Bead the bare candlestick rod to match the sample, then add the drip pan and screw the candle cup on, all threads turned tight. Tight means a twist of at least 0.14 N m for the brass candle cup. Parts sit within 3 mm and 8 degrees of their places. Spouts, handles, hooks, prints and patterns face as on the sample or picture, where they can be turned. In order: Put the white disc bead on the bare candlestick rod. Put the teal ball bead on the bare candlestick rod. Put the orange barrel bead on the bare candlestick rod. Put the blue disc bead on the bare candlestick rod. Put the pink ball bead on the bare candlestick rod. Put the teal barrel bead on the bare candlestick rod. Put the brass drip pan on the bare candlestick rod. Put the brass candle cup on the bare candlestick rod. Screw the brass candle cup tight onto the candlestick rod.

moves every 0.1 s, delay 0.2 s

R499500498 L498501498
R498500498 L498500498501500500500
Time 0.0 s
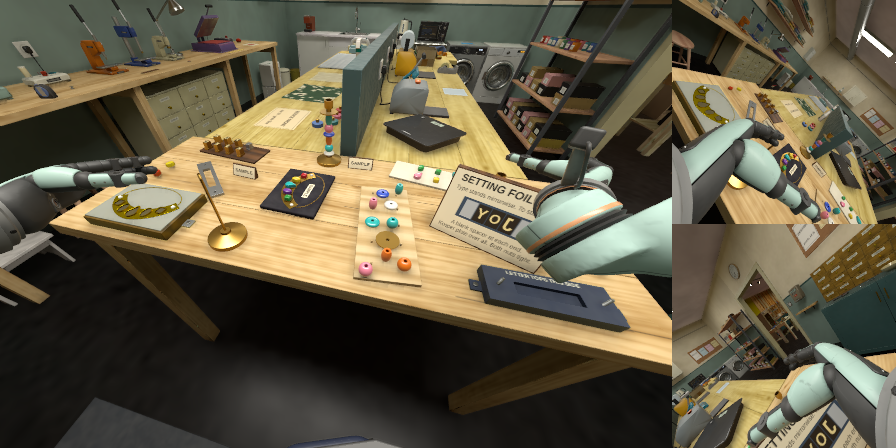C544 R581542329500513599600502500081t513490603i518589604m503590605e605500247 L438539313584510554554472421081t513510603i518411604m503411605e376588242

L499498499503500502500
L499495501506501505500e501493510
L500491503509501509500e499490510
L500486504513501513500e499488511
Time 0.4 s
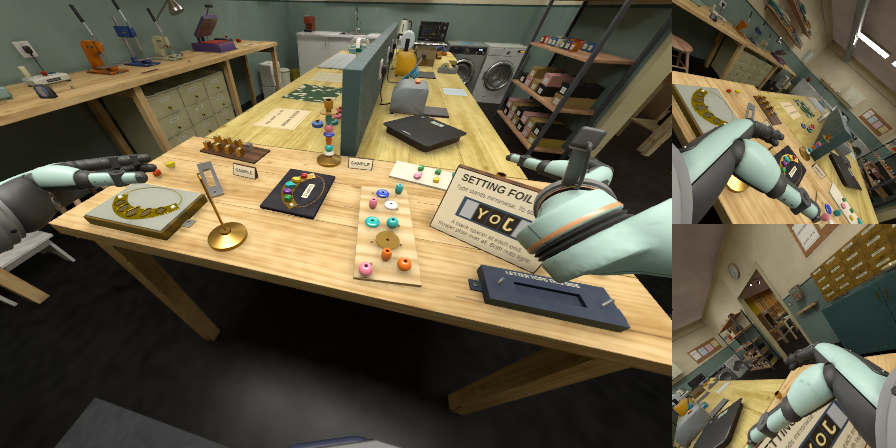C544 R581542329500513599600502500081t513490603i518589604m503590605e605500247 L439538313584511554555476420081t513510603i518411604m503411605e376588242

L500482504518500517500e498486511
L501478504522500521500e498485512
L503475504526499526500e498483512
L504472504530498531500e498481512
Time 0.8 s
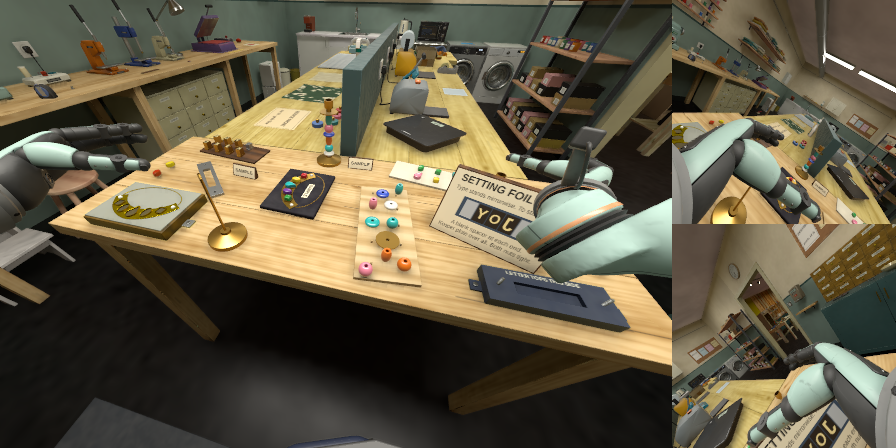C544 R581542329500513599600502500081t513490603i518589604m503590605e605500247 L440531316581517556556508418081t513510603i518411604m503411605e374583243

L505470502533497536500e498480512
L506468499536495540500e498478512
L508467496540492545500e498476511
L511468494544489550500e499475510
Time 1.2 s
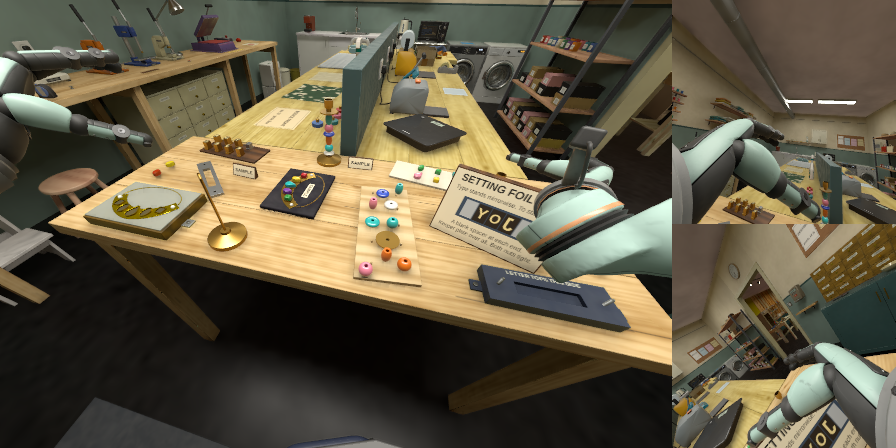C544 R581542329500513599600502500081t513490603i518589604m503590605e605500247 L442518318567526570538569438081t513510603i518411604m503411605e372575245

L513470491547487553500
L515475487549484556500
L517481485552482558500
L519487484555481560500
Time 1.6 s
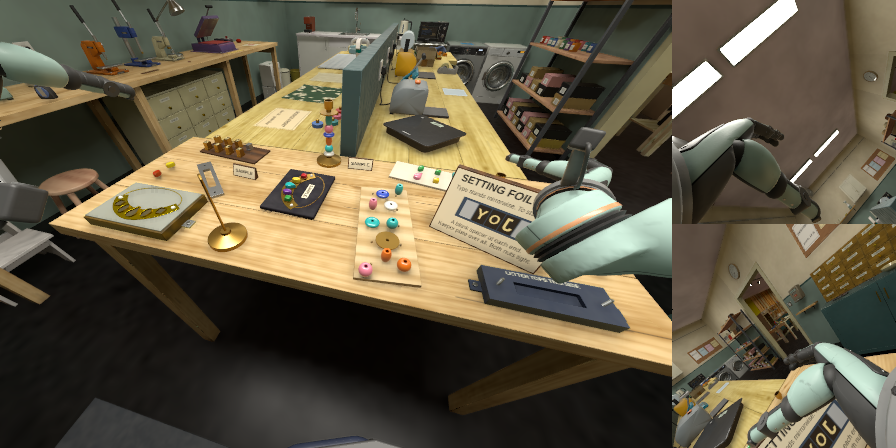C544 R581542329500513599600502500081t513490603i518589604m503590605e605500247 L448504317535510593472596500081t513510603i518411604m503410605e369563245

L519495484556481561500
L518504485557481562500
L514514488558483563500
L508523491557485563500e500476495
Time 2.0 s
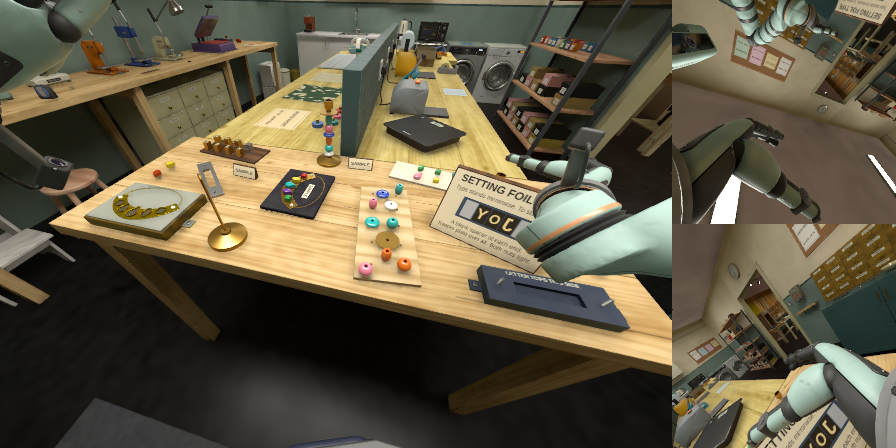C544 R581542329500513599600502500081t513490603i518589604m503590605e605500247 L457497310523454585407514533081t513510603i518411604m503410605e367551242

L501532496554488563500e501471491
L492537500550492563500e502470489
L482540504546495563500e502474489
L471540507540497562500e503480492
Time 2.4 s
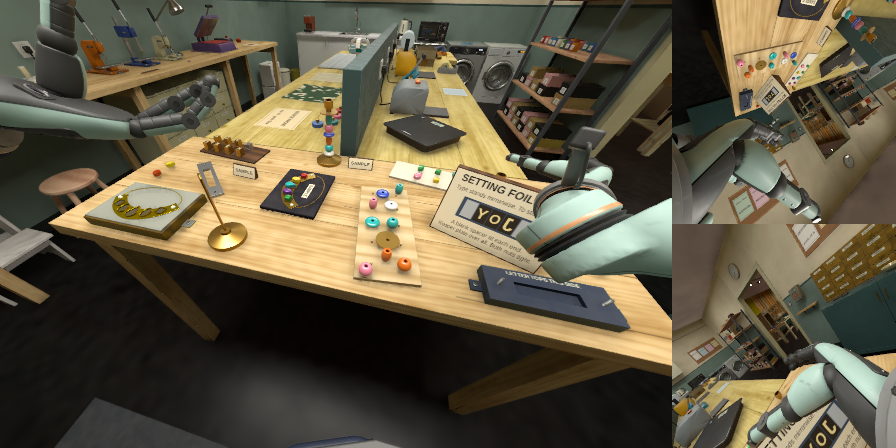C544 R581542329500513599600502500081t513490603i518589604m503590605e605500247 L462508307568440542441421483081t513510603i518411604m503410605e366541236

L461539509533499560500e504485496
L454535509526500557500e502490497
L449529508520500553500
L446524506515500549500
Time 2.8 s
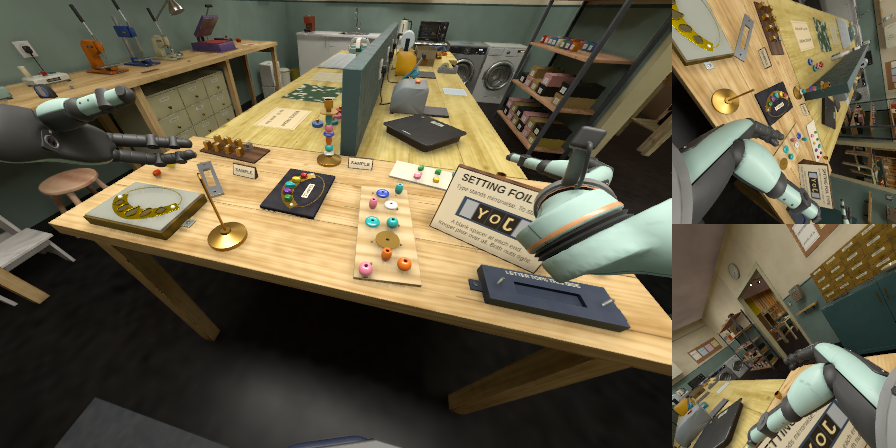C544 R581542329500513599600502500081t513490603i518589604m503590605e605500247 L451527311597504525520428434081t513510603i518411604m503410605e367530227

L446519502509500544500
L448514499505499539500
L453510497503499533500
L459507495501499527500
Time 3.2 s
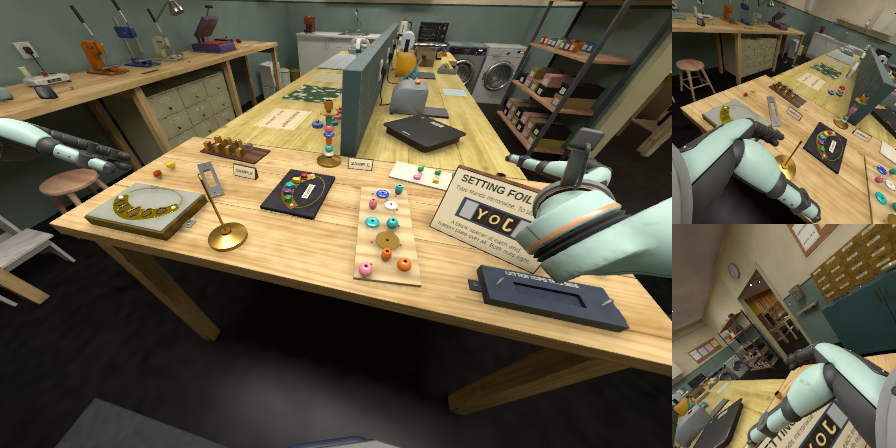C544 R581542329499513599600502500081t513490603i518589604m503590605e605500248 L427538315573561531557472423081t513510603i518411604m503410605e368525220

L466505495499499522500
L475503495499499516500
L484502495499500510500
L491503496
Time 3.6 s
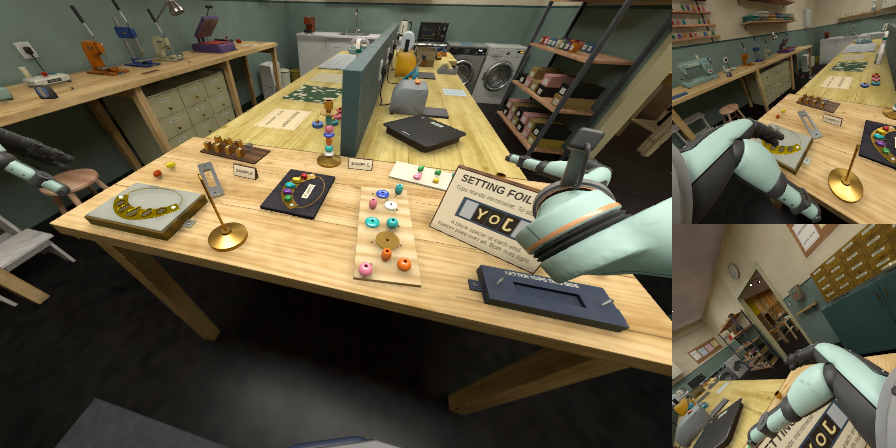C544 R581542329499513599600502500081t513490603i518589604m503590605e605500248 L409541314544584533565496424081t513510603i518411604m503410605e369524216

L496503497500500501500
hold
hold
hold
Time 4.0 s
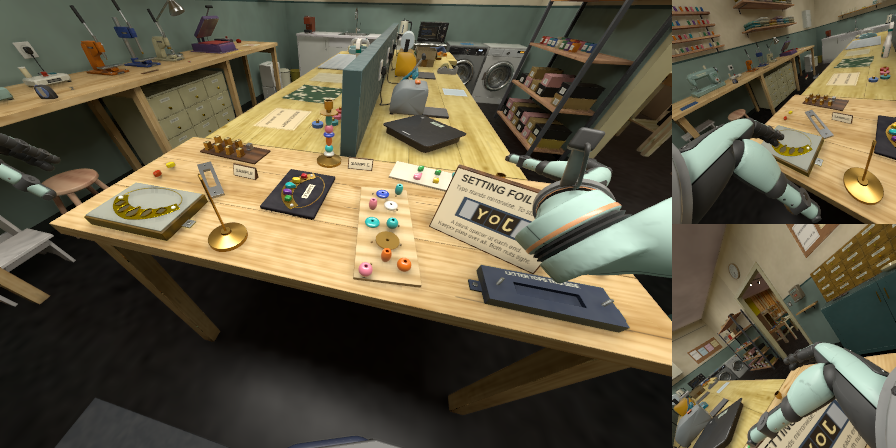C544 R581542329500513599600502500081t513490603i518589604m503590605e605500248 L406541313538587532565500424081t513510603i518411604m503410605e369523214

hold
L497502496
L497503495
L497503496
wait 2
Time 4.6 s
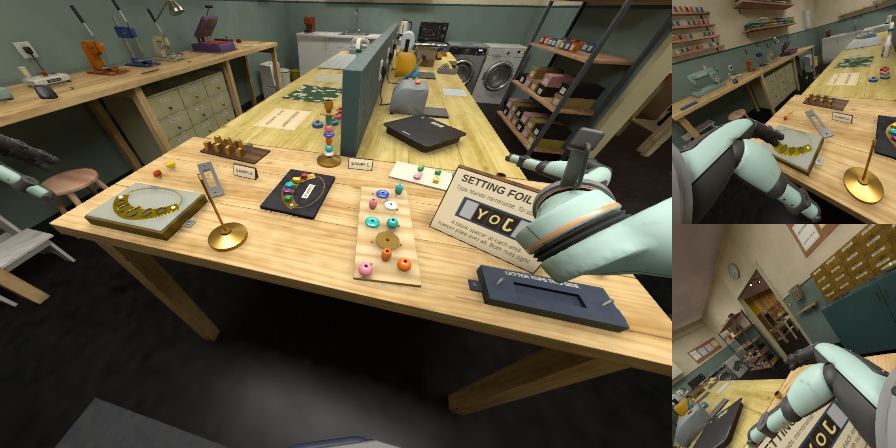C544 R581542329500513599600502500081t513490603i518589604m503590605e605500248 L406541313538587532565500424081t513510603i518411604m503410605e369523214

hold
R499499499501500500500
R498497501502499502500
R498493504505497505500e507507499
R498489507508494508500e510508496
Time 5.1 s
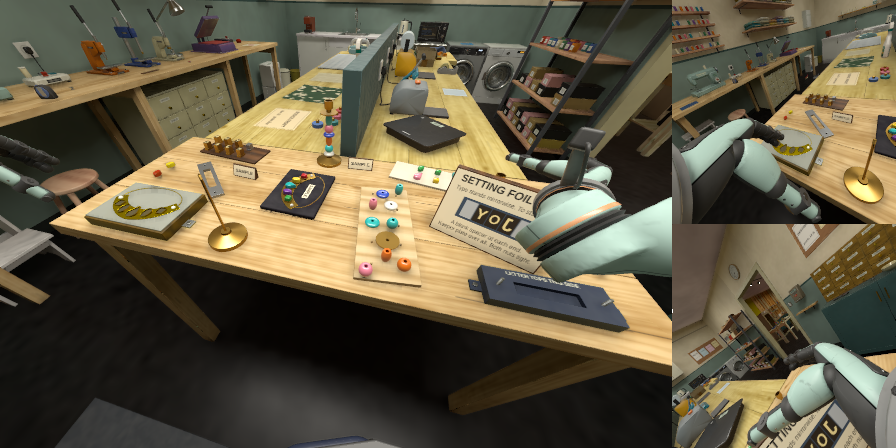C544 R582542329499513599600502500081t513490603i518589604m503590605e605500248 L406541313538587532565500424081t513510603i518411604m503410605e369523213

R497485510510491510500e512509494
R496479512512489511500e513510493
R495475514514486511500e516513493
R492471514515482511500e517515493
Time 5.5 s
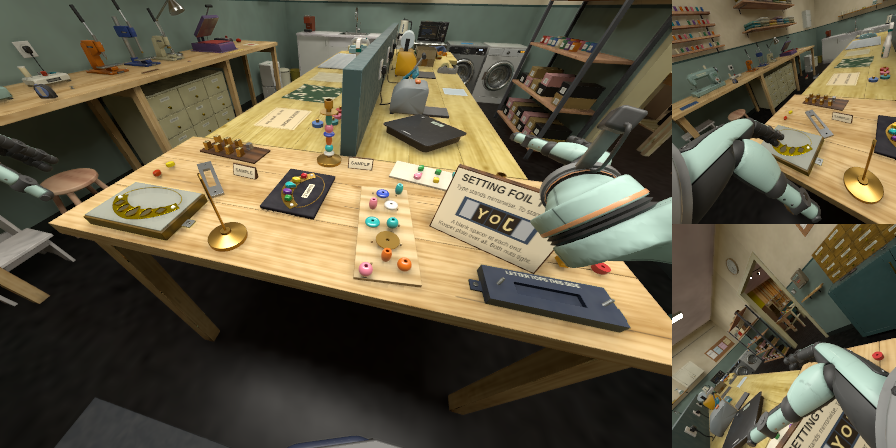C544 R580535334488499599598515512081t513490603i518589604m503590605e608501245 L406541312538587532565500424081t513510603i518411604m503410605e369523213

R489469513515479510500e518518493
R485468511515476508500e518521494
R481469507514473505500e519524496
R477472503512471500500e519526499
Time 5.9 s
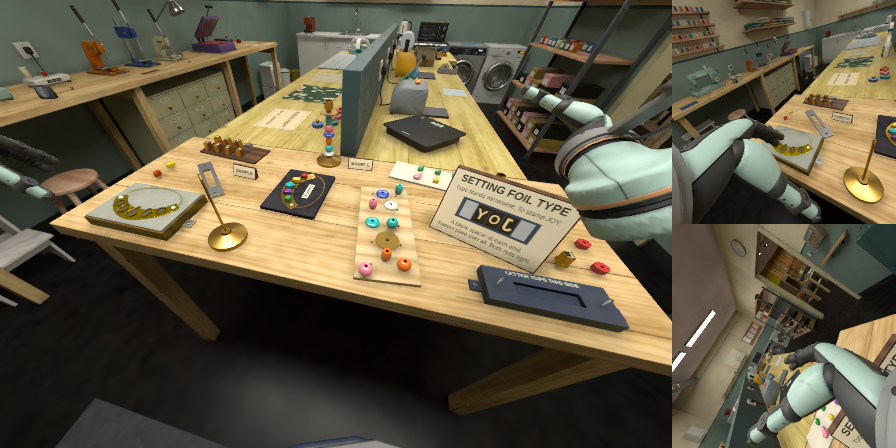C544 R576521341463474589587524543081t513490603i518589604m503590605e615507240 L406541313538587532565500424081t513510603i518411604m503410605e369523213

R474479499510470495500e518529504
R470489497508470490500e517533510
R467500496505470485500e515535515
R466513496501472480500
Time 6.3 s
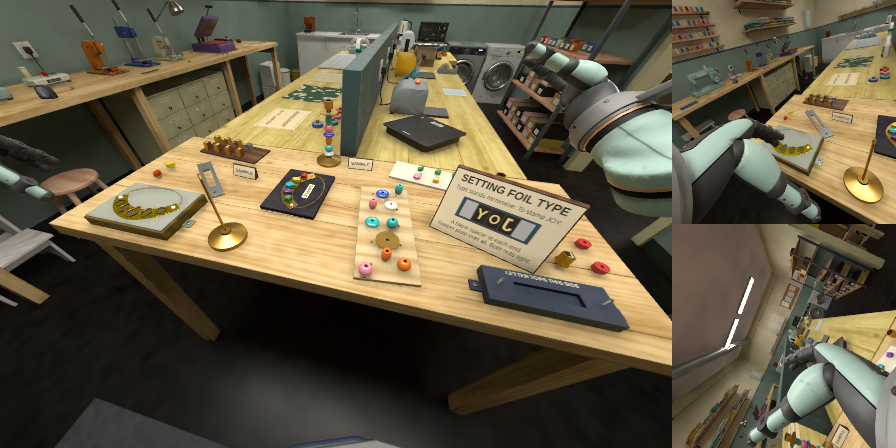C544 R564510342429462559559513579081t513490603i518589604m503590605e622516238 L406541313538587532565500424081t513510603i518411604m503410605e369523213

R466526497498476476500e508533524
R468535499497479472500e504530529
R471542503495483469500e500526532
R478547507492488467500e496522534
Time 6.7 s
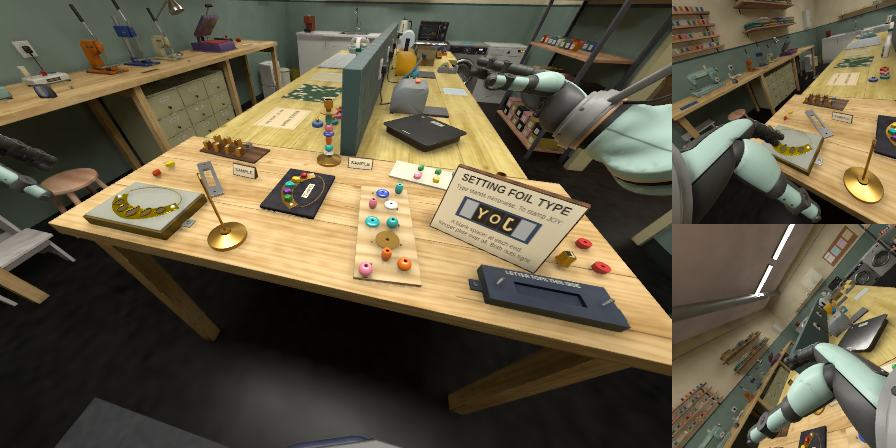C544 R550518340404489526526499597081t513490603i518589604m503590605e626527244 L406541312538587532565500424081t513510603i518411604m503410605e369523213

R487549512492494465500
R494546514493498466500
R500541515493501468500
R506534516493504469500
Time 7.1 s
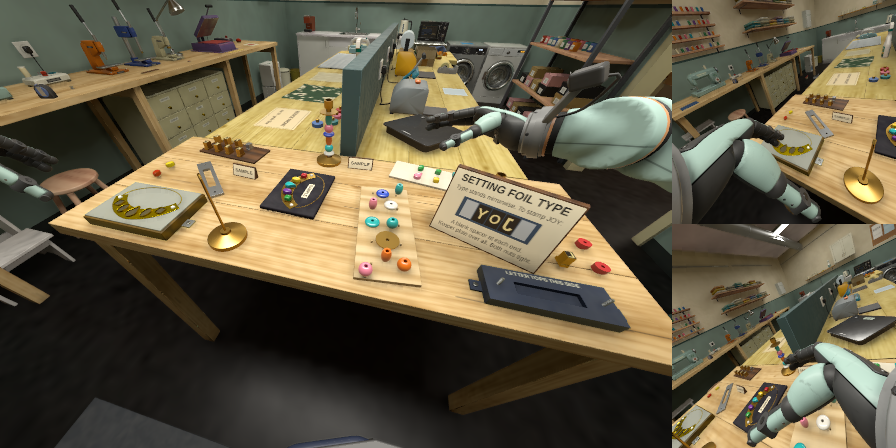C544 R543541344408538509510502599081t513490603i518589604m503590605e625534256 L406541312538587532565500424081t513510603i518411604m503410605e369523213

R510526516495507472500
R511518515497509476500
R511512513498509479500
R510506510499508483500
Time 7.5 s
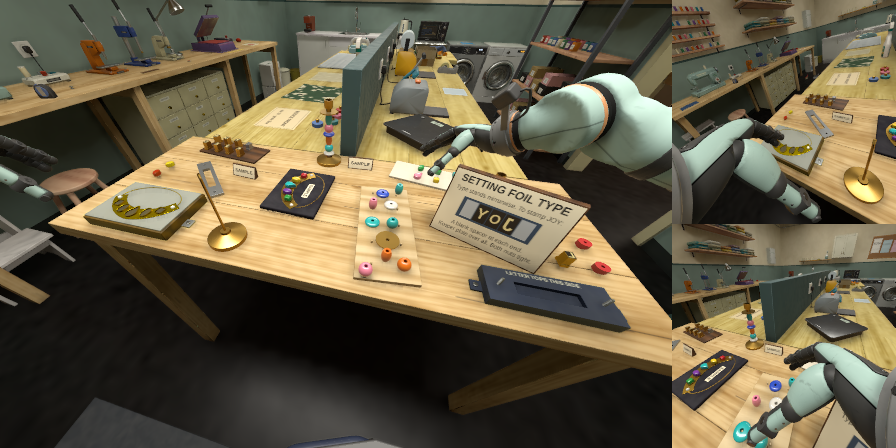C544 R547555352433574509519505598081t513490603i518589604m503590605e620535267 L406541312538587532565500424081t513510603i518411604m503410605e369523213

R509503507500507487500
R506501505500506491500
R503500502500504495500
hold
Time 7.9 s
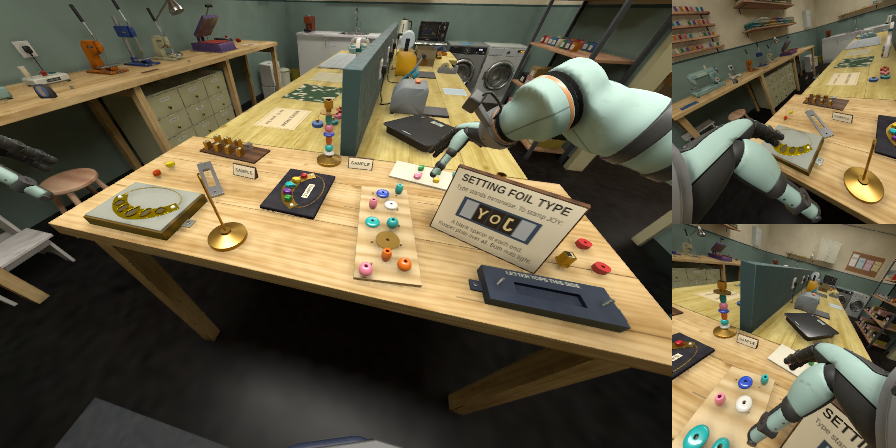C544 R553558357453587514531501595081t513490603i518589604m503590605e616533273 L406541312538587532565500424081t513510603i518411604m503410605e369523213

R499500499500500499500
hold
hold
hold
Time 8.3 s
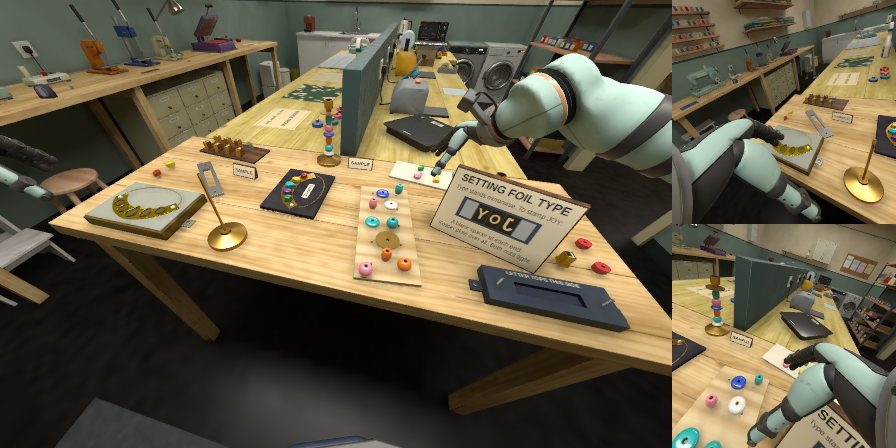C544 R554558358456589515533500594081t513490603i518589604m503590605e615533274 L406541312538587532565500424081t513510603i518411604m503410605e369523213

hold
R498500497
hold
R498500497
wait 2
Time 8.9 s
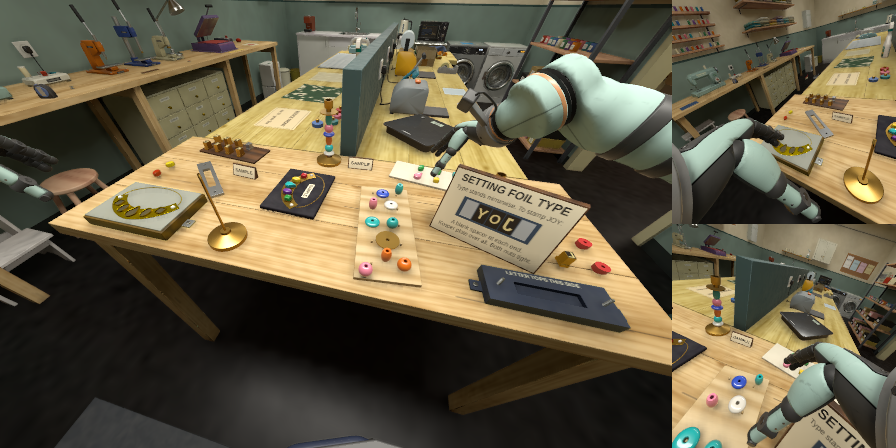C544 R553558358456589515533500594081t513490603i518589604m503590605e615533274 L406541312538587532565500424081t513510603i518411604m503410605e369523213

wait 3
Rm500499500
Ri498500500m500487500
Ri497500500m500460488
Ri496500500m501454471
Ri497500500m502466461
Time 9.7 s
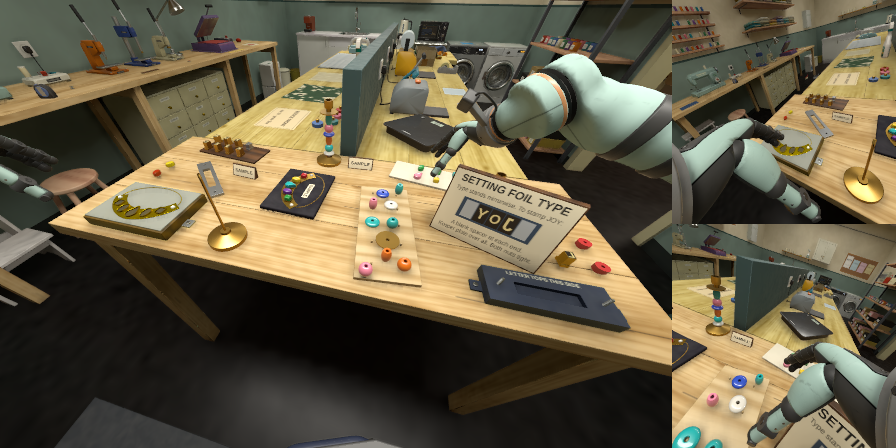C544 R553558357456589515533500594081t513490603i517589604m503581605e615533274 L406541312538587532565500424081t513510603i518411604m503410605e369523213

Rm502485470
hold
Rm500499495
hold
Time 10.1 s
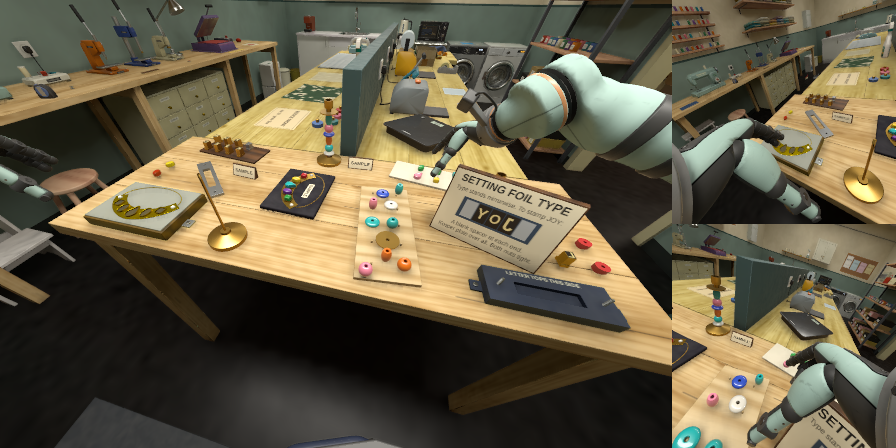C544 R553558357456589515533500594061t513489603i513589604m505537566e615533274 L406541312538587532565500424081t513510603i518411604m503410605e369523213

R498503499t500505501i500495501m500500499
R496508501t500509500i499490497
R493517503t500511495i500488492
R489527506t500513488i500490488
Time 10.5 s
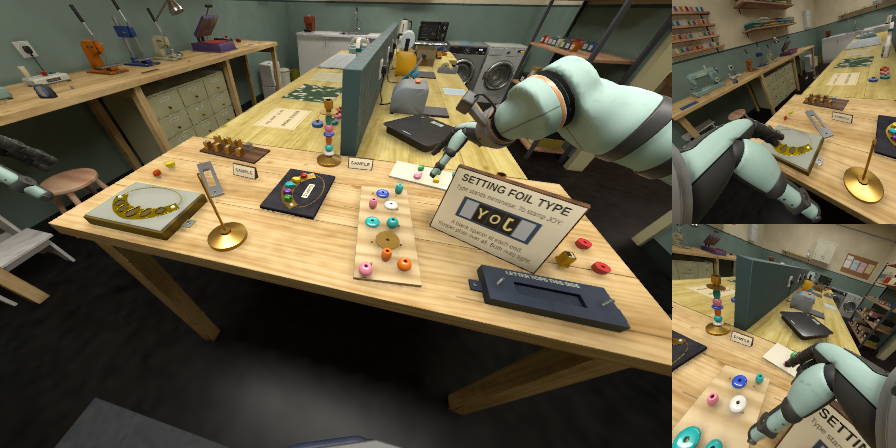C544 R553559358456589515533501594056t513492604i513585605m505537563e615533274 L406541312538587532565500424081t513510603i518411604m503410605e369523213

R487534509501500500500t500511488i500493490
R487537510t500508499i500493499m500500499
R487537509t500500498i500499498m500499500
R487536508t500503498i500499499m500499500
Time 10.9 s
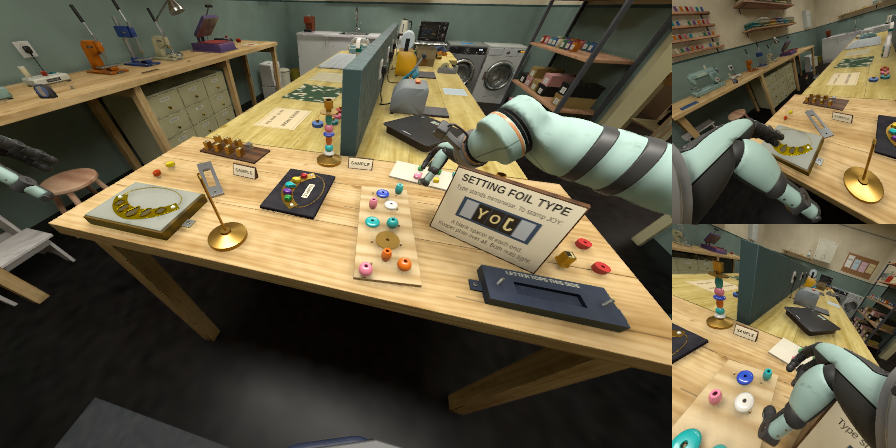C544 R549572362456589515533500594033t513508594i513570594m505537562e613537278 L406541312538587532565500424081t513510603i518411604m503410605e369523213

R489530507t500512496i501490496m500500498
R492520504t500498499i500500498m500501500
R495511501t500500498i500499498
Rt500495498i500505499m500500501
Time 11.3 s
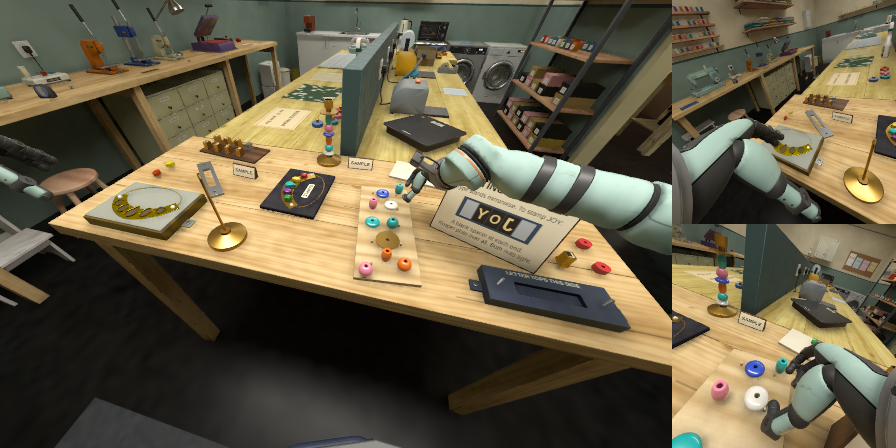C544 R544586366456589515533500594022t513515592i513564592m505536561e609545283 L406541312538587532565500424081t513510603i518411604m503410605e369522213

Ri500503500
hold
hold
hold
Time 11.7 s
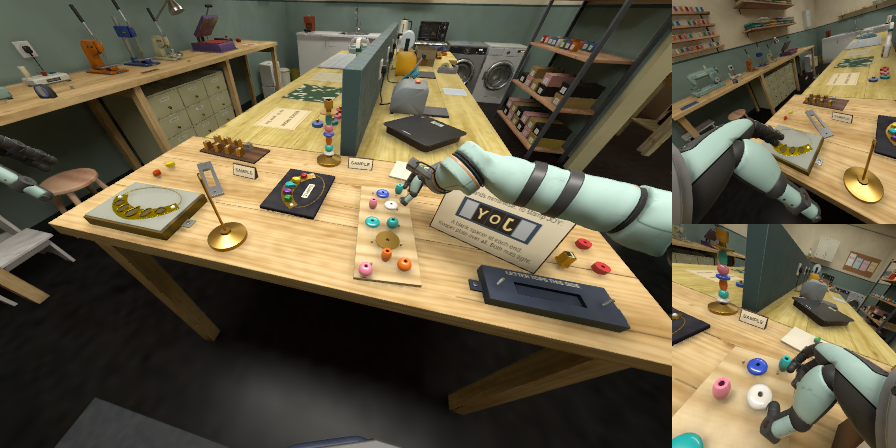C544 R544588366456589516533500594030t513510591i513568591m505537562e608546284 L406541312538587532565500424081t513510603i518411604m503410605e369523213

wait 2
R496504499
R492508501
R489513502
R488518502
R489519502
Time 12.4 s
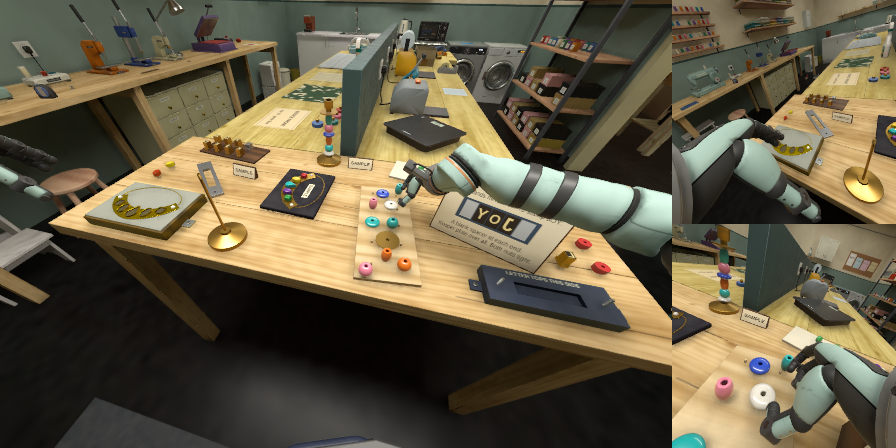C544 R542589367456589516533500594030t513510591i513569591m505537562e607547285 L406541312538587532565500424081t513510603i518411604m503410605e369523213

R491517501
R495513499
R497509498t500502500i500497500
R499505498t500505500i500495500
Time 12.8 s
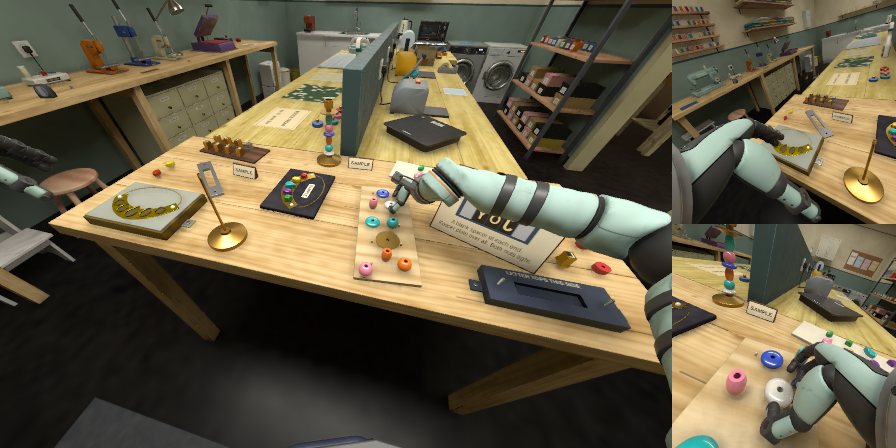C544 R538597368456589515533500594030t513510591i513569591m505537562e604552288 L406541312538587532565500424081t513510603i518411604m503410605e369523213

R499504498i500495500
Rt500505500i501495500
Ri501495500
Rt499498500i500495500
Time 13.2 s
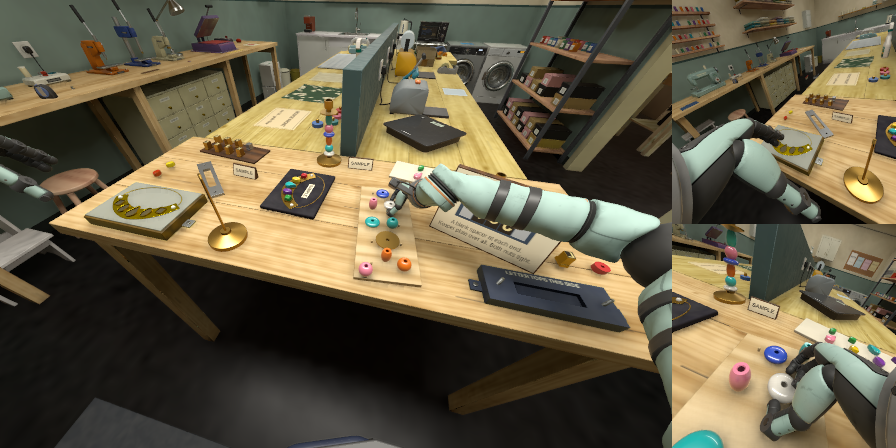C544 R538599368456589516533499594025t514513591i513564591m505537562e604553288 L406541312538587533565500424081t513510603i518411604m503410605e369523213

Ri500495500
Rt499501500i500499500
R499502498t499502500i500499499m500500498
R499501498t499503500i500498499m500500497
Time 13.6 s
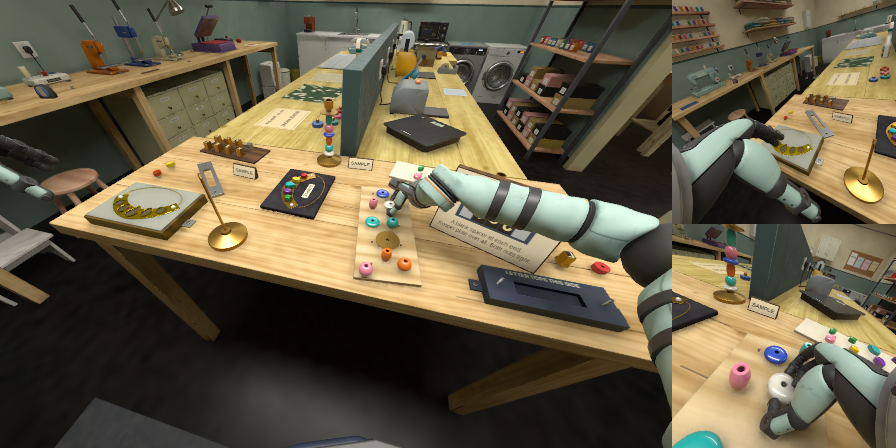C544 R538599369456589516533499594022t514513590i514560592m505536561e604553288 L406541312538587532565500424081t513510603i518411604m503410605e369523213

hold
R499499499t499503500m500500498
R499494499
R498487498t500501499m500500498
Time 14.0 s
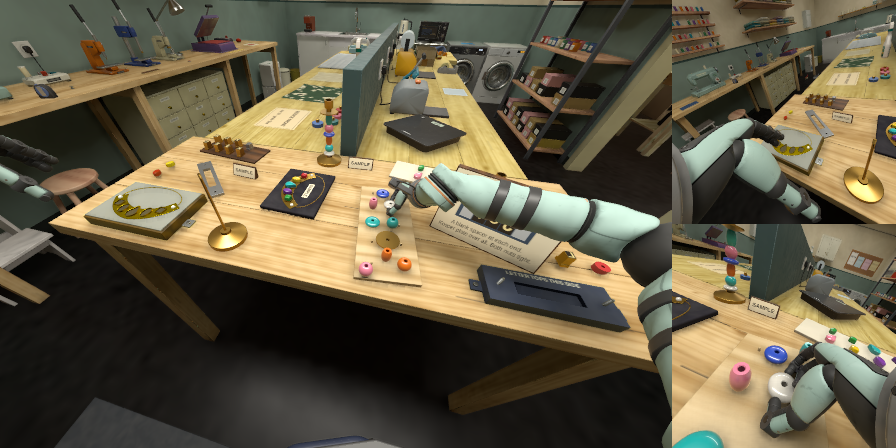C544 R538599368456589516533500594021t514515591i514560591m505537559e604553288 L406541312538587532565500424081t513510603i518411604m503410605e369523213

R494478496t500501499m500500499
R488471495500499499500
R475473492500497499500
R462478489500495500500
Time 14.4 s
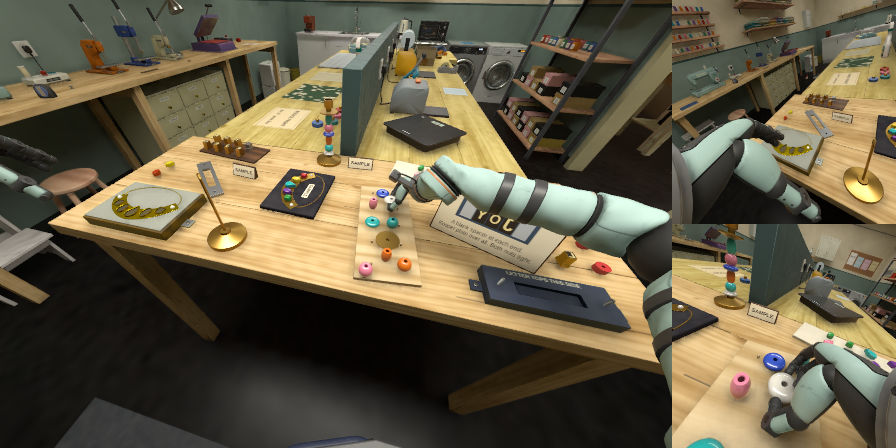C544 R537595368456589516533500594021t514515591i514560591m505537557e603550288 L406541312538587532565500424081t513510603i518411604m503410605e369522213

R456481487500494500500
R454482486500494500500
R453482486500495500500
R453482486500495500500
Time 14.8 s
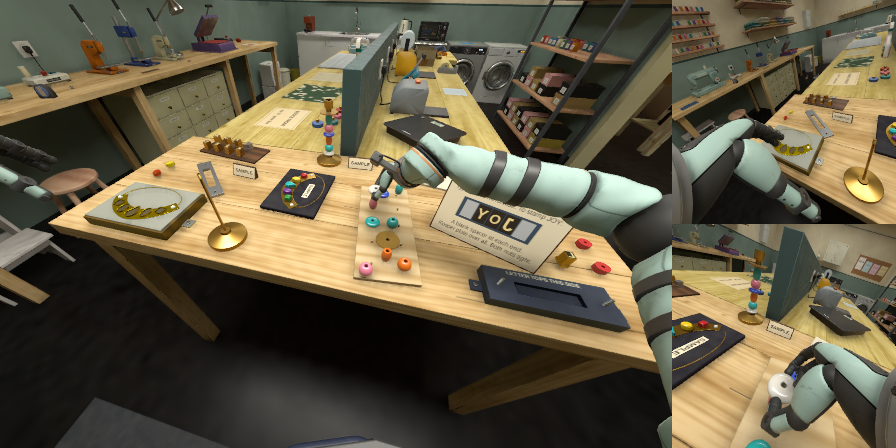C544 R523583364456589513527500596021t514515591i514560591m505537557e597545293 L406541312538587532565500424081t513510603i518411604m503410605e369523213

R453483487500494500500
R453483487500494500500
R453483486500494501500
R454483486500495501500t500502499
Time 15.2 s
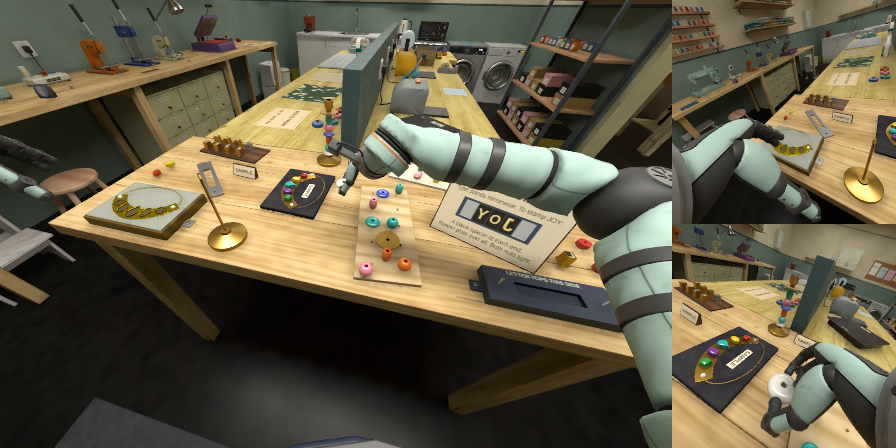C544 R502575359455589509519500598021t514515591i514560591m505537557e584541299 L406541312538587532565500424081t513510603i518411604m503410605e369523213

R454483486500495500500
R453483486500494500500
R453483487501494500500t500501500
R454483487501495500500
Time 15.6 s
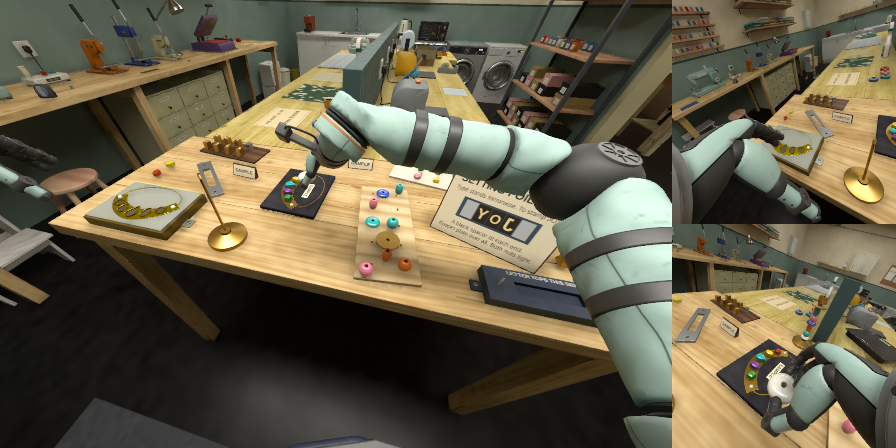C544 R482567353455589505511500599020t514516590i514560591m505537557e569536303 L406541312538587532565500424081t513510603i518411604m503410605e369523213

R454483486500495501500
R454484486500494501500
R456488487500495500500
R459492488500497500500e465503494
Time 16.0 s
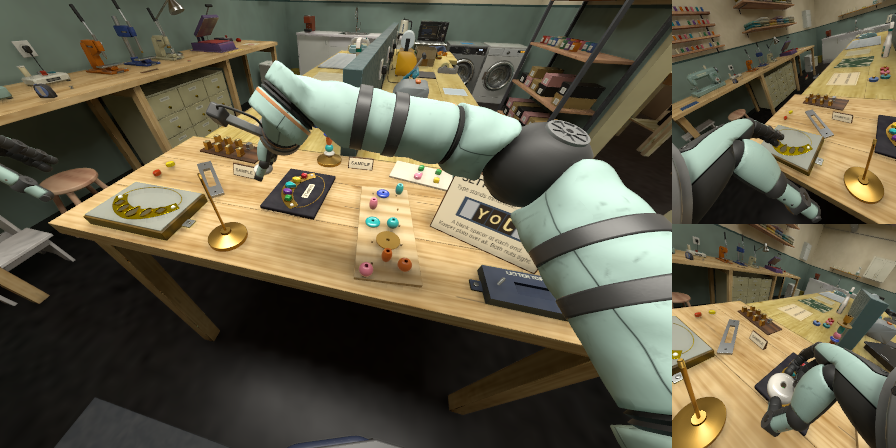C544 R461559348454589501502500600020t514516591i514560591m505537557e551531303 L406541312538587532565500424081t513510603i518411604m503410605e369523213

R463496489
R467499490501499501500
R474500492
R483502494
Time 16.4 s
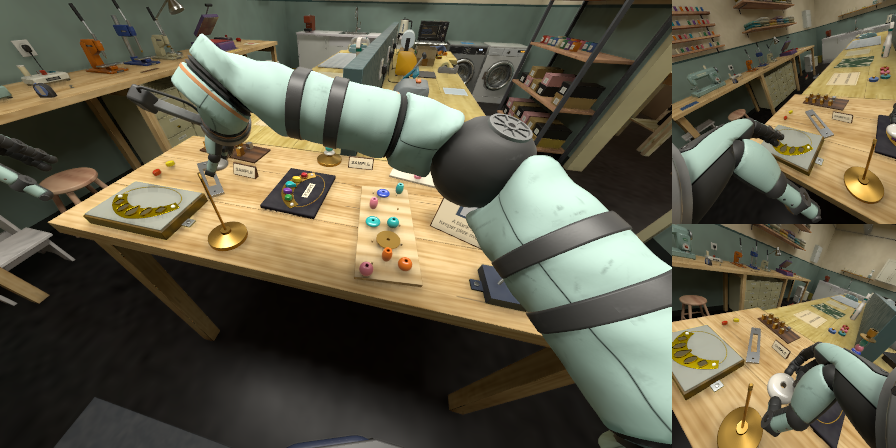C544 R444555343455589498497501600020t514516591i514560591m505537557e534529299 L407541312538587532565500424081t513510603i518411604m503410605e370523213

R492501496
hold
hold
hold
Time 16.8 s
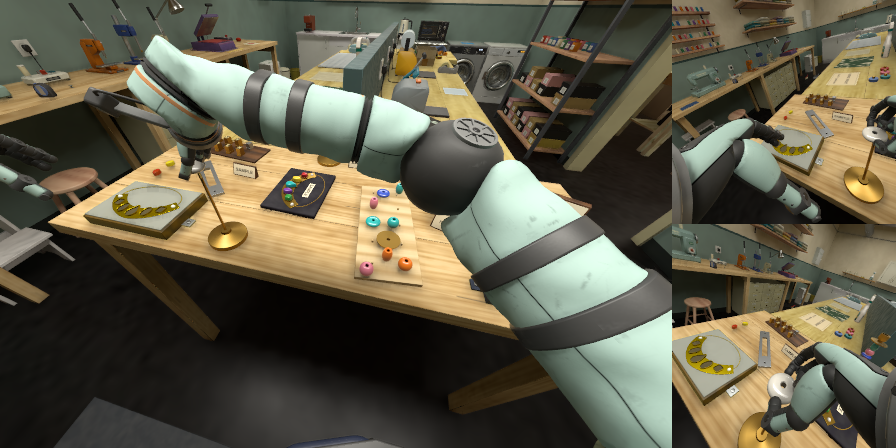C544 R436555341454589498496500600020t514516591i514560591m505537557e527529297 L407541312538587532565500424081t513510603i518411604m503410605e370523213

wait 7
R499501499
hold
hold
hold
R501504498
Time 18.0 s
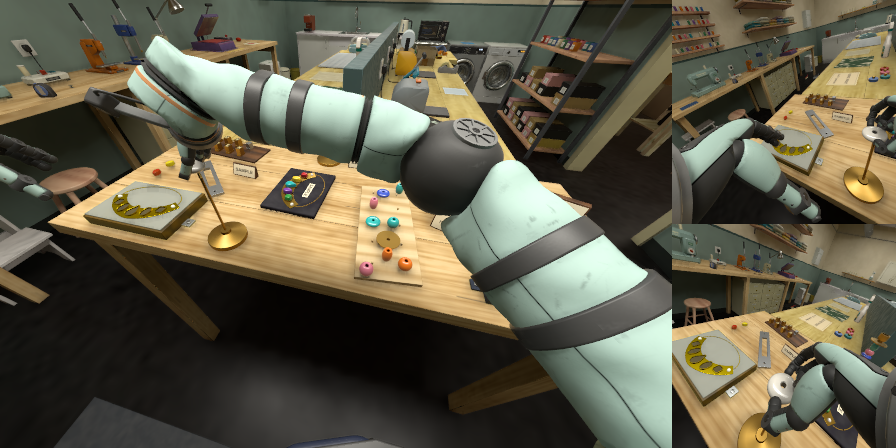C544 R436555341454589498496500600020t514516591i514560591m505537557e527529297 L407541312538587532565500424081t513510603i518411604m503410605e370523213

R503508498
R502509499
R500511499
R499519499
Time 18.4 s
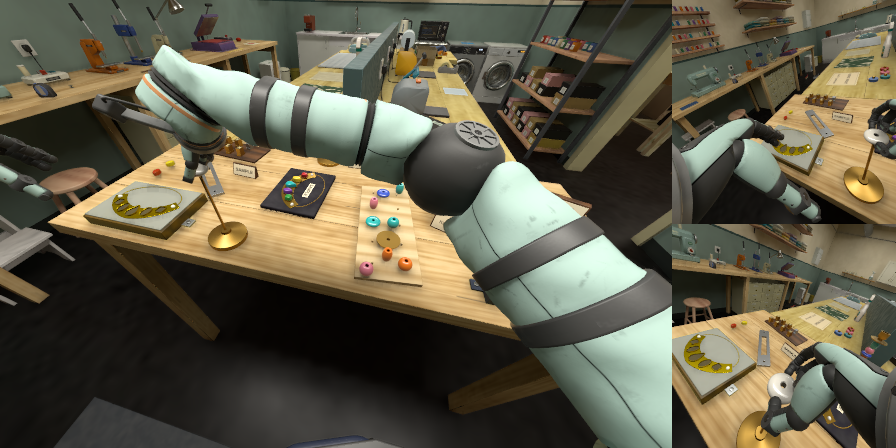C544 R437557341454589499496500600020t514516591i514560591m505537557e528530297 L407541312538587532565500424081t513510603i518411604m503410605e370523213

R499527499
R499535499
R500542499
R500546499e504531505
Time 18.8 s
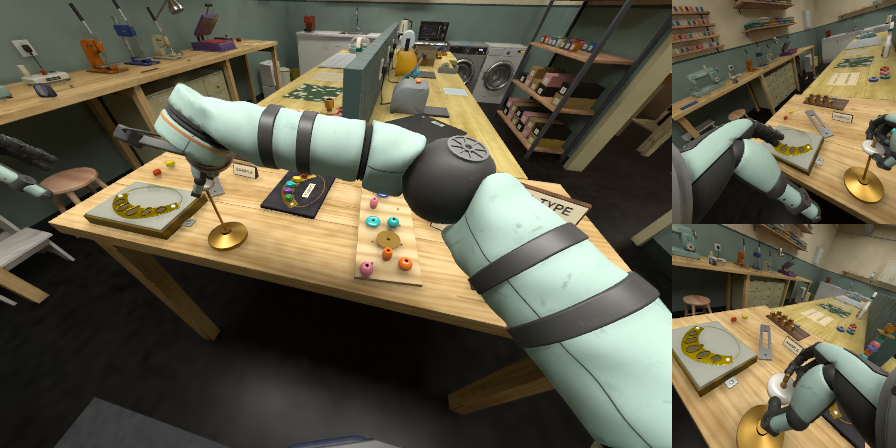C544 R437567341454589499496500600020t514515591i514560591m505537557e529534299 L407541312538587532565500424081t513510603i518411604m503410605e370523213

R499545499e502527503
R499541499e500516502
R500535498e500510502
R500523499e501508501
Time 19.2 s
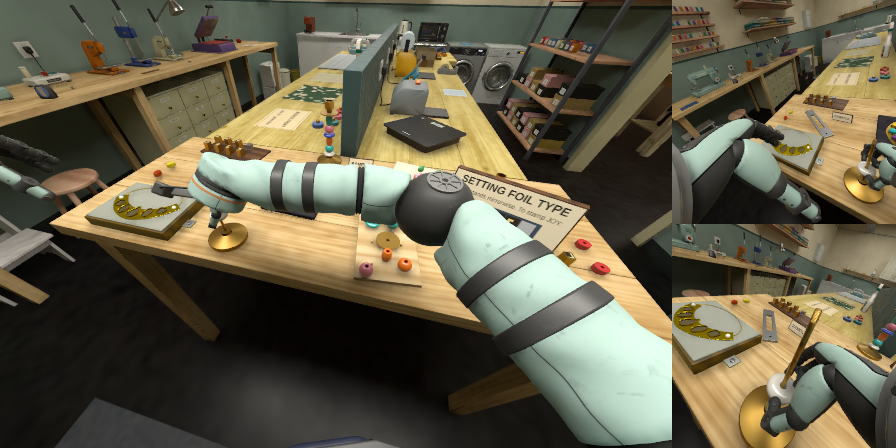C544 R436587341454589498496500600020t514515591i514560591m505537557e529545300 L407541313538587532565500424081t513510603i518411604m503410605e369523214

R500513499
R500506498
hold
hold
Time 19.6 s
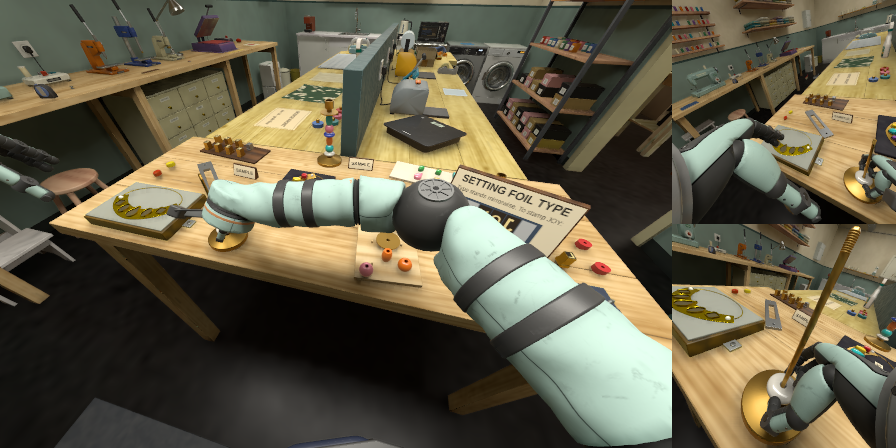C544 R437595341454589499496500600020t515516591i514560591m505537557e529547300 L407541312538587532565500424081t513510603i518411604m503410605e369523214

Ri500498500m500500499
Rt499500502i500500504
Rt501494510i499510512m500500501
Rt500486513i498521512m500500504
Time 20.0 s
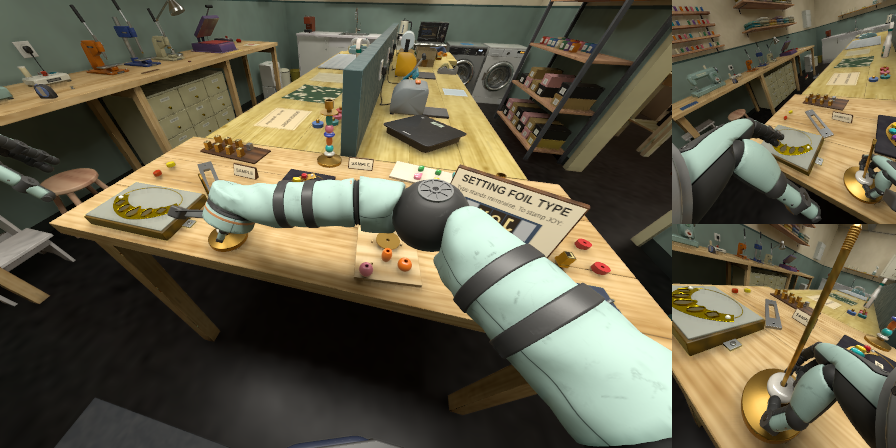C544 R437595341454589498496500600020t515516591i514561592m505537557e529548300 L407541313538587532565500424081t513510603i518411604m503410605e369523214

Rt498478510i499525507m500500505
R499500499t500481504m500500504
Rt498489500
Rt499496499i501502500m500500502
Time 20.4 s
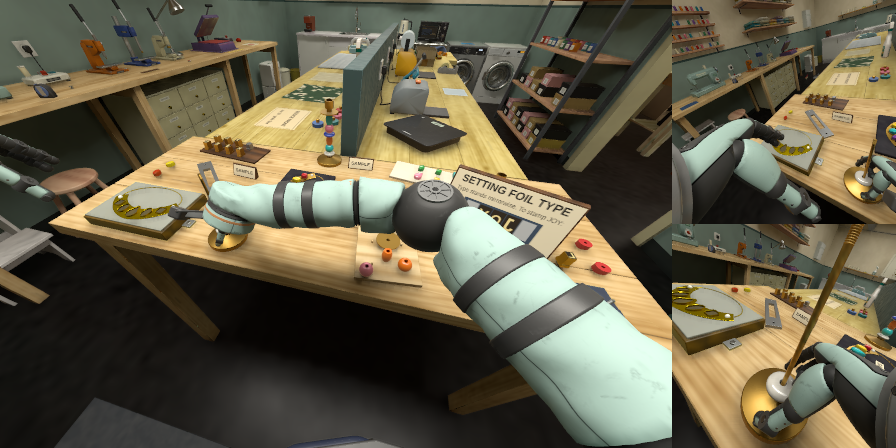C544 R437596341454589498496500600051t514498604i512585604m505536560e529548300 L407541312538587532565500424081t513510603i518411604m503410605e369523213

Rt499498499
hold
Rm500501502
hold
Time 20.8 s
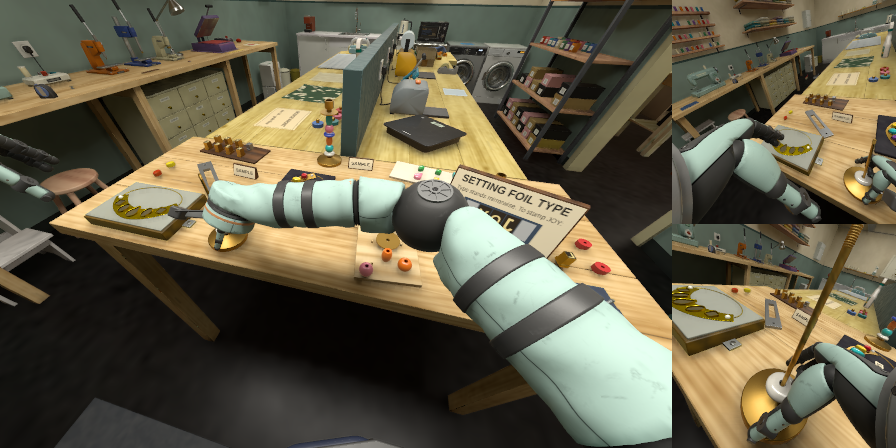C544 R437595341454589498496500600059t513491603i513589604m505536562e529548300 L407541312538587532565500424081t513510603i518411604m503410605e369523213

R500499498t500509501i500496501m500500501
R503495499t500514501i500491501
R507487499t499516501i499488501m500500499
R513477499t499514500i499492499
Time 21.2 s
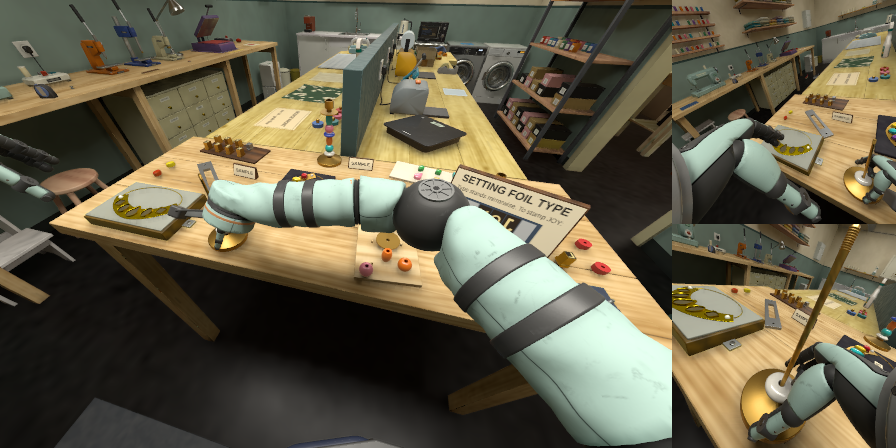C544 R437595341454589498496500600053t513495604i513584605m505537563e529547300 L407541312538587532565500424081t513510603i518411604m503410605e369523213

R521472499500502499500t499507500i500496498
R531477499500508499500t500506500i500494499
R539484499499513499500t500502500i500498500
R544491499499515499500t501513499i501488500m500500499
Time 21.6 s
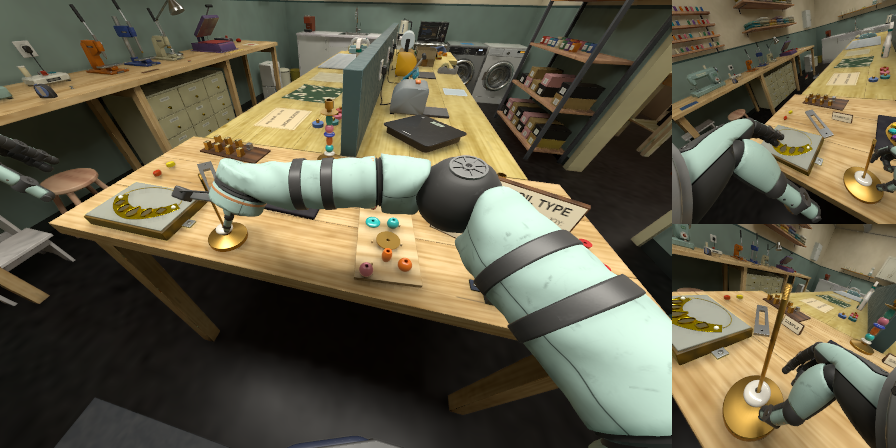C544 R445585342454589500500500600033t512509604i512573605m505537562e536541302 L407541312538587532565500424081t513510603i518411604m503410605e369523213

R547496498499517499500t500501500i500497500m499500500
R548498498499518498500t500499500i500498500e533491501
R548498499499518498500t500497500i499500500m500500501e532491499
R547497499499519498500i500499500e529492498
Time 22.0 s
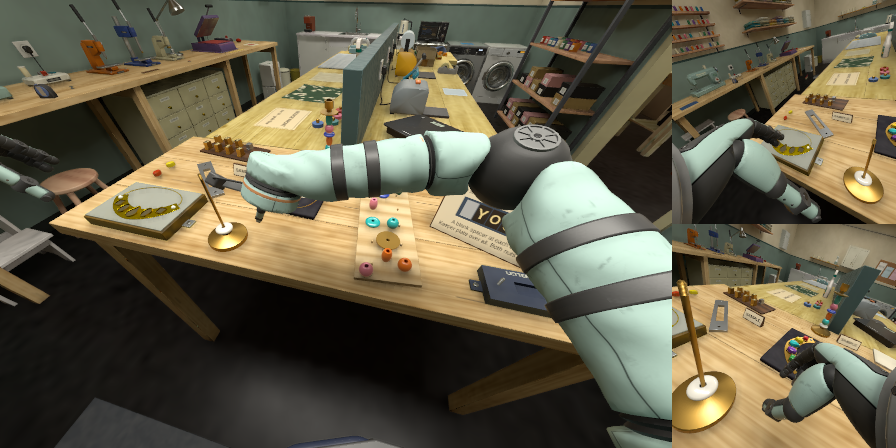C544 R465581342456589510523501597023t513516604i513565605m505537562e549532303 L407541312538587532565500424081t513510603i518411604m503410605e369523213

R547497498499519498500e530491496
R548498499499518498500
R547497499499518498500
R547498499499519498500
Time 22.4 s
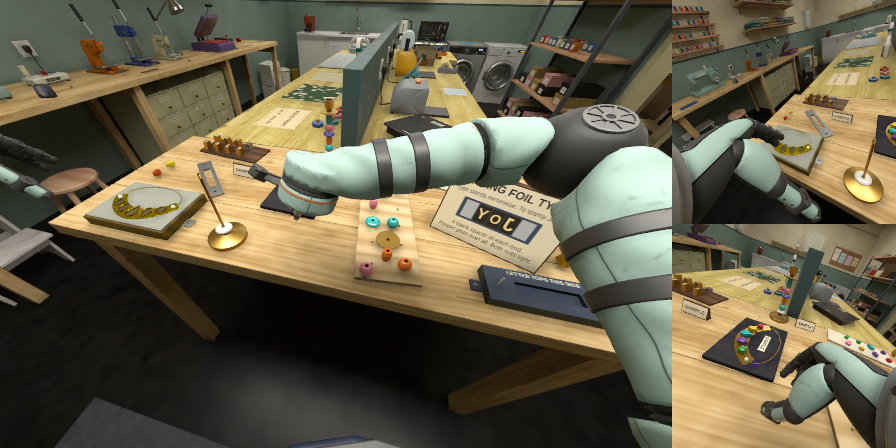C544 R487579342461590521549501587025t513514604i513565605m505537563e561527302 L406541312538587532565500424081t513510603i518411604m503410605e369523213

R547497499499519498500
R548497499499519498500
R547498499499518498500
R546501499500518498500
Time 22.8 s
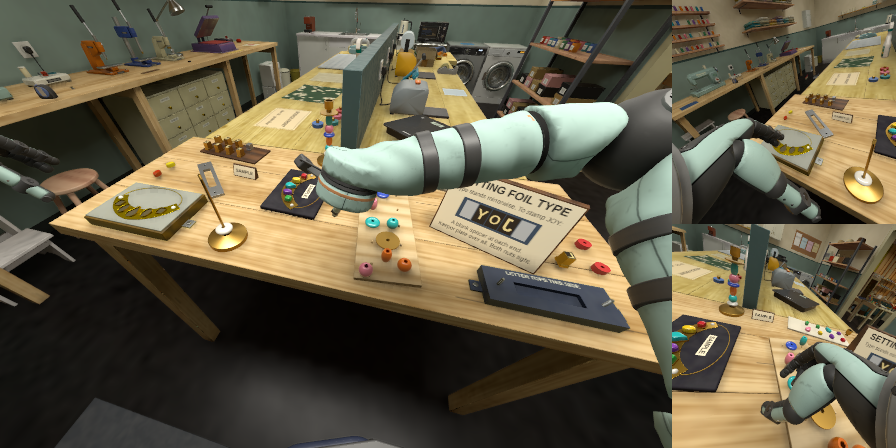C544 R508578342470591529571501571025t513514604i513565605m505537563e573522298 L406541312538587532565500424081t513510603i518411604m503410605e369523213

R545504499500516498500
R542508500499510499500
R535511500
R525509499
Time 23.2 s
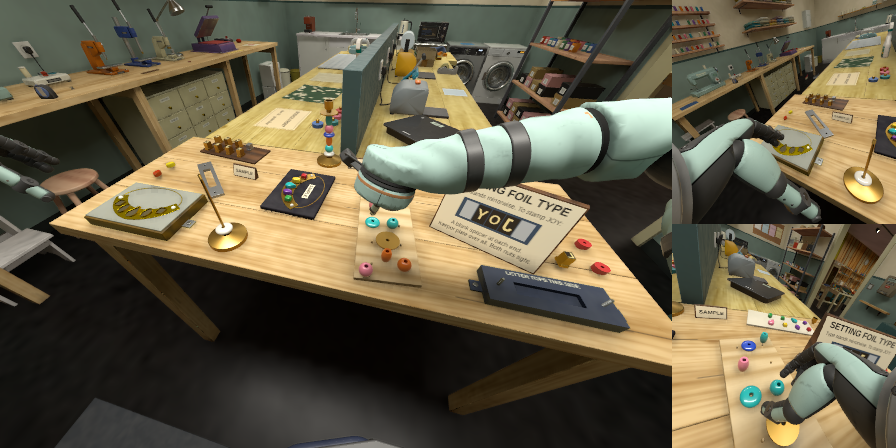C544 R529578343479591535586500552025t513514604i513565605m505537563e583519294 L406541312538587532565500424081t513510603i518411604m503410605e369523213

R514507499
R505503499
hold
hold
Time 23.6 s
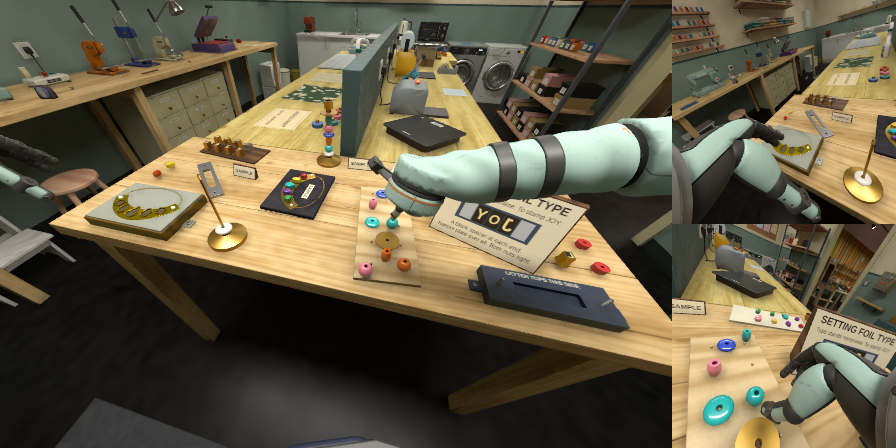C544 R539582343479591535586500550025t513514604i513565605m505537563e592522290 L406541312538587532565500424081t513510603i518411604m503410605e369523213

hold
hold
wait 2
R497504501
R496509503501499500500
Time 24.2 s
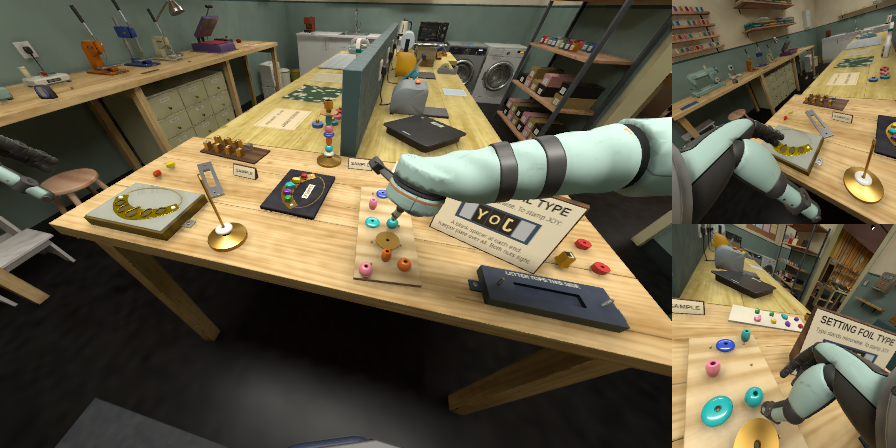C544 R539582343480591535586500550025t513514604i513565605m505537563e593522290 L406541312538587532565500424081t513510603i518411604m503410605e369523213

R495516506e499518508
R494520509
R495521508
R496519505
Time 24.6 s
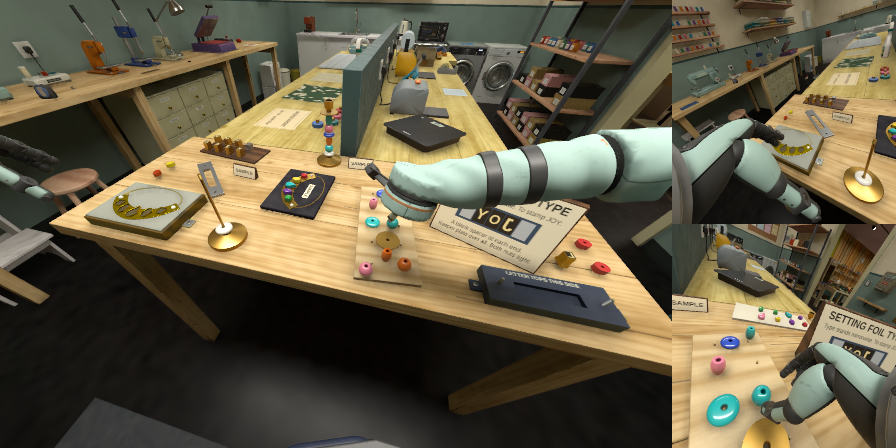C544 R538587345479591535586500551025t513514604i513565605m505537563e591524292 L406541312538587532565500424081t513510603i518411604m503410605e369522213

R497514502
R498510499t500502500i500497500e500506502
R498505498t500504500i500495500e499502501
R498502499t500504500i500495500
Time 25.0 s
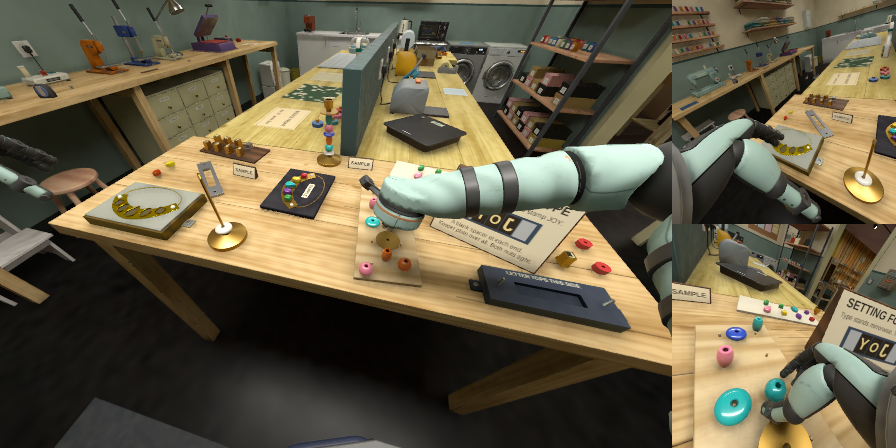C544 R537594348479591535586500551025t513514604i513565605m505537563e589529294 L406541312538587532565500424081t513510603i518411604m503410605e369523213

R499501499t500504500i500494500
Rt500503500i500494500
Rt500503500i500494500
Rt500499500i500498499
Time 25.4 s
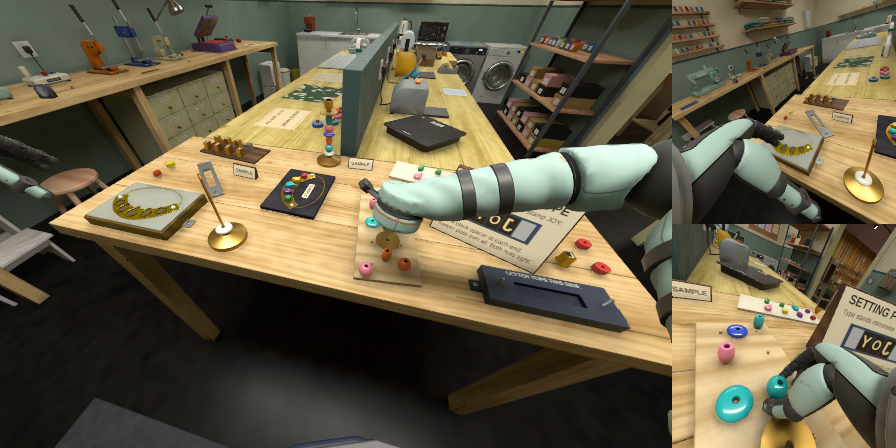C544 R536595348479591535586500551017t513518604i513559606m505537563e588529295 L406541312538587532565500424081t513510603i518411604m503410605e369523213

R499499498t500504499i501495498m500500499
R499494498t500507499i501494498m500500497
R498486499
R493477498500498500500m500500497
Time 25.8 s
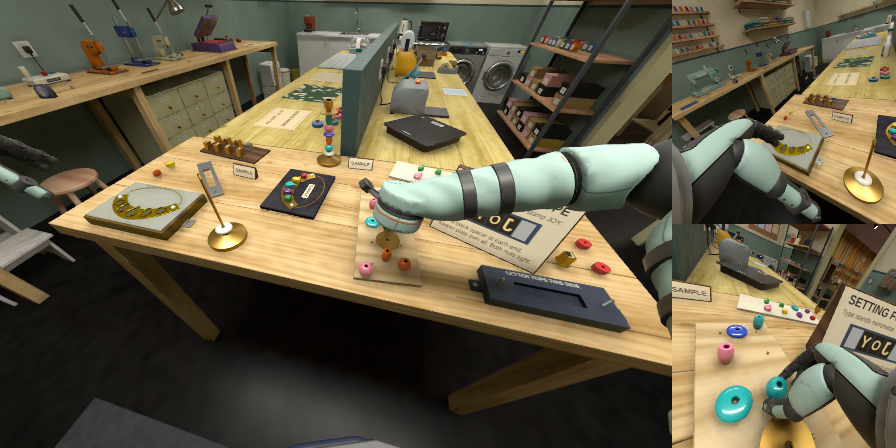C544 R536595348479591535586500551016t513518604i513556605m505537562e588529295 L406541312538587532565500424081t513510603i518411604m503410605e369523213

R486471498501496500500m500500497
R472473496500491499500t501506499
R459477496500485499500
R453479496500482500500m500500497
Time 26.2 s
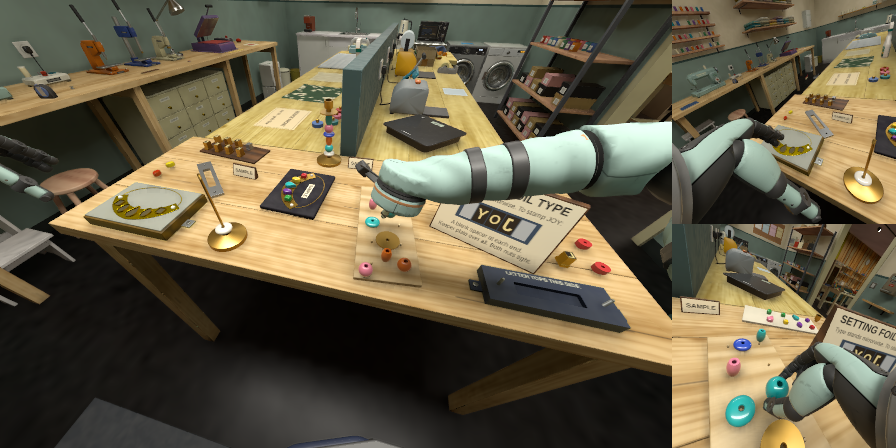C544 R532584348478591535583500555015t513519604i513556605m505537558e588524293 L406541312538587532565500424081t513510603i518411604m503410605e369523213

R451480496500482500500
R451481495500482500500
R451481495500482501500
R451481495500483501500
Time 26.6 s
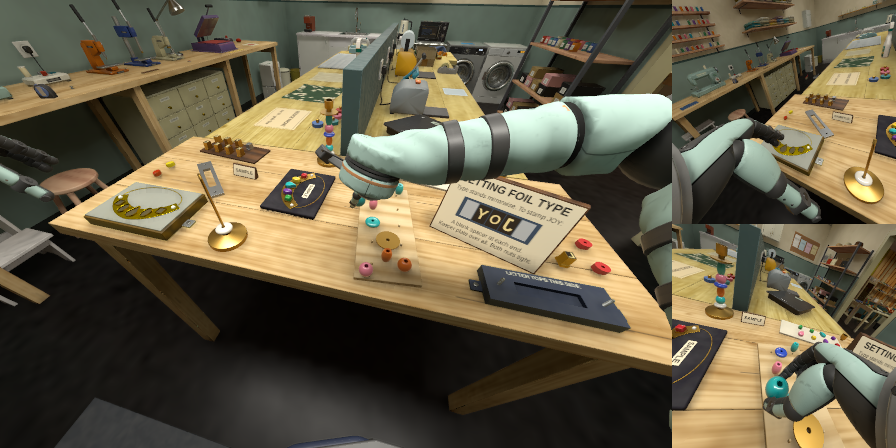C544 R511575346470591527566499575015t513519604i513556605m505537555e579520296 L406541312538587532565500424081t513510603i518411604m503410605e369523213

R451481496500483500500
R451481496501482500500
R451481495501482501500
R451481496500482501500
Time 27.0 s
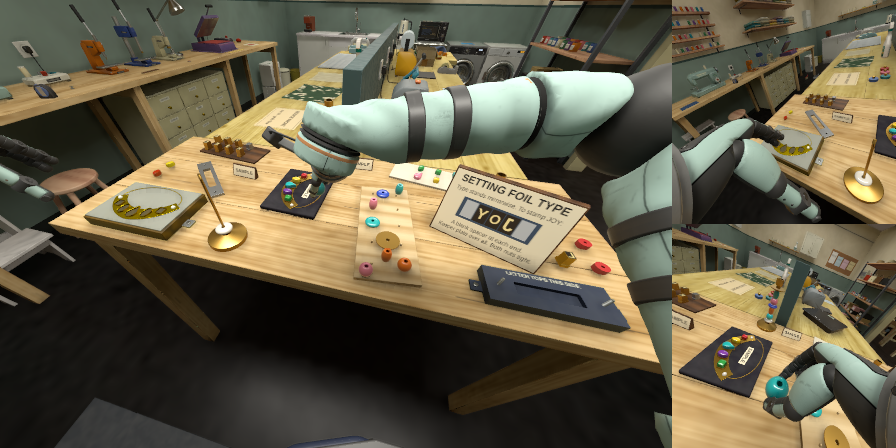C544 R490566344464592518544499590015t513519604i513556605m505537555e567517298 L406541312538587532565500424081t513510603i518411604m503410605e369523213

R451481496500482501500
R451481496500482501500e472509504
R451482496500483500500e470510502
R453486496501485501500
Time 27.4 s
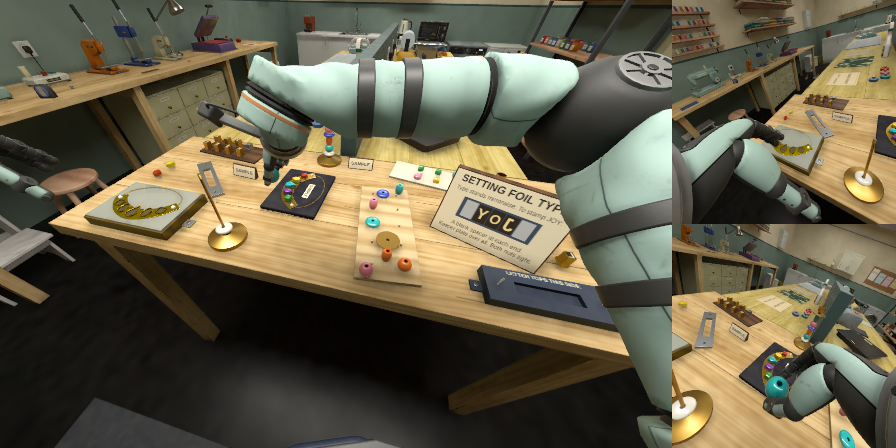C544 R468557343460592507518500598015t513519604i513556605m505537555e555517298 L406541312538587532565500424081t513510603i518411604m503410605e369523213

R456491496501488501500
R459494496500493501500
R464498496
R472501497
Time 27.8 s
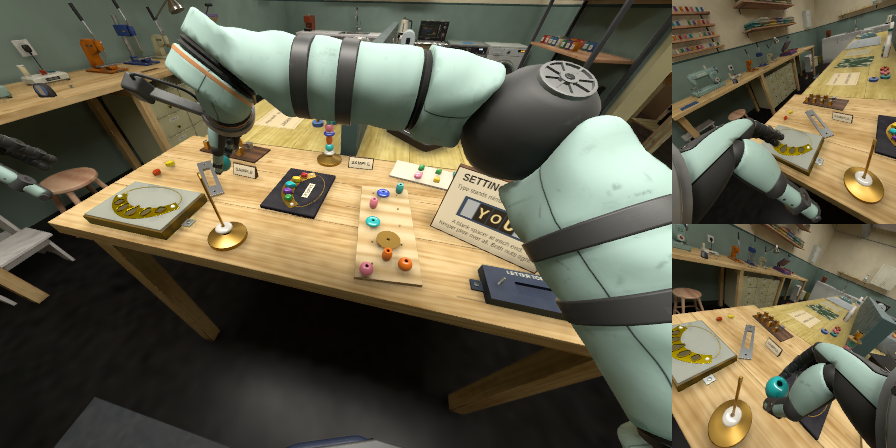C544 R448551341460592499497500600015t513519604i513556605m505537555e539518297 L407541312538587532565500424081t513510603i518411604m503410605e369523213

R482502498
R491502499
hold
R500501499501500500500
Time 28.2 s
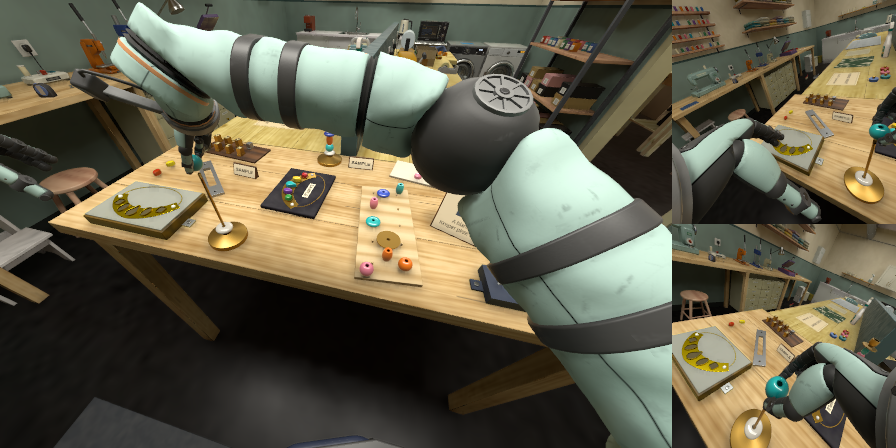C544 R438551340459591498496500600015t513519604i513556605m505537555e527520294 L407541312538587532565500424081t513510603i518411604m503410605e370523213

hold
hold
hold
hold
hold
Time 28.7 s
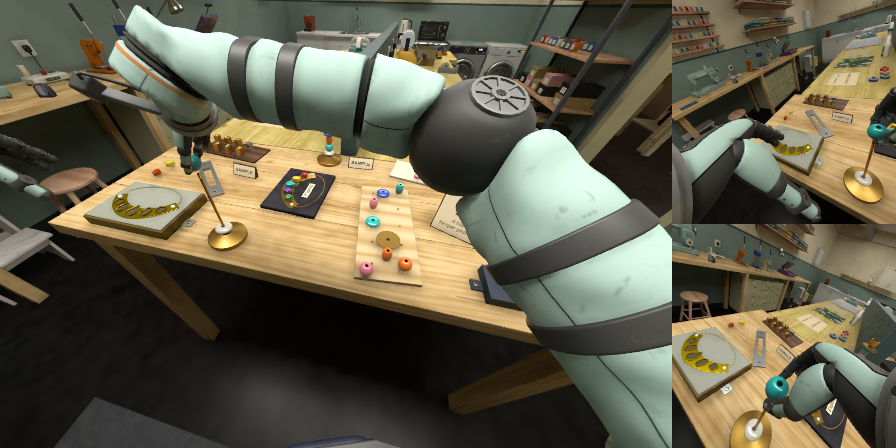C544 R437551340459591499496499600015t513519604i513556605m505537555e526520293 L407541312538587532565500424081t513510603i518411604m503410605e370523213

R499504500t502507499m500501499
R499507500
R499509500
R499511499
R499516498
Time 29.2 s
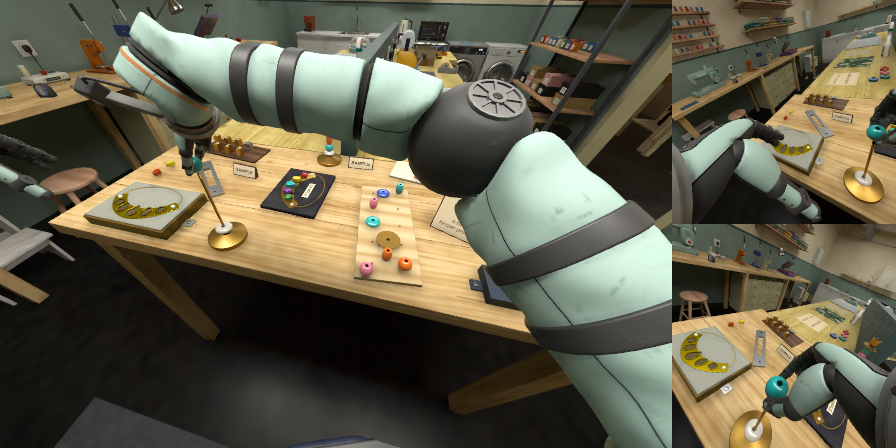C544 R437553341459591499496500600016t514519604i513556605m505538554e526521294 L407541312538587532565500424081t513510603i518411604m503410605e369523213

R499522498
R499531499
R499539499
R499543499
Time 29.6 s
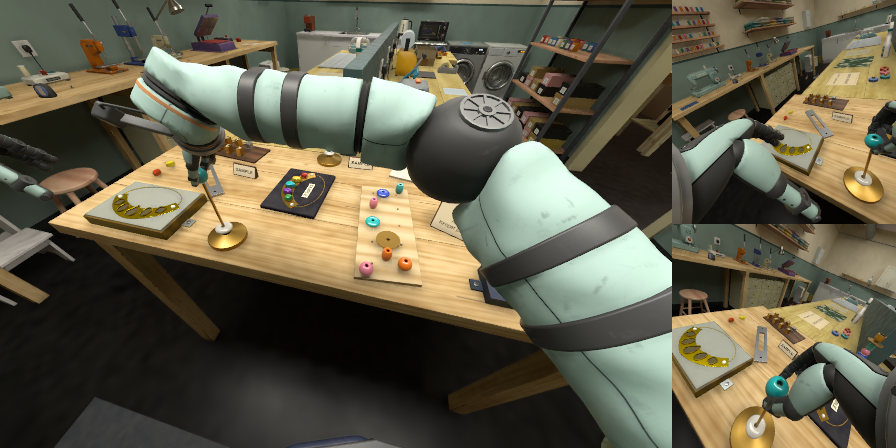C544 R437560341459591499497499600016t514519604i513556605m505538554e527524295 L407541312538587532565500424081t513510603i518411604m503410605e369523213

R499542498t499505499i500496500
R499538498t499503499i500498500m500499501e503527507
R499533499m500499502
R499523499i500496499
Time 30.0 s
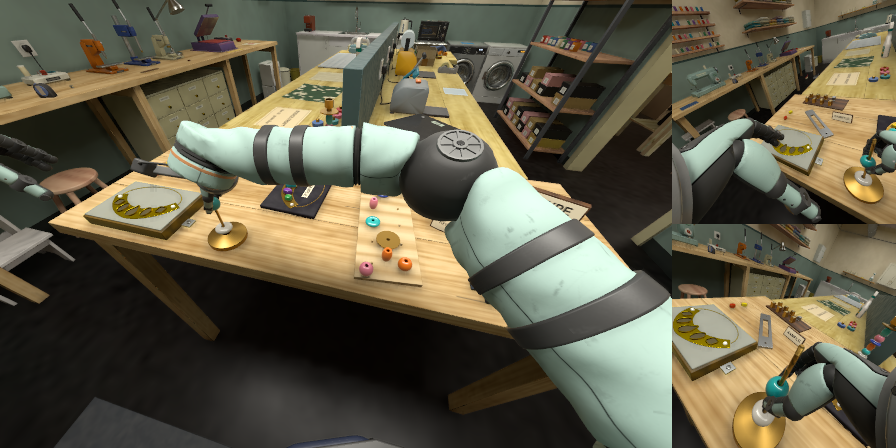C544 R437577341459591499496499600016t514519604i513556605m505538554e527533298 L407541312538587532565500424081t513510603i518411604m503410605e369523213

R500513498t500503500i500497500
R500506498t500501500i500499500m500500499
R499503499t500499500i500501500
Ri500501500
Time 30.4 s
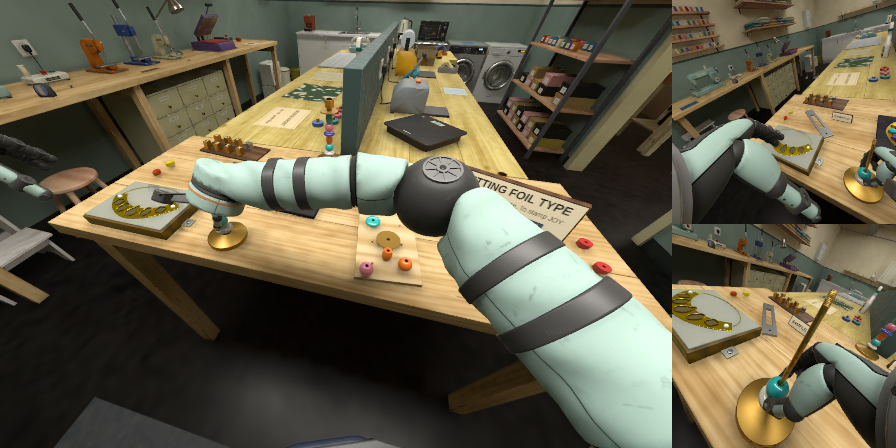C544 R437588341459591499496499600016t513519604i512557605m505537556e527539299 L407541312538587532565500424081t513510603i518411604m503410605e369523213

Rt500498500i500502500
Rt500497500i500503500
Rt500497500i500505500m500500501
Rt500499500m500500504
R500500498m500500505
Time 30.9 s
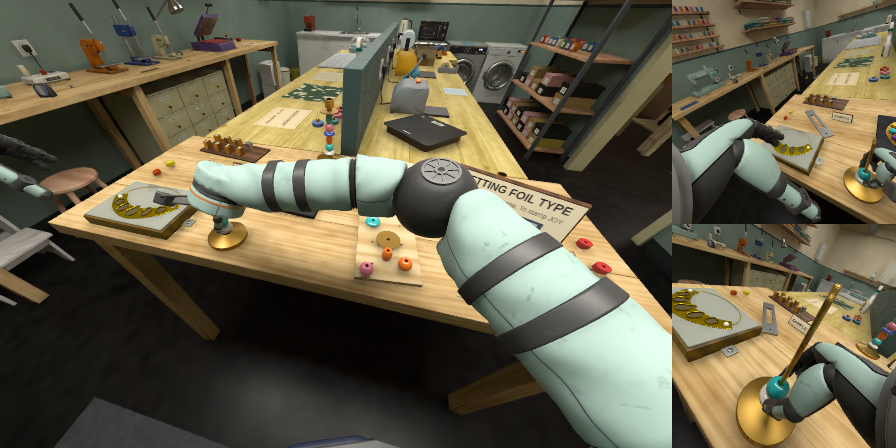C544 R437588341459591499496499600019t513516604i512559606m505537555e527540299 L407541312538587532565500424081t513510603i518411604m503410605e370523213

R504496499m500500505
R509492499i500498499m500500504
R518486498t500502500
R528482497i500499500
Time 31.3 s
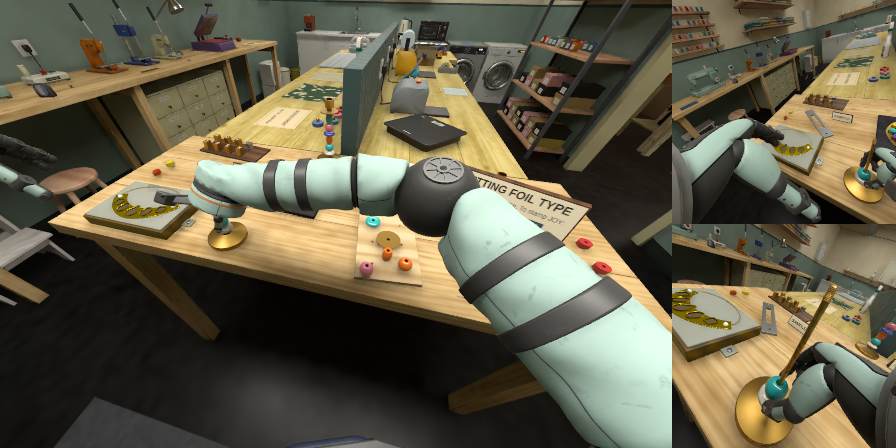C544 R438587341459591499497499600022t513515604i512563606m505537559e528539299 L407541312538587532565500424081t513510603i518411604m503410605e370523213

R538486494500498500500
R545492491499496499500
R548495490499495499500
R549496490500495499500
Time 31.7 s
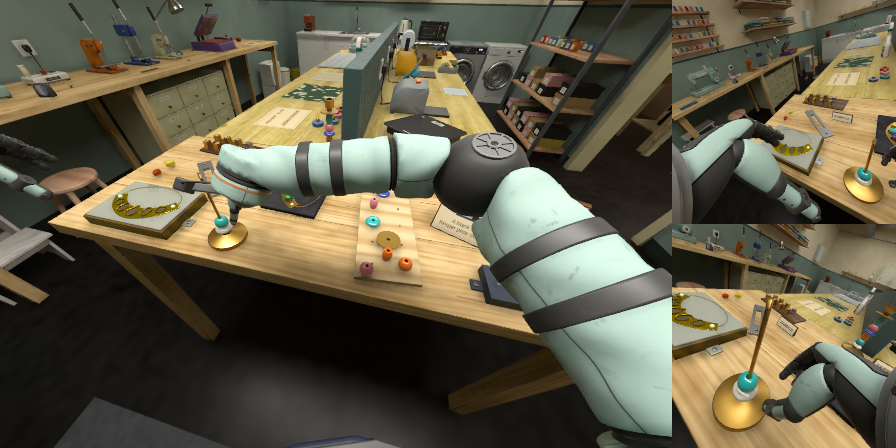C544 R450581340459591499495499600020t513517604i512562605m505537562e542533302 L407541312538587532565500424081t513510603i518411604m503410605e370523213

R549497490500496499500e556501497
R548498489499496499500e556503493
R548498489499495498500e554503489
R549498490499495498500e554501484
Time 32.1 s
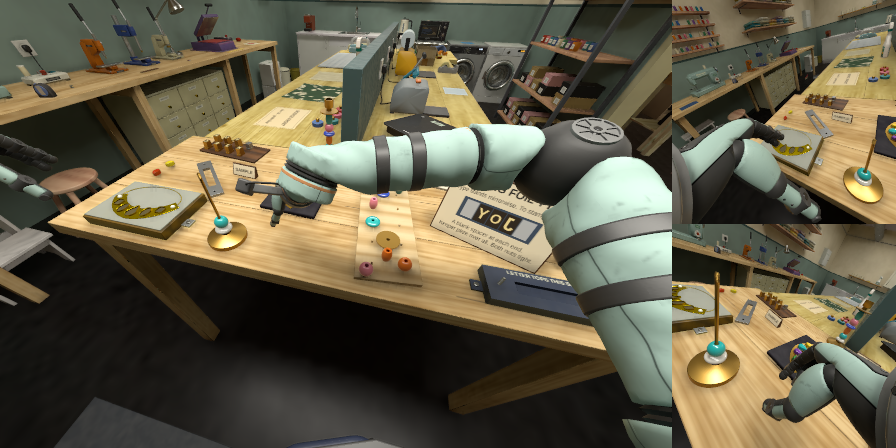C544 R472579336459591497489499599020t513517604i512562605m505537562e565530302 L406541312538587532565500424081t513510603i518411604m503410605e369523213

R549497490499495499500e552502480
R549497489499496499500e551503476
R549498489500496499500e550501471
R549498489500495499500
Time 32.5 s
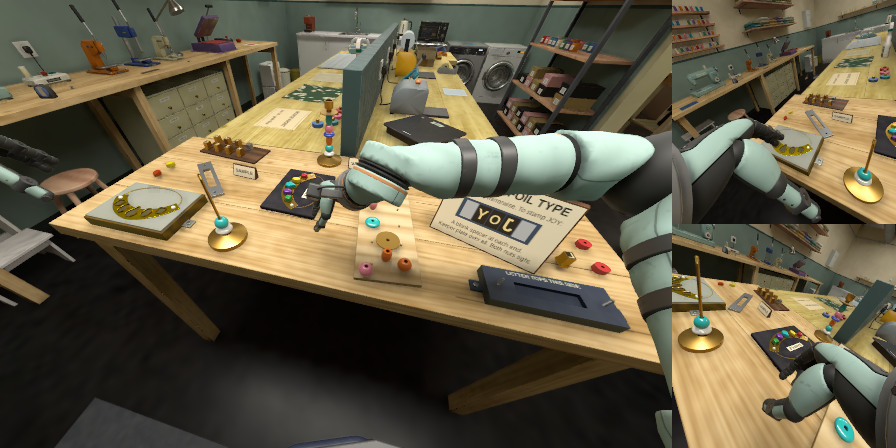C544 R494578332461592493482499598020t513517604i512562605m505537562e587530296 L406541312538587532565500424081t513510603i518411604m503410605e369523213

R548500490499495499500
R546504490499496499500
R541508491
R535510492
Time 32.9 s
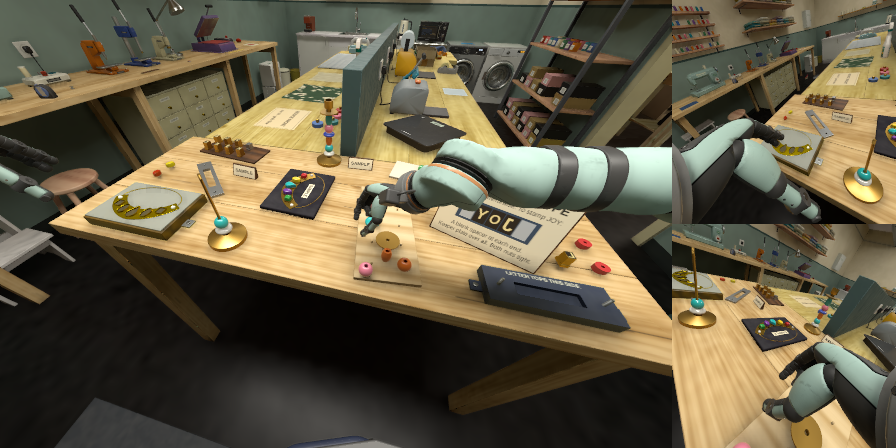C544 R516577328462592491475499597020t513517604i512562605m505537562e607530282 L406541312538587532565500424081t513510603i518411604m503410605e369523213

R524510494
R514508496
R506504497
hold
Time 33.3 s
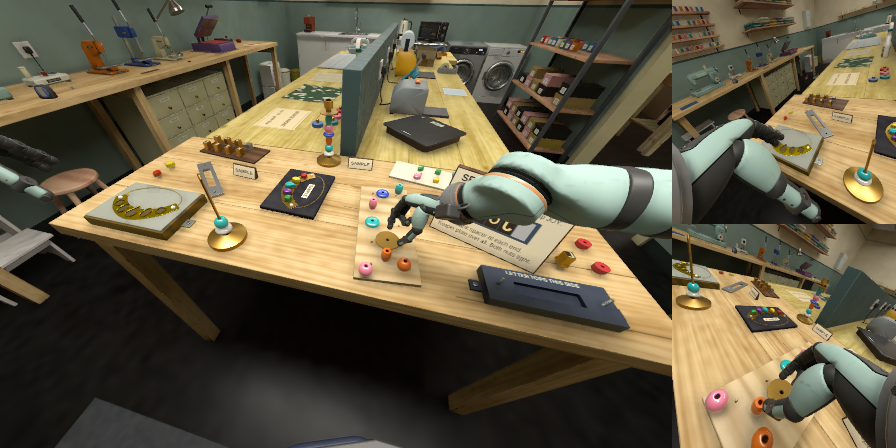C544 R531580325462592490474500596020t513517604i512562605m505537562e617531269 L406541312538587532565500424081t513510603i518411604m503410605e369523213

R498501498
hold
hold
hold
hold
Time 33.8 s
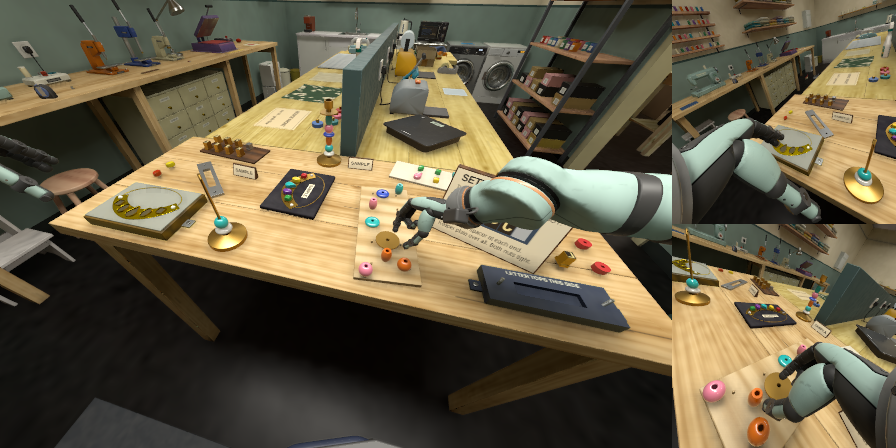C544 R533581325463592490474500596020t513517604i512562605m505537562e618531268 L406541312538587532565500424081t513510603i518411604m503410605e369523213

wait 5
R495504498
R492509498
R490516497500499499500
R489521496
R490521496501500500500
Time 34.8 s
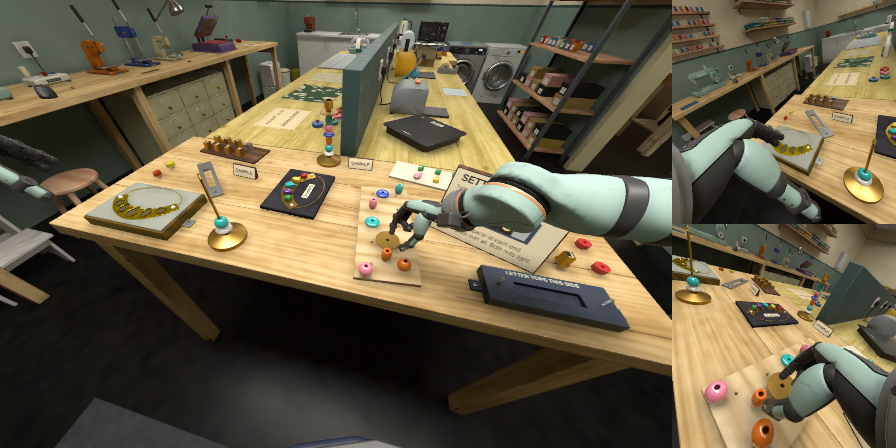C544 R532584325463592490473500596020t513517604i512562605m505537562e618532269 L406541312538587532565500424081t513510603i518411604m503410605e369523213

R492519497
R495514497
R497510497t500502500i500497500
R498506498t500504500i500494500
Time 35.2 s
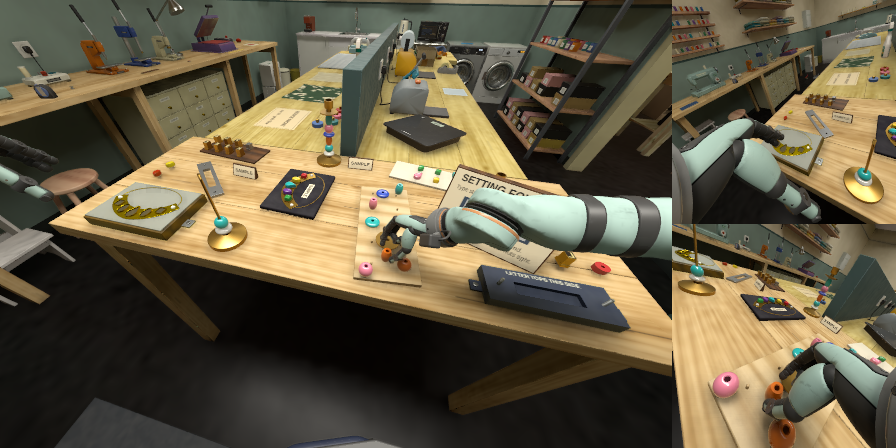C544 R528592324463592490473500596020t513517604i512562605m505537562e616536273 L406541312538587532565500424081t513510603i518411604m503410605e369523213

R499503498
R499502498t500504500i500494500
Rt500504500i501494500
Ri501494500
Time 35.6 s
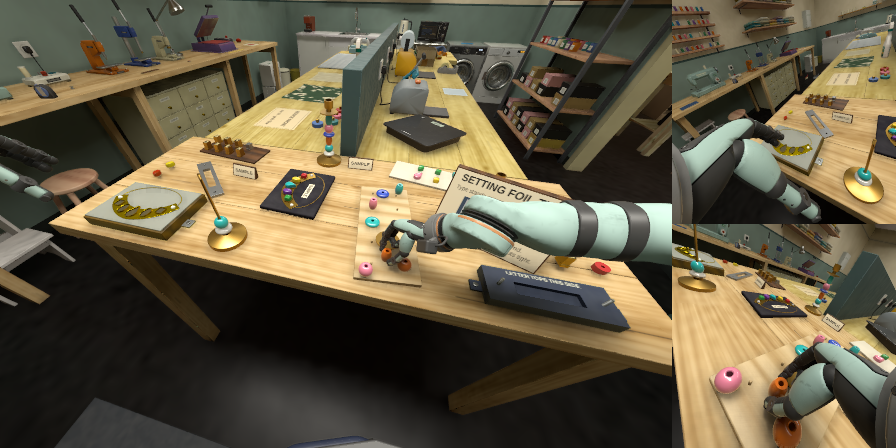C544 R528594324463592490473500596014t513520604i512557605m505537562e616537274 L406541312538587532565500424081t513510603i518411604m503410605e369523213

Rt500499500i500498499
R498499499t500504499i500495498
R498495498t501507499i501493498m500500497
R498488498t501508498i501494498
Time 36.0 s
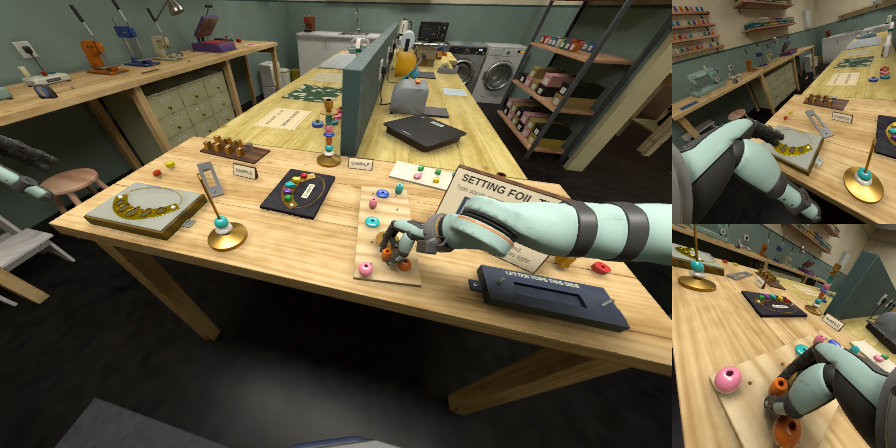C544 R528594324463592490473500596012t513521605i513553605m505537562e616537274 L406541312538587532565500424081t513510603i518411604m503410605e369523213

R495479499
R488472500m500500497e494487503
R475473502i501494499
R462476505m500500497
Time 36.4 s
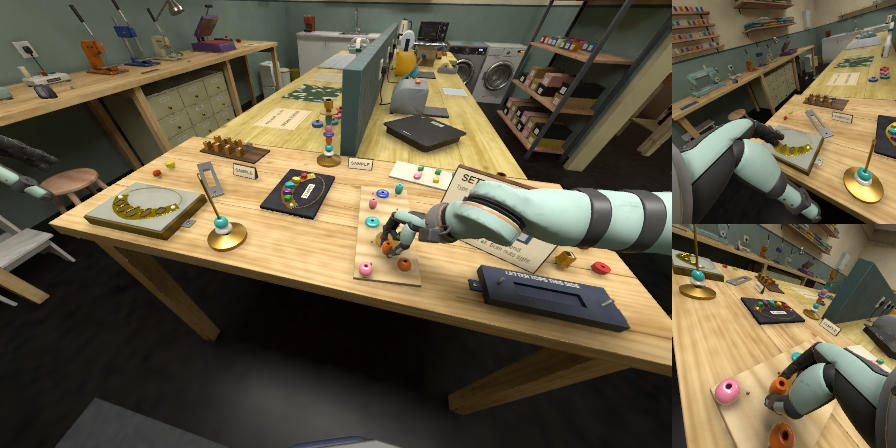C544 R527587324463592490473500596010t513522604i513552605m506537559e615535274 L406541312538587532565500424081t513510603i518411604m503410605e369523213

R456479506
R453480507
R453480507t500506499i501493498m500501498
R453480506
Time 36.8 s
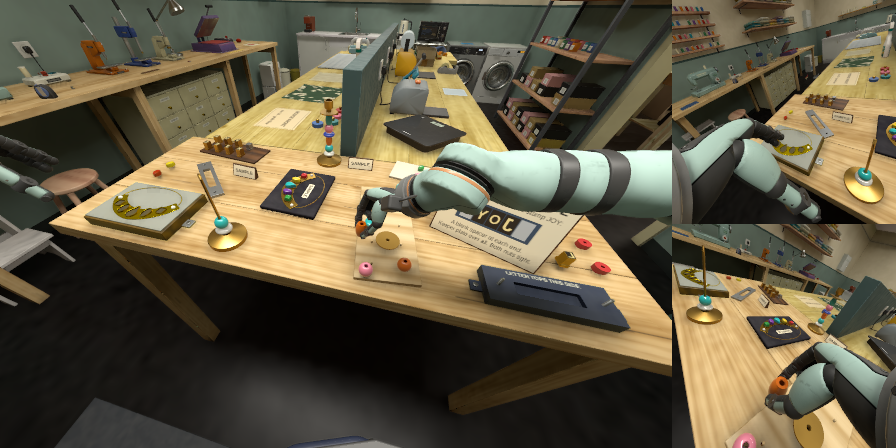C544 R511577327463592490473500596010t513523604i513553606m506537556e605530284 L406541312538587532565500424081t513510603i518411604m503410605e369523213

R454481506
R454481506
R454481506
R453480507
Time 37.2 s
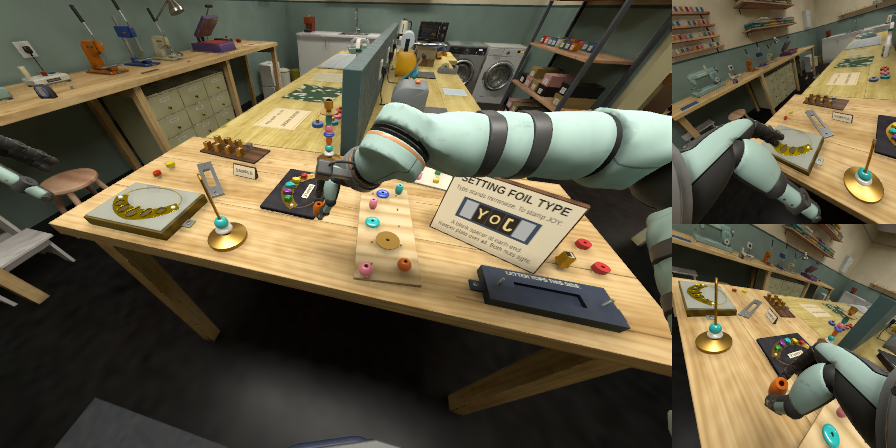C544 R491568331464593489473500596010t513522604i513552605m506538554e587526295 L406541312538587532565500424081t513510603i518411604m503410605e369523213

R453480507
R454481507
R454481507
R454482507
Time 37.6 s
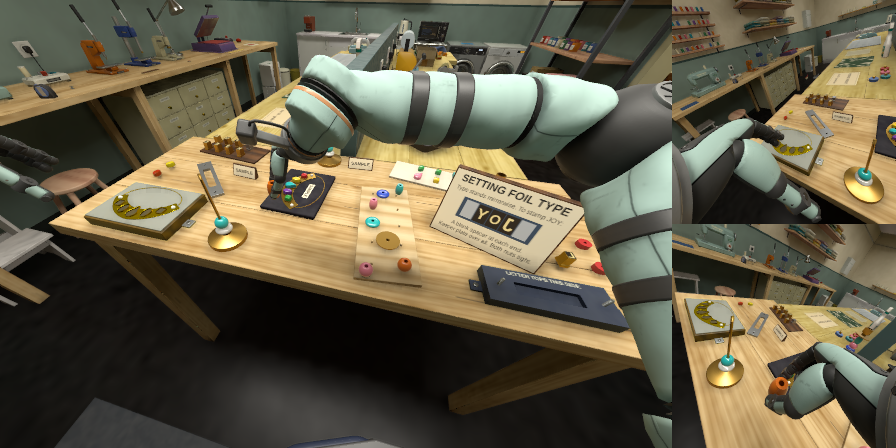C544 R470559334464593489473500596010t513522604i513552605m506538554e567522299 L406541312538587532565500424081t513510603i518411604m503410605e369523213

R457486507
R460491507
R463495506
R466499506
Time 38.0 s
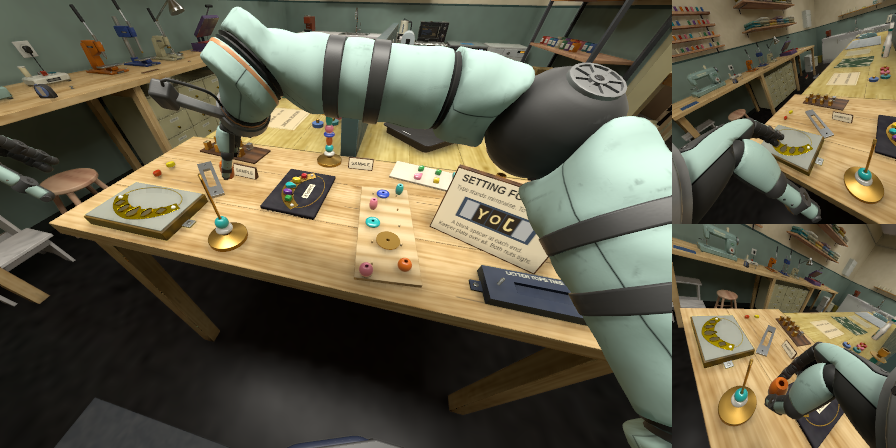C544 R451552338464593489473501596010t513522604i513552605m506538554e546519299 L406541312538587532565500424081t513510603i518411604m503410605e369523213

R474501505
R484502503
R493501501
R498501499
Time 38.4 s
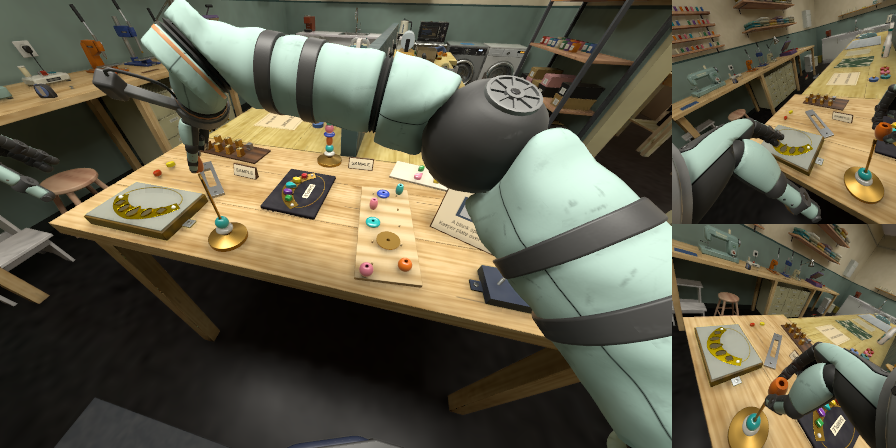C544 R438551340464593489473500596010t513522604i513552605m506538554e530520295 L407541312538587532565500424081t513510603i518411604m503410605e370523213

hold
Rt502507499
hold
hold
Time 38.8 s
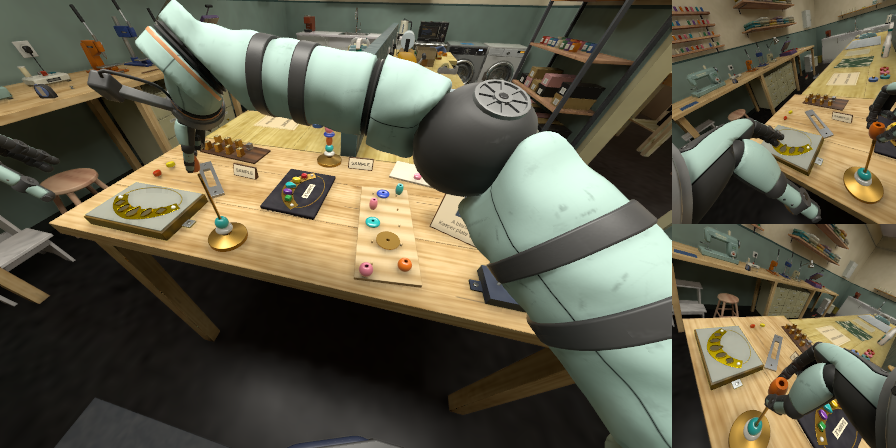C544 R437551341463592490473500596010t513522604i513552605m506538554e527521294 L407541312538587532565500424081t513510603i518411604m503410605e369523213

hold
hold
R500501498
hold
hold
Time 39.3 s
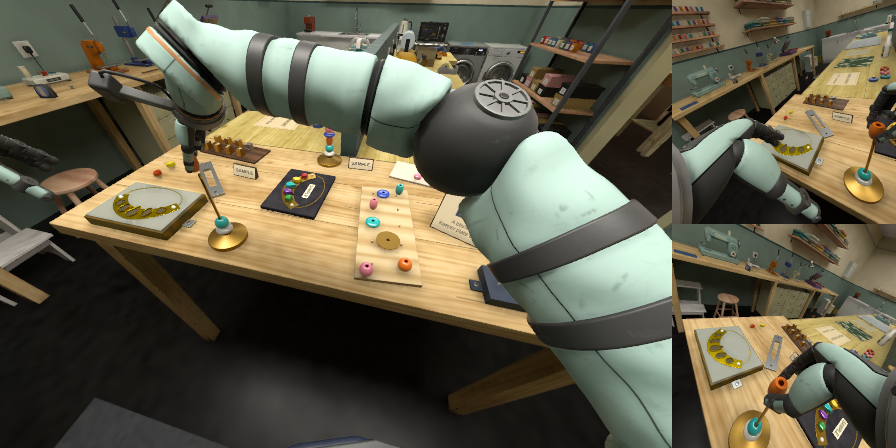C544 R437551341463592490473500596010t514523605i513552605m506538554e527521294 L407541312538587532565500424081t513510603i518411604m503410605e369523213

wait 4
R500503500t499507498
R501507501
R500509500
R500510499
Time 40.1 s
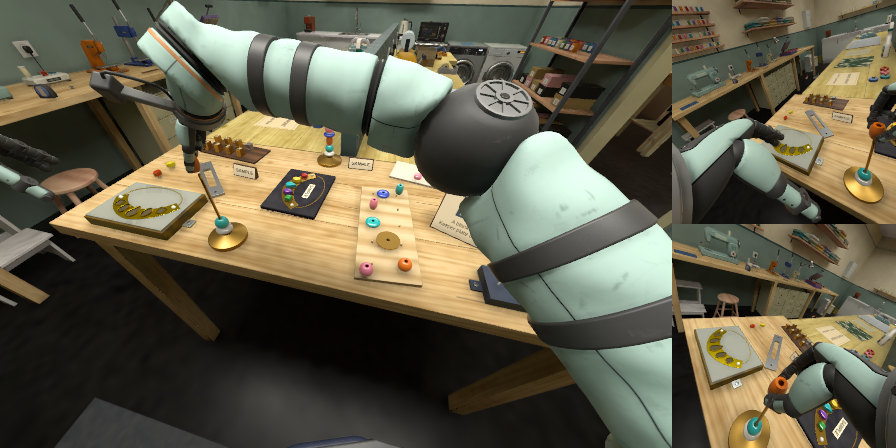C544 R437551341463592490473500596010t514523605i513552605m506538554e528521295 L407541312538587532565500424081t513510603i518411604m503410605e369523213

R499512498
R499515498
R499524498
R500533498
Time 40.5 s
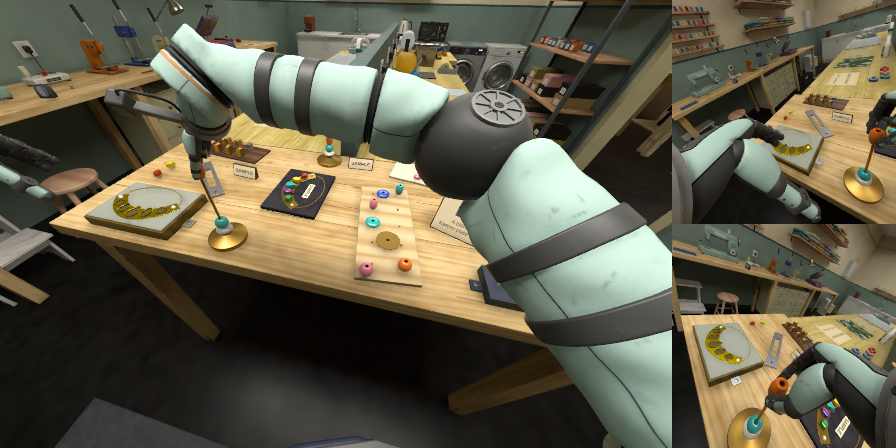C544 R437556341463592490473500596010t513523604i513552605m506538554e529523296 L407541312538587532565500424081t513510603i518411604m503410605e369523213

R500537498
R499538498
R499534498
R499527498
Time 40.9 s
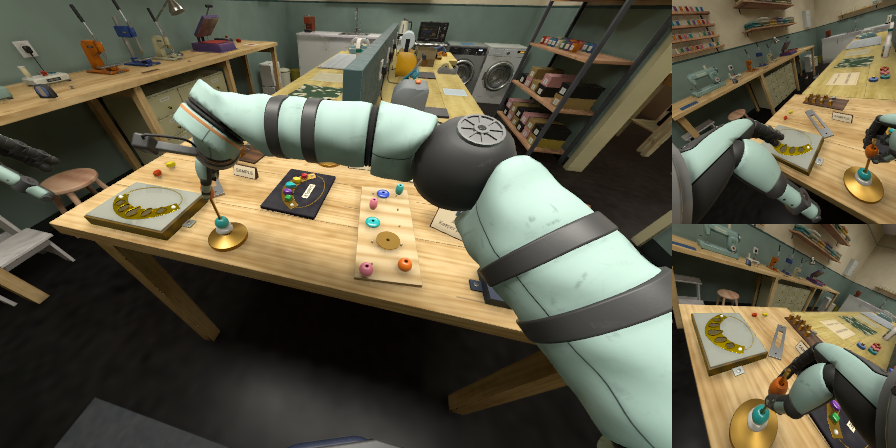C544 R437569341463592490473499596010t513523604i513552605m506538554e530529298 L407541312538587532565500424081t513510603i518411604m503410605e369523213

R500518499
R500510499
R500505498t501507498
hold
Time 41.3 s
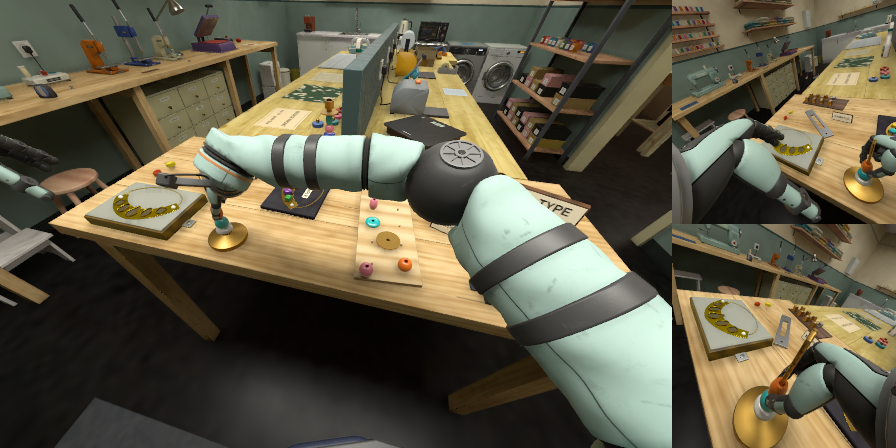C544 R437580341463592490473500596010t513523604i513552605m506538554e530535299 L407541312538587532565500424081t513510603i518411604m503410605e369523213

hold
R499501499
Rt501506499i500494498
Rt501502500i499500500
Rt500493502i499514502m500499502
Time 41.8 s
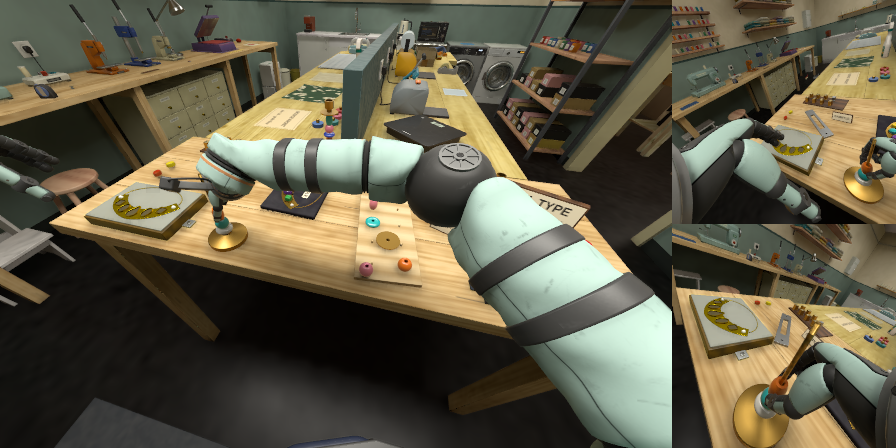C544 R438582341463592490473500596010t513523604i513552605m506538554e530536300 L407541312538587532565500424081t513510603i518411604m503410605e369523213

Rt500481502i499523502m500499504
Rt499471499i500528499m500499506
Rt499476498i501523496m500500505
Rm500500504
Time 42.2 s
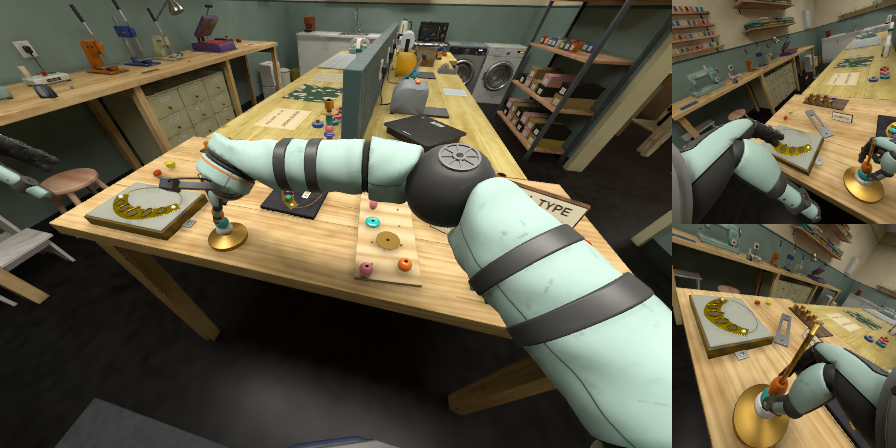C544 R437582341463592490473500596023t514515606i512566608m506537556e530536300 L407541312538587532565500424081t513510603i518411604m503410605e369523213

Rt500492498
hold
hold
hold
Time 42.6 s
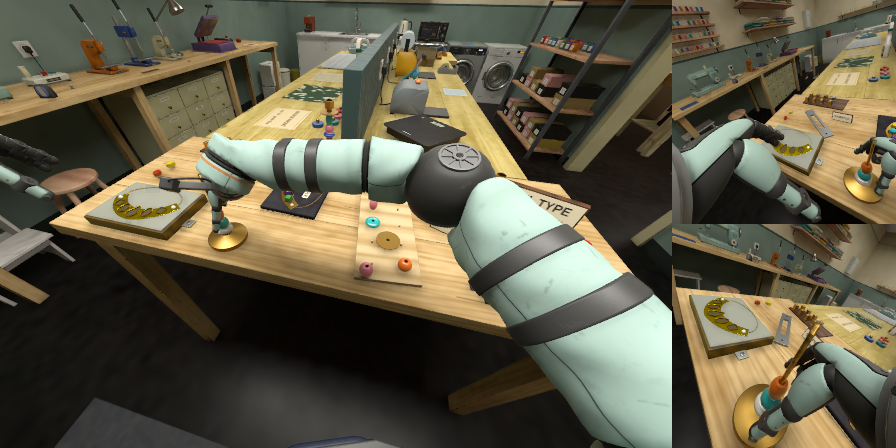C544 R437582341463592490473500596056t513492604i513584605m506537561e530536300 L407541312538587532565500424081t513510603i518411604m503410605e369523213

hold
R503496499t500508501i500497500
R509491501t500511498i500492495
R518486504t500514493i500490491
R528484507500502500500t500513487i500492488
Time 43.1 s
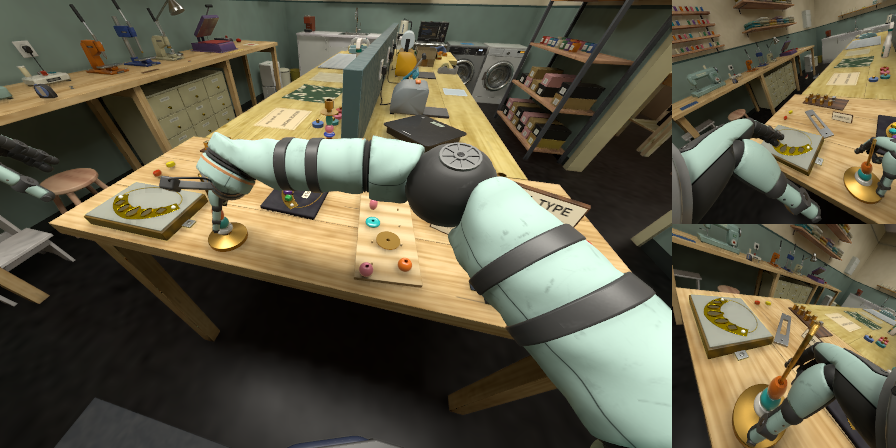C544 R438581341463592490473499596056t513491604i513584606m506537562e531535300 L407541312538587532565500424081t513510603i518411604m503410605e370523213

R537490511499505501500t500509492i500495493
R544498514499508501500t500507499i501493499m500500499
R546503515500510501500t499499499i500500498m500500501
R546505516500510501500t500501498i500500499m500500501
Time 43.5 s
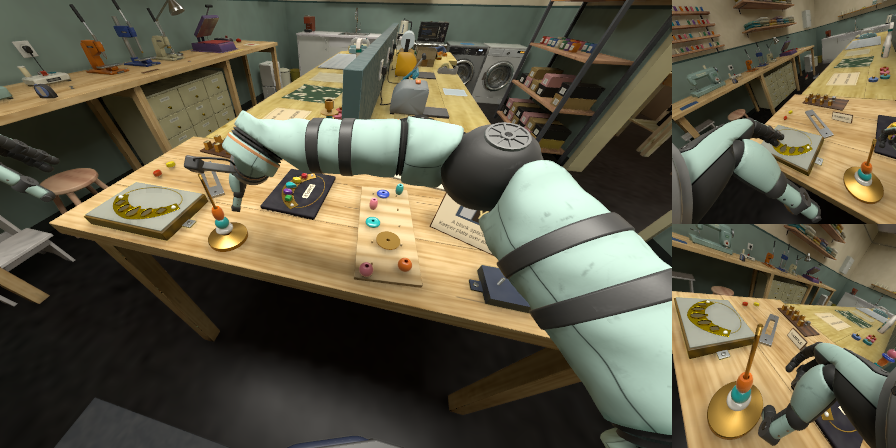C544 R450575345462592491477499597033t513508594i513571595m506537562e543531302 L407541312538587532565500424081t513510603i518411604m503410605e370523213

R546506516500510501500t500510498i501490497m500500499
R547505515500510501500t500498499i500501497m499500500e539510500
R547505515500509501500t500500499i500501500e538510498
R547505516500509501500t500496498i499504499m500500501
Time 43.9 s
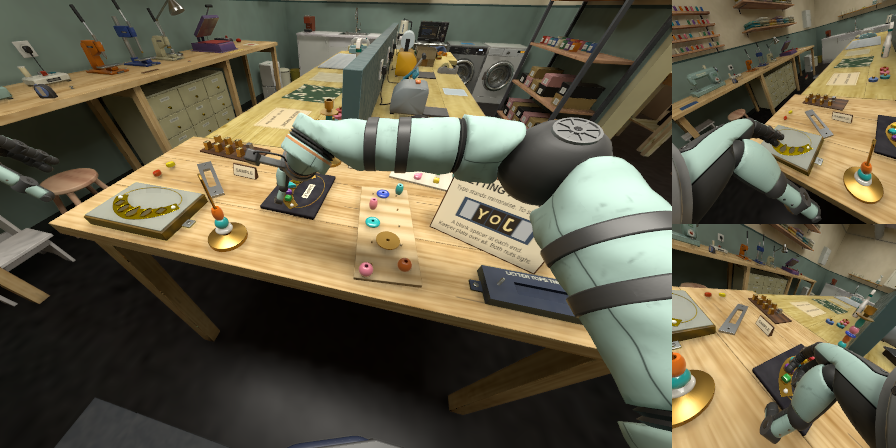C544 R471577353459591498492499600027t513512593i513567594m506537562e560530303 L406541312538587532565500424081t513510603i518411604m503410605e369523213

R546505516500510501500i499501499
R546505516499510501500
R546505515499510501500i500501499
R546505516500510501500
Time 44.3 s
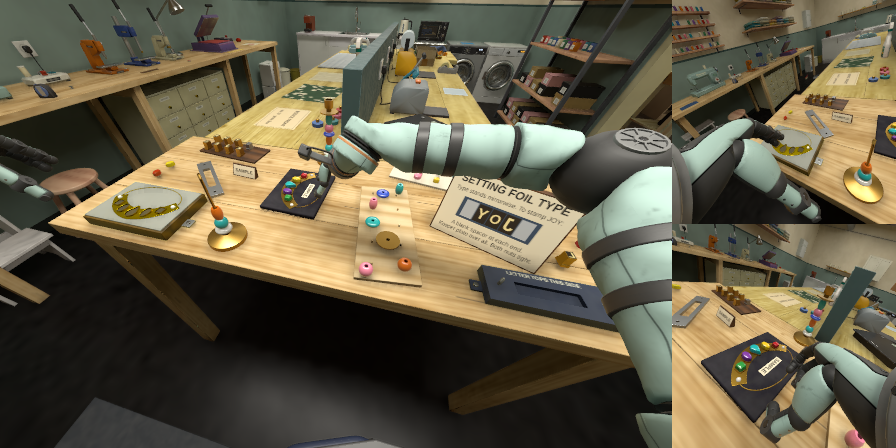C544 R492578361456590504507499600029t513511591i513568592m505537562e575532301 L406541312538587532565500424081t513510603i518411604m503410605e369523213

R546505516500510501500
R545505515500510501500
R544507515500509501500
R543509515500508501500
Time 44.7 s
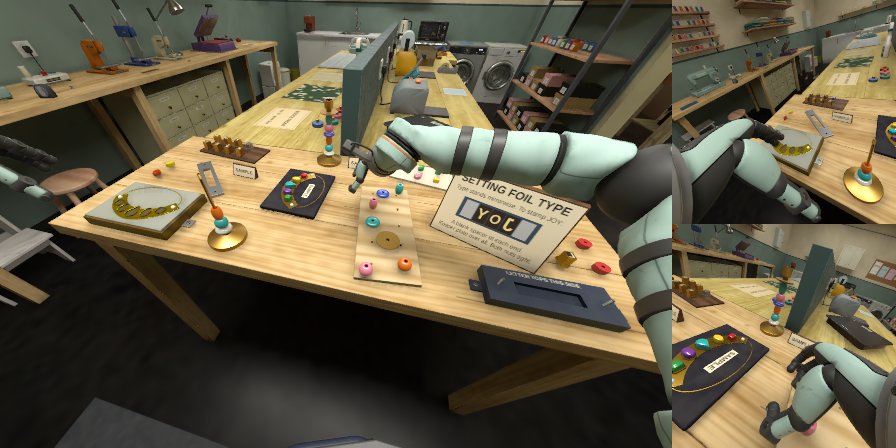C544 R513580369455589510522500598030t513510591i513569591m505537563e587534296 L406541312538587532565500424081t513510603i518411604m503410605e369523213

R539511513501505500500
R533512511501502500500
R523510507500501500500
R514507504
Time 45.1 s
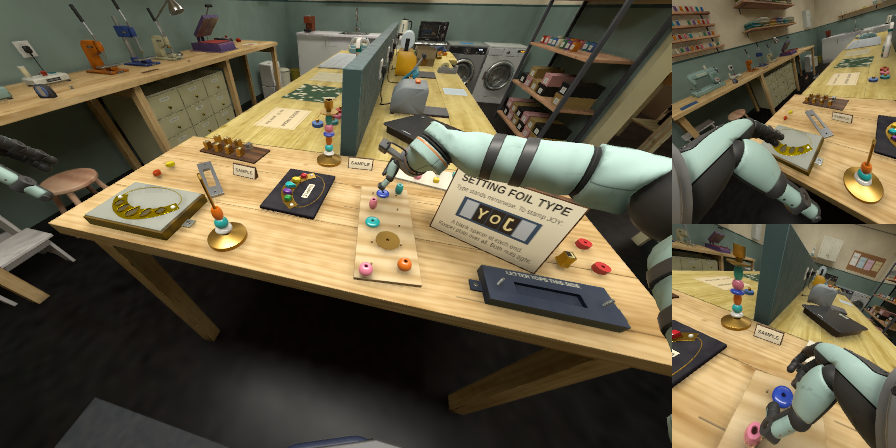C544 R533584376455588515533500595030t513510591i513569591m505537563e596537292 L406541312538587532565500424081t513510603i518411604m503410605e369523213

R505504500
hold
hold
hold
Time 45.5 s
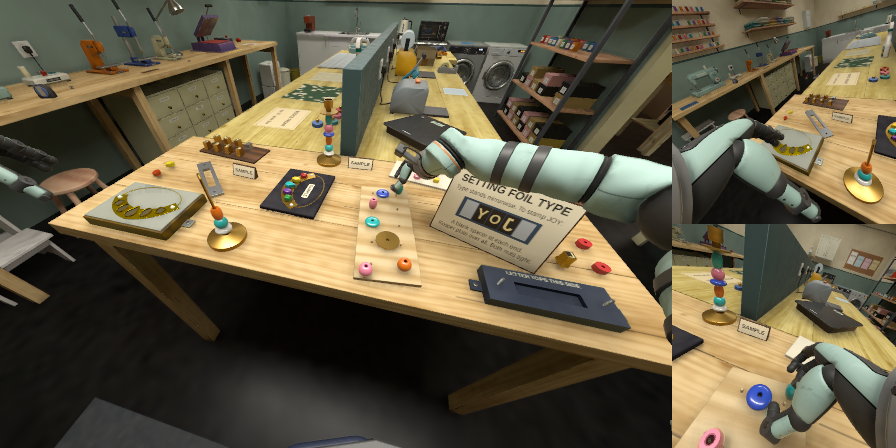C544 R540587379455588515533501594030t513510591i513569591m505537563e598539291 L406541312538587532565500424081t513510603i518411604m503410605e369522213

hold
R498500498
hold
hold
R498500498
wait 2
R496504499
R493508500
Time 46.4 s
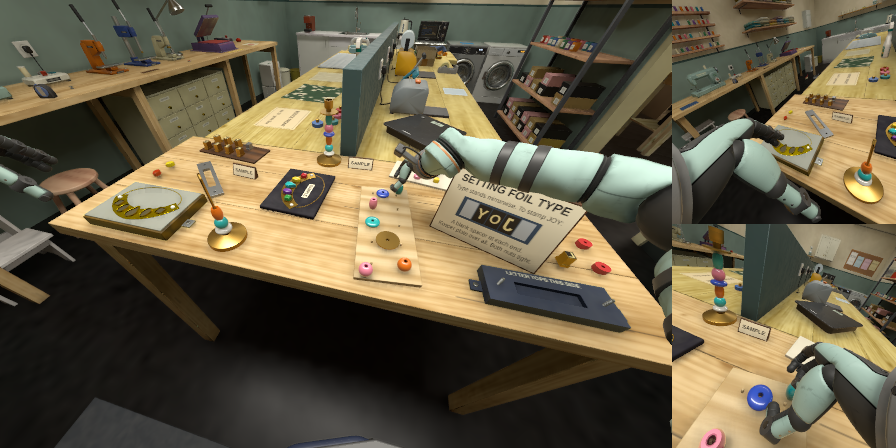C544 R540587379455588516533500594030t513510591i513569591m505537563e598539291 L406541312538587532565500424081t513510603i518411604m503410605e369522213

R490514501
R488519502
R488520502
R491518501
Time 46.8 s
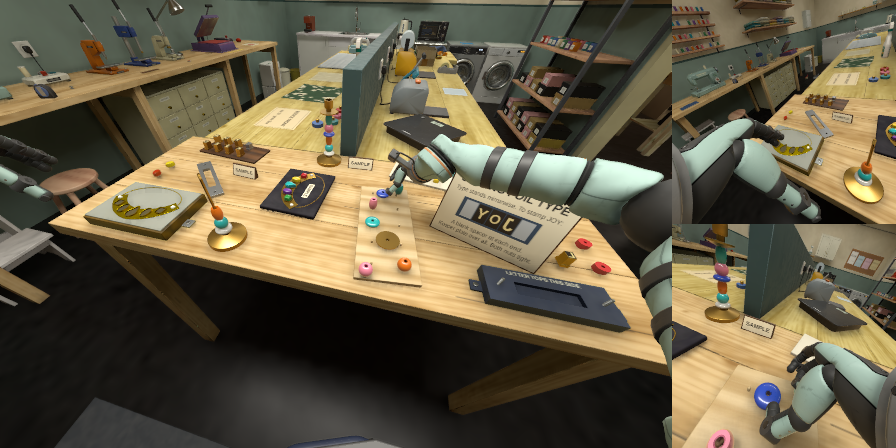C544 R537592380455588515533500594030t513510591i513569591m505537563e596540293 L406541312538587532565500424081t513510603i518411604m503410605e369523213

R495514499
R497510498t500503500i500497500
R498505498t501506499i501495500
R499503497
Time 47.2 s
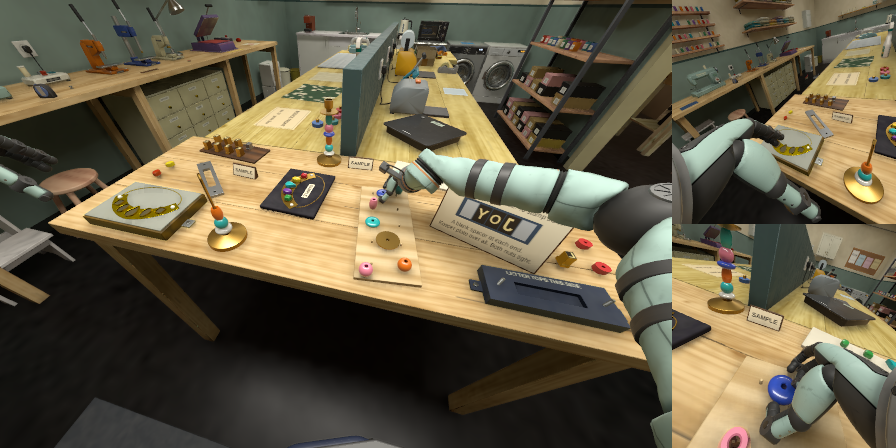C544 R534599381455588515533500594030t513510591i513569591m505537562e593545295 L406541312538587532565500424081t513510603i518411604m503410605e369522213

R499503498t500504500i500495500
Rt499498500i500495500
Ri500495500
Ri500499500
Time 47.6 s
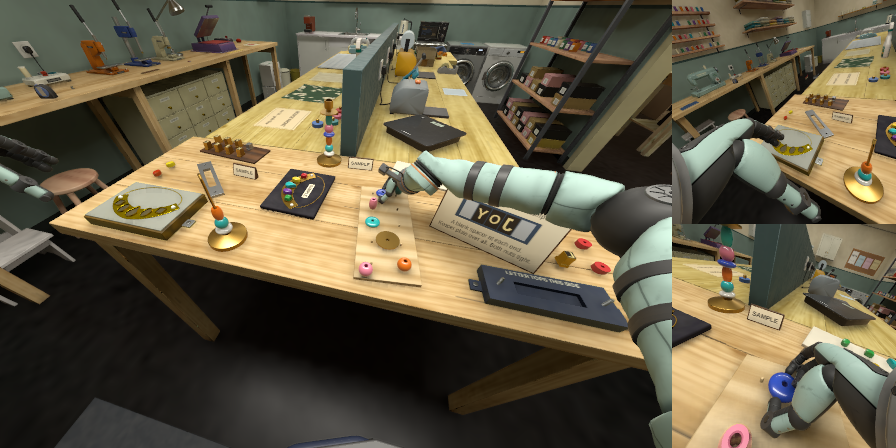C544 R534599381455588516533500594022t514515591i514563591m505537561e593545296 L406541312538587532565500424081t513510603i518411604m503410605e369523213

Rt499502500i500499500m499500500
Rt500503500m500500498
R499501497i500498500m500500497
hold
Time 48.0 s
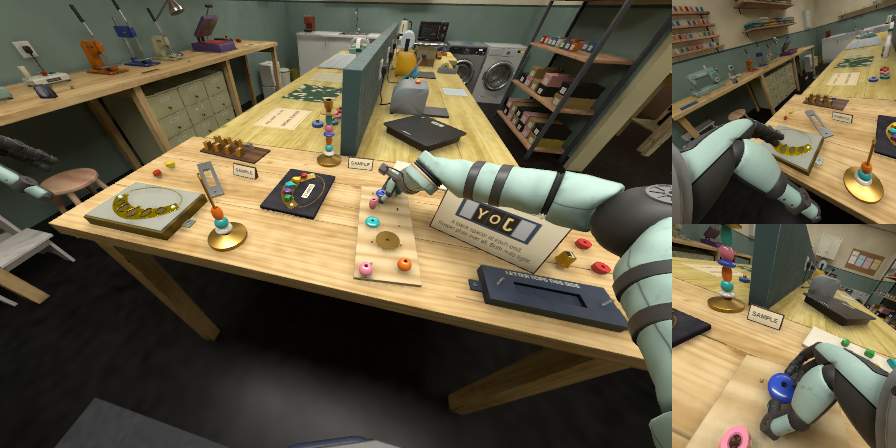C544 R534599381455588516533500594023t514514590i514561591m505537561e593545296 L406541312538587532565500424081t513510603i518411604m503410605e369523213

R499501498t500502499i501497499m500500498
hold
hold
hold
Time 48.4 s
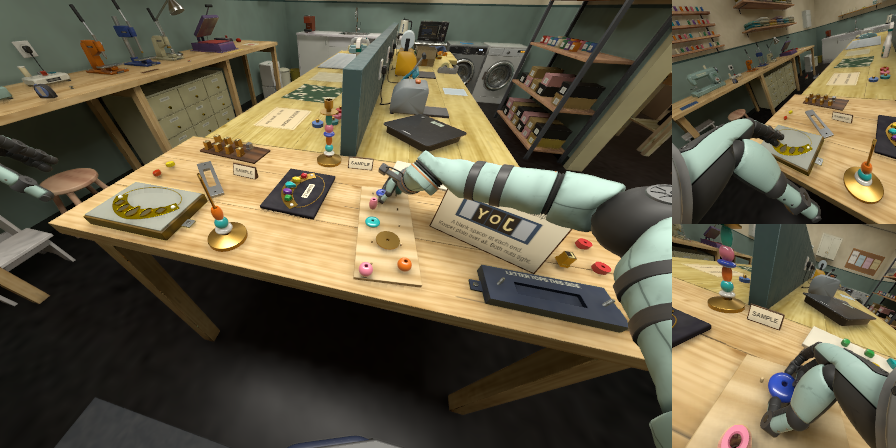C544 R534599381455588516533500594021t514515590i514561591m505537558e593545295 L406541312538587532565500424081t513510603i518411604m503410605e369523213

hold
R498500498
R498499498
R499494498m500500499
R499487497
R495478495
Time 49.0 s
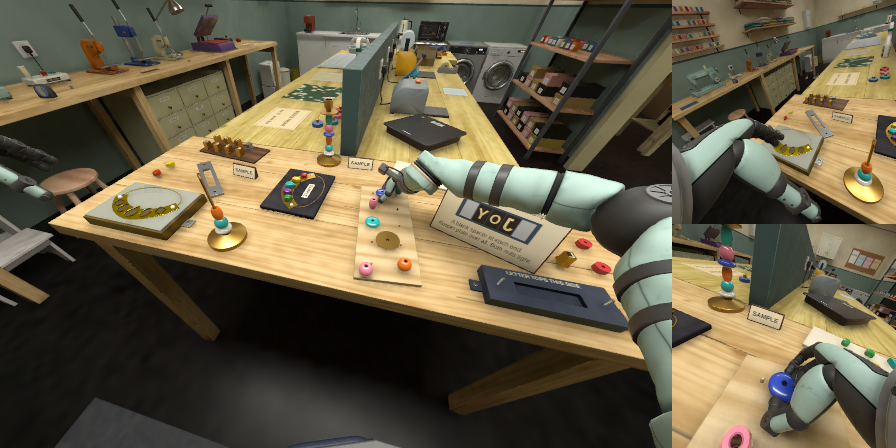C544 R534599381455588515533500594021t514516590i514561591m505537558e593545295 L406541312538587532565500424081t513510603i518411604m503410605e369522213

R489472493500499500500
R476473489500497500500
R464477484500495499500
R457481481500494499500
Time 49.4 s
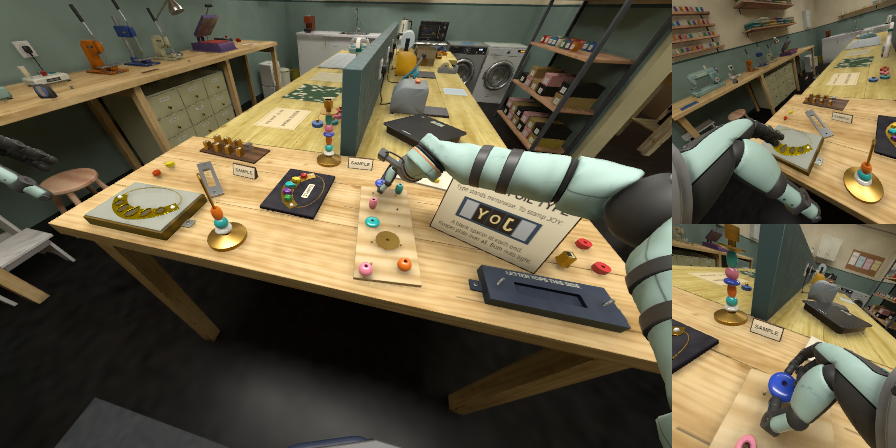C544 R531589380455588515532500595021t514516590i514561591m505537557e593541295 L406541312538587532565500424081t513510603i518411604m503410605e369522213

R455483480500494500500
R455483480500494500500
R456483481500494500500
R455482480500494500500
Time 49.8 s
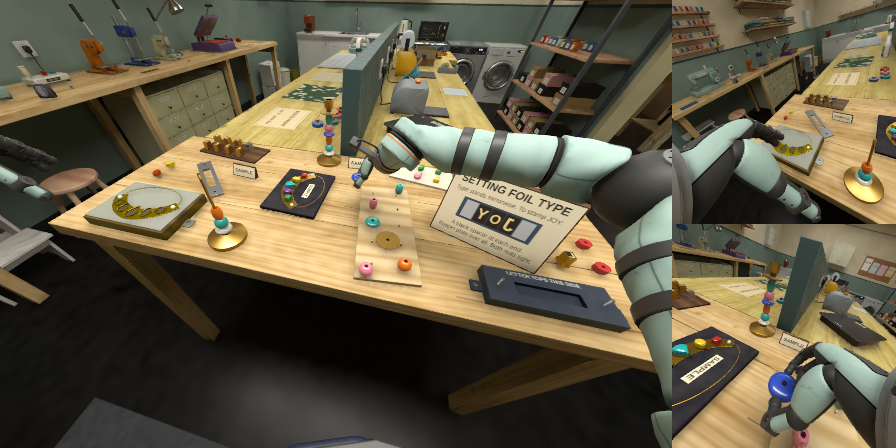C544 R512580372454588511524500597021t514516590i514561591m505537557e586535297 L406541312538587532565500424081t513510603i518411604m503410605e369523213

R455482480500495500500
R455483480500495501500
R455483480500494501500
R455483481500494500500
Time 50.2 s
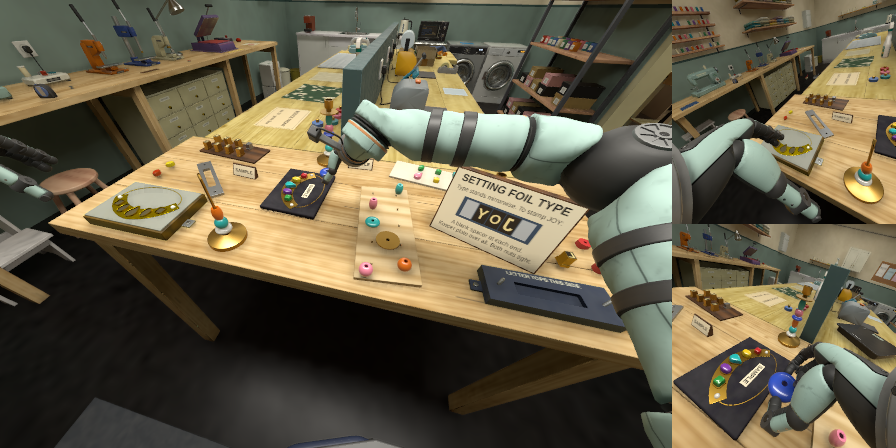C544 R493572364454588508516500599021t514516590i514561591m505537557e576530300 L406541312538587532565500424081t513510603i518411604m503410605e369523213

R455483481500494500500
R456483480500495500500
R456483480500495500500
R455483480500494500500t500502500i500496499
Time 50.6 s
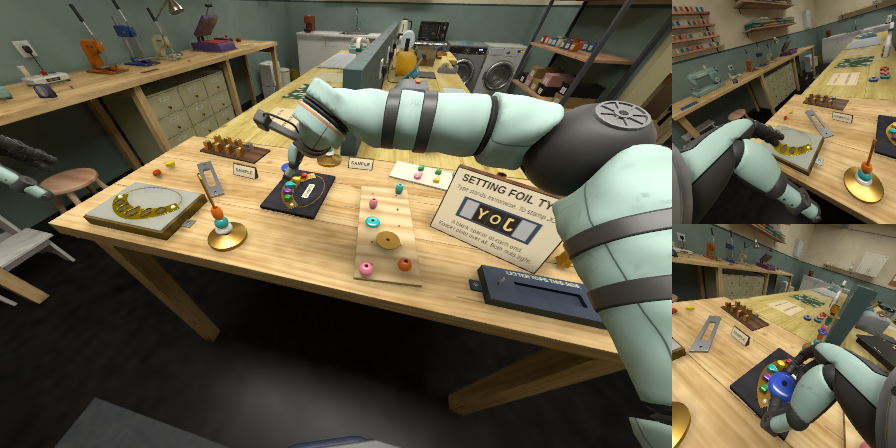C544 R473564356453588503507500600021t514516590i514561591m505537557e562526301 L406541312538587532565500424081t513510603i518411604m503410605e369523213

R456484481501494500500
R458488482501496501500
R461492483500497501500
R464497484
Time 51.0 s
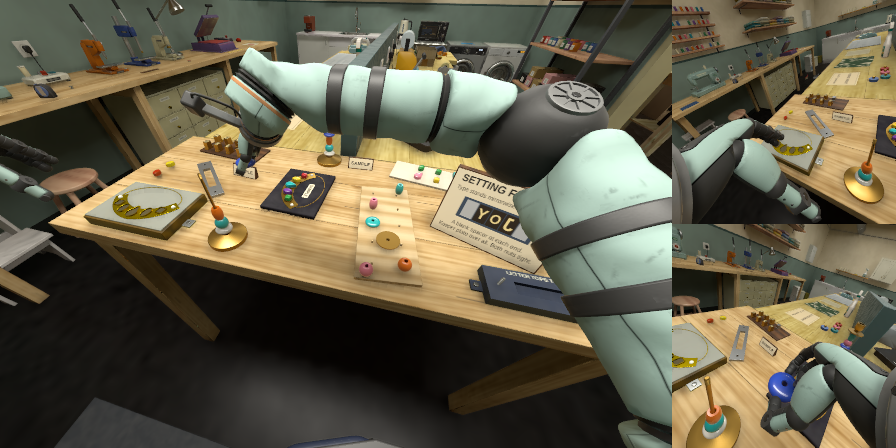C544 R454557348453588499499500600021t514516591i514561591m505537557e546522300 L406541312538587532565500424081t513510603i518411604m503410605e369523213

R468499485
R476501489
R484501492
R492502495
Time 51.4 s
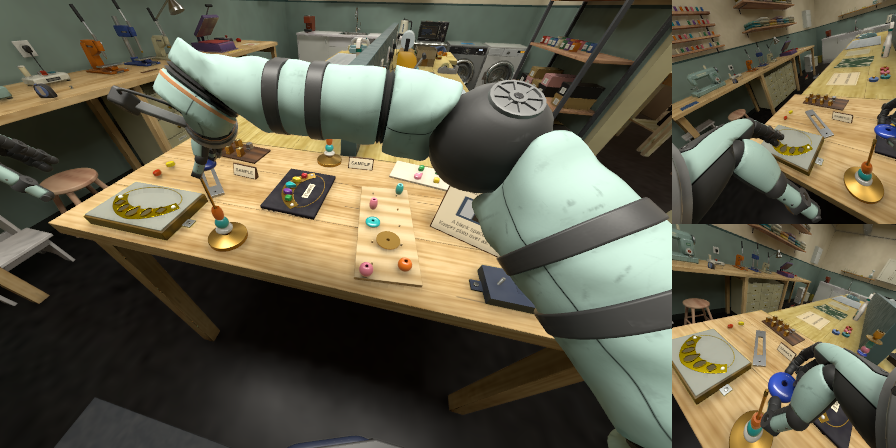C544 R439555342453588498497501600021t514516591i514561591m505537557e532521296 L407541312538587532565500424081t513510603i518411604m503410605e370523213

hold
hold
hold
hold
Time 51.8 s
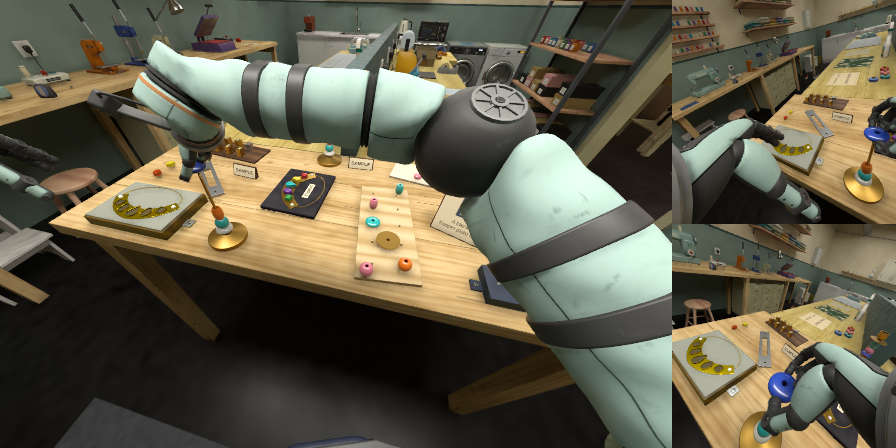C544 R436556341453588498497500600021t514516591i514561591m505537557e528522295 L407541312538587532565500424081t513510603i518411604m503410605e370523213

hold
hold
R500501499
hold
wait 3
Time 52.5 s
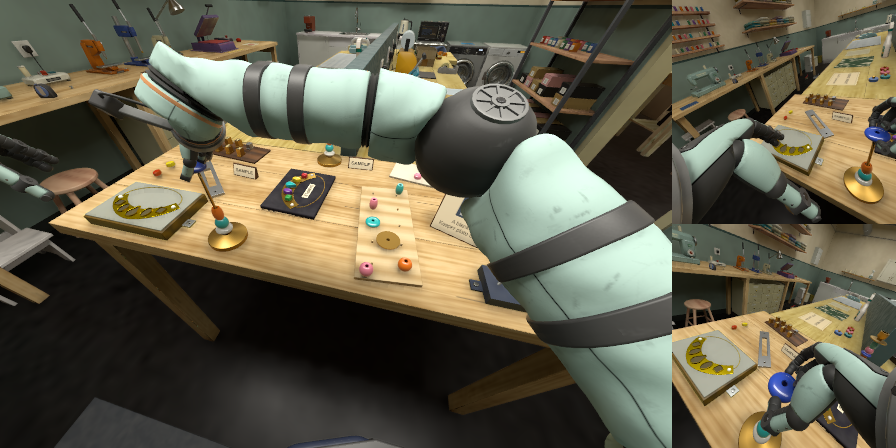C544 R436556341453588498497500600021t514516591i514561591m505537557e528522295 L407541312538587532565500424081t513510603i518411604m503410605e369523213

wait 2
R499503499
R499507499
R499509499
R499510499
R499513498
R499518498
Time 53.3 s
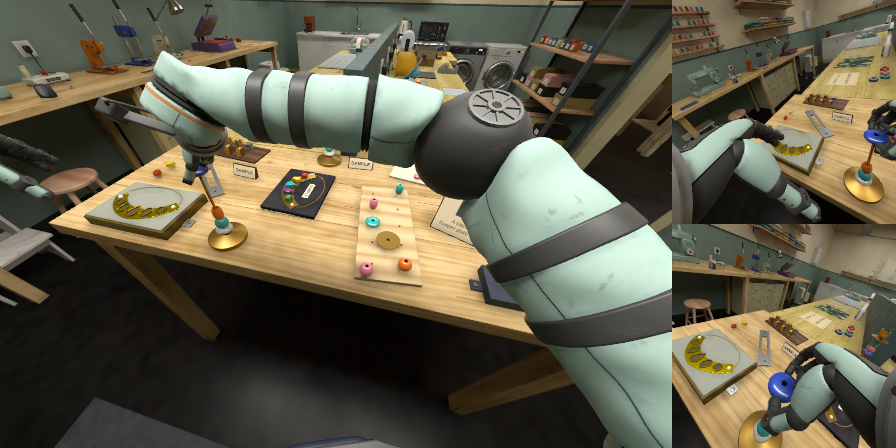C544 R436558341452588498497500600021t514516591i514561591m505537557e528523295 L407541312538587532565500424081t513510603i518411604m503410605e369523213

R500527498
R500533498
R499532499
R499527499
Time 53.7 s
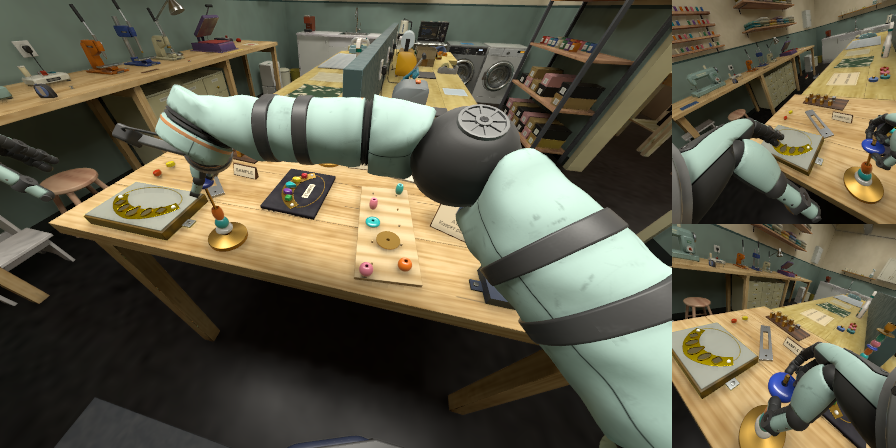C544 R436566341453588498497500600021t514516591i514561591m505537557e529527297 L407541312538587532565500424081t513510603i518411604m503410605e369523213

R500519498
R500511498
hold
hold
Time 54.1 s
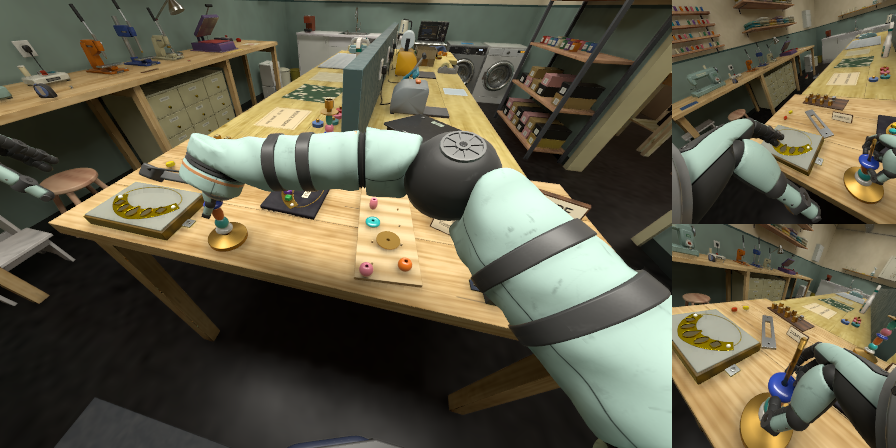C544 R436578341453588498497500600021t514516591i514561591m505537557e529533298 L407541312538587532565500424081t513510603i518411604m503410605e370523213

R499501499
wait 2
Rt499501499i500497500
Rt500500502i500500505m500500501
Rt501495509i499509511m500500502
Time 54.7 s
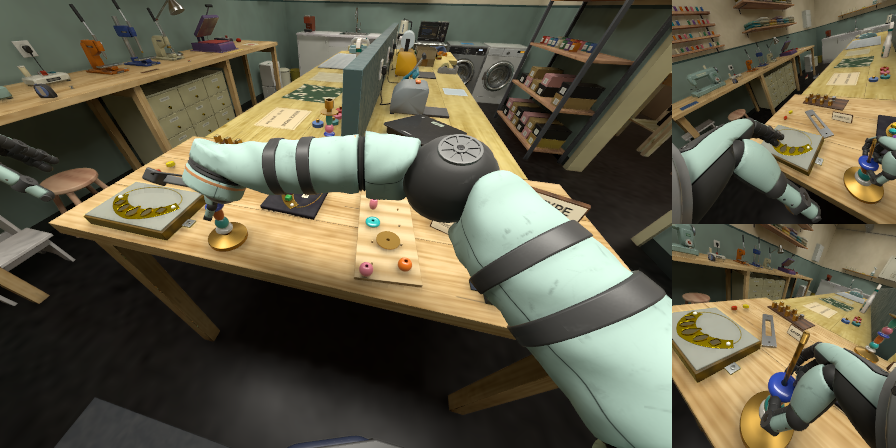C544 R436579341453588498497500600021t514516591i514561591m505537557e529533299 L407541312538587532565500424081t513510603i518411604m503410605e369523213

Rt499485513i498521512m500500504
Rt498477510i500525507m500500504
Rt500480503m500500502
Rt499489499m500500502
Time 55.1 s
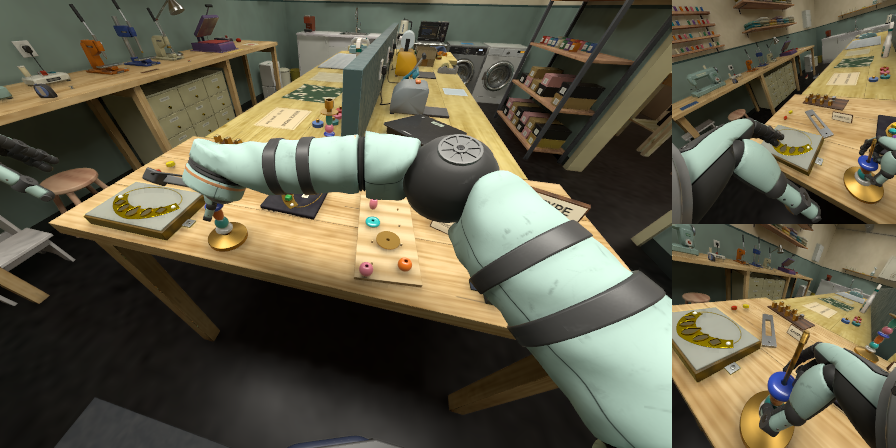C544 R436579341453588498497500600039t514506602i512577604m505536560e529533299 L407541312538587532565500424081t513510603i518411604m503410605e369523213

Rm500500502
Rm500500502
Rm500501502
Rm500501502
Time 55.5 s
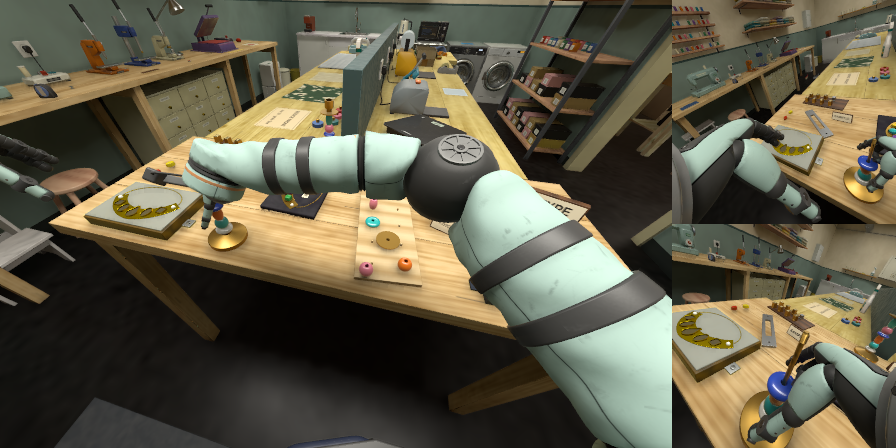C544 R436579341453588498497500600059t513491603i513589604m505536561e529533299 L407541312538587532565500424081t513510603i518411604m503410605e369523213

hold
R499501498t500509501i499493501m500500501
R503497498t500514501i499487501
R509492498t500517501i500485501
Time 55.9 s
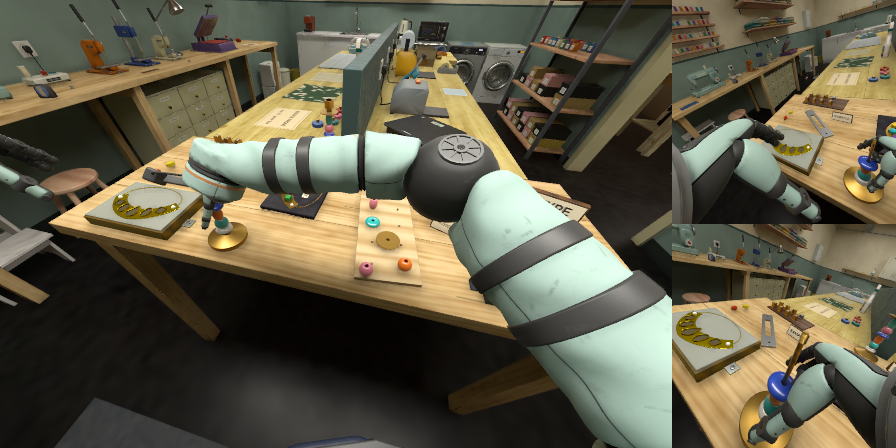C544 R436579341453588498497500600059t513491603i513588604m505537562e529533299 L407541312538587532565500424081t513510603i518411604m503410605e369523213

R519486497500499499500t500515500i500487500m500500499
R529484496500498499500t500504500i500496500
R539490491501495499500t501511500i501489500m500500498
R546498487501492498500t500502500i500497500m500499500e556499508
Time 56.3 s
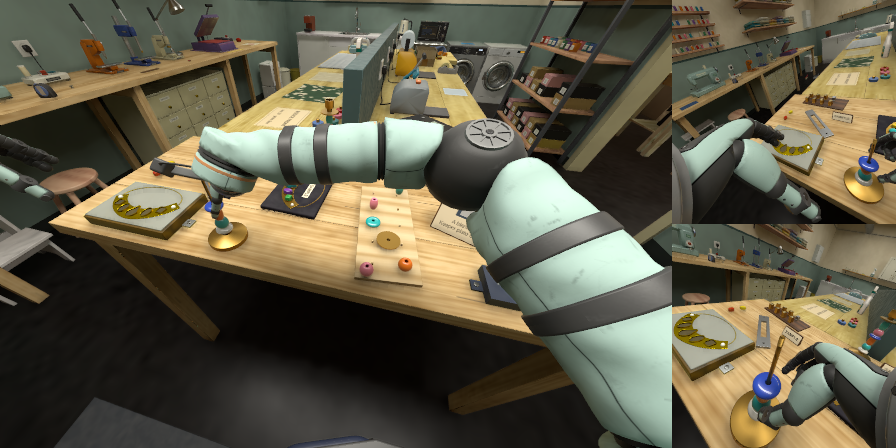C544 R443574340453588498496500600032t513509604i513571605m505537563e534530300 L407541312538587532565500424081t513510603i518411604m503410605e370523213

R548503485500491497500t500503500i500496500m500500501e556503505
R548504484500491497500t501514498i501486498m500500499
R548504484500491497500t500501500i500499500m500501500
R548504484500491497500
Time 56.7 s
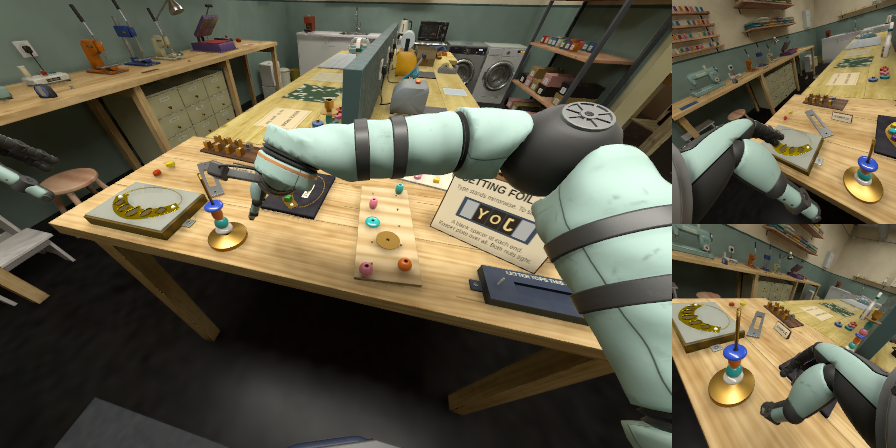C544 R463573335455589494485499599025t513514604i513565605m505536562e555526302 L407541312538587532565500424081t513510603i518411604m503410605e369523213

R548505484499491497500m500500501
R548505484499491497500
R548504484500491497500
R548505484500491497500
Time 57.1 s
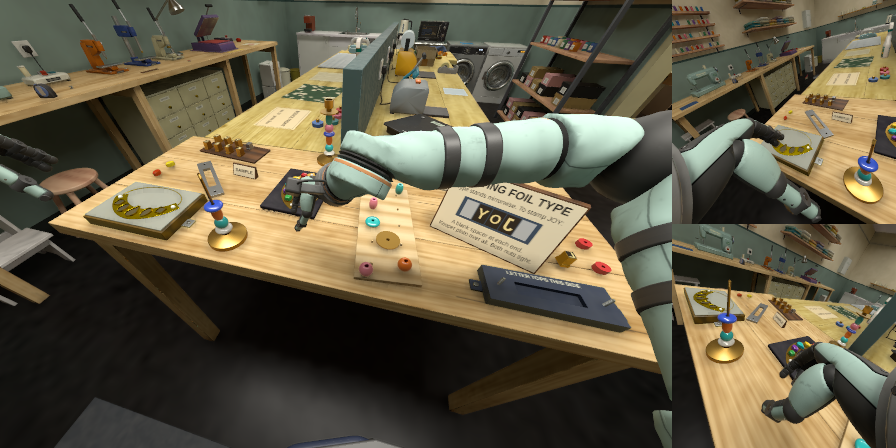C544 R485574329459591489472499596023t513515604i513564605m505537562e578526298 L406541312538587532565500424081t513510603i518411604m503410605e369523213

R547507484500491497500
R545509484500491497500
R540512485
R535513488
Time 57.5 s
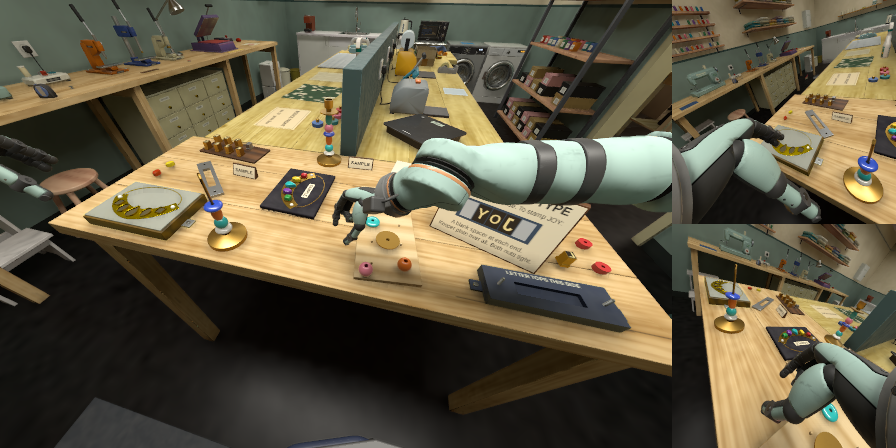C544 R506576322464592485459499591024t513514604i513565605m505537562e599527287 L406541312538587532565500424081t513510603i518411604m503410605e369523213

R525511491
R514508493
R506505496
hold
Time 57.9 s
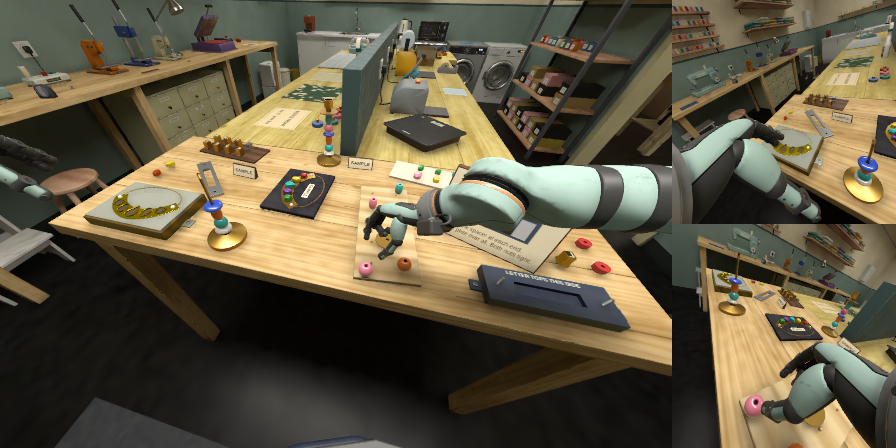C544 R520581318465592484457499590024t513514604i513565605m505537562e612529276 L406541312538587532565500424081t513510603i518411604m503410605e369523213

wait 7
R498501498
hold
R498501498
hold
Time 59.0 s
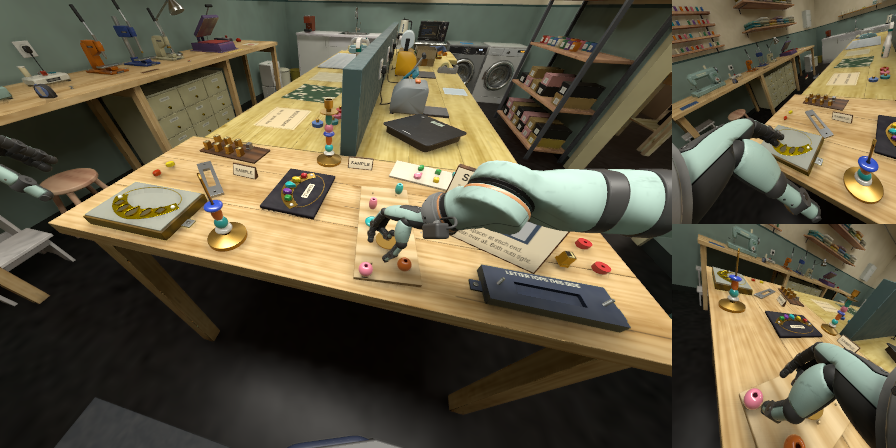C544 R521581317466592484457500590024t513514604i513565605m505537562e613529274 L406541312538587532565500424081t513510603i518411604m503410605e369523213

R498501498
hold
R498501498
R496505497
R494509496
R491515494
R489521493
R490522494
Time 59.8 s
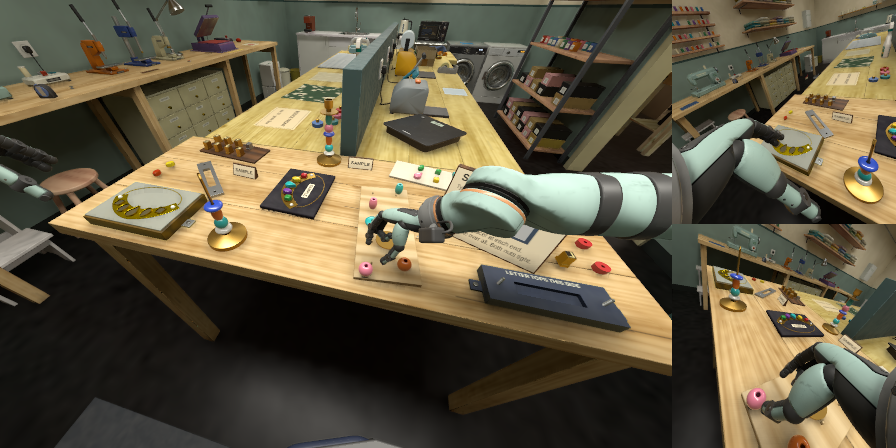C544 R520583317466592483457500590024t513514604i513565605m505537562e613530276 L406541312538587532565500424081t513510603i518411604m503410605e369523213

R492520495
R495515496
R498510498t500503500i500497500
R498507498t500505500i500495500
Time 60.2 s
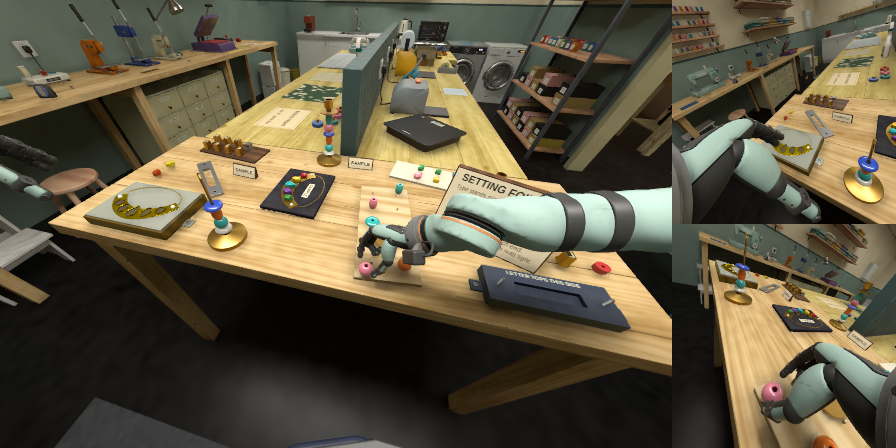C544 R517592315466592483457500590024t513514604i513565605m505537562e610535280 L406541312538587532565500424081t513510603i518411604m503410605e369523213

Rt500505500i500495500
Rt500504500i500495500
Rt500504500i500495500
R499501498i500495500
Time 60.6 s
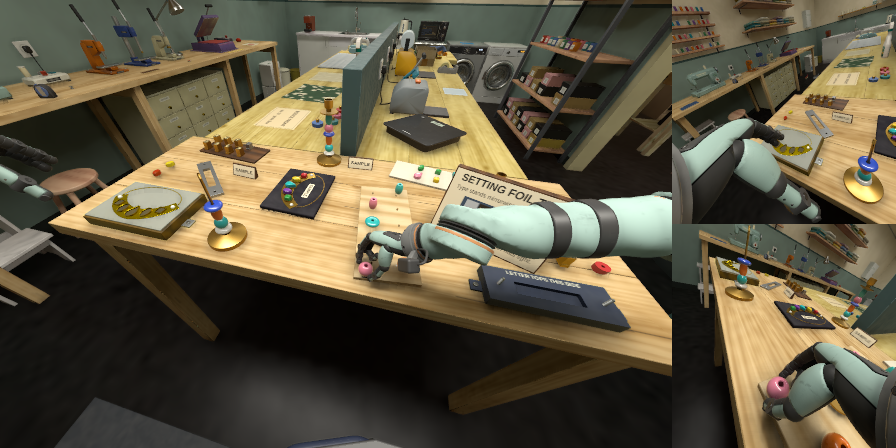C544 R516595315466592484457500590018t513518604i513561605m505537562e610537281 L406541312538587532565500424081t513510603i518411604m503410605e369523213

Rt500501500i500497500
R499500498t500506498i500494498m500500498
R498495498m500500497
R497488499t500508498i501492498e499491498
R494478500i501493499m500500497
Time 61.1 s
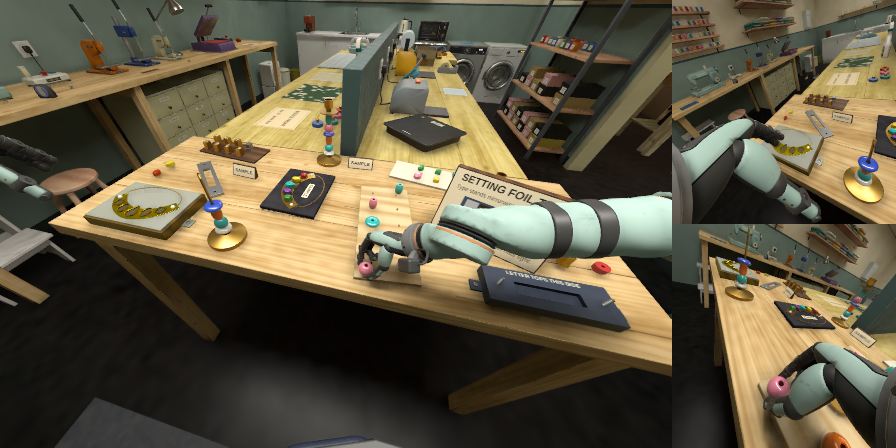C544 R516595315466592484457500590015t513520604i513557606m505537562e610537281 L406541312538587532565500424081t513510603i518411604m503410605e369523213

R488471501
R475471505m500500497
R464474509500501500500
R457477511500502500500
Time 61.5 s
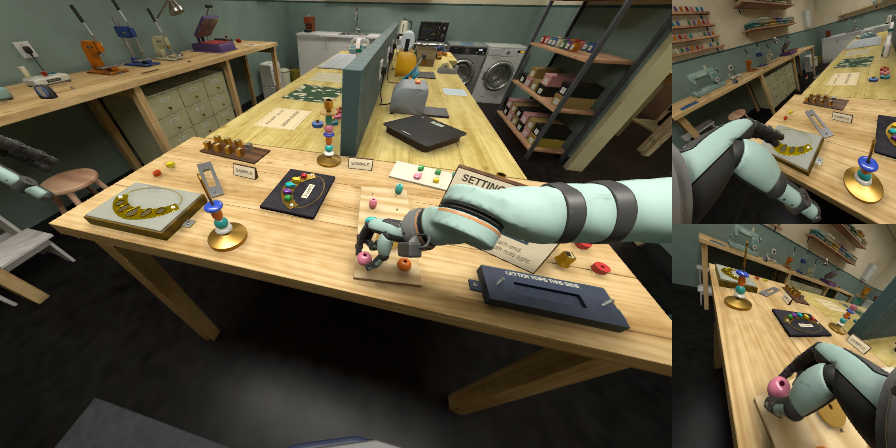C544 R514586316466593484457500590014t512520604i513557605m505537558e608531281 L406541312538587532565500424081t513510603i518411604m503410605e369523213

R455478512500503500500t501507499m500500498
R455478512
R455478512501502500500
R455478512501502501500
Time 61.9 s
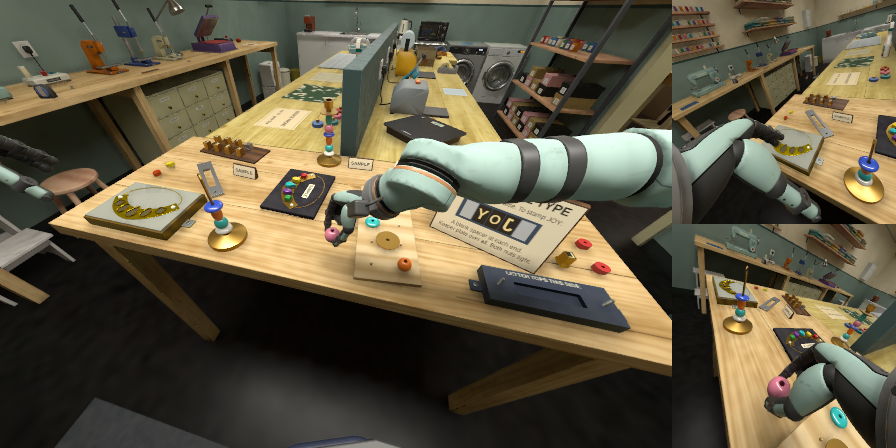C544 R497575321466593484459501591014t512521604i513557605m505537556e593526291 L406541312538587532565500424081t513510603i518411604m503410605e369523213

R455478512501502501500
R455478513501502500500
R455478513501503500500
R455478513
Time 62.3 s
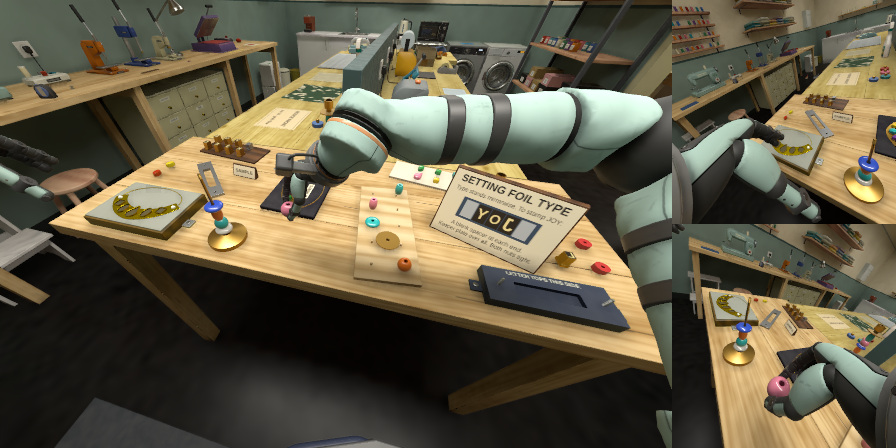C544 R477564327465593485461500592014t513521604i513557605m505537555e574522298 L406541312538587532565500424081t513510603i518411604m503410605e369523213

R456479513501502501500
R457484513
R459489512501502501500
R462494511
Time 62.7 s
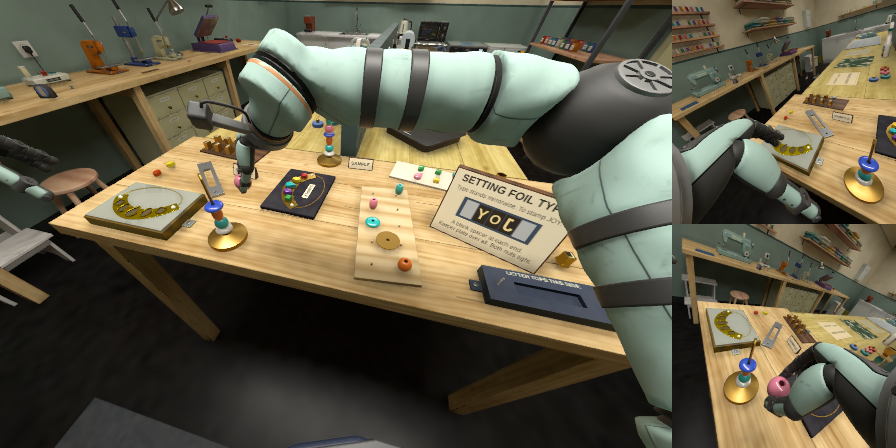C544 R460556333465593486464501593014t513521604i513557605m505537555e553518299 L406541312538587532565500424081t513510603i518411604m503410605e369523213

R467498510
R475501508
R483502505
R492502502
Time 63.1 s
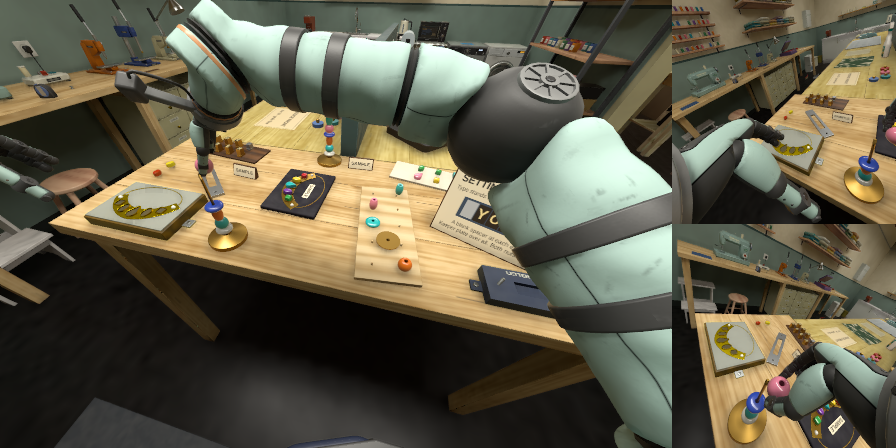C544 R441551339465593486465501594014t513521604i513557605m505537555e534519296 L407541312538587532565500424081t513510603i518411604m503410605e370523213

R498501500
hold
hold
hold
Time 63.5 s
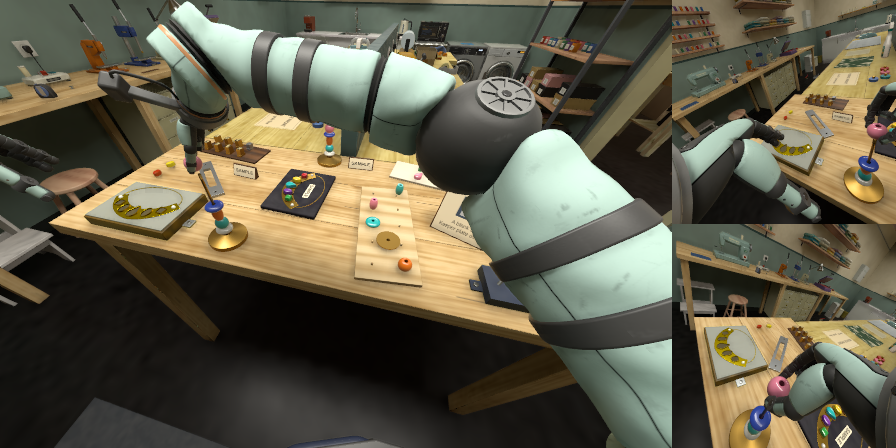C544 R437551341464592487466500594014t513521604i513557605m505537555e528521294 L407541312538587532565500424081t513510603i518411604m503410605e370523213

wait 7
R500500498
hold
hold
hold
R500504499
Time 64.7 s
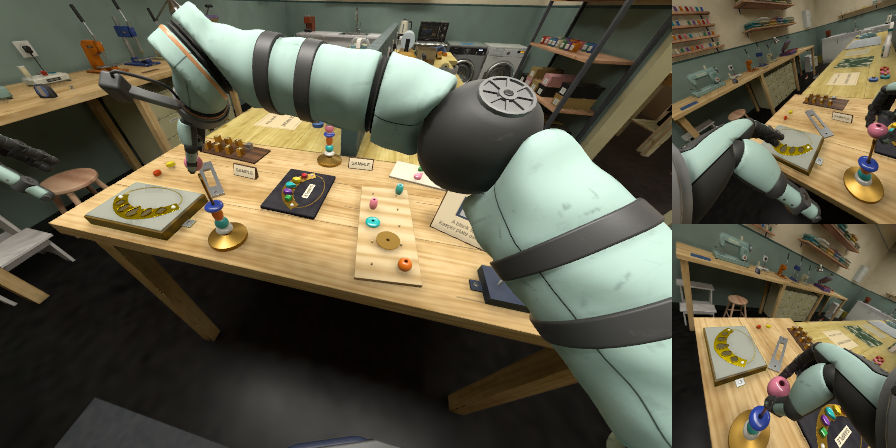C544 R437551341464592487466500594014t513521604i513557605m505537555e528521294 L407541312538587532565500424081t513510603i518411604m503410605e369523213

R500507499
R500509498
R500510498
R500511498
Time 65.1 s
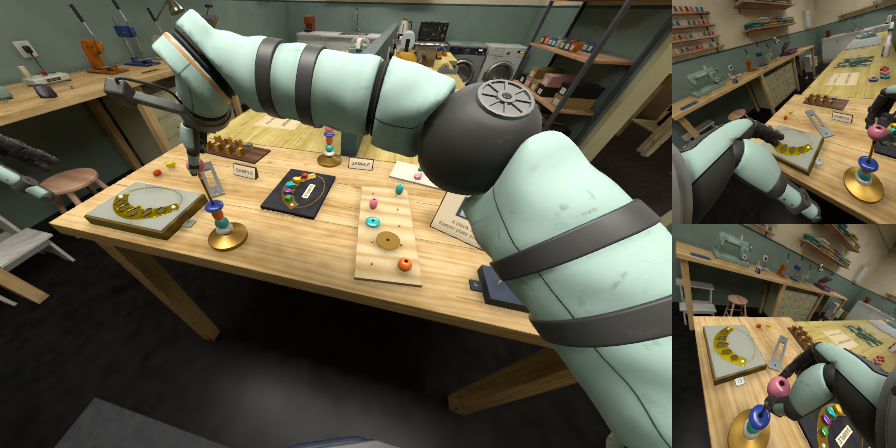C544 R437553341464593487466500594014t513521604i513557605m505537555e529521295 L407541312538587532565500424081t513510603i518411604m503410605e369523213

R499513498
R499521498
R499528498
R500529499
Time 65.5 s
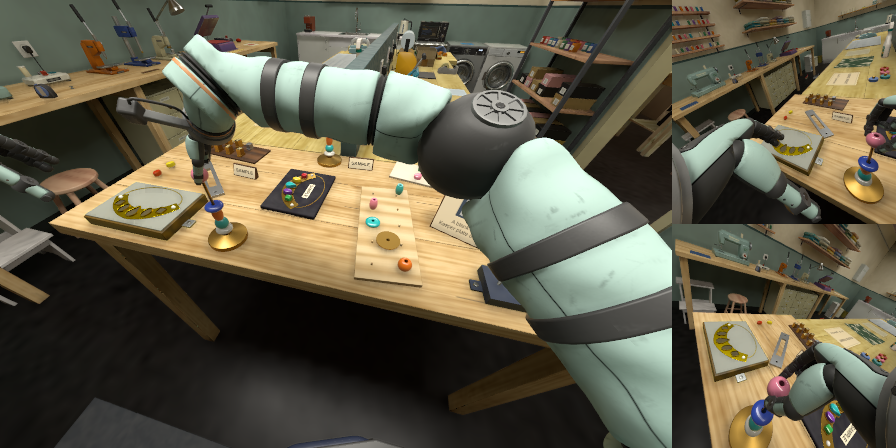C544 R437558341464592487466500594014t513521604i513557605m505537555e530523296 L407541312538587532565500424081t513510603i518411604m503410605e369523213

R500526499
R499518498
R499511498t500505499i501494498
R500505498t500502500i500498500
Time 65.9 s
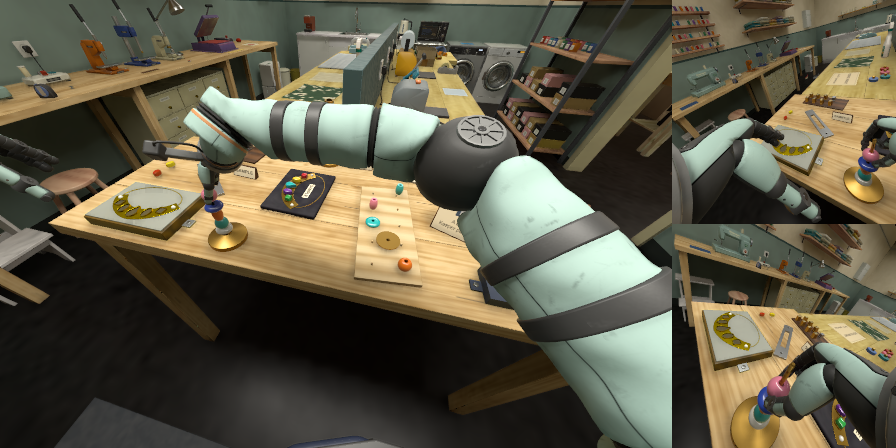C544 R437570341464592487466500594014t513521604i513557605m505537555e531529298 L407541312538587532565500424081t513510603i518411604m503410605e369523213

R500502498t500499500i500501500
R499502498t500499500i500501500
Rt500498500i500502500
Rt500497500i500503500
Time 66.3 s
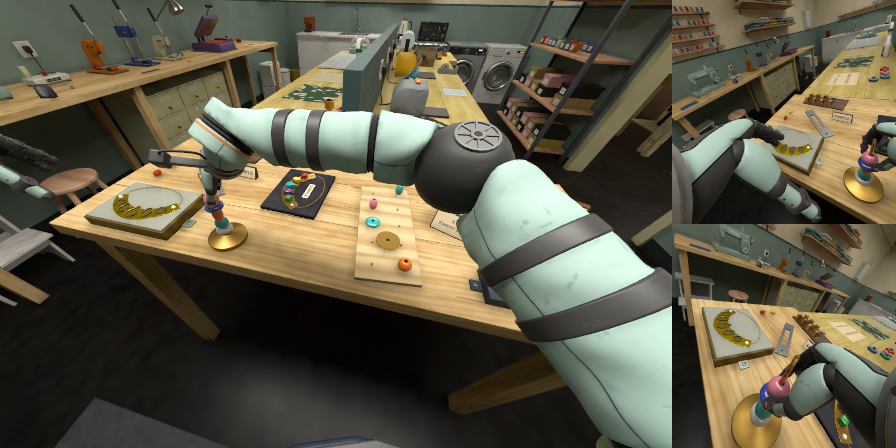C544 R438572341464592487466500594015t513520604i513558606m505537555e531530299 L407541312538587532565500424081t513510603i518411604m503410605e369523213

Rt500496500i500504500
Rt500498500i500504500m500500503
R500499499t500499500i500502500m500500505
R504496500m500500505
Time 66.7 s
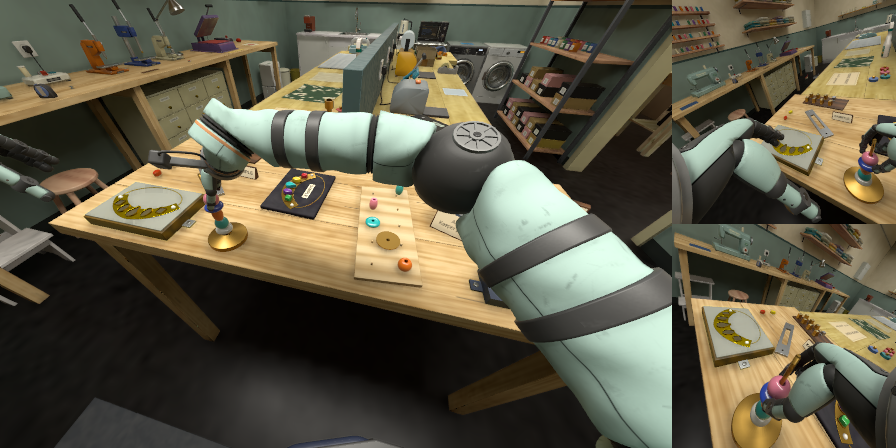C544 R437572341464592487466500594020t513517604i513561606m505537555e531530298 L407541312538587532565500424081t513510603i518411604m503410605e369523213

R509491502t500501500i500498500m500500505
R519486505500502500500t500505499i501494499m500500502
R529484508500504500500t500501500i500499500m500500502
R538492511500510500500
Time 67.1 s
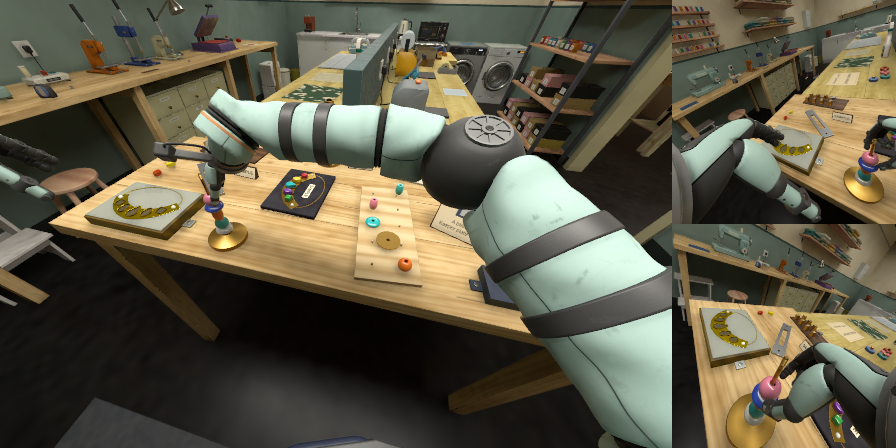C544 R441569342464592487466500594020t513516604i513562605m505537561e533529299 L407541312538587532565500424081t513510603i518411604m503410605e370523213

R544501512500516501500
R546505513500518501500
R546506513500518500500
R545507513500518500500
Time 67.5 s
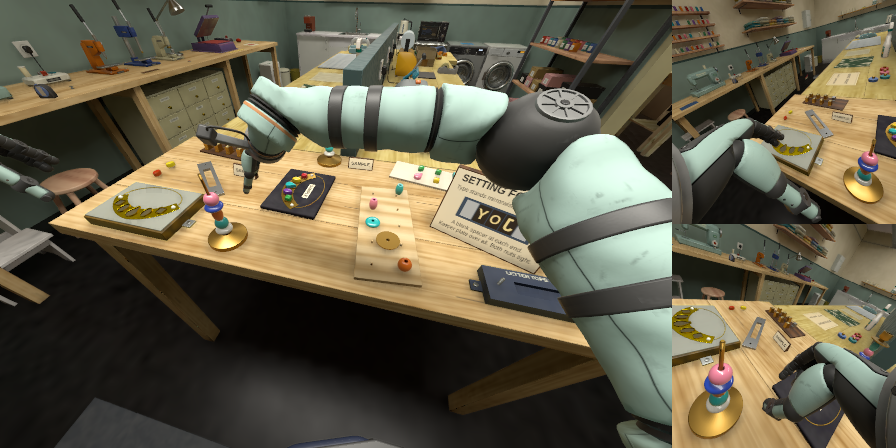C544 R458566348461592495484499599019t513517604i513562605m505536562e547524300 L407541312538587532565500424081t513510603i518411604m503410605e369523213

R545507513500518500500
R546506513500518500500
R546506513500518500500
R546507513500518500500
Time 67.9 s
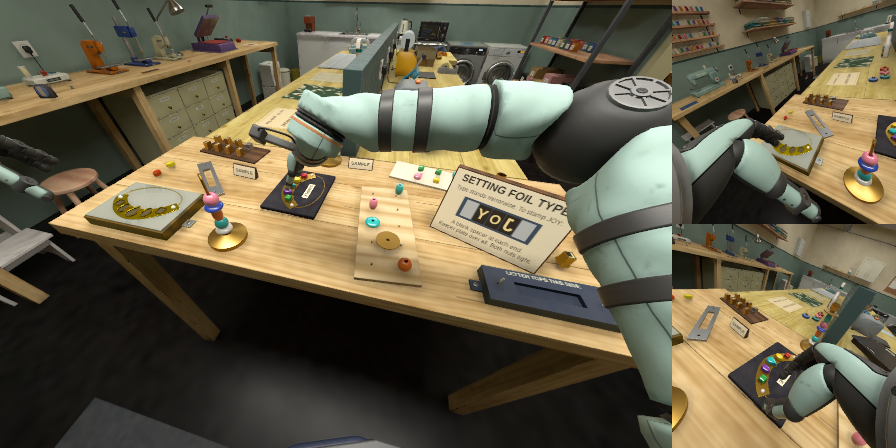C544 R479569355460591506511499599019t513517604i513562606m505536562e560521300 L406541312538587532565500424081t513510603i518411604m503410605e369523213

R545507513500519500500
R545506513500519500500
R545506513500518500500
R545507513500518501500
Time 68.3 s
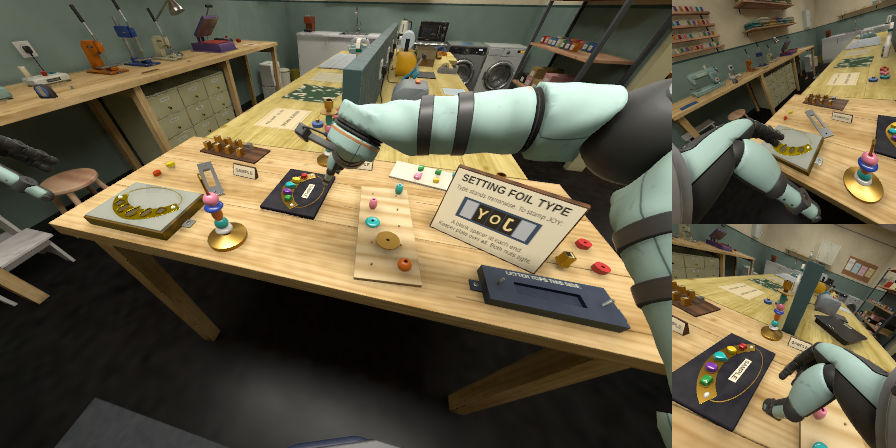C544 R500571362462591517539499592019t513517604i513562606m505537562e571520298 L406541312538587532565500424081t513510603i518411604m503410605e369523213

R544506513501518501500
R544506513501518500500
R544506513500518500500
R544508513500518500500
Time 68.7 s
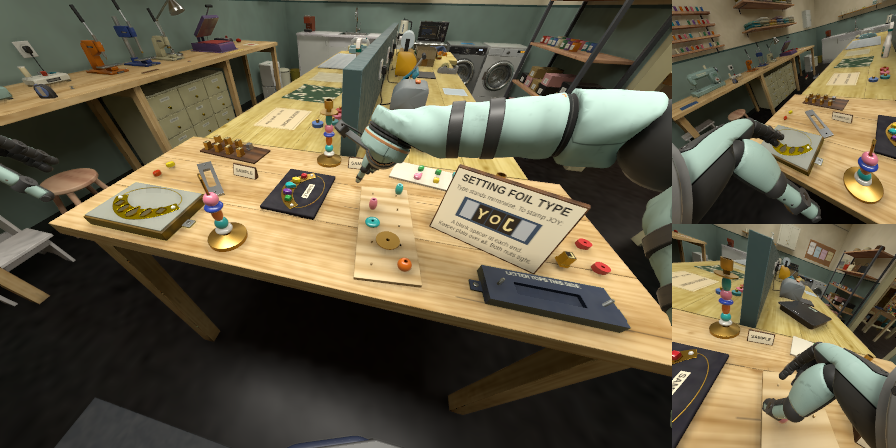C544 R521574368466590528563500578019t513517604i513562606m505537562e580520295 L406541312538587532565500424081t513510603i518411604m503410605e369523213

R543509513501517500500
R540512512501511500500
R534513510
R526511507
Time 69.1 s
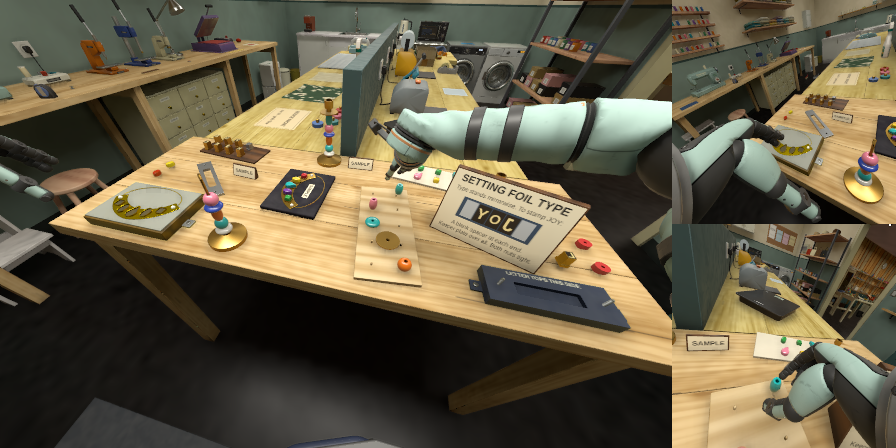C544 R541578375473590536580500560019t513517604i513562606m505537562e585522294 L406541312538587532565500424081t513510603i518411604m503410605e369523213

R515507504
R506503501
hold
hold
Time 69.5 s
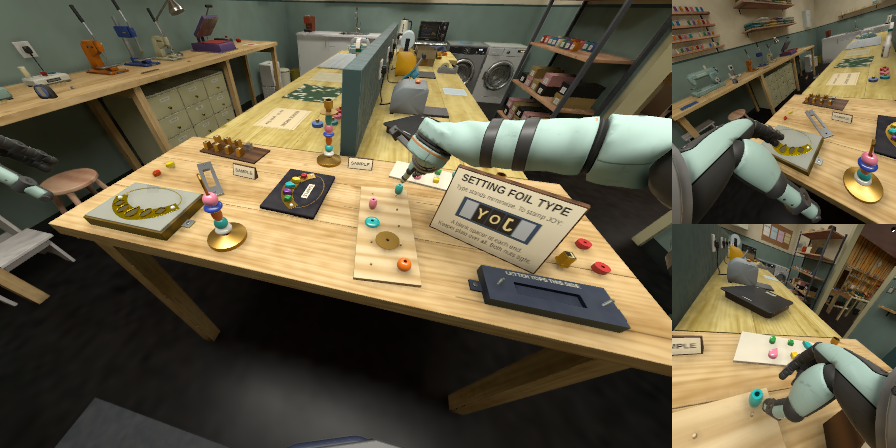C544 R551582378474590536581500559019t513517604i513562606m505537562e590526292 L406541312538587532565500424081t513510603i518411604m503410605e369523213

hold
hold
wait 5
R497504500
R495509502499501500500
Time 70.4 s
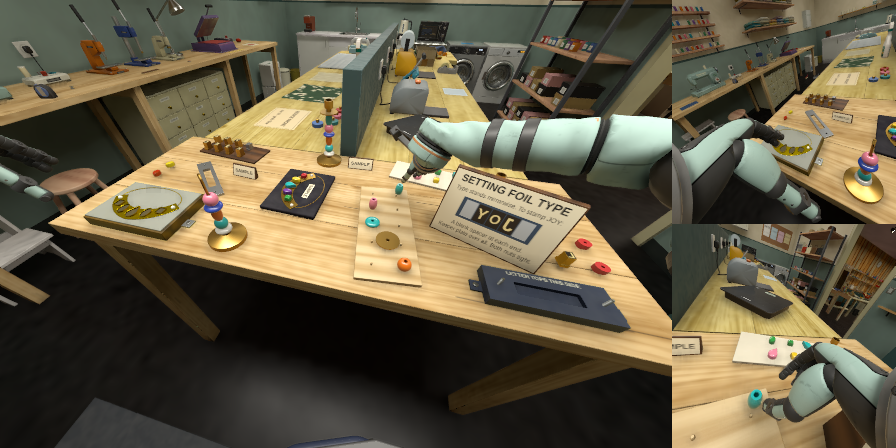C544 R551582379474590536581500559019t513517604i513562606m505537562e591526292 L406541312538587532565500424081t513510603i518411604m503410605e369523213

R493515505
R492519507
R493519506
R495518503
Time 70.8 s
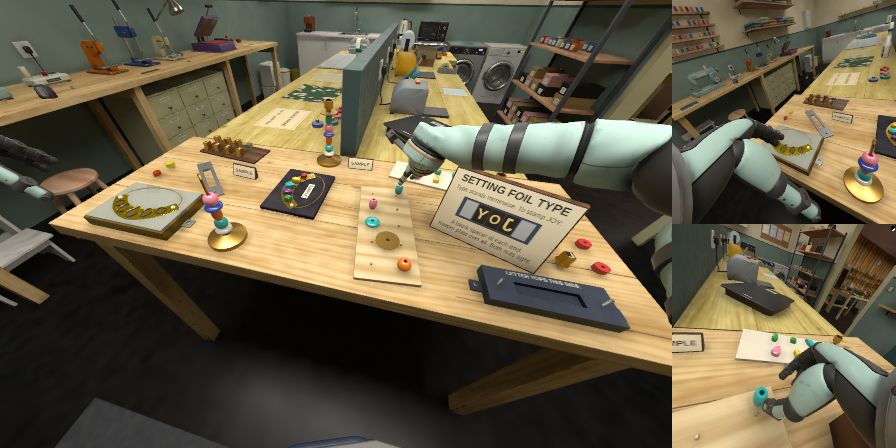C544 R550586380474590536582500558019t513517604i513562606m505537562e588528295 L406541312538587532565500424081t513510603i518411604m503410605e369523213

R497514501
R498509499t500502500i500496500
R498505498t500504500i500494500
Ri500494500
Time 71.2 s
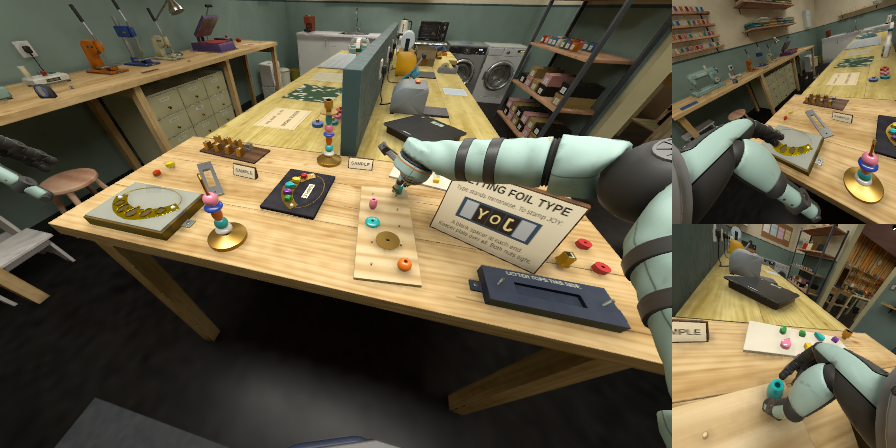C544 R548593383474590535581500558019t513517604i513562606m505537562e585532297 L406541312538587532565500424081t513510603i518411604m503410605e369523213

Rt500504500i500494500
Rt500504500i500494500
Ri501494500
Rt500501500i501496499
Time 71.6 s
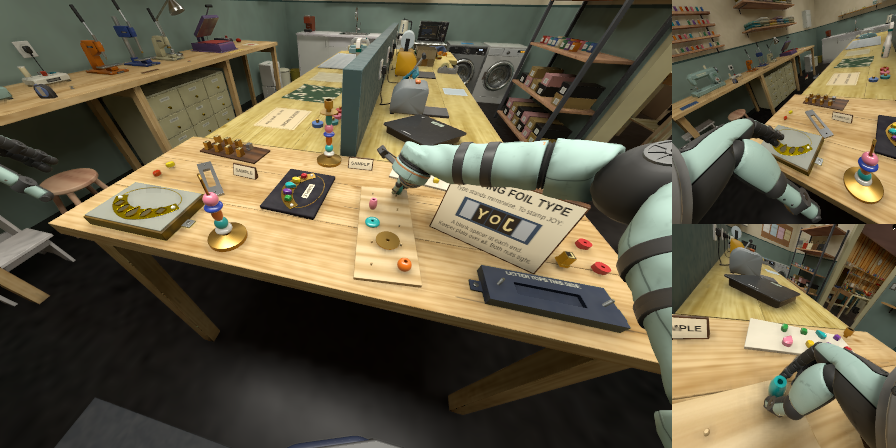C544 R547595383474590536582500558012t513521604i513555606m505537562e585533297 L406541312538587532565500424081t513510603i518411604m503410605e369523213

Rt500506499i501493498m500500498
Rt500507498m500500497
R499497499t501509498i501493498
R499491498m500500497
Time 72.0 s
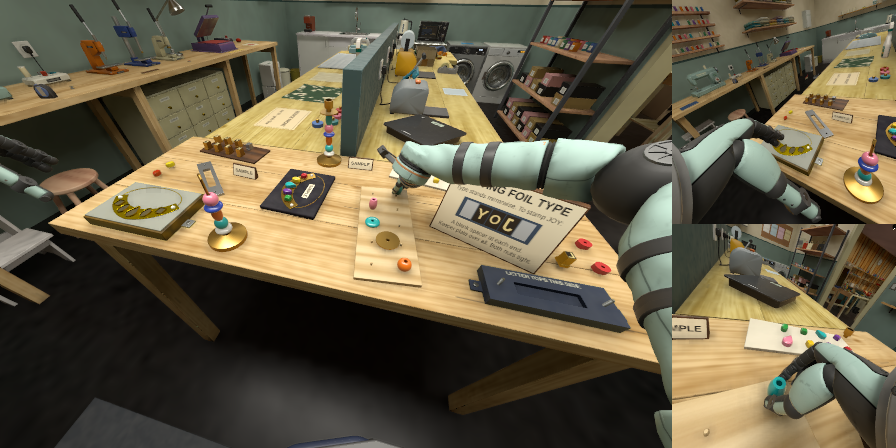C544 R547595383474590536582500558011t513521605i513552606m505537562e585533297 L406541312538587532565500424081t513510603i518411604m503410605e369523213

R497483497i501492498
R493474495500499500500m500500497
R482472491499496500500
R469476487500491500500
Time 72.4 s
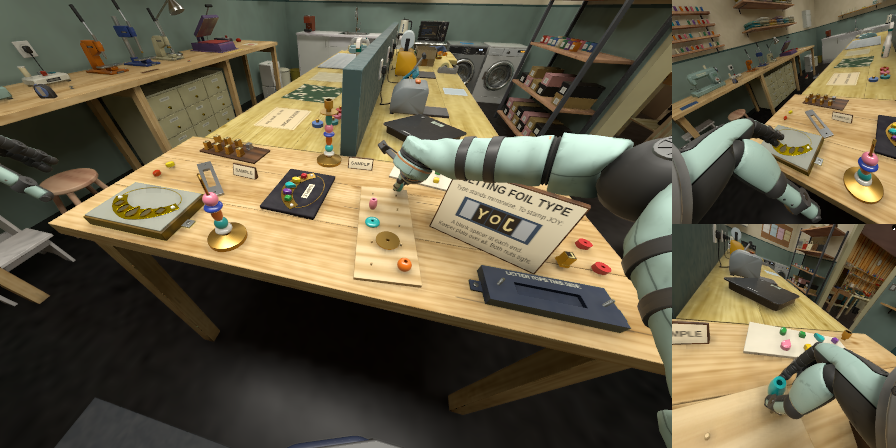C544 R547590383474590536582500558010t513522604i513552606m506537558e585531297 L406541312538587532565500424081t513510603i518411604m503410605e369522213

R459481484500488500500m500500498
R456483482500487500500
R455484481500487500500
R455484482500487500500
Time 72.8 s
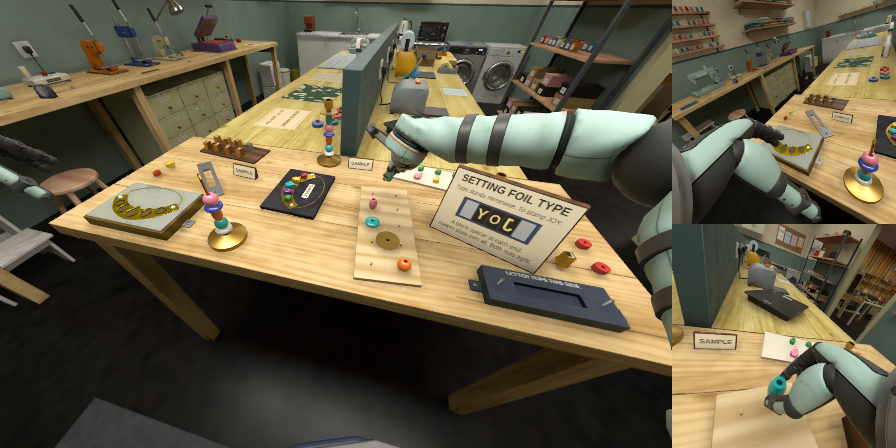C544 R535580378470590532574500567010t513522604i513552606m506537556e583525296 L406541312538587532565500424081t513510603i518411604m503410605e369523213

R455485482500487501500
R454485481500486501500
R454484482500486500500
R455484482500487500500
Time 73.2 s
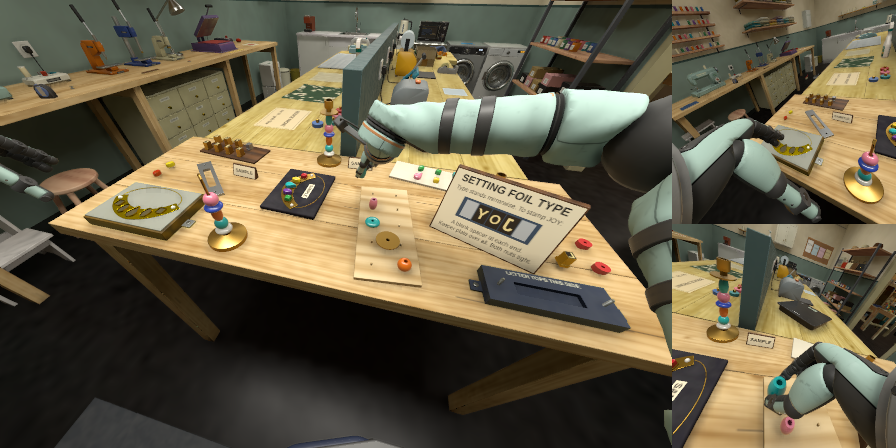C544 R515573371464590526559500580010t513522604i513552606m506537555e577521297 L406541312538587532565500424081t513510603i518411604m503410605e369523213

R455485482500487500500
R455484482500487500500
R455484482500487501500
R454484482500486501500
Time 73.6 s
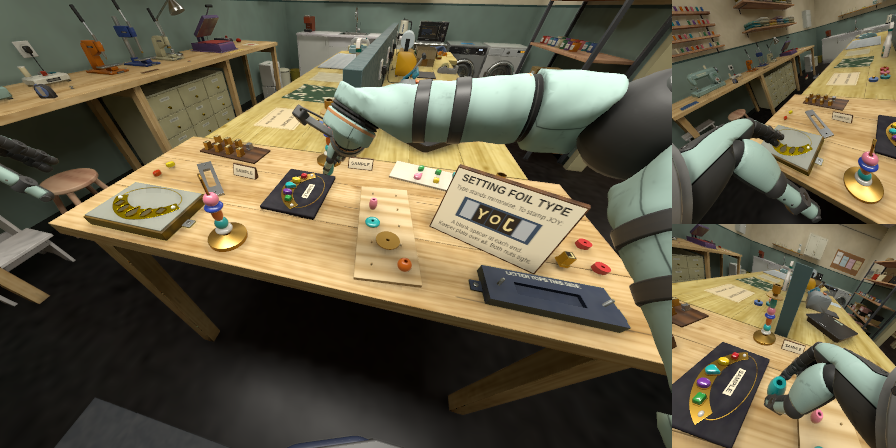C544 R495565363460590518542500591010t513522604i513552606m506537555e568518298 L406541312538587532565500424081t513510603i518411604m503410605e369523213

R455485482500487500500
R455485482500487500500
R454485482500486501500
R454485482500487501500
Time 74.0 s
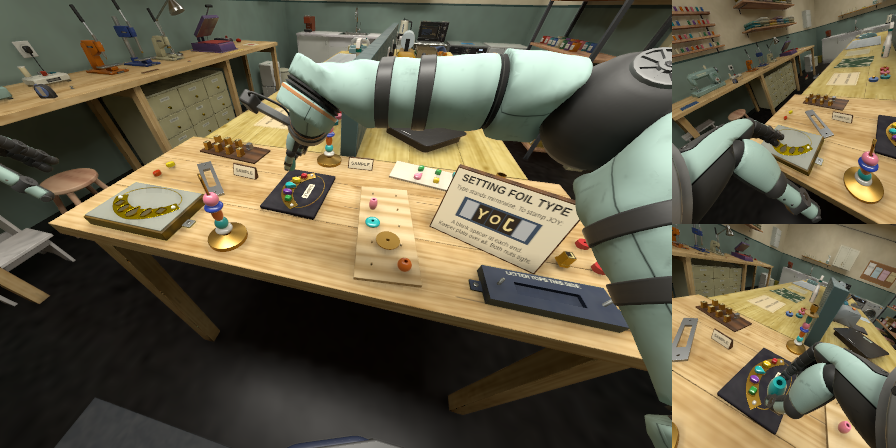C544 R475558355457590509523501597010t513522604i513552606m506537555e556516298 L406541312538587532565500424081t513510603i518411604m503410605e369523213

R456487482501488501500
R459491483501490501500
R463495485500494500500
R466498486
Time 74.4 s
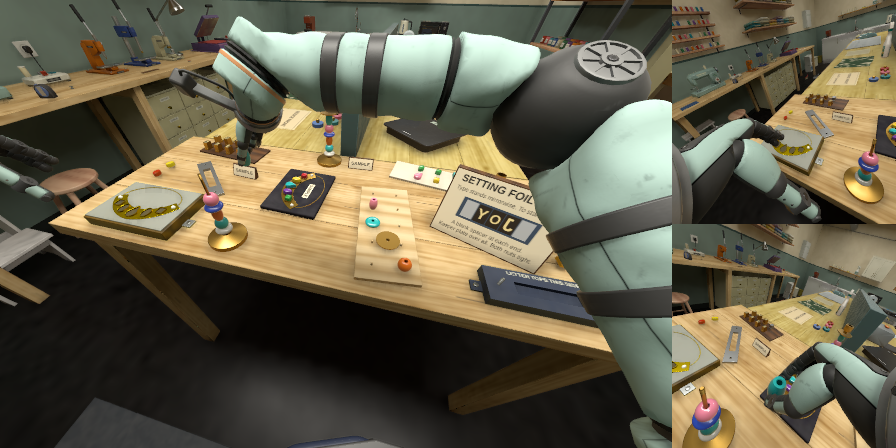C544 R455552348456590500503501600010t513522604i513552606m506537555e543515297 L406541312538587532565500424081t513510603i518411604m503410605e369523213

R471500487
R479502490
R488501494
hold
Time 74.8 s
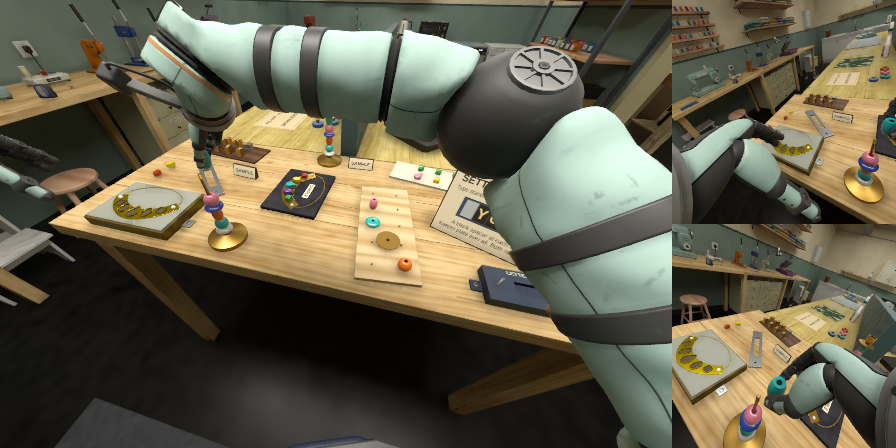C544 R441550342456590498497501600010t513522604i513552606m506537555e530516293 L407541312538587532565500424081t513510603i518411604m503410605e370523213

hold
hold
hold
R499501498
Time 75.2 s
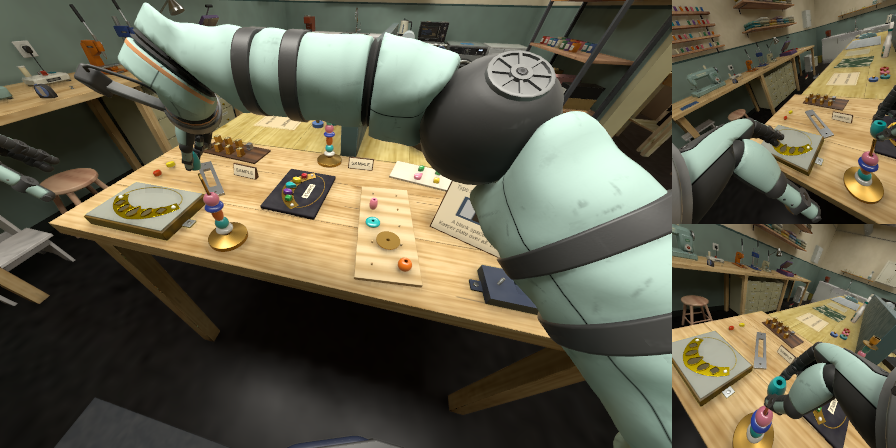C544 R438550341456590498497501600010t513522604i513552606m506537555e527516292 L407541312538587532565500424081t513510603i518411604m503410605e369523213

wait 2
R499504499
R499508499
R499509499
R499510499
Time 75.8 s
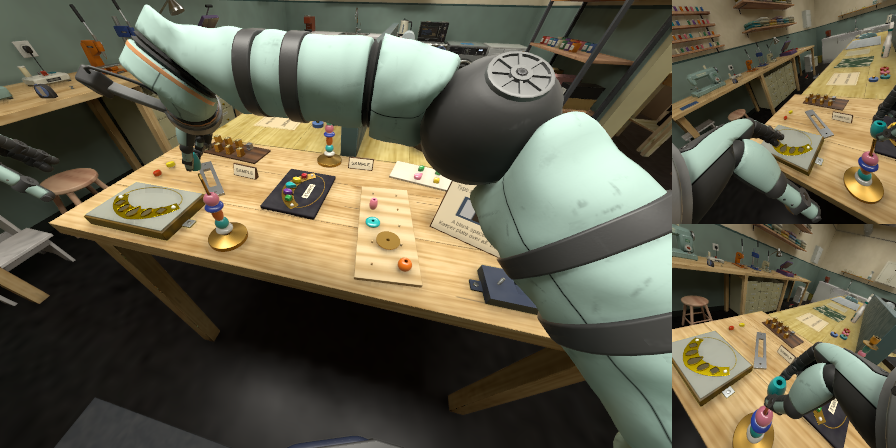C544 R438551341456590498497501600010t513522604i513552606m506537555e527517292 L407541312538587532565500424081t513510603i518411604m503410605e369523213

R499512498
R499514498
R499519498
R499523499
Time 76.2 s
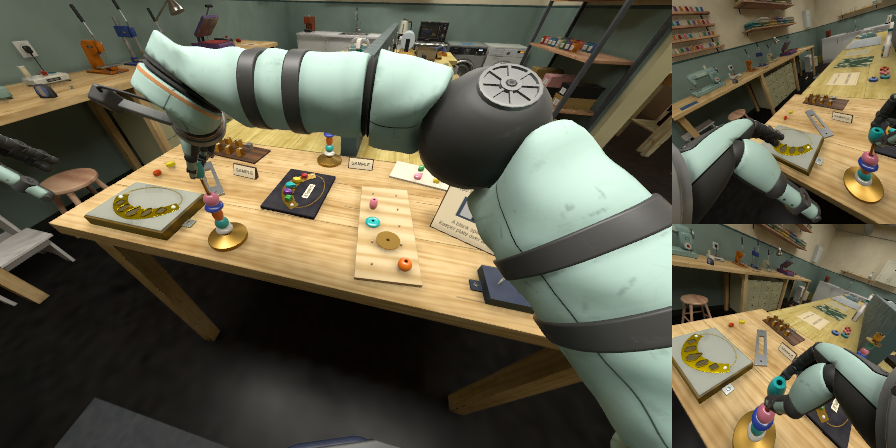C544 R438555341456590498498501600010t513522604i513552606m506537555e528519293 L407541312538587532565500424081t513510603i518411604m503410605e369523213

R499519499
R499512498t500506499i501494499
R499506498t500502500i500498500
R499503498t500499500i500501500
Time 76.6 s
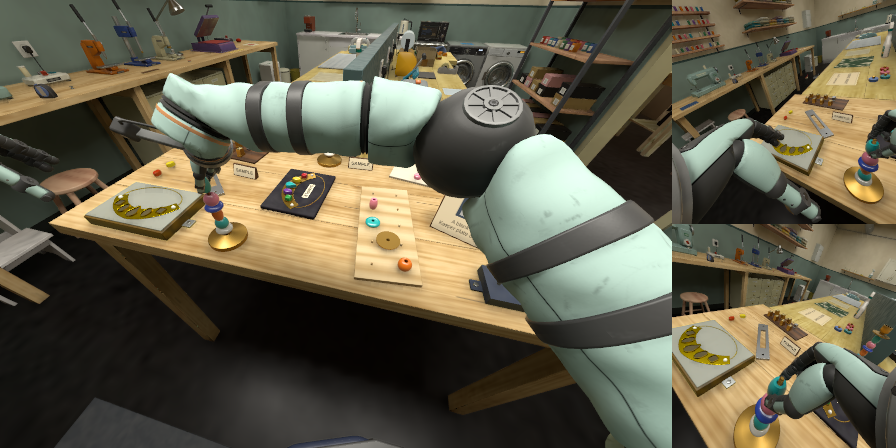C544 R438563341456590498497501600010t513522604i513552606m506537555e528522295 L407541312538587532565500424081t513510603i518411604m503410605e369523213

Rt500499500
Rt500498500i500502500
Rt500498500i500503500
R499501499t500495500i500506500m500500501
Rt500497500i500506499m500500504
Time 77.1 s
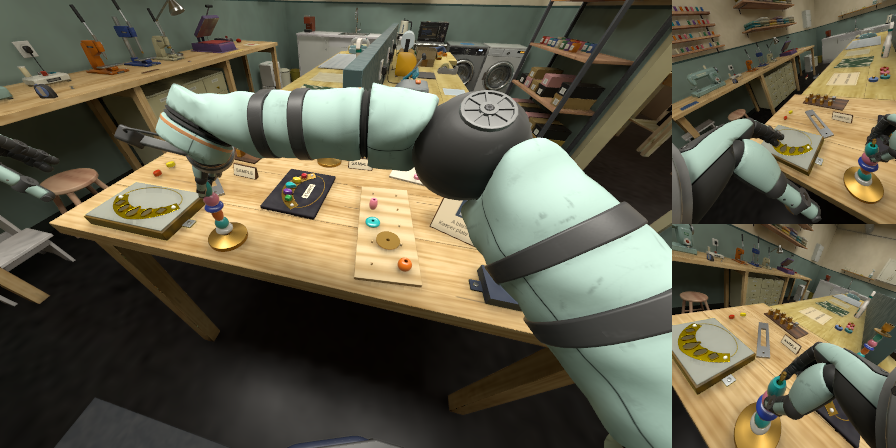C544 R438565341456590498497501600013t513520605i513554606m506537555e528523295 L407541312538587532565500424081t513510603i518411604m503410605e369523213

Rt500500499
R500500498t500502500m500500505
R504496498m500500504
R510492499t500497500i500503500
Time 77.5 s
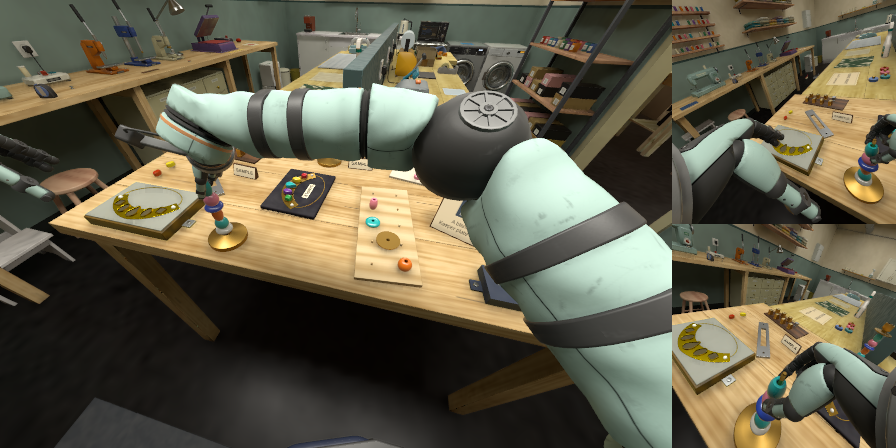C544 R438565341456590498497501600019t513517605i513559606m506537557e528523295 L407541312538587532565500424081t513510603i518411604m503410605e369523213

R520487499t500491500i500509500
R531486498500501500500t500486500i500514500
R541495497500503500500t500486500i500514500e543495509
R547506495500504499500e548501509
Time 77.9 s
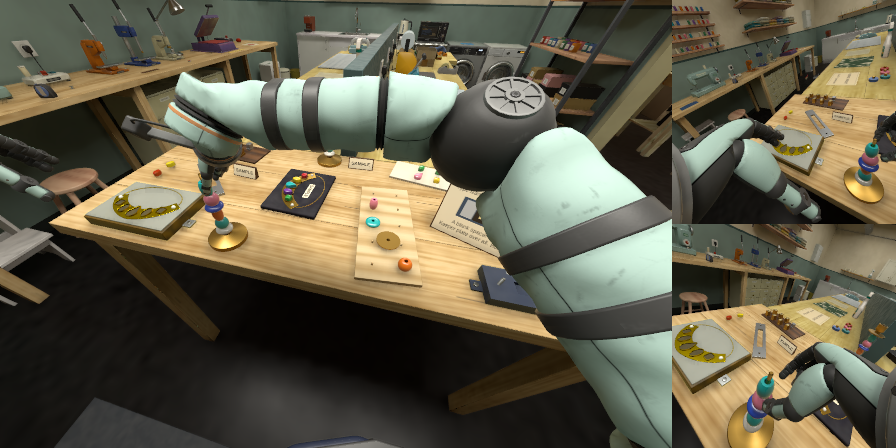C544 R443561341455590498498501600023t513515604i513564605m506537562e534520296 L407541312538587532565500424081t513510603i518411604m503410605e370523213

R549512495500505498500e550501505
R550514495500505498500
R549513494499505498500
R549514494499505498500
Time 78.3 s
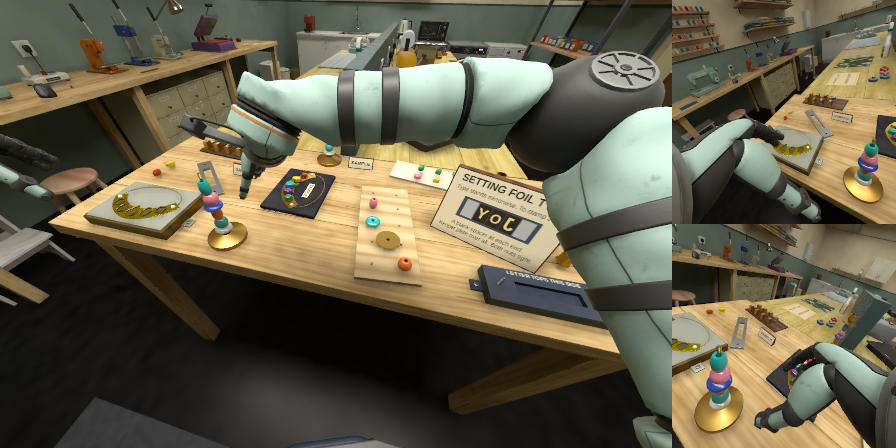C544 R463562340456590502503500600043t513502605i513577605m506537562e553517298 L407541312538587532565500424081t513510603i518411604m503410605e369523213

R550514495500505498500
R550515495500505498500
R550515495499505498500
R550514495499505498500
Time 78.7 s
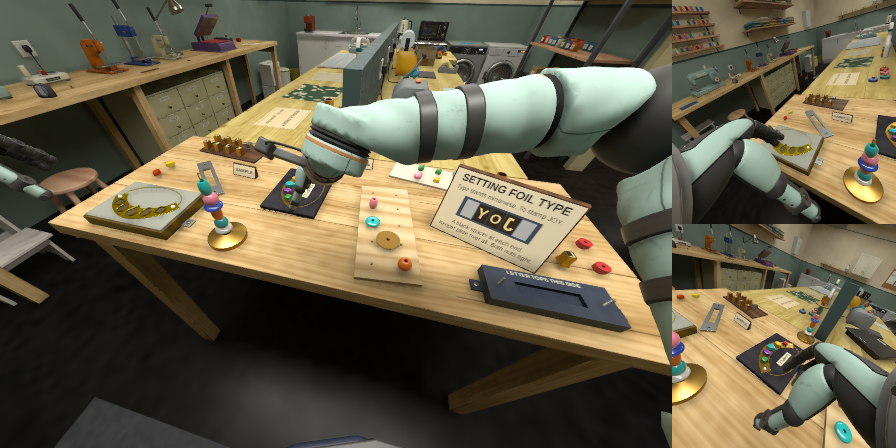C544 R485567338457590505511500599044t513501604i513578605m506537562e572516296 L406541312538587532565500424081t513510603i518411604m503410605e369523213

R550514495500505498500
R549514494500505498500
R548515494499505499500
R546515495499505499500
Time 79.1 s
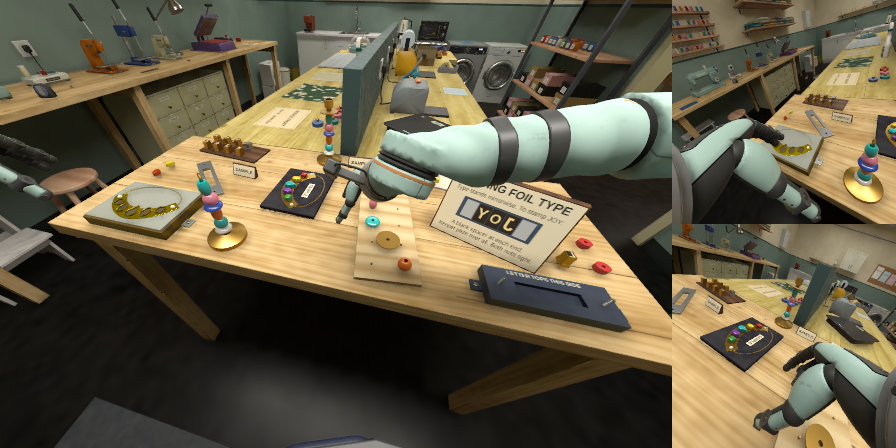C544 R508573337459591508518499598044t513501604i513578605m506537562e590518290 L406541312538587532565500424081t513510603i518411604m503410605e369523213

R542516496
R536516496500501499500
R526512497
R515508498
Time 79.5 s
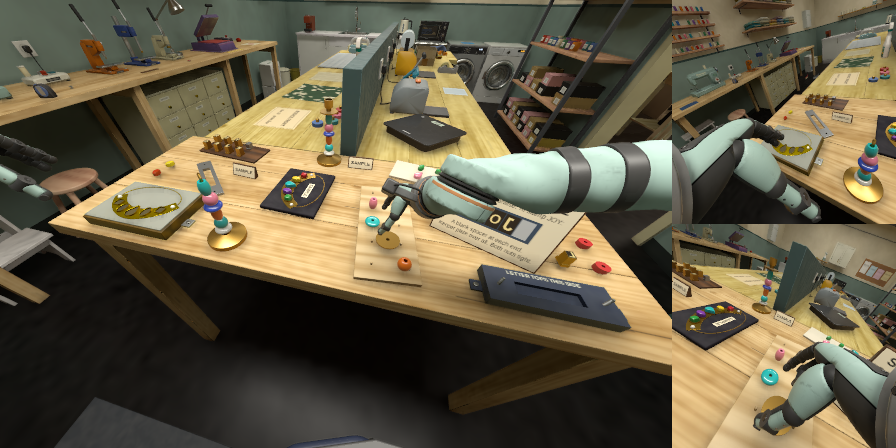C544 R528580335460591510524500597044t513501604i513578605m506537562e606523279 L406541312538587532565500424081t513510603i518411604m503410605e369523213

R506504498
hold
hold
hold
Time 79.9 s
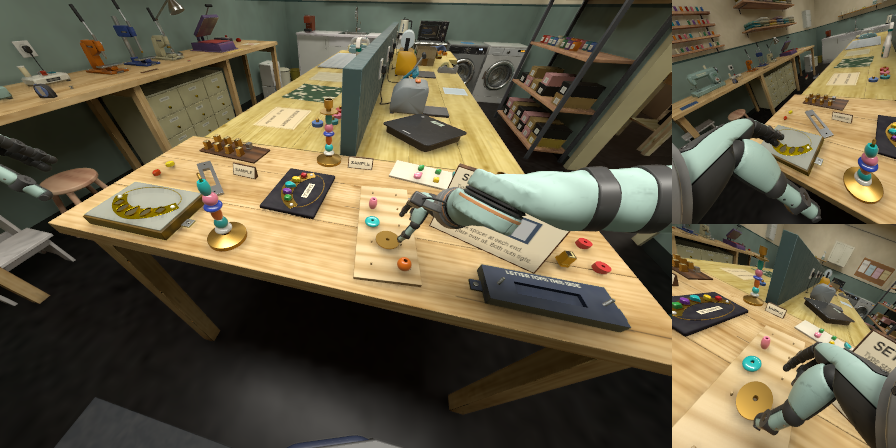C544 R537583334461591510525500597044t513501604i513578605m506537562e612525274 L406541312538587532565500424081t513510603i518411604m503410605e369523213

hold
hold
R498500499
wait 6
R496505499
R493509500
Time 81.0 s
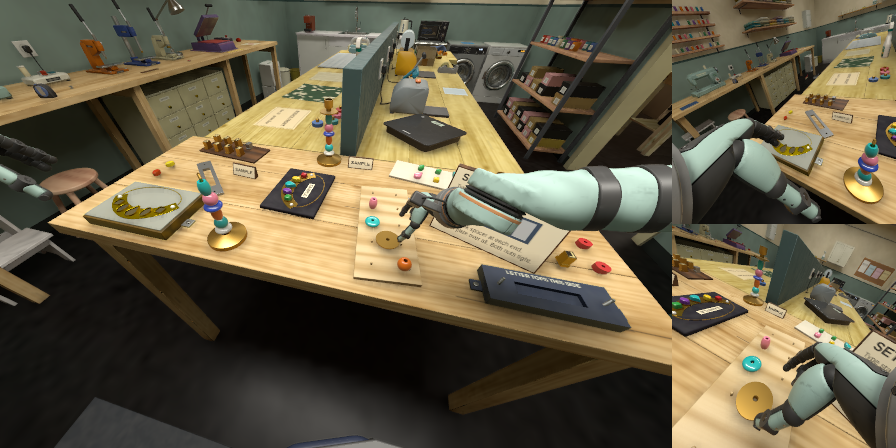C544 R537583335461592510525500597044t513501604i513578605m506537562e612525274 L406541312538587532565500424081t513510603i518411604m503410605e369523213

R491515500500500499500e492503511
R490520500e491506513
R490520500
R492519500
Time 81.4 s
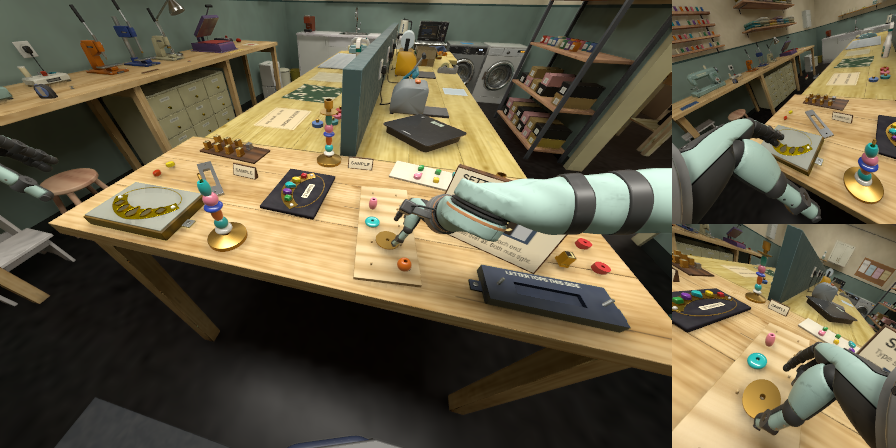C544 R534588335462592510525500597044t513501604i513578605m506537562e609526277 L406541312538587532565500424081t513510603i518411604m503410605e369523213

R495514499
R498509499t500503500i500497500
R499505498t500505500i500495500
R499503498i500495500
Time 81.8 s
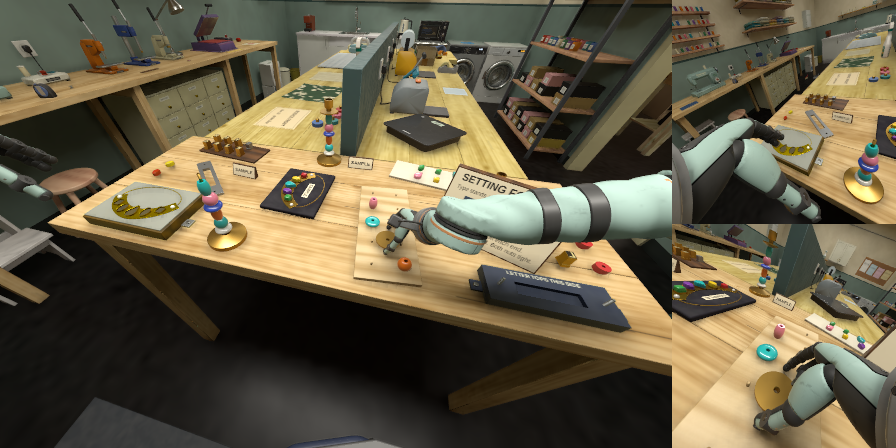C544 R531595336462592510525500597044t513501604i513578605m506537562e607529282 L406541312538587532565500424081t513510603i518411604m503410605e369523213

Rt499505500i500495500
Rt499505500i500494500
hold
Rt499505500i500494500
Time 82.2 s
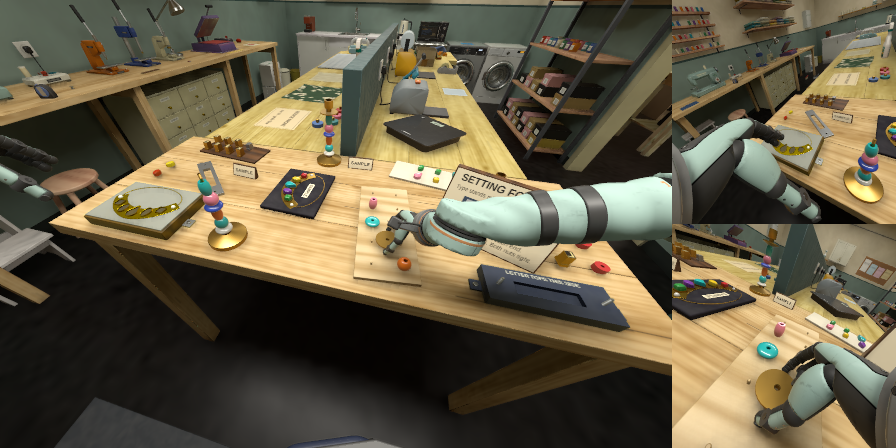C544 R532596336462592510525500597039t514503604i513573605m506537562e607530282 L406541312538587532565500424081t513510603i518411604m503410605e369523214

Rt499505500
Rt499505500i500495500
R498502499i500495500
Rt499503500i500497500
Rt499507500i500493500m500500498
Rm500500497
Ri500493500
R499502498t499507500m500500497
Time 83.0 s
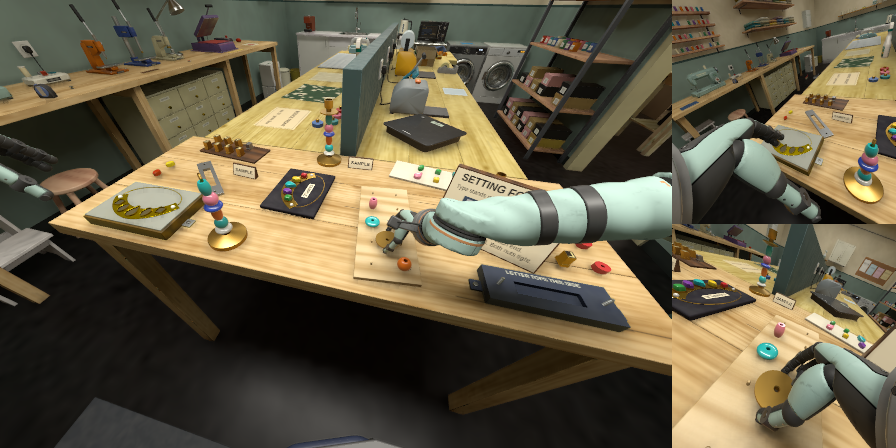C544 R532596336462592510525500597035t514506604i513569605m506537561e606530282 L406541312538587532565500424081t513510603i518411604m503410605e369523213

hold
R499501499
Rm500500498
R499500498
R499495498
R498488499
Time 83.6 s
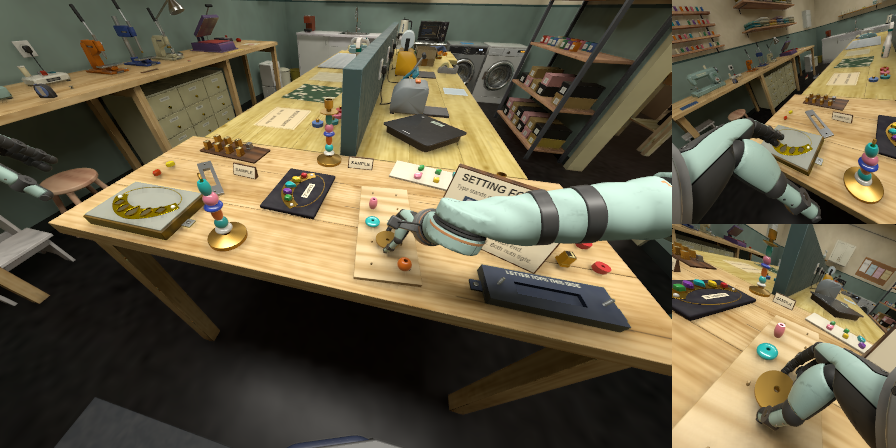C544 R532596336462592510525500597034t514506604i513569605m506537556e607530282 L406541312538587532565500424081t513510603i518411604m503410605e369523213

R494478499
R488470499500499499500
R474471500500497500500
R461476500500496500500
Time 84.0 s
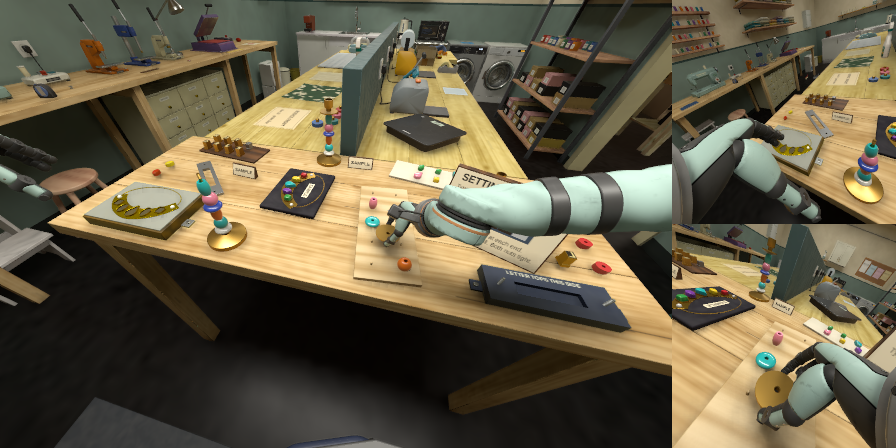C544 R530589336462592510525500597034t513507604i512569605m506537556e606527281 L406541312538587532565500424081t513510603i518411604m503410605e369522213

R455479501500496500500
R452480501500495500500t502507500m500501499
R452481501500495500500e465491517
R452481501501495500500
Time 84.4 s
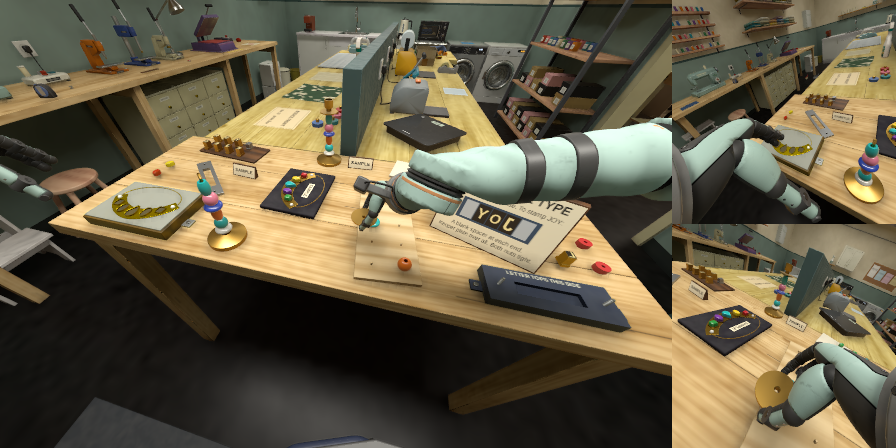C544 R514578337461592507519500598034t513507604i512569605m506537556e596521287 L406541312538587532565500424081t513510603i518411604m503410605e369523213

R452480501501495500500
R453480501500495501500
R453481501500495501500
R452481501501495500500
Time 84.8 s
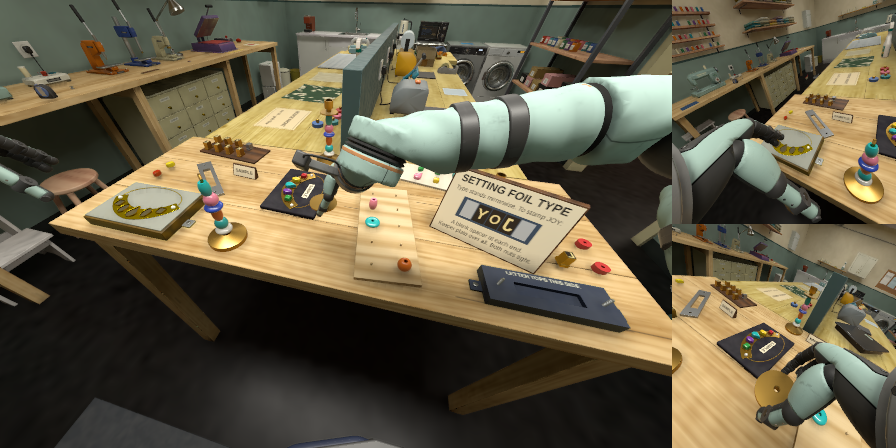C544 R493569338462592504511500599034t514507604i512569605m506538555e579516294 L406541312538587532565500424081t513510603i518411604m503410605e369523213

R452481501501496500500
R453480501500496501500
R453481501500495501500
R453482501501495501500t499507500
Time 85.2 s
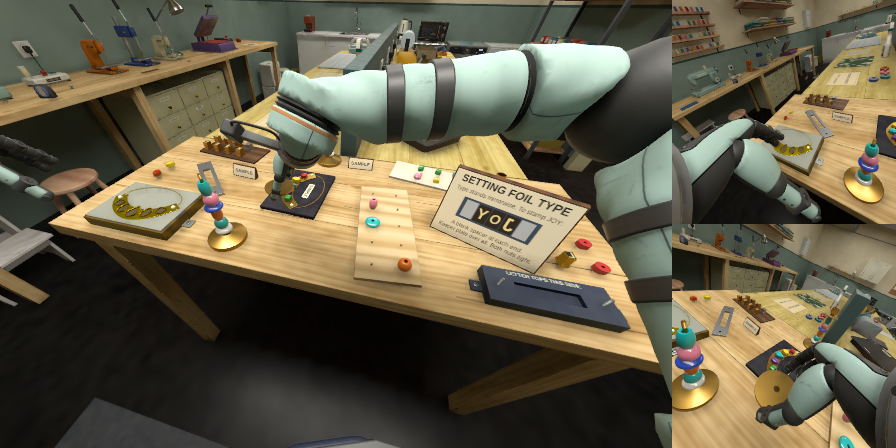C544 R472560339461592501504500600034t514507604i512569605m506538555e561513296 L406541312538587532565500424081t513510603i518411604m503410605e369523213

R455486501501496501500
R458490501501497500500
R461495501
R465499501
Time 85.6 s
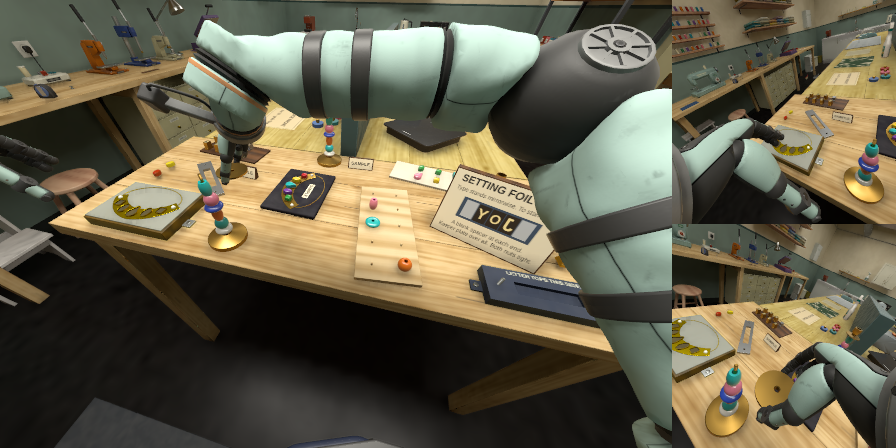C544 R454554340461592498498501600034t513507604i512569605m506538555e542513295 L406541312538587532565500424081t513510603i518411604m503410605e369523213

R474501501501500501500
R483501500
R492501500
hold
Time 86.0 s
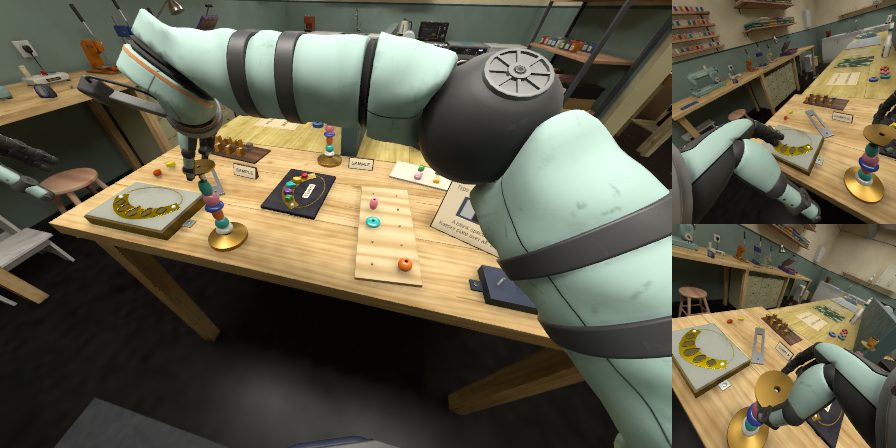C544 R438552341461592498496501600034t513507605i512569605m506538555e527516292 L407541312538587532565500424081t513510603i518411604m503410605e370523213

hold
hold
hold
hold
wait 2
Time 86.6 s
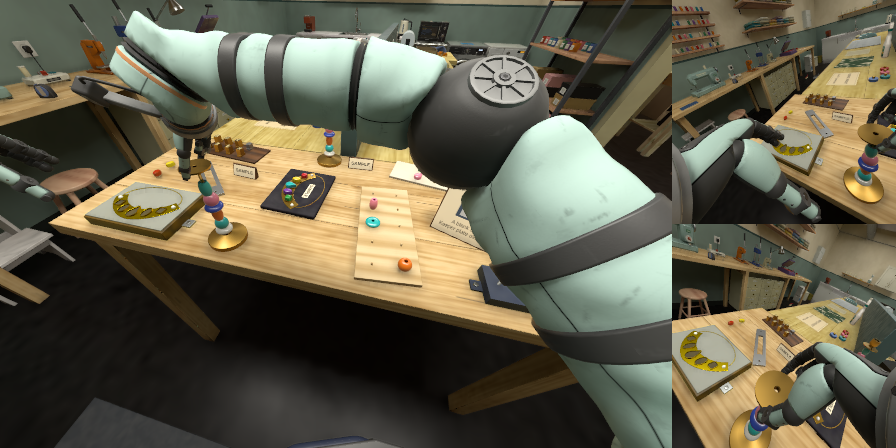C544 R437553341461592499497500600034t513507605i512569605m506538555e525517291 L407541312538587532565500424081t513510603i518411604m503410605e370523213

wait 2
R500504498
R500508498
R500510499
R500510499
R499510498
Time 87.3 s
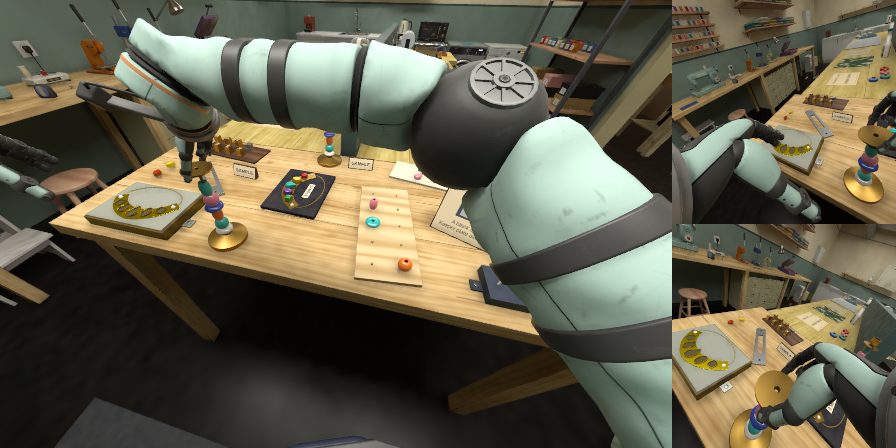C544 R437554341461592499497500600034t513507605i512569605m506538555e525518292 L407541312538587532565500424081t513510603i518411604m503410605e370523213

R499509498t501505500i500495500
R499506498t500502500i500498500
R500503498t500499500i500501500
Rt500498500i500501500
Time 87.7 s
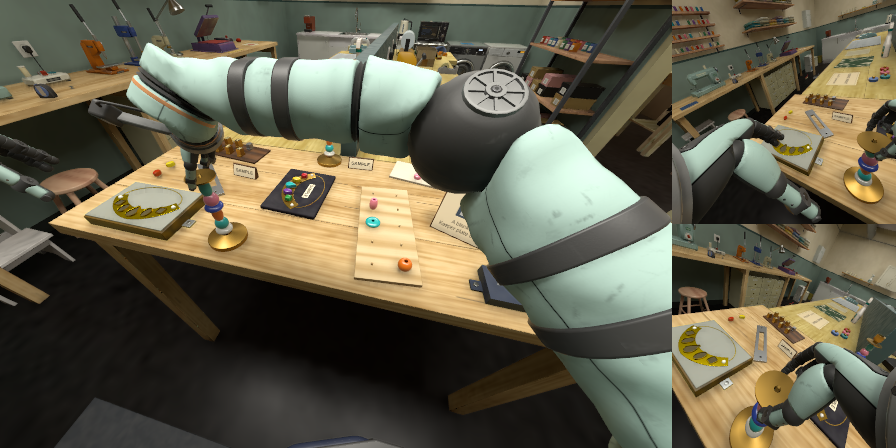C544 R437558341461592499497500600034t513507605i512569606m506538555e525519293 L407541312538587532565500424081t513510603i518411604m503410605e369523213

R499501499t500498500i500502500
Rt500497500i500502500
Rt500496500i500504500
Rt500498500i500504500m500499503
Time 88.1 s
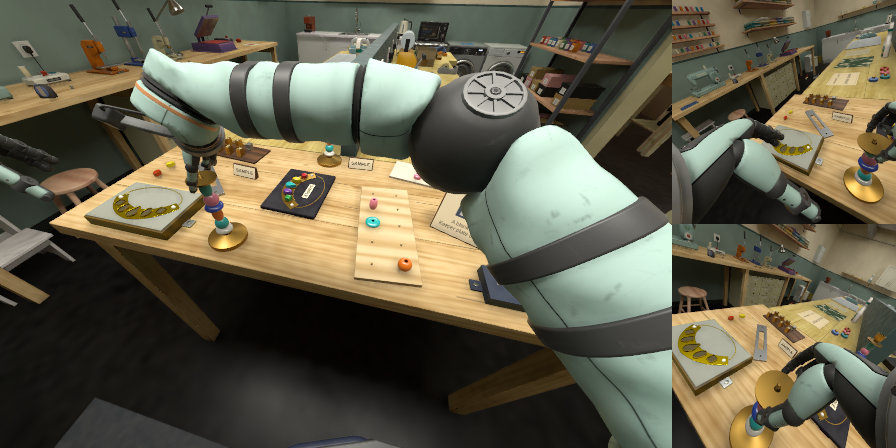C544 R438559341461592499497500600037t513505604i512571606m506538555e525519293 L407541312538587532565500424081t513510603i518411604m503410605e369523213

R500500498m500499505
R502495498
R506489498m500500504
R512481498
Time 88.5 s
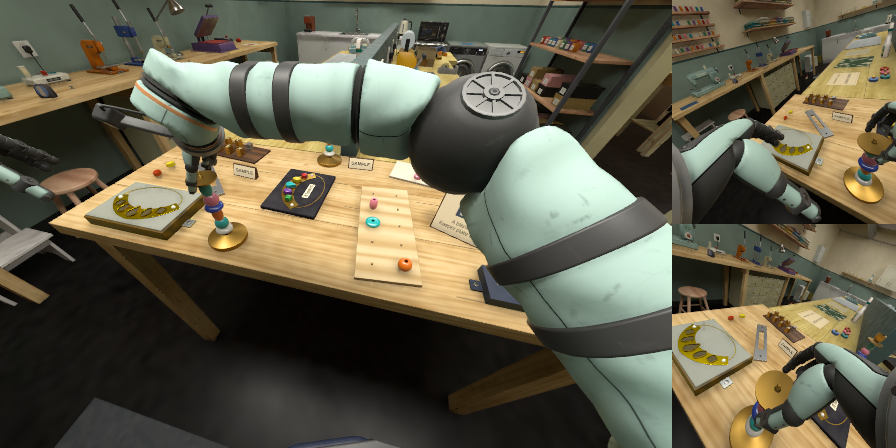C544 R438559341461592499497500600041t513502605i512575606m506537558e526519293 L407541312538587532565500424081t513510603i518411604m503410605e370523213

R519475497m500500502
R528477491501499503500
R536484484501497506500
R542489480500496507500
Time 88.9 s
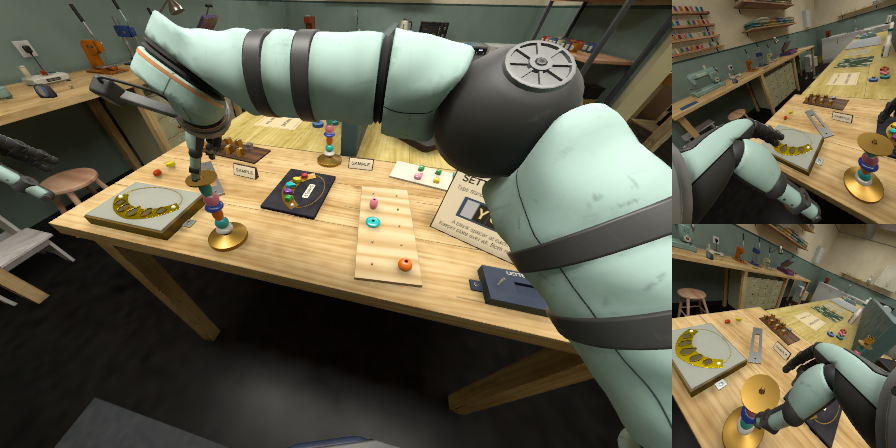C544 R442552341460592499497500600042t513502604i512575606m506537561e531514293 L407541312538587532565500424081t513510603i518411604m503410605e370523213

R545493478500496508500
R545494477500496508500
R545494477500496507500
R545494476500496507500
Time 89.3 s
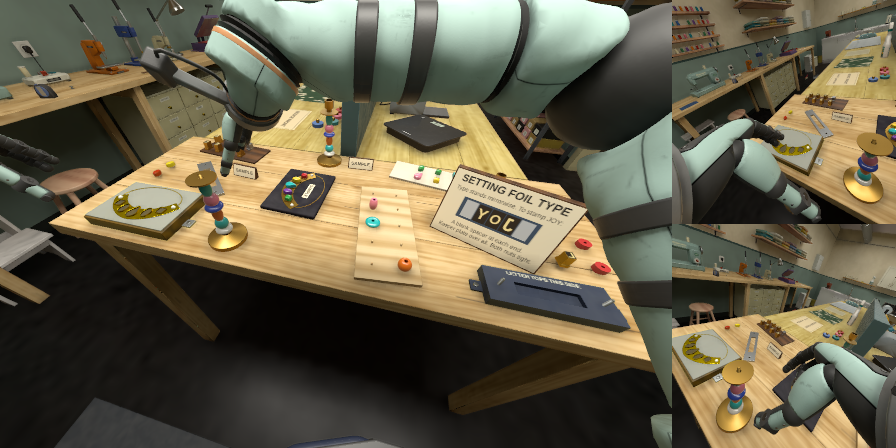C544 R461545333450587498492497600042t513502604i512575606m506537562e556510295 L407541312538587532565500424081t513510603i518411604m503410605e369523213

R545494476500496508500
R545494477500496508500
R545495477500496508500
R541495478500497507500
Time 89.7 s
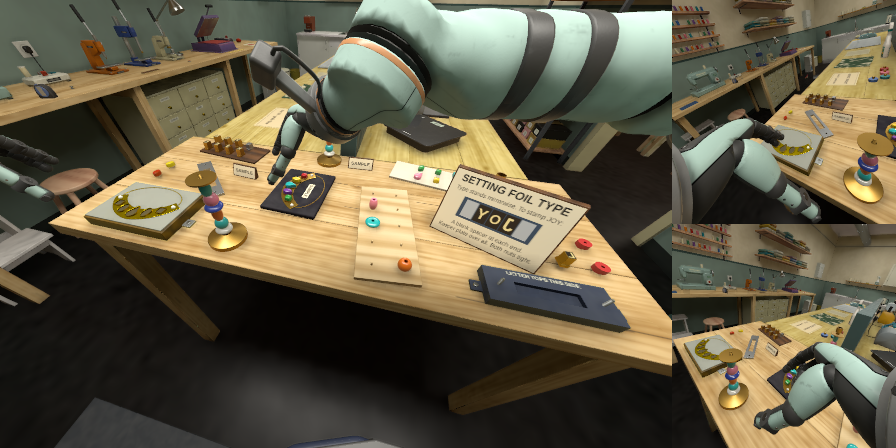C544 R481541323440580497487495599042t513502604i512575606m506537562e583512290 L406541312538586532565500424081t513510603i518411604m503410605e369523213

R536495481500497506500
R525497486500497504500
R514499490500498502500
R505500495500499501500
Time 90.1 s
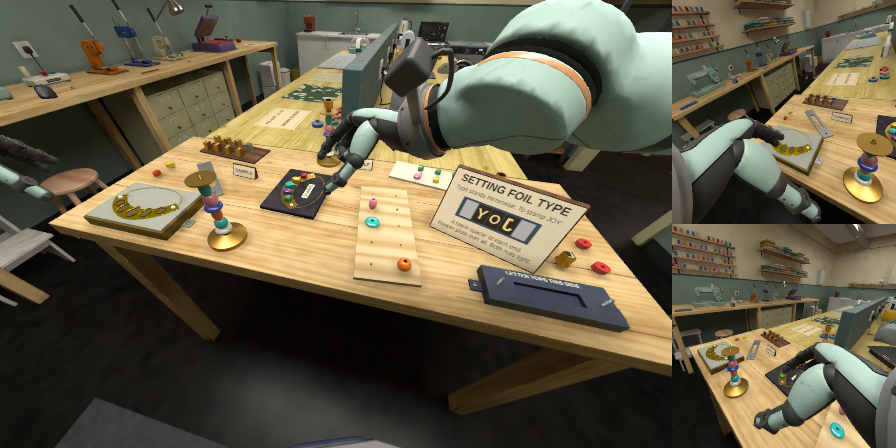C544 R499538315431572495483492598042t513502604i512575606m506537562e604518278 L406541312538587532565500424081t513510603i518411604m503410605e369523213

hold
hold
hold
hold
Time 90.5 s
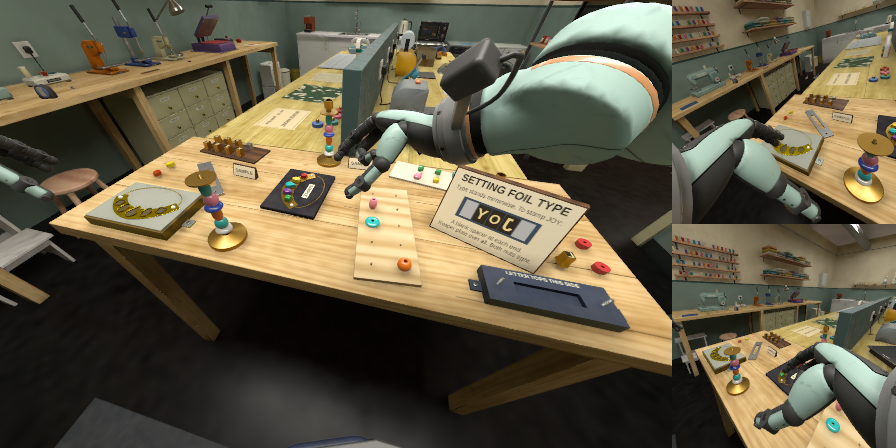C544 R504538312430571493482491598042t513502604i512575606m506537562e609519274 L406541312538587532565500424081t513510603i518411604m503410605e369523213

B501496495
B503490485
B506483474
B508476465
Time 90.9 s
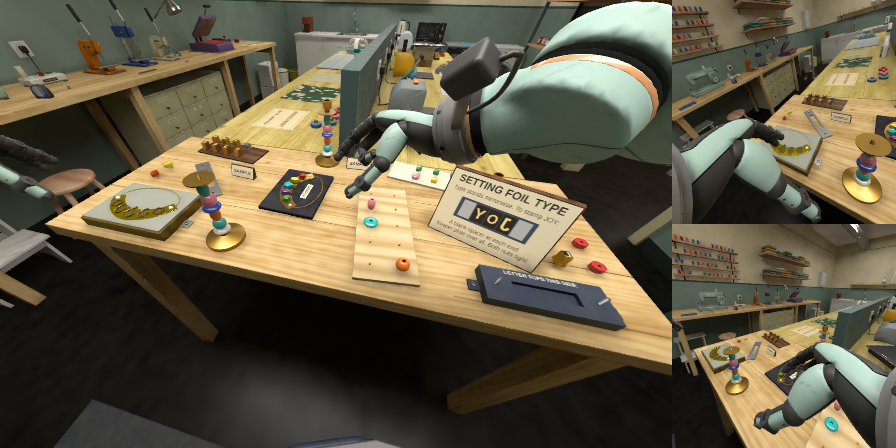C544 R504538313430571493482491598042t513502604i512575606m506537562e609519275 L406542313538586533565500424081t513510603i518411604m503410605e370523213

B510470456
B511465448
B512460440
B513455433
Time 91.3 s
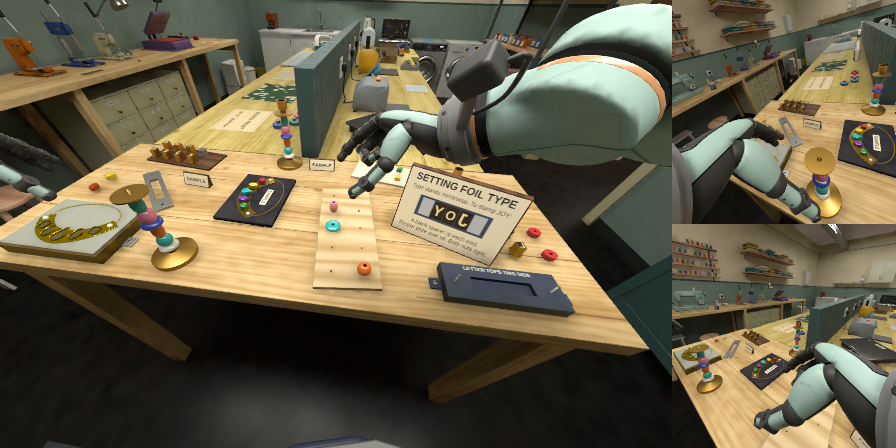C544 R505538312430571493482492598042t513502604i512575606m506537562e610519272 L408542312539587532565499424081t513510603i518411604m503410605e370522208

B514451428
B515449425
B515447423
B515447422
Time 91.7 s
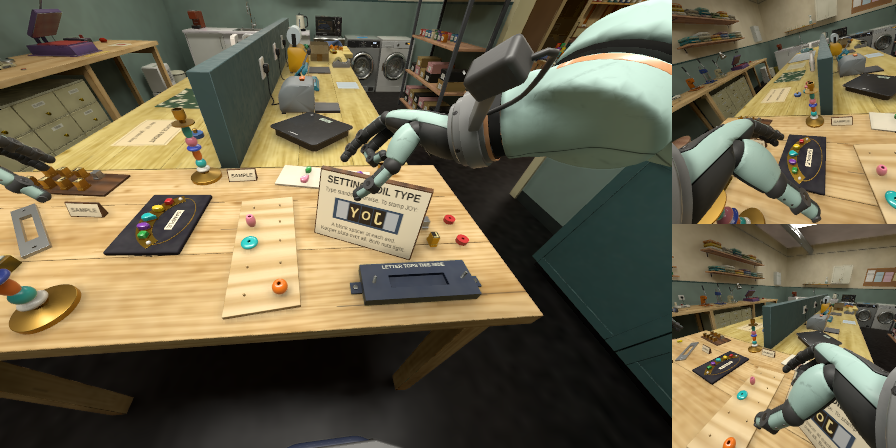C544 R506537310430571494482491598042t513502604i512575606m506537562e609518272 L409541310538587532565500424081t513510603i518411604m503410605e369522205

B515448422
B515449424
B514452429
B513455434
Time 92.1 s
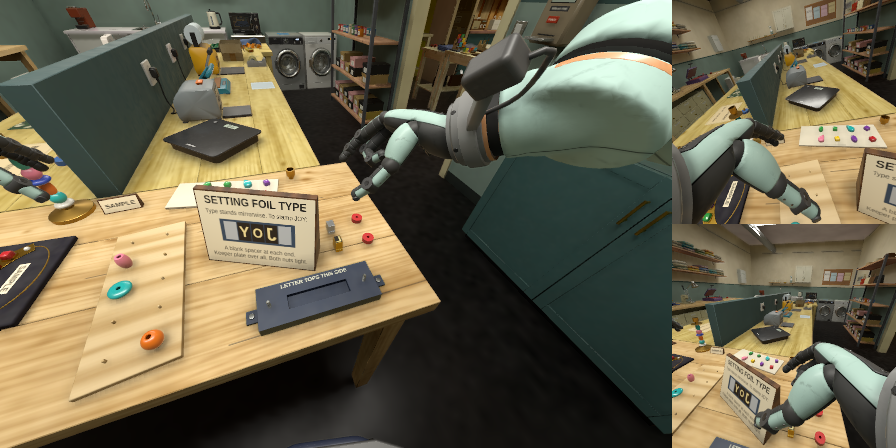C545 R506537310430571493482491598042t513502604i512575606m506537562e614518269 L408541310538587532565499424081t513510603i518411604m503410605e372521209

B512460440
B511465447
B510470456
B508476465
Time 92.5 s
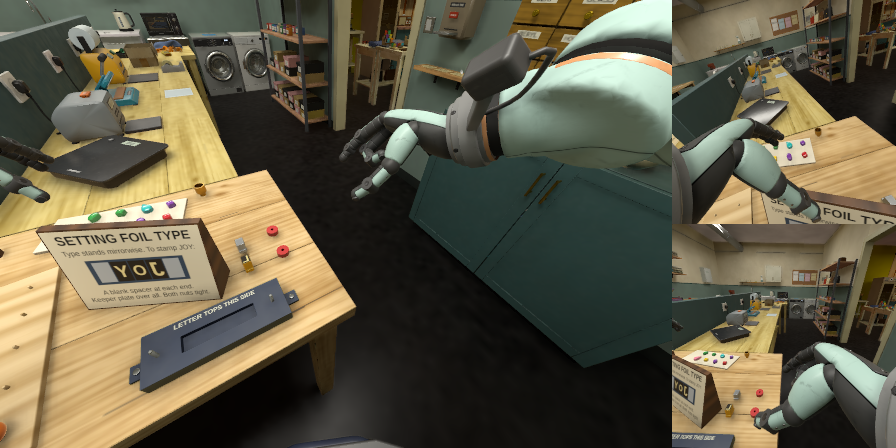C545 R506537310430571493482491598042t513502604i512575606m506537562e609518270 L408541310538587532565500424081t513510603i518411604m503410605e369521206

B505483475
B503490485
hold
hold
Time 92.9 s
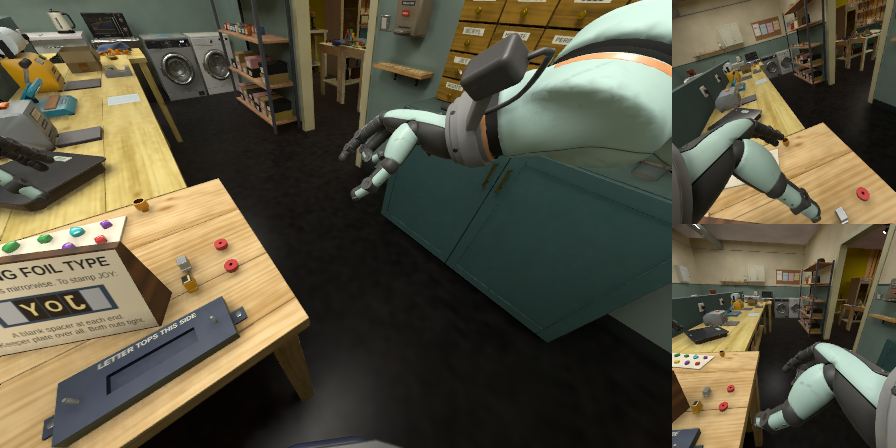C545 R505537310430571493482491598042t513502604i512575606m506537562e611518269 L408541310538587532565500424081t513510603i518411604m503410605e370521208

hold
hold
hold
hold
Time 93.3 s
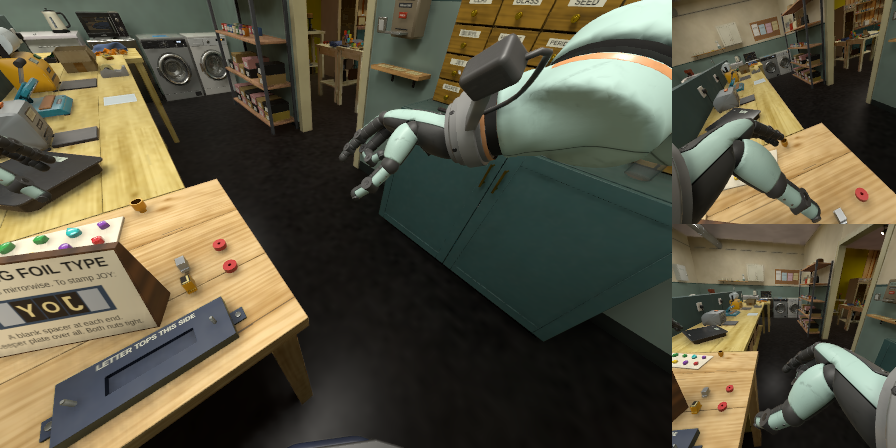C544 R506537310430571493482491598042t513502604i512575606m506537562e614518270 L408541310538586532565499424081t513510603i518411604m503410605e373522211

hold
hold
R501501499 L497505502499500501500t500497501i500503501m500504500
L494509508498500503500t500491501i500509501m500510500
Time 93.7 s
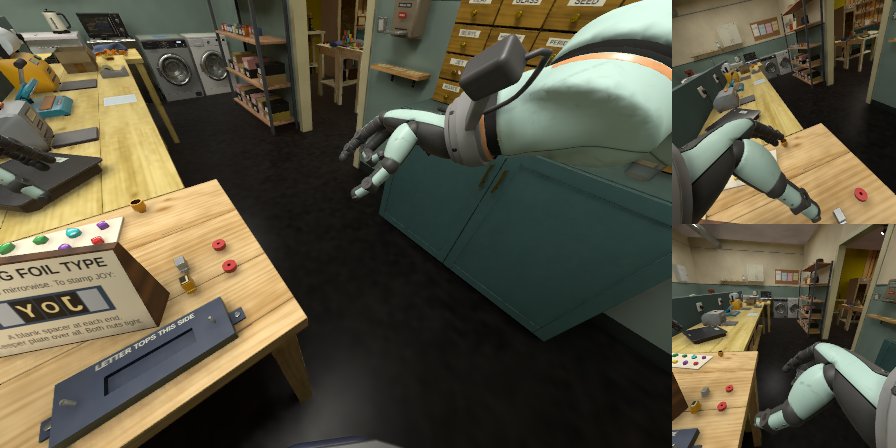C544 R506537311430571493482491598042t513502604i512575606m506537562e613518270 L408541310538587532565500424081t513510603i518411604m503410605e372522211

L487516517496500506500t500488501i500511501m500512500
L481523525494500508500t500488500i500512500m500512500
L477528531492499509500t500489500i500510500m500512500
R501501498 L475530533492499510500t500489500i500511500m500512500
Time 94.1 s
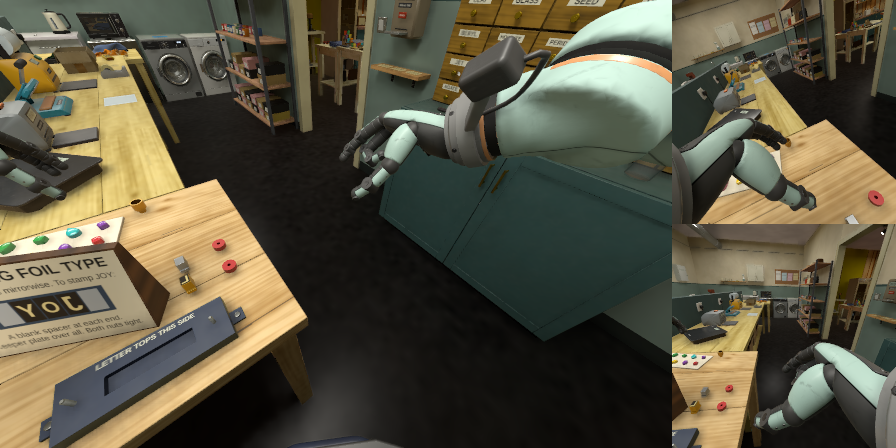C544 R506537311430571493482491598042t513502604i512575606m506537562e613519270 L404546317533590528565500424066t513500605i518421606m503421605e371524217

L475531534492499511500t500498500i500500499m500501500
L476530534492499511500t500488499i500506499m500503499
L476530534492500511500t500499500i500502500m500503500
L475530534492500511500t500496500i500505500m500505500
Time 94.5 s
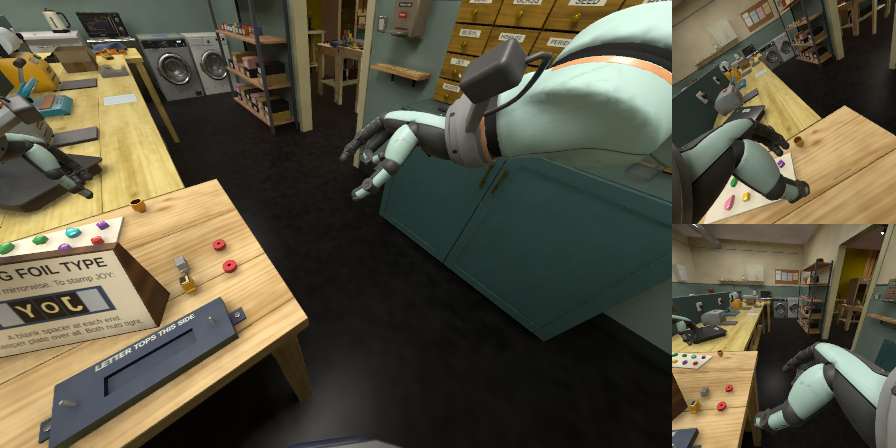C544 R506538310430571493482491598042t513502604i512575606m506537562e614519270 L392560332519597515566499425048t513491605i518430605m503431605e371533234

L475529534493499511500t500495499i500504500m500501500
L476528534493499510500t501479496i500513498m500505499e526513550
L477524531496500507500t500497500i500502500m500501500e526512544
R501500498 L479519526t500506501i500498501e525513539
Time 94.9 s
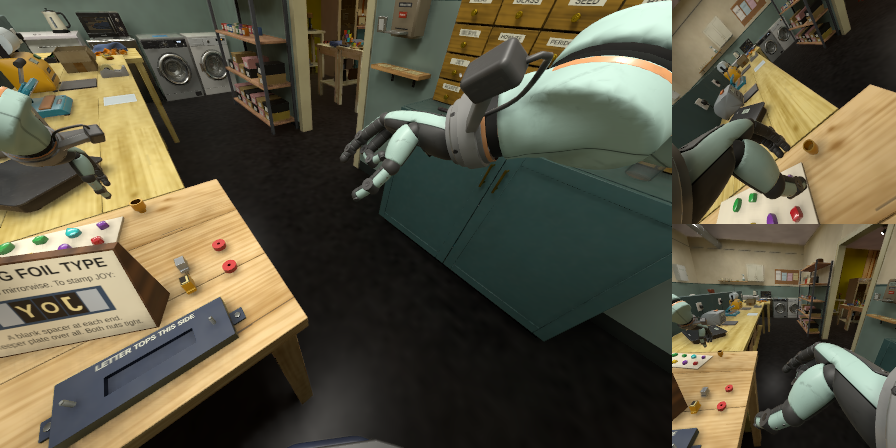C544 R506538310430571493482491598042t513502604i512575606m506537562e614519270 L380573347505600502566498425035t513483604i518436605m504435605e376539250

L484514518m500499501e522511531
L491508510e519506525
L497503504t500502500i500499500
L500500500
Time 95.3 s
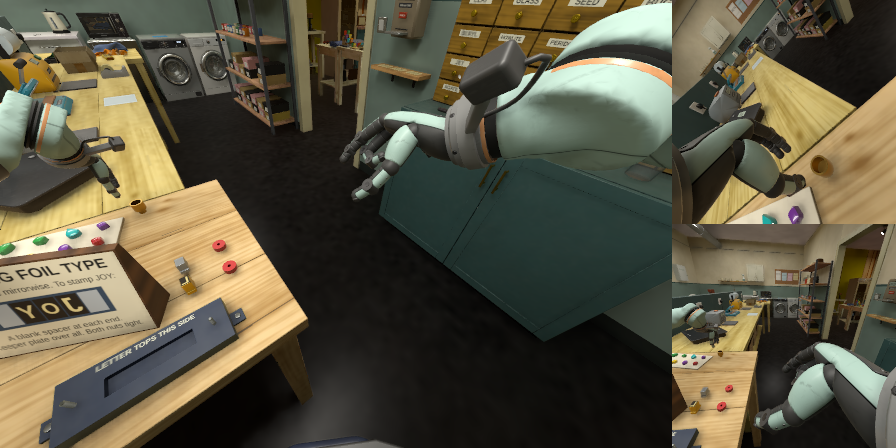C544 R506538310430571493482491598042t513502604i512575606m506537562e614518269 L372581358501600499566499425035t513484604i518437606m504436605e382542261

hold
hold
hold
hold
L503499497
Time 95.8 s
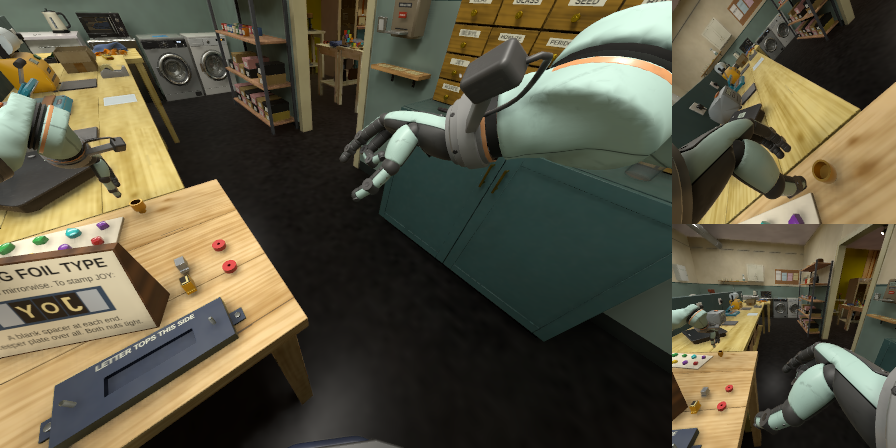C544 R506538310430571493482491598042t513502604i512575606m506537562e614519270 L371582359500600500566500425036t513485604i518436606m504436606e383542263

L504498498
hold
L503499498
hold
hold
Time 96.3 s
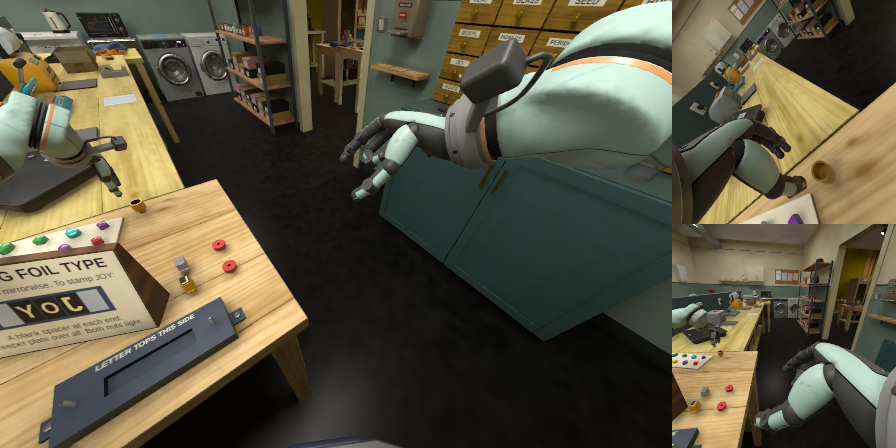C544 R506538310430571493482491598042t513502604i512575606m506537562e614519270 L371581359500600500566500425036t513485604i518436606m504436606e383542263

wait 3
Le512502514
Le513495515
Le514491515
Le515490516
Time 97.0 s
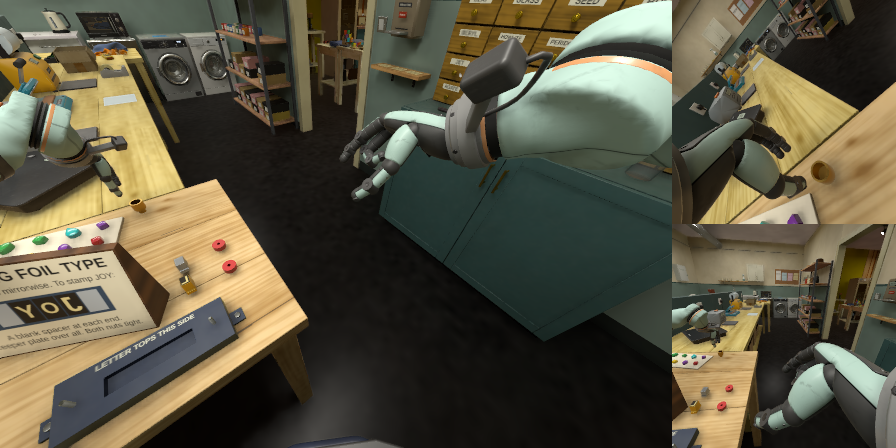C544 R506537310430571493482491598042t513502604i512575606m506537562e614518270 L372581359500600500566500425036t513485604i518436606m504436606e383541263

Le516490516
Le517490518
Le517492517
L502499497
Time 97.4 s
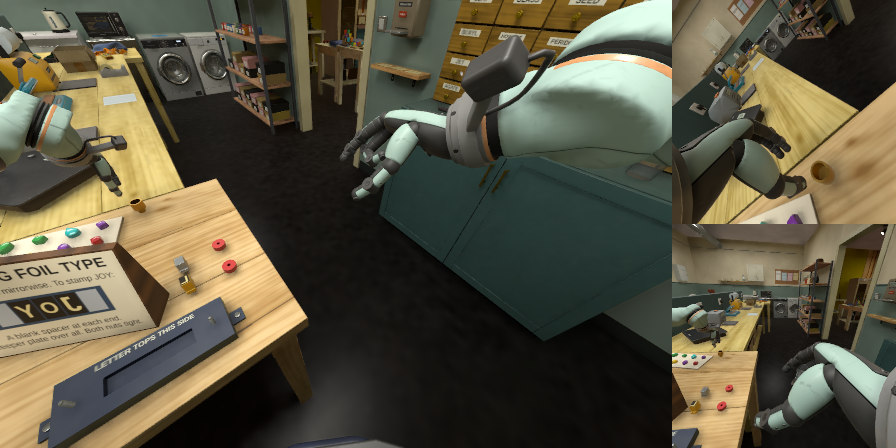C544 R506537310430571493482491598042t513502604i512575606m506537562e614518269 L372581359500600500566500425036t513485604i518436606m504436606e385533263

hold
L501500496
hold
hold
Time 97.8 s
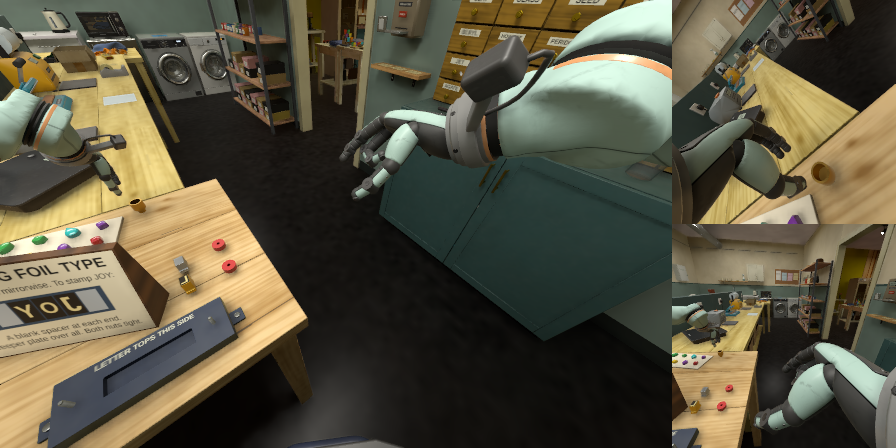C544 R506537310430571493482491598042t513502604i512575606m506537562e614518269 L372581360501600500566500425036t513485604i518436606m504436606e386529263

L505504497
L508509498
L509515499499499501500
L510521499
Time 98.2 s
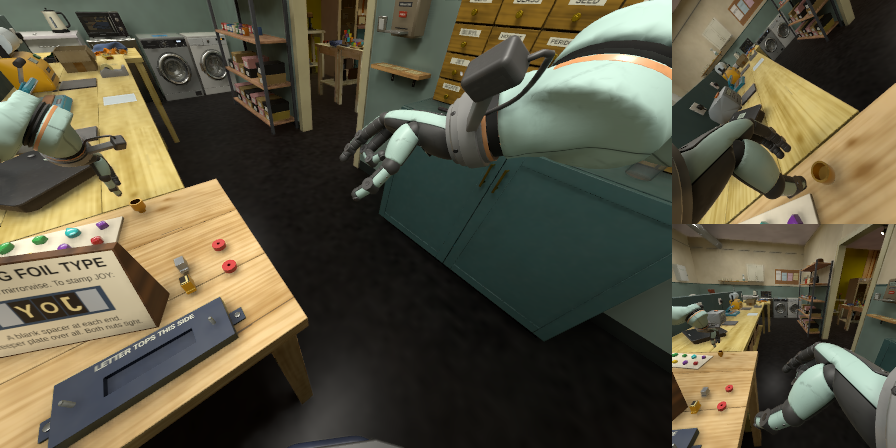C544 R506537310430571493482491598042t513502604i512575606m506537562e614518269 L372582359501600500566500425036t513485604i518436606m504436606e386529263

L508522498
L504520497
L502515497
L502509497t500497500i500503500m500503500
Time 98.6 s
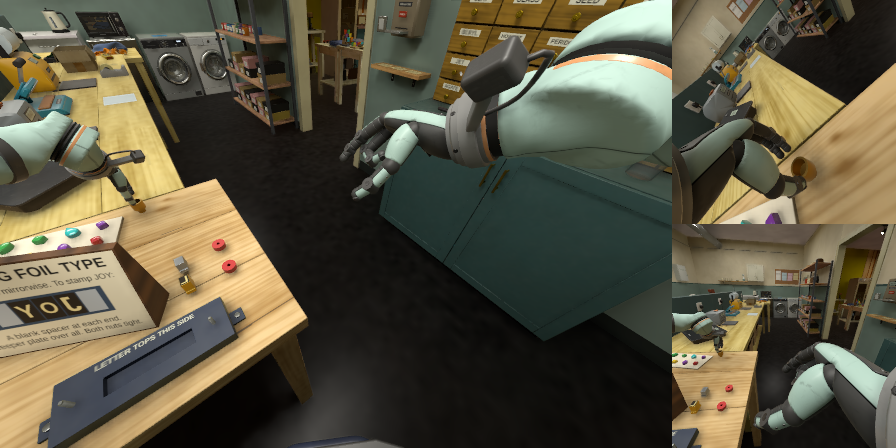C544 R506537310430571493482491598042t513502604i512575606m506537562e614518269 L375590360500600499567500425036t513485604i518436606m504436606e387532265

L502505497t500495500i500506500m500506500
hold
Lt500496500i500506500m500506500
Lt500496500i500506500m500506500
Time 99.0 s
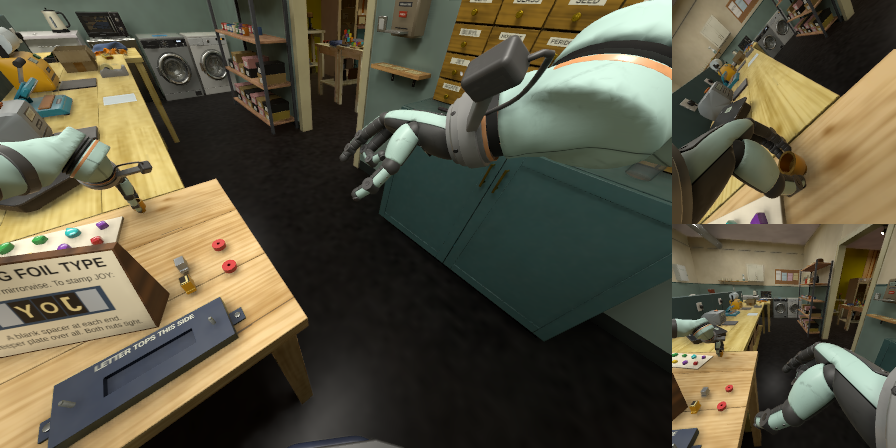C544 R506537310430571493482491598042t513502604i512575606m506537562e614518269 L375595360500600499567500425031t513483604i518439606m504439606e387534265

Lt500501500i500501500m500506500
Lm500506500
Lm500506500
L502494496t500496499i500504499m500501499
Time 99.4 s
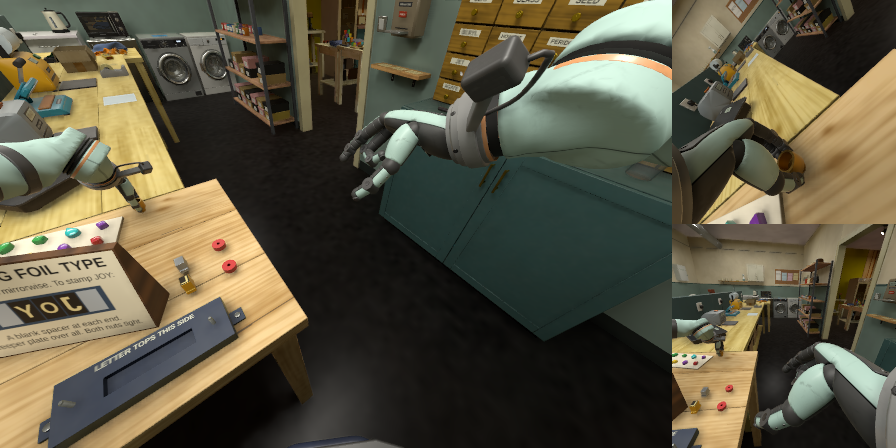C544 R506537310430571493482491598042t513502604i512575606m506537562e614518269 L375595360500600499567500425023t513480605i518443606m504446606e387534265

L502487496t500491499i500506499m500501499
L503475496t500490498i500506498
L505466495t500490498i500506498m500503498
L515465489t501489497i499507498
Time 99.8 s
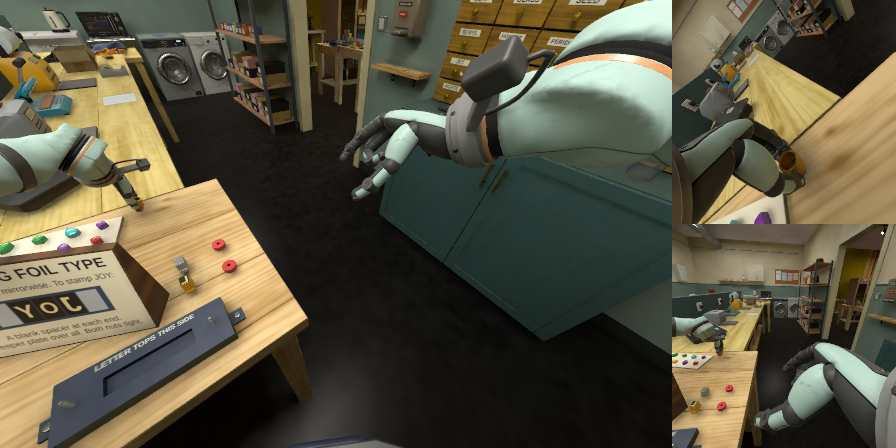C544 R506537310430571493482491598042t513502604i512575606m506537562e614518269 L375592360500600499567500426022t513481604i518445605m503448606e387533265

L525468483t501488497i499508498m500504498
L533474478t501487497i499509498
L538478474500500500500t501487497
L540480473i500510497
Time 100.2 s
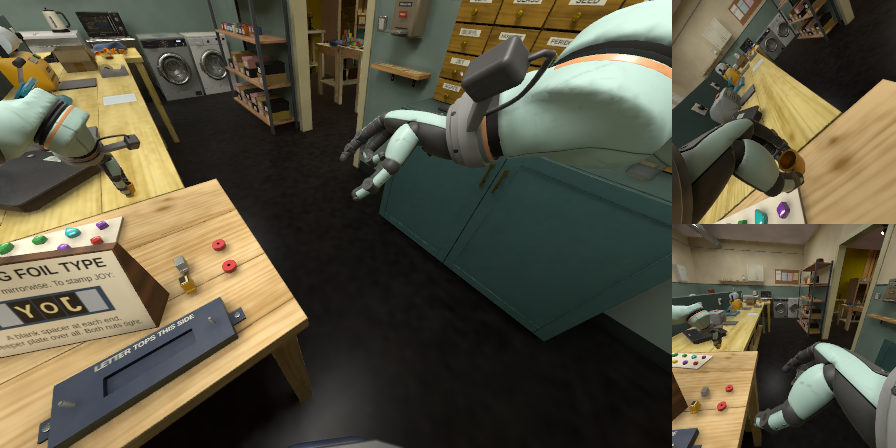C544 R506537310430571493482491598042t513502604i512575606m506537562e614518269 L381578356500600500567500425020t513479604i518445605m503448605e386525261

L541481473
L541481473
L540481473
L541481473
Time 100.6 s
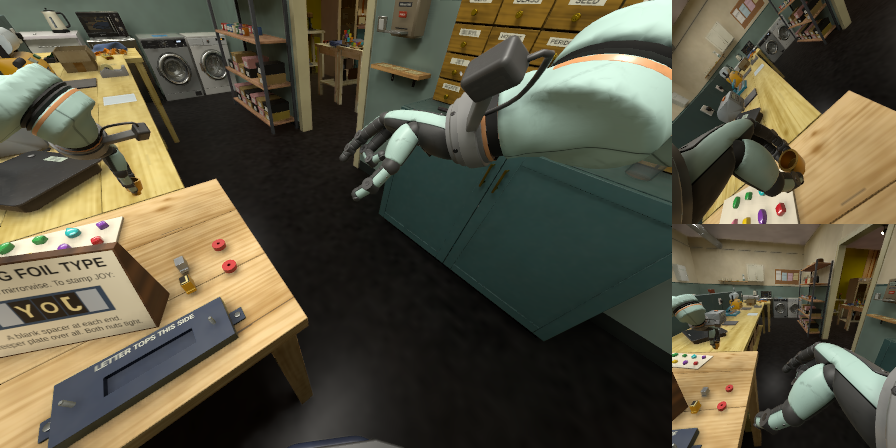C544 R506537310430571493482491598042t513502604i512575606m506537562e614518270 L397569346499600501567501425020t513479604i518445605m503449605e385518254

L541481473
L541481473
L541480473
L541480472
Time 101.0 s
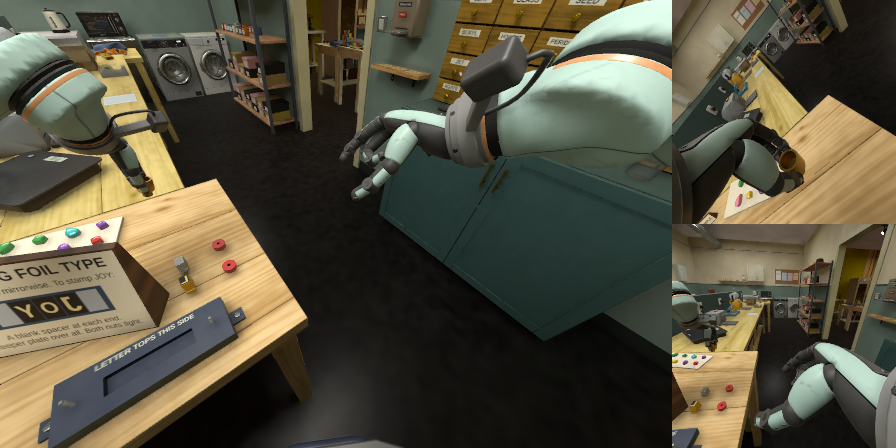C544 R506537310430571493482491598042t513502604i512575606m506537562e614518270 L414560334499600501567501425020t513479604i518445605m503449605e386512252

L542481473e521483511
L542481473
L541481473
L541480473
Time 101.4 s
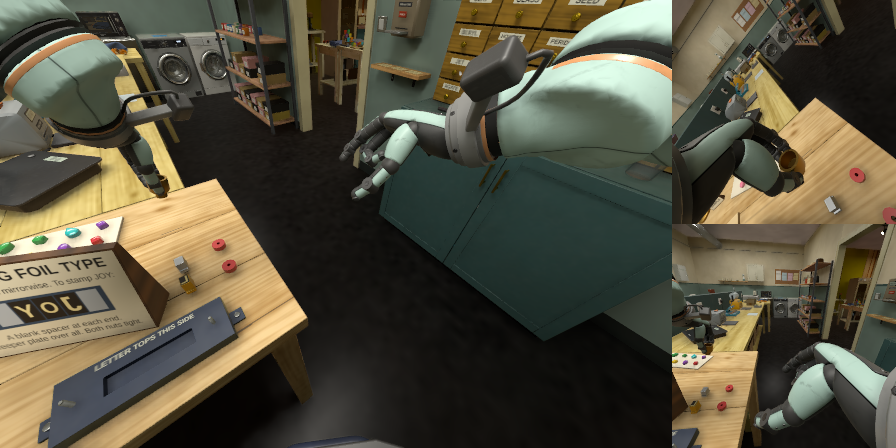C544 R506537310430571493482491598042t513502604i512575606m506537562e614518270 L432552323499600501567501425020t513479604i518445605m503449605e392504251

L541481473
L538483475
L533485478
L525489484
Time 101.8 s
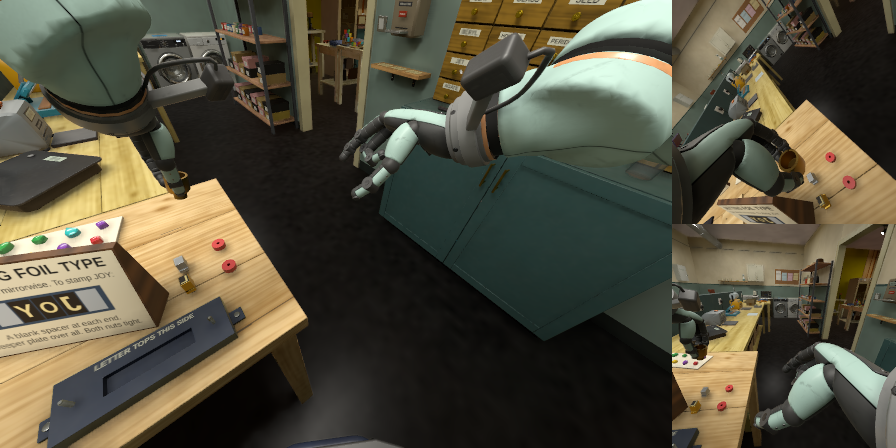C544 R506537310430571493482491598042t513502604i512575606m506537562e613518270 L449543312499600500567501425020t513479604i518445605m503449605e400495252

L515493490
L507497494
hold
hold
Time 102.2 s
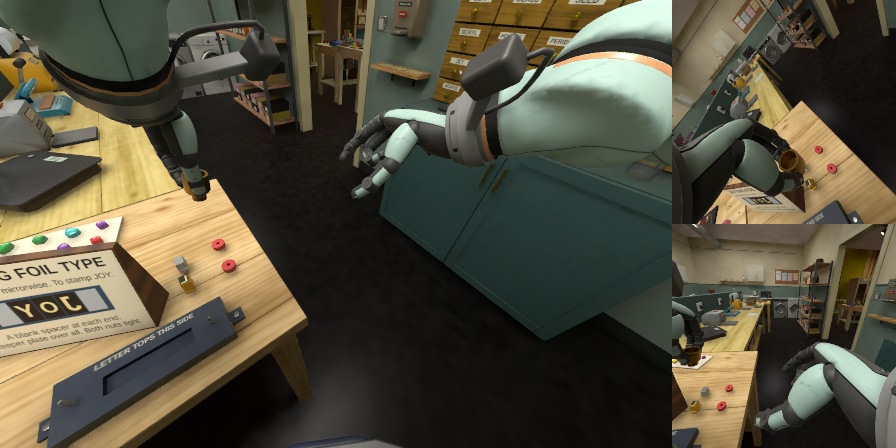C544 R506537310430571493482491598042t513502604i512575606m506537562e613518270 L459538305499600500567501426020t513479604i518445605m503449605e407490253

L501500499
hold
B499504504
B498512511
B497521519
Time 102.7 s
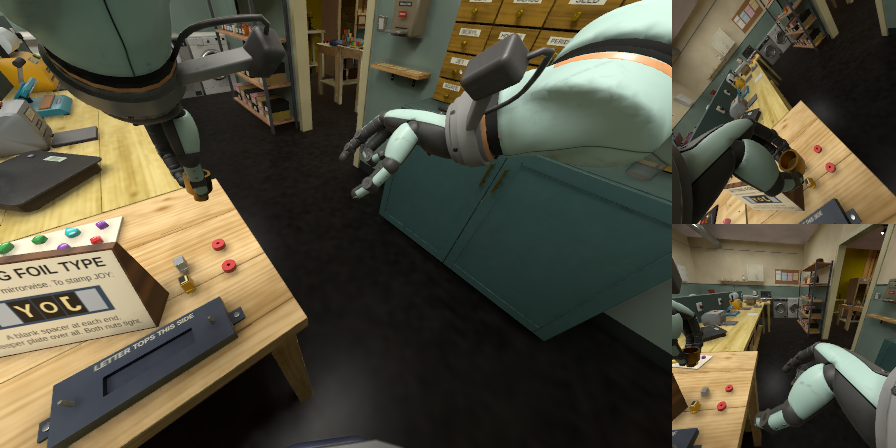C544 R506537310430571493482491598042t513502604i512575606m506537562e613518270 L460538305500600500567500425020t513479604i518445605m503449605e408490253

Lt502486497i499510497 B496529527
B495536534
B493543540
Lt502490498i499507498m501501500 B491549546
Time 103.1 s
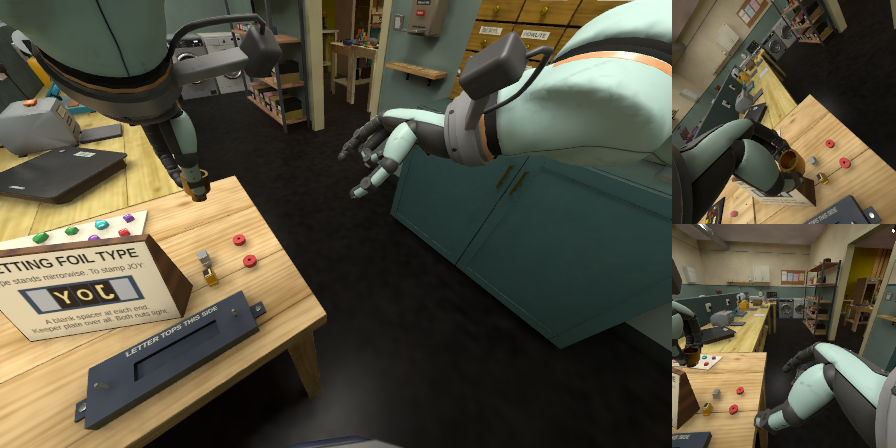C545 R505537310429571493482491598042t513502604i512575606m506537562e611518269 L459538304499600500567500426020t513479604i518445605m503449605e405490251

B490554551
B489559555
Lt501490498 B488563559
Lt500489497i499508498m500502499 B487565561
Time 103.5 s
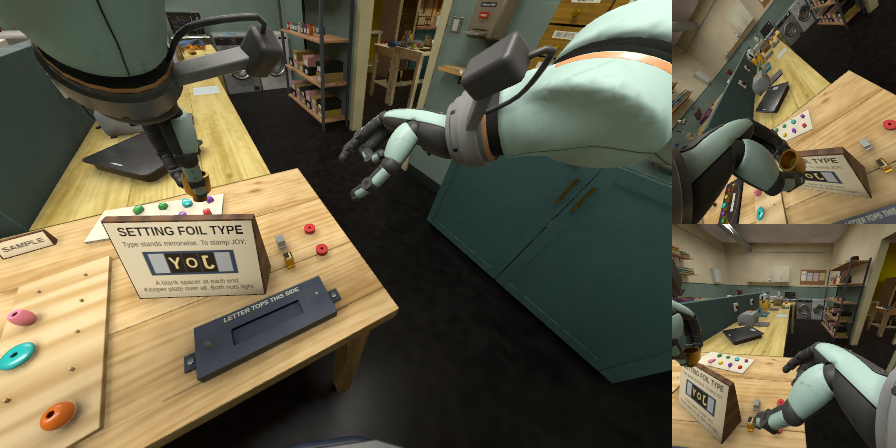C545 R505537310430571493482491598042t513502604i512575606m506537562e612518269 L459538304499600500567500425020t514480605i518445605m504448605e406490251

Lt500487497i499509497m500503499 B487567563
Lt501486496i500510497 B487568564
Lt500491498i500508498m500502499 B486567563
Lt501490498 B487565561
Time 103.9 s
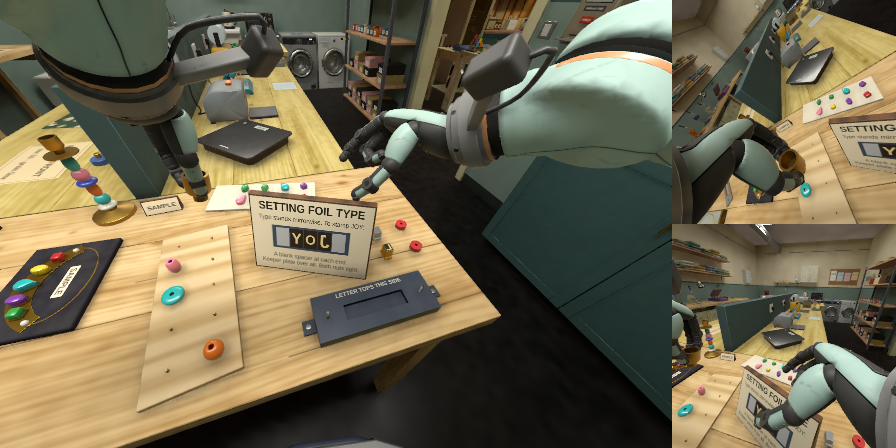C545 R506537310430571493482491598042t513502604i512575606m506537562e613518269 L460538304500600500567500425020t513479604i517445605m504448605e407490251

Lt501489497i499509497 B488563559
Lt501487497i499510497m500503499 B488560556
B489555552
B491550547
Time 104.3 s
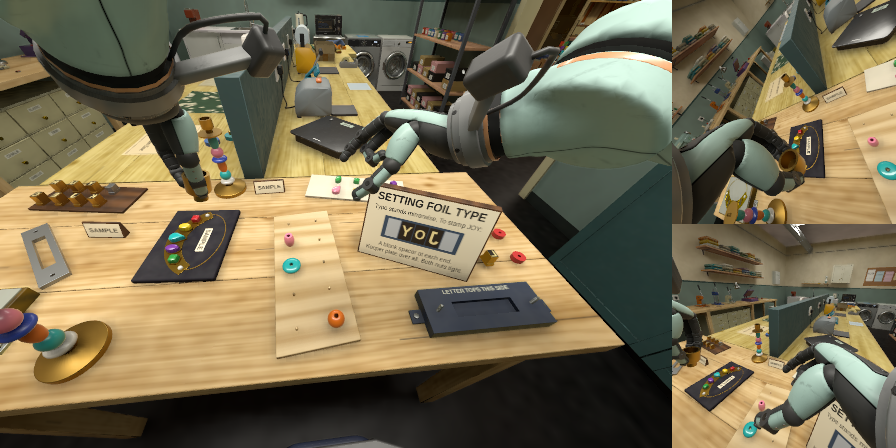C545 R506537310430571493482491598042t513502604i512575606m506537562e614518269 L460538304500600500567500425020t513479604i518445605m504448605e408490252

Lt501486496 B492544541
Lt500491498i500507498m500501500 B494537534
B495529528
B496521520
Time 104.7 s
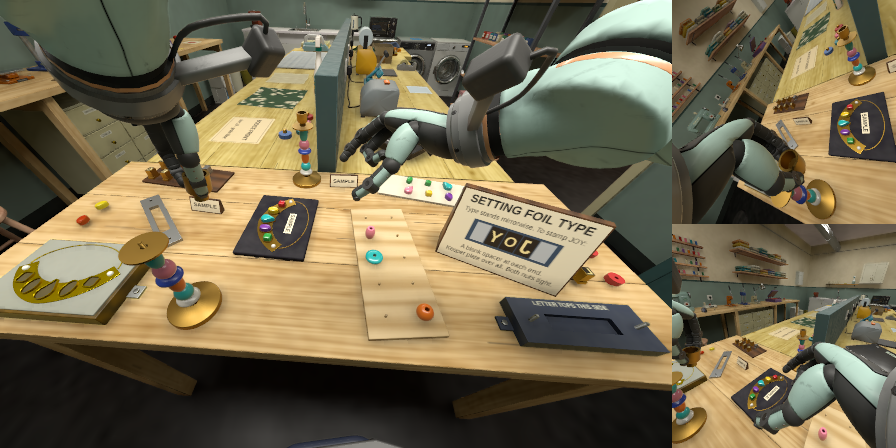C544 R506537310430571493482491598042t513502604i512575606m506537562e614518269 L460538304500600500567500425020t513479604i517445605m504448605e409490252

Li500508498m500502499 B498513512
B500506505
hold
hold
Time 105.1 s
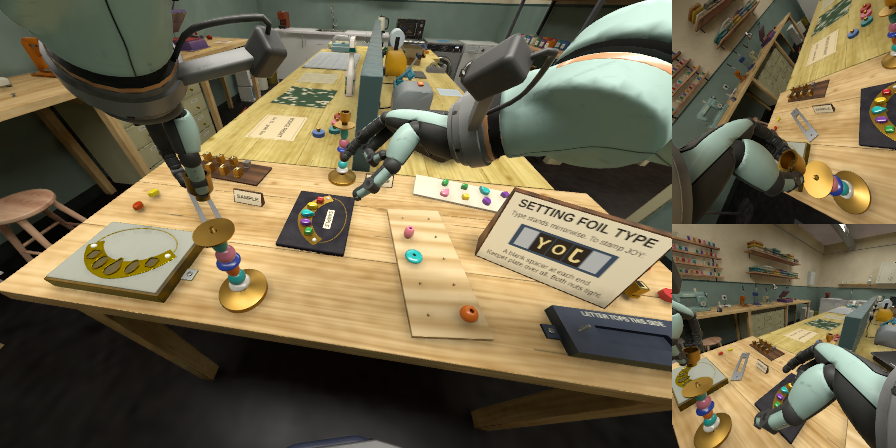C544 R506537310430571493482491598042t513502604i512575606m506537562e615518269 L460538305500600500567500425021t513479604i518445605m503448606e409490253

hold
hold
hold
hold
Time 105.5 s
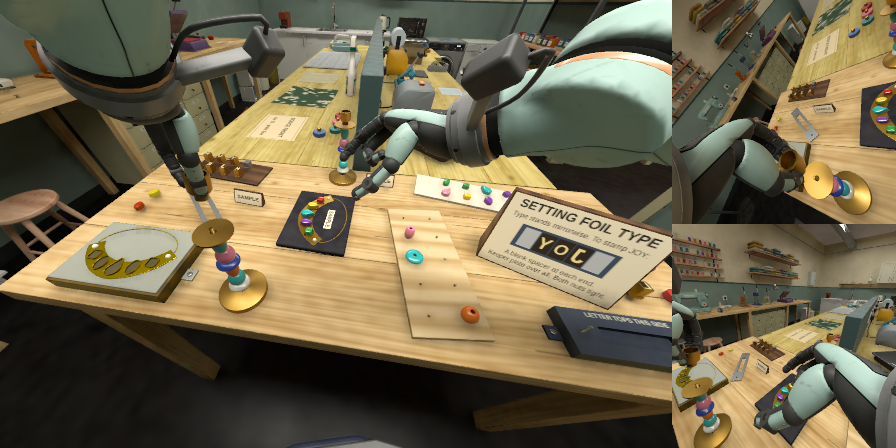C545 R506537310430571493482491598042t513502604i512575606m506537562e613518269 L460538304499600500567500425020t513479604i518445605m503448605e407490252

hold
hold
R500501498 L504503499
L509506499500499500500
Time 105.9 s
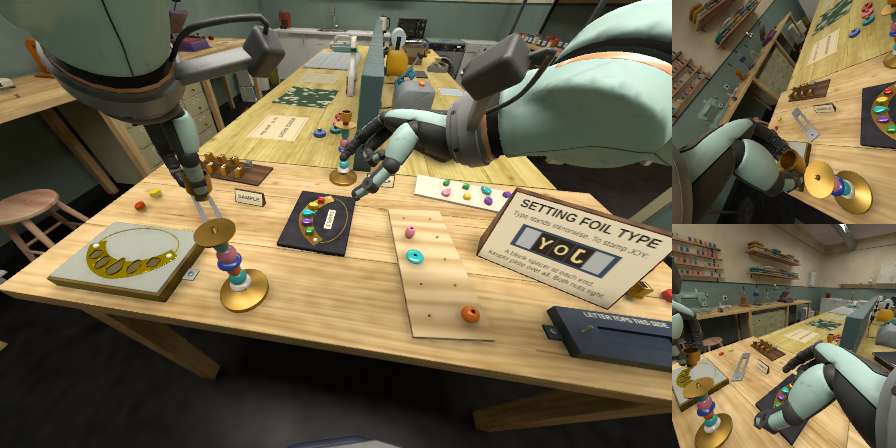C544 R506537310430571493482491598042t513502604i512575606m506537562e613518269 L460538304500600500567500425020t513479604i518445605m503448605e408490252

L517511499500498500500
L523516500500497500500
L514519500500496499500
L499518498500496499500t500489497i499509497m500503499
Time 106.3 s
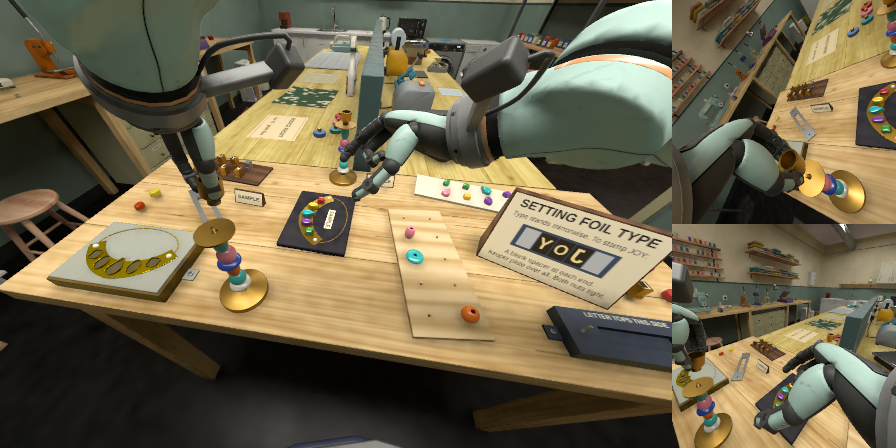C544 R506537310430571493482491598042t513502604i512575606m506537562e613518269 L464541305499600500568500426020t513479604i518445605m503448605e411490255

L482513496t500490498i499508498m500502500
L473506495t500491498m500502499
L477502496t501490498
R499500498 L486501497t501488497i500509497
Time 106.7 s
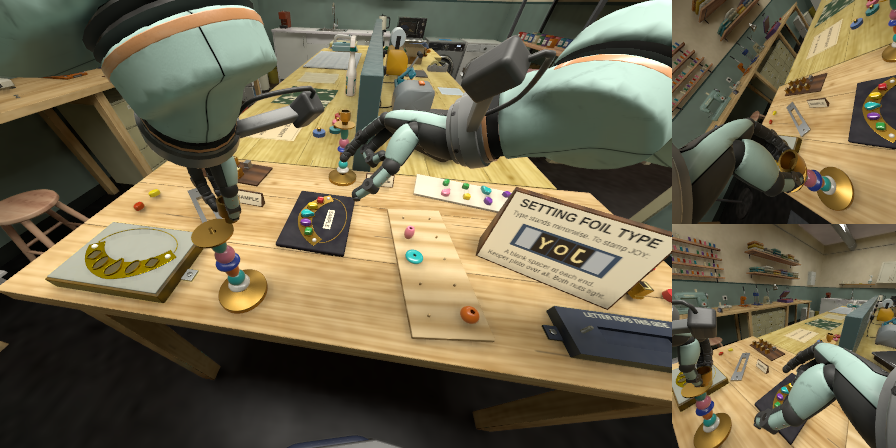C545 R506537310430571493482491598042t513502604i512575606m506537562e613518269 L464548305500600500571500430020t512479604i517445605m503448606e411492258

L494501498t501490498i500508498
hold
hold
hold
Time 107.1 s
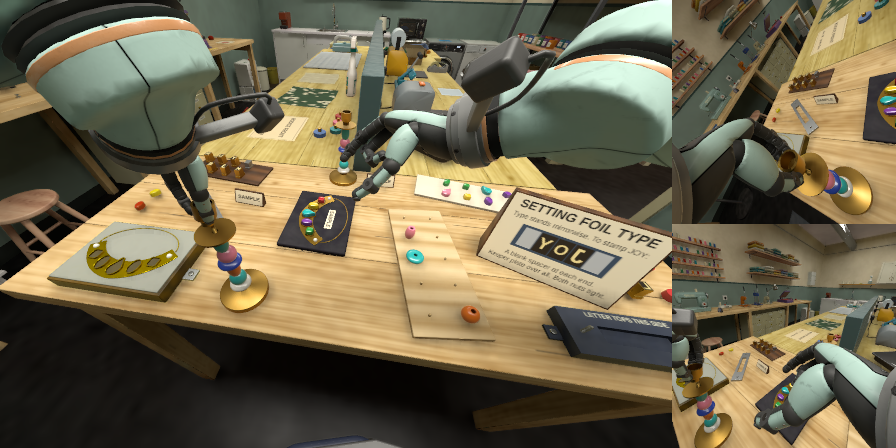C544 R506537310430571493482491598042t513502604i512575606m506537562e613518269 L457549304500600500571500430020t512479604i518445605m503448605e406494256

hold
hold
L499500498
L499500498
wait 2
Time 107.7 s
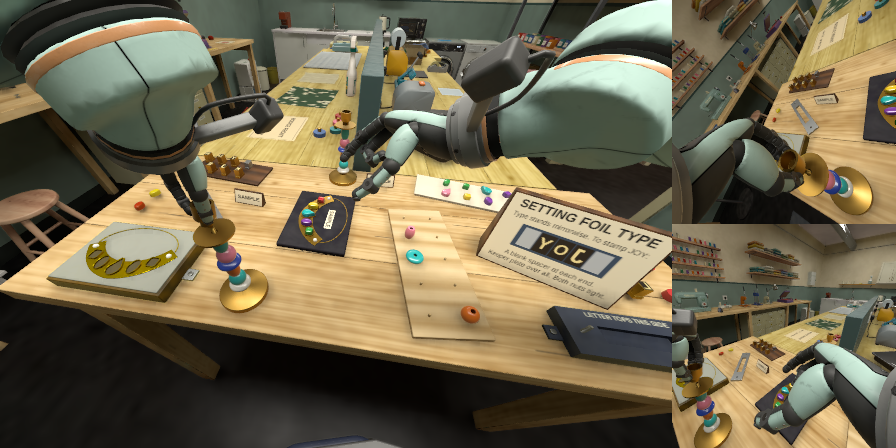C544 R506537310430571493482491598042t513502604i512575606m506537562e613518269 L457549304500600500571500430020t512480604i518445605m503448605e406494256

Ri501501500m500500501
Rt500497500i502505500m499501510
Rt500493500i503509500m498508527
Rt500489499i504511499m498532539
Rt500491499i504508499m499550531
Rt500494499m500538515
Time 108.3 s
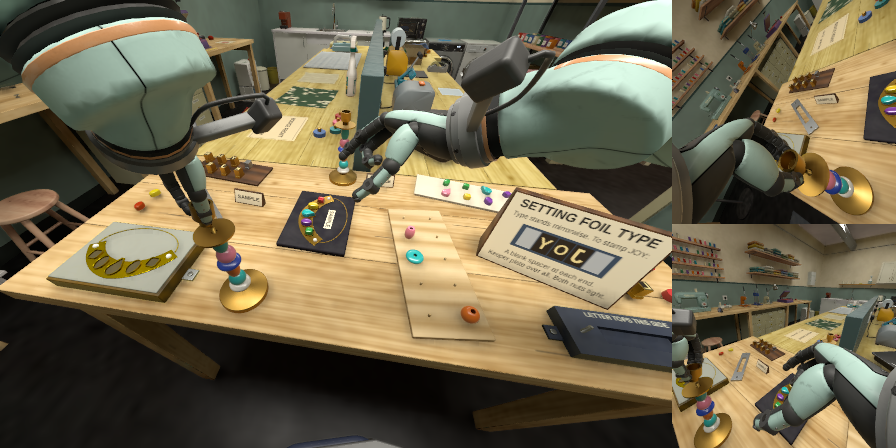C544 R506537310430571493482491598048t513499605i514581606m505537574e613518269 L457548304500600500571500430020t512480604i518445605m503448605e406494255

Rm500522501
Rm500510500
Rm500507500
hold
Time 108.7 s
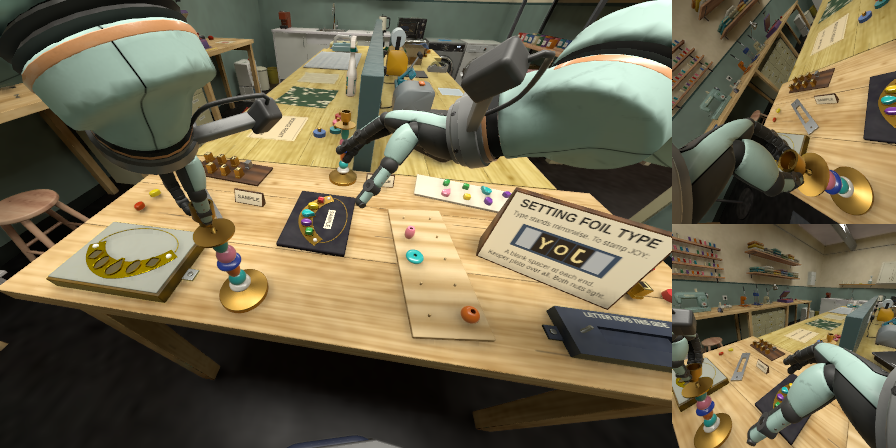C544 R506537310430571493482491598081t513490603i518587605m503583605e613518269 L457549304500600500571500430020t512480604i518445605m503448605e406494255

hold
R495505499500498500500t500510501i500495500m500495499 L500500498501488500500
R489511500500496500500t500514501i500489500m500489499 L499500498501475500500
R480520502500492500500t500508501i500490500m500488500 L500500499500463500500
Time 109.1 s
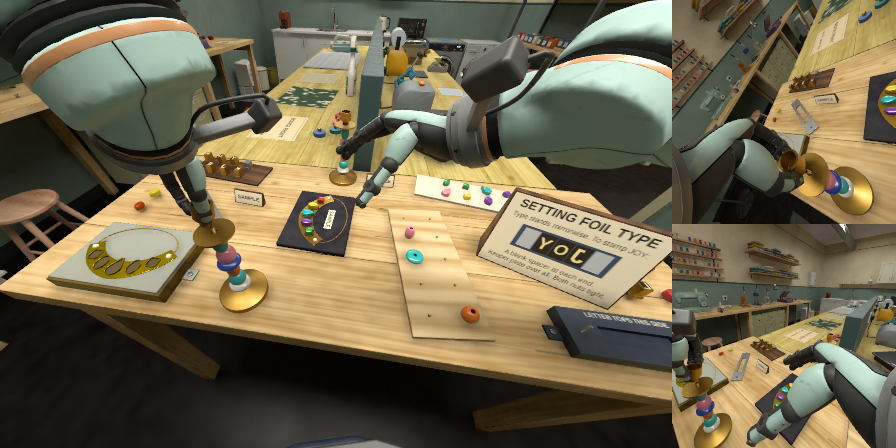C544 R506537310430571493482491598081t513489603i518587605m503590606e613518269 L457549304500600500571500430020t512480604i518445605m503448605e406494255

R471529504500488500500t500505500i500493499m500494501 L500500499500453500500
R466535505500485500500t499503500i500499499m500495500 L500501499500450500500t502488497i499509497
R462537505500484500500t500505500m500499500 L500501498500450500500t502487497i499510497
R461539504500484500500t500515500i500492500m500495500 L500501497500449500500t502486497
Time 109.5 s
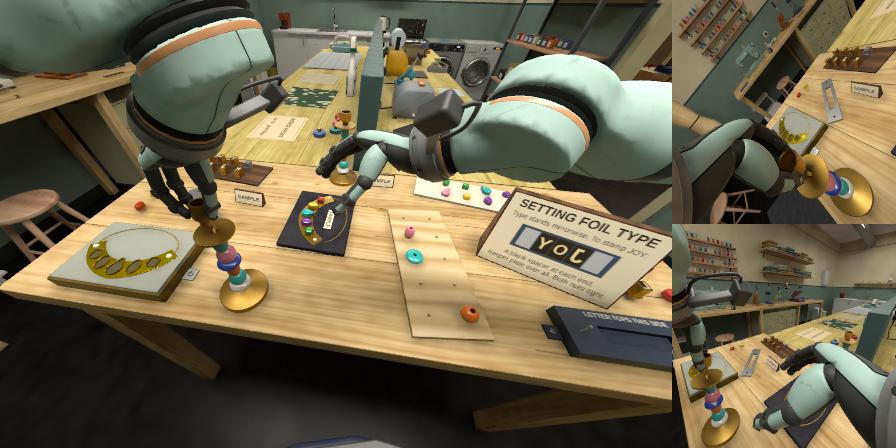C544 R498546312431571485470491595063t513501605i518575606m503578605e608522278 L457548304500600500597500477020t512480604i518445605m503448605e416491260

R461539501500484501500t500503500i500497500m500499500 L499501497500449499500
R463541496500488501500t500497500i500501500m500499500 L499501497500450499500
R465542491500493500500 L500502496500450500500
R468542485i500503500 L501503496500450500500
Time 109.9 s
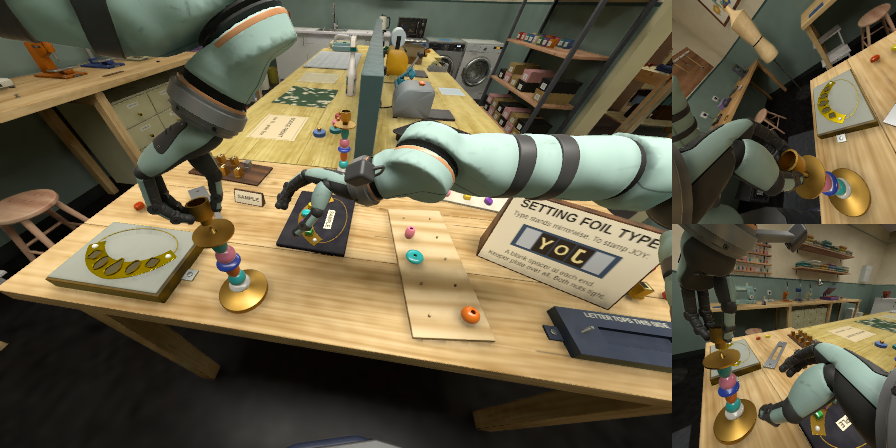C545 R481562314437571468447492585049t513511605i518570605m504574605e595532291 L457548304500600500585500553020t513479605i517445605m503448605e423493265

R471540482 L501503496500450500500e478544524
R475534482501500500500 L501503496500450500500
R478528484 L500504496499449500500
R481524486 L501503496499449499500
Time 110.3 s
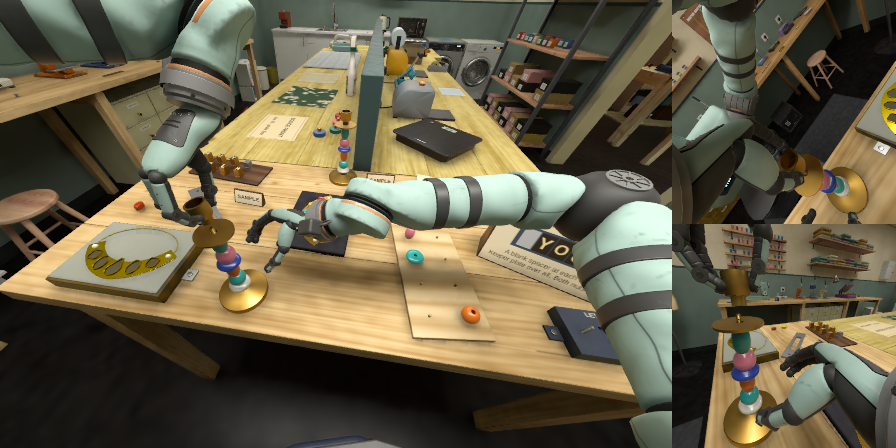C545 R468580309439571464442492581058t513505605i518574605m504575605e582545299 L457548304500600501524500597020t513479605i517445605m503448605e414506272

R483521486 L501502496500449499500
R488517489 L502501497500449500500t500487497i500511497
R495513493 L502500497500449500500e486541497
R499510496 L502500497499448500500
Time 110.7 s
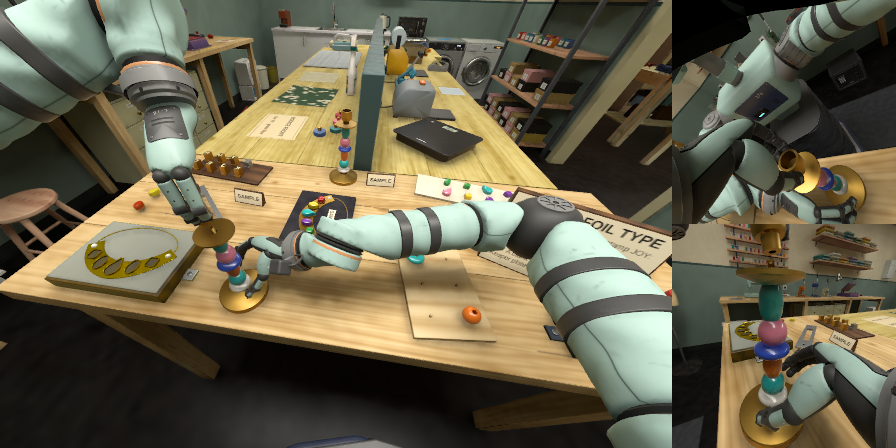C545 R459590304439571464442491581058t513504605i518575605m504575605e574556300 L457548304500600501449499586020t513479605i517445605m503448605e400532276

R501508497 L502500498499449500500
R501508497 L501500498500449499500
R500509497t497500500 L501500498500449499500
R500511497 L500500499499449499500e494511494
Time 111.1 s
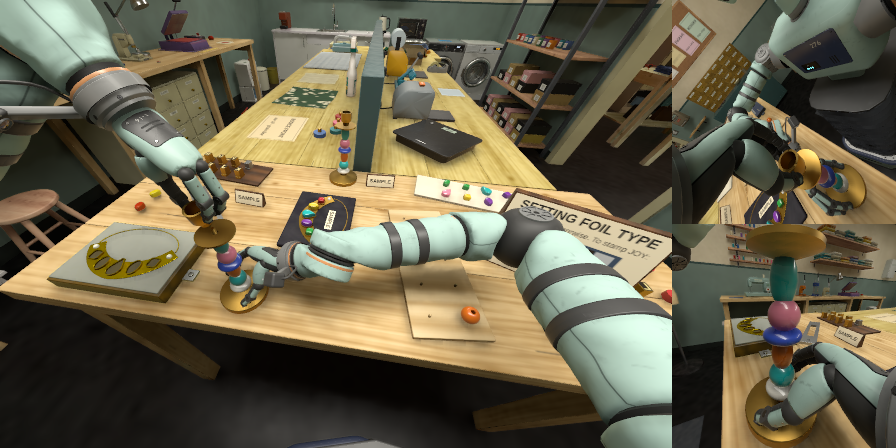C544 R457595304439571464442491581058t515504605i518575605m504575605e572560301 L457549304499600501403499525020t512479605i518445605m503448605e392548272

R500512497t494500500 L500500499499451499500
Rt492500499m497498501 L500500499500459499500
R498511497t490499499m497497501 L500500499500470500500
Rt489499499m496496501 L499500499499483500500
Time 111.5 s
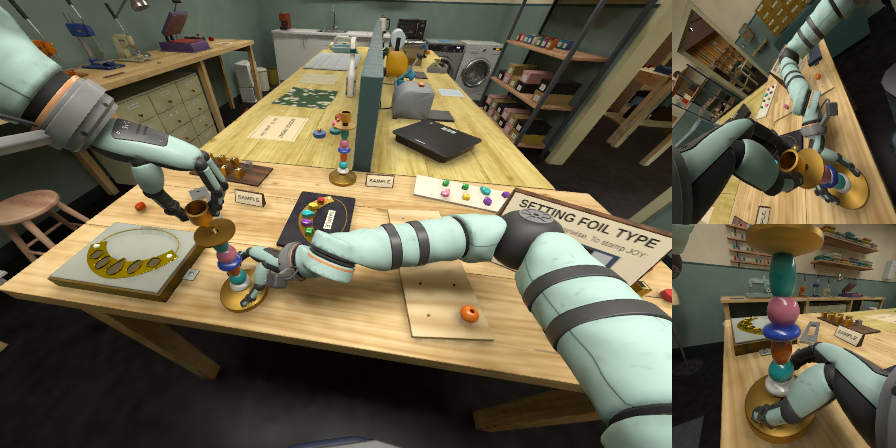C544 R457595304439571464442490581059t518504605i518575605m507577604e572561301 L457549304500600500414500450020t512479605i518445605m503448605e386552268

Rt488499499 Lt502486496
Rt487499500m495496502 L499500499500500499500t502489497i499509497m501502500
Rt486500500m495495502 Lt502491498i499508498
Rt485500499
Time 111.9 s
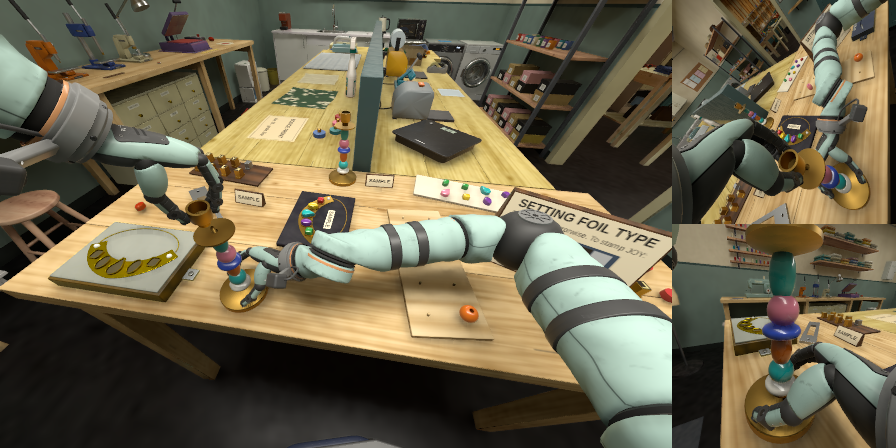C544 R457595304439570464442490581059t518504604i518575605m507577604e572561301 L457549305499600500432500427020t512479605i518445605m503448605e385549267

Rt484500499m495495501
Rt483500498m494495501 Lm500501499
Rt483501498 L500501501
Rt482501498m494495501
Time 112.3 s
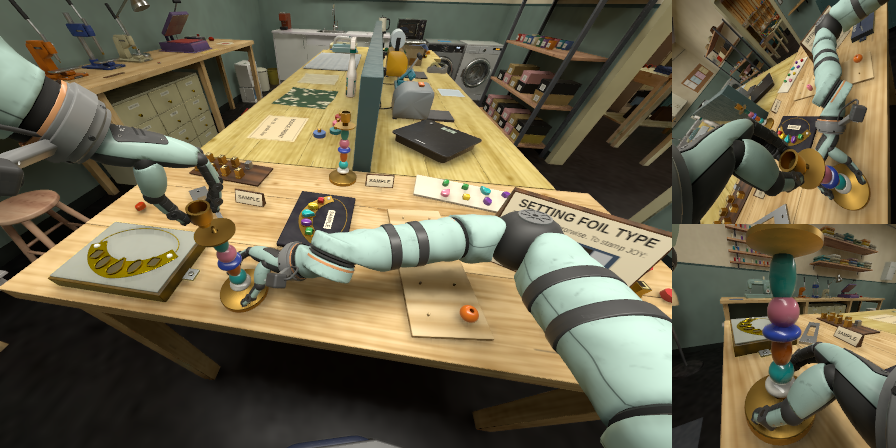C544 R457595305438570465442490581059t517503604i518575605m506576605e572562301 L457549304500600500432500427020t513479604i517445606m504448606e385549267

hold
Rt482502498m494494501
Rt481502498
hold
Rt481502498
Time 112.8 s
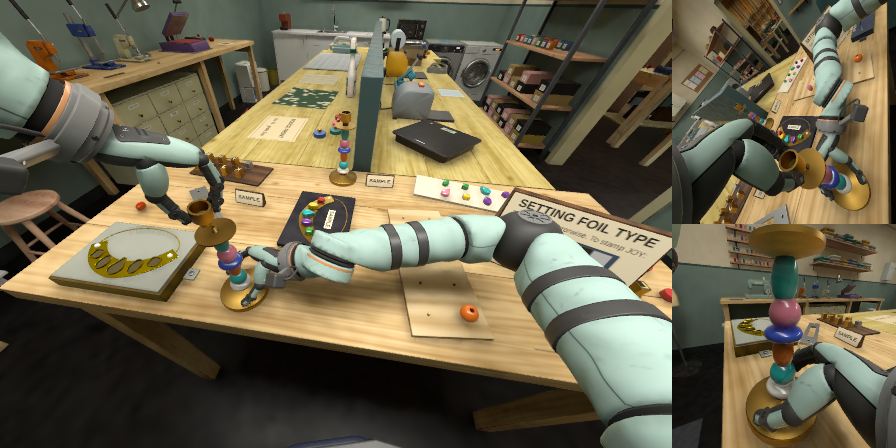C544 R457595304438570465442489581060t515503604i518575605m503576605e572562302 L457549305500600500431500427021t513479604i517445606m504448605e386550268

Rt481502498
Rt480502497
Rm496493501
Rt480503497
hold
Rt479503497
Rm496493501
Rt479504497
Rt478504497 L501501501
Rm497492501
hold
Rt478504496
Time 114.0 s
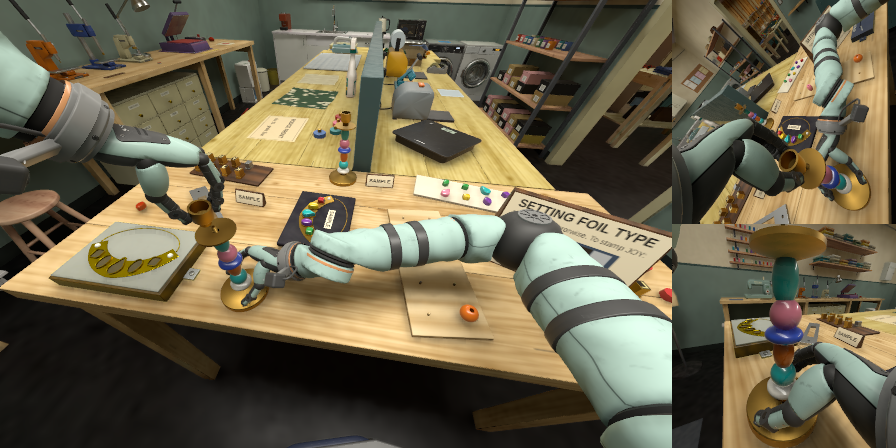C544 R457595305438570465442490581060t514503604i518575605m503576605e572562302 L457549305500600500431500427021t513479604i517445606m504448605e386550268

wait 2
L501502501497500496500
L501504502494500491500t500492498i500508498
Rt479505497 L501506503494500491500i500507498
Rm497491500 L501507502495500493500
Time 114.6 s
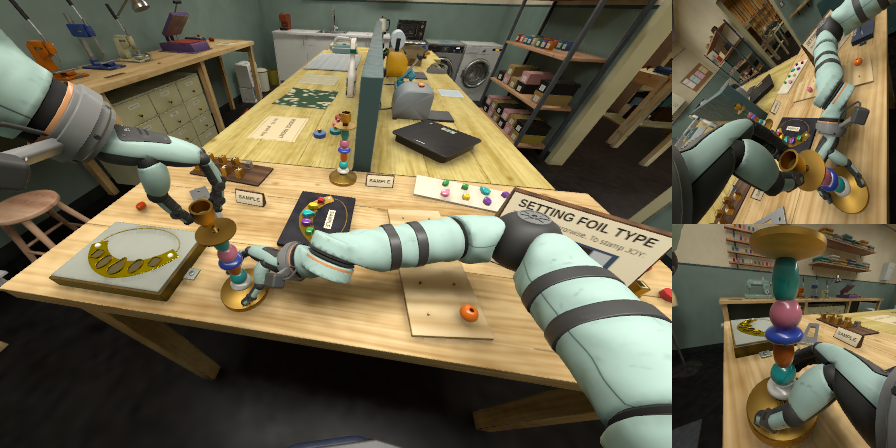C544 R457595305438570465443490581060t514503604i518575605m503576605e572562302 L457549305504600497431501427021t513479604i517445606m504448605e386551268

L501507500499500499500
L502507499503500504500
L502505498505500508500
Rt480506498m498491501 L502504498506502510500
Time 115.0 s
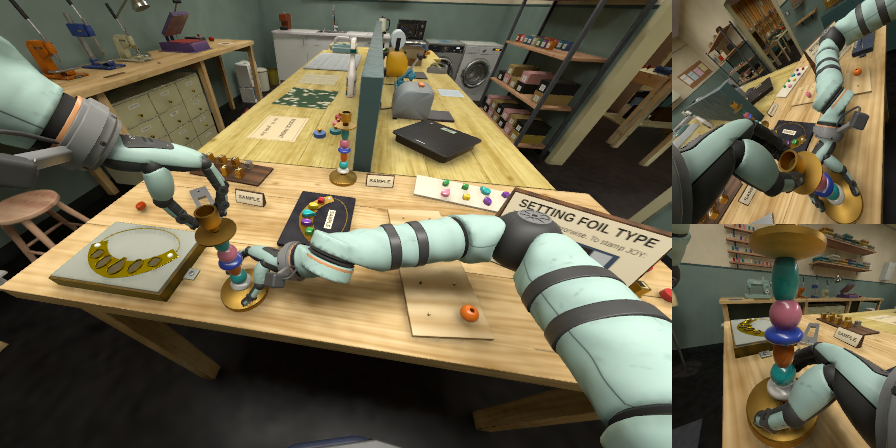C544 R457595304438570465443490581060t514503604i518575605m503575605e572562302 L458552306510599493432502427021t513480604i518445606m504448605e386556268

L501504499504512506500t501490498i500508498m500502500
L501504499501525502500t501489498i500509498
L500504499500539501500
Rt487503499i500499500m498495500 L500504499500549501500
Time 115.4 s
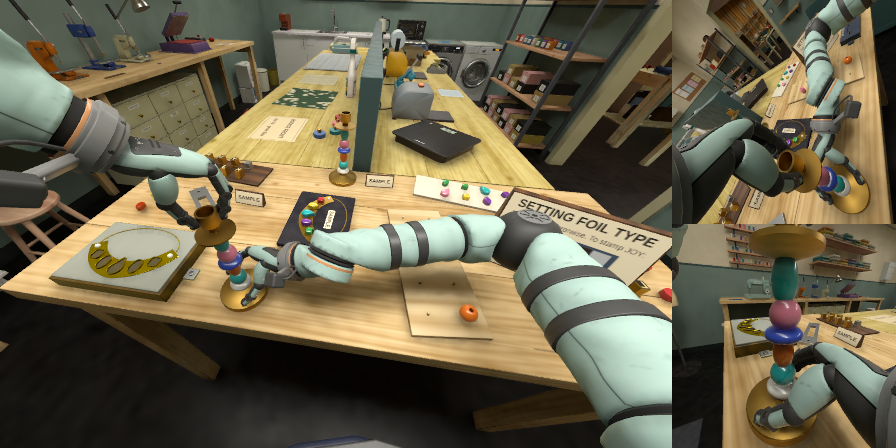C544 R457595305438570465443490581059t515504605i518575605m504576606e571562302 L458552305500600500423500437020t512479604i518445605m504448606e386553268

Rt495506500i500496500m499497500 L500504500500553500500t502490498i499509497m500503499e515498515
Rt497510500i500493500 L499504500499554500500e519491518
Rt497513500i500493500m498495500 L499504499499555500500
Rt496510500i500497500 L499504499500554500500
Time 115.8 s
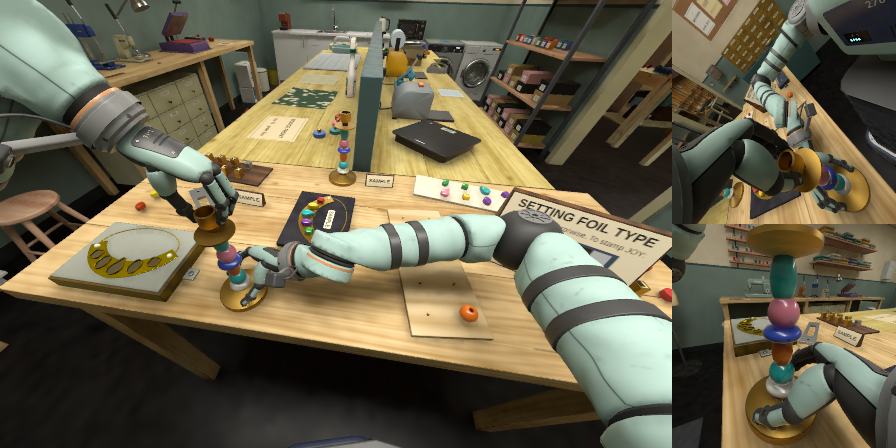C544 R457595305439570464442490581057t517504605i518572605m506577605e571561302 L458552305499600501400499505020t512479604i518445605m504448606e389553271

Rt495507500i500501500m497494500 L498504499500554500500
Rt494504500i500503500m497495500 L499504499500554500500
Rt494503499i500504500 L500505499500554500500
Rt494502500e496505500 L499505499500554500500e537435502
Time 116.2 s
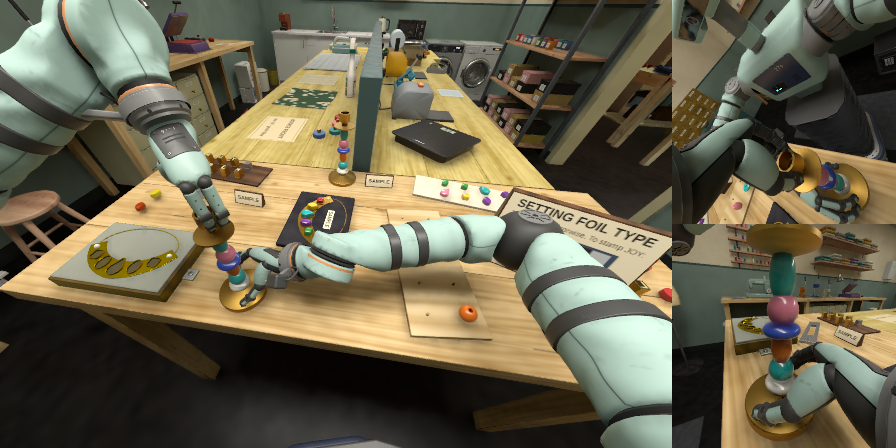C544 R457596304439570464442490581055t519506605i518568605m507578605e571562302 L458552305500600500436499577020t513479604i518445605m503448606e396541277

Rt494501500i500503500m496496501 L499505499500553500500e545426494
L498504500500553500500e552431488
Rt494501500 L497503501501553500500e553445487
Ri500501500 L497503501501553500500
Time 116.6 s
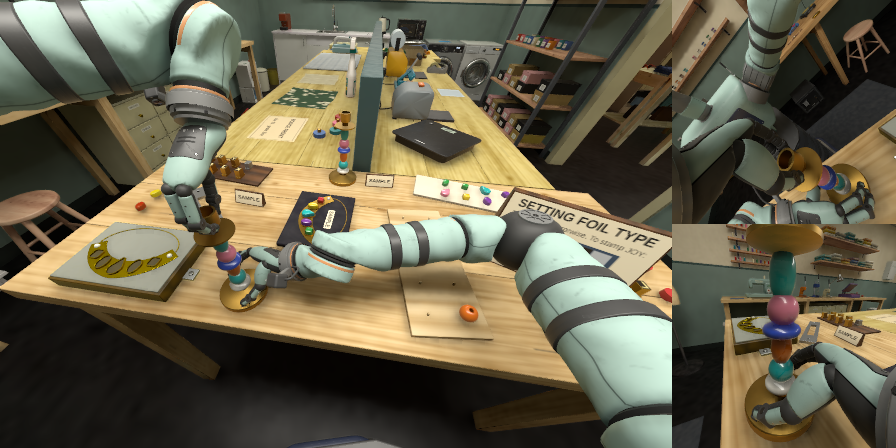C544 R457595304439571464442490581057t519505604i518572605m507578604e572561302 L459552305500600499512501599019t514478604i518444605m503448605e410514276

Rt494500500 L497503501501554500500
L498503502501554500500
L498503502500554500500
L498503502500554500500
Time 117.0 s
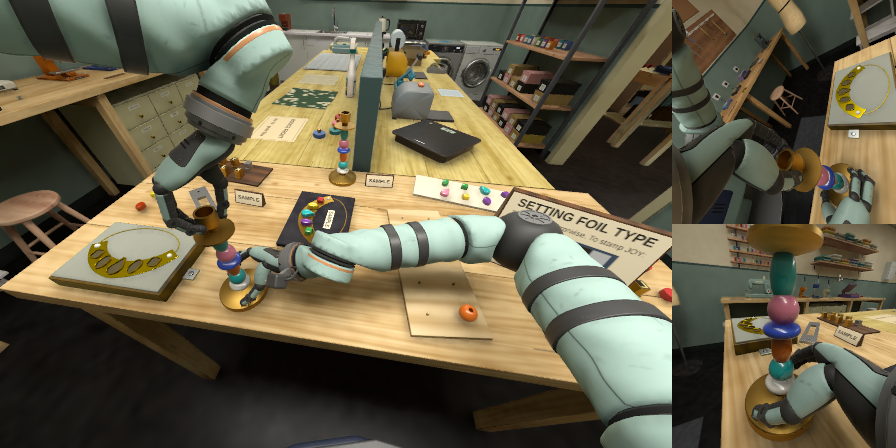C544 R457595305439571465442490581058t519505604i518573605m507578604e571562302 L458552305500600500580500560020t512477604i518443605m503447606e424495269

Rm497497501 L499503502500554500500e485501495
L500503502500555500500
L500503501500554500500
L500503501500554499500
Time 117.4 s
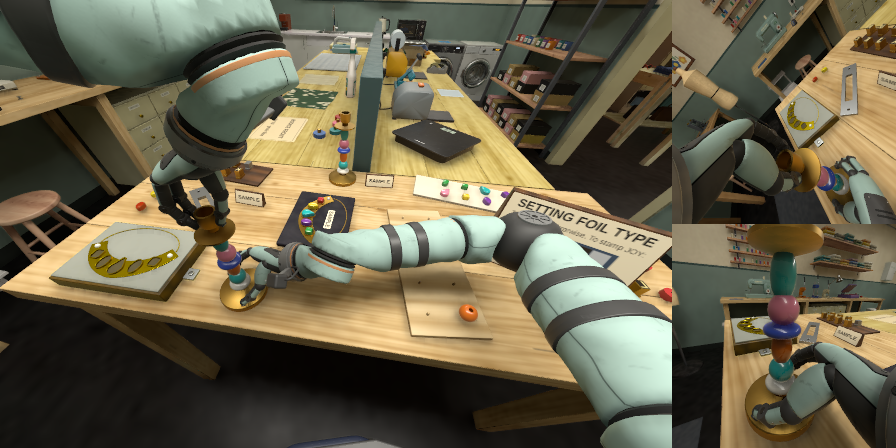C544 R457596305438571465442490581058t519505604i518573605m507578604e572562302 L458552305500600500598500482020t511478604i517444605m503446606e421490262

L500503501500554499500
L500503501500554500500
L501503500500554500500t505490498m500505498
L501503500500552499500
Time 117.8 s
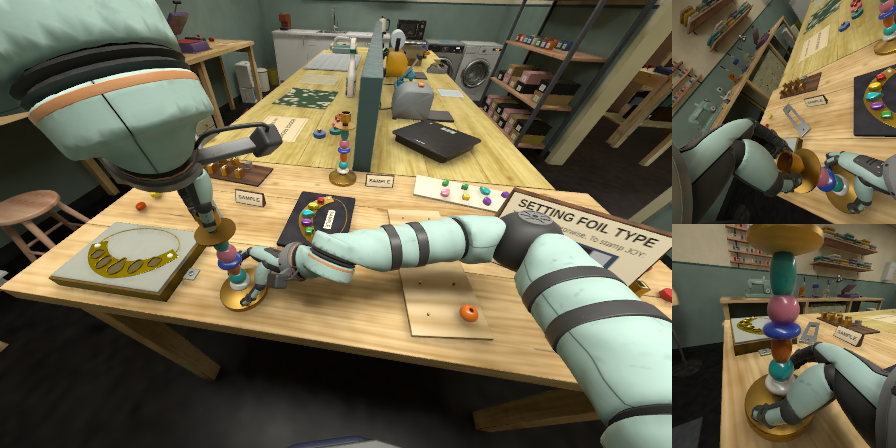C544 R457596305439571465442490581058t519505604i518573605m507577604e572562302 L458553305499600500554500416020t510479604i517445605m503447606e405493255

L500503500500544499500
L500502500500533499500
L501502499500518500500i500508498m501502499
L501503499500506500500
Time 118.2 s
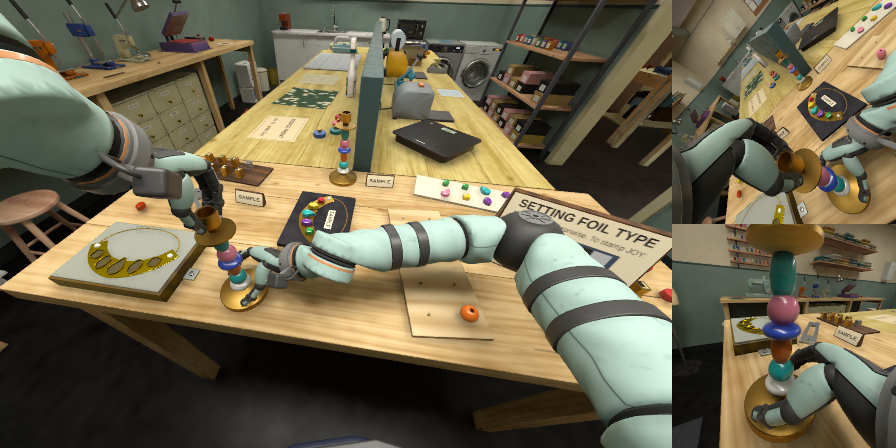C544 R458595305439571465442490581058t519504604i518573605m507577604e572562302 L458553305499600500487500401020t512480604i517446605m503448605e389503247

hold
hold
L501503499500499499500t503491498i500506499
L501503499500498500500t501497500i500502500m500501500
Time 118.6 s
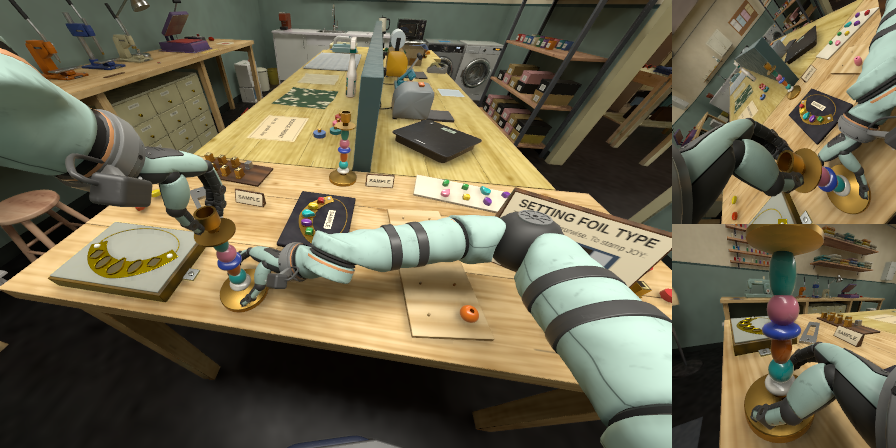C544 R457595305439571465442490581058t519504604i518573605m507577604e572562301 L458553305499600500477500403020t512480604i518446605m503448605e386506245

L501503499500497500500t500501500i500499500m500499500
L501502499499495500500t500501500i500499500
L501501499499490500500t501502500i500498500m500498500
L501500500500484500500t501502500i500498500m500497500
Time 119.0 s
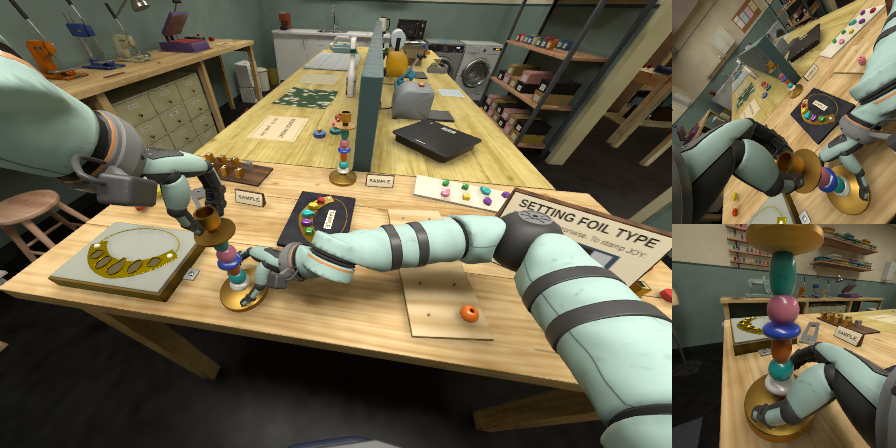C544 R457595305439571465442490581058t519504604i518573605m507577604e572562301 L458553305500600501480500402023t511481605i518445605m503447605e386506245

L501500500500478500500t501504500i500495500m500493500
L500500499500472500500t501503500m500491500
L499501499500462500500t501500500m500494500e533481521
L499501499500453500500t500499500i500498500
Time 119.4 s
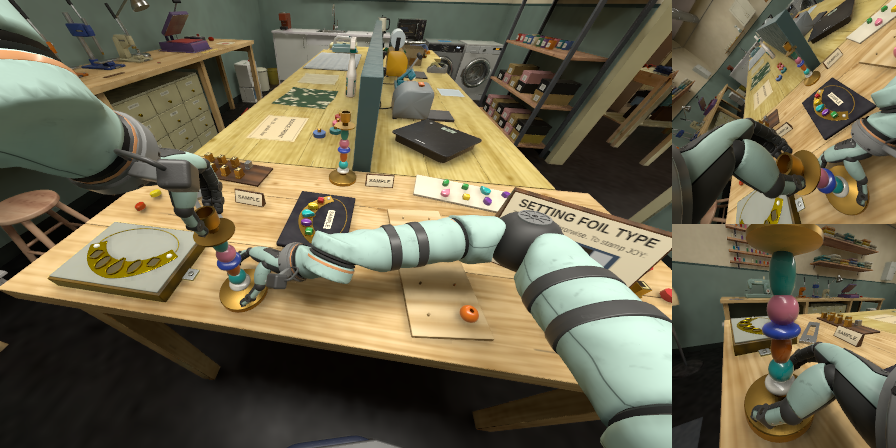C544 R457595304438571465442490581058t519505604i518573605m507577604e572562301 L458552305500600500508500400030t512484605i518441605m503442605e390502248

L500500500500449500500
L500501500500448500500t500499500
L499501499500449501500
L499501499500449501500
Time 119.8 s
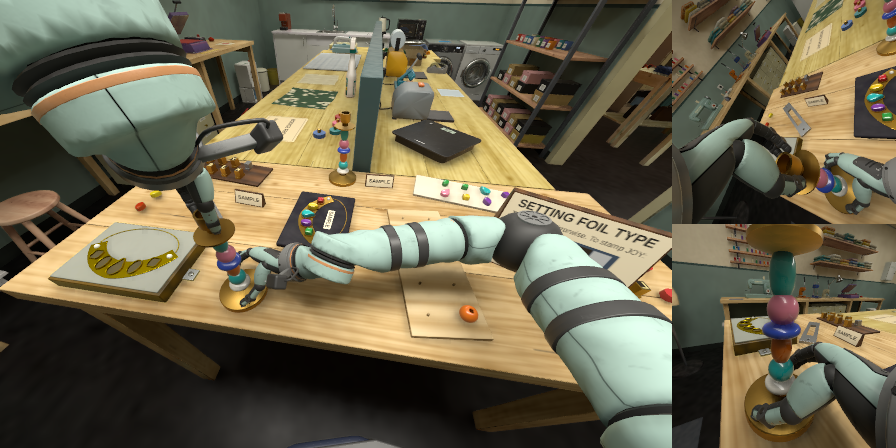C544 R457596305438570465442490581058t520505604i518573605m507577604e571562301 L458552305501600500572499430033t513484605i518438605m503438605e405493255

L499502499500449500500
L499502500500449500500
L499502500500449500500
L499502499500450500500
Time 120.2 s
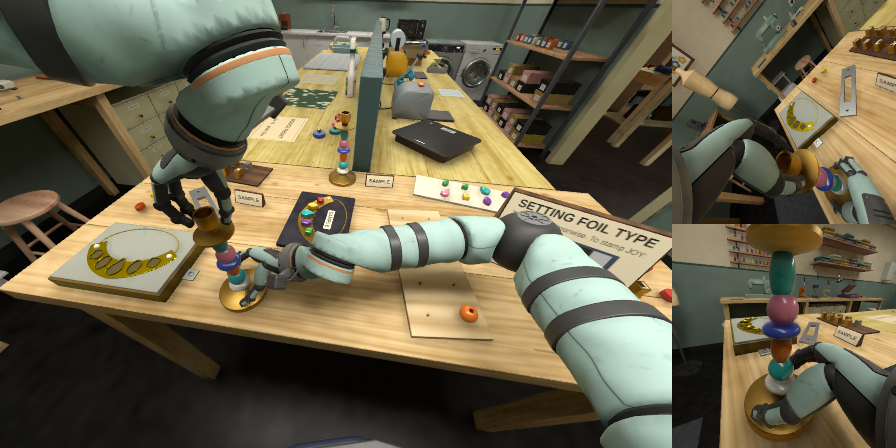C544 R457596304438570465442490581058t520505604i518573605m507577604e571562301 L458552305500600500600500502033t513483605i518438605m503438605e421490262

L498502498500450499500
L498503498500449499500e501519518
L498504498500449500500
L498503498500449500500
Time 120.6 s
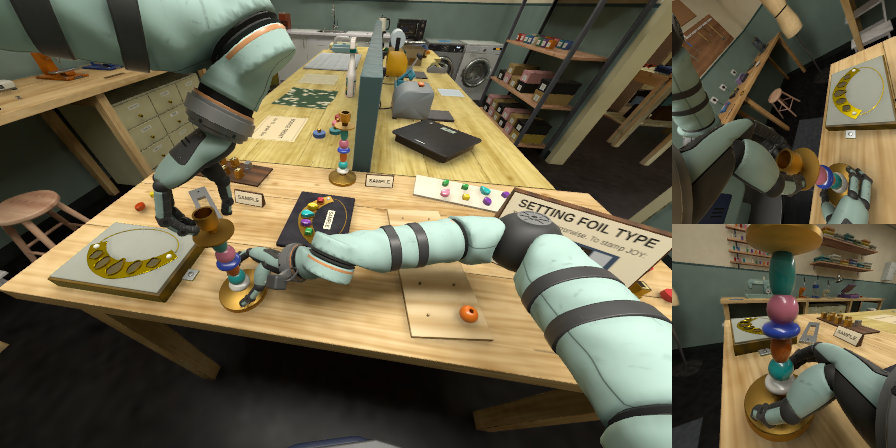C544 R457596304438570465442490581058t520505604i518573605m507577604e571562301 L458552305500600500569500572033t513483605i518438605m503438605e424494268

L498503498500449500500
L498503498500449500500
L499503498500449499500
L499502498500449499500
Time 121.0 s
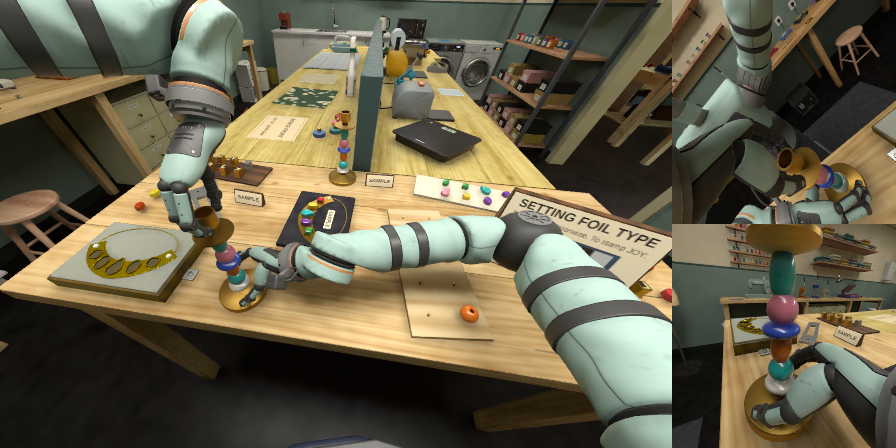C544 R457595304438570465442490581058t520505604i518573605m507577604e572562301 L458552305499600500497500600033t513483605i518438605m503438605e414504271

L498502499500448499500
L499502499500448499500
L499501499501448500500
L499501499501448500500
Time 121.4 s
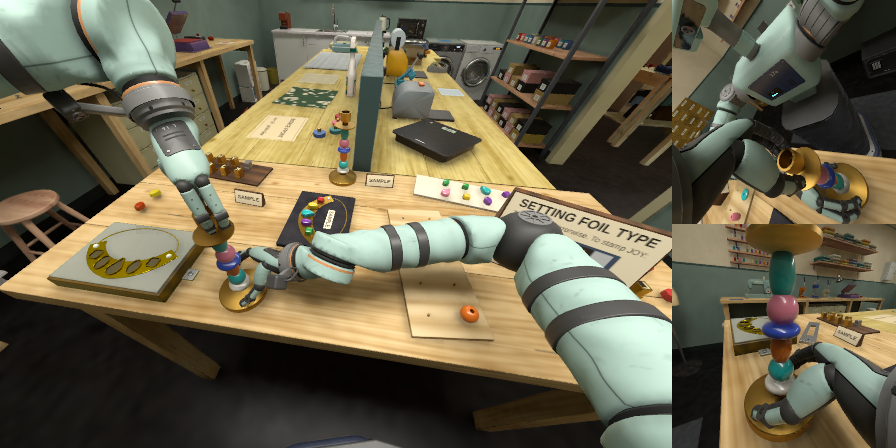C544 R457595304438570465442490581058t520505604i518573605m507577604e572562301 L458552305499600500427500568033t513483605i518438605m503438605e398512266

L500501499501449499500
L500501499501449499500
L499501499501449500500
L499501499501452499500e499488484
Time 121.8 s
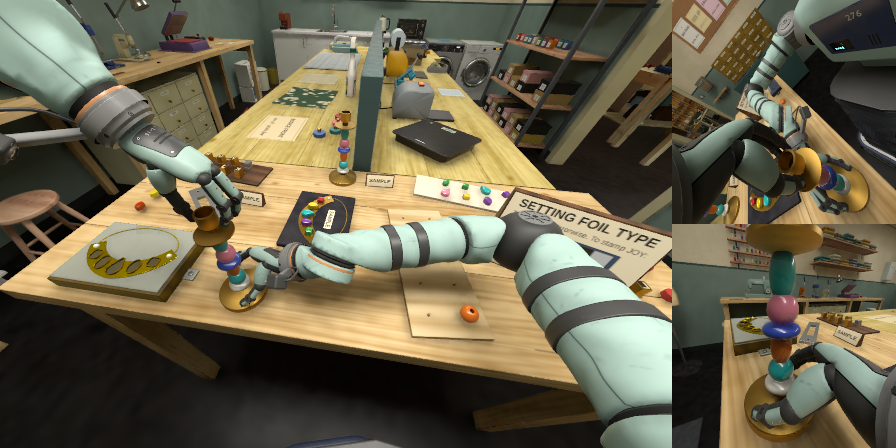C544 R457595304438570465442490581058t520505604i518573605m507577604e572562301 L458552305499600500400499496033t513483605i518438605m503438605e385514253

L500500499500466499500
L500500499500482499500
L501502499500489500500e508492506
L502503498499491500500e519470497
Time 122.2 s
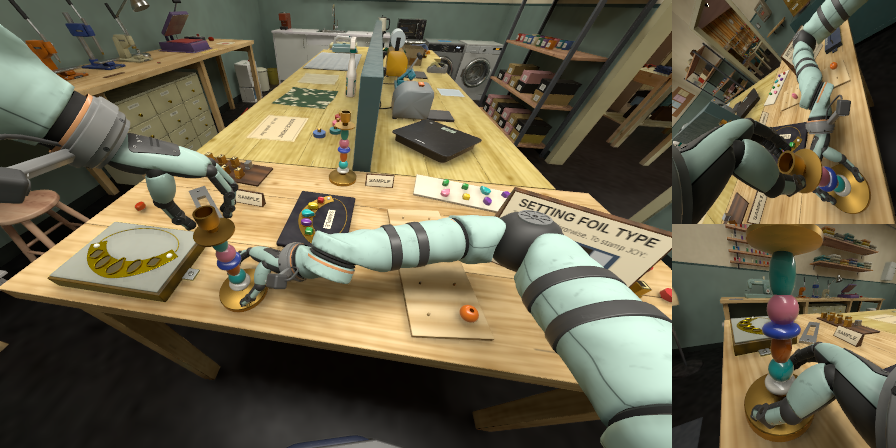C544 R457595304438571465442490581058t520505604i518573605m507577604e572562301 L458552305500600500420500440033t513483605i518438605m503438605e382509243

L502502497499491500500e533451489
L498499499501492500500i500504500m500505500e535455488
Li500505500
L497500500501500501500i500505500m500505500
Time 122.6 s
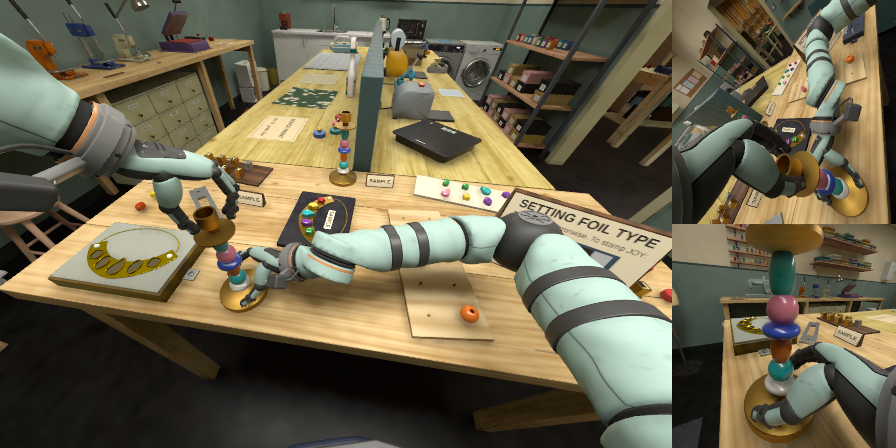C544 R457596304438571465442490581058t520504604i518573605m507577604e572562301 L459553305500600499429500430033t512484605i518438605m503438605e388498237

L497501500500503500500i500505500m500506500
L498501499500507500500i500505500m500505500e495514520
L499501499500517500500i500505500m500506500e488525527
L498502499500529500500i500505500m500506500
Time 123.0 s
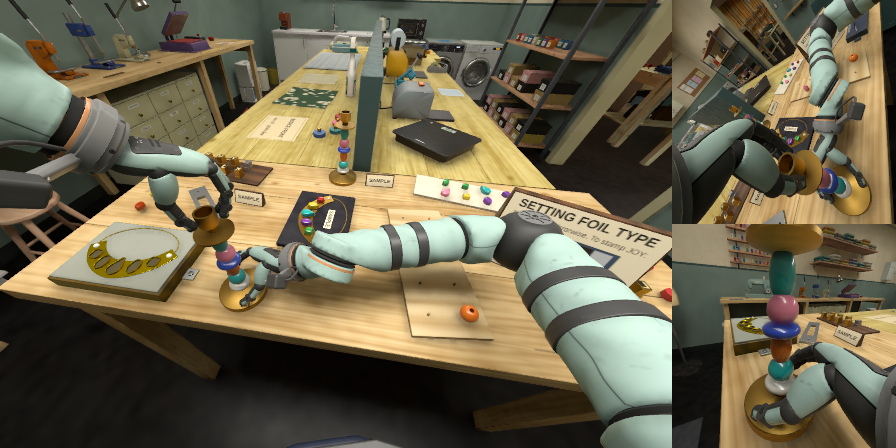C544 R457595304438570465442490581058t520505604i518573605m507577604e572562301 L458552305500600500428500431026t513484605i518445605m503445606e392492233

L498502499499542500500i499500500m500506500
L499502499499550500500t500498500i500502500m500502500
L499502499500553500500t500494499i500506498m500501498
L499502498500553500500t500490498i500509497m500502498
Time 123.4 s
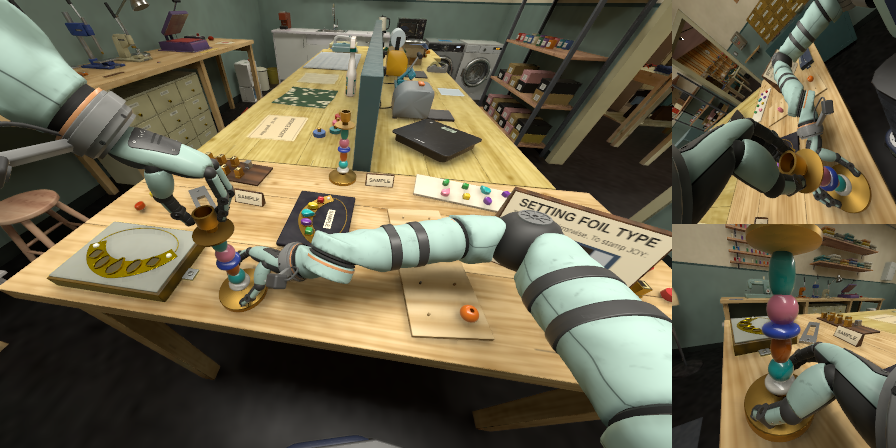C544 R457595304438570465442490581058t520505604i518573605m507577604e572562301 L458552305499600500403499475023t513483605i518445606m503451606e387502242

L499502498499553500500t501489498i499511497m500503498
L498502498499553500500
L498502498499553500500m501504499
L499502499500553501500
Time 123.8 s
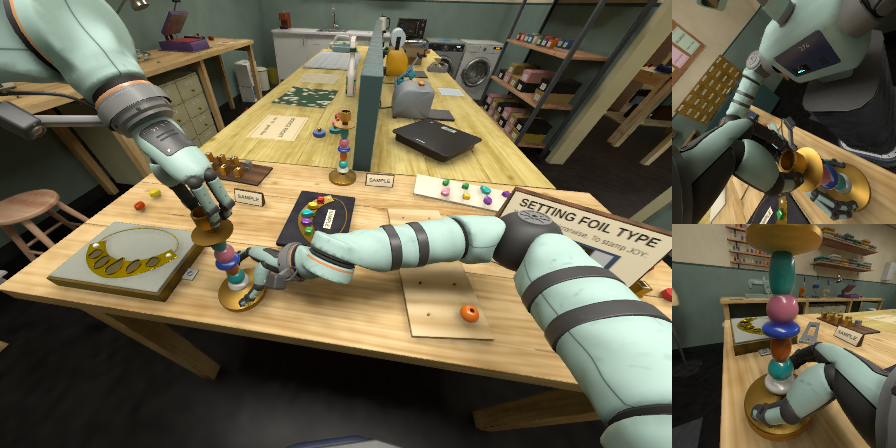C544 R457595304438570465442490581058t520505604i518573605m507578604e571562301 L458552305500600501415499553019t513479604i518445606m503451605e394505257

L499503499500553501500t501493498m501504498e549493529
L499503499500553501500
L499503499500553501500e549486514
L498503500501553501500
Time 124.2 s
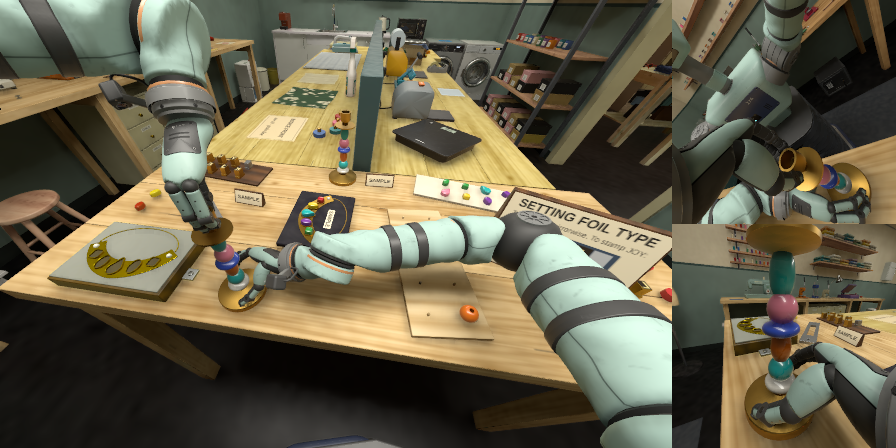C544 R457596304438570465442490581057t520506604i518573605m507578604e571562301 L458552305501600500480500598018t513478604i517444606m504451605e408504269

L498502501501553501500
L498502501501553501500
L498502502501553501500
L499502502501553501500
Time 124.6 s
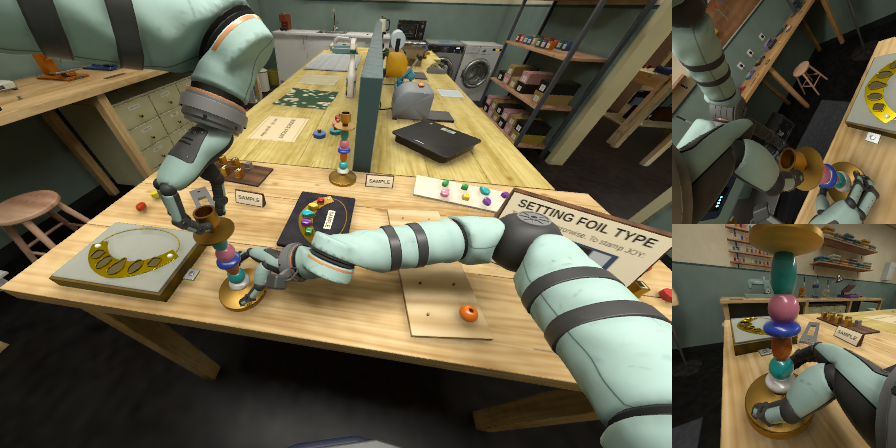C544 R457596305438570465442490581057t520506604i518573605m507579604e572562302 L458552305501600499557500582018t514478604i517444607m504450605e423496269

L499502502502554501500
L499501502502554501500e491497493
L500501503501553500500
L501502503501554500500
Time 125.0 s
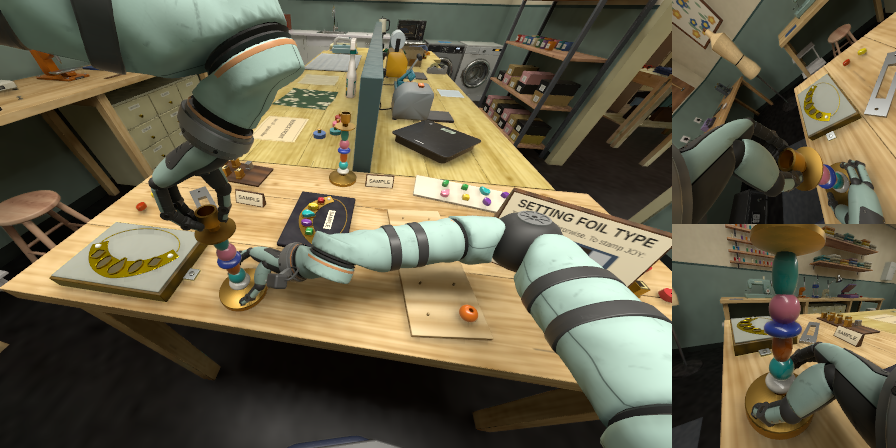C544 R457596305438571465442490581057t520506604i518573605m507579604e572562302 L458552305500600499599500515019t513478604i517444606m504450605e426489263

L501501502501554500500
L502501501501554500500
L502501501500553500500
L502501501500553499500
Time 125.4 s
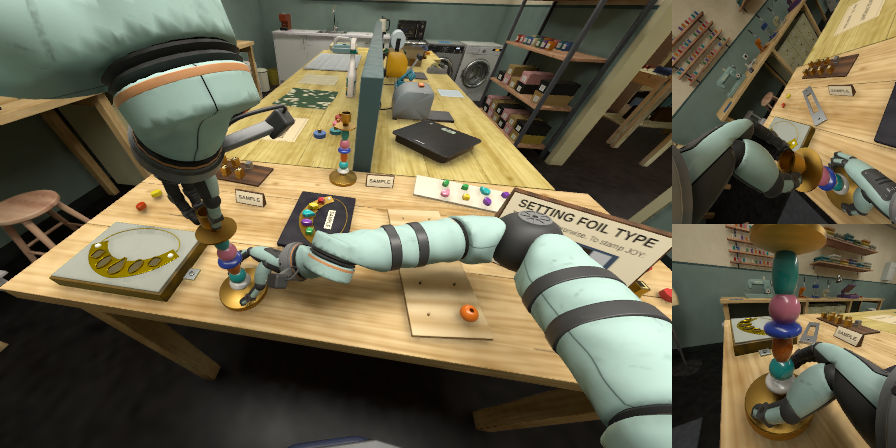C544 R457596305438571465442490581058t520506604i518573605m507578604e572562302 L458552305500600499579500438019t511479604i517445606m503450605e415488256

L503501501500554499500
L503501499501550499500
L503501499501540499500t506491499
L503500499501528499500
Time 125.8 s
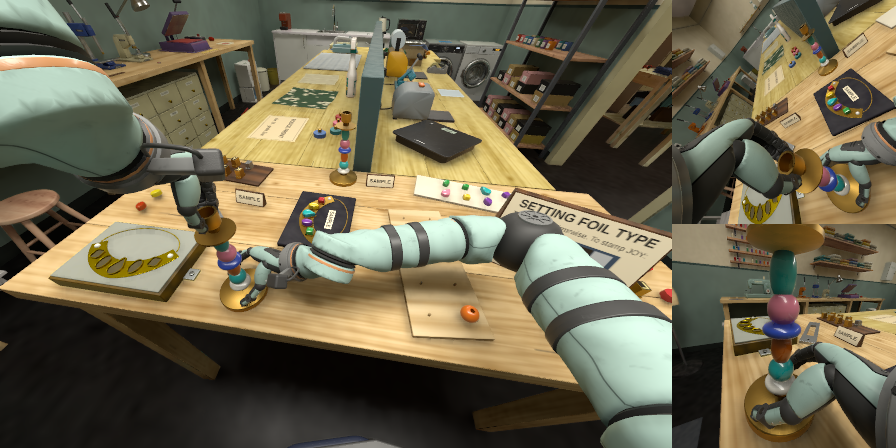C544 R458596305439571465442490581058t520505604i518573605m507577604e572562301 L458552305499600499510499401019t510480604i517446606m503450605e396496248

L504500498500514499500
hold
hold
L503501498500499500500t505491498i500508497m500502499
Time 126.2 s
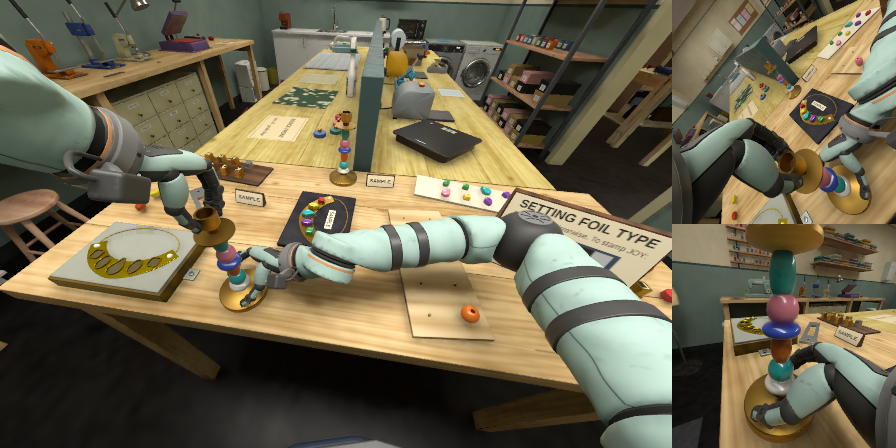C544 R458595304439571465442490581058t520504604i518573605m507577604e572562301 L458552305500600500476500403019t511481604i517447606m504451605e387504243

L503501498500497500500t502496500i500503499m500501500
L503501498500496500500t500501500i500499500m500499500
L503501498500495500500i500499500
L502501498500490500500t501502500i500498500m500498500
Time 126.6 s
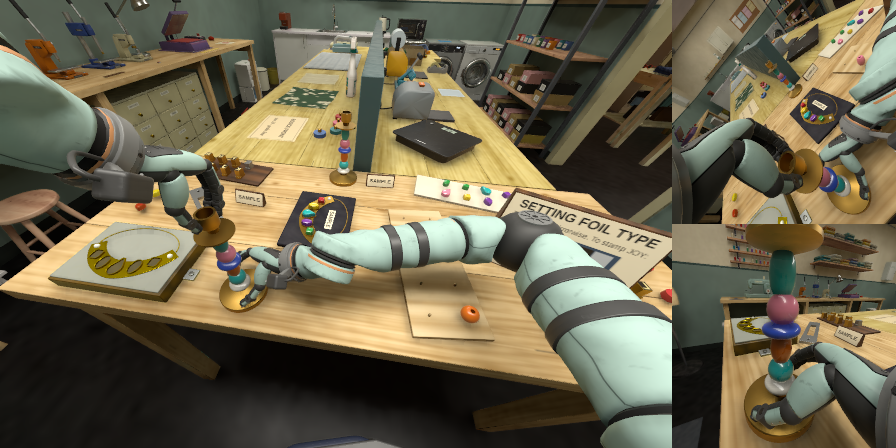C544 R457596304439571465442490581058t520504604i518573605m507577604e572562301 L458552305500600500479500402020t510481604i517446606m503450605e387503243

L501502499500484500500t501502500i500498500m500498500
L501502499500478500500t501505500i500495500m500496500
L501501499500472500500t502505500i500493499m501489499e525485517
L501501500501462500500t502502500m501488499
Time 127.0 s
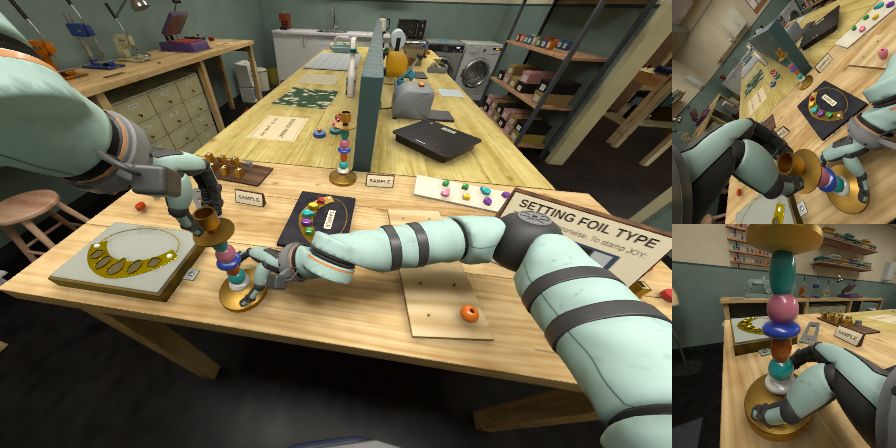C544 R457596304438571465442490581058t520505604i518573605m507578604e572562301 L458553305500600500498500400025t510483604i517443606m503447605e389501245

L500501500501453500500t502498500i500498500m500493500
L500501500500449500500t501497500m500499500
L500501499500448500500m500502501
L500501499500448500500
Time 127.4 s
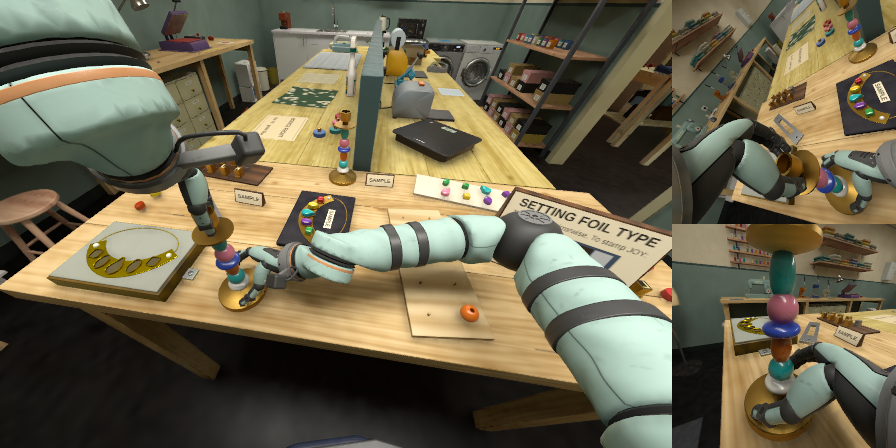C544 R457595304438570465442490581058t520505604i518573605m507578604e572562301 L458552305500600500556500417036t512485604i518438605m504436605e402492250

L499501499500449500500
L499501500500449501500
L499501500500449501500
L499502499500449500500
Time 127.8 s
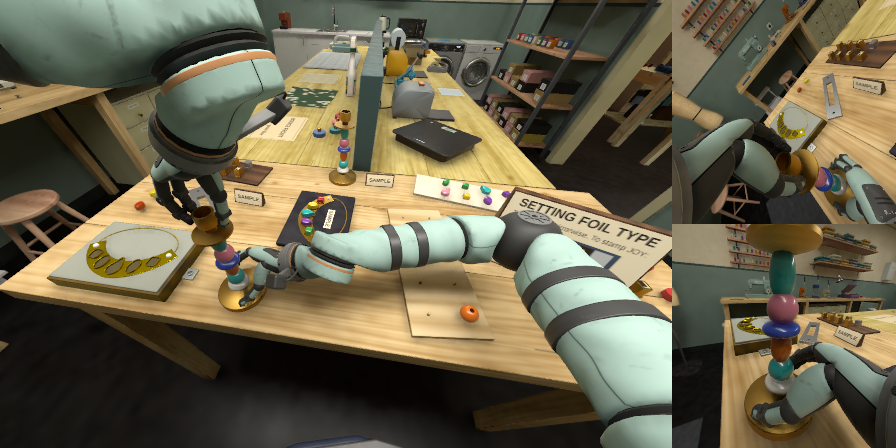C544 R457595304438570465442490581058t520505604i518573605m507578604e571562301 L458552305500600500598500482033t513484604i517438606m504438606e419488258

L499502499500449499500
L498502499500449499500
L498503498500450500500
L499503498500450500500
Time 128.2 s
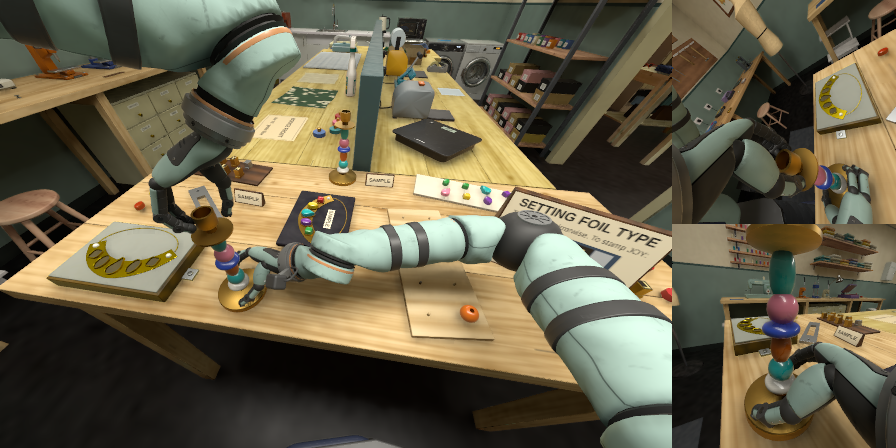C544 R457595304438570465442490581058t520505604i518573605m507578604e571562301 L458552305500600500581500558033t513484604i517438606m504438606e426491265

L499503498500449500500
L498503498500449500500
L498503498500449499500
L499503498500449499500e472522501
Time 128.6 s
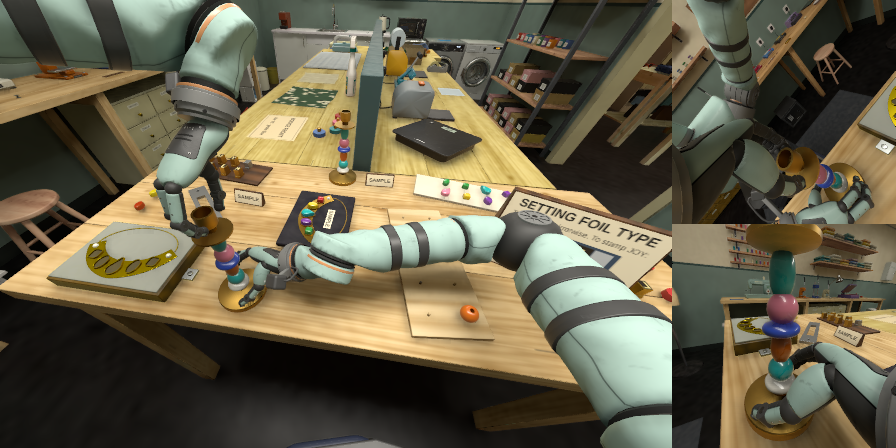C544 R457595304438570465442490581058t520505604i518573605m507578604e571562301 L458552305499600500517500599033t513484604i517438606m504438606e419499270

L499502499500449500500
L499501499500448500500
L499502499501448499500
L499502499501449499500
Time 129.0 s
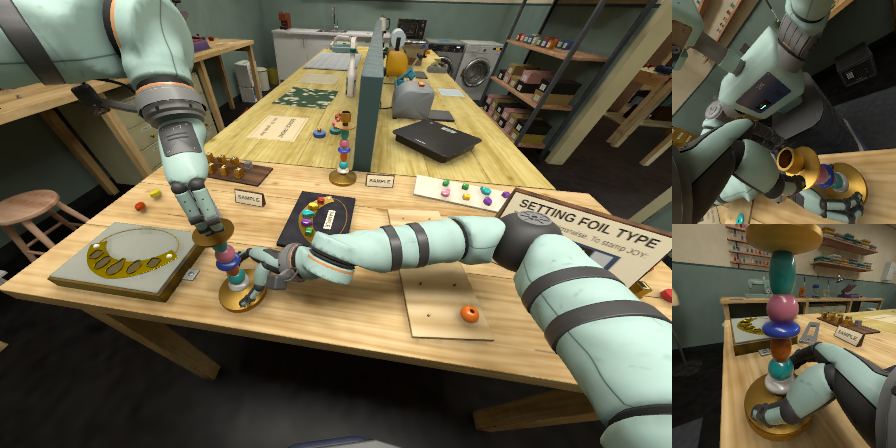C544 R457596304438570465442490581058t520505604i518573605m507578604e572562301 L458552305499600500442499582033t513484604i517438606m504438606e403508267

L500501499500449499500e479502477
L500501499501448500500
L500501499501448500500
L500500499501449499500
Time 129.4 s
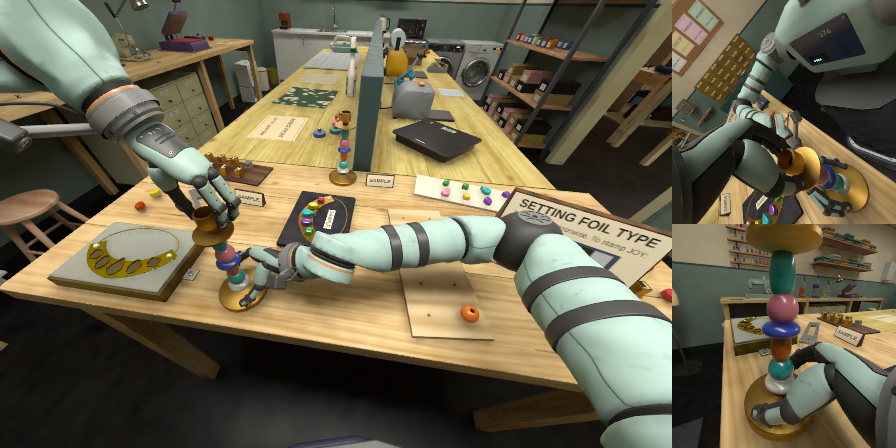C544 R457595304438570465442490581058t520505604i518573605m507578604e572562301 L458552305499600499401499516033t513484604i517438606m504438606e390509255

L500500499501452499500
L500500498500466499500
L500500499500481499500
L500501500500488500500e509491506
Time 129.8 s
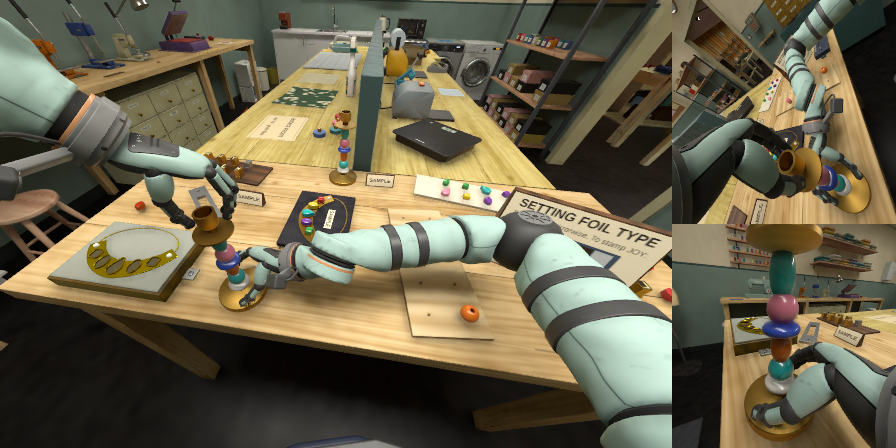C544 R457595304438570465442490581058t520505604i518573605m507578604e572562301 L458552305500600500416500446033t513484604i517438606m504438606e384506242

L501502499499491500500e513485504
L504503496499492500500e527466498
L500501498500493500500t500496500i500506500m500506500e533460493
L496498500t501500500
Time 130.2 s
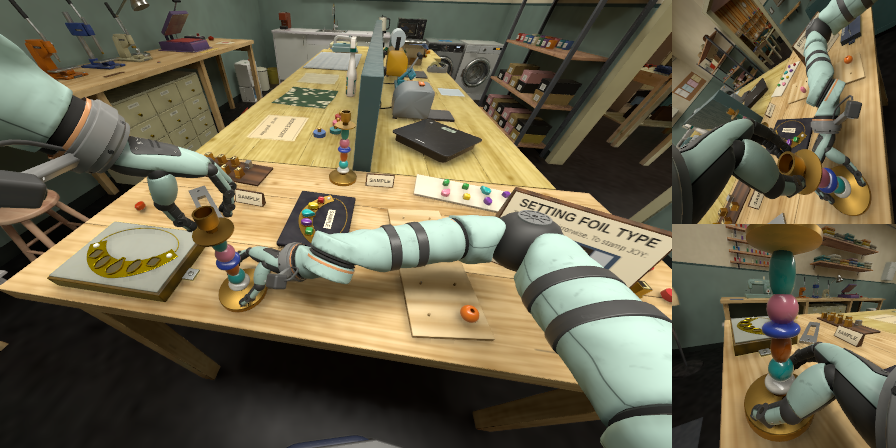C544 R457595304438570465442490581058t520505604i518573605m507577604e572562301 L458553305500600499427500432033t512484604i517438606m504438606e386502238

L497500500501501501500i500507500m500506500
L498502500500503501500t500501500i500507500m500506500
L498502499500508500500i500507500m500506500e494514520
L499501499500518500500i500503499m500506499e487527528
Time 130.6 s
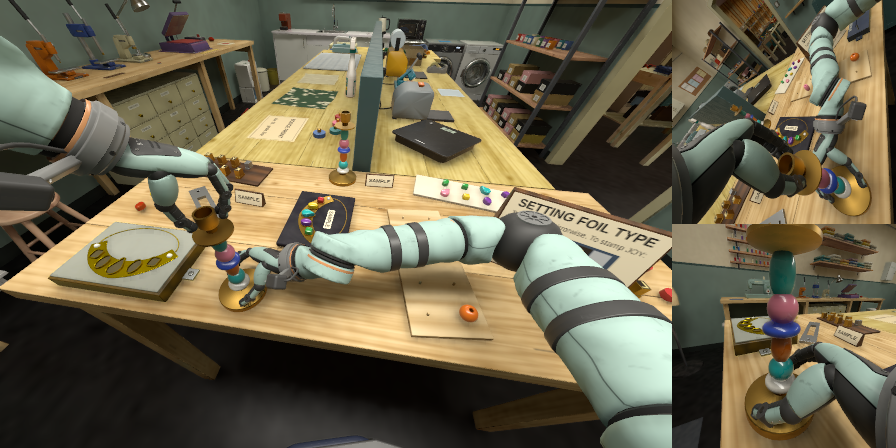C544 R457596304438570465442490581058t520506604i518573605m507578604e572562301 L458552305500600500429500430027t513484604i517445606m504445606e392492233

L498501499499530500500i500501499
L498502499499543500500t500495499i500506498m500501499
L499501498500551500500t500491499i500510498m500502499
L499501498500553500500t500488498i500512497m500503498
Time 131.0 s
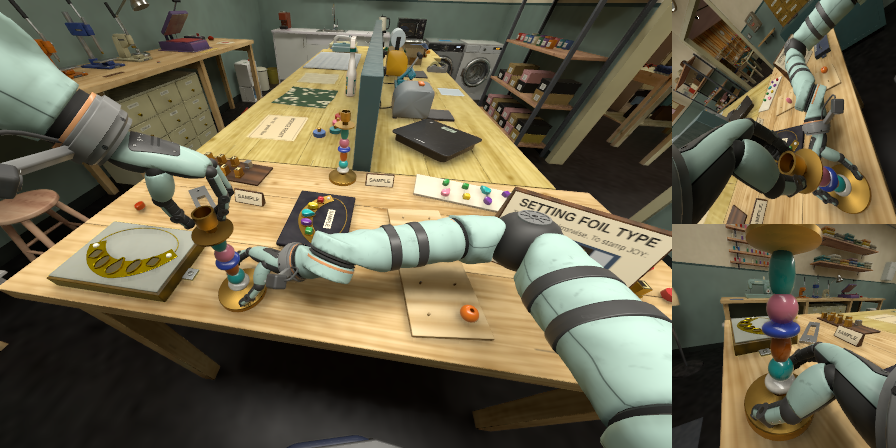C544 R457595304438570465442490581058t520505604i518573605m508578604e572562301 L458552305499600500409499458024t513484604i518446606m504449606e387500239

L499502498499553499500
L499502499499554499500t501492498m500504498
L499502499500554500500i499513496
L499502499500553500500
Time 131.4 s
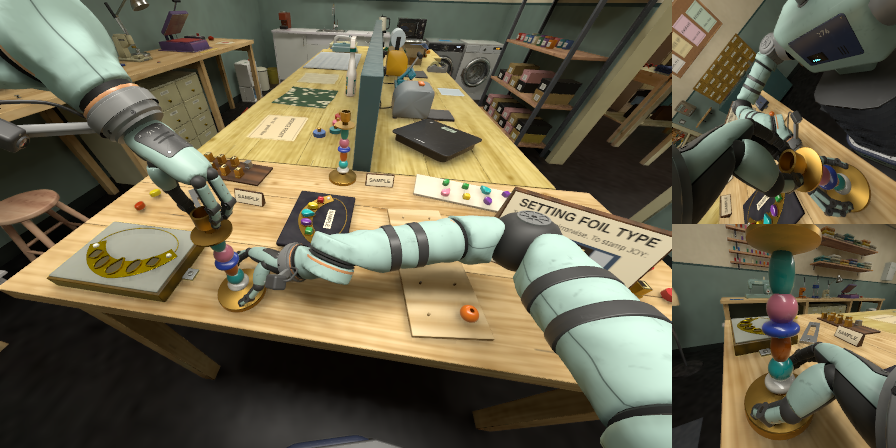C544 R457595304438570465442490581058t520506604i518573605m508578604e571562301 L458552305500600500407499536020t512480604i519446607m504449605e391505253

L499502499499553501500e545500536
L499502499500553501500e549492528
L499502499500553501500
L499502500500553501500
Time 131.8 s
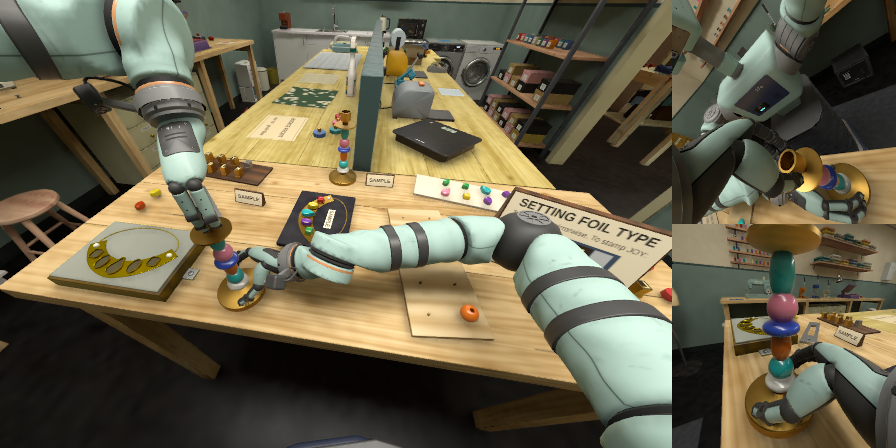C544 R457595304438570465442490581057t521507604i518573605m508579605e571562301 L458552305500600500463500593020t512480604i519446607m504449605e405505267

L500503500500554501500e546485507
L500502501500553500500
L499501502500553501500
L499502502501554501500
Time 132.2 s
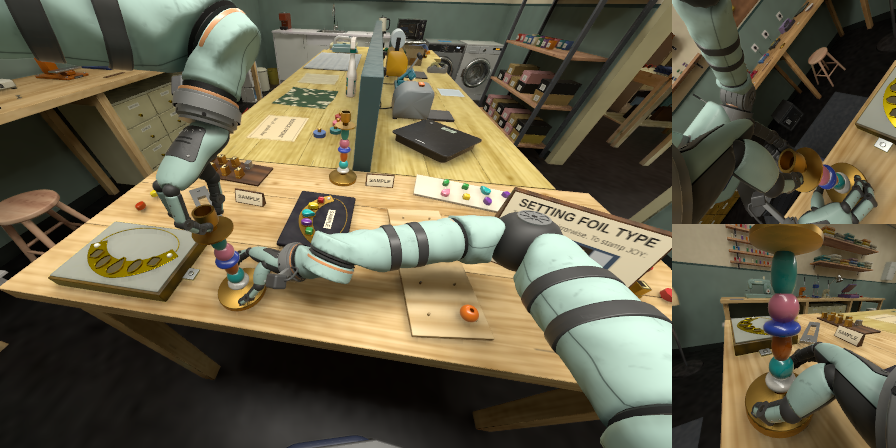C544 R457595304438570465442490581057t521507604i518573605m508580605e572562302 L458552305500600500541500591019t513479604i519445607m504449605e421497270

L500502501501554500500t503493499
L500501501500554500500e499495495
L501501502500554501500
L502502502501553500500
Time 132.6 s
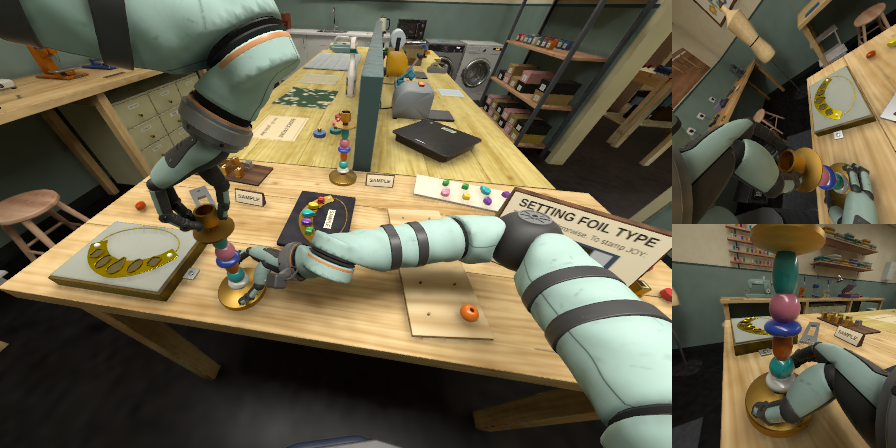C544 R457595305438570465442490581057t521507604i518573605m508580604e572562302 L457552305500600500594500533019t512479604i519445607m504449605e427490264

L502501501501553500500
L502501501500554500500
L502501501500554500500
L503501501500554499500
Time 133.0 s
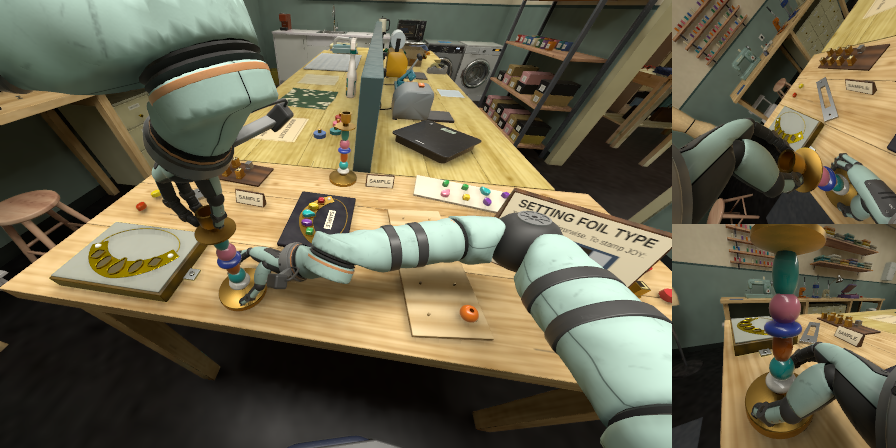C544 R457596305438571465442490581057t520507604i518573605m508579604e572562302 L457553305499600500589500455020t512479604i519446607m503449605e418487257

L504501500500554499500
L503501500500553500500t505492499i498513496m500504499
L503501499500549500500
L503500499500539499500
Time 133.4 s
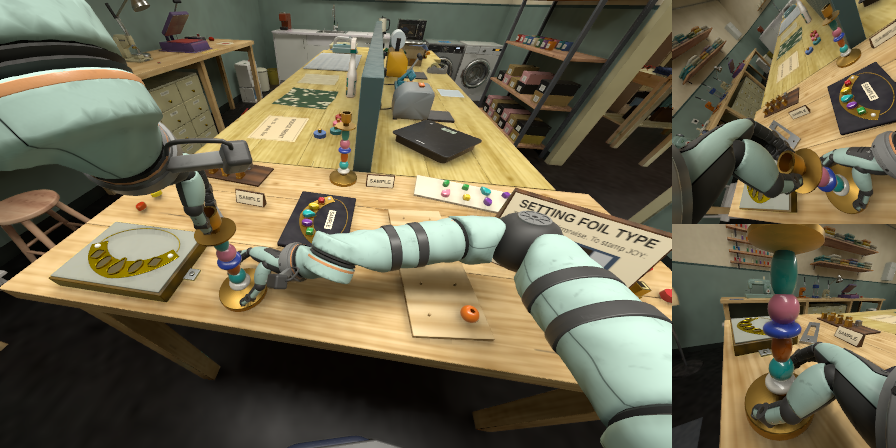C544 R458596305438571465442490581058t520506604i518573605m508578604e572562301 L457553305499600500528500404020t511480604i518447606m503449605e400493249

L503500498501527499500t506491498
L503501498501513499500
hold
hold
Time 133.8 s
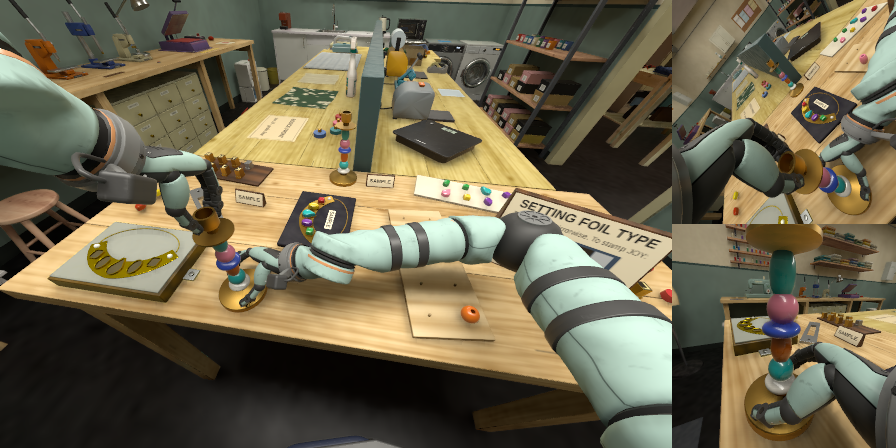C544 R457596304439571465442490581058t520505604i518573605m508578604e572562301 L457553305500600501478500403020t512481604i517447606m503450605e387503243

L503500497500499500500t504492498i500509497m500501499
L503500497500498500500t502497500i500503499m500501500
L503501498499497500500t500501500i500499500m500499500
L503501498499495500500t500502500
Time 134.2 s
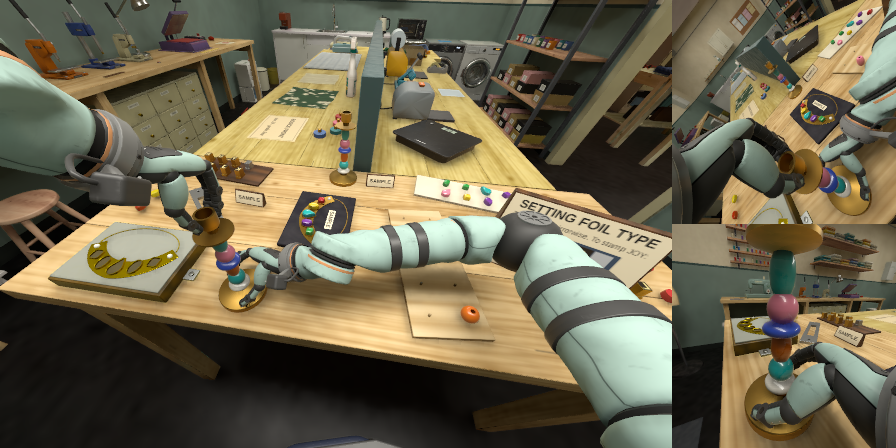C544 R457596304439570465442490581058t520505604i518573605m508578604e572562301 L457553305500600501478501402020t512481604i517447606m503450605e387504243

L502501498500490500500t501502500i500499500m500499500
L500501498500484500500t501503500i500498500m500498500
L500502499500478500500t501505500i500495499m500495499
L500502499500472500500t500503500i500490499m501490499e525485518
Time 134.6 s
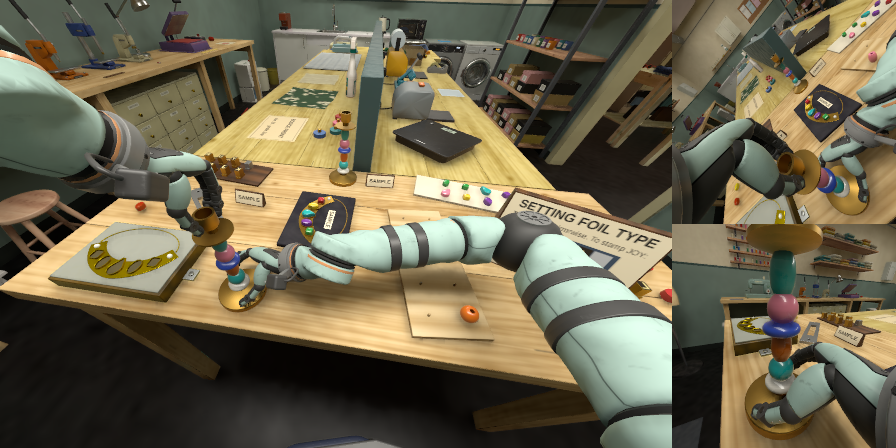C544 R457596304438570465442490581058t520506604i518573605m508578604e572562301 L457553305500600500490500401025t512483604i517445606m503447606e388502244

L500501499500462500500t500501500i501493499m501490499
L500500500500453500500t500497500i501497499m501495500
L501501500500449500500i501501500
L501501500500448501500
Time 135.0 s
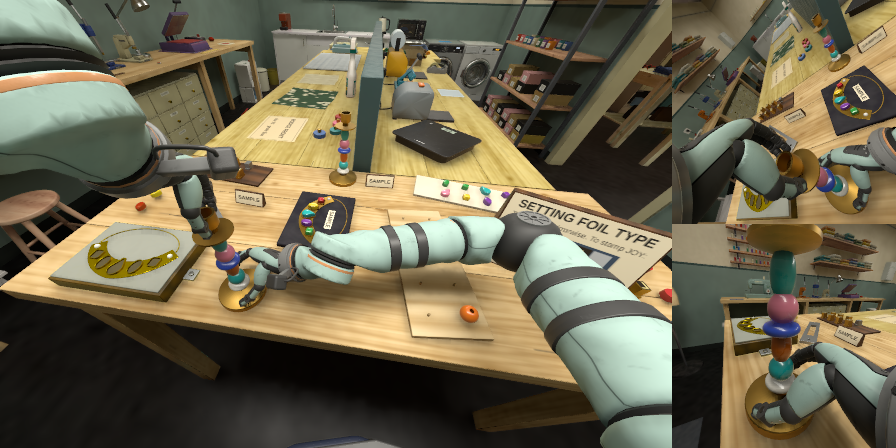C544 R457596304438570465442490581057t520506604i518573605m508579604e572562301 L457553305500600500539500408037t513487604i517437605m504437605e397495248

L500501499500448501500m500501500
L500501499500449500500
L499501499500449500500
L499502499500449500500
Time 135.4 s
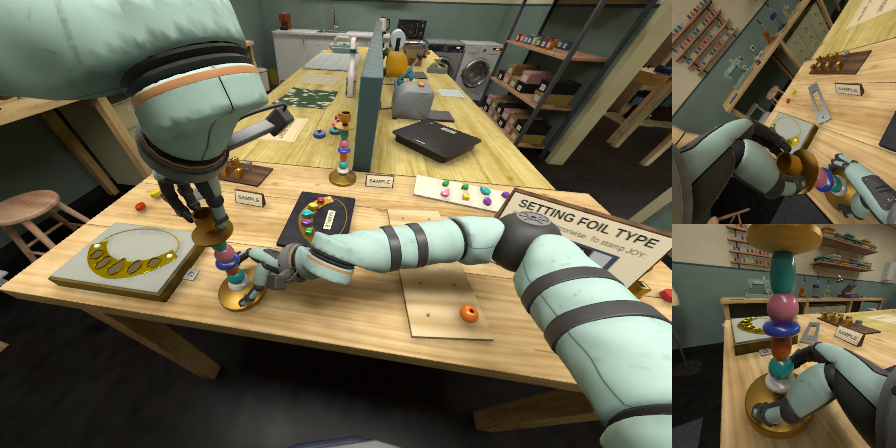C544 R457596304438570465442490581057t520506604i518573605m508579604e571562301 L457553305500600500593500464034t513484604i518438605m504438605e415488256

L499502499500450500500
L499502500500450500500
L499502499500449499500
L499502498500449499500
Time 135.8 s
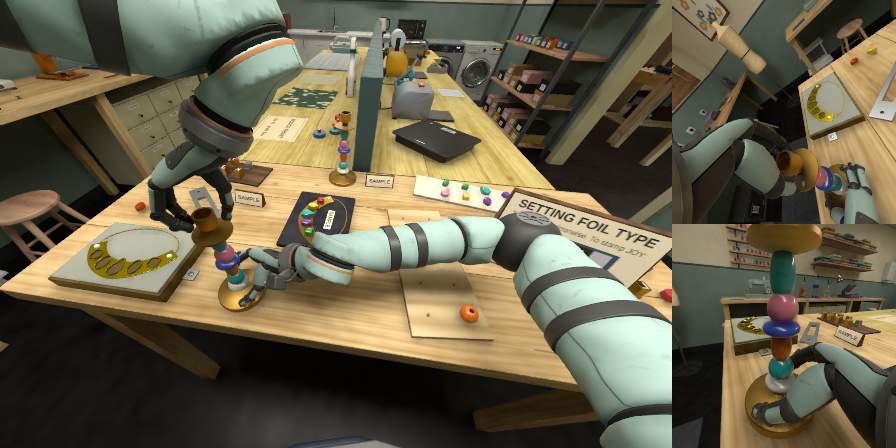C544 R457596304438570465442490581057t520506604i518573605m508579605e571562301 L457553305500600500591500541033t513484604i518438605m504438605e426490263

L499503498500450500500
L499503498500449500500
L499503498500449500500
L499503498500449499500
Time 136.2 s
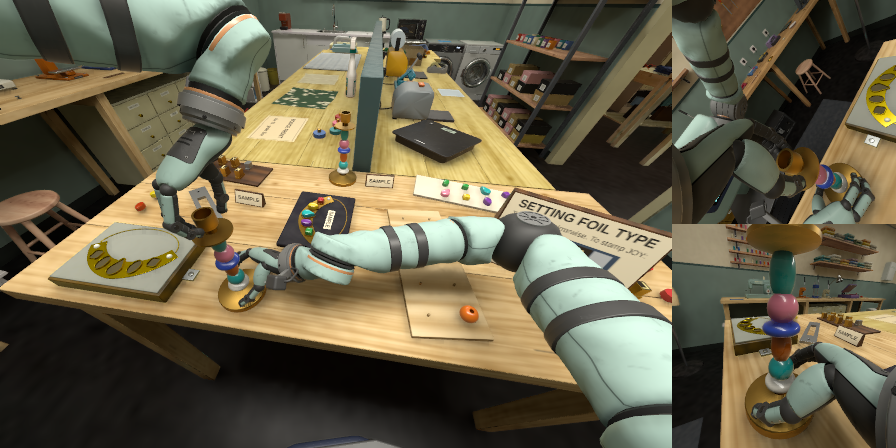C544 R457596304438570465442490581057t520506604i518573605m508579605e571562301 L458553305500600501536500593033t513484604i518438605m504438605e422497269

L499503499500449499500e473522501
L499502499500449500500
L499501499500448500500
L499502498500448499500
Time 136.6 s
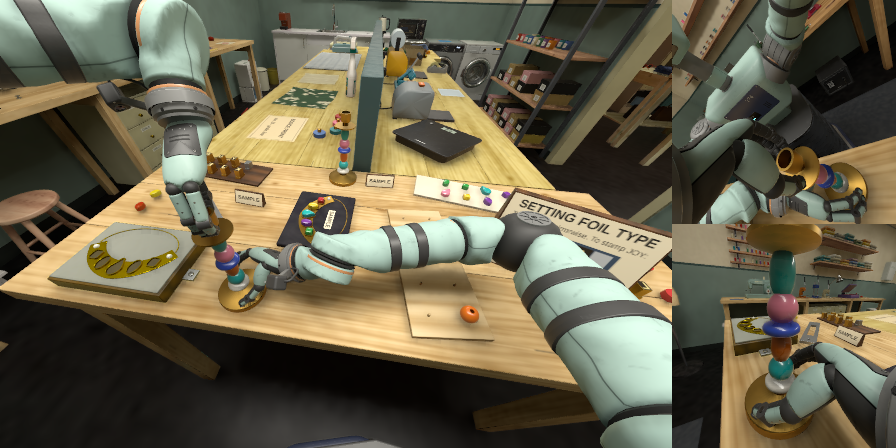C544 R457596304438570465442490581057t520506604i518573605m508579604e572562301 L458553305499600500459500591033t513484604i518438605m504438605e407506269

L500502499501449499500
L500501499501449500500e480501477
L500500499501448500500
L500500499501448500500
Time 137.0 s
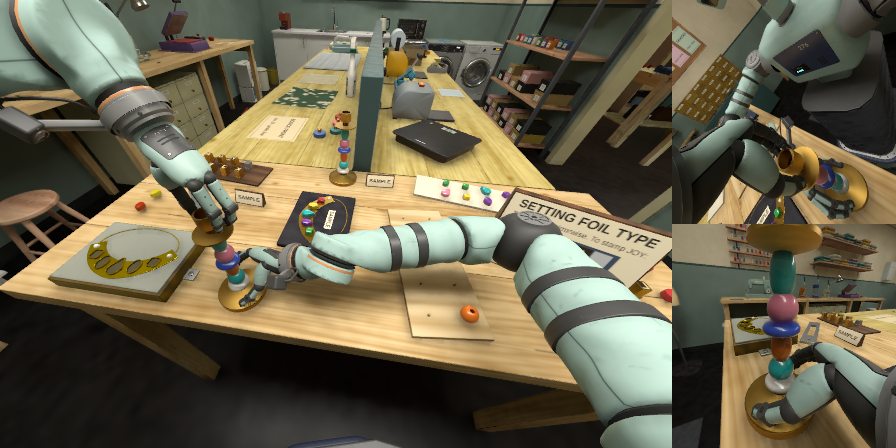C544 R457596304438570465442490581057t520506604i518573605m508579604e572562301 L457553305499600500406499535033t513484604i518438605m504438605e392510259

L500500499501449499500
L500501499501452499500
L501501498500466499500e505489494
L501500499500482499500
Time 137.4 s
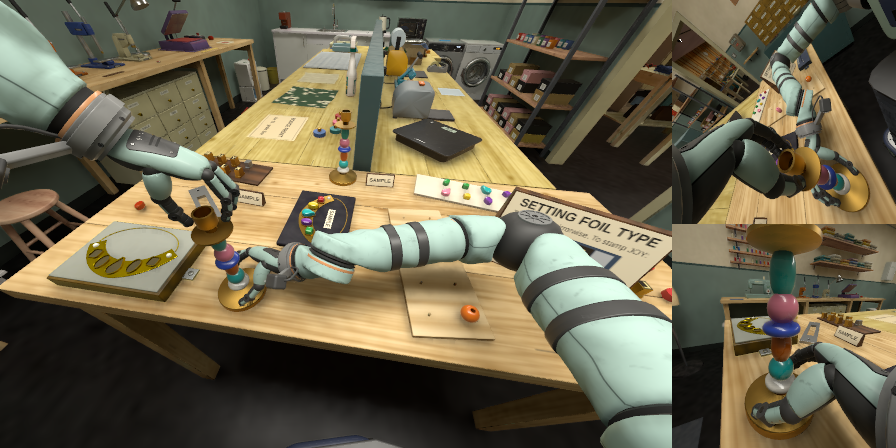C544 R457595304438570465442490581057t520506604i518573605m508579604e572562301 L457552305499600500409499459033t513484604i518438605m504438605e384507244

L500500499500489500500
L500501499500491500500
L504503497499493500500e520476503
L502502498499492500500t500497500i500504500m500503500e535456493
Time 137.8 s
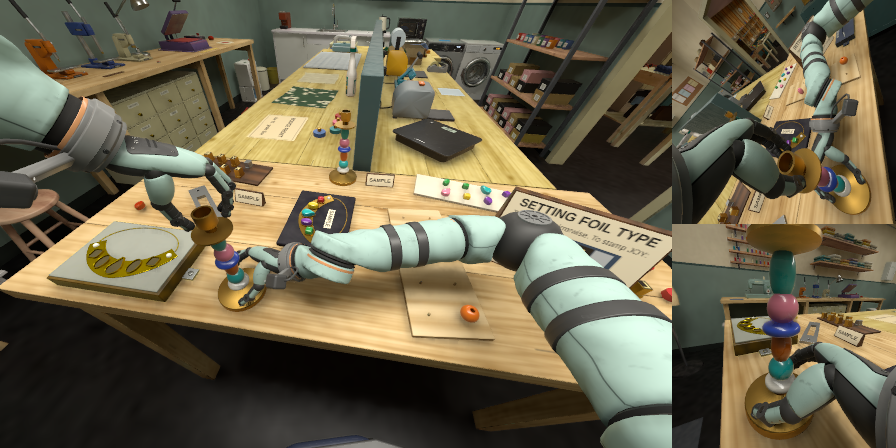C544 R457595304438570465442490581057t520506604i518573605m508579604e572562301 L457552305500600500425500434033t513484604i518438605m504438605e384503238

L497499500t500499500i500505500m500504500e527469496
L497499500501500501500t501500500i500506500m500504500e509494508
L498501500500503500500t500501500i500506500m500504500e500506515
L498502499500505500500i500506500m500504500e496511518
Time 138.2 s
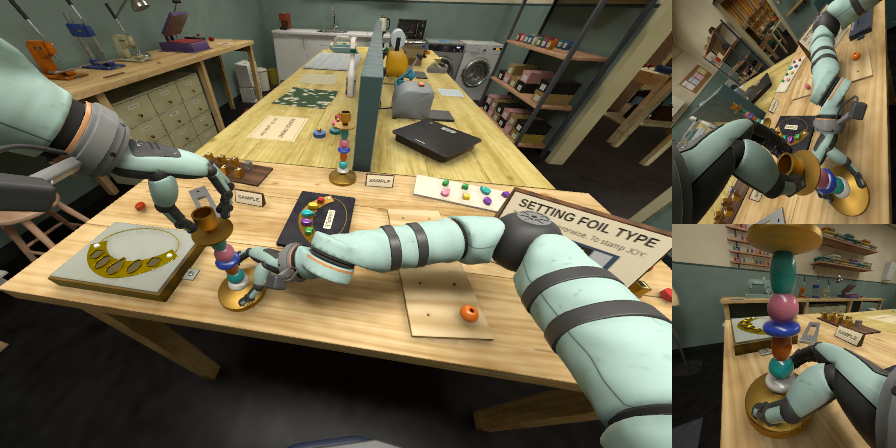C544 R457596304438570465442490581057t520507604i518573605m508579605e571562302 L458553305500600500430500428029t513483604i518442605m504441605e392492233

L499501499500515500500i500506500m500504500e490521524
L499501499500527500500i500501499m500504500e489528531
L499502499500539500500i500501499m500504500
L499501498500549500500m500504500
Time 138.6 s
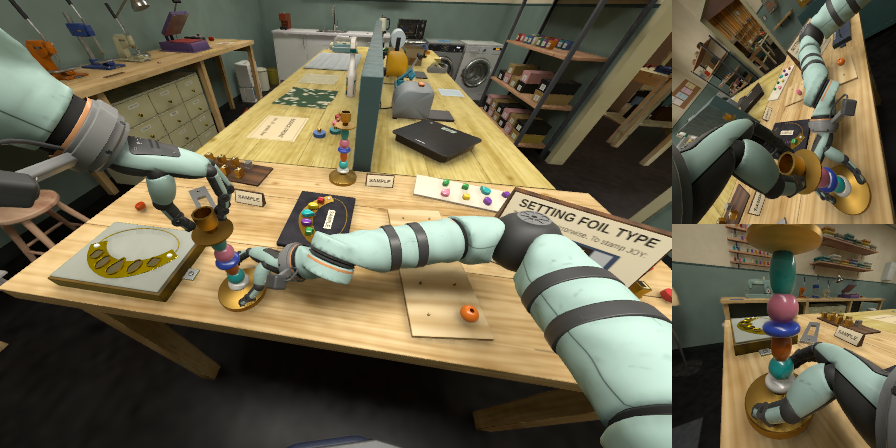C544 R457595304438570465442490581057t520506604i518573605m508579604e572562301 L458552305500600500419500442026t513484604i518446606m504446605e389496236

L499501498499552500500i500501500m500504500
L500502499499553500500t500496500i499503499m499500500
L500502499500553500500t501492499i499507498m500501499
L499502499500553500500t501488498i499509497m500502498
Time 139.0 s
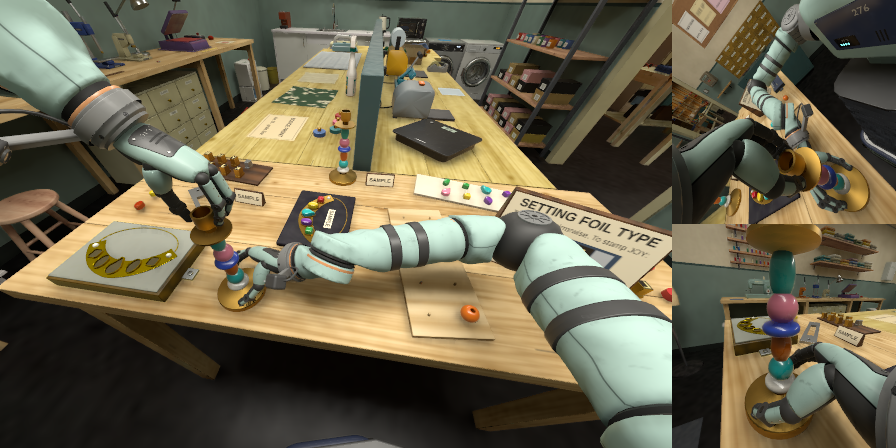C544 R457595304438570465442490581057t520506604i518573605m508579604e572562301 L457552305499600500401499511026t513484604i518443606m504448606e388504248

L499502498500553500500i500510498m500503499e540502542
L499502498500553500500m500503499
L499502498500553501500i500511497e547496531
L499502499500553501500
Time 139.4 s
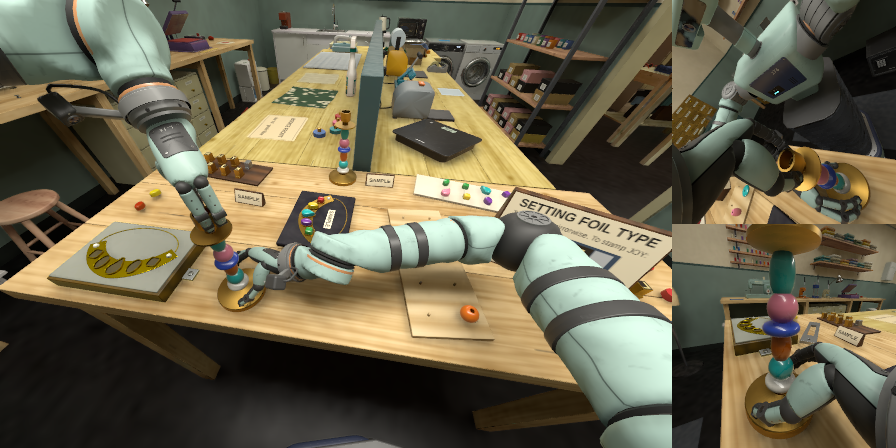C544 R457596304438570465442490581057t520506604i518573605m508579605e571562301 L457553305500600500440500580020t513478604i518443606m503448605e400506263

L499502499500553501500e548487515
L499502499501553501500
L498502500501553500500
L498502501501553501500t501494499
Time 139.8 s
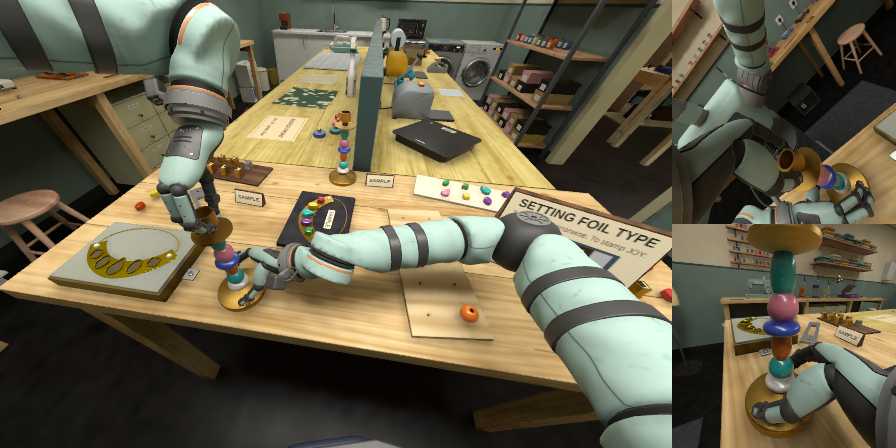C544 R457596304438570465442490581057t520507604i518573605m508579605e571562301 L458553305500600499506501600020t513478604i518444606m503448605e416500270

L499501501501553501500
L498501501501554501500i499510497
L499501502501554501500t501495499
L499501502501554500500i499511497e493497493
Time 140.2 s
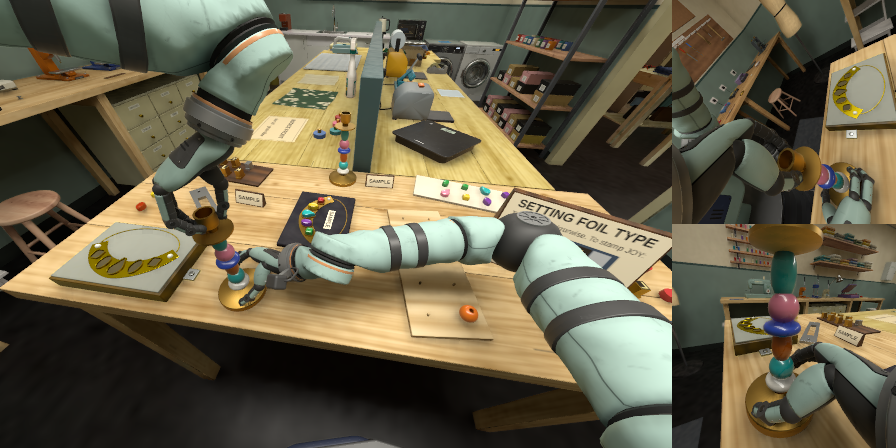C544 R457596305438570465442490581057t520507604i518573605m508580605e572562302 L458553305500600499582500557020t513478604i518443606m503448605e426492267

L500501502501554500500
L500501502501554500500t502494499
L501500502501554500500
L501500501501554499500
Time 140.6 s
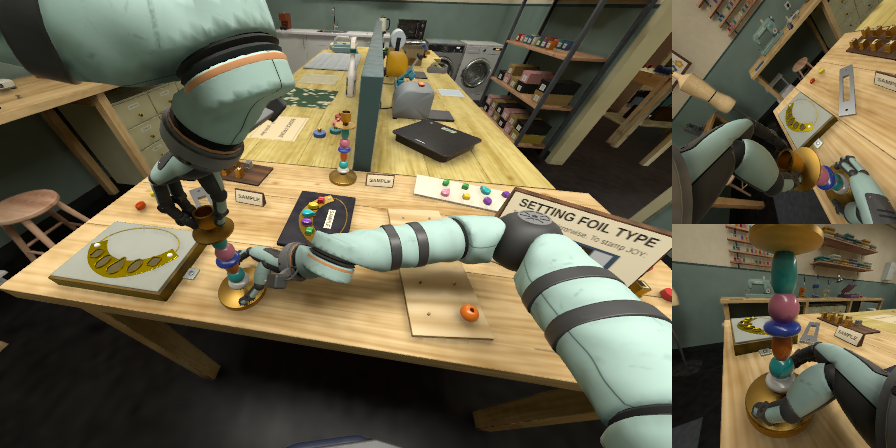C544 R457595305438571465442490581057t520507604i518573605m508580604e572562302 L457553305500600499598500479020t511478604i517444606m503448605e422488260

L502501501500554499500
L502501501500554500500t505493498
L502500500501553499500
L502500499501551499500
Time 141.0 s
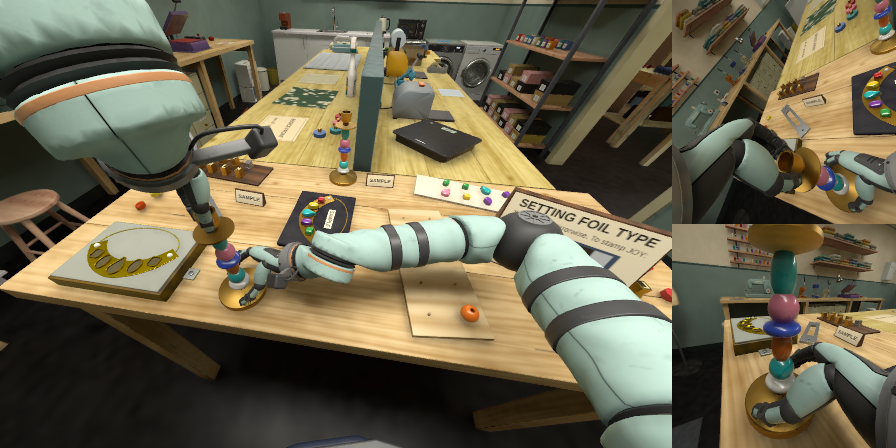C544 R457595305438571465442490581057t520506604i518573605m508579604e572562301 L457553305499600499552500415020t511479604i517445606m503448605e406490252

L502500499501543499500
L503500499500531499500
L503500499500517499500
hold
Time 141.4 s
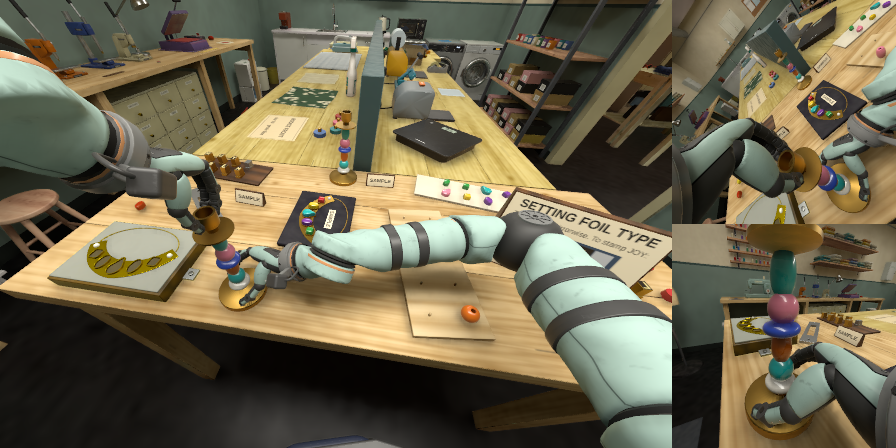C544 R457595304439571465442490581058t520506604i518573605m508578604e572562301 L457553305499600500486500401020t513480604i517445605m503449605e389501244

Lt503491498i500508498m500501499
hold
Lt502493499i500505499m500501500
L502500498501499499500t501498500i500502500m500501500
L502500498501497499500t500501500i500499500m500499500
L503500498500497500500t500501500
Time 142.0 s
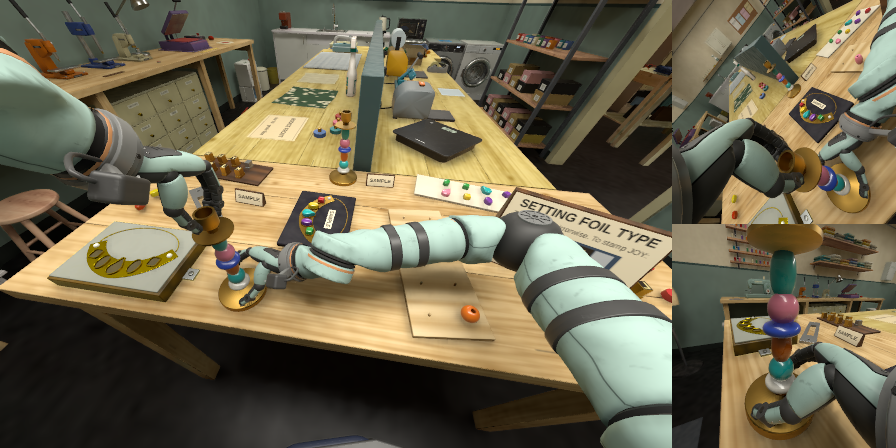C544 R457595304438571465442490581058t520506604i518573605m508579604e572562301 L457553305499600500477500403020t513480604i517445606m503449604e387503243

L503500498500495500500t500502500i500498500m500498500
L502501499500489499500t501503500i500498500m500497500
L501501499500483499500t501504500i500496500m500496500
L501501499500478500500t501502500m500496500
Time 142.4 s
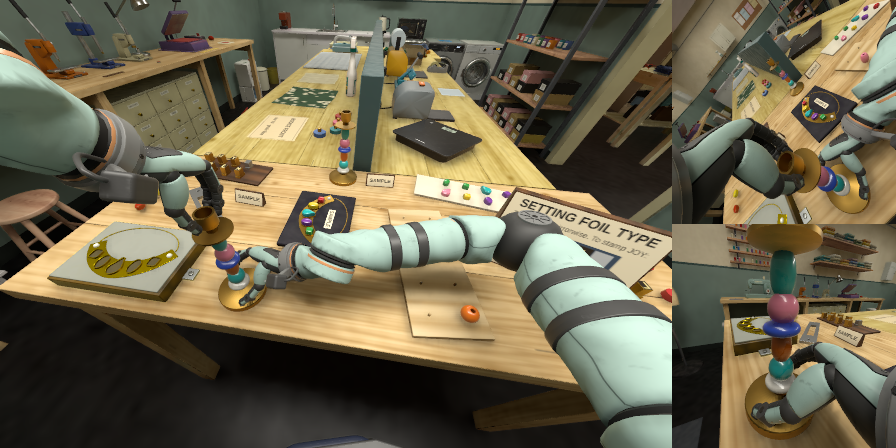C544 R457595304438570465442490581058t520506604i518573605m508579604e572562301 L457553305499600500482500402024t512482604i517443606m503448605e388503243

L501501499500472500500t500499500i500496500m500496500e525484518
L500501500500461500500m500494500
L500501500500453500500m501495500
L501501499500449500500
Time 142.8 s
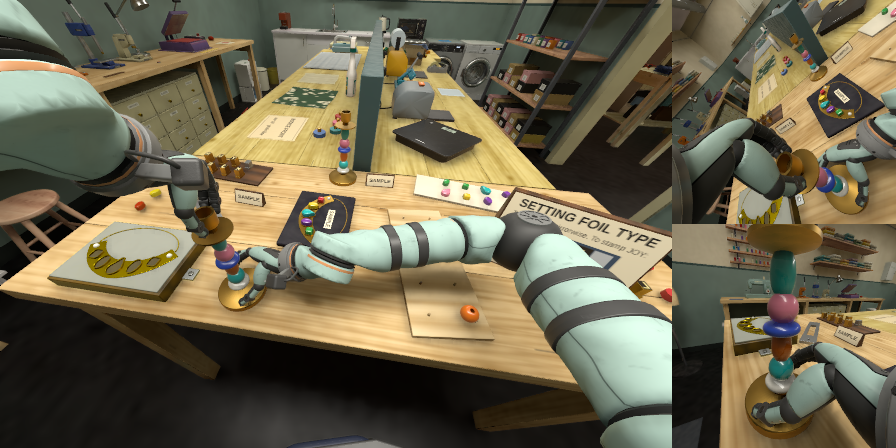C544 R457596304438570465442490581057t520506604i518573605m508579604e572562301 L457553305500600500516500401031t513485604i517439606m503443605e394497247

L500501499500448500500
L499501499500449500500
L499501499500449501500
L500501499500449501500
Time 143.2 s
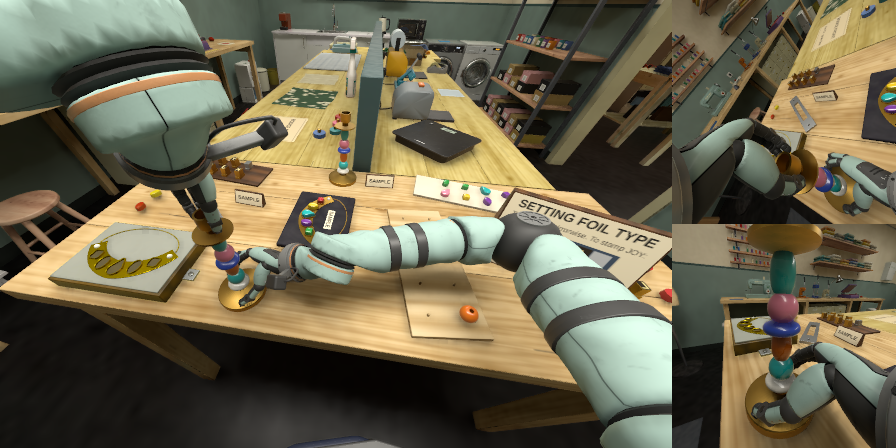C544 R457596304438570465442490581057t520507604i518573605m508579604e571562301 L457553305501600500580500439033t513483604i517438606m504438605e411489255

L500502499500449500500
L499502499500449499500
L499501499500449500500
L499502499500450500500
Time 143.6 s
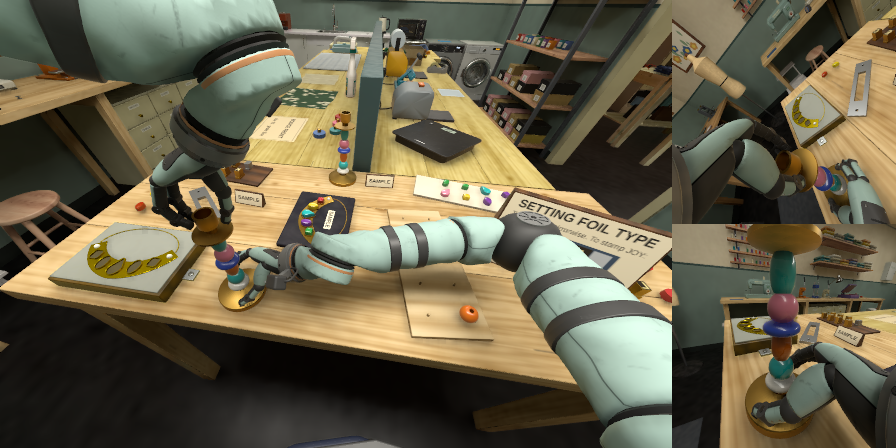C544 R457596304438570465442490581057t520507604i518573605m508579604e571562301 L457553305500600500599500514033t513483604i517438606m504438605e425489262

L499503499500450500500
L498503498500449499500
L499503498500449499500
L499503498500449500500
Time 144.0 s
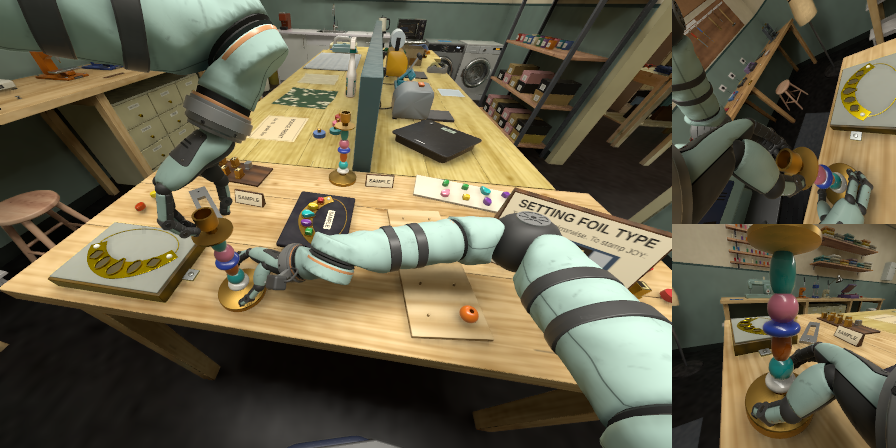C544 R457596304438570465442490581057t520507604i518573605m508579604e571562301 L458553305499600500560500580033t513483604i517438606m504438605e425495268

L499503498500449500500
L499502498500449500500e473521500
L499502498500448499500
L499502499500448499500
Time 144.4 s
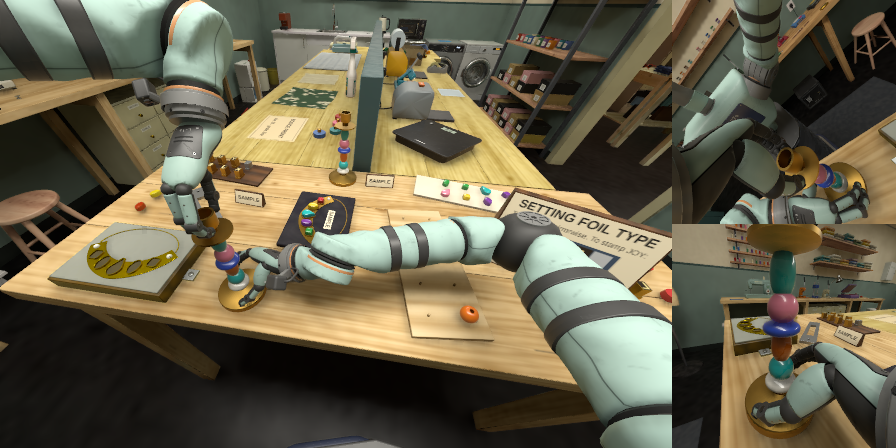C544 R457596304438570465442490581057t520507604i518573605m508579604e572562301 L458553305499600500486500599033t513483604i517438606m504438605e410505271

L499501499500449499500
L500501499501449500500e477503479
L500501499501448500500
L500501499501448500500
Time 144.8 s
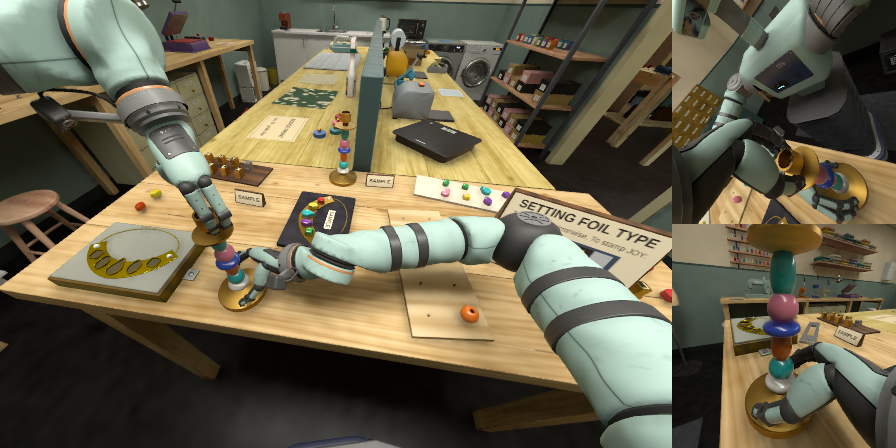C544 R457596304438570465442490581057t520506604i518573605m508579604e572562301 L457553305500600499420500560033t513483604i517438606m504438605e395509262

L500501499501449500500
L500500499501449499500
L500500498501453499500
L501500498500468499500e505489494
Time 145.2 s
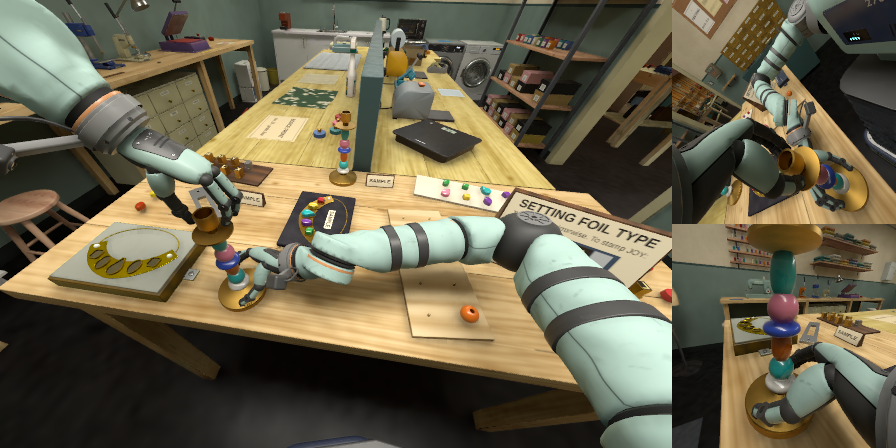C544 R457596304438570465442490581057t520506604i518573605m508579604e572562301 L457553306499600500401499484033t513483604i517438606m504438605e386508247

L501500499500483499500
L500501500500489500500
L500501499500491500500
L504503497498493500500e522474502
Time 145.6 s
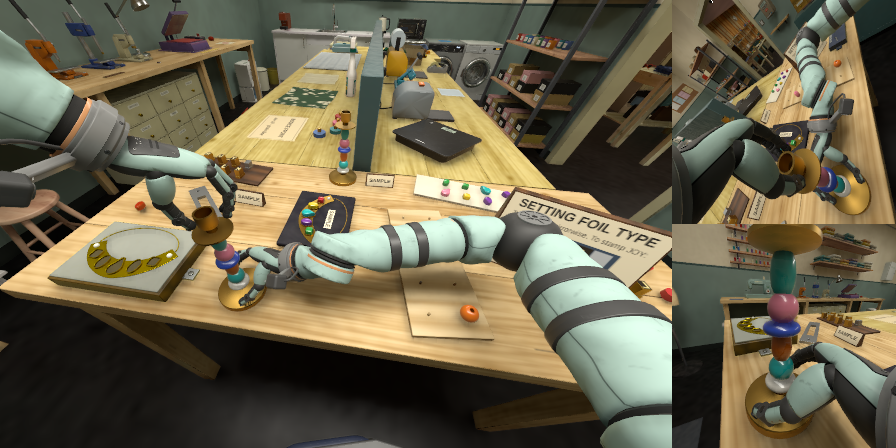C544 R457595304438570465442490581057t520507604i518573605m508579604e572562301 L457553305500600501421500438033t513483604i517438606m504438605e384504239

L501502498499492500500t500496500i501506499m500503500e536456493
L497498500t500500501i501507499m500504500
L497499499501500501500m500504500
L498501499500503500500i500504500m500504500
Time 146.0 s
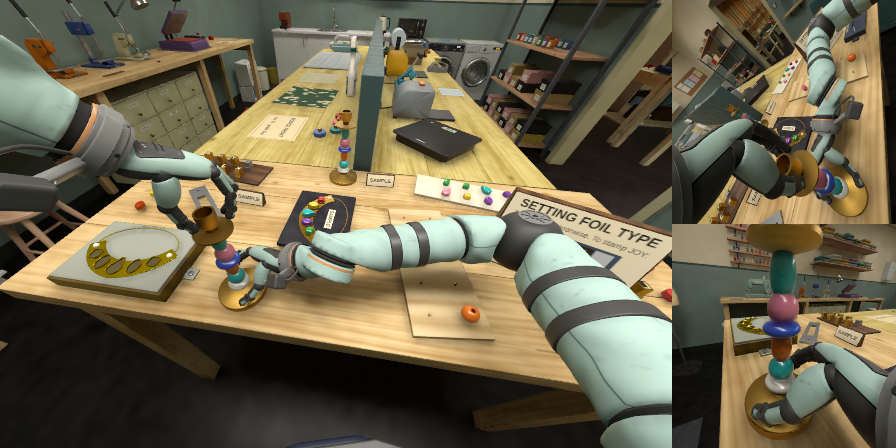C544 R457595304438570465442490581058t520506604i518573605m508579604e572562301 L458553305500600499430500429032t512483604i517439606m504439605e392493234

L499501500500507500500i500504500m500504500e496511519
L499501499500516500500t500500499i500504500m500504500e489523526
L499502499500527500500i500504500m500504500e488529532
L499502499500540500500i500499500m500504500
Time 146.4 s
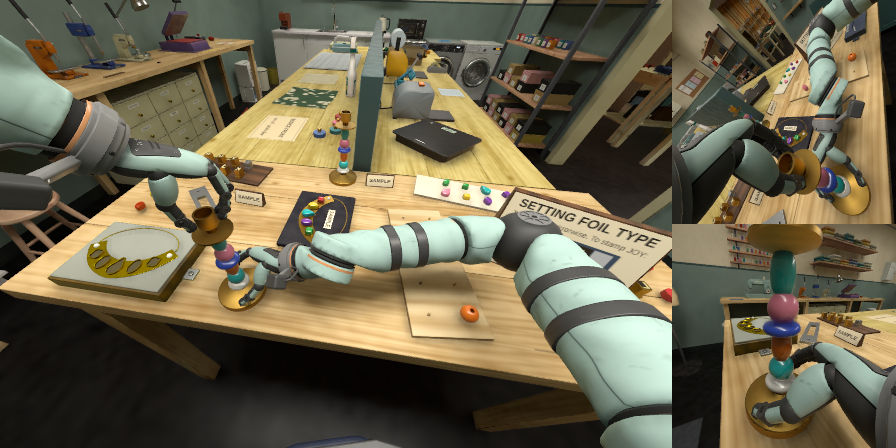C544 R457596304438570465442490581057t520507604i518573605m508579604e572562301 L458553306500600500427500432026t512484605i518446605m504444605e391494234

L499502499500548500500m500504500
L499502498499551500500m500504500
L500501498499553500500t500496500i499504499m500500499
L500502498500553500500t501491499i499508498m500502499
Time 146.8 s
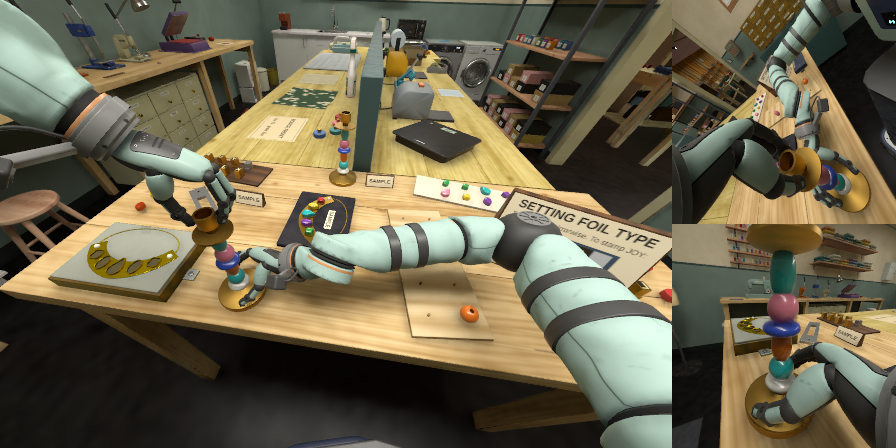C544 R457596304438570465442490581057t520506604i518573605m508579604e572562301 L457553306499600501402499481025t512484604i518444606m504448605e387504245

L500502498500552500500t501487498i499512497m500504498
L499502499500552500500t501488498i500512497e541502542
L499502499500552500500t501490498
L499502499500552501500
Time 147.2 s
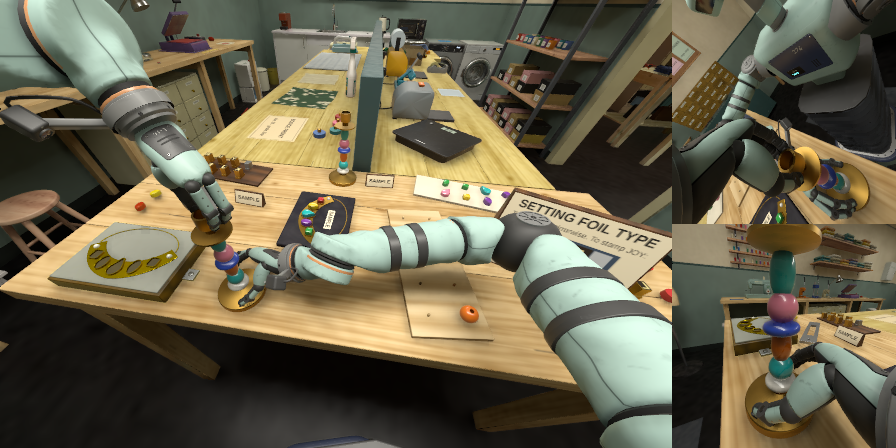C544 R457596304438570465442490581057t520507604i518573605m508579604e571562301 L457553305500600501418500558020t513479604i517444606m504448605e396506260

L499502499500552501500e549491523
L499503499500552501500
L499502499501552501500
L498502500501552501500
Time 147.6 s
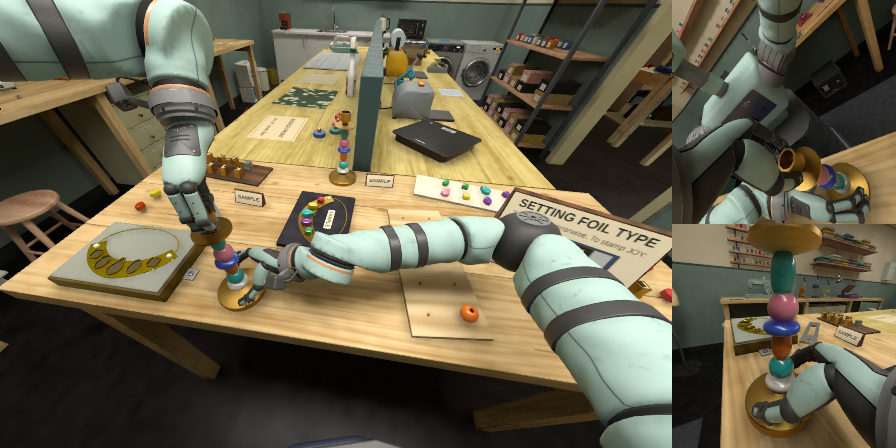C544 R457595304438570465442490581057t521507604i518573605m508580605e571562301 L458553305501600500484501599020t513478604i518444606m503448605e412503269

L498502501501552501500
L498502501501552501500
L498502502501550501500
L499501502501541500500
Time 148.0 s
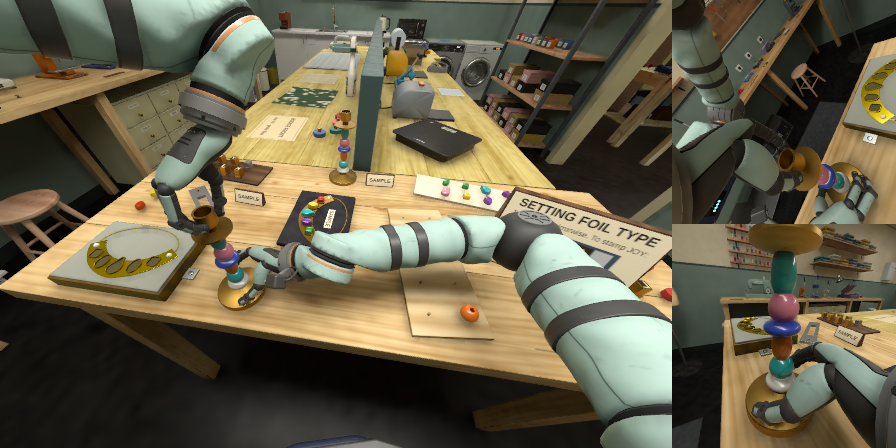C544 R457595304438570465442490581057t521508604i518573605m508580605e572562301 L458553305501600499559500581020t513478604i518443606m503448605e425494268

L499501502501529500500
L500501502501515500500
L500501502
L500501502501501500500
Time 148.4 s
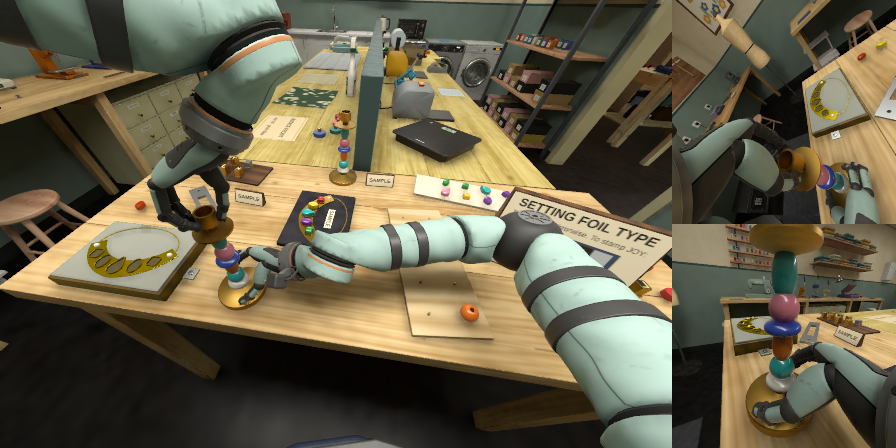C544 R457595305438571465442490581057t520508604i518573605m508580605e572562302 L457553305500600499593500536020t512477604i518443606m503447605e427489263

hold
L500501502501504500500t504491498i499514496m501506498
L500501502501513500500
L499501502501525500500
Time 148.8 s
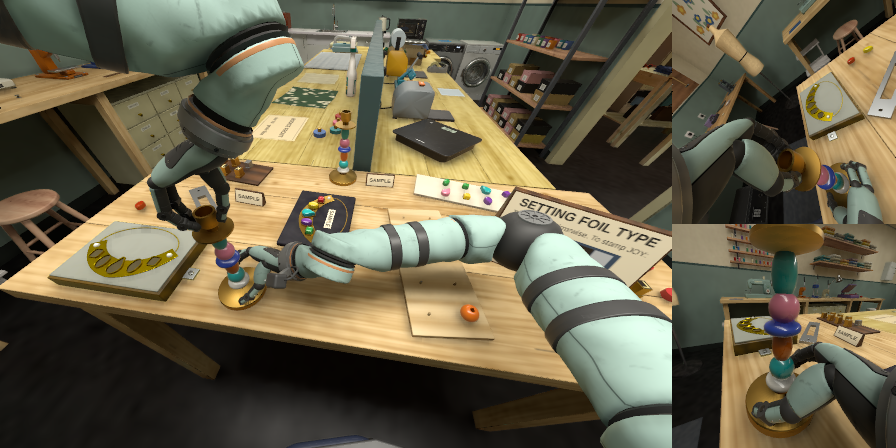C544 R457595305438571465442490581057t520507604i518573605m508580604e572562302 L457553305500600499596500529020t511477604i518444606m503447605e427489263

L499501503501537500500
L500501503501542500500
L500501502501537499500
L501501502501527499500
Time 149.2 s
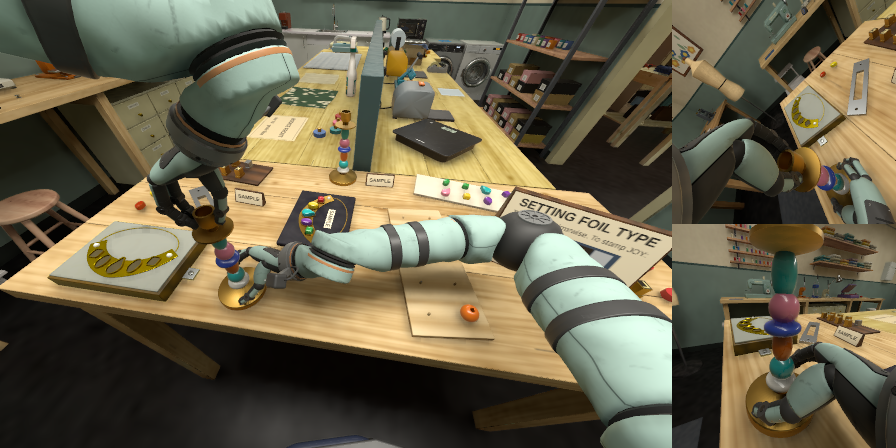C544 R457595305438571465442490581057t520507604i518573605m508580604e572562302 L457553305499600499600500494020t512478604i518445606m504447605e423487260

L501501502501514500500t504489497i500512496
hold
hold
L502501502501512499500t505487497m500505498
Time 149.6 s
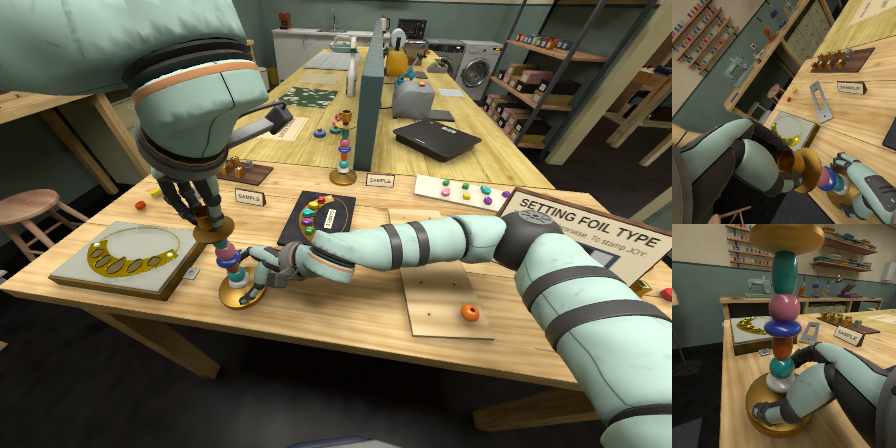C544 R457595305438571465442490581057t520507604i518573605m507580604e572562302 L457553305499600499589500455020t511479604i518446606m504448605e417487256

L502501502501524499500
L501501501501535499500
L502501501501543499500
L502501501501539500500t507487497i499510497
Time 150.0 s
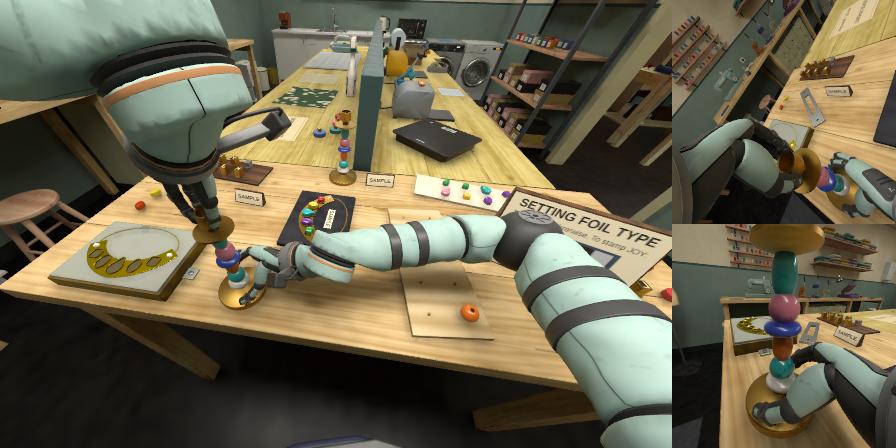C544 R457595305438571465442490581057t520507604i518573605m507580604e572562301 L457553305499600499580500440020t511479604i518446605m504448605e413488254

L502500500501529500500
L503500500500516499500
L502501500500506499500
hold
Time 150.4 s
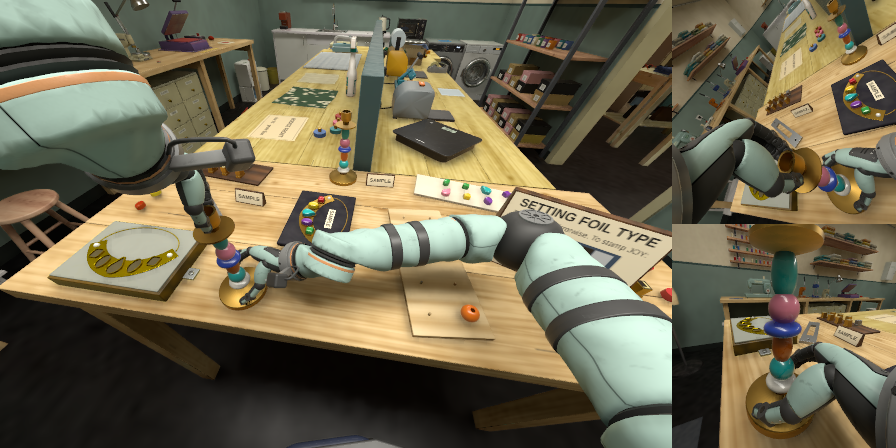C544 R458595305439571465442490581057t520507604i518573605m507579604e572562301 L457553306499600500537500407020t513480604i518446605m504449605e400493248

hold
L503501500501508499500
L503501500501517499500
L503500500500526500500
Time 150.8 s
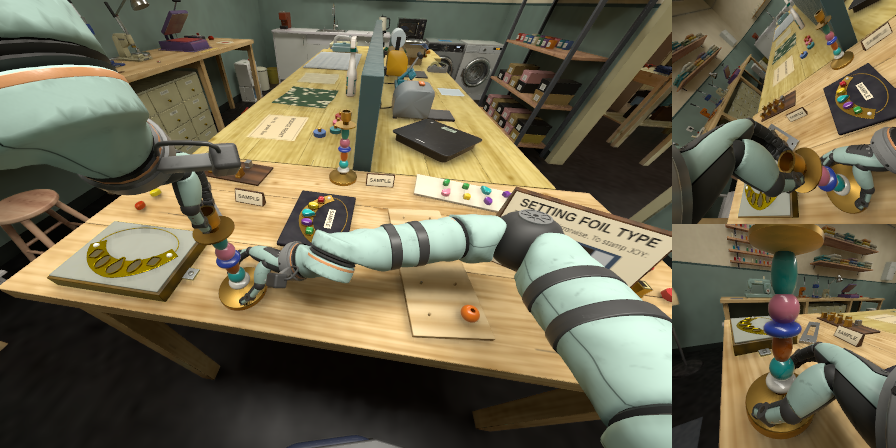C544 R457595304439571465442490581057t520507604i518573605m507579604e572562301 L457553305499600500532500405020t513480604i517446605m504449605e398494248

L503500500500531500500
L503501499501528499500t504486497m500503499
L503501499501522499500
L502500499500512499500
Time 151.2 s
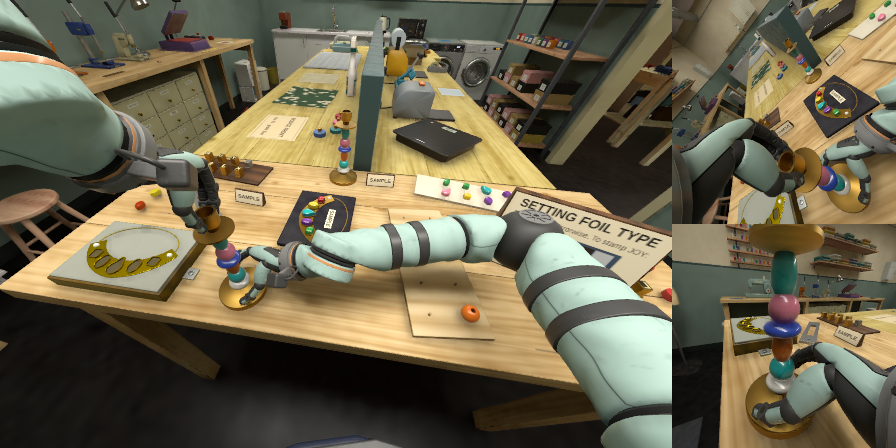C544 R458595304439571465442490581057t520506604i518573605m507579604e572562301 L457553306499600500497500400020t513480604i517446605m504450605e391500245

L503500499500504499500
hold
hold
L502501498500499499500t502489498i500507498m500502499
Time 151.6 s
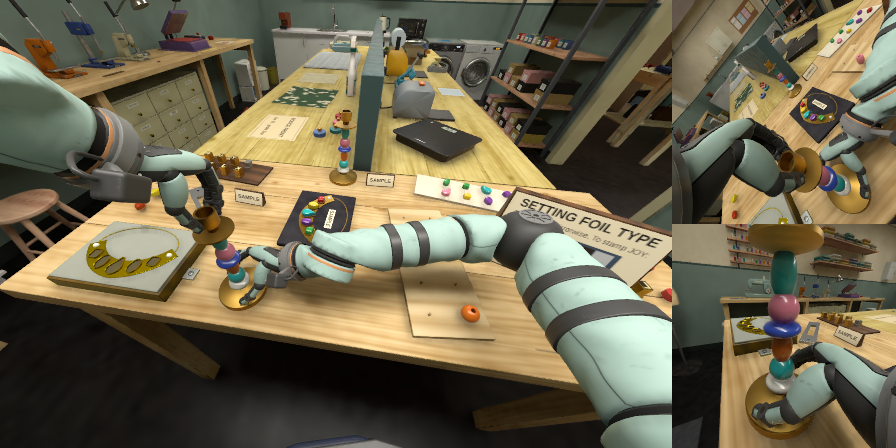C544 R457595304439571465442490581058t520506604i518573605m507579604e572562301 L457553306499600500477500403020t514480604i517446605m503450605e387503243

L502501498500498499500t501496499i500503499m500501499
L502500499500497500500t500501500i500499500m500499500
L502501499501495500500t501502500i500499500m500499500
L502501498501490499500t501502500i500498500m500498500
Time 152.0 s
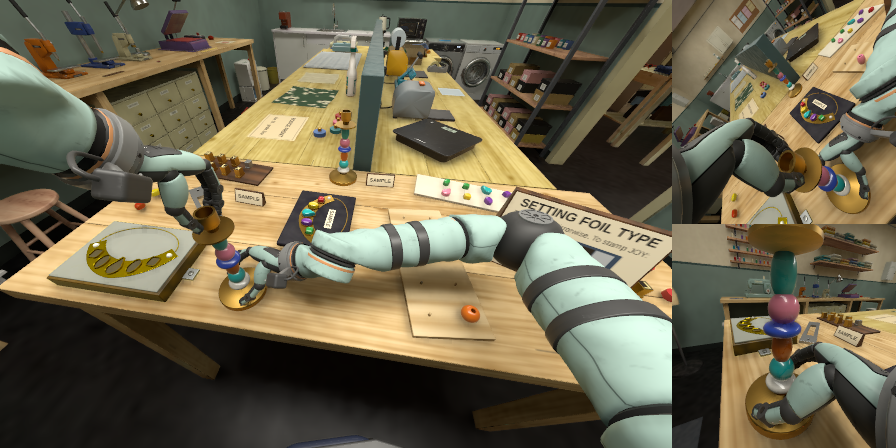C544 R457595304439571465442490581058t520506604i518573605m507579604e572562301 L457553306500600500479500402020t513481604i517446606m503449605e387503243

L502501498500484499500t501502500i500497500m500497500
L501501499500479500500t500505500i500493500m500492500
L501501499500473500500t500502500m500489500
L500501499500463500500t500499500m500493500e534481522
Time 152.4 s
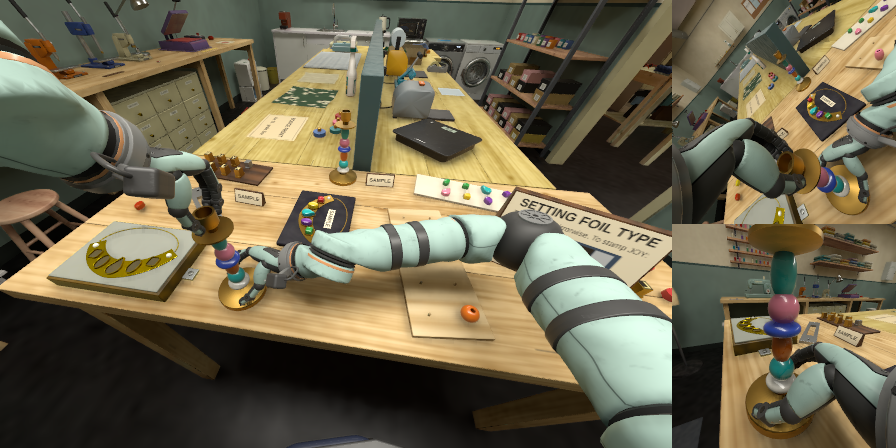C544 R457595304439571465442490581057t520507604i518573605m507579604e572562301 L457553305500600500494500400026t513483604i517443606m503447605e389501244

L500501499500454500500t500498500i500499500
L500500499500450500500
L500501500500449500500
L500501500500450500500
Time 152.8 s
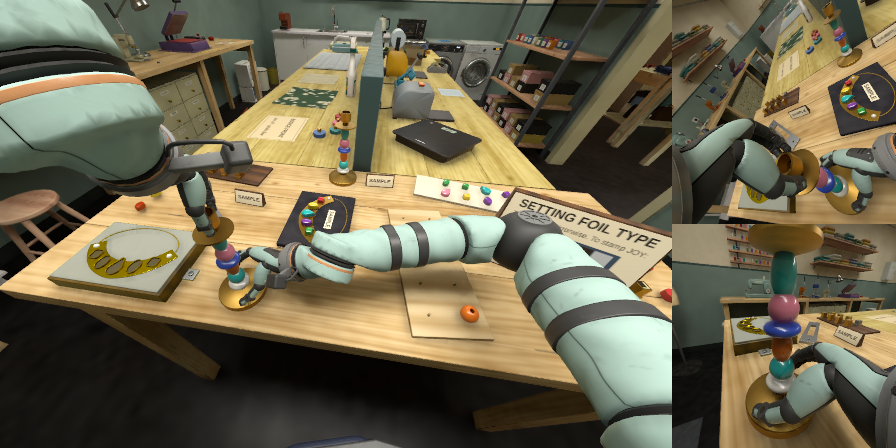C544 R457596304438571465442490581057t520507604i518573605m507579604e572562301 L457553306500600500547500412034t513484604i517438606m503438605e402492250

L499501499500450500500
L499501499500450500500
L499501499500450500500
L499502499500450500500
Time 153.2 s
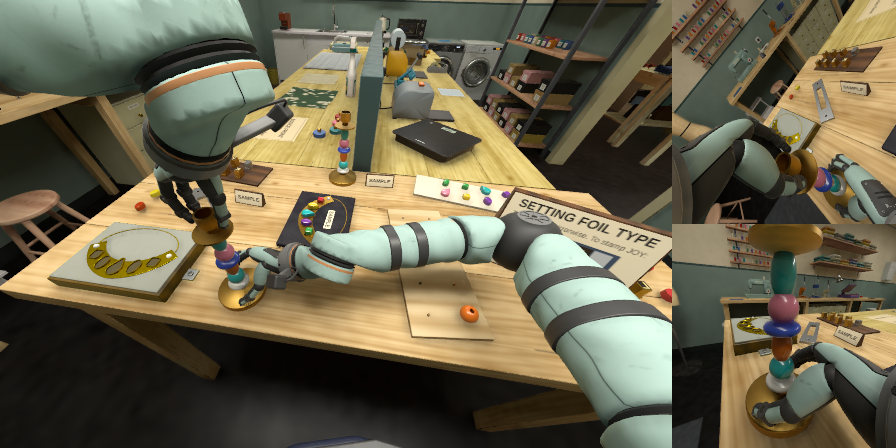C544 R457596304438570465442490581057t520507604i518573605m507580604e571562301 L457553306500600500596500470034t513484604i517438606m503438605e419488258

L499502499500450500500
L499502499499451500500
L499502498500451500500
L499503498500450500500
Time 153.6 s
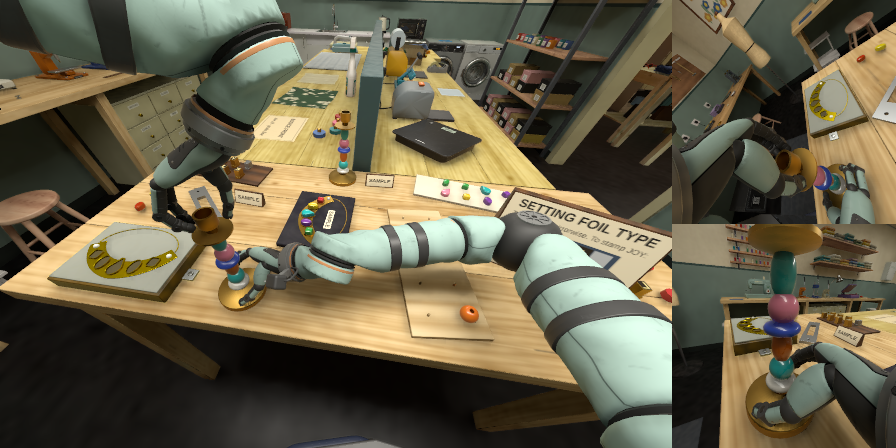C544 R457596304438570465442490581057t520507604i518573605m508580604e571562301 L457553306500600501589500546034t513484604i517438606m503438605e426491265

L498503497500450499500
L498503498500450499500
L498503498500450500500
L499503498500450500500
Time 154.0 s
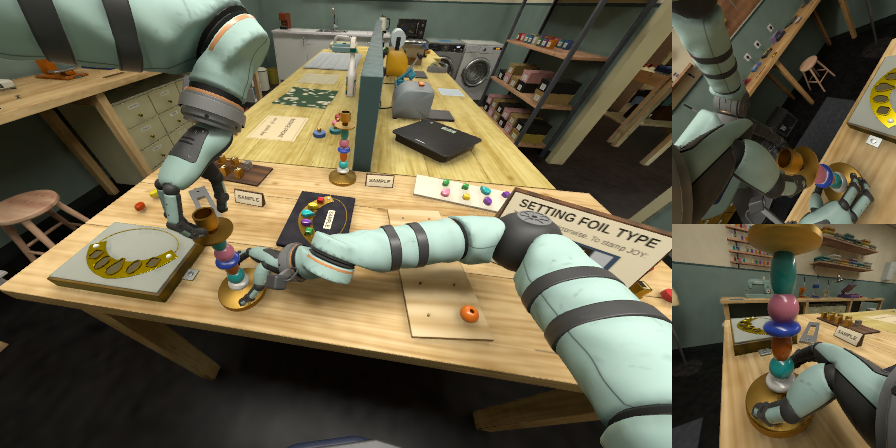C544 R457596304438570465442490581057t520507604i518573605m508580604e571562301 L458553305500600500532500595034t513484604i517438606m503438605e420498270

L499502498500451499500e474518498
L499501498500459499500
L499501498500470500500t499497500i500504500m500502500
L500502499500485500500t499495500i500506500m500505500
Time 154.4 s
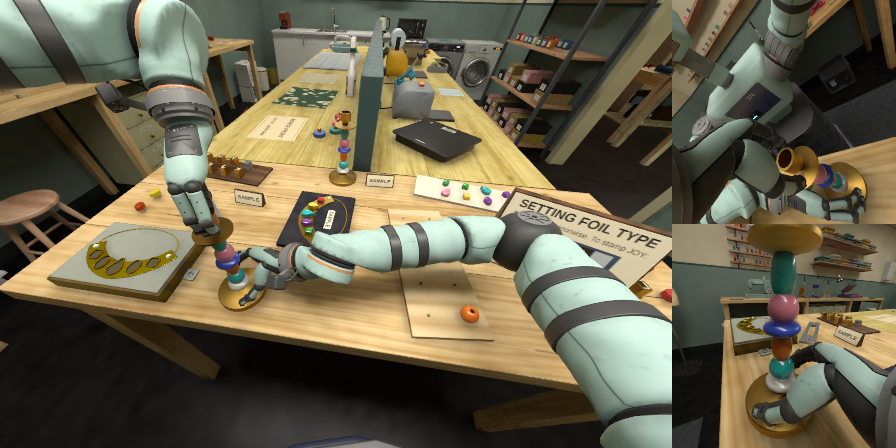C544 R457596304438570465442490581057t520507604i518573605m508579604e572562301 L458553305500600500457500590034t513484604i517438606m503438605e405507268

Lt500495500i500506500
L500502499500503499500t500496500i500501500m500505500
L500502499500506500500t500496500m500505500
L500501499500514500500t500496500m500505500
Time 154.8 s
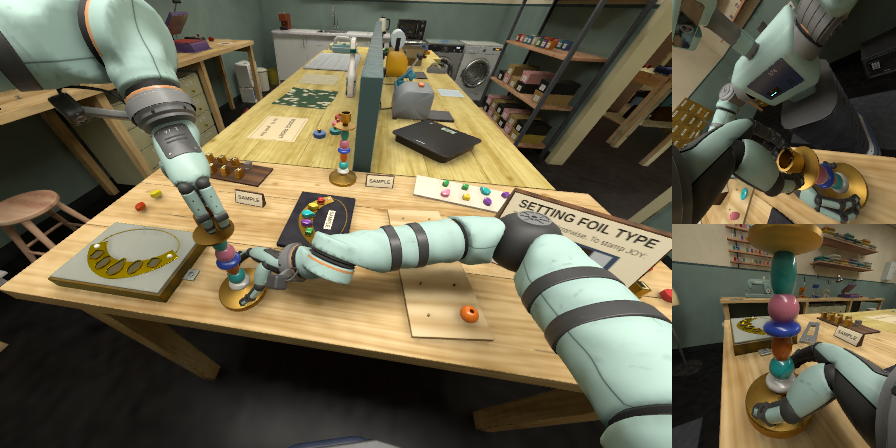C544 R457596304438570465442490581057t520507604i518573605m508580604e572562301 L457553306500600500434500575026t513480604i518441606m503442605e400508265

L499502498501525500500t500501500m500505500
L500502498500537500500t500498500i500506499m500501500
L500502498500545500500t500493498i500509498m501502499
L500503498500540500500i500508498
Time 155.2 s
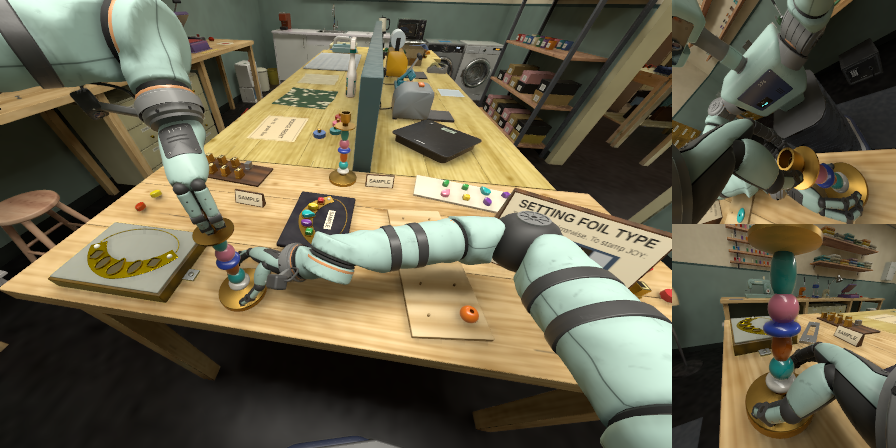C544 R457596304438570465442490581057t520507604i518573605m508580604e572562301 L457553306500600500453500588022t513478605i517440606m503446606e404508268

L499503498500531500500t500495499
L498502498500517500500t500494498
Lt501493498i500508498m500503499
L498503499500501500500t501491498i500509498
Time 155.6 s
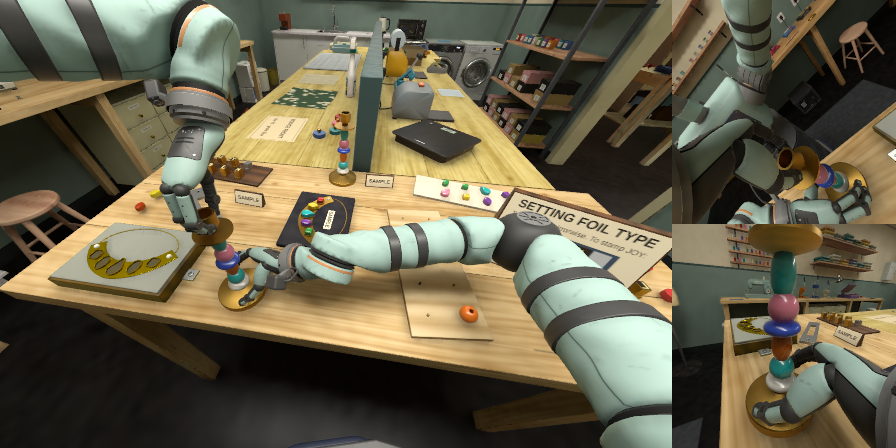C544 R457596304438570465442490581057t520507604i518573605m508580605e571562301 L458553306500600500510500600020t513476604i518441606m504446605e415503272

Lt501490497i500510497m500504498
L498502498t501489497i499511497
L498502498500502500500t501488497
L498502498500511500500i499512497
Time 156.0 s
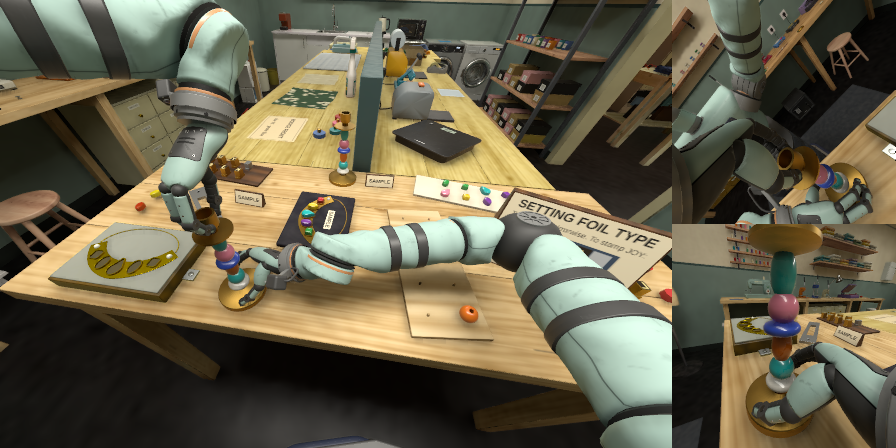C544 R457596304438570465442490581057t520507604i518573605m508580605e571562301 L458553306500600499515501599019t513476604i518442606m503446605e416503272

L498502498501522500500t502488496
L498502499501534500500
L497502499500542500500
L497501500500538500500
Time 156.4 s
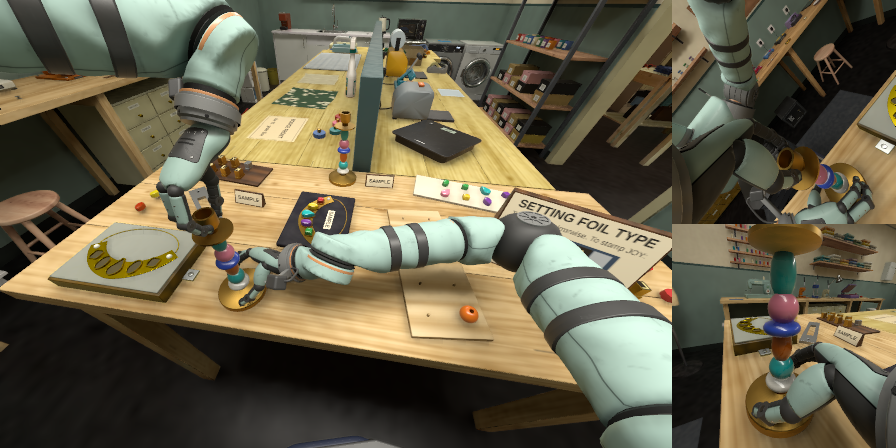C544 R457596304438570465442490581057t520507604i518573605m508580604e571562301 L458553305500600500532500595019t512475604i517442605m503446605e419500271

L498501500500529500500
L498502500500516500500
hold
hold
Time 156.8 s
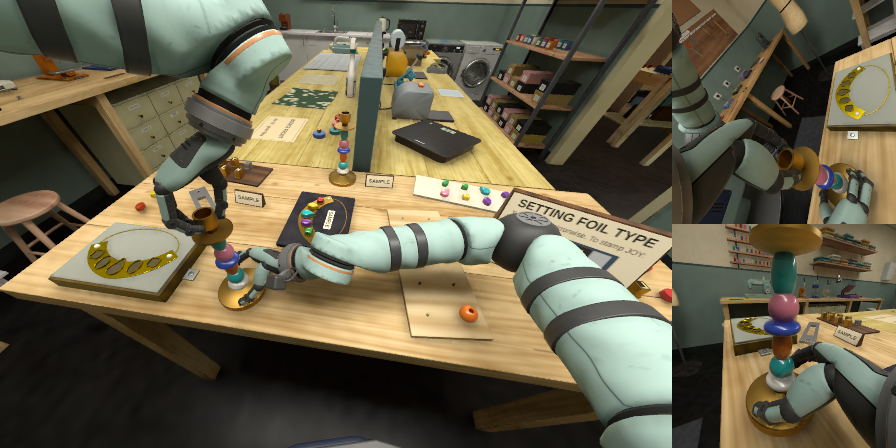C544 R457596305438570465442490581057t521508604i518573605m508580605e571562301 L457553305499600500576501565019t513476604i517442606m503446605e425494268

L497501501501512499500
L497501501501524499500
L498502500500535500500
L498501501500542500500
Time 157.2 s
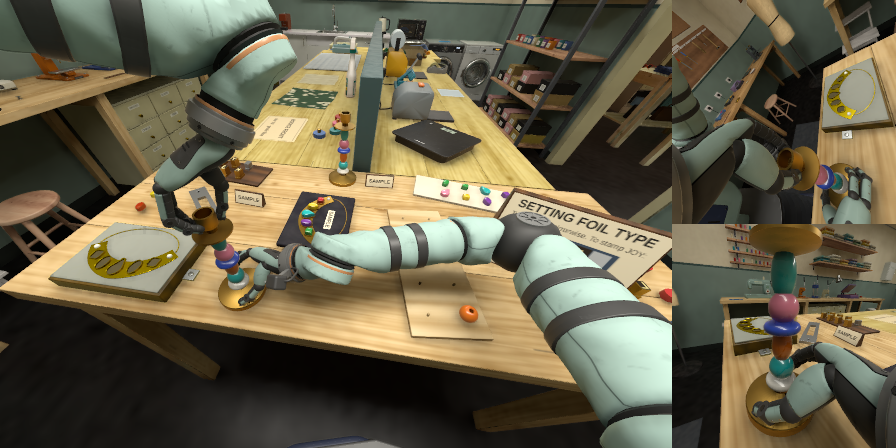C544 R457596305438570465442490581057t521508604i518573605m508580605e571562301 L457553305500600500583500556019t513476604i517442606m503446605e426492266

L498501501500538499500
L499501501500530499500
L499501502501517499500
hold
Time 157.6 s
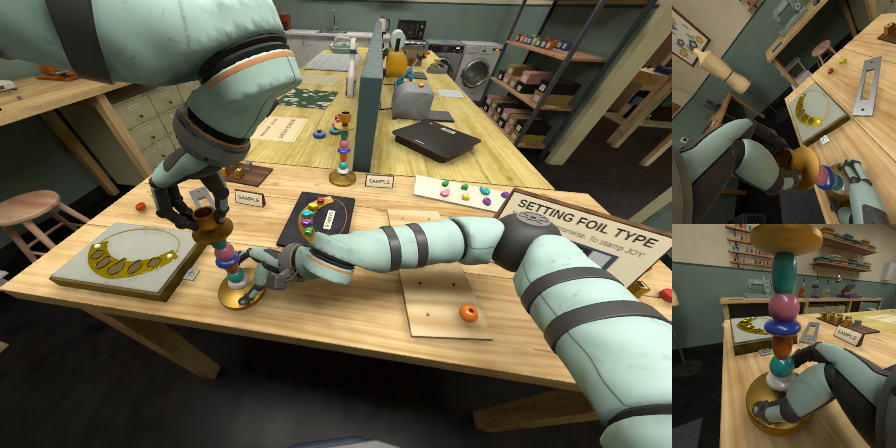C544 R457596305438570465442490581056t521508604i518573605m508581605e571562302 L457553305499600500600501504019t513476604i517442605m503446605e423489262

hold
L499501502500512500500
L499501502500524500500
L499501501500535499500
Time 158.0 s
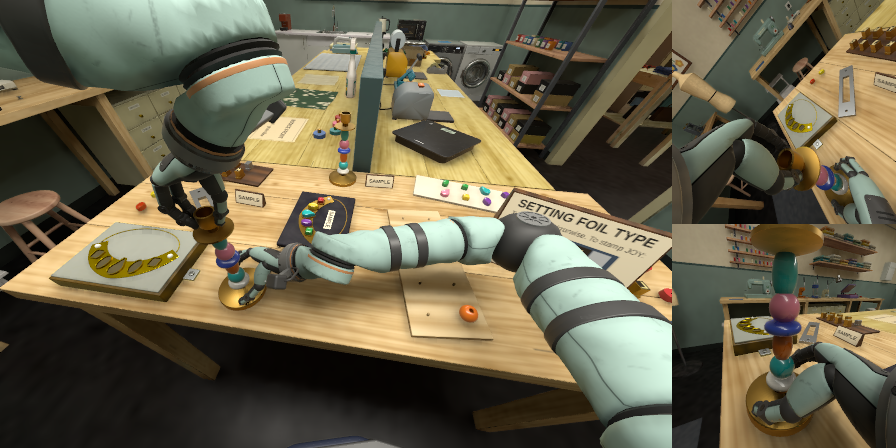C544 R457596305438570465442490581056t521508604i518573605m507581604e572562302 L457553306500600500599500490019t513476604i517443605m503447605e422489261

L499501502500542499500
L499501502500539499500
L500501501500530499500t501485496i500510497m500501500
L501501501501517499500
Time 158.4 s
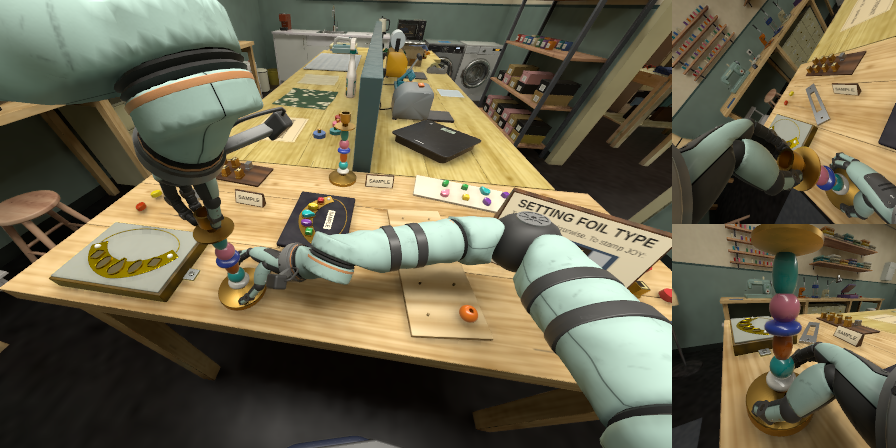C544 R457596305438570465442490581056t521508604i518573605m507581604e572562302 L457553306499600500583501444019t514477604i517443605m503448604e413489256

Lt499486496
L502501502500501499500t499485496m501500500
hold
L501501501500502499500
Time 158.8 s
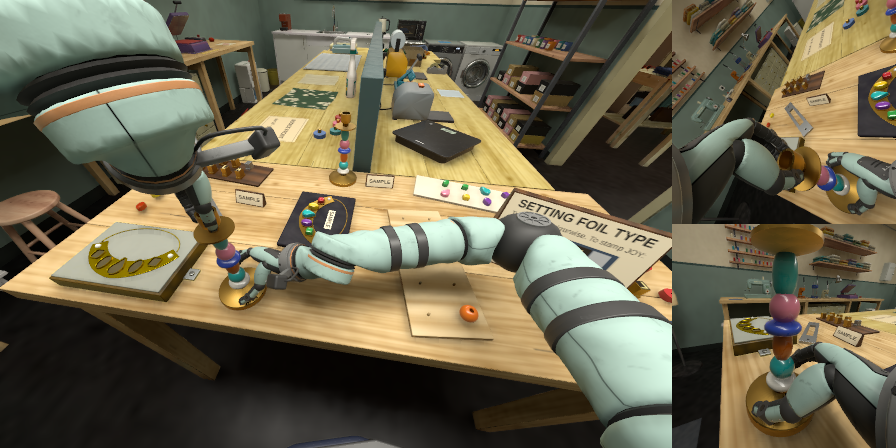C544 R457596305438571465442489581057t521508604i518573605m507581604e572563302 L457553306499600500564501423019t514477604i517444605m503448605e407491253

L501501501500512499500
L502501502500523499500
L501501502500535499500
L501501502500543499500
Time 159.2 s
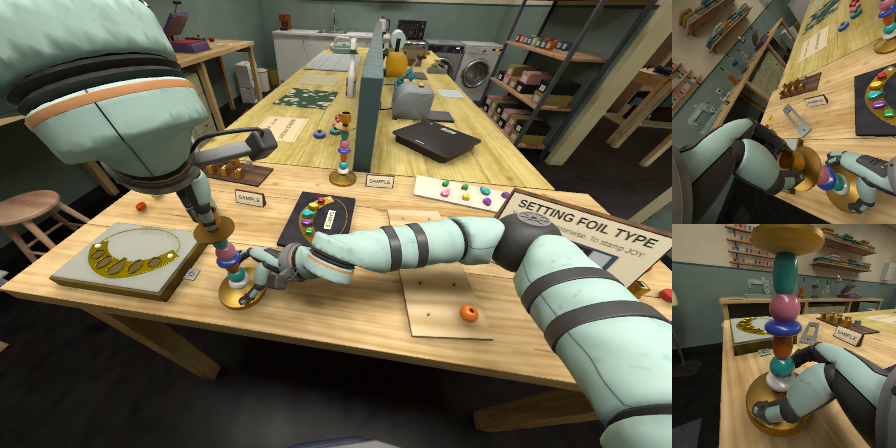C544 R457596305438570465442489581057t521508604i518573605m507581604e572562302 L457553306499600500558500419019t514477604i517444605m503448605e405491252

L502501501500539499500
L502501501501529499500
L502501501501517499500t497485496i501508498
hold
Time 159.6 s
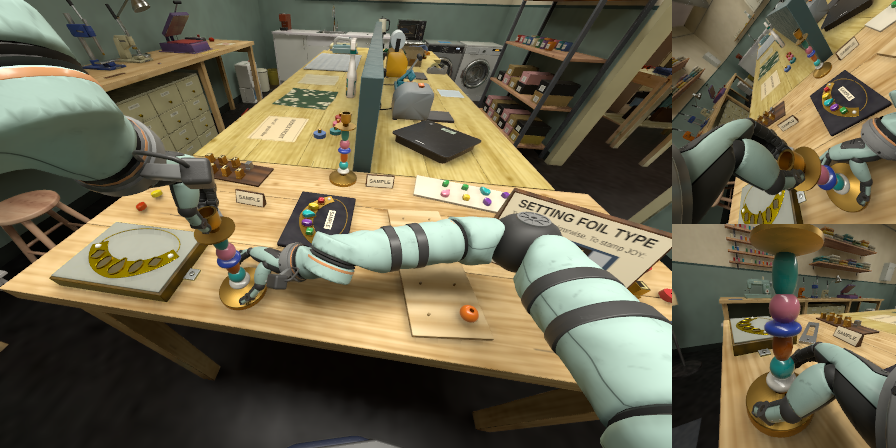C544 R457596305438571465443489581057t520508604i518573605m507580604e572563302 L457553306499600500508500400020t515478604i517444605m503447605e392499247

hold
L502501500500499499500t496488497i501506499
L502501500500498499500t499496499i500502499
L502501500500498499500t500501500i499500500m500499500
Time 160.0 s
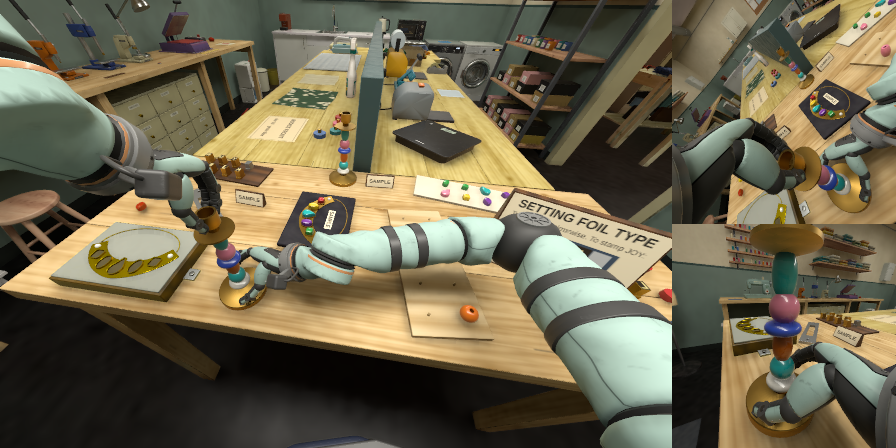C544 R457596305438571465443489581057t520508604i518573605m507580604e572563301 L457553306499600501493500400020t516478605i517444605m504448605e389502245

L502501500500496499500t500501500i499499500m500498500
L501501500500490499500t500501500i500498500m500497500
L500501500500484499500t500501500i500497500m500497500
L501501499500479499500t500503500i500495500m500494500
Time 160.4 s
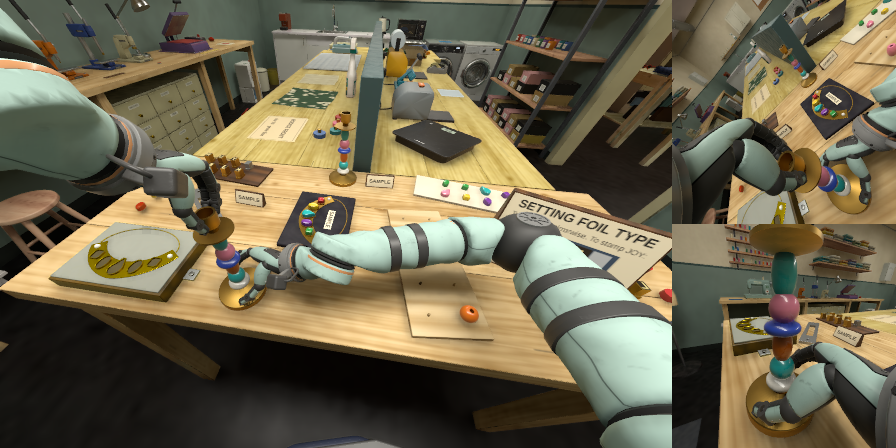C544 R457596305438570465443489581057t520508604i518573605m507580604e572563301 L457553306499600501498500400024t516481605i517443605m504447605e390501246

L501501499500473499500t499502499i501497500m500494500e526487517
L501501499500464500500t498502499i501498500
L500500499500456500500t498500500m500497500
L500500500500452500500
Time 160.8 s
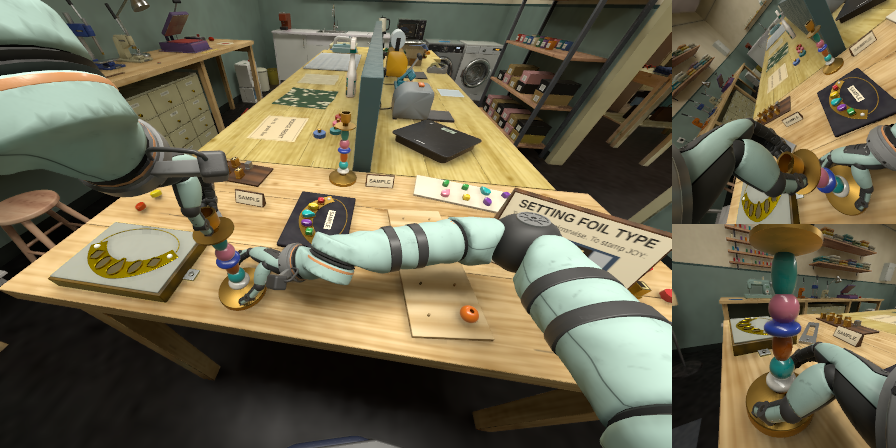C544 R457596305438570465442489581057t520508604i518573605m507580604e572563301 L457553306500600500530500405031t515484605i517439605m504441605e397496248

L500501499500451500500
L500502499500451500500
L500501499500452500500
L500501499499452500500
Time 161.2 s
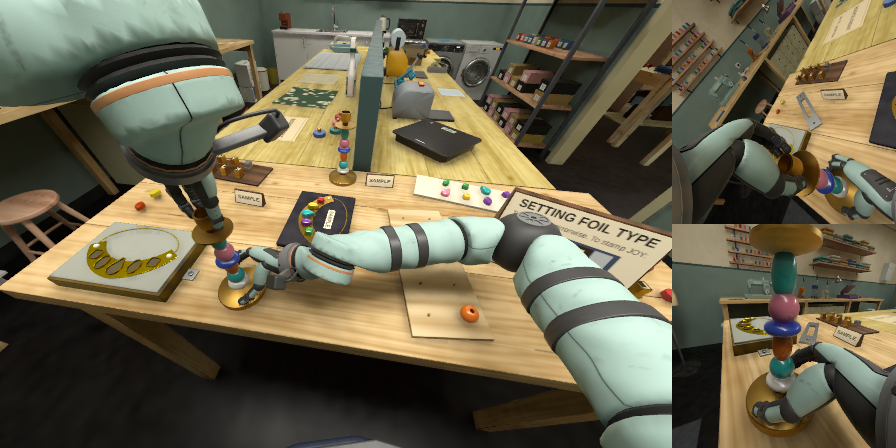C544 R457596304438570465443489581057t521508604i518573605m507580604e572562301 L457553306500600500585500448033t513484605i518439605m503438605e413489256

L499502499500453500500
L499502499500461500500
L499502499500472500500t499497500i500502500m500502500
L499501499500486500500t499494500i500505500m500504500
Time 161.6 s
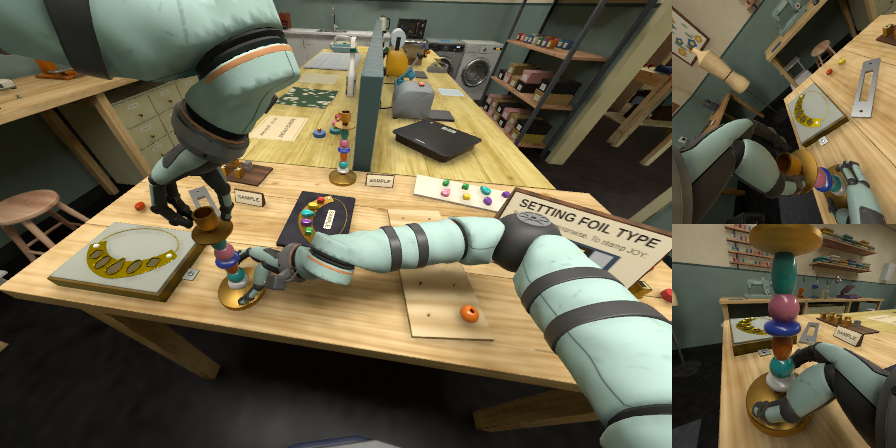C544 R457596304438570465443489581057t521508604i518573605m507580604e571562301 L457553306500600500598500519033t513484605i518438605m503438605e425489262

L499501498500498500500
L499502498500503500500t500495500i500505500m500504500
L499502499500504499500t500495500i500502500m500504500
L500501499500504499500t501500500i500501500m500499500
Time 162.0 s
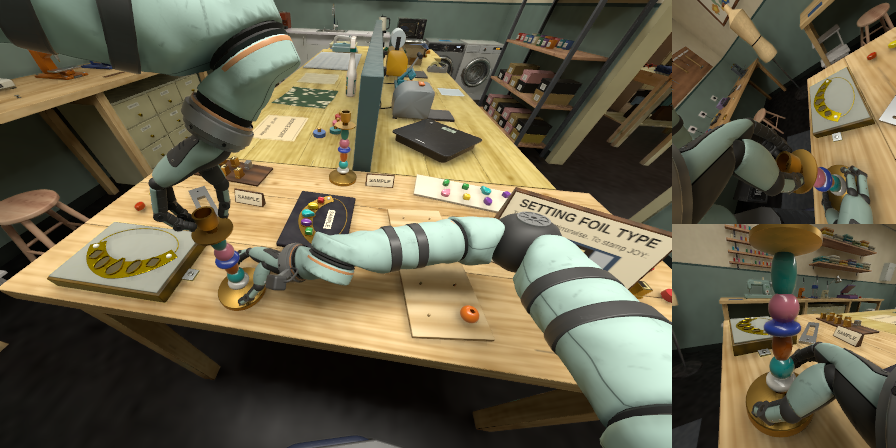C544 R457596304438570465443489581057t521508604i518573605m507580604e572562301 L457553306499600500590500544025t512479605i518442605m504441605e426491264

L500502499500504500500t501491497i500506498m500502499
L500502499500508500500t501482494i500512496m500505498
L500501499500514500500t502476490i499517494m500508497
L499501499500520500500t501477491
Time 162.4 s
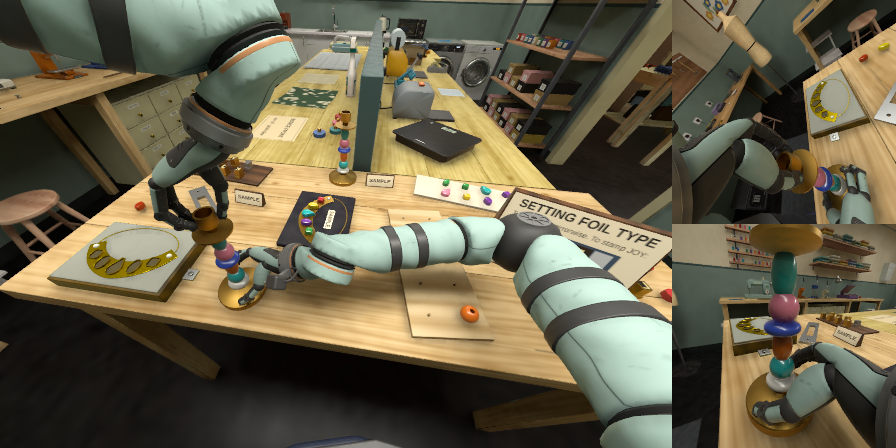C544 R457596304438570465443489581057t521508604i518573605m507580604e572562301 L457553306500600500592500538022t513477604i518443605m503442605e426490264

L499501498500525500500m501508498
L499501498500528500500
L499501499500528500500t497478492
L499501499500528500500
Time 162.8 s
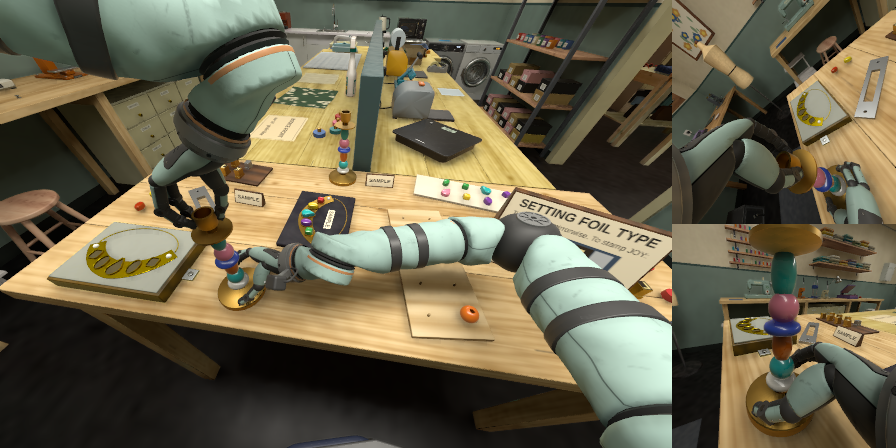C544 R457596304438570465443489581057t521508604i518573605m507581604e572563301 L457553306499600500599501510018t517475604i517444605m503444604e424489261

L499501500499527499500t492479492i500517495m501505498
L499501500499522499500
L500501500500517500500t489479491i501517494
L500501500500510500500t487479491
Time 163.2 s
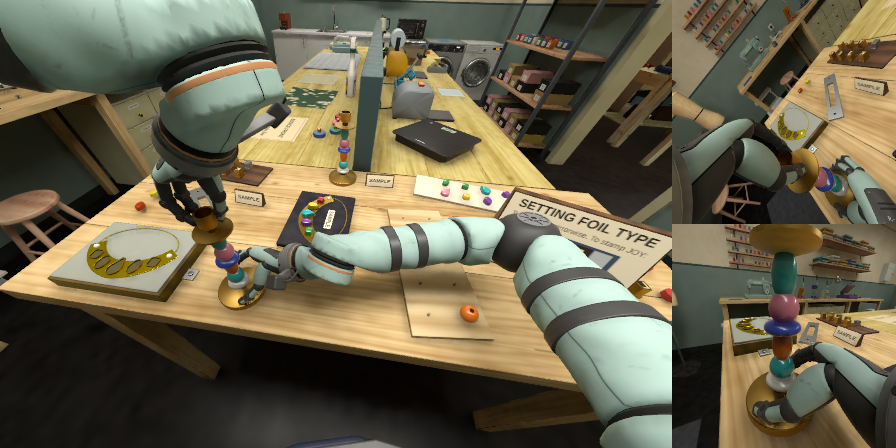C544 R457596305438570465443489581056t521508604i518573605m507581604e572563301 L457553306500600500595500469016t521474604i516445605m503446604e419488258

hold
Lt487479491i499515495
hold
hold
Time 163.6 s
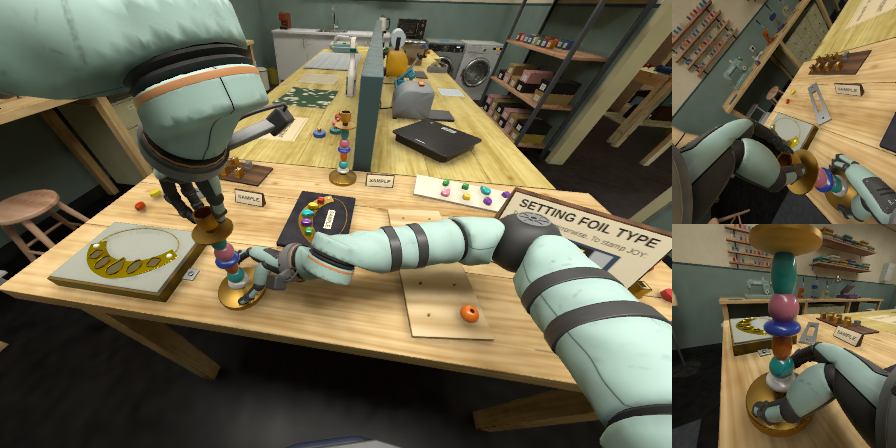C544 R457596304438570466443489581057t521508604i518573605m507580604e572563301 L457553306499600500589500454016t520474604i518446605m503445604e416488256

Lt486479491i500515494m501506498
Lt495490497i501508498m501503499
L499501499500499500500t501500500i501500500m500501500
L499501499500498500500t500501500i500499500m500499500
L499501499500497499500t499501500i499498500m500498500
L500501499500493499500t498501500i499498500m500497500
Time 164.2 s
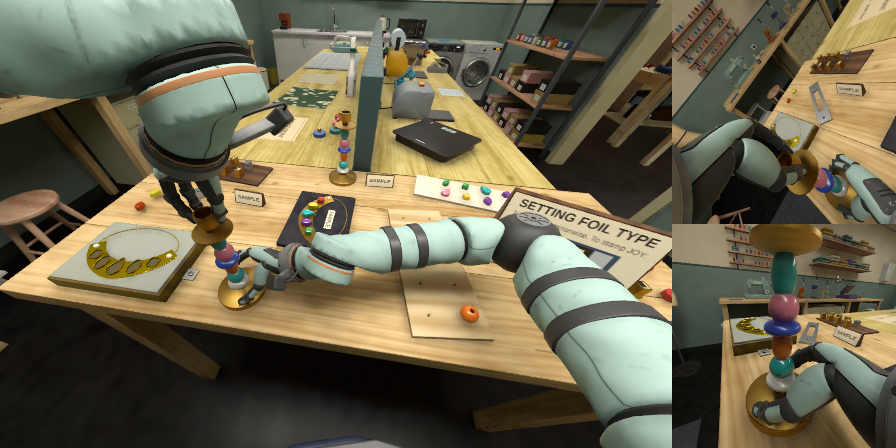C544 R457596304438570466443489581057t521508604i518573605m507580604e572563301 L457553306499600500590501456019t521476604i517445605m503445605e416488256

L500501500500487500500t498502500i500497500m500497500
L499501500500482500500t496507500i501495500m500495500
L499501499500478500500t494507500i501496500m500497500
L500501499500470500500t494505500
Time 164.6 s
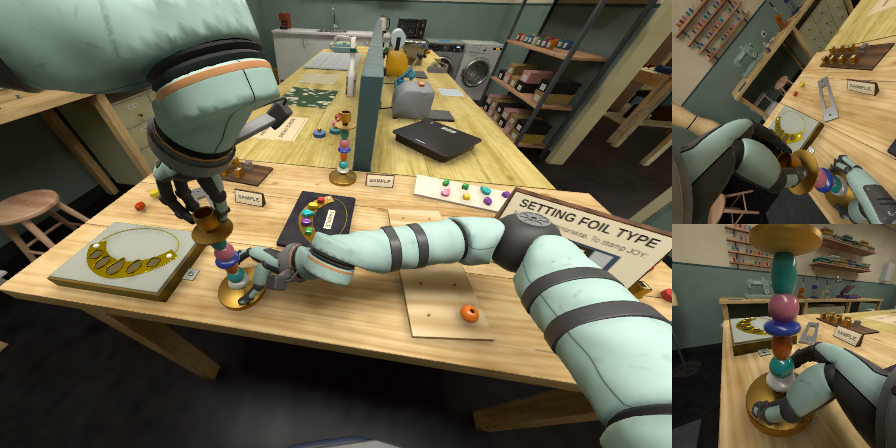C544 R457596304438570465443489581057t521508604i518573605m507580604e572563301 L457553306500600500595500470024t520478604i517441605m503441605e418488257

L500501499500461500500t496502500
L499502499500461500500
L499502499500467500500
L499502499500479500500t499495500i500505500m500504500
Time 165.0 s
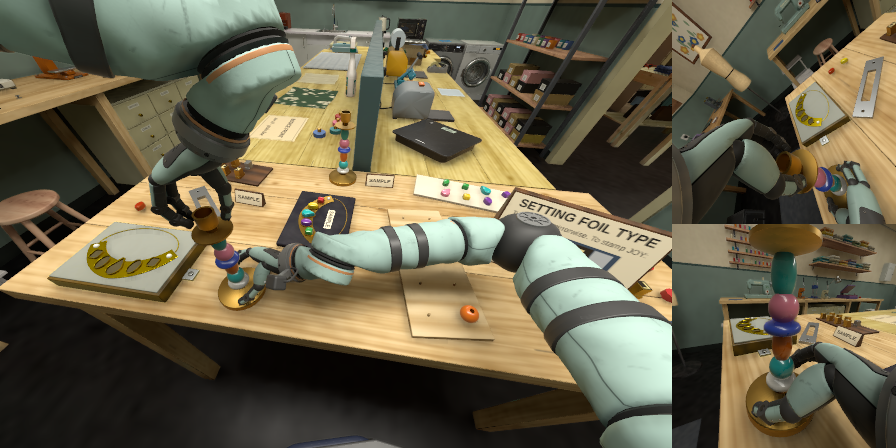C544 R457596304438570465443489581057t521508604i518573605m507580604e572563301 L457553306500600500598500520033t514484604i517438605m503439605e425488261

L499502499500493500500
L500501498500502500500i500505500m500504500
L500501498500504500500t500497500i500505500m500499500
L500501499500504499500t500497501i501500500
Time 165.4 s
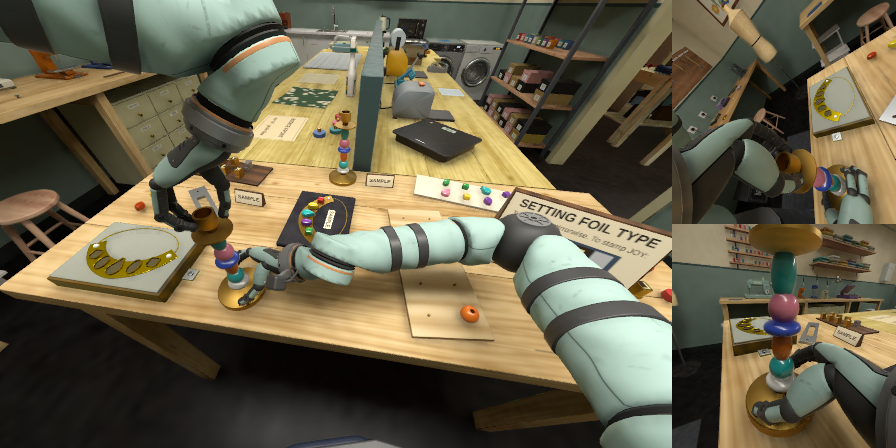C544 R457596304438570465443489581057t521508604i518573605m507580604e572563301 L457553306499600500590501543025t513480604i517442605m503442605e427490264

L500501499500503499500
L499502499500506500500t500496500i500500499
L499502499500511500500t500496499i499506499m500501500
L499501498500517500500t501490497i499510498m500503499
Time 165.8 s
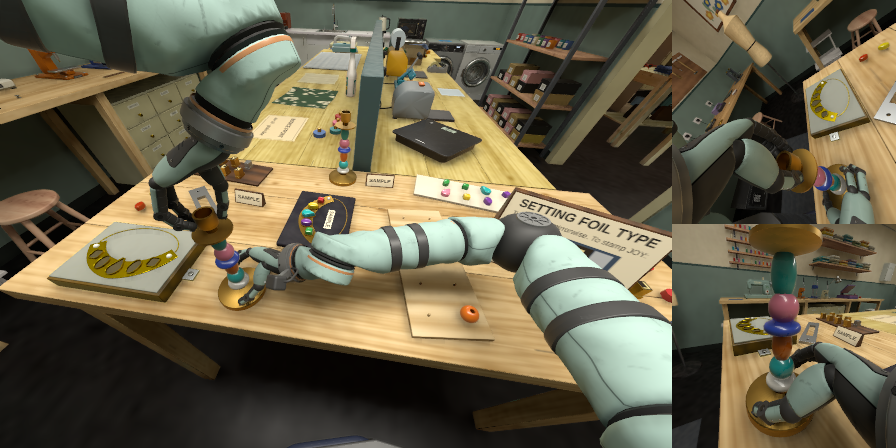C544 R457596304438570465443489581057t521508604i518573605m507580604e572563301 L457553306500600500593500538024t513478605i518441606m503440605e427490264

L499501498500523500500t501489496m500504499
L499501498500526500500t500488496i500509497
L499501498500527500500t498487496i500510497
L499501498500527500500t497485496i500512497m501503500e489506502
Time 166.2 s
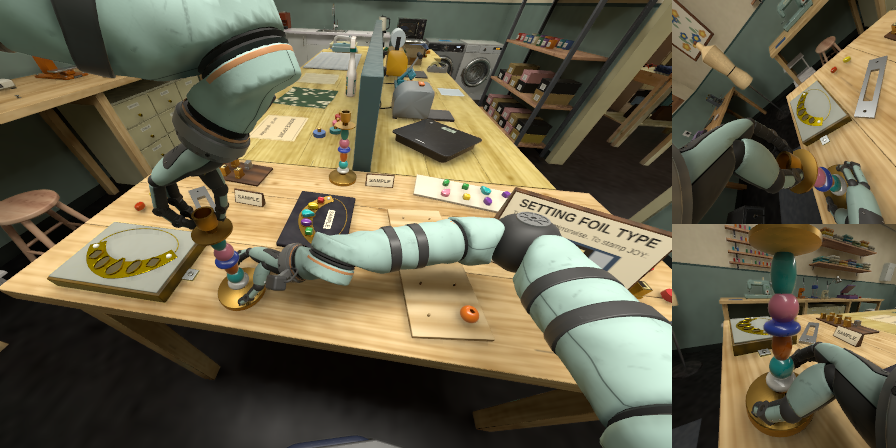C544 R457596304438570465443489581057t521508604i518573605m507580604e572563301 L457553306500600500600500509020t515476604i517444605m503442604e425488261

L499501498500528500500t495482494i500513496m501503499
L499501498500525500500t494481493i499514496m501504499
L499501498500520500500t493479492i499515495m500504499
L499501499500513499500t491478491i499517494m500505498
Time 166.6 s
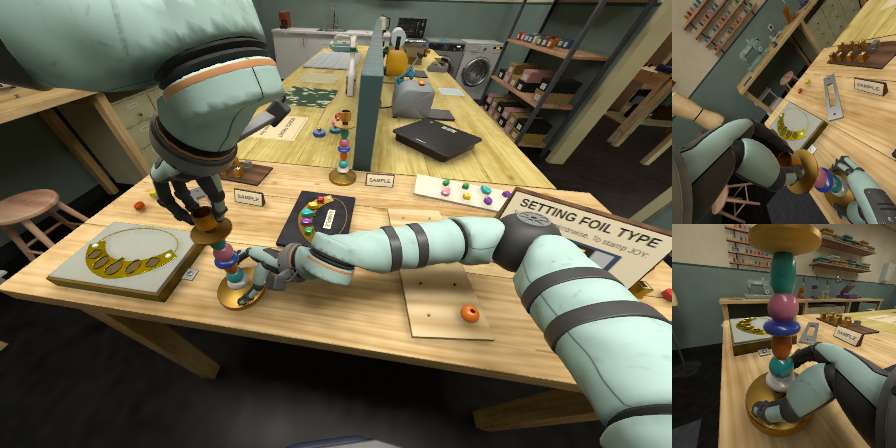C544 R457595304438570465443489581057t521508604i518573605m508580604e572562301 L457553305499600501595501469017t520474604i518445605m503444604e419488258

Li500517494
Lt489479491m501505498
hold
Lt488479491
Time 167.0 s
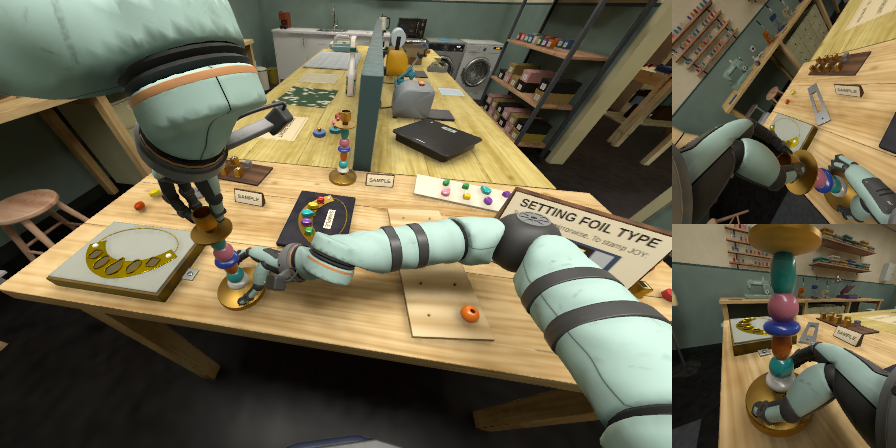C544 R457595304438570465443489581057t521508604i518573605m508580604e572563301 L457553306500600501589501454015t521473604i516445605m503445604e415488256

R499508496t492497500i500501500m498495501 Lt495490497i501509498m500502500
R499507496t492494500i500503500m498497501 Lt501500500i499500500m499500500
R499506497t492492500i500505500m498499501 L498500498499501500500t500501500i500499500m500499500
R499505497t492491500i500505500m498500501 Lt499501500i500499500m500498500
Rt491492500 Lt498501500i500498500m500497500
R500504496t490492499m497500501 L500500498t498502500i500497500m500497500
R500500497t491494499 L500497498t494511500i500492500m500491500
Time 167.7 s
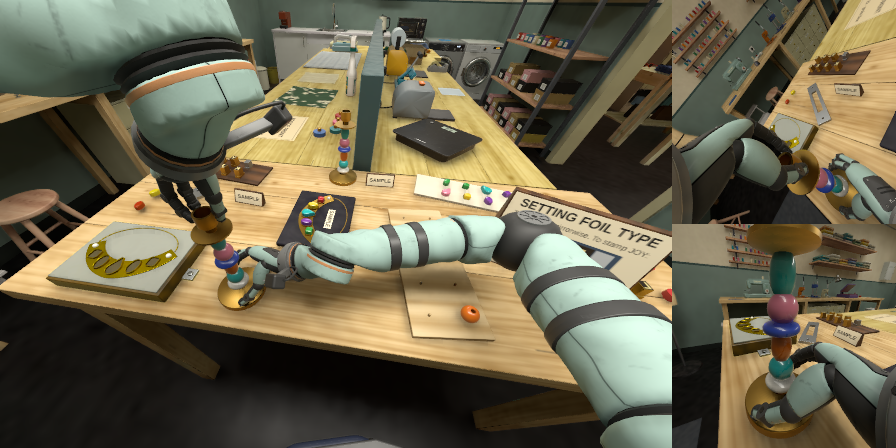C545 R457595304438570465443490581062t520504605i518578606m508580604e572562301 L457553305500600500589500454019t523475604i516444605m503444604e415488255

R500496497m496500502 L500493498t490519500i501487500m501486501
R503489498t493496498m495500501 L499487498t489525499i501484500m501483501
R508481501m498500500 L499480498t495514500m501490501
R515475505t502502500e512471499 L493475496t499504500m500496500
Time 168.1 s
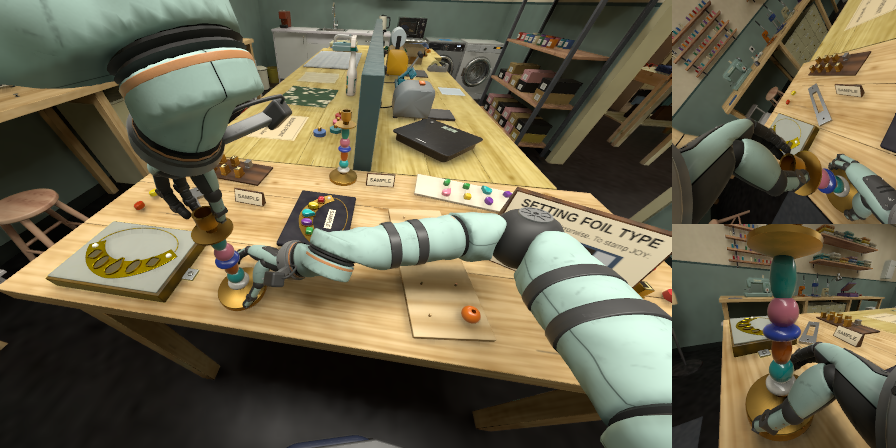C545 R457594304439571464442491581070t511497605i518579605m505580605e572560301 L457551305500600500589500454038t518485604i517436606m503434605e416487254

R523471509t504503501m501500499 L482475493e488502494
R525471509t504502501 L475479491e479509496
R523474509 L473483491e479512498
R519479508 L477487493e485508499
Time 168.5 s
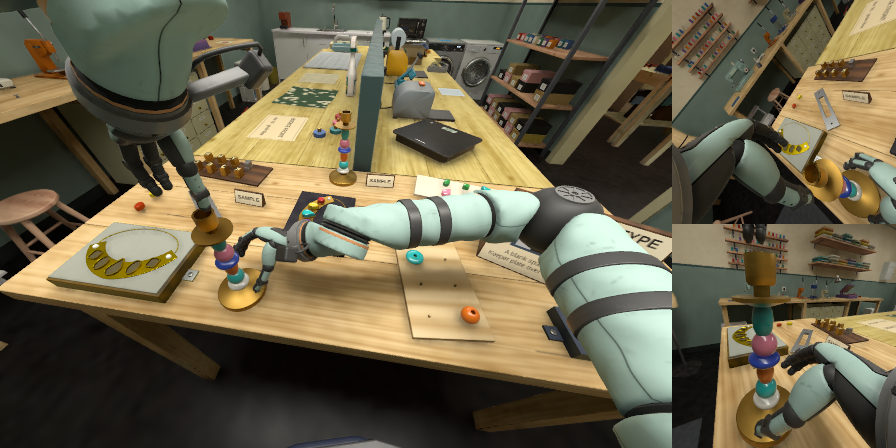C544 R464583308439571465442491581069t510498604i518579605m503580605e578549300 L453541304500600500589500454061t513498604i517424606m503425605e412485248

R512487503t501501500 L485492494
R507493499 L493496496
hold
R500502497
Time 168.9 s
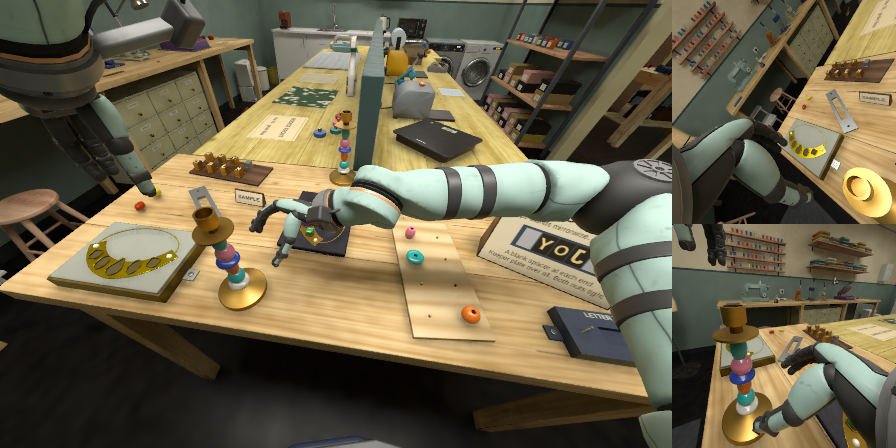C544 R472573312439571464442491581069t512498604i518579605m503580605e586539297 L443535301500600500589500454060t513497604i517424606m503425605e404487242

hold
hold
hold
L501500497
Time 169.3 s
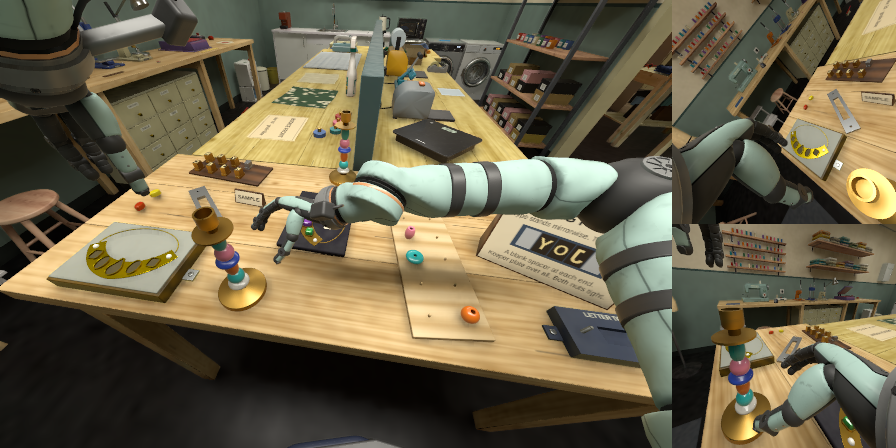C544 R473573312439571464442491581068t513499604i518579605m503580605e587538296 L442534301500600500589500454060t513497604i517424606m503425605e403487242

R501502496 L501499496
hold
hold
R500502496
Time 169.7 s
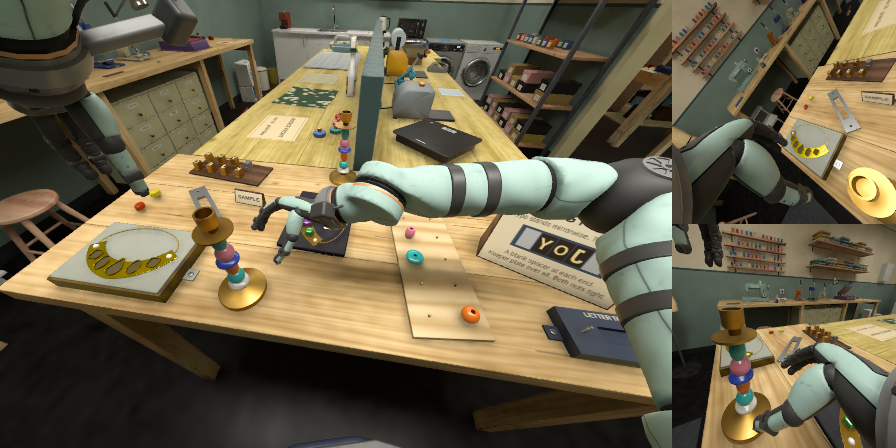C544 R473573312439571464442491581068t513499604i518579605m503580605e587538296 L442534301500600500589500454060t513497604i517424606m503425605e403487242

hold
hold
hold
hold
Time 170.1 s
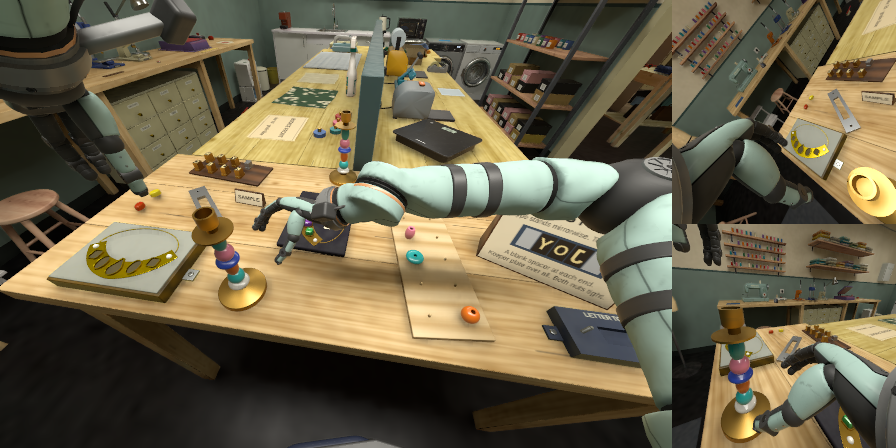C544 R473573312439571464442491581068t513499604i518579605m503580605e587538296 L442534301500600500589500454060t513497604i517424606m503425605e403487242

hold
hold
hold
hold
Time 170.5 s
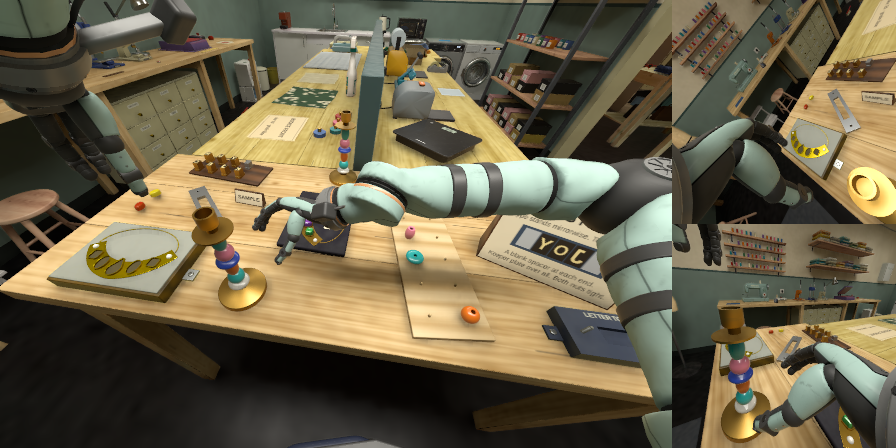C544 R473573312439571464442491581068t513499604i518579605m503580605e587538296 L442534301500600500589500454060t513497604i517424606m503425605e403487242

done
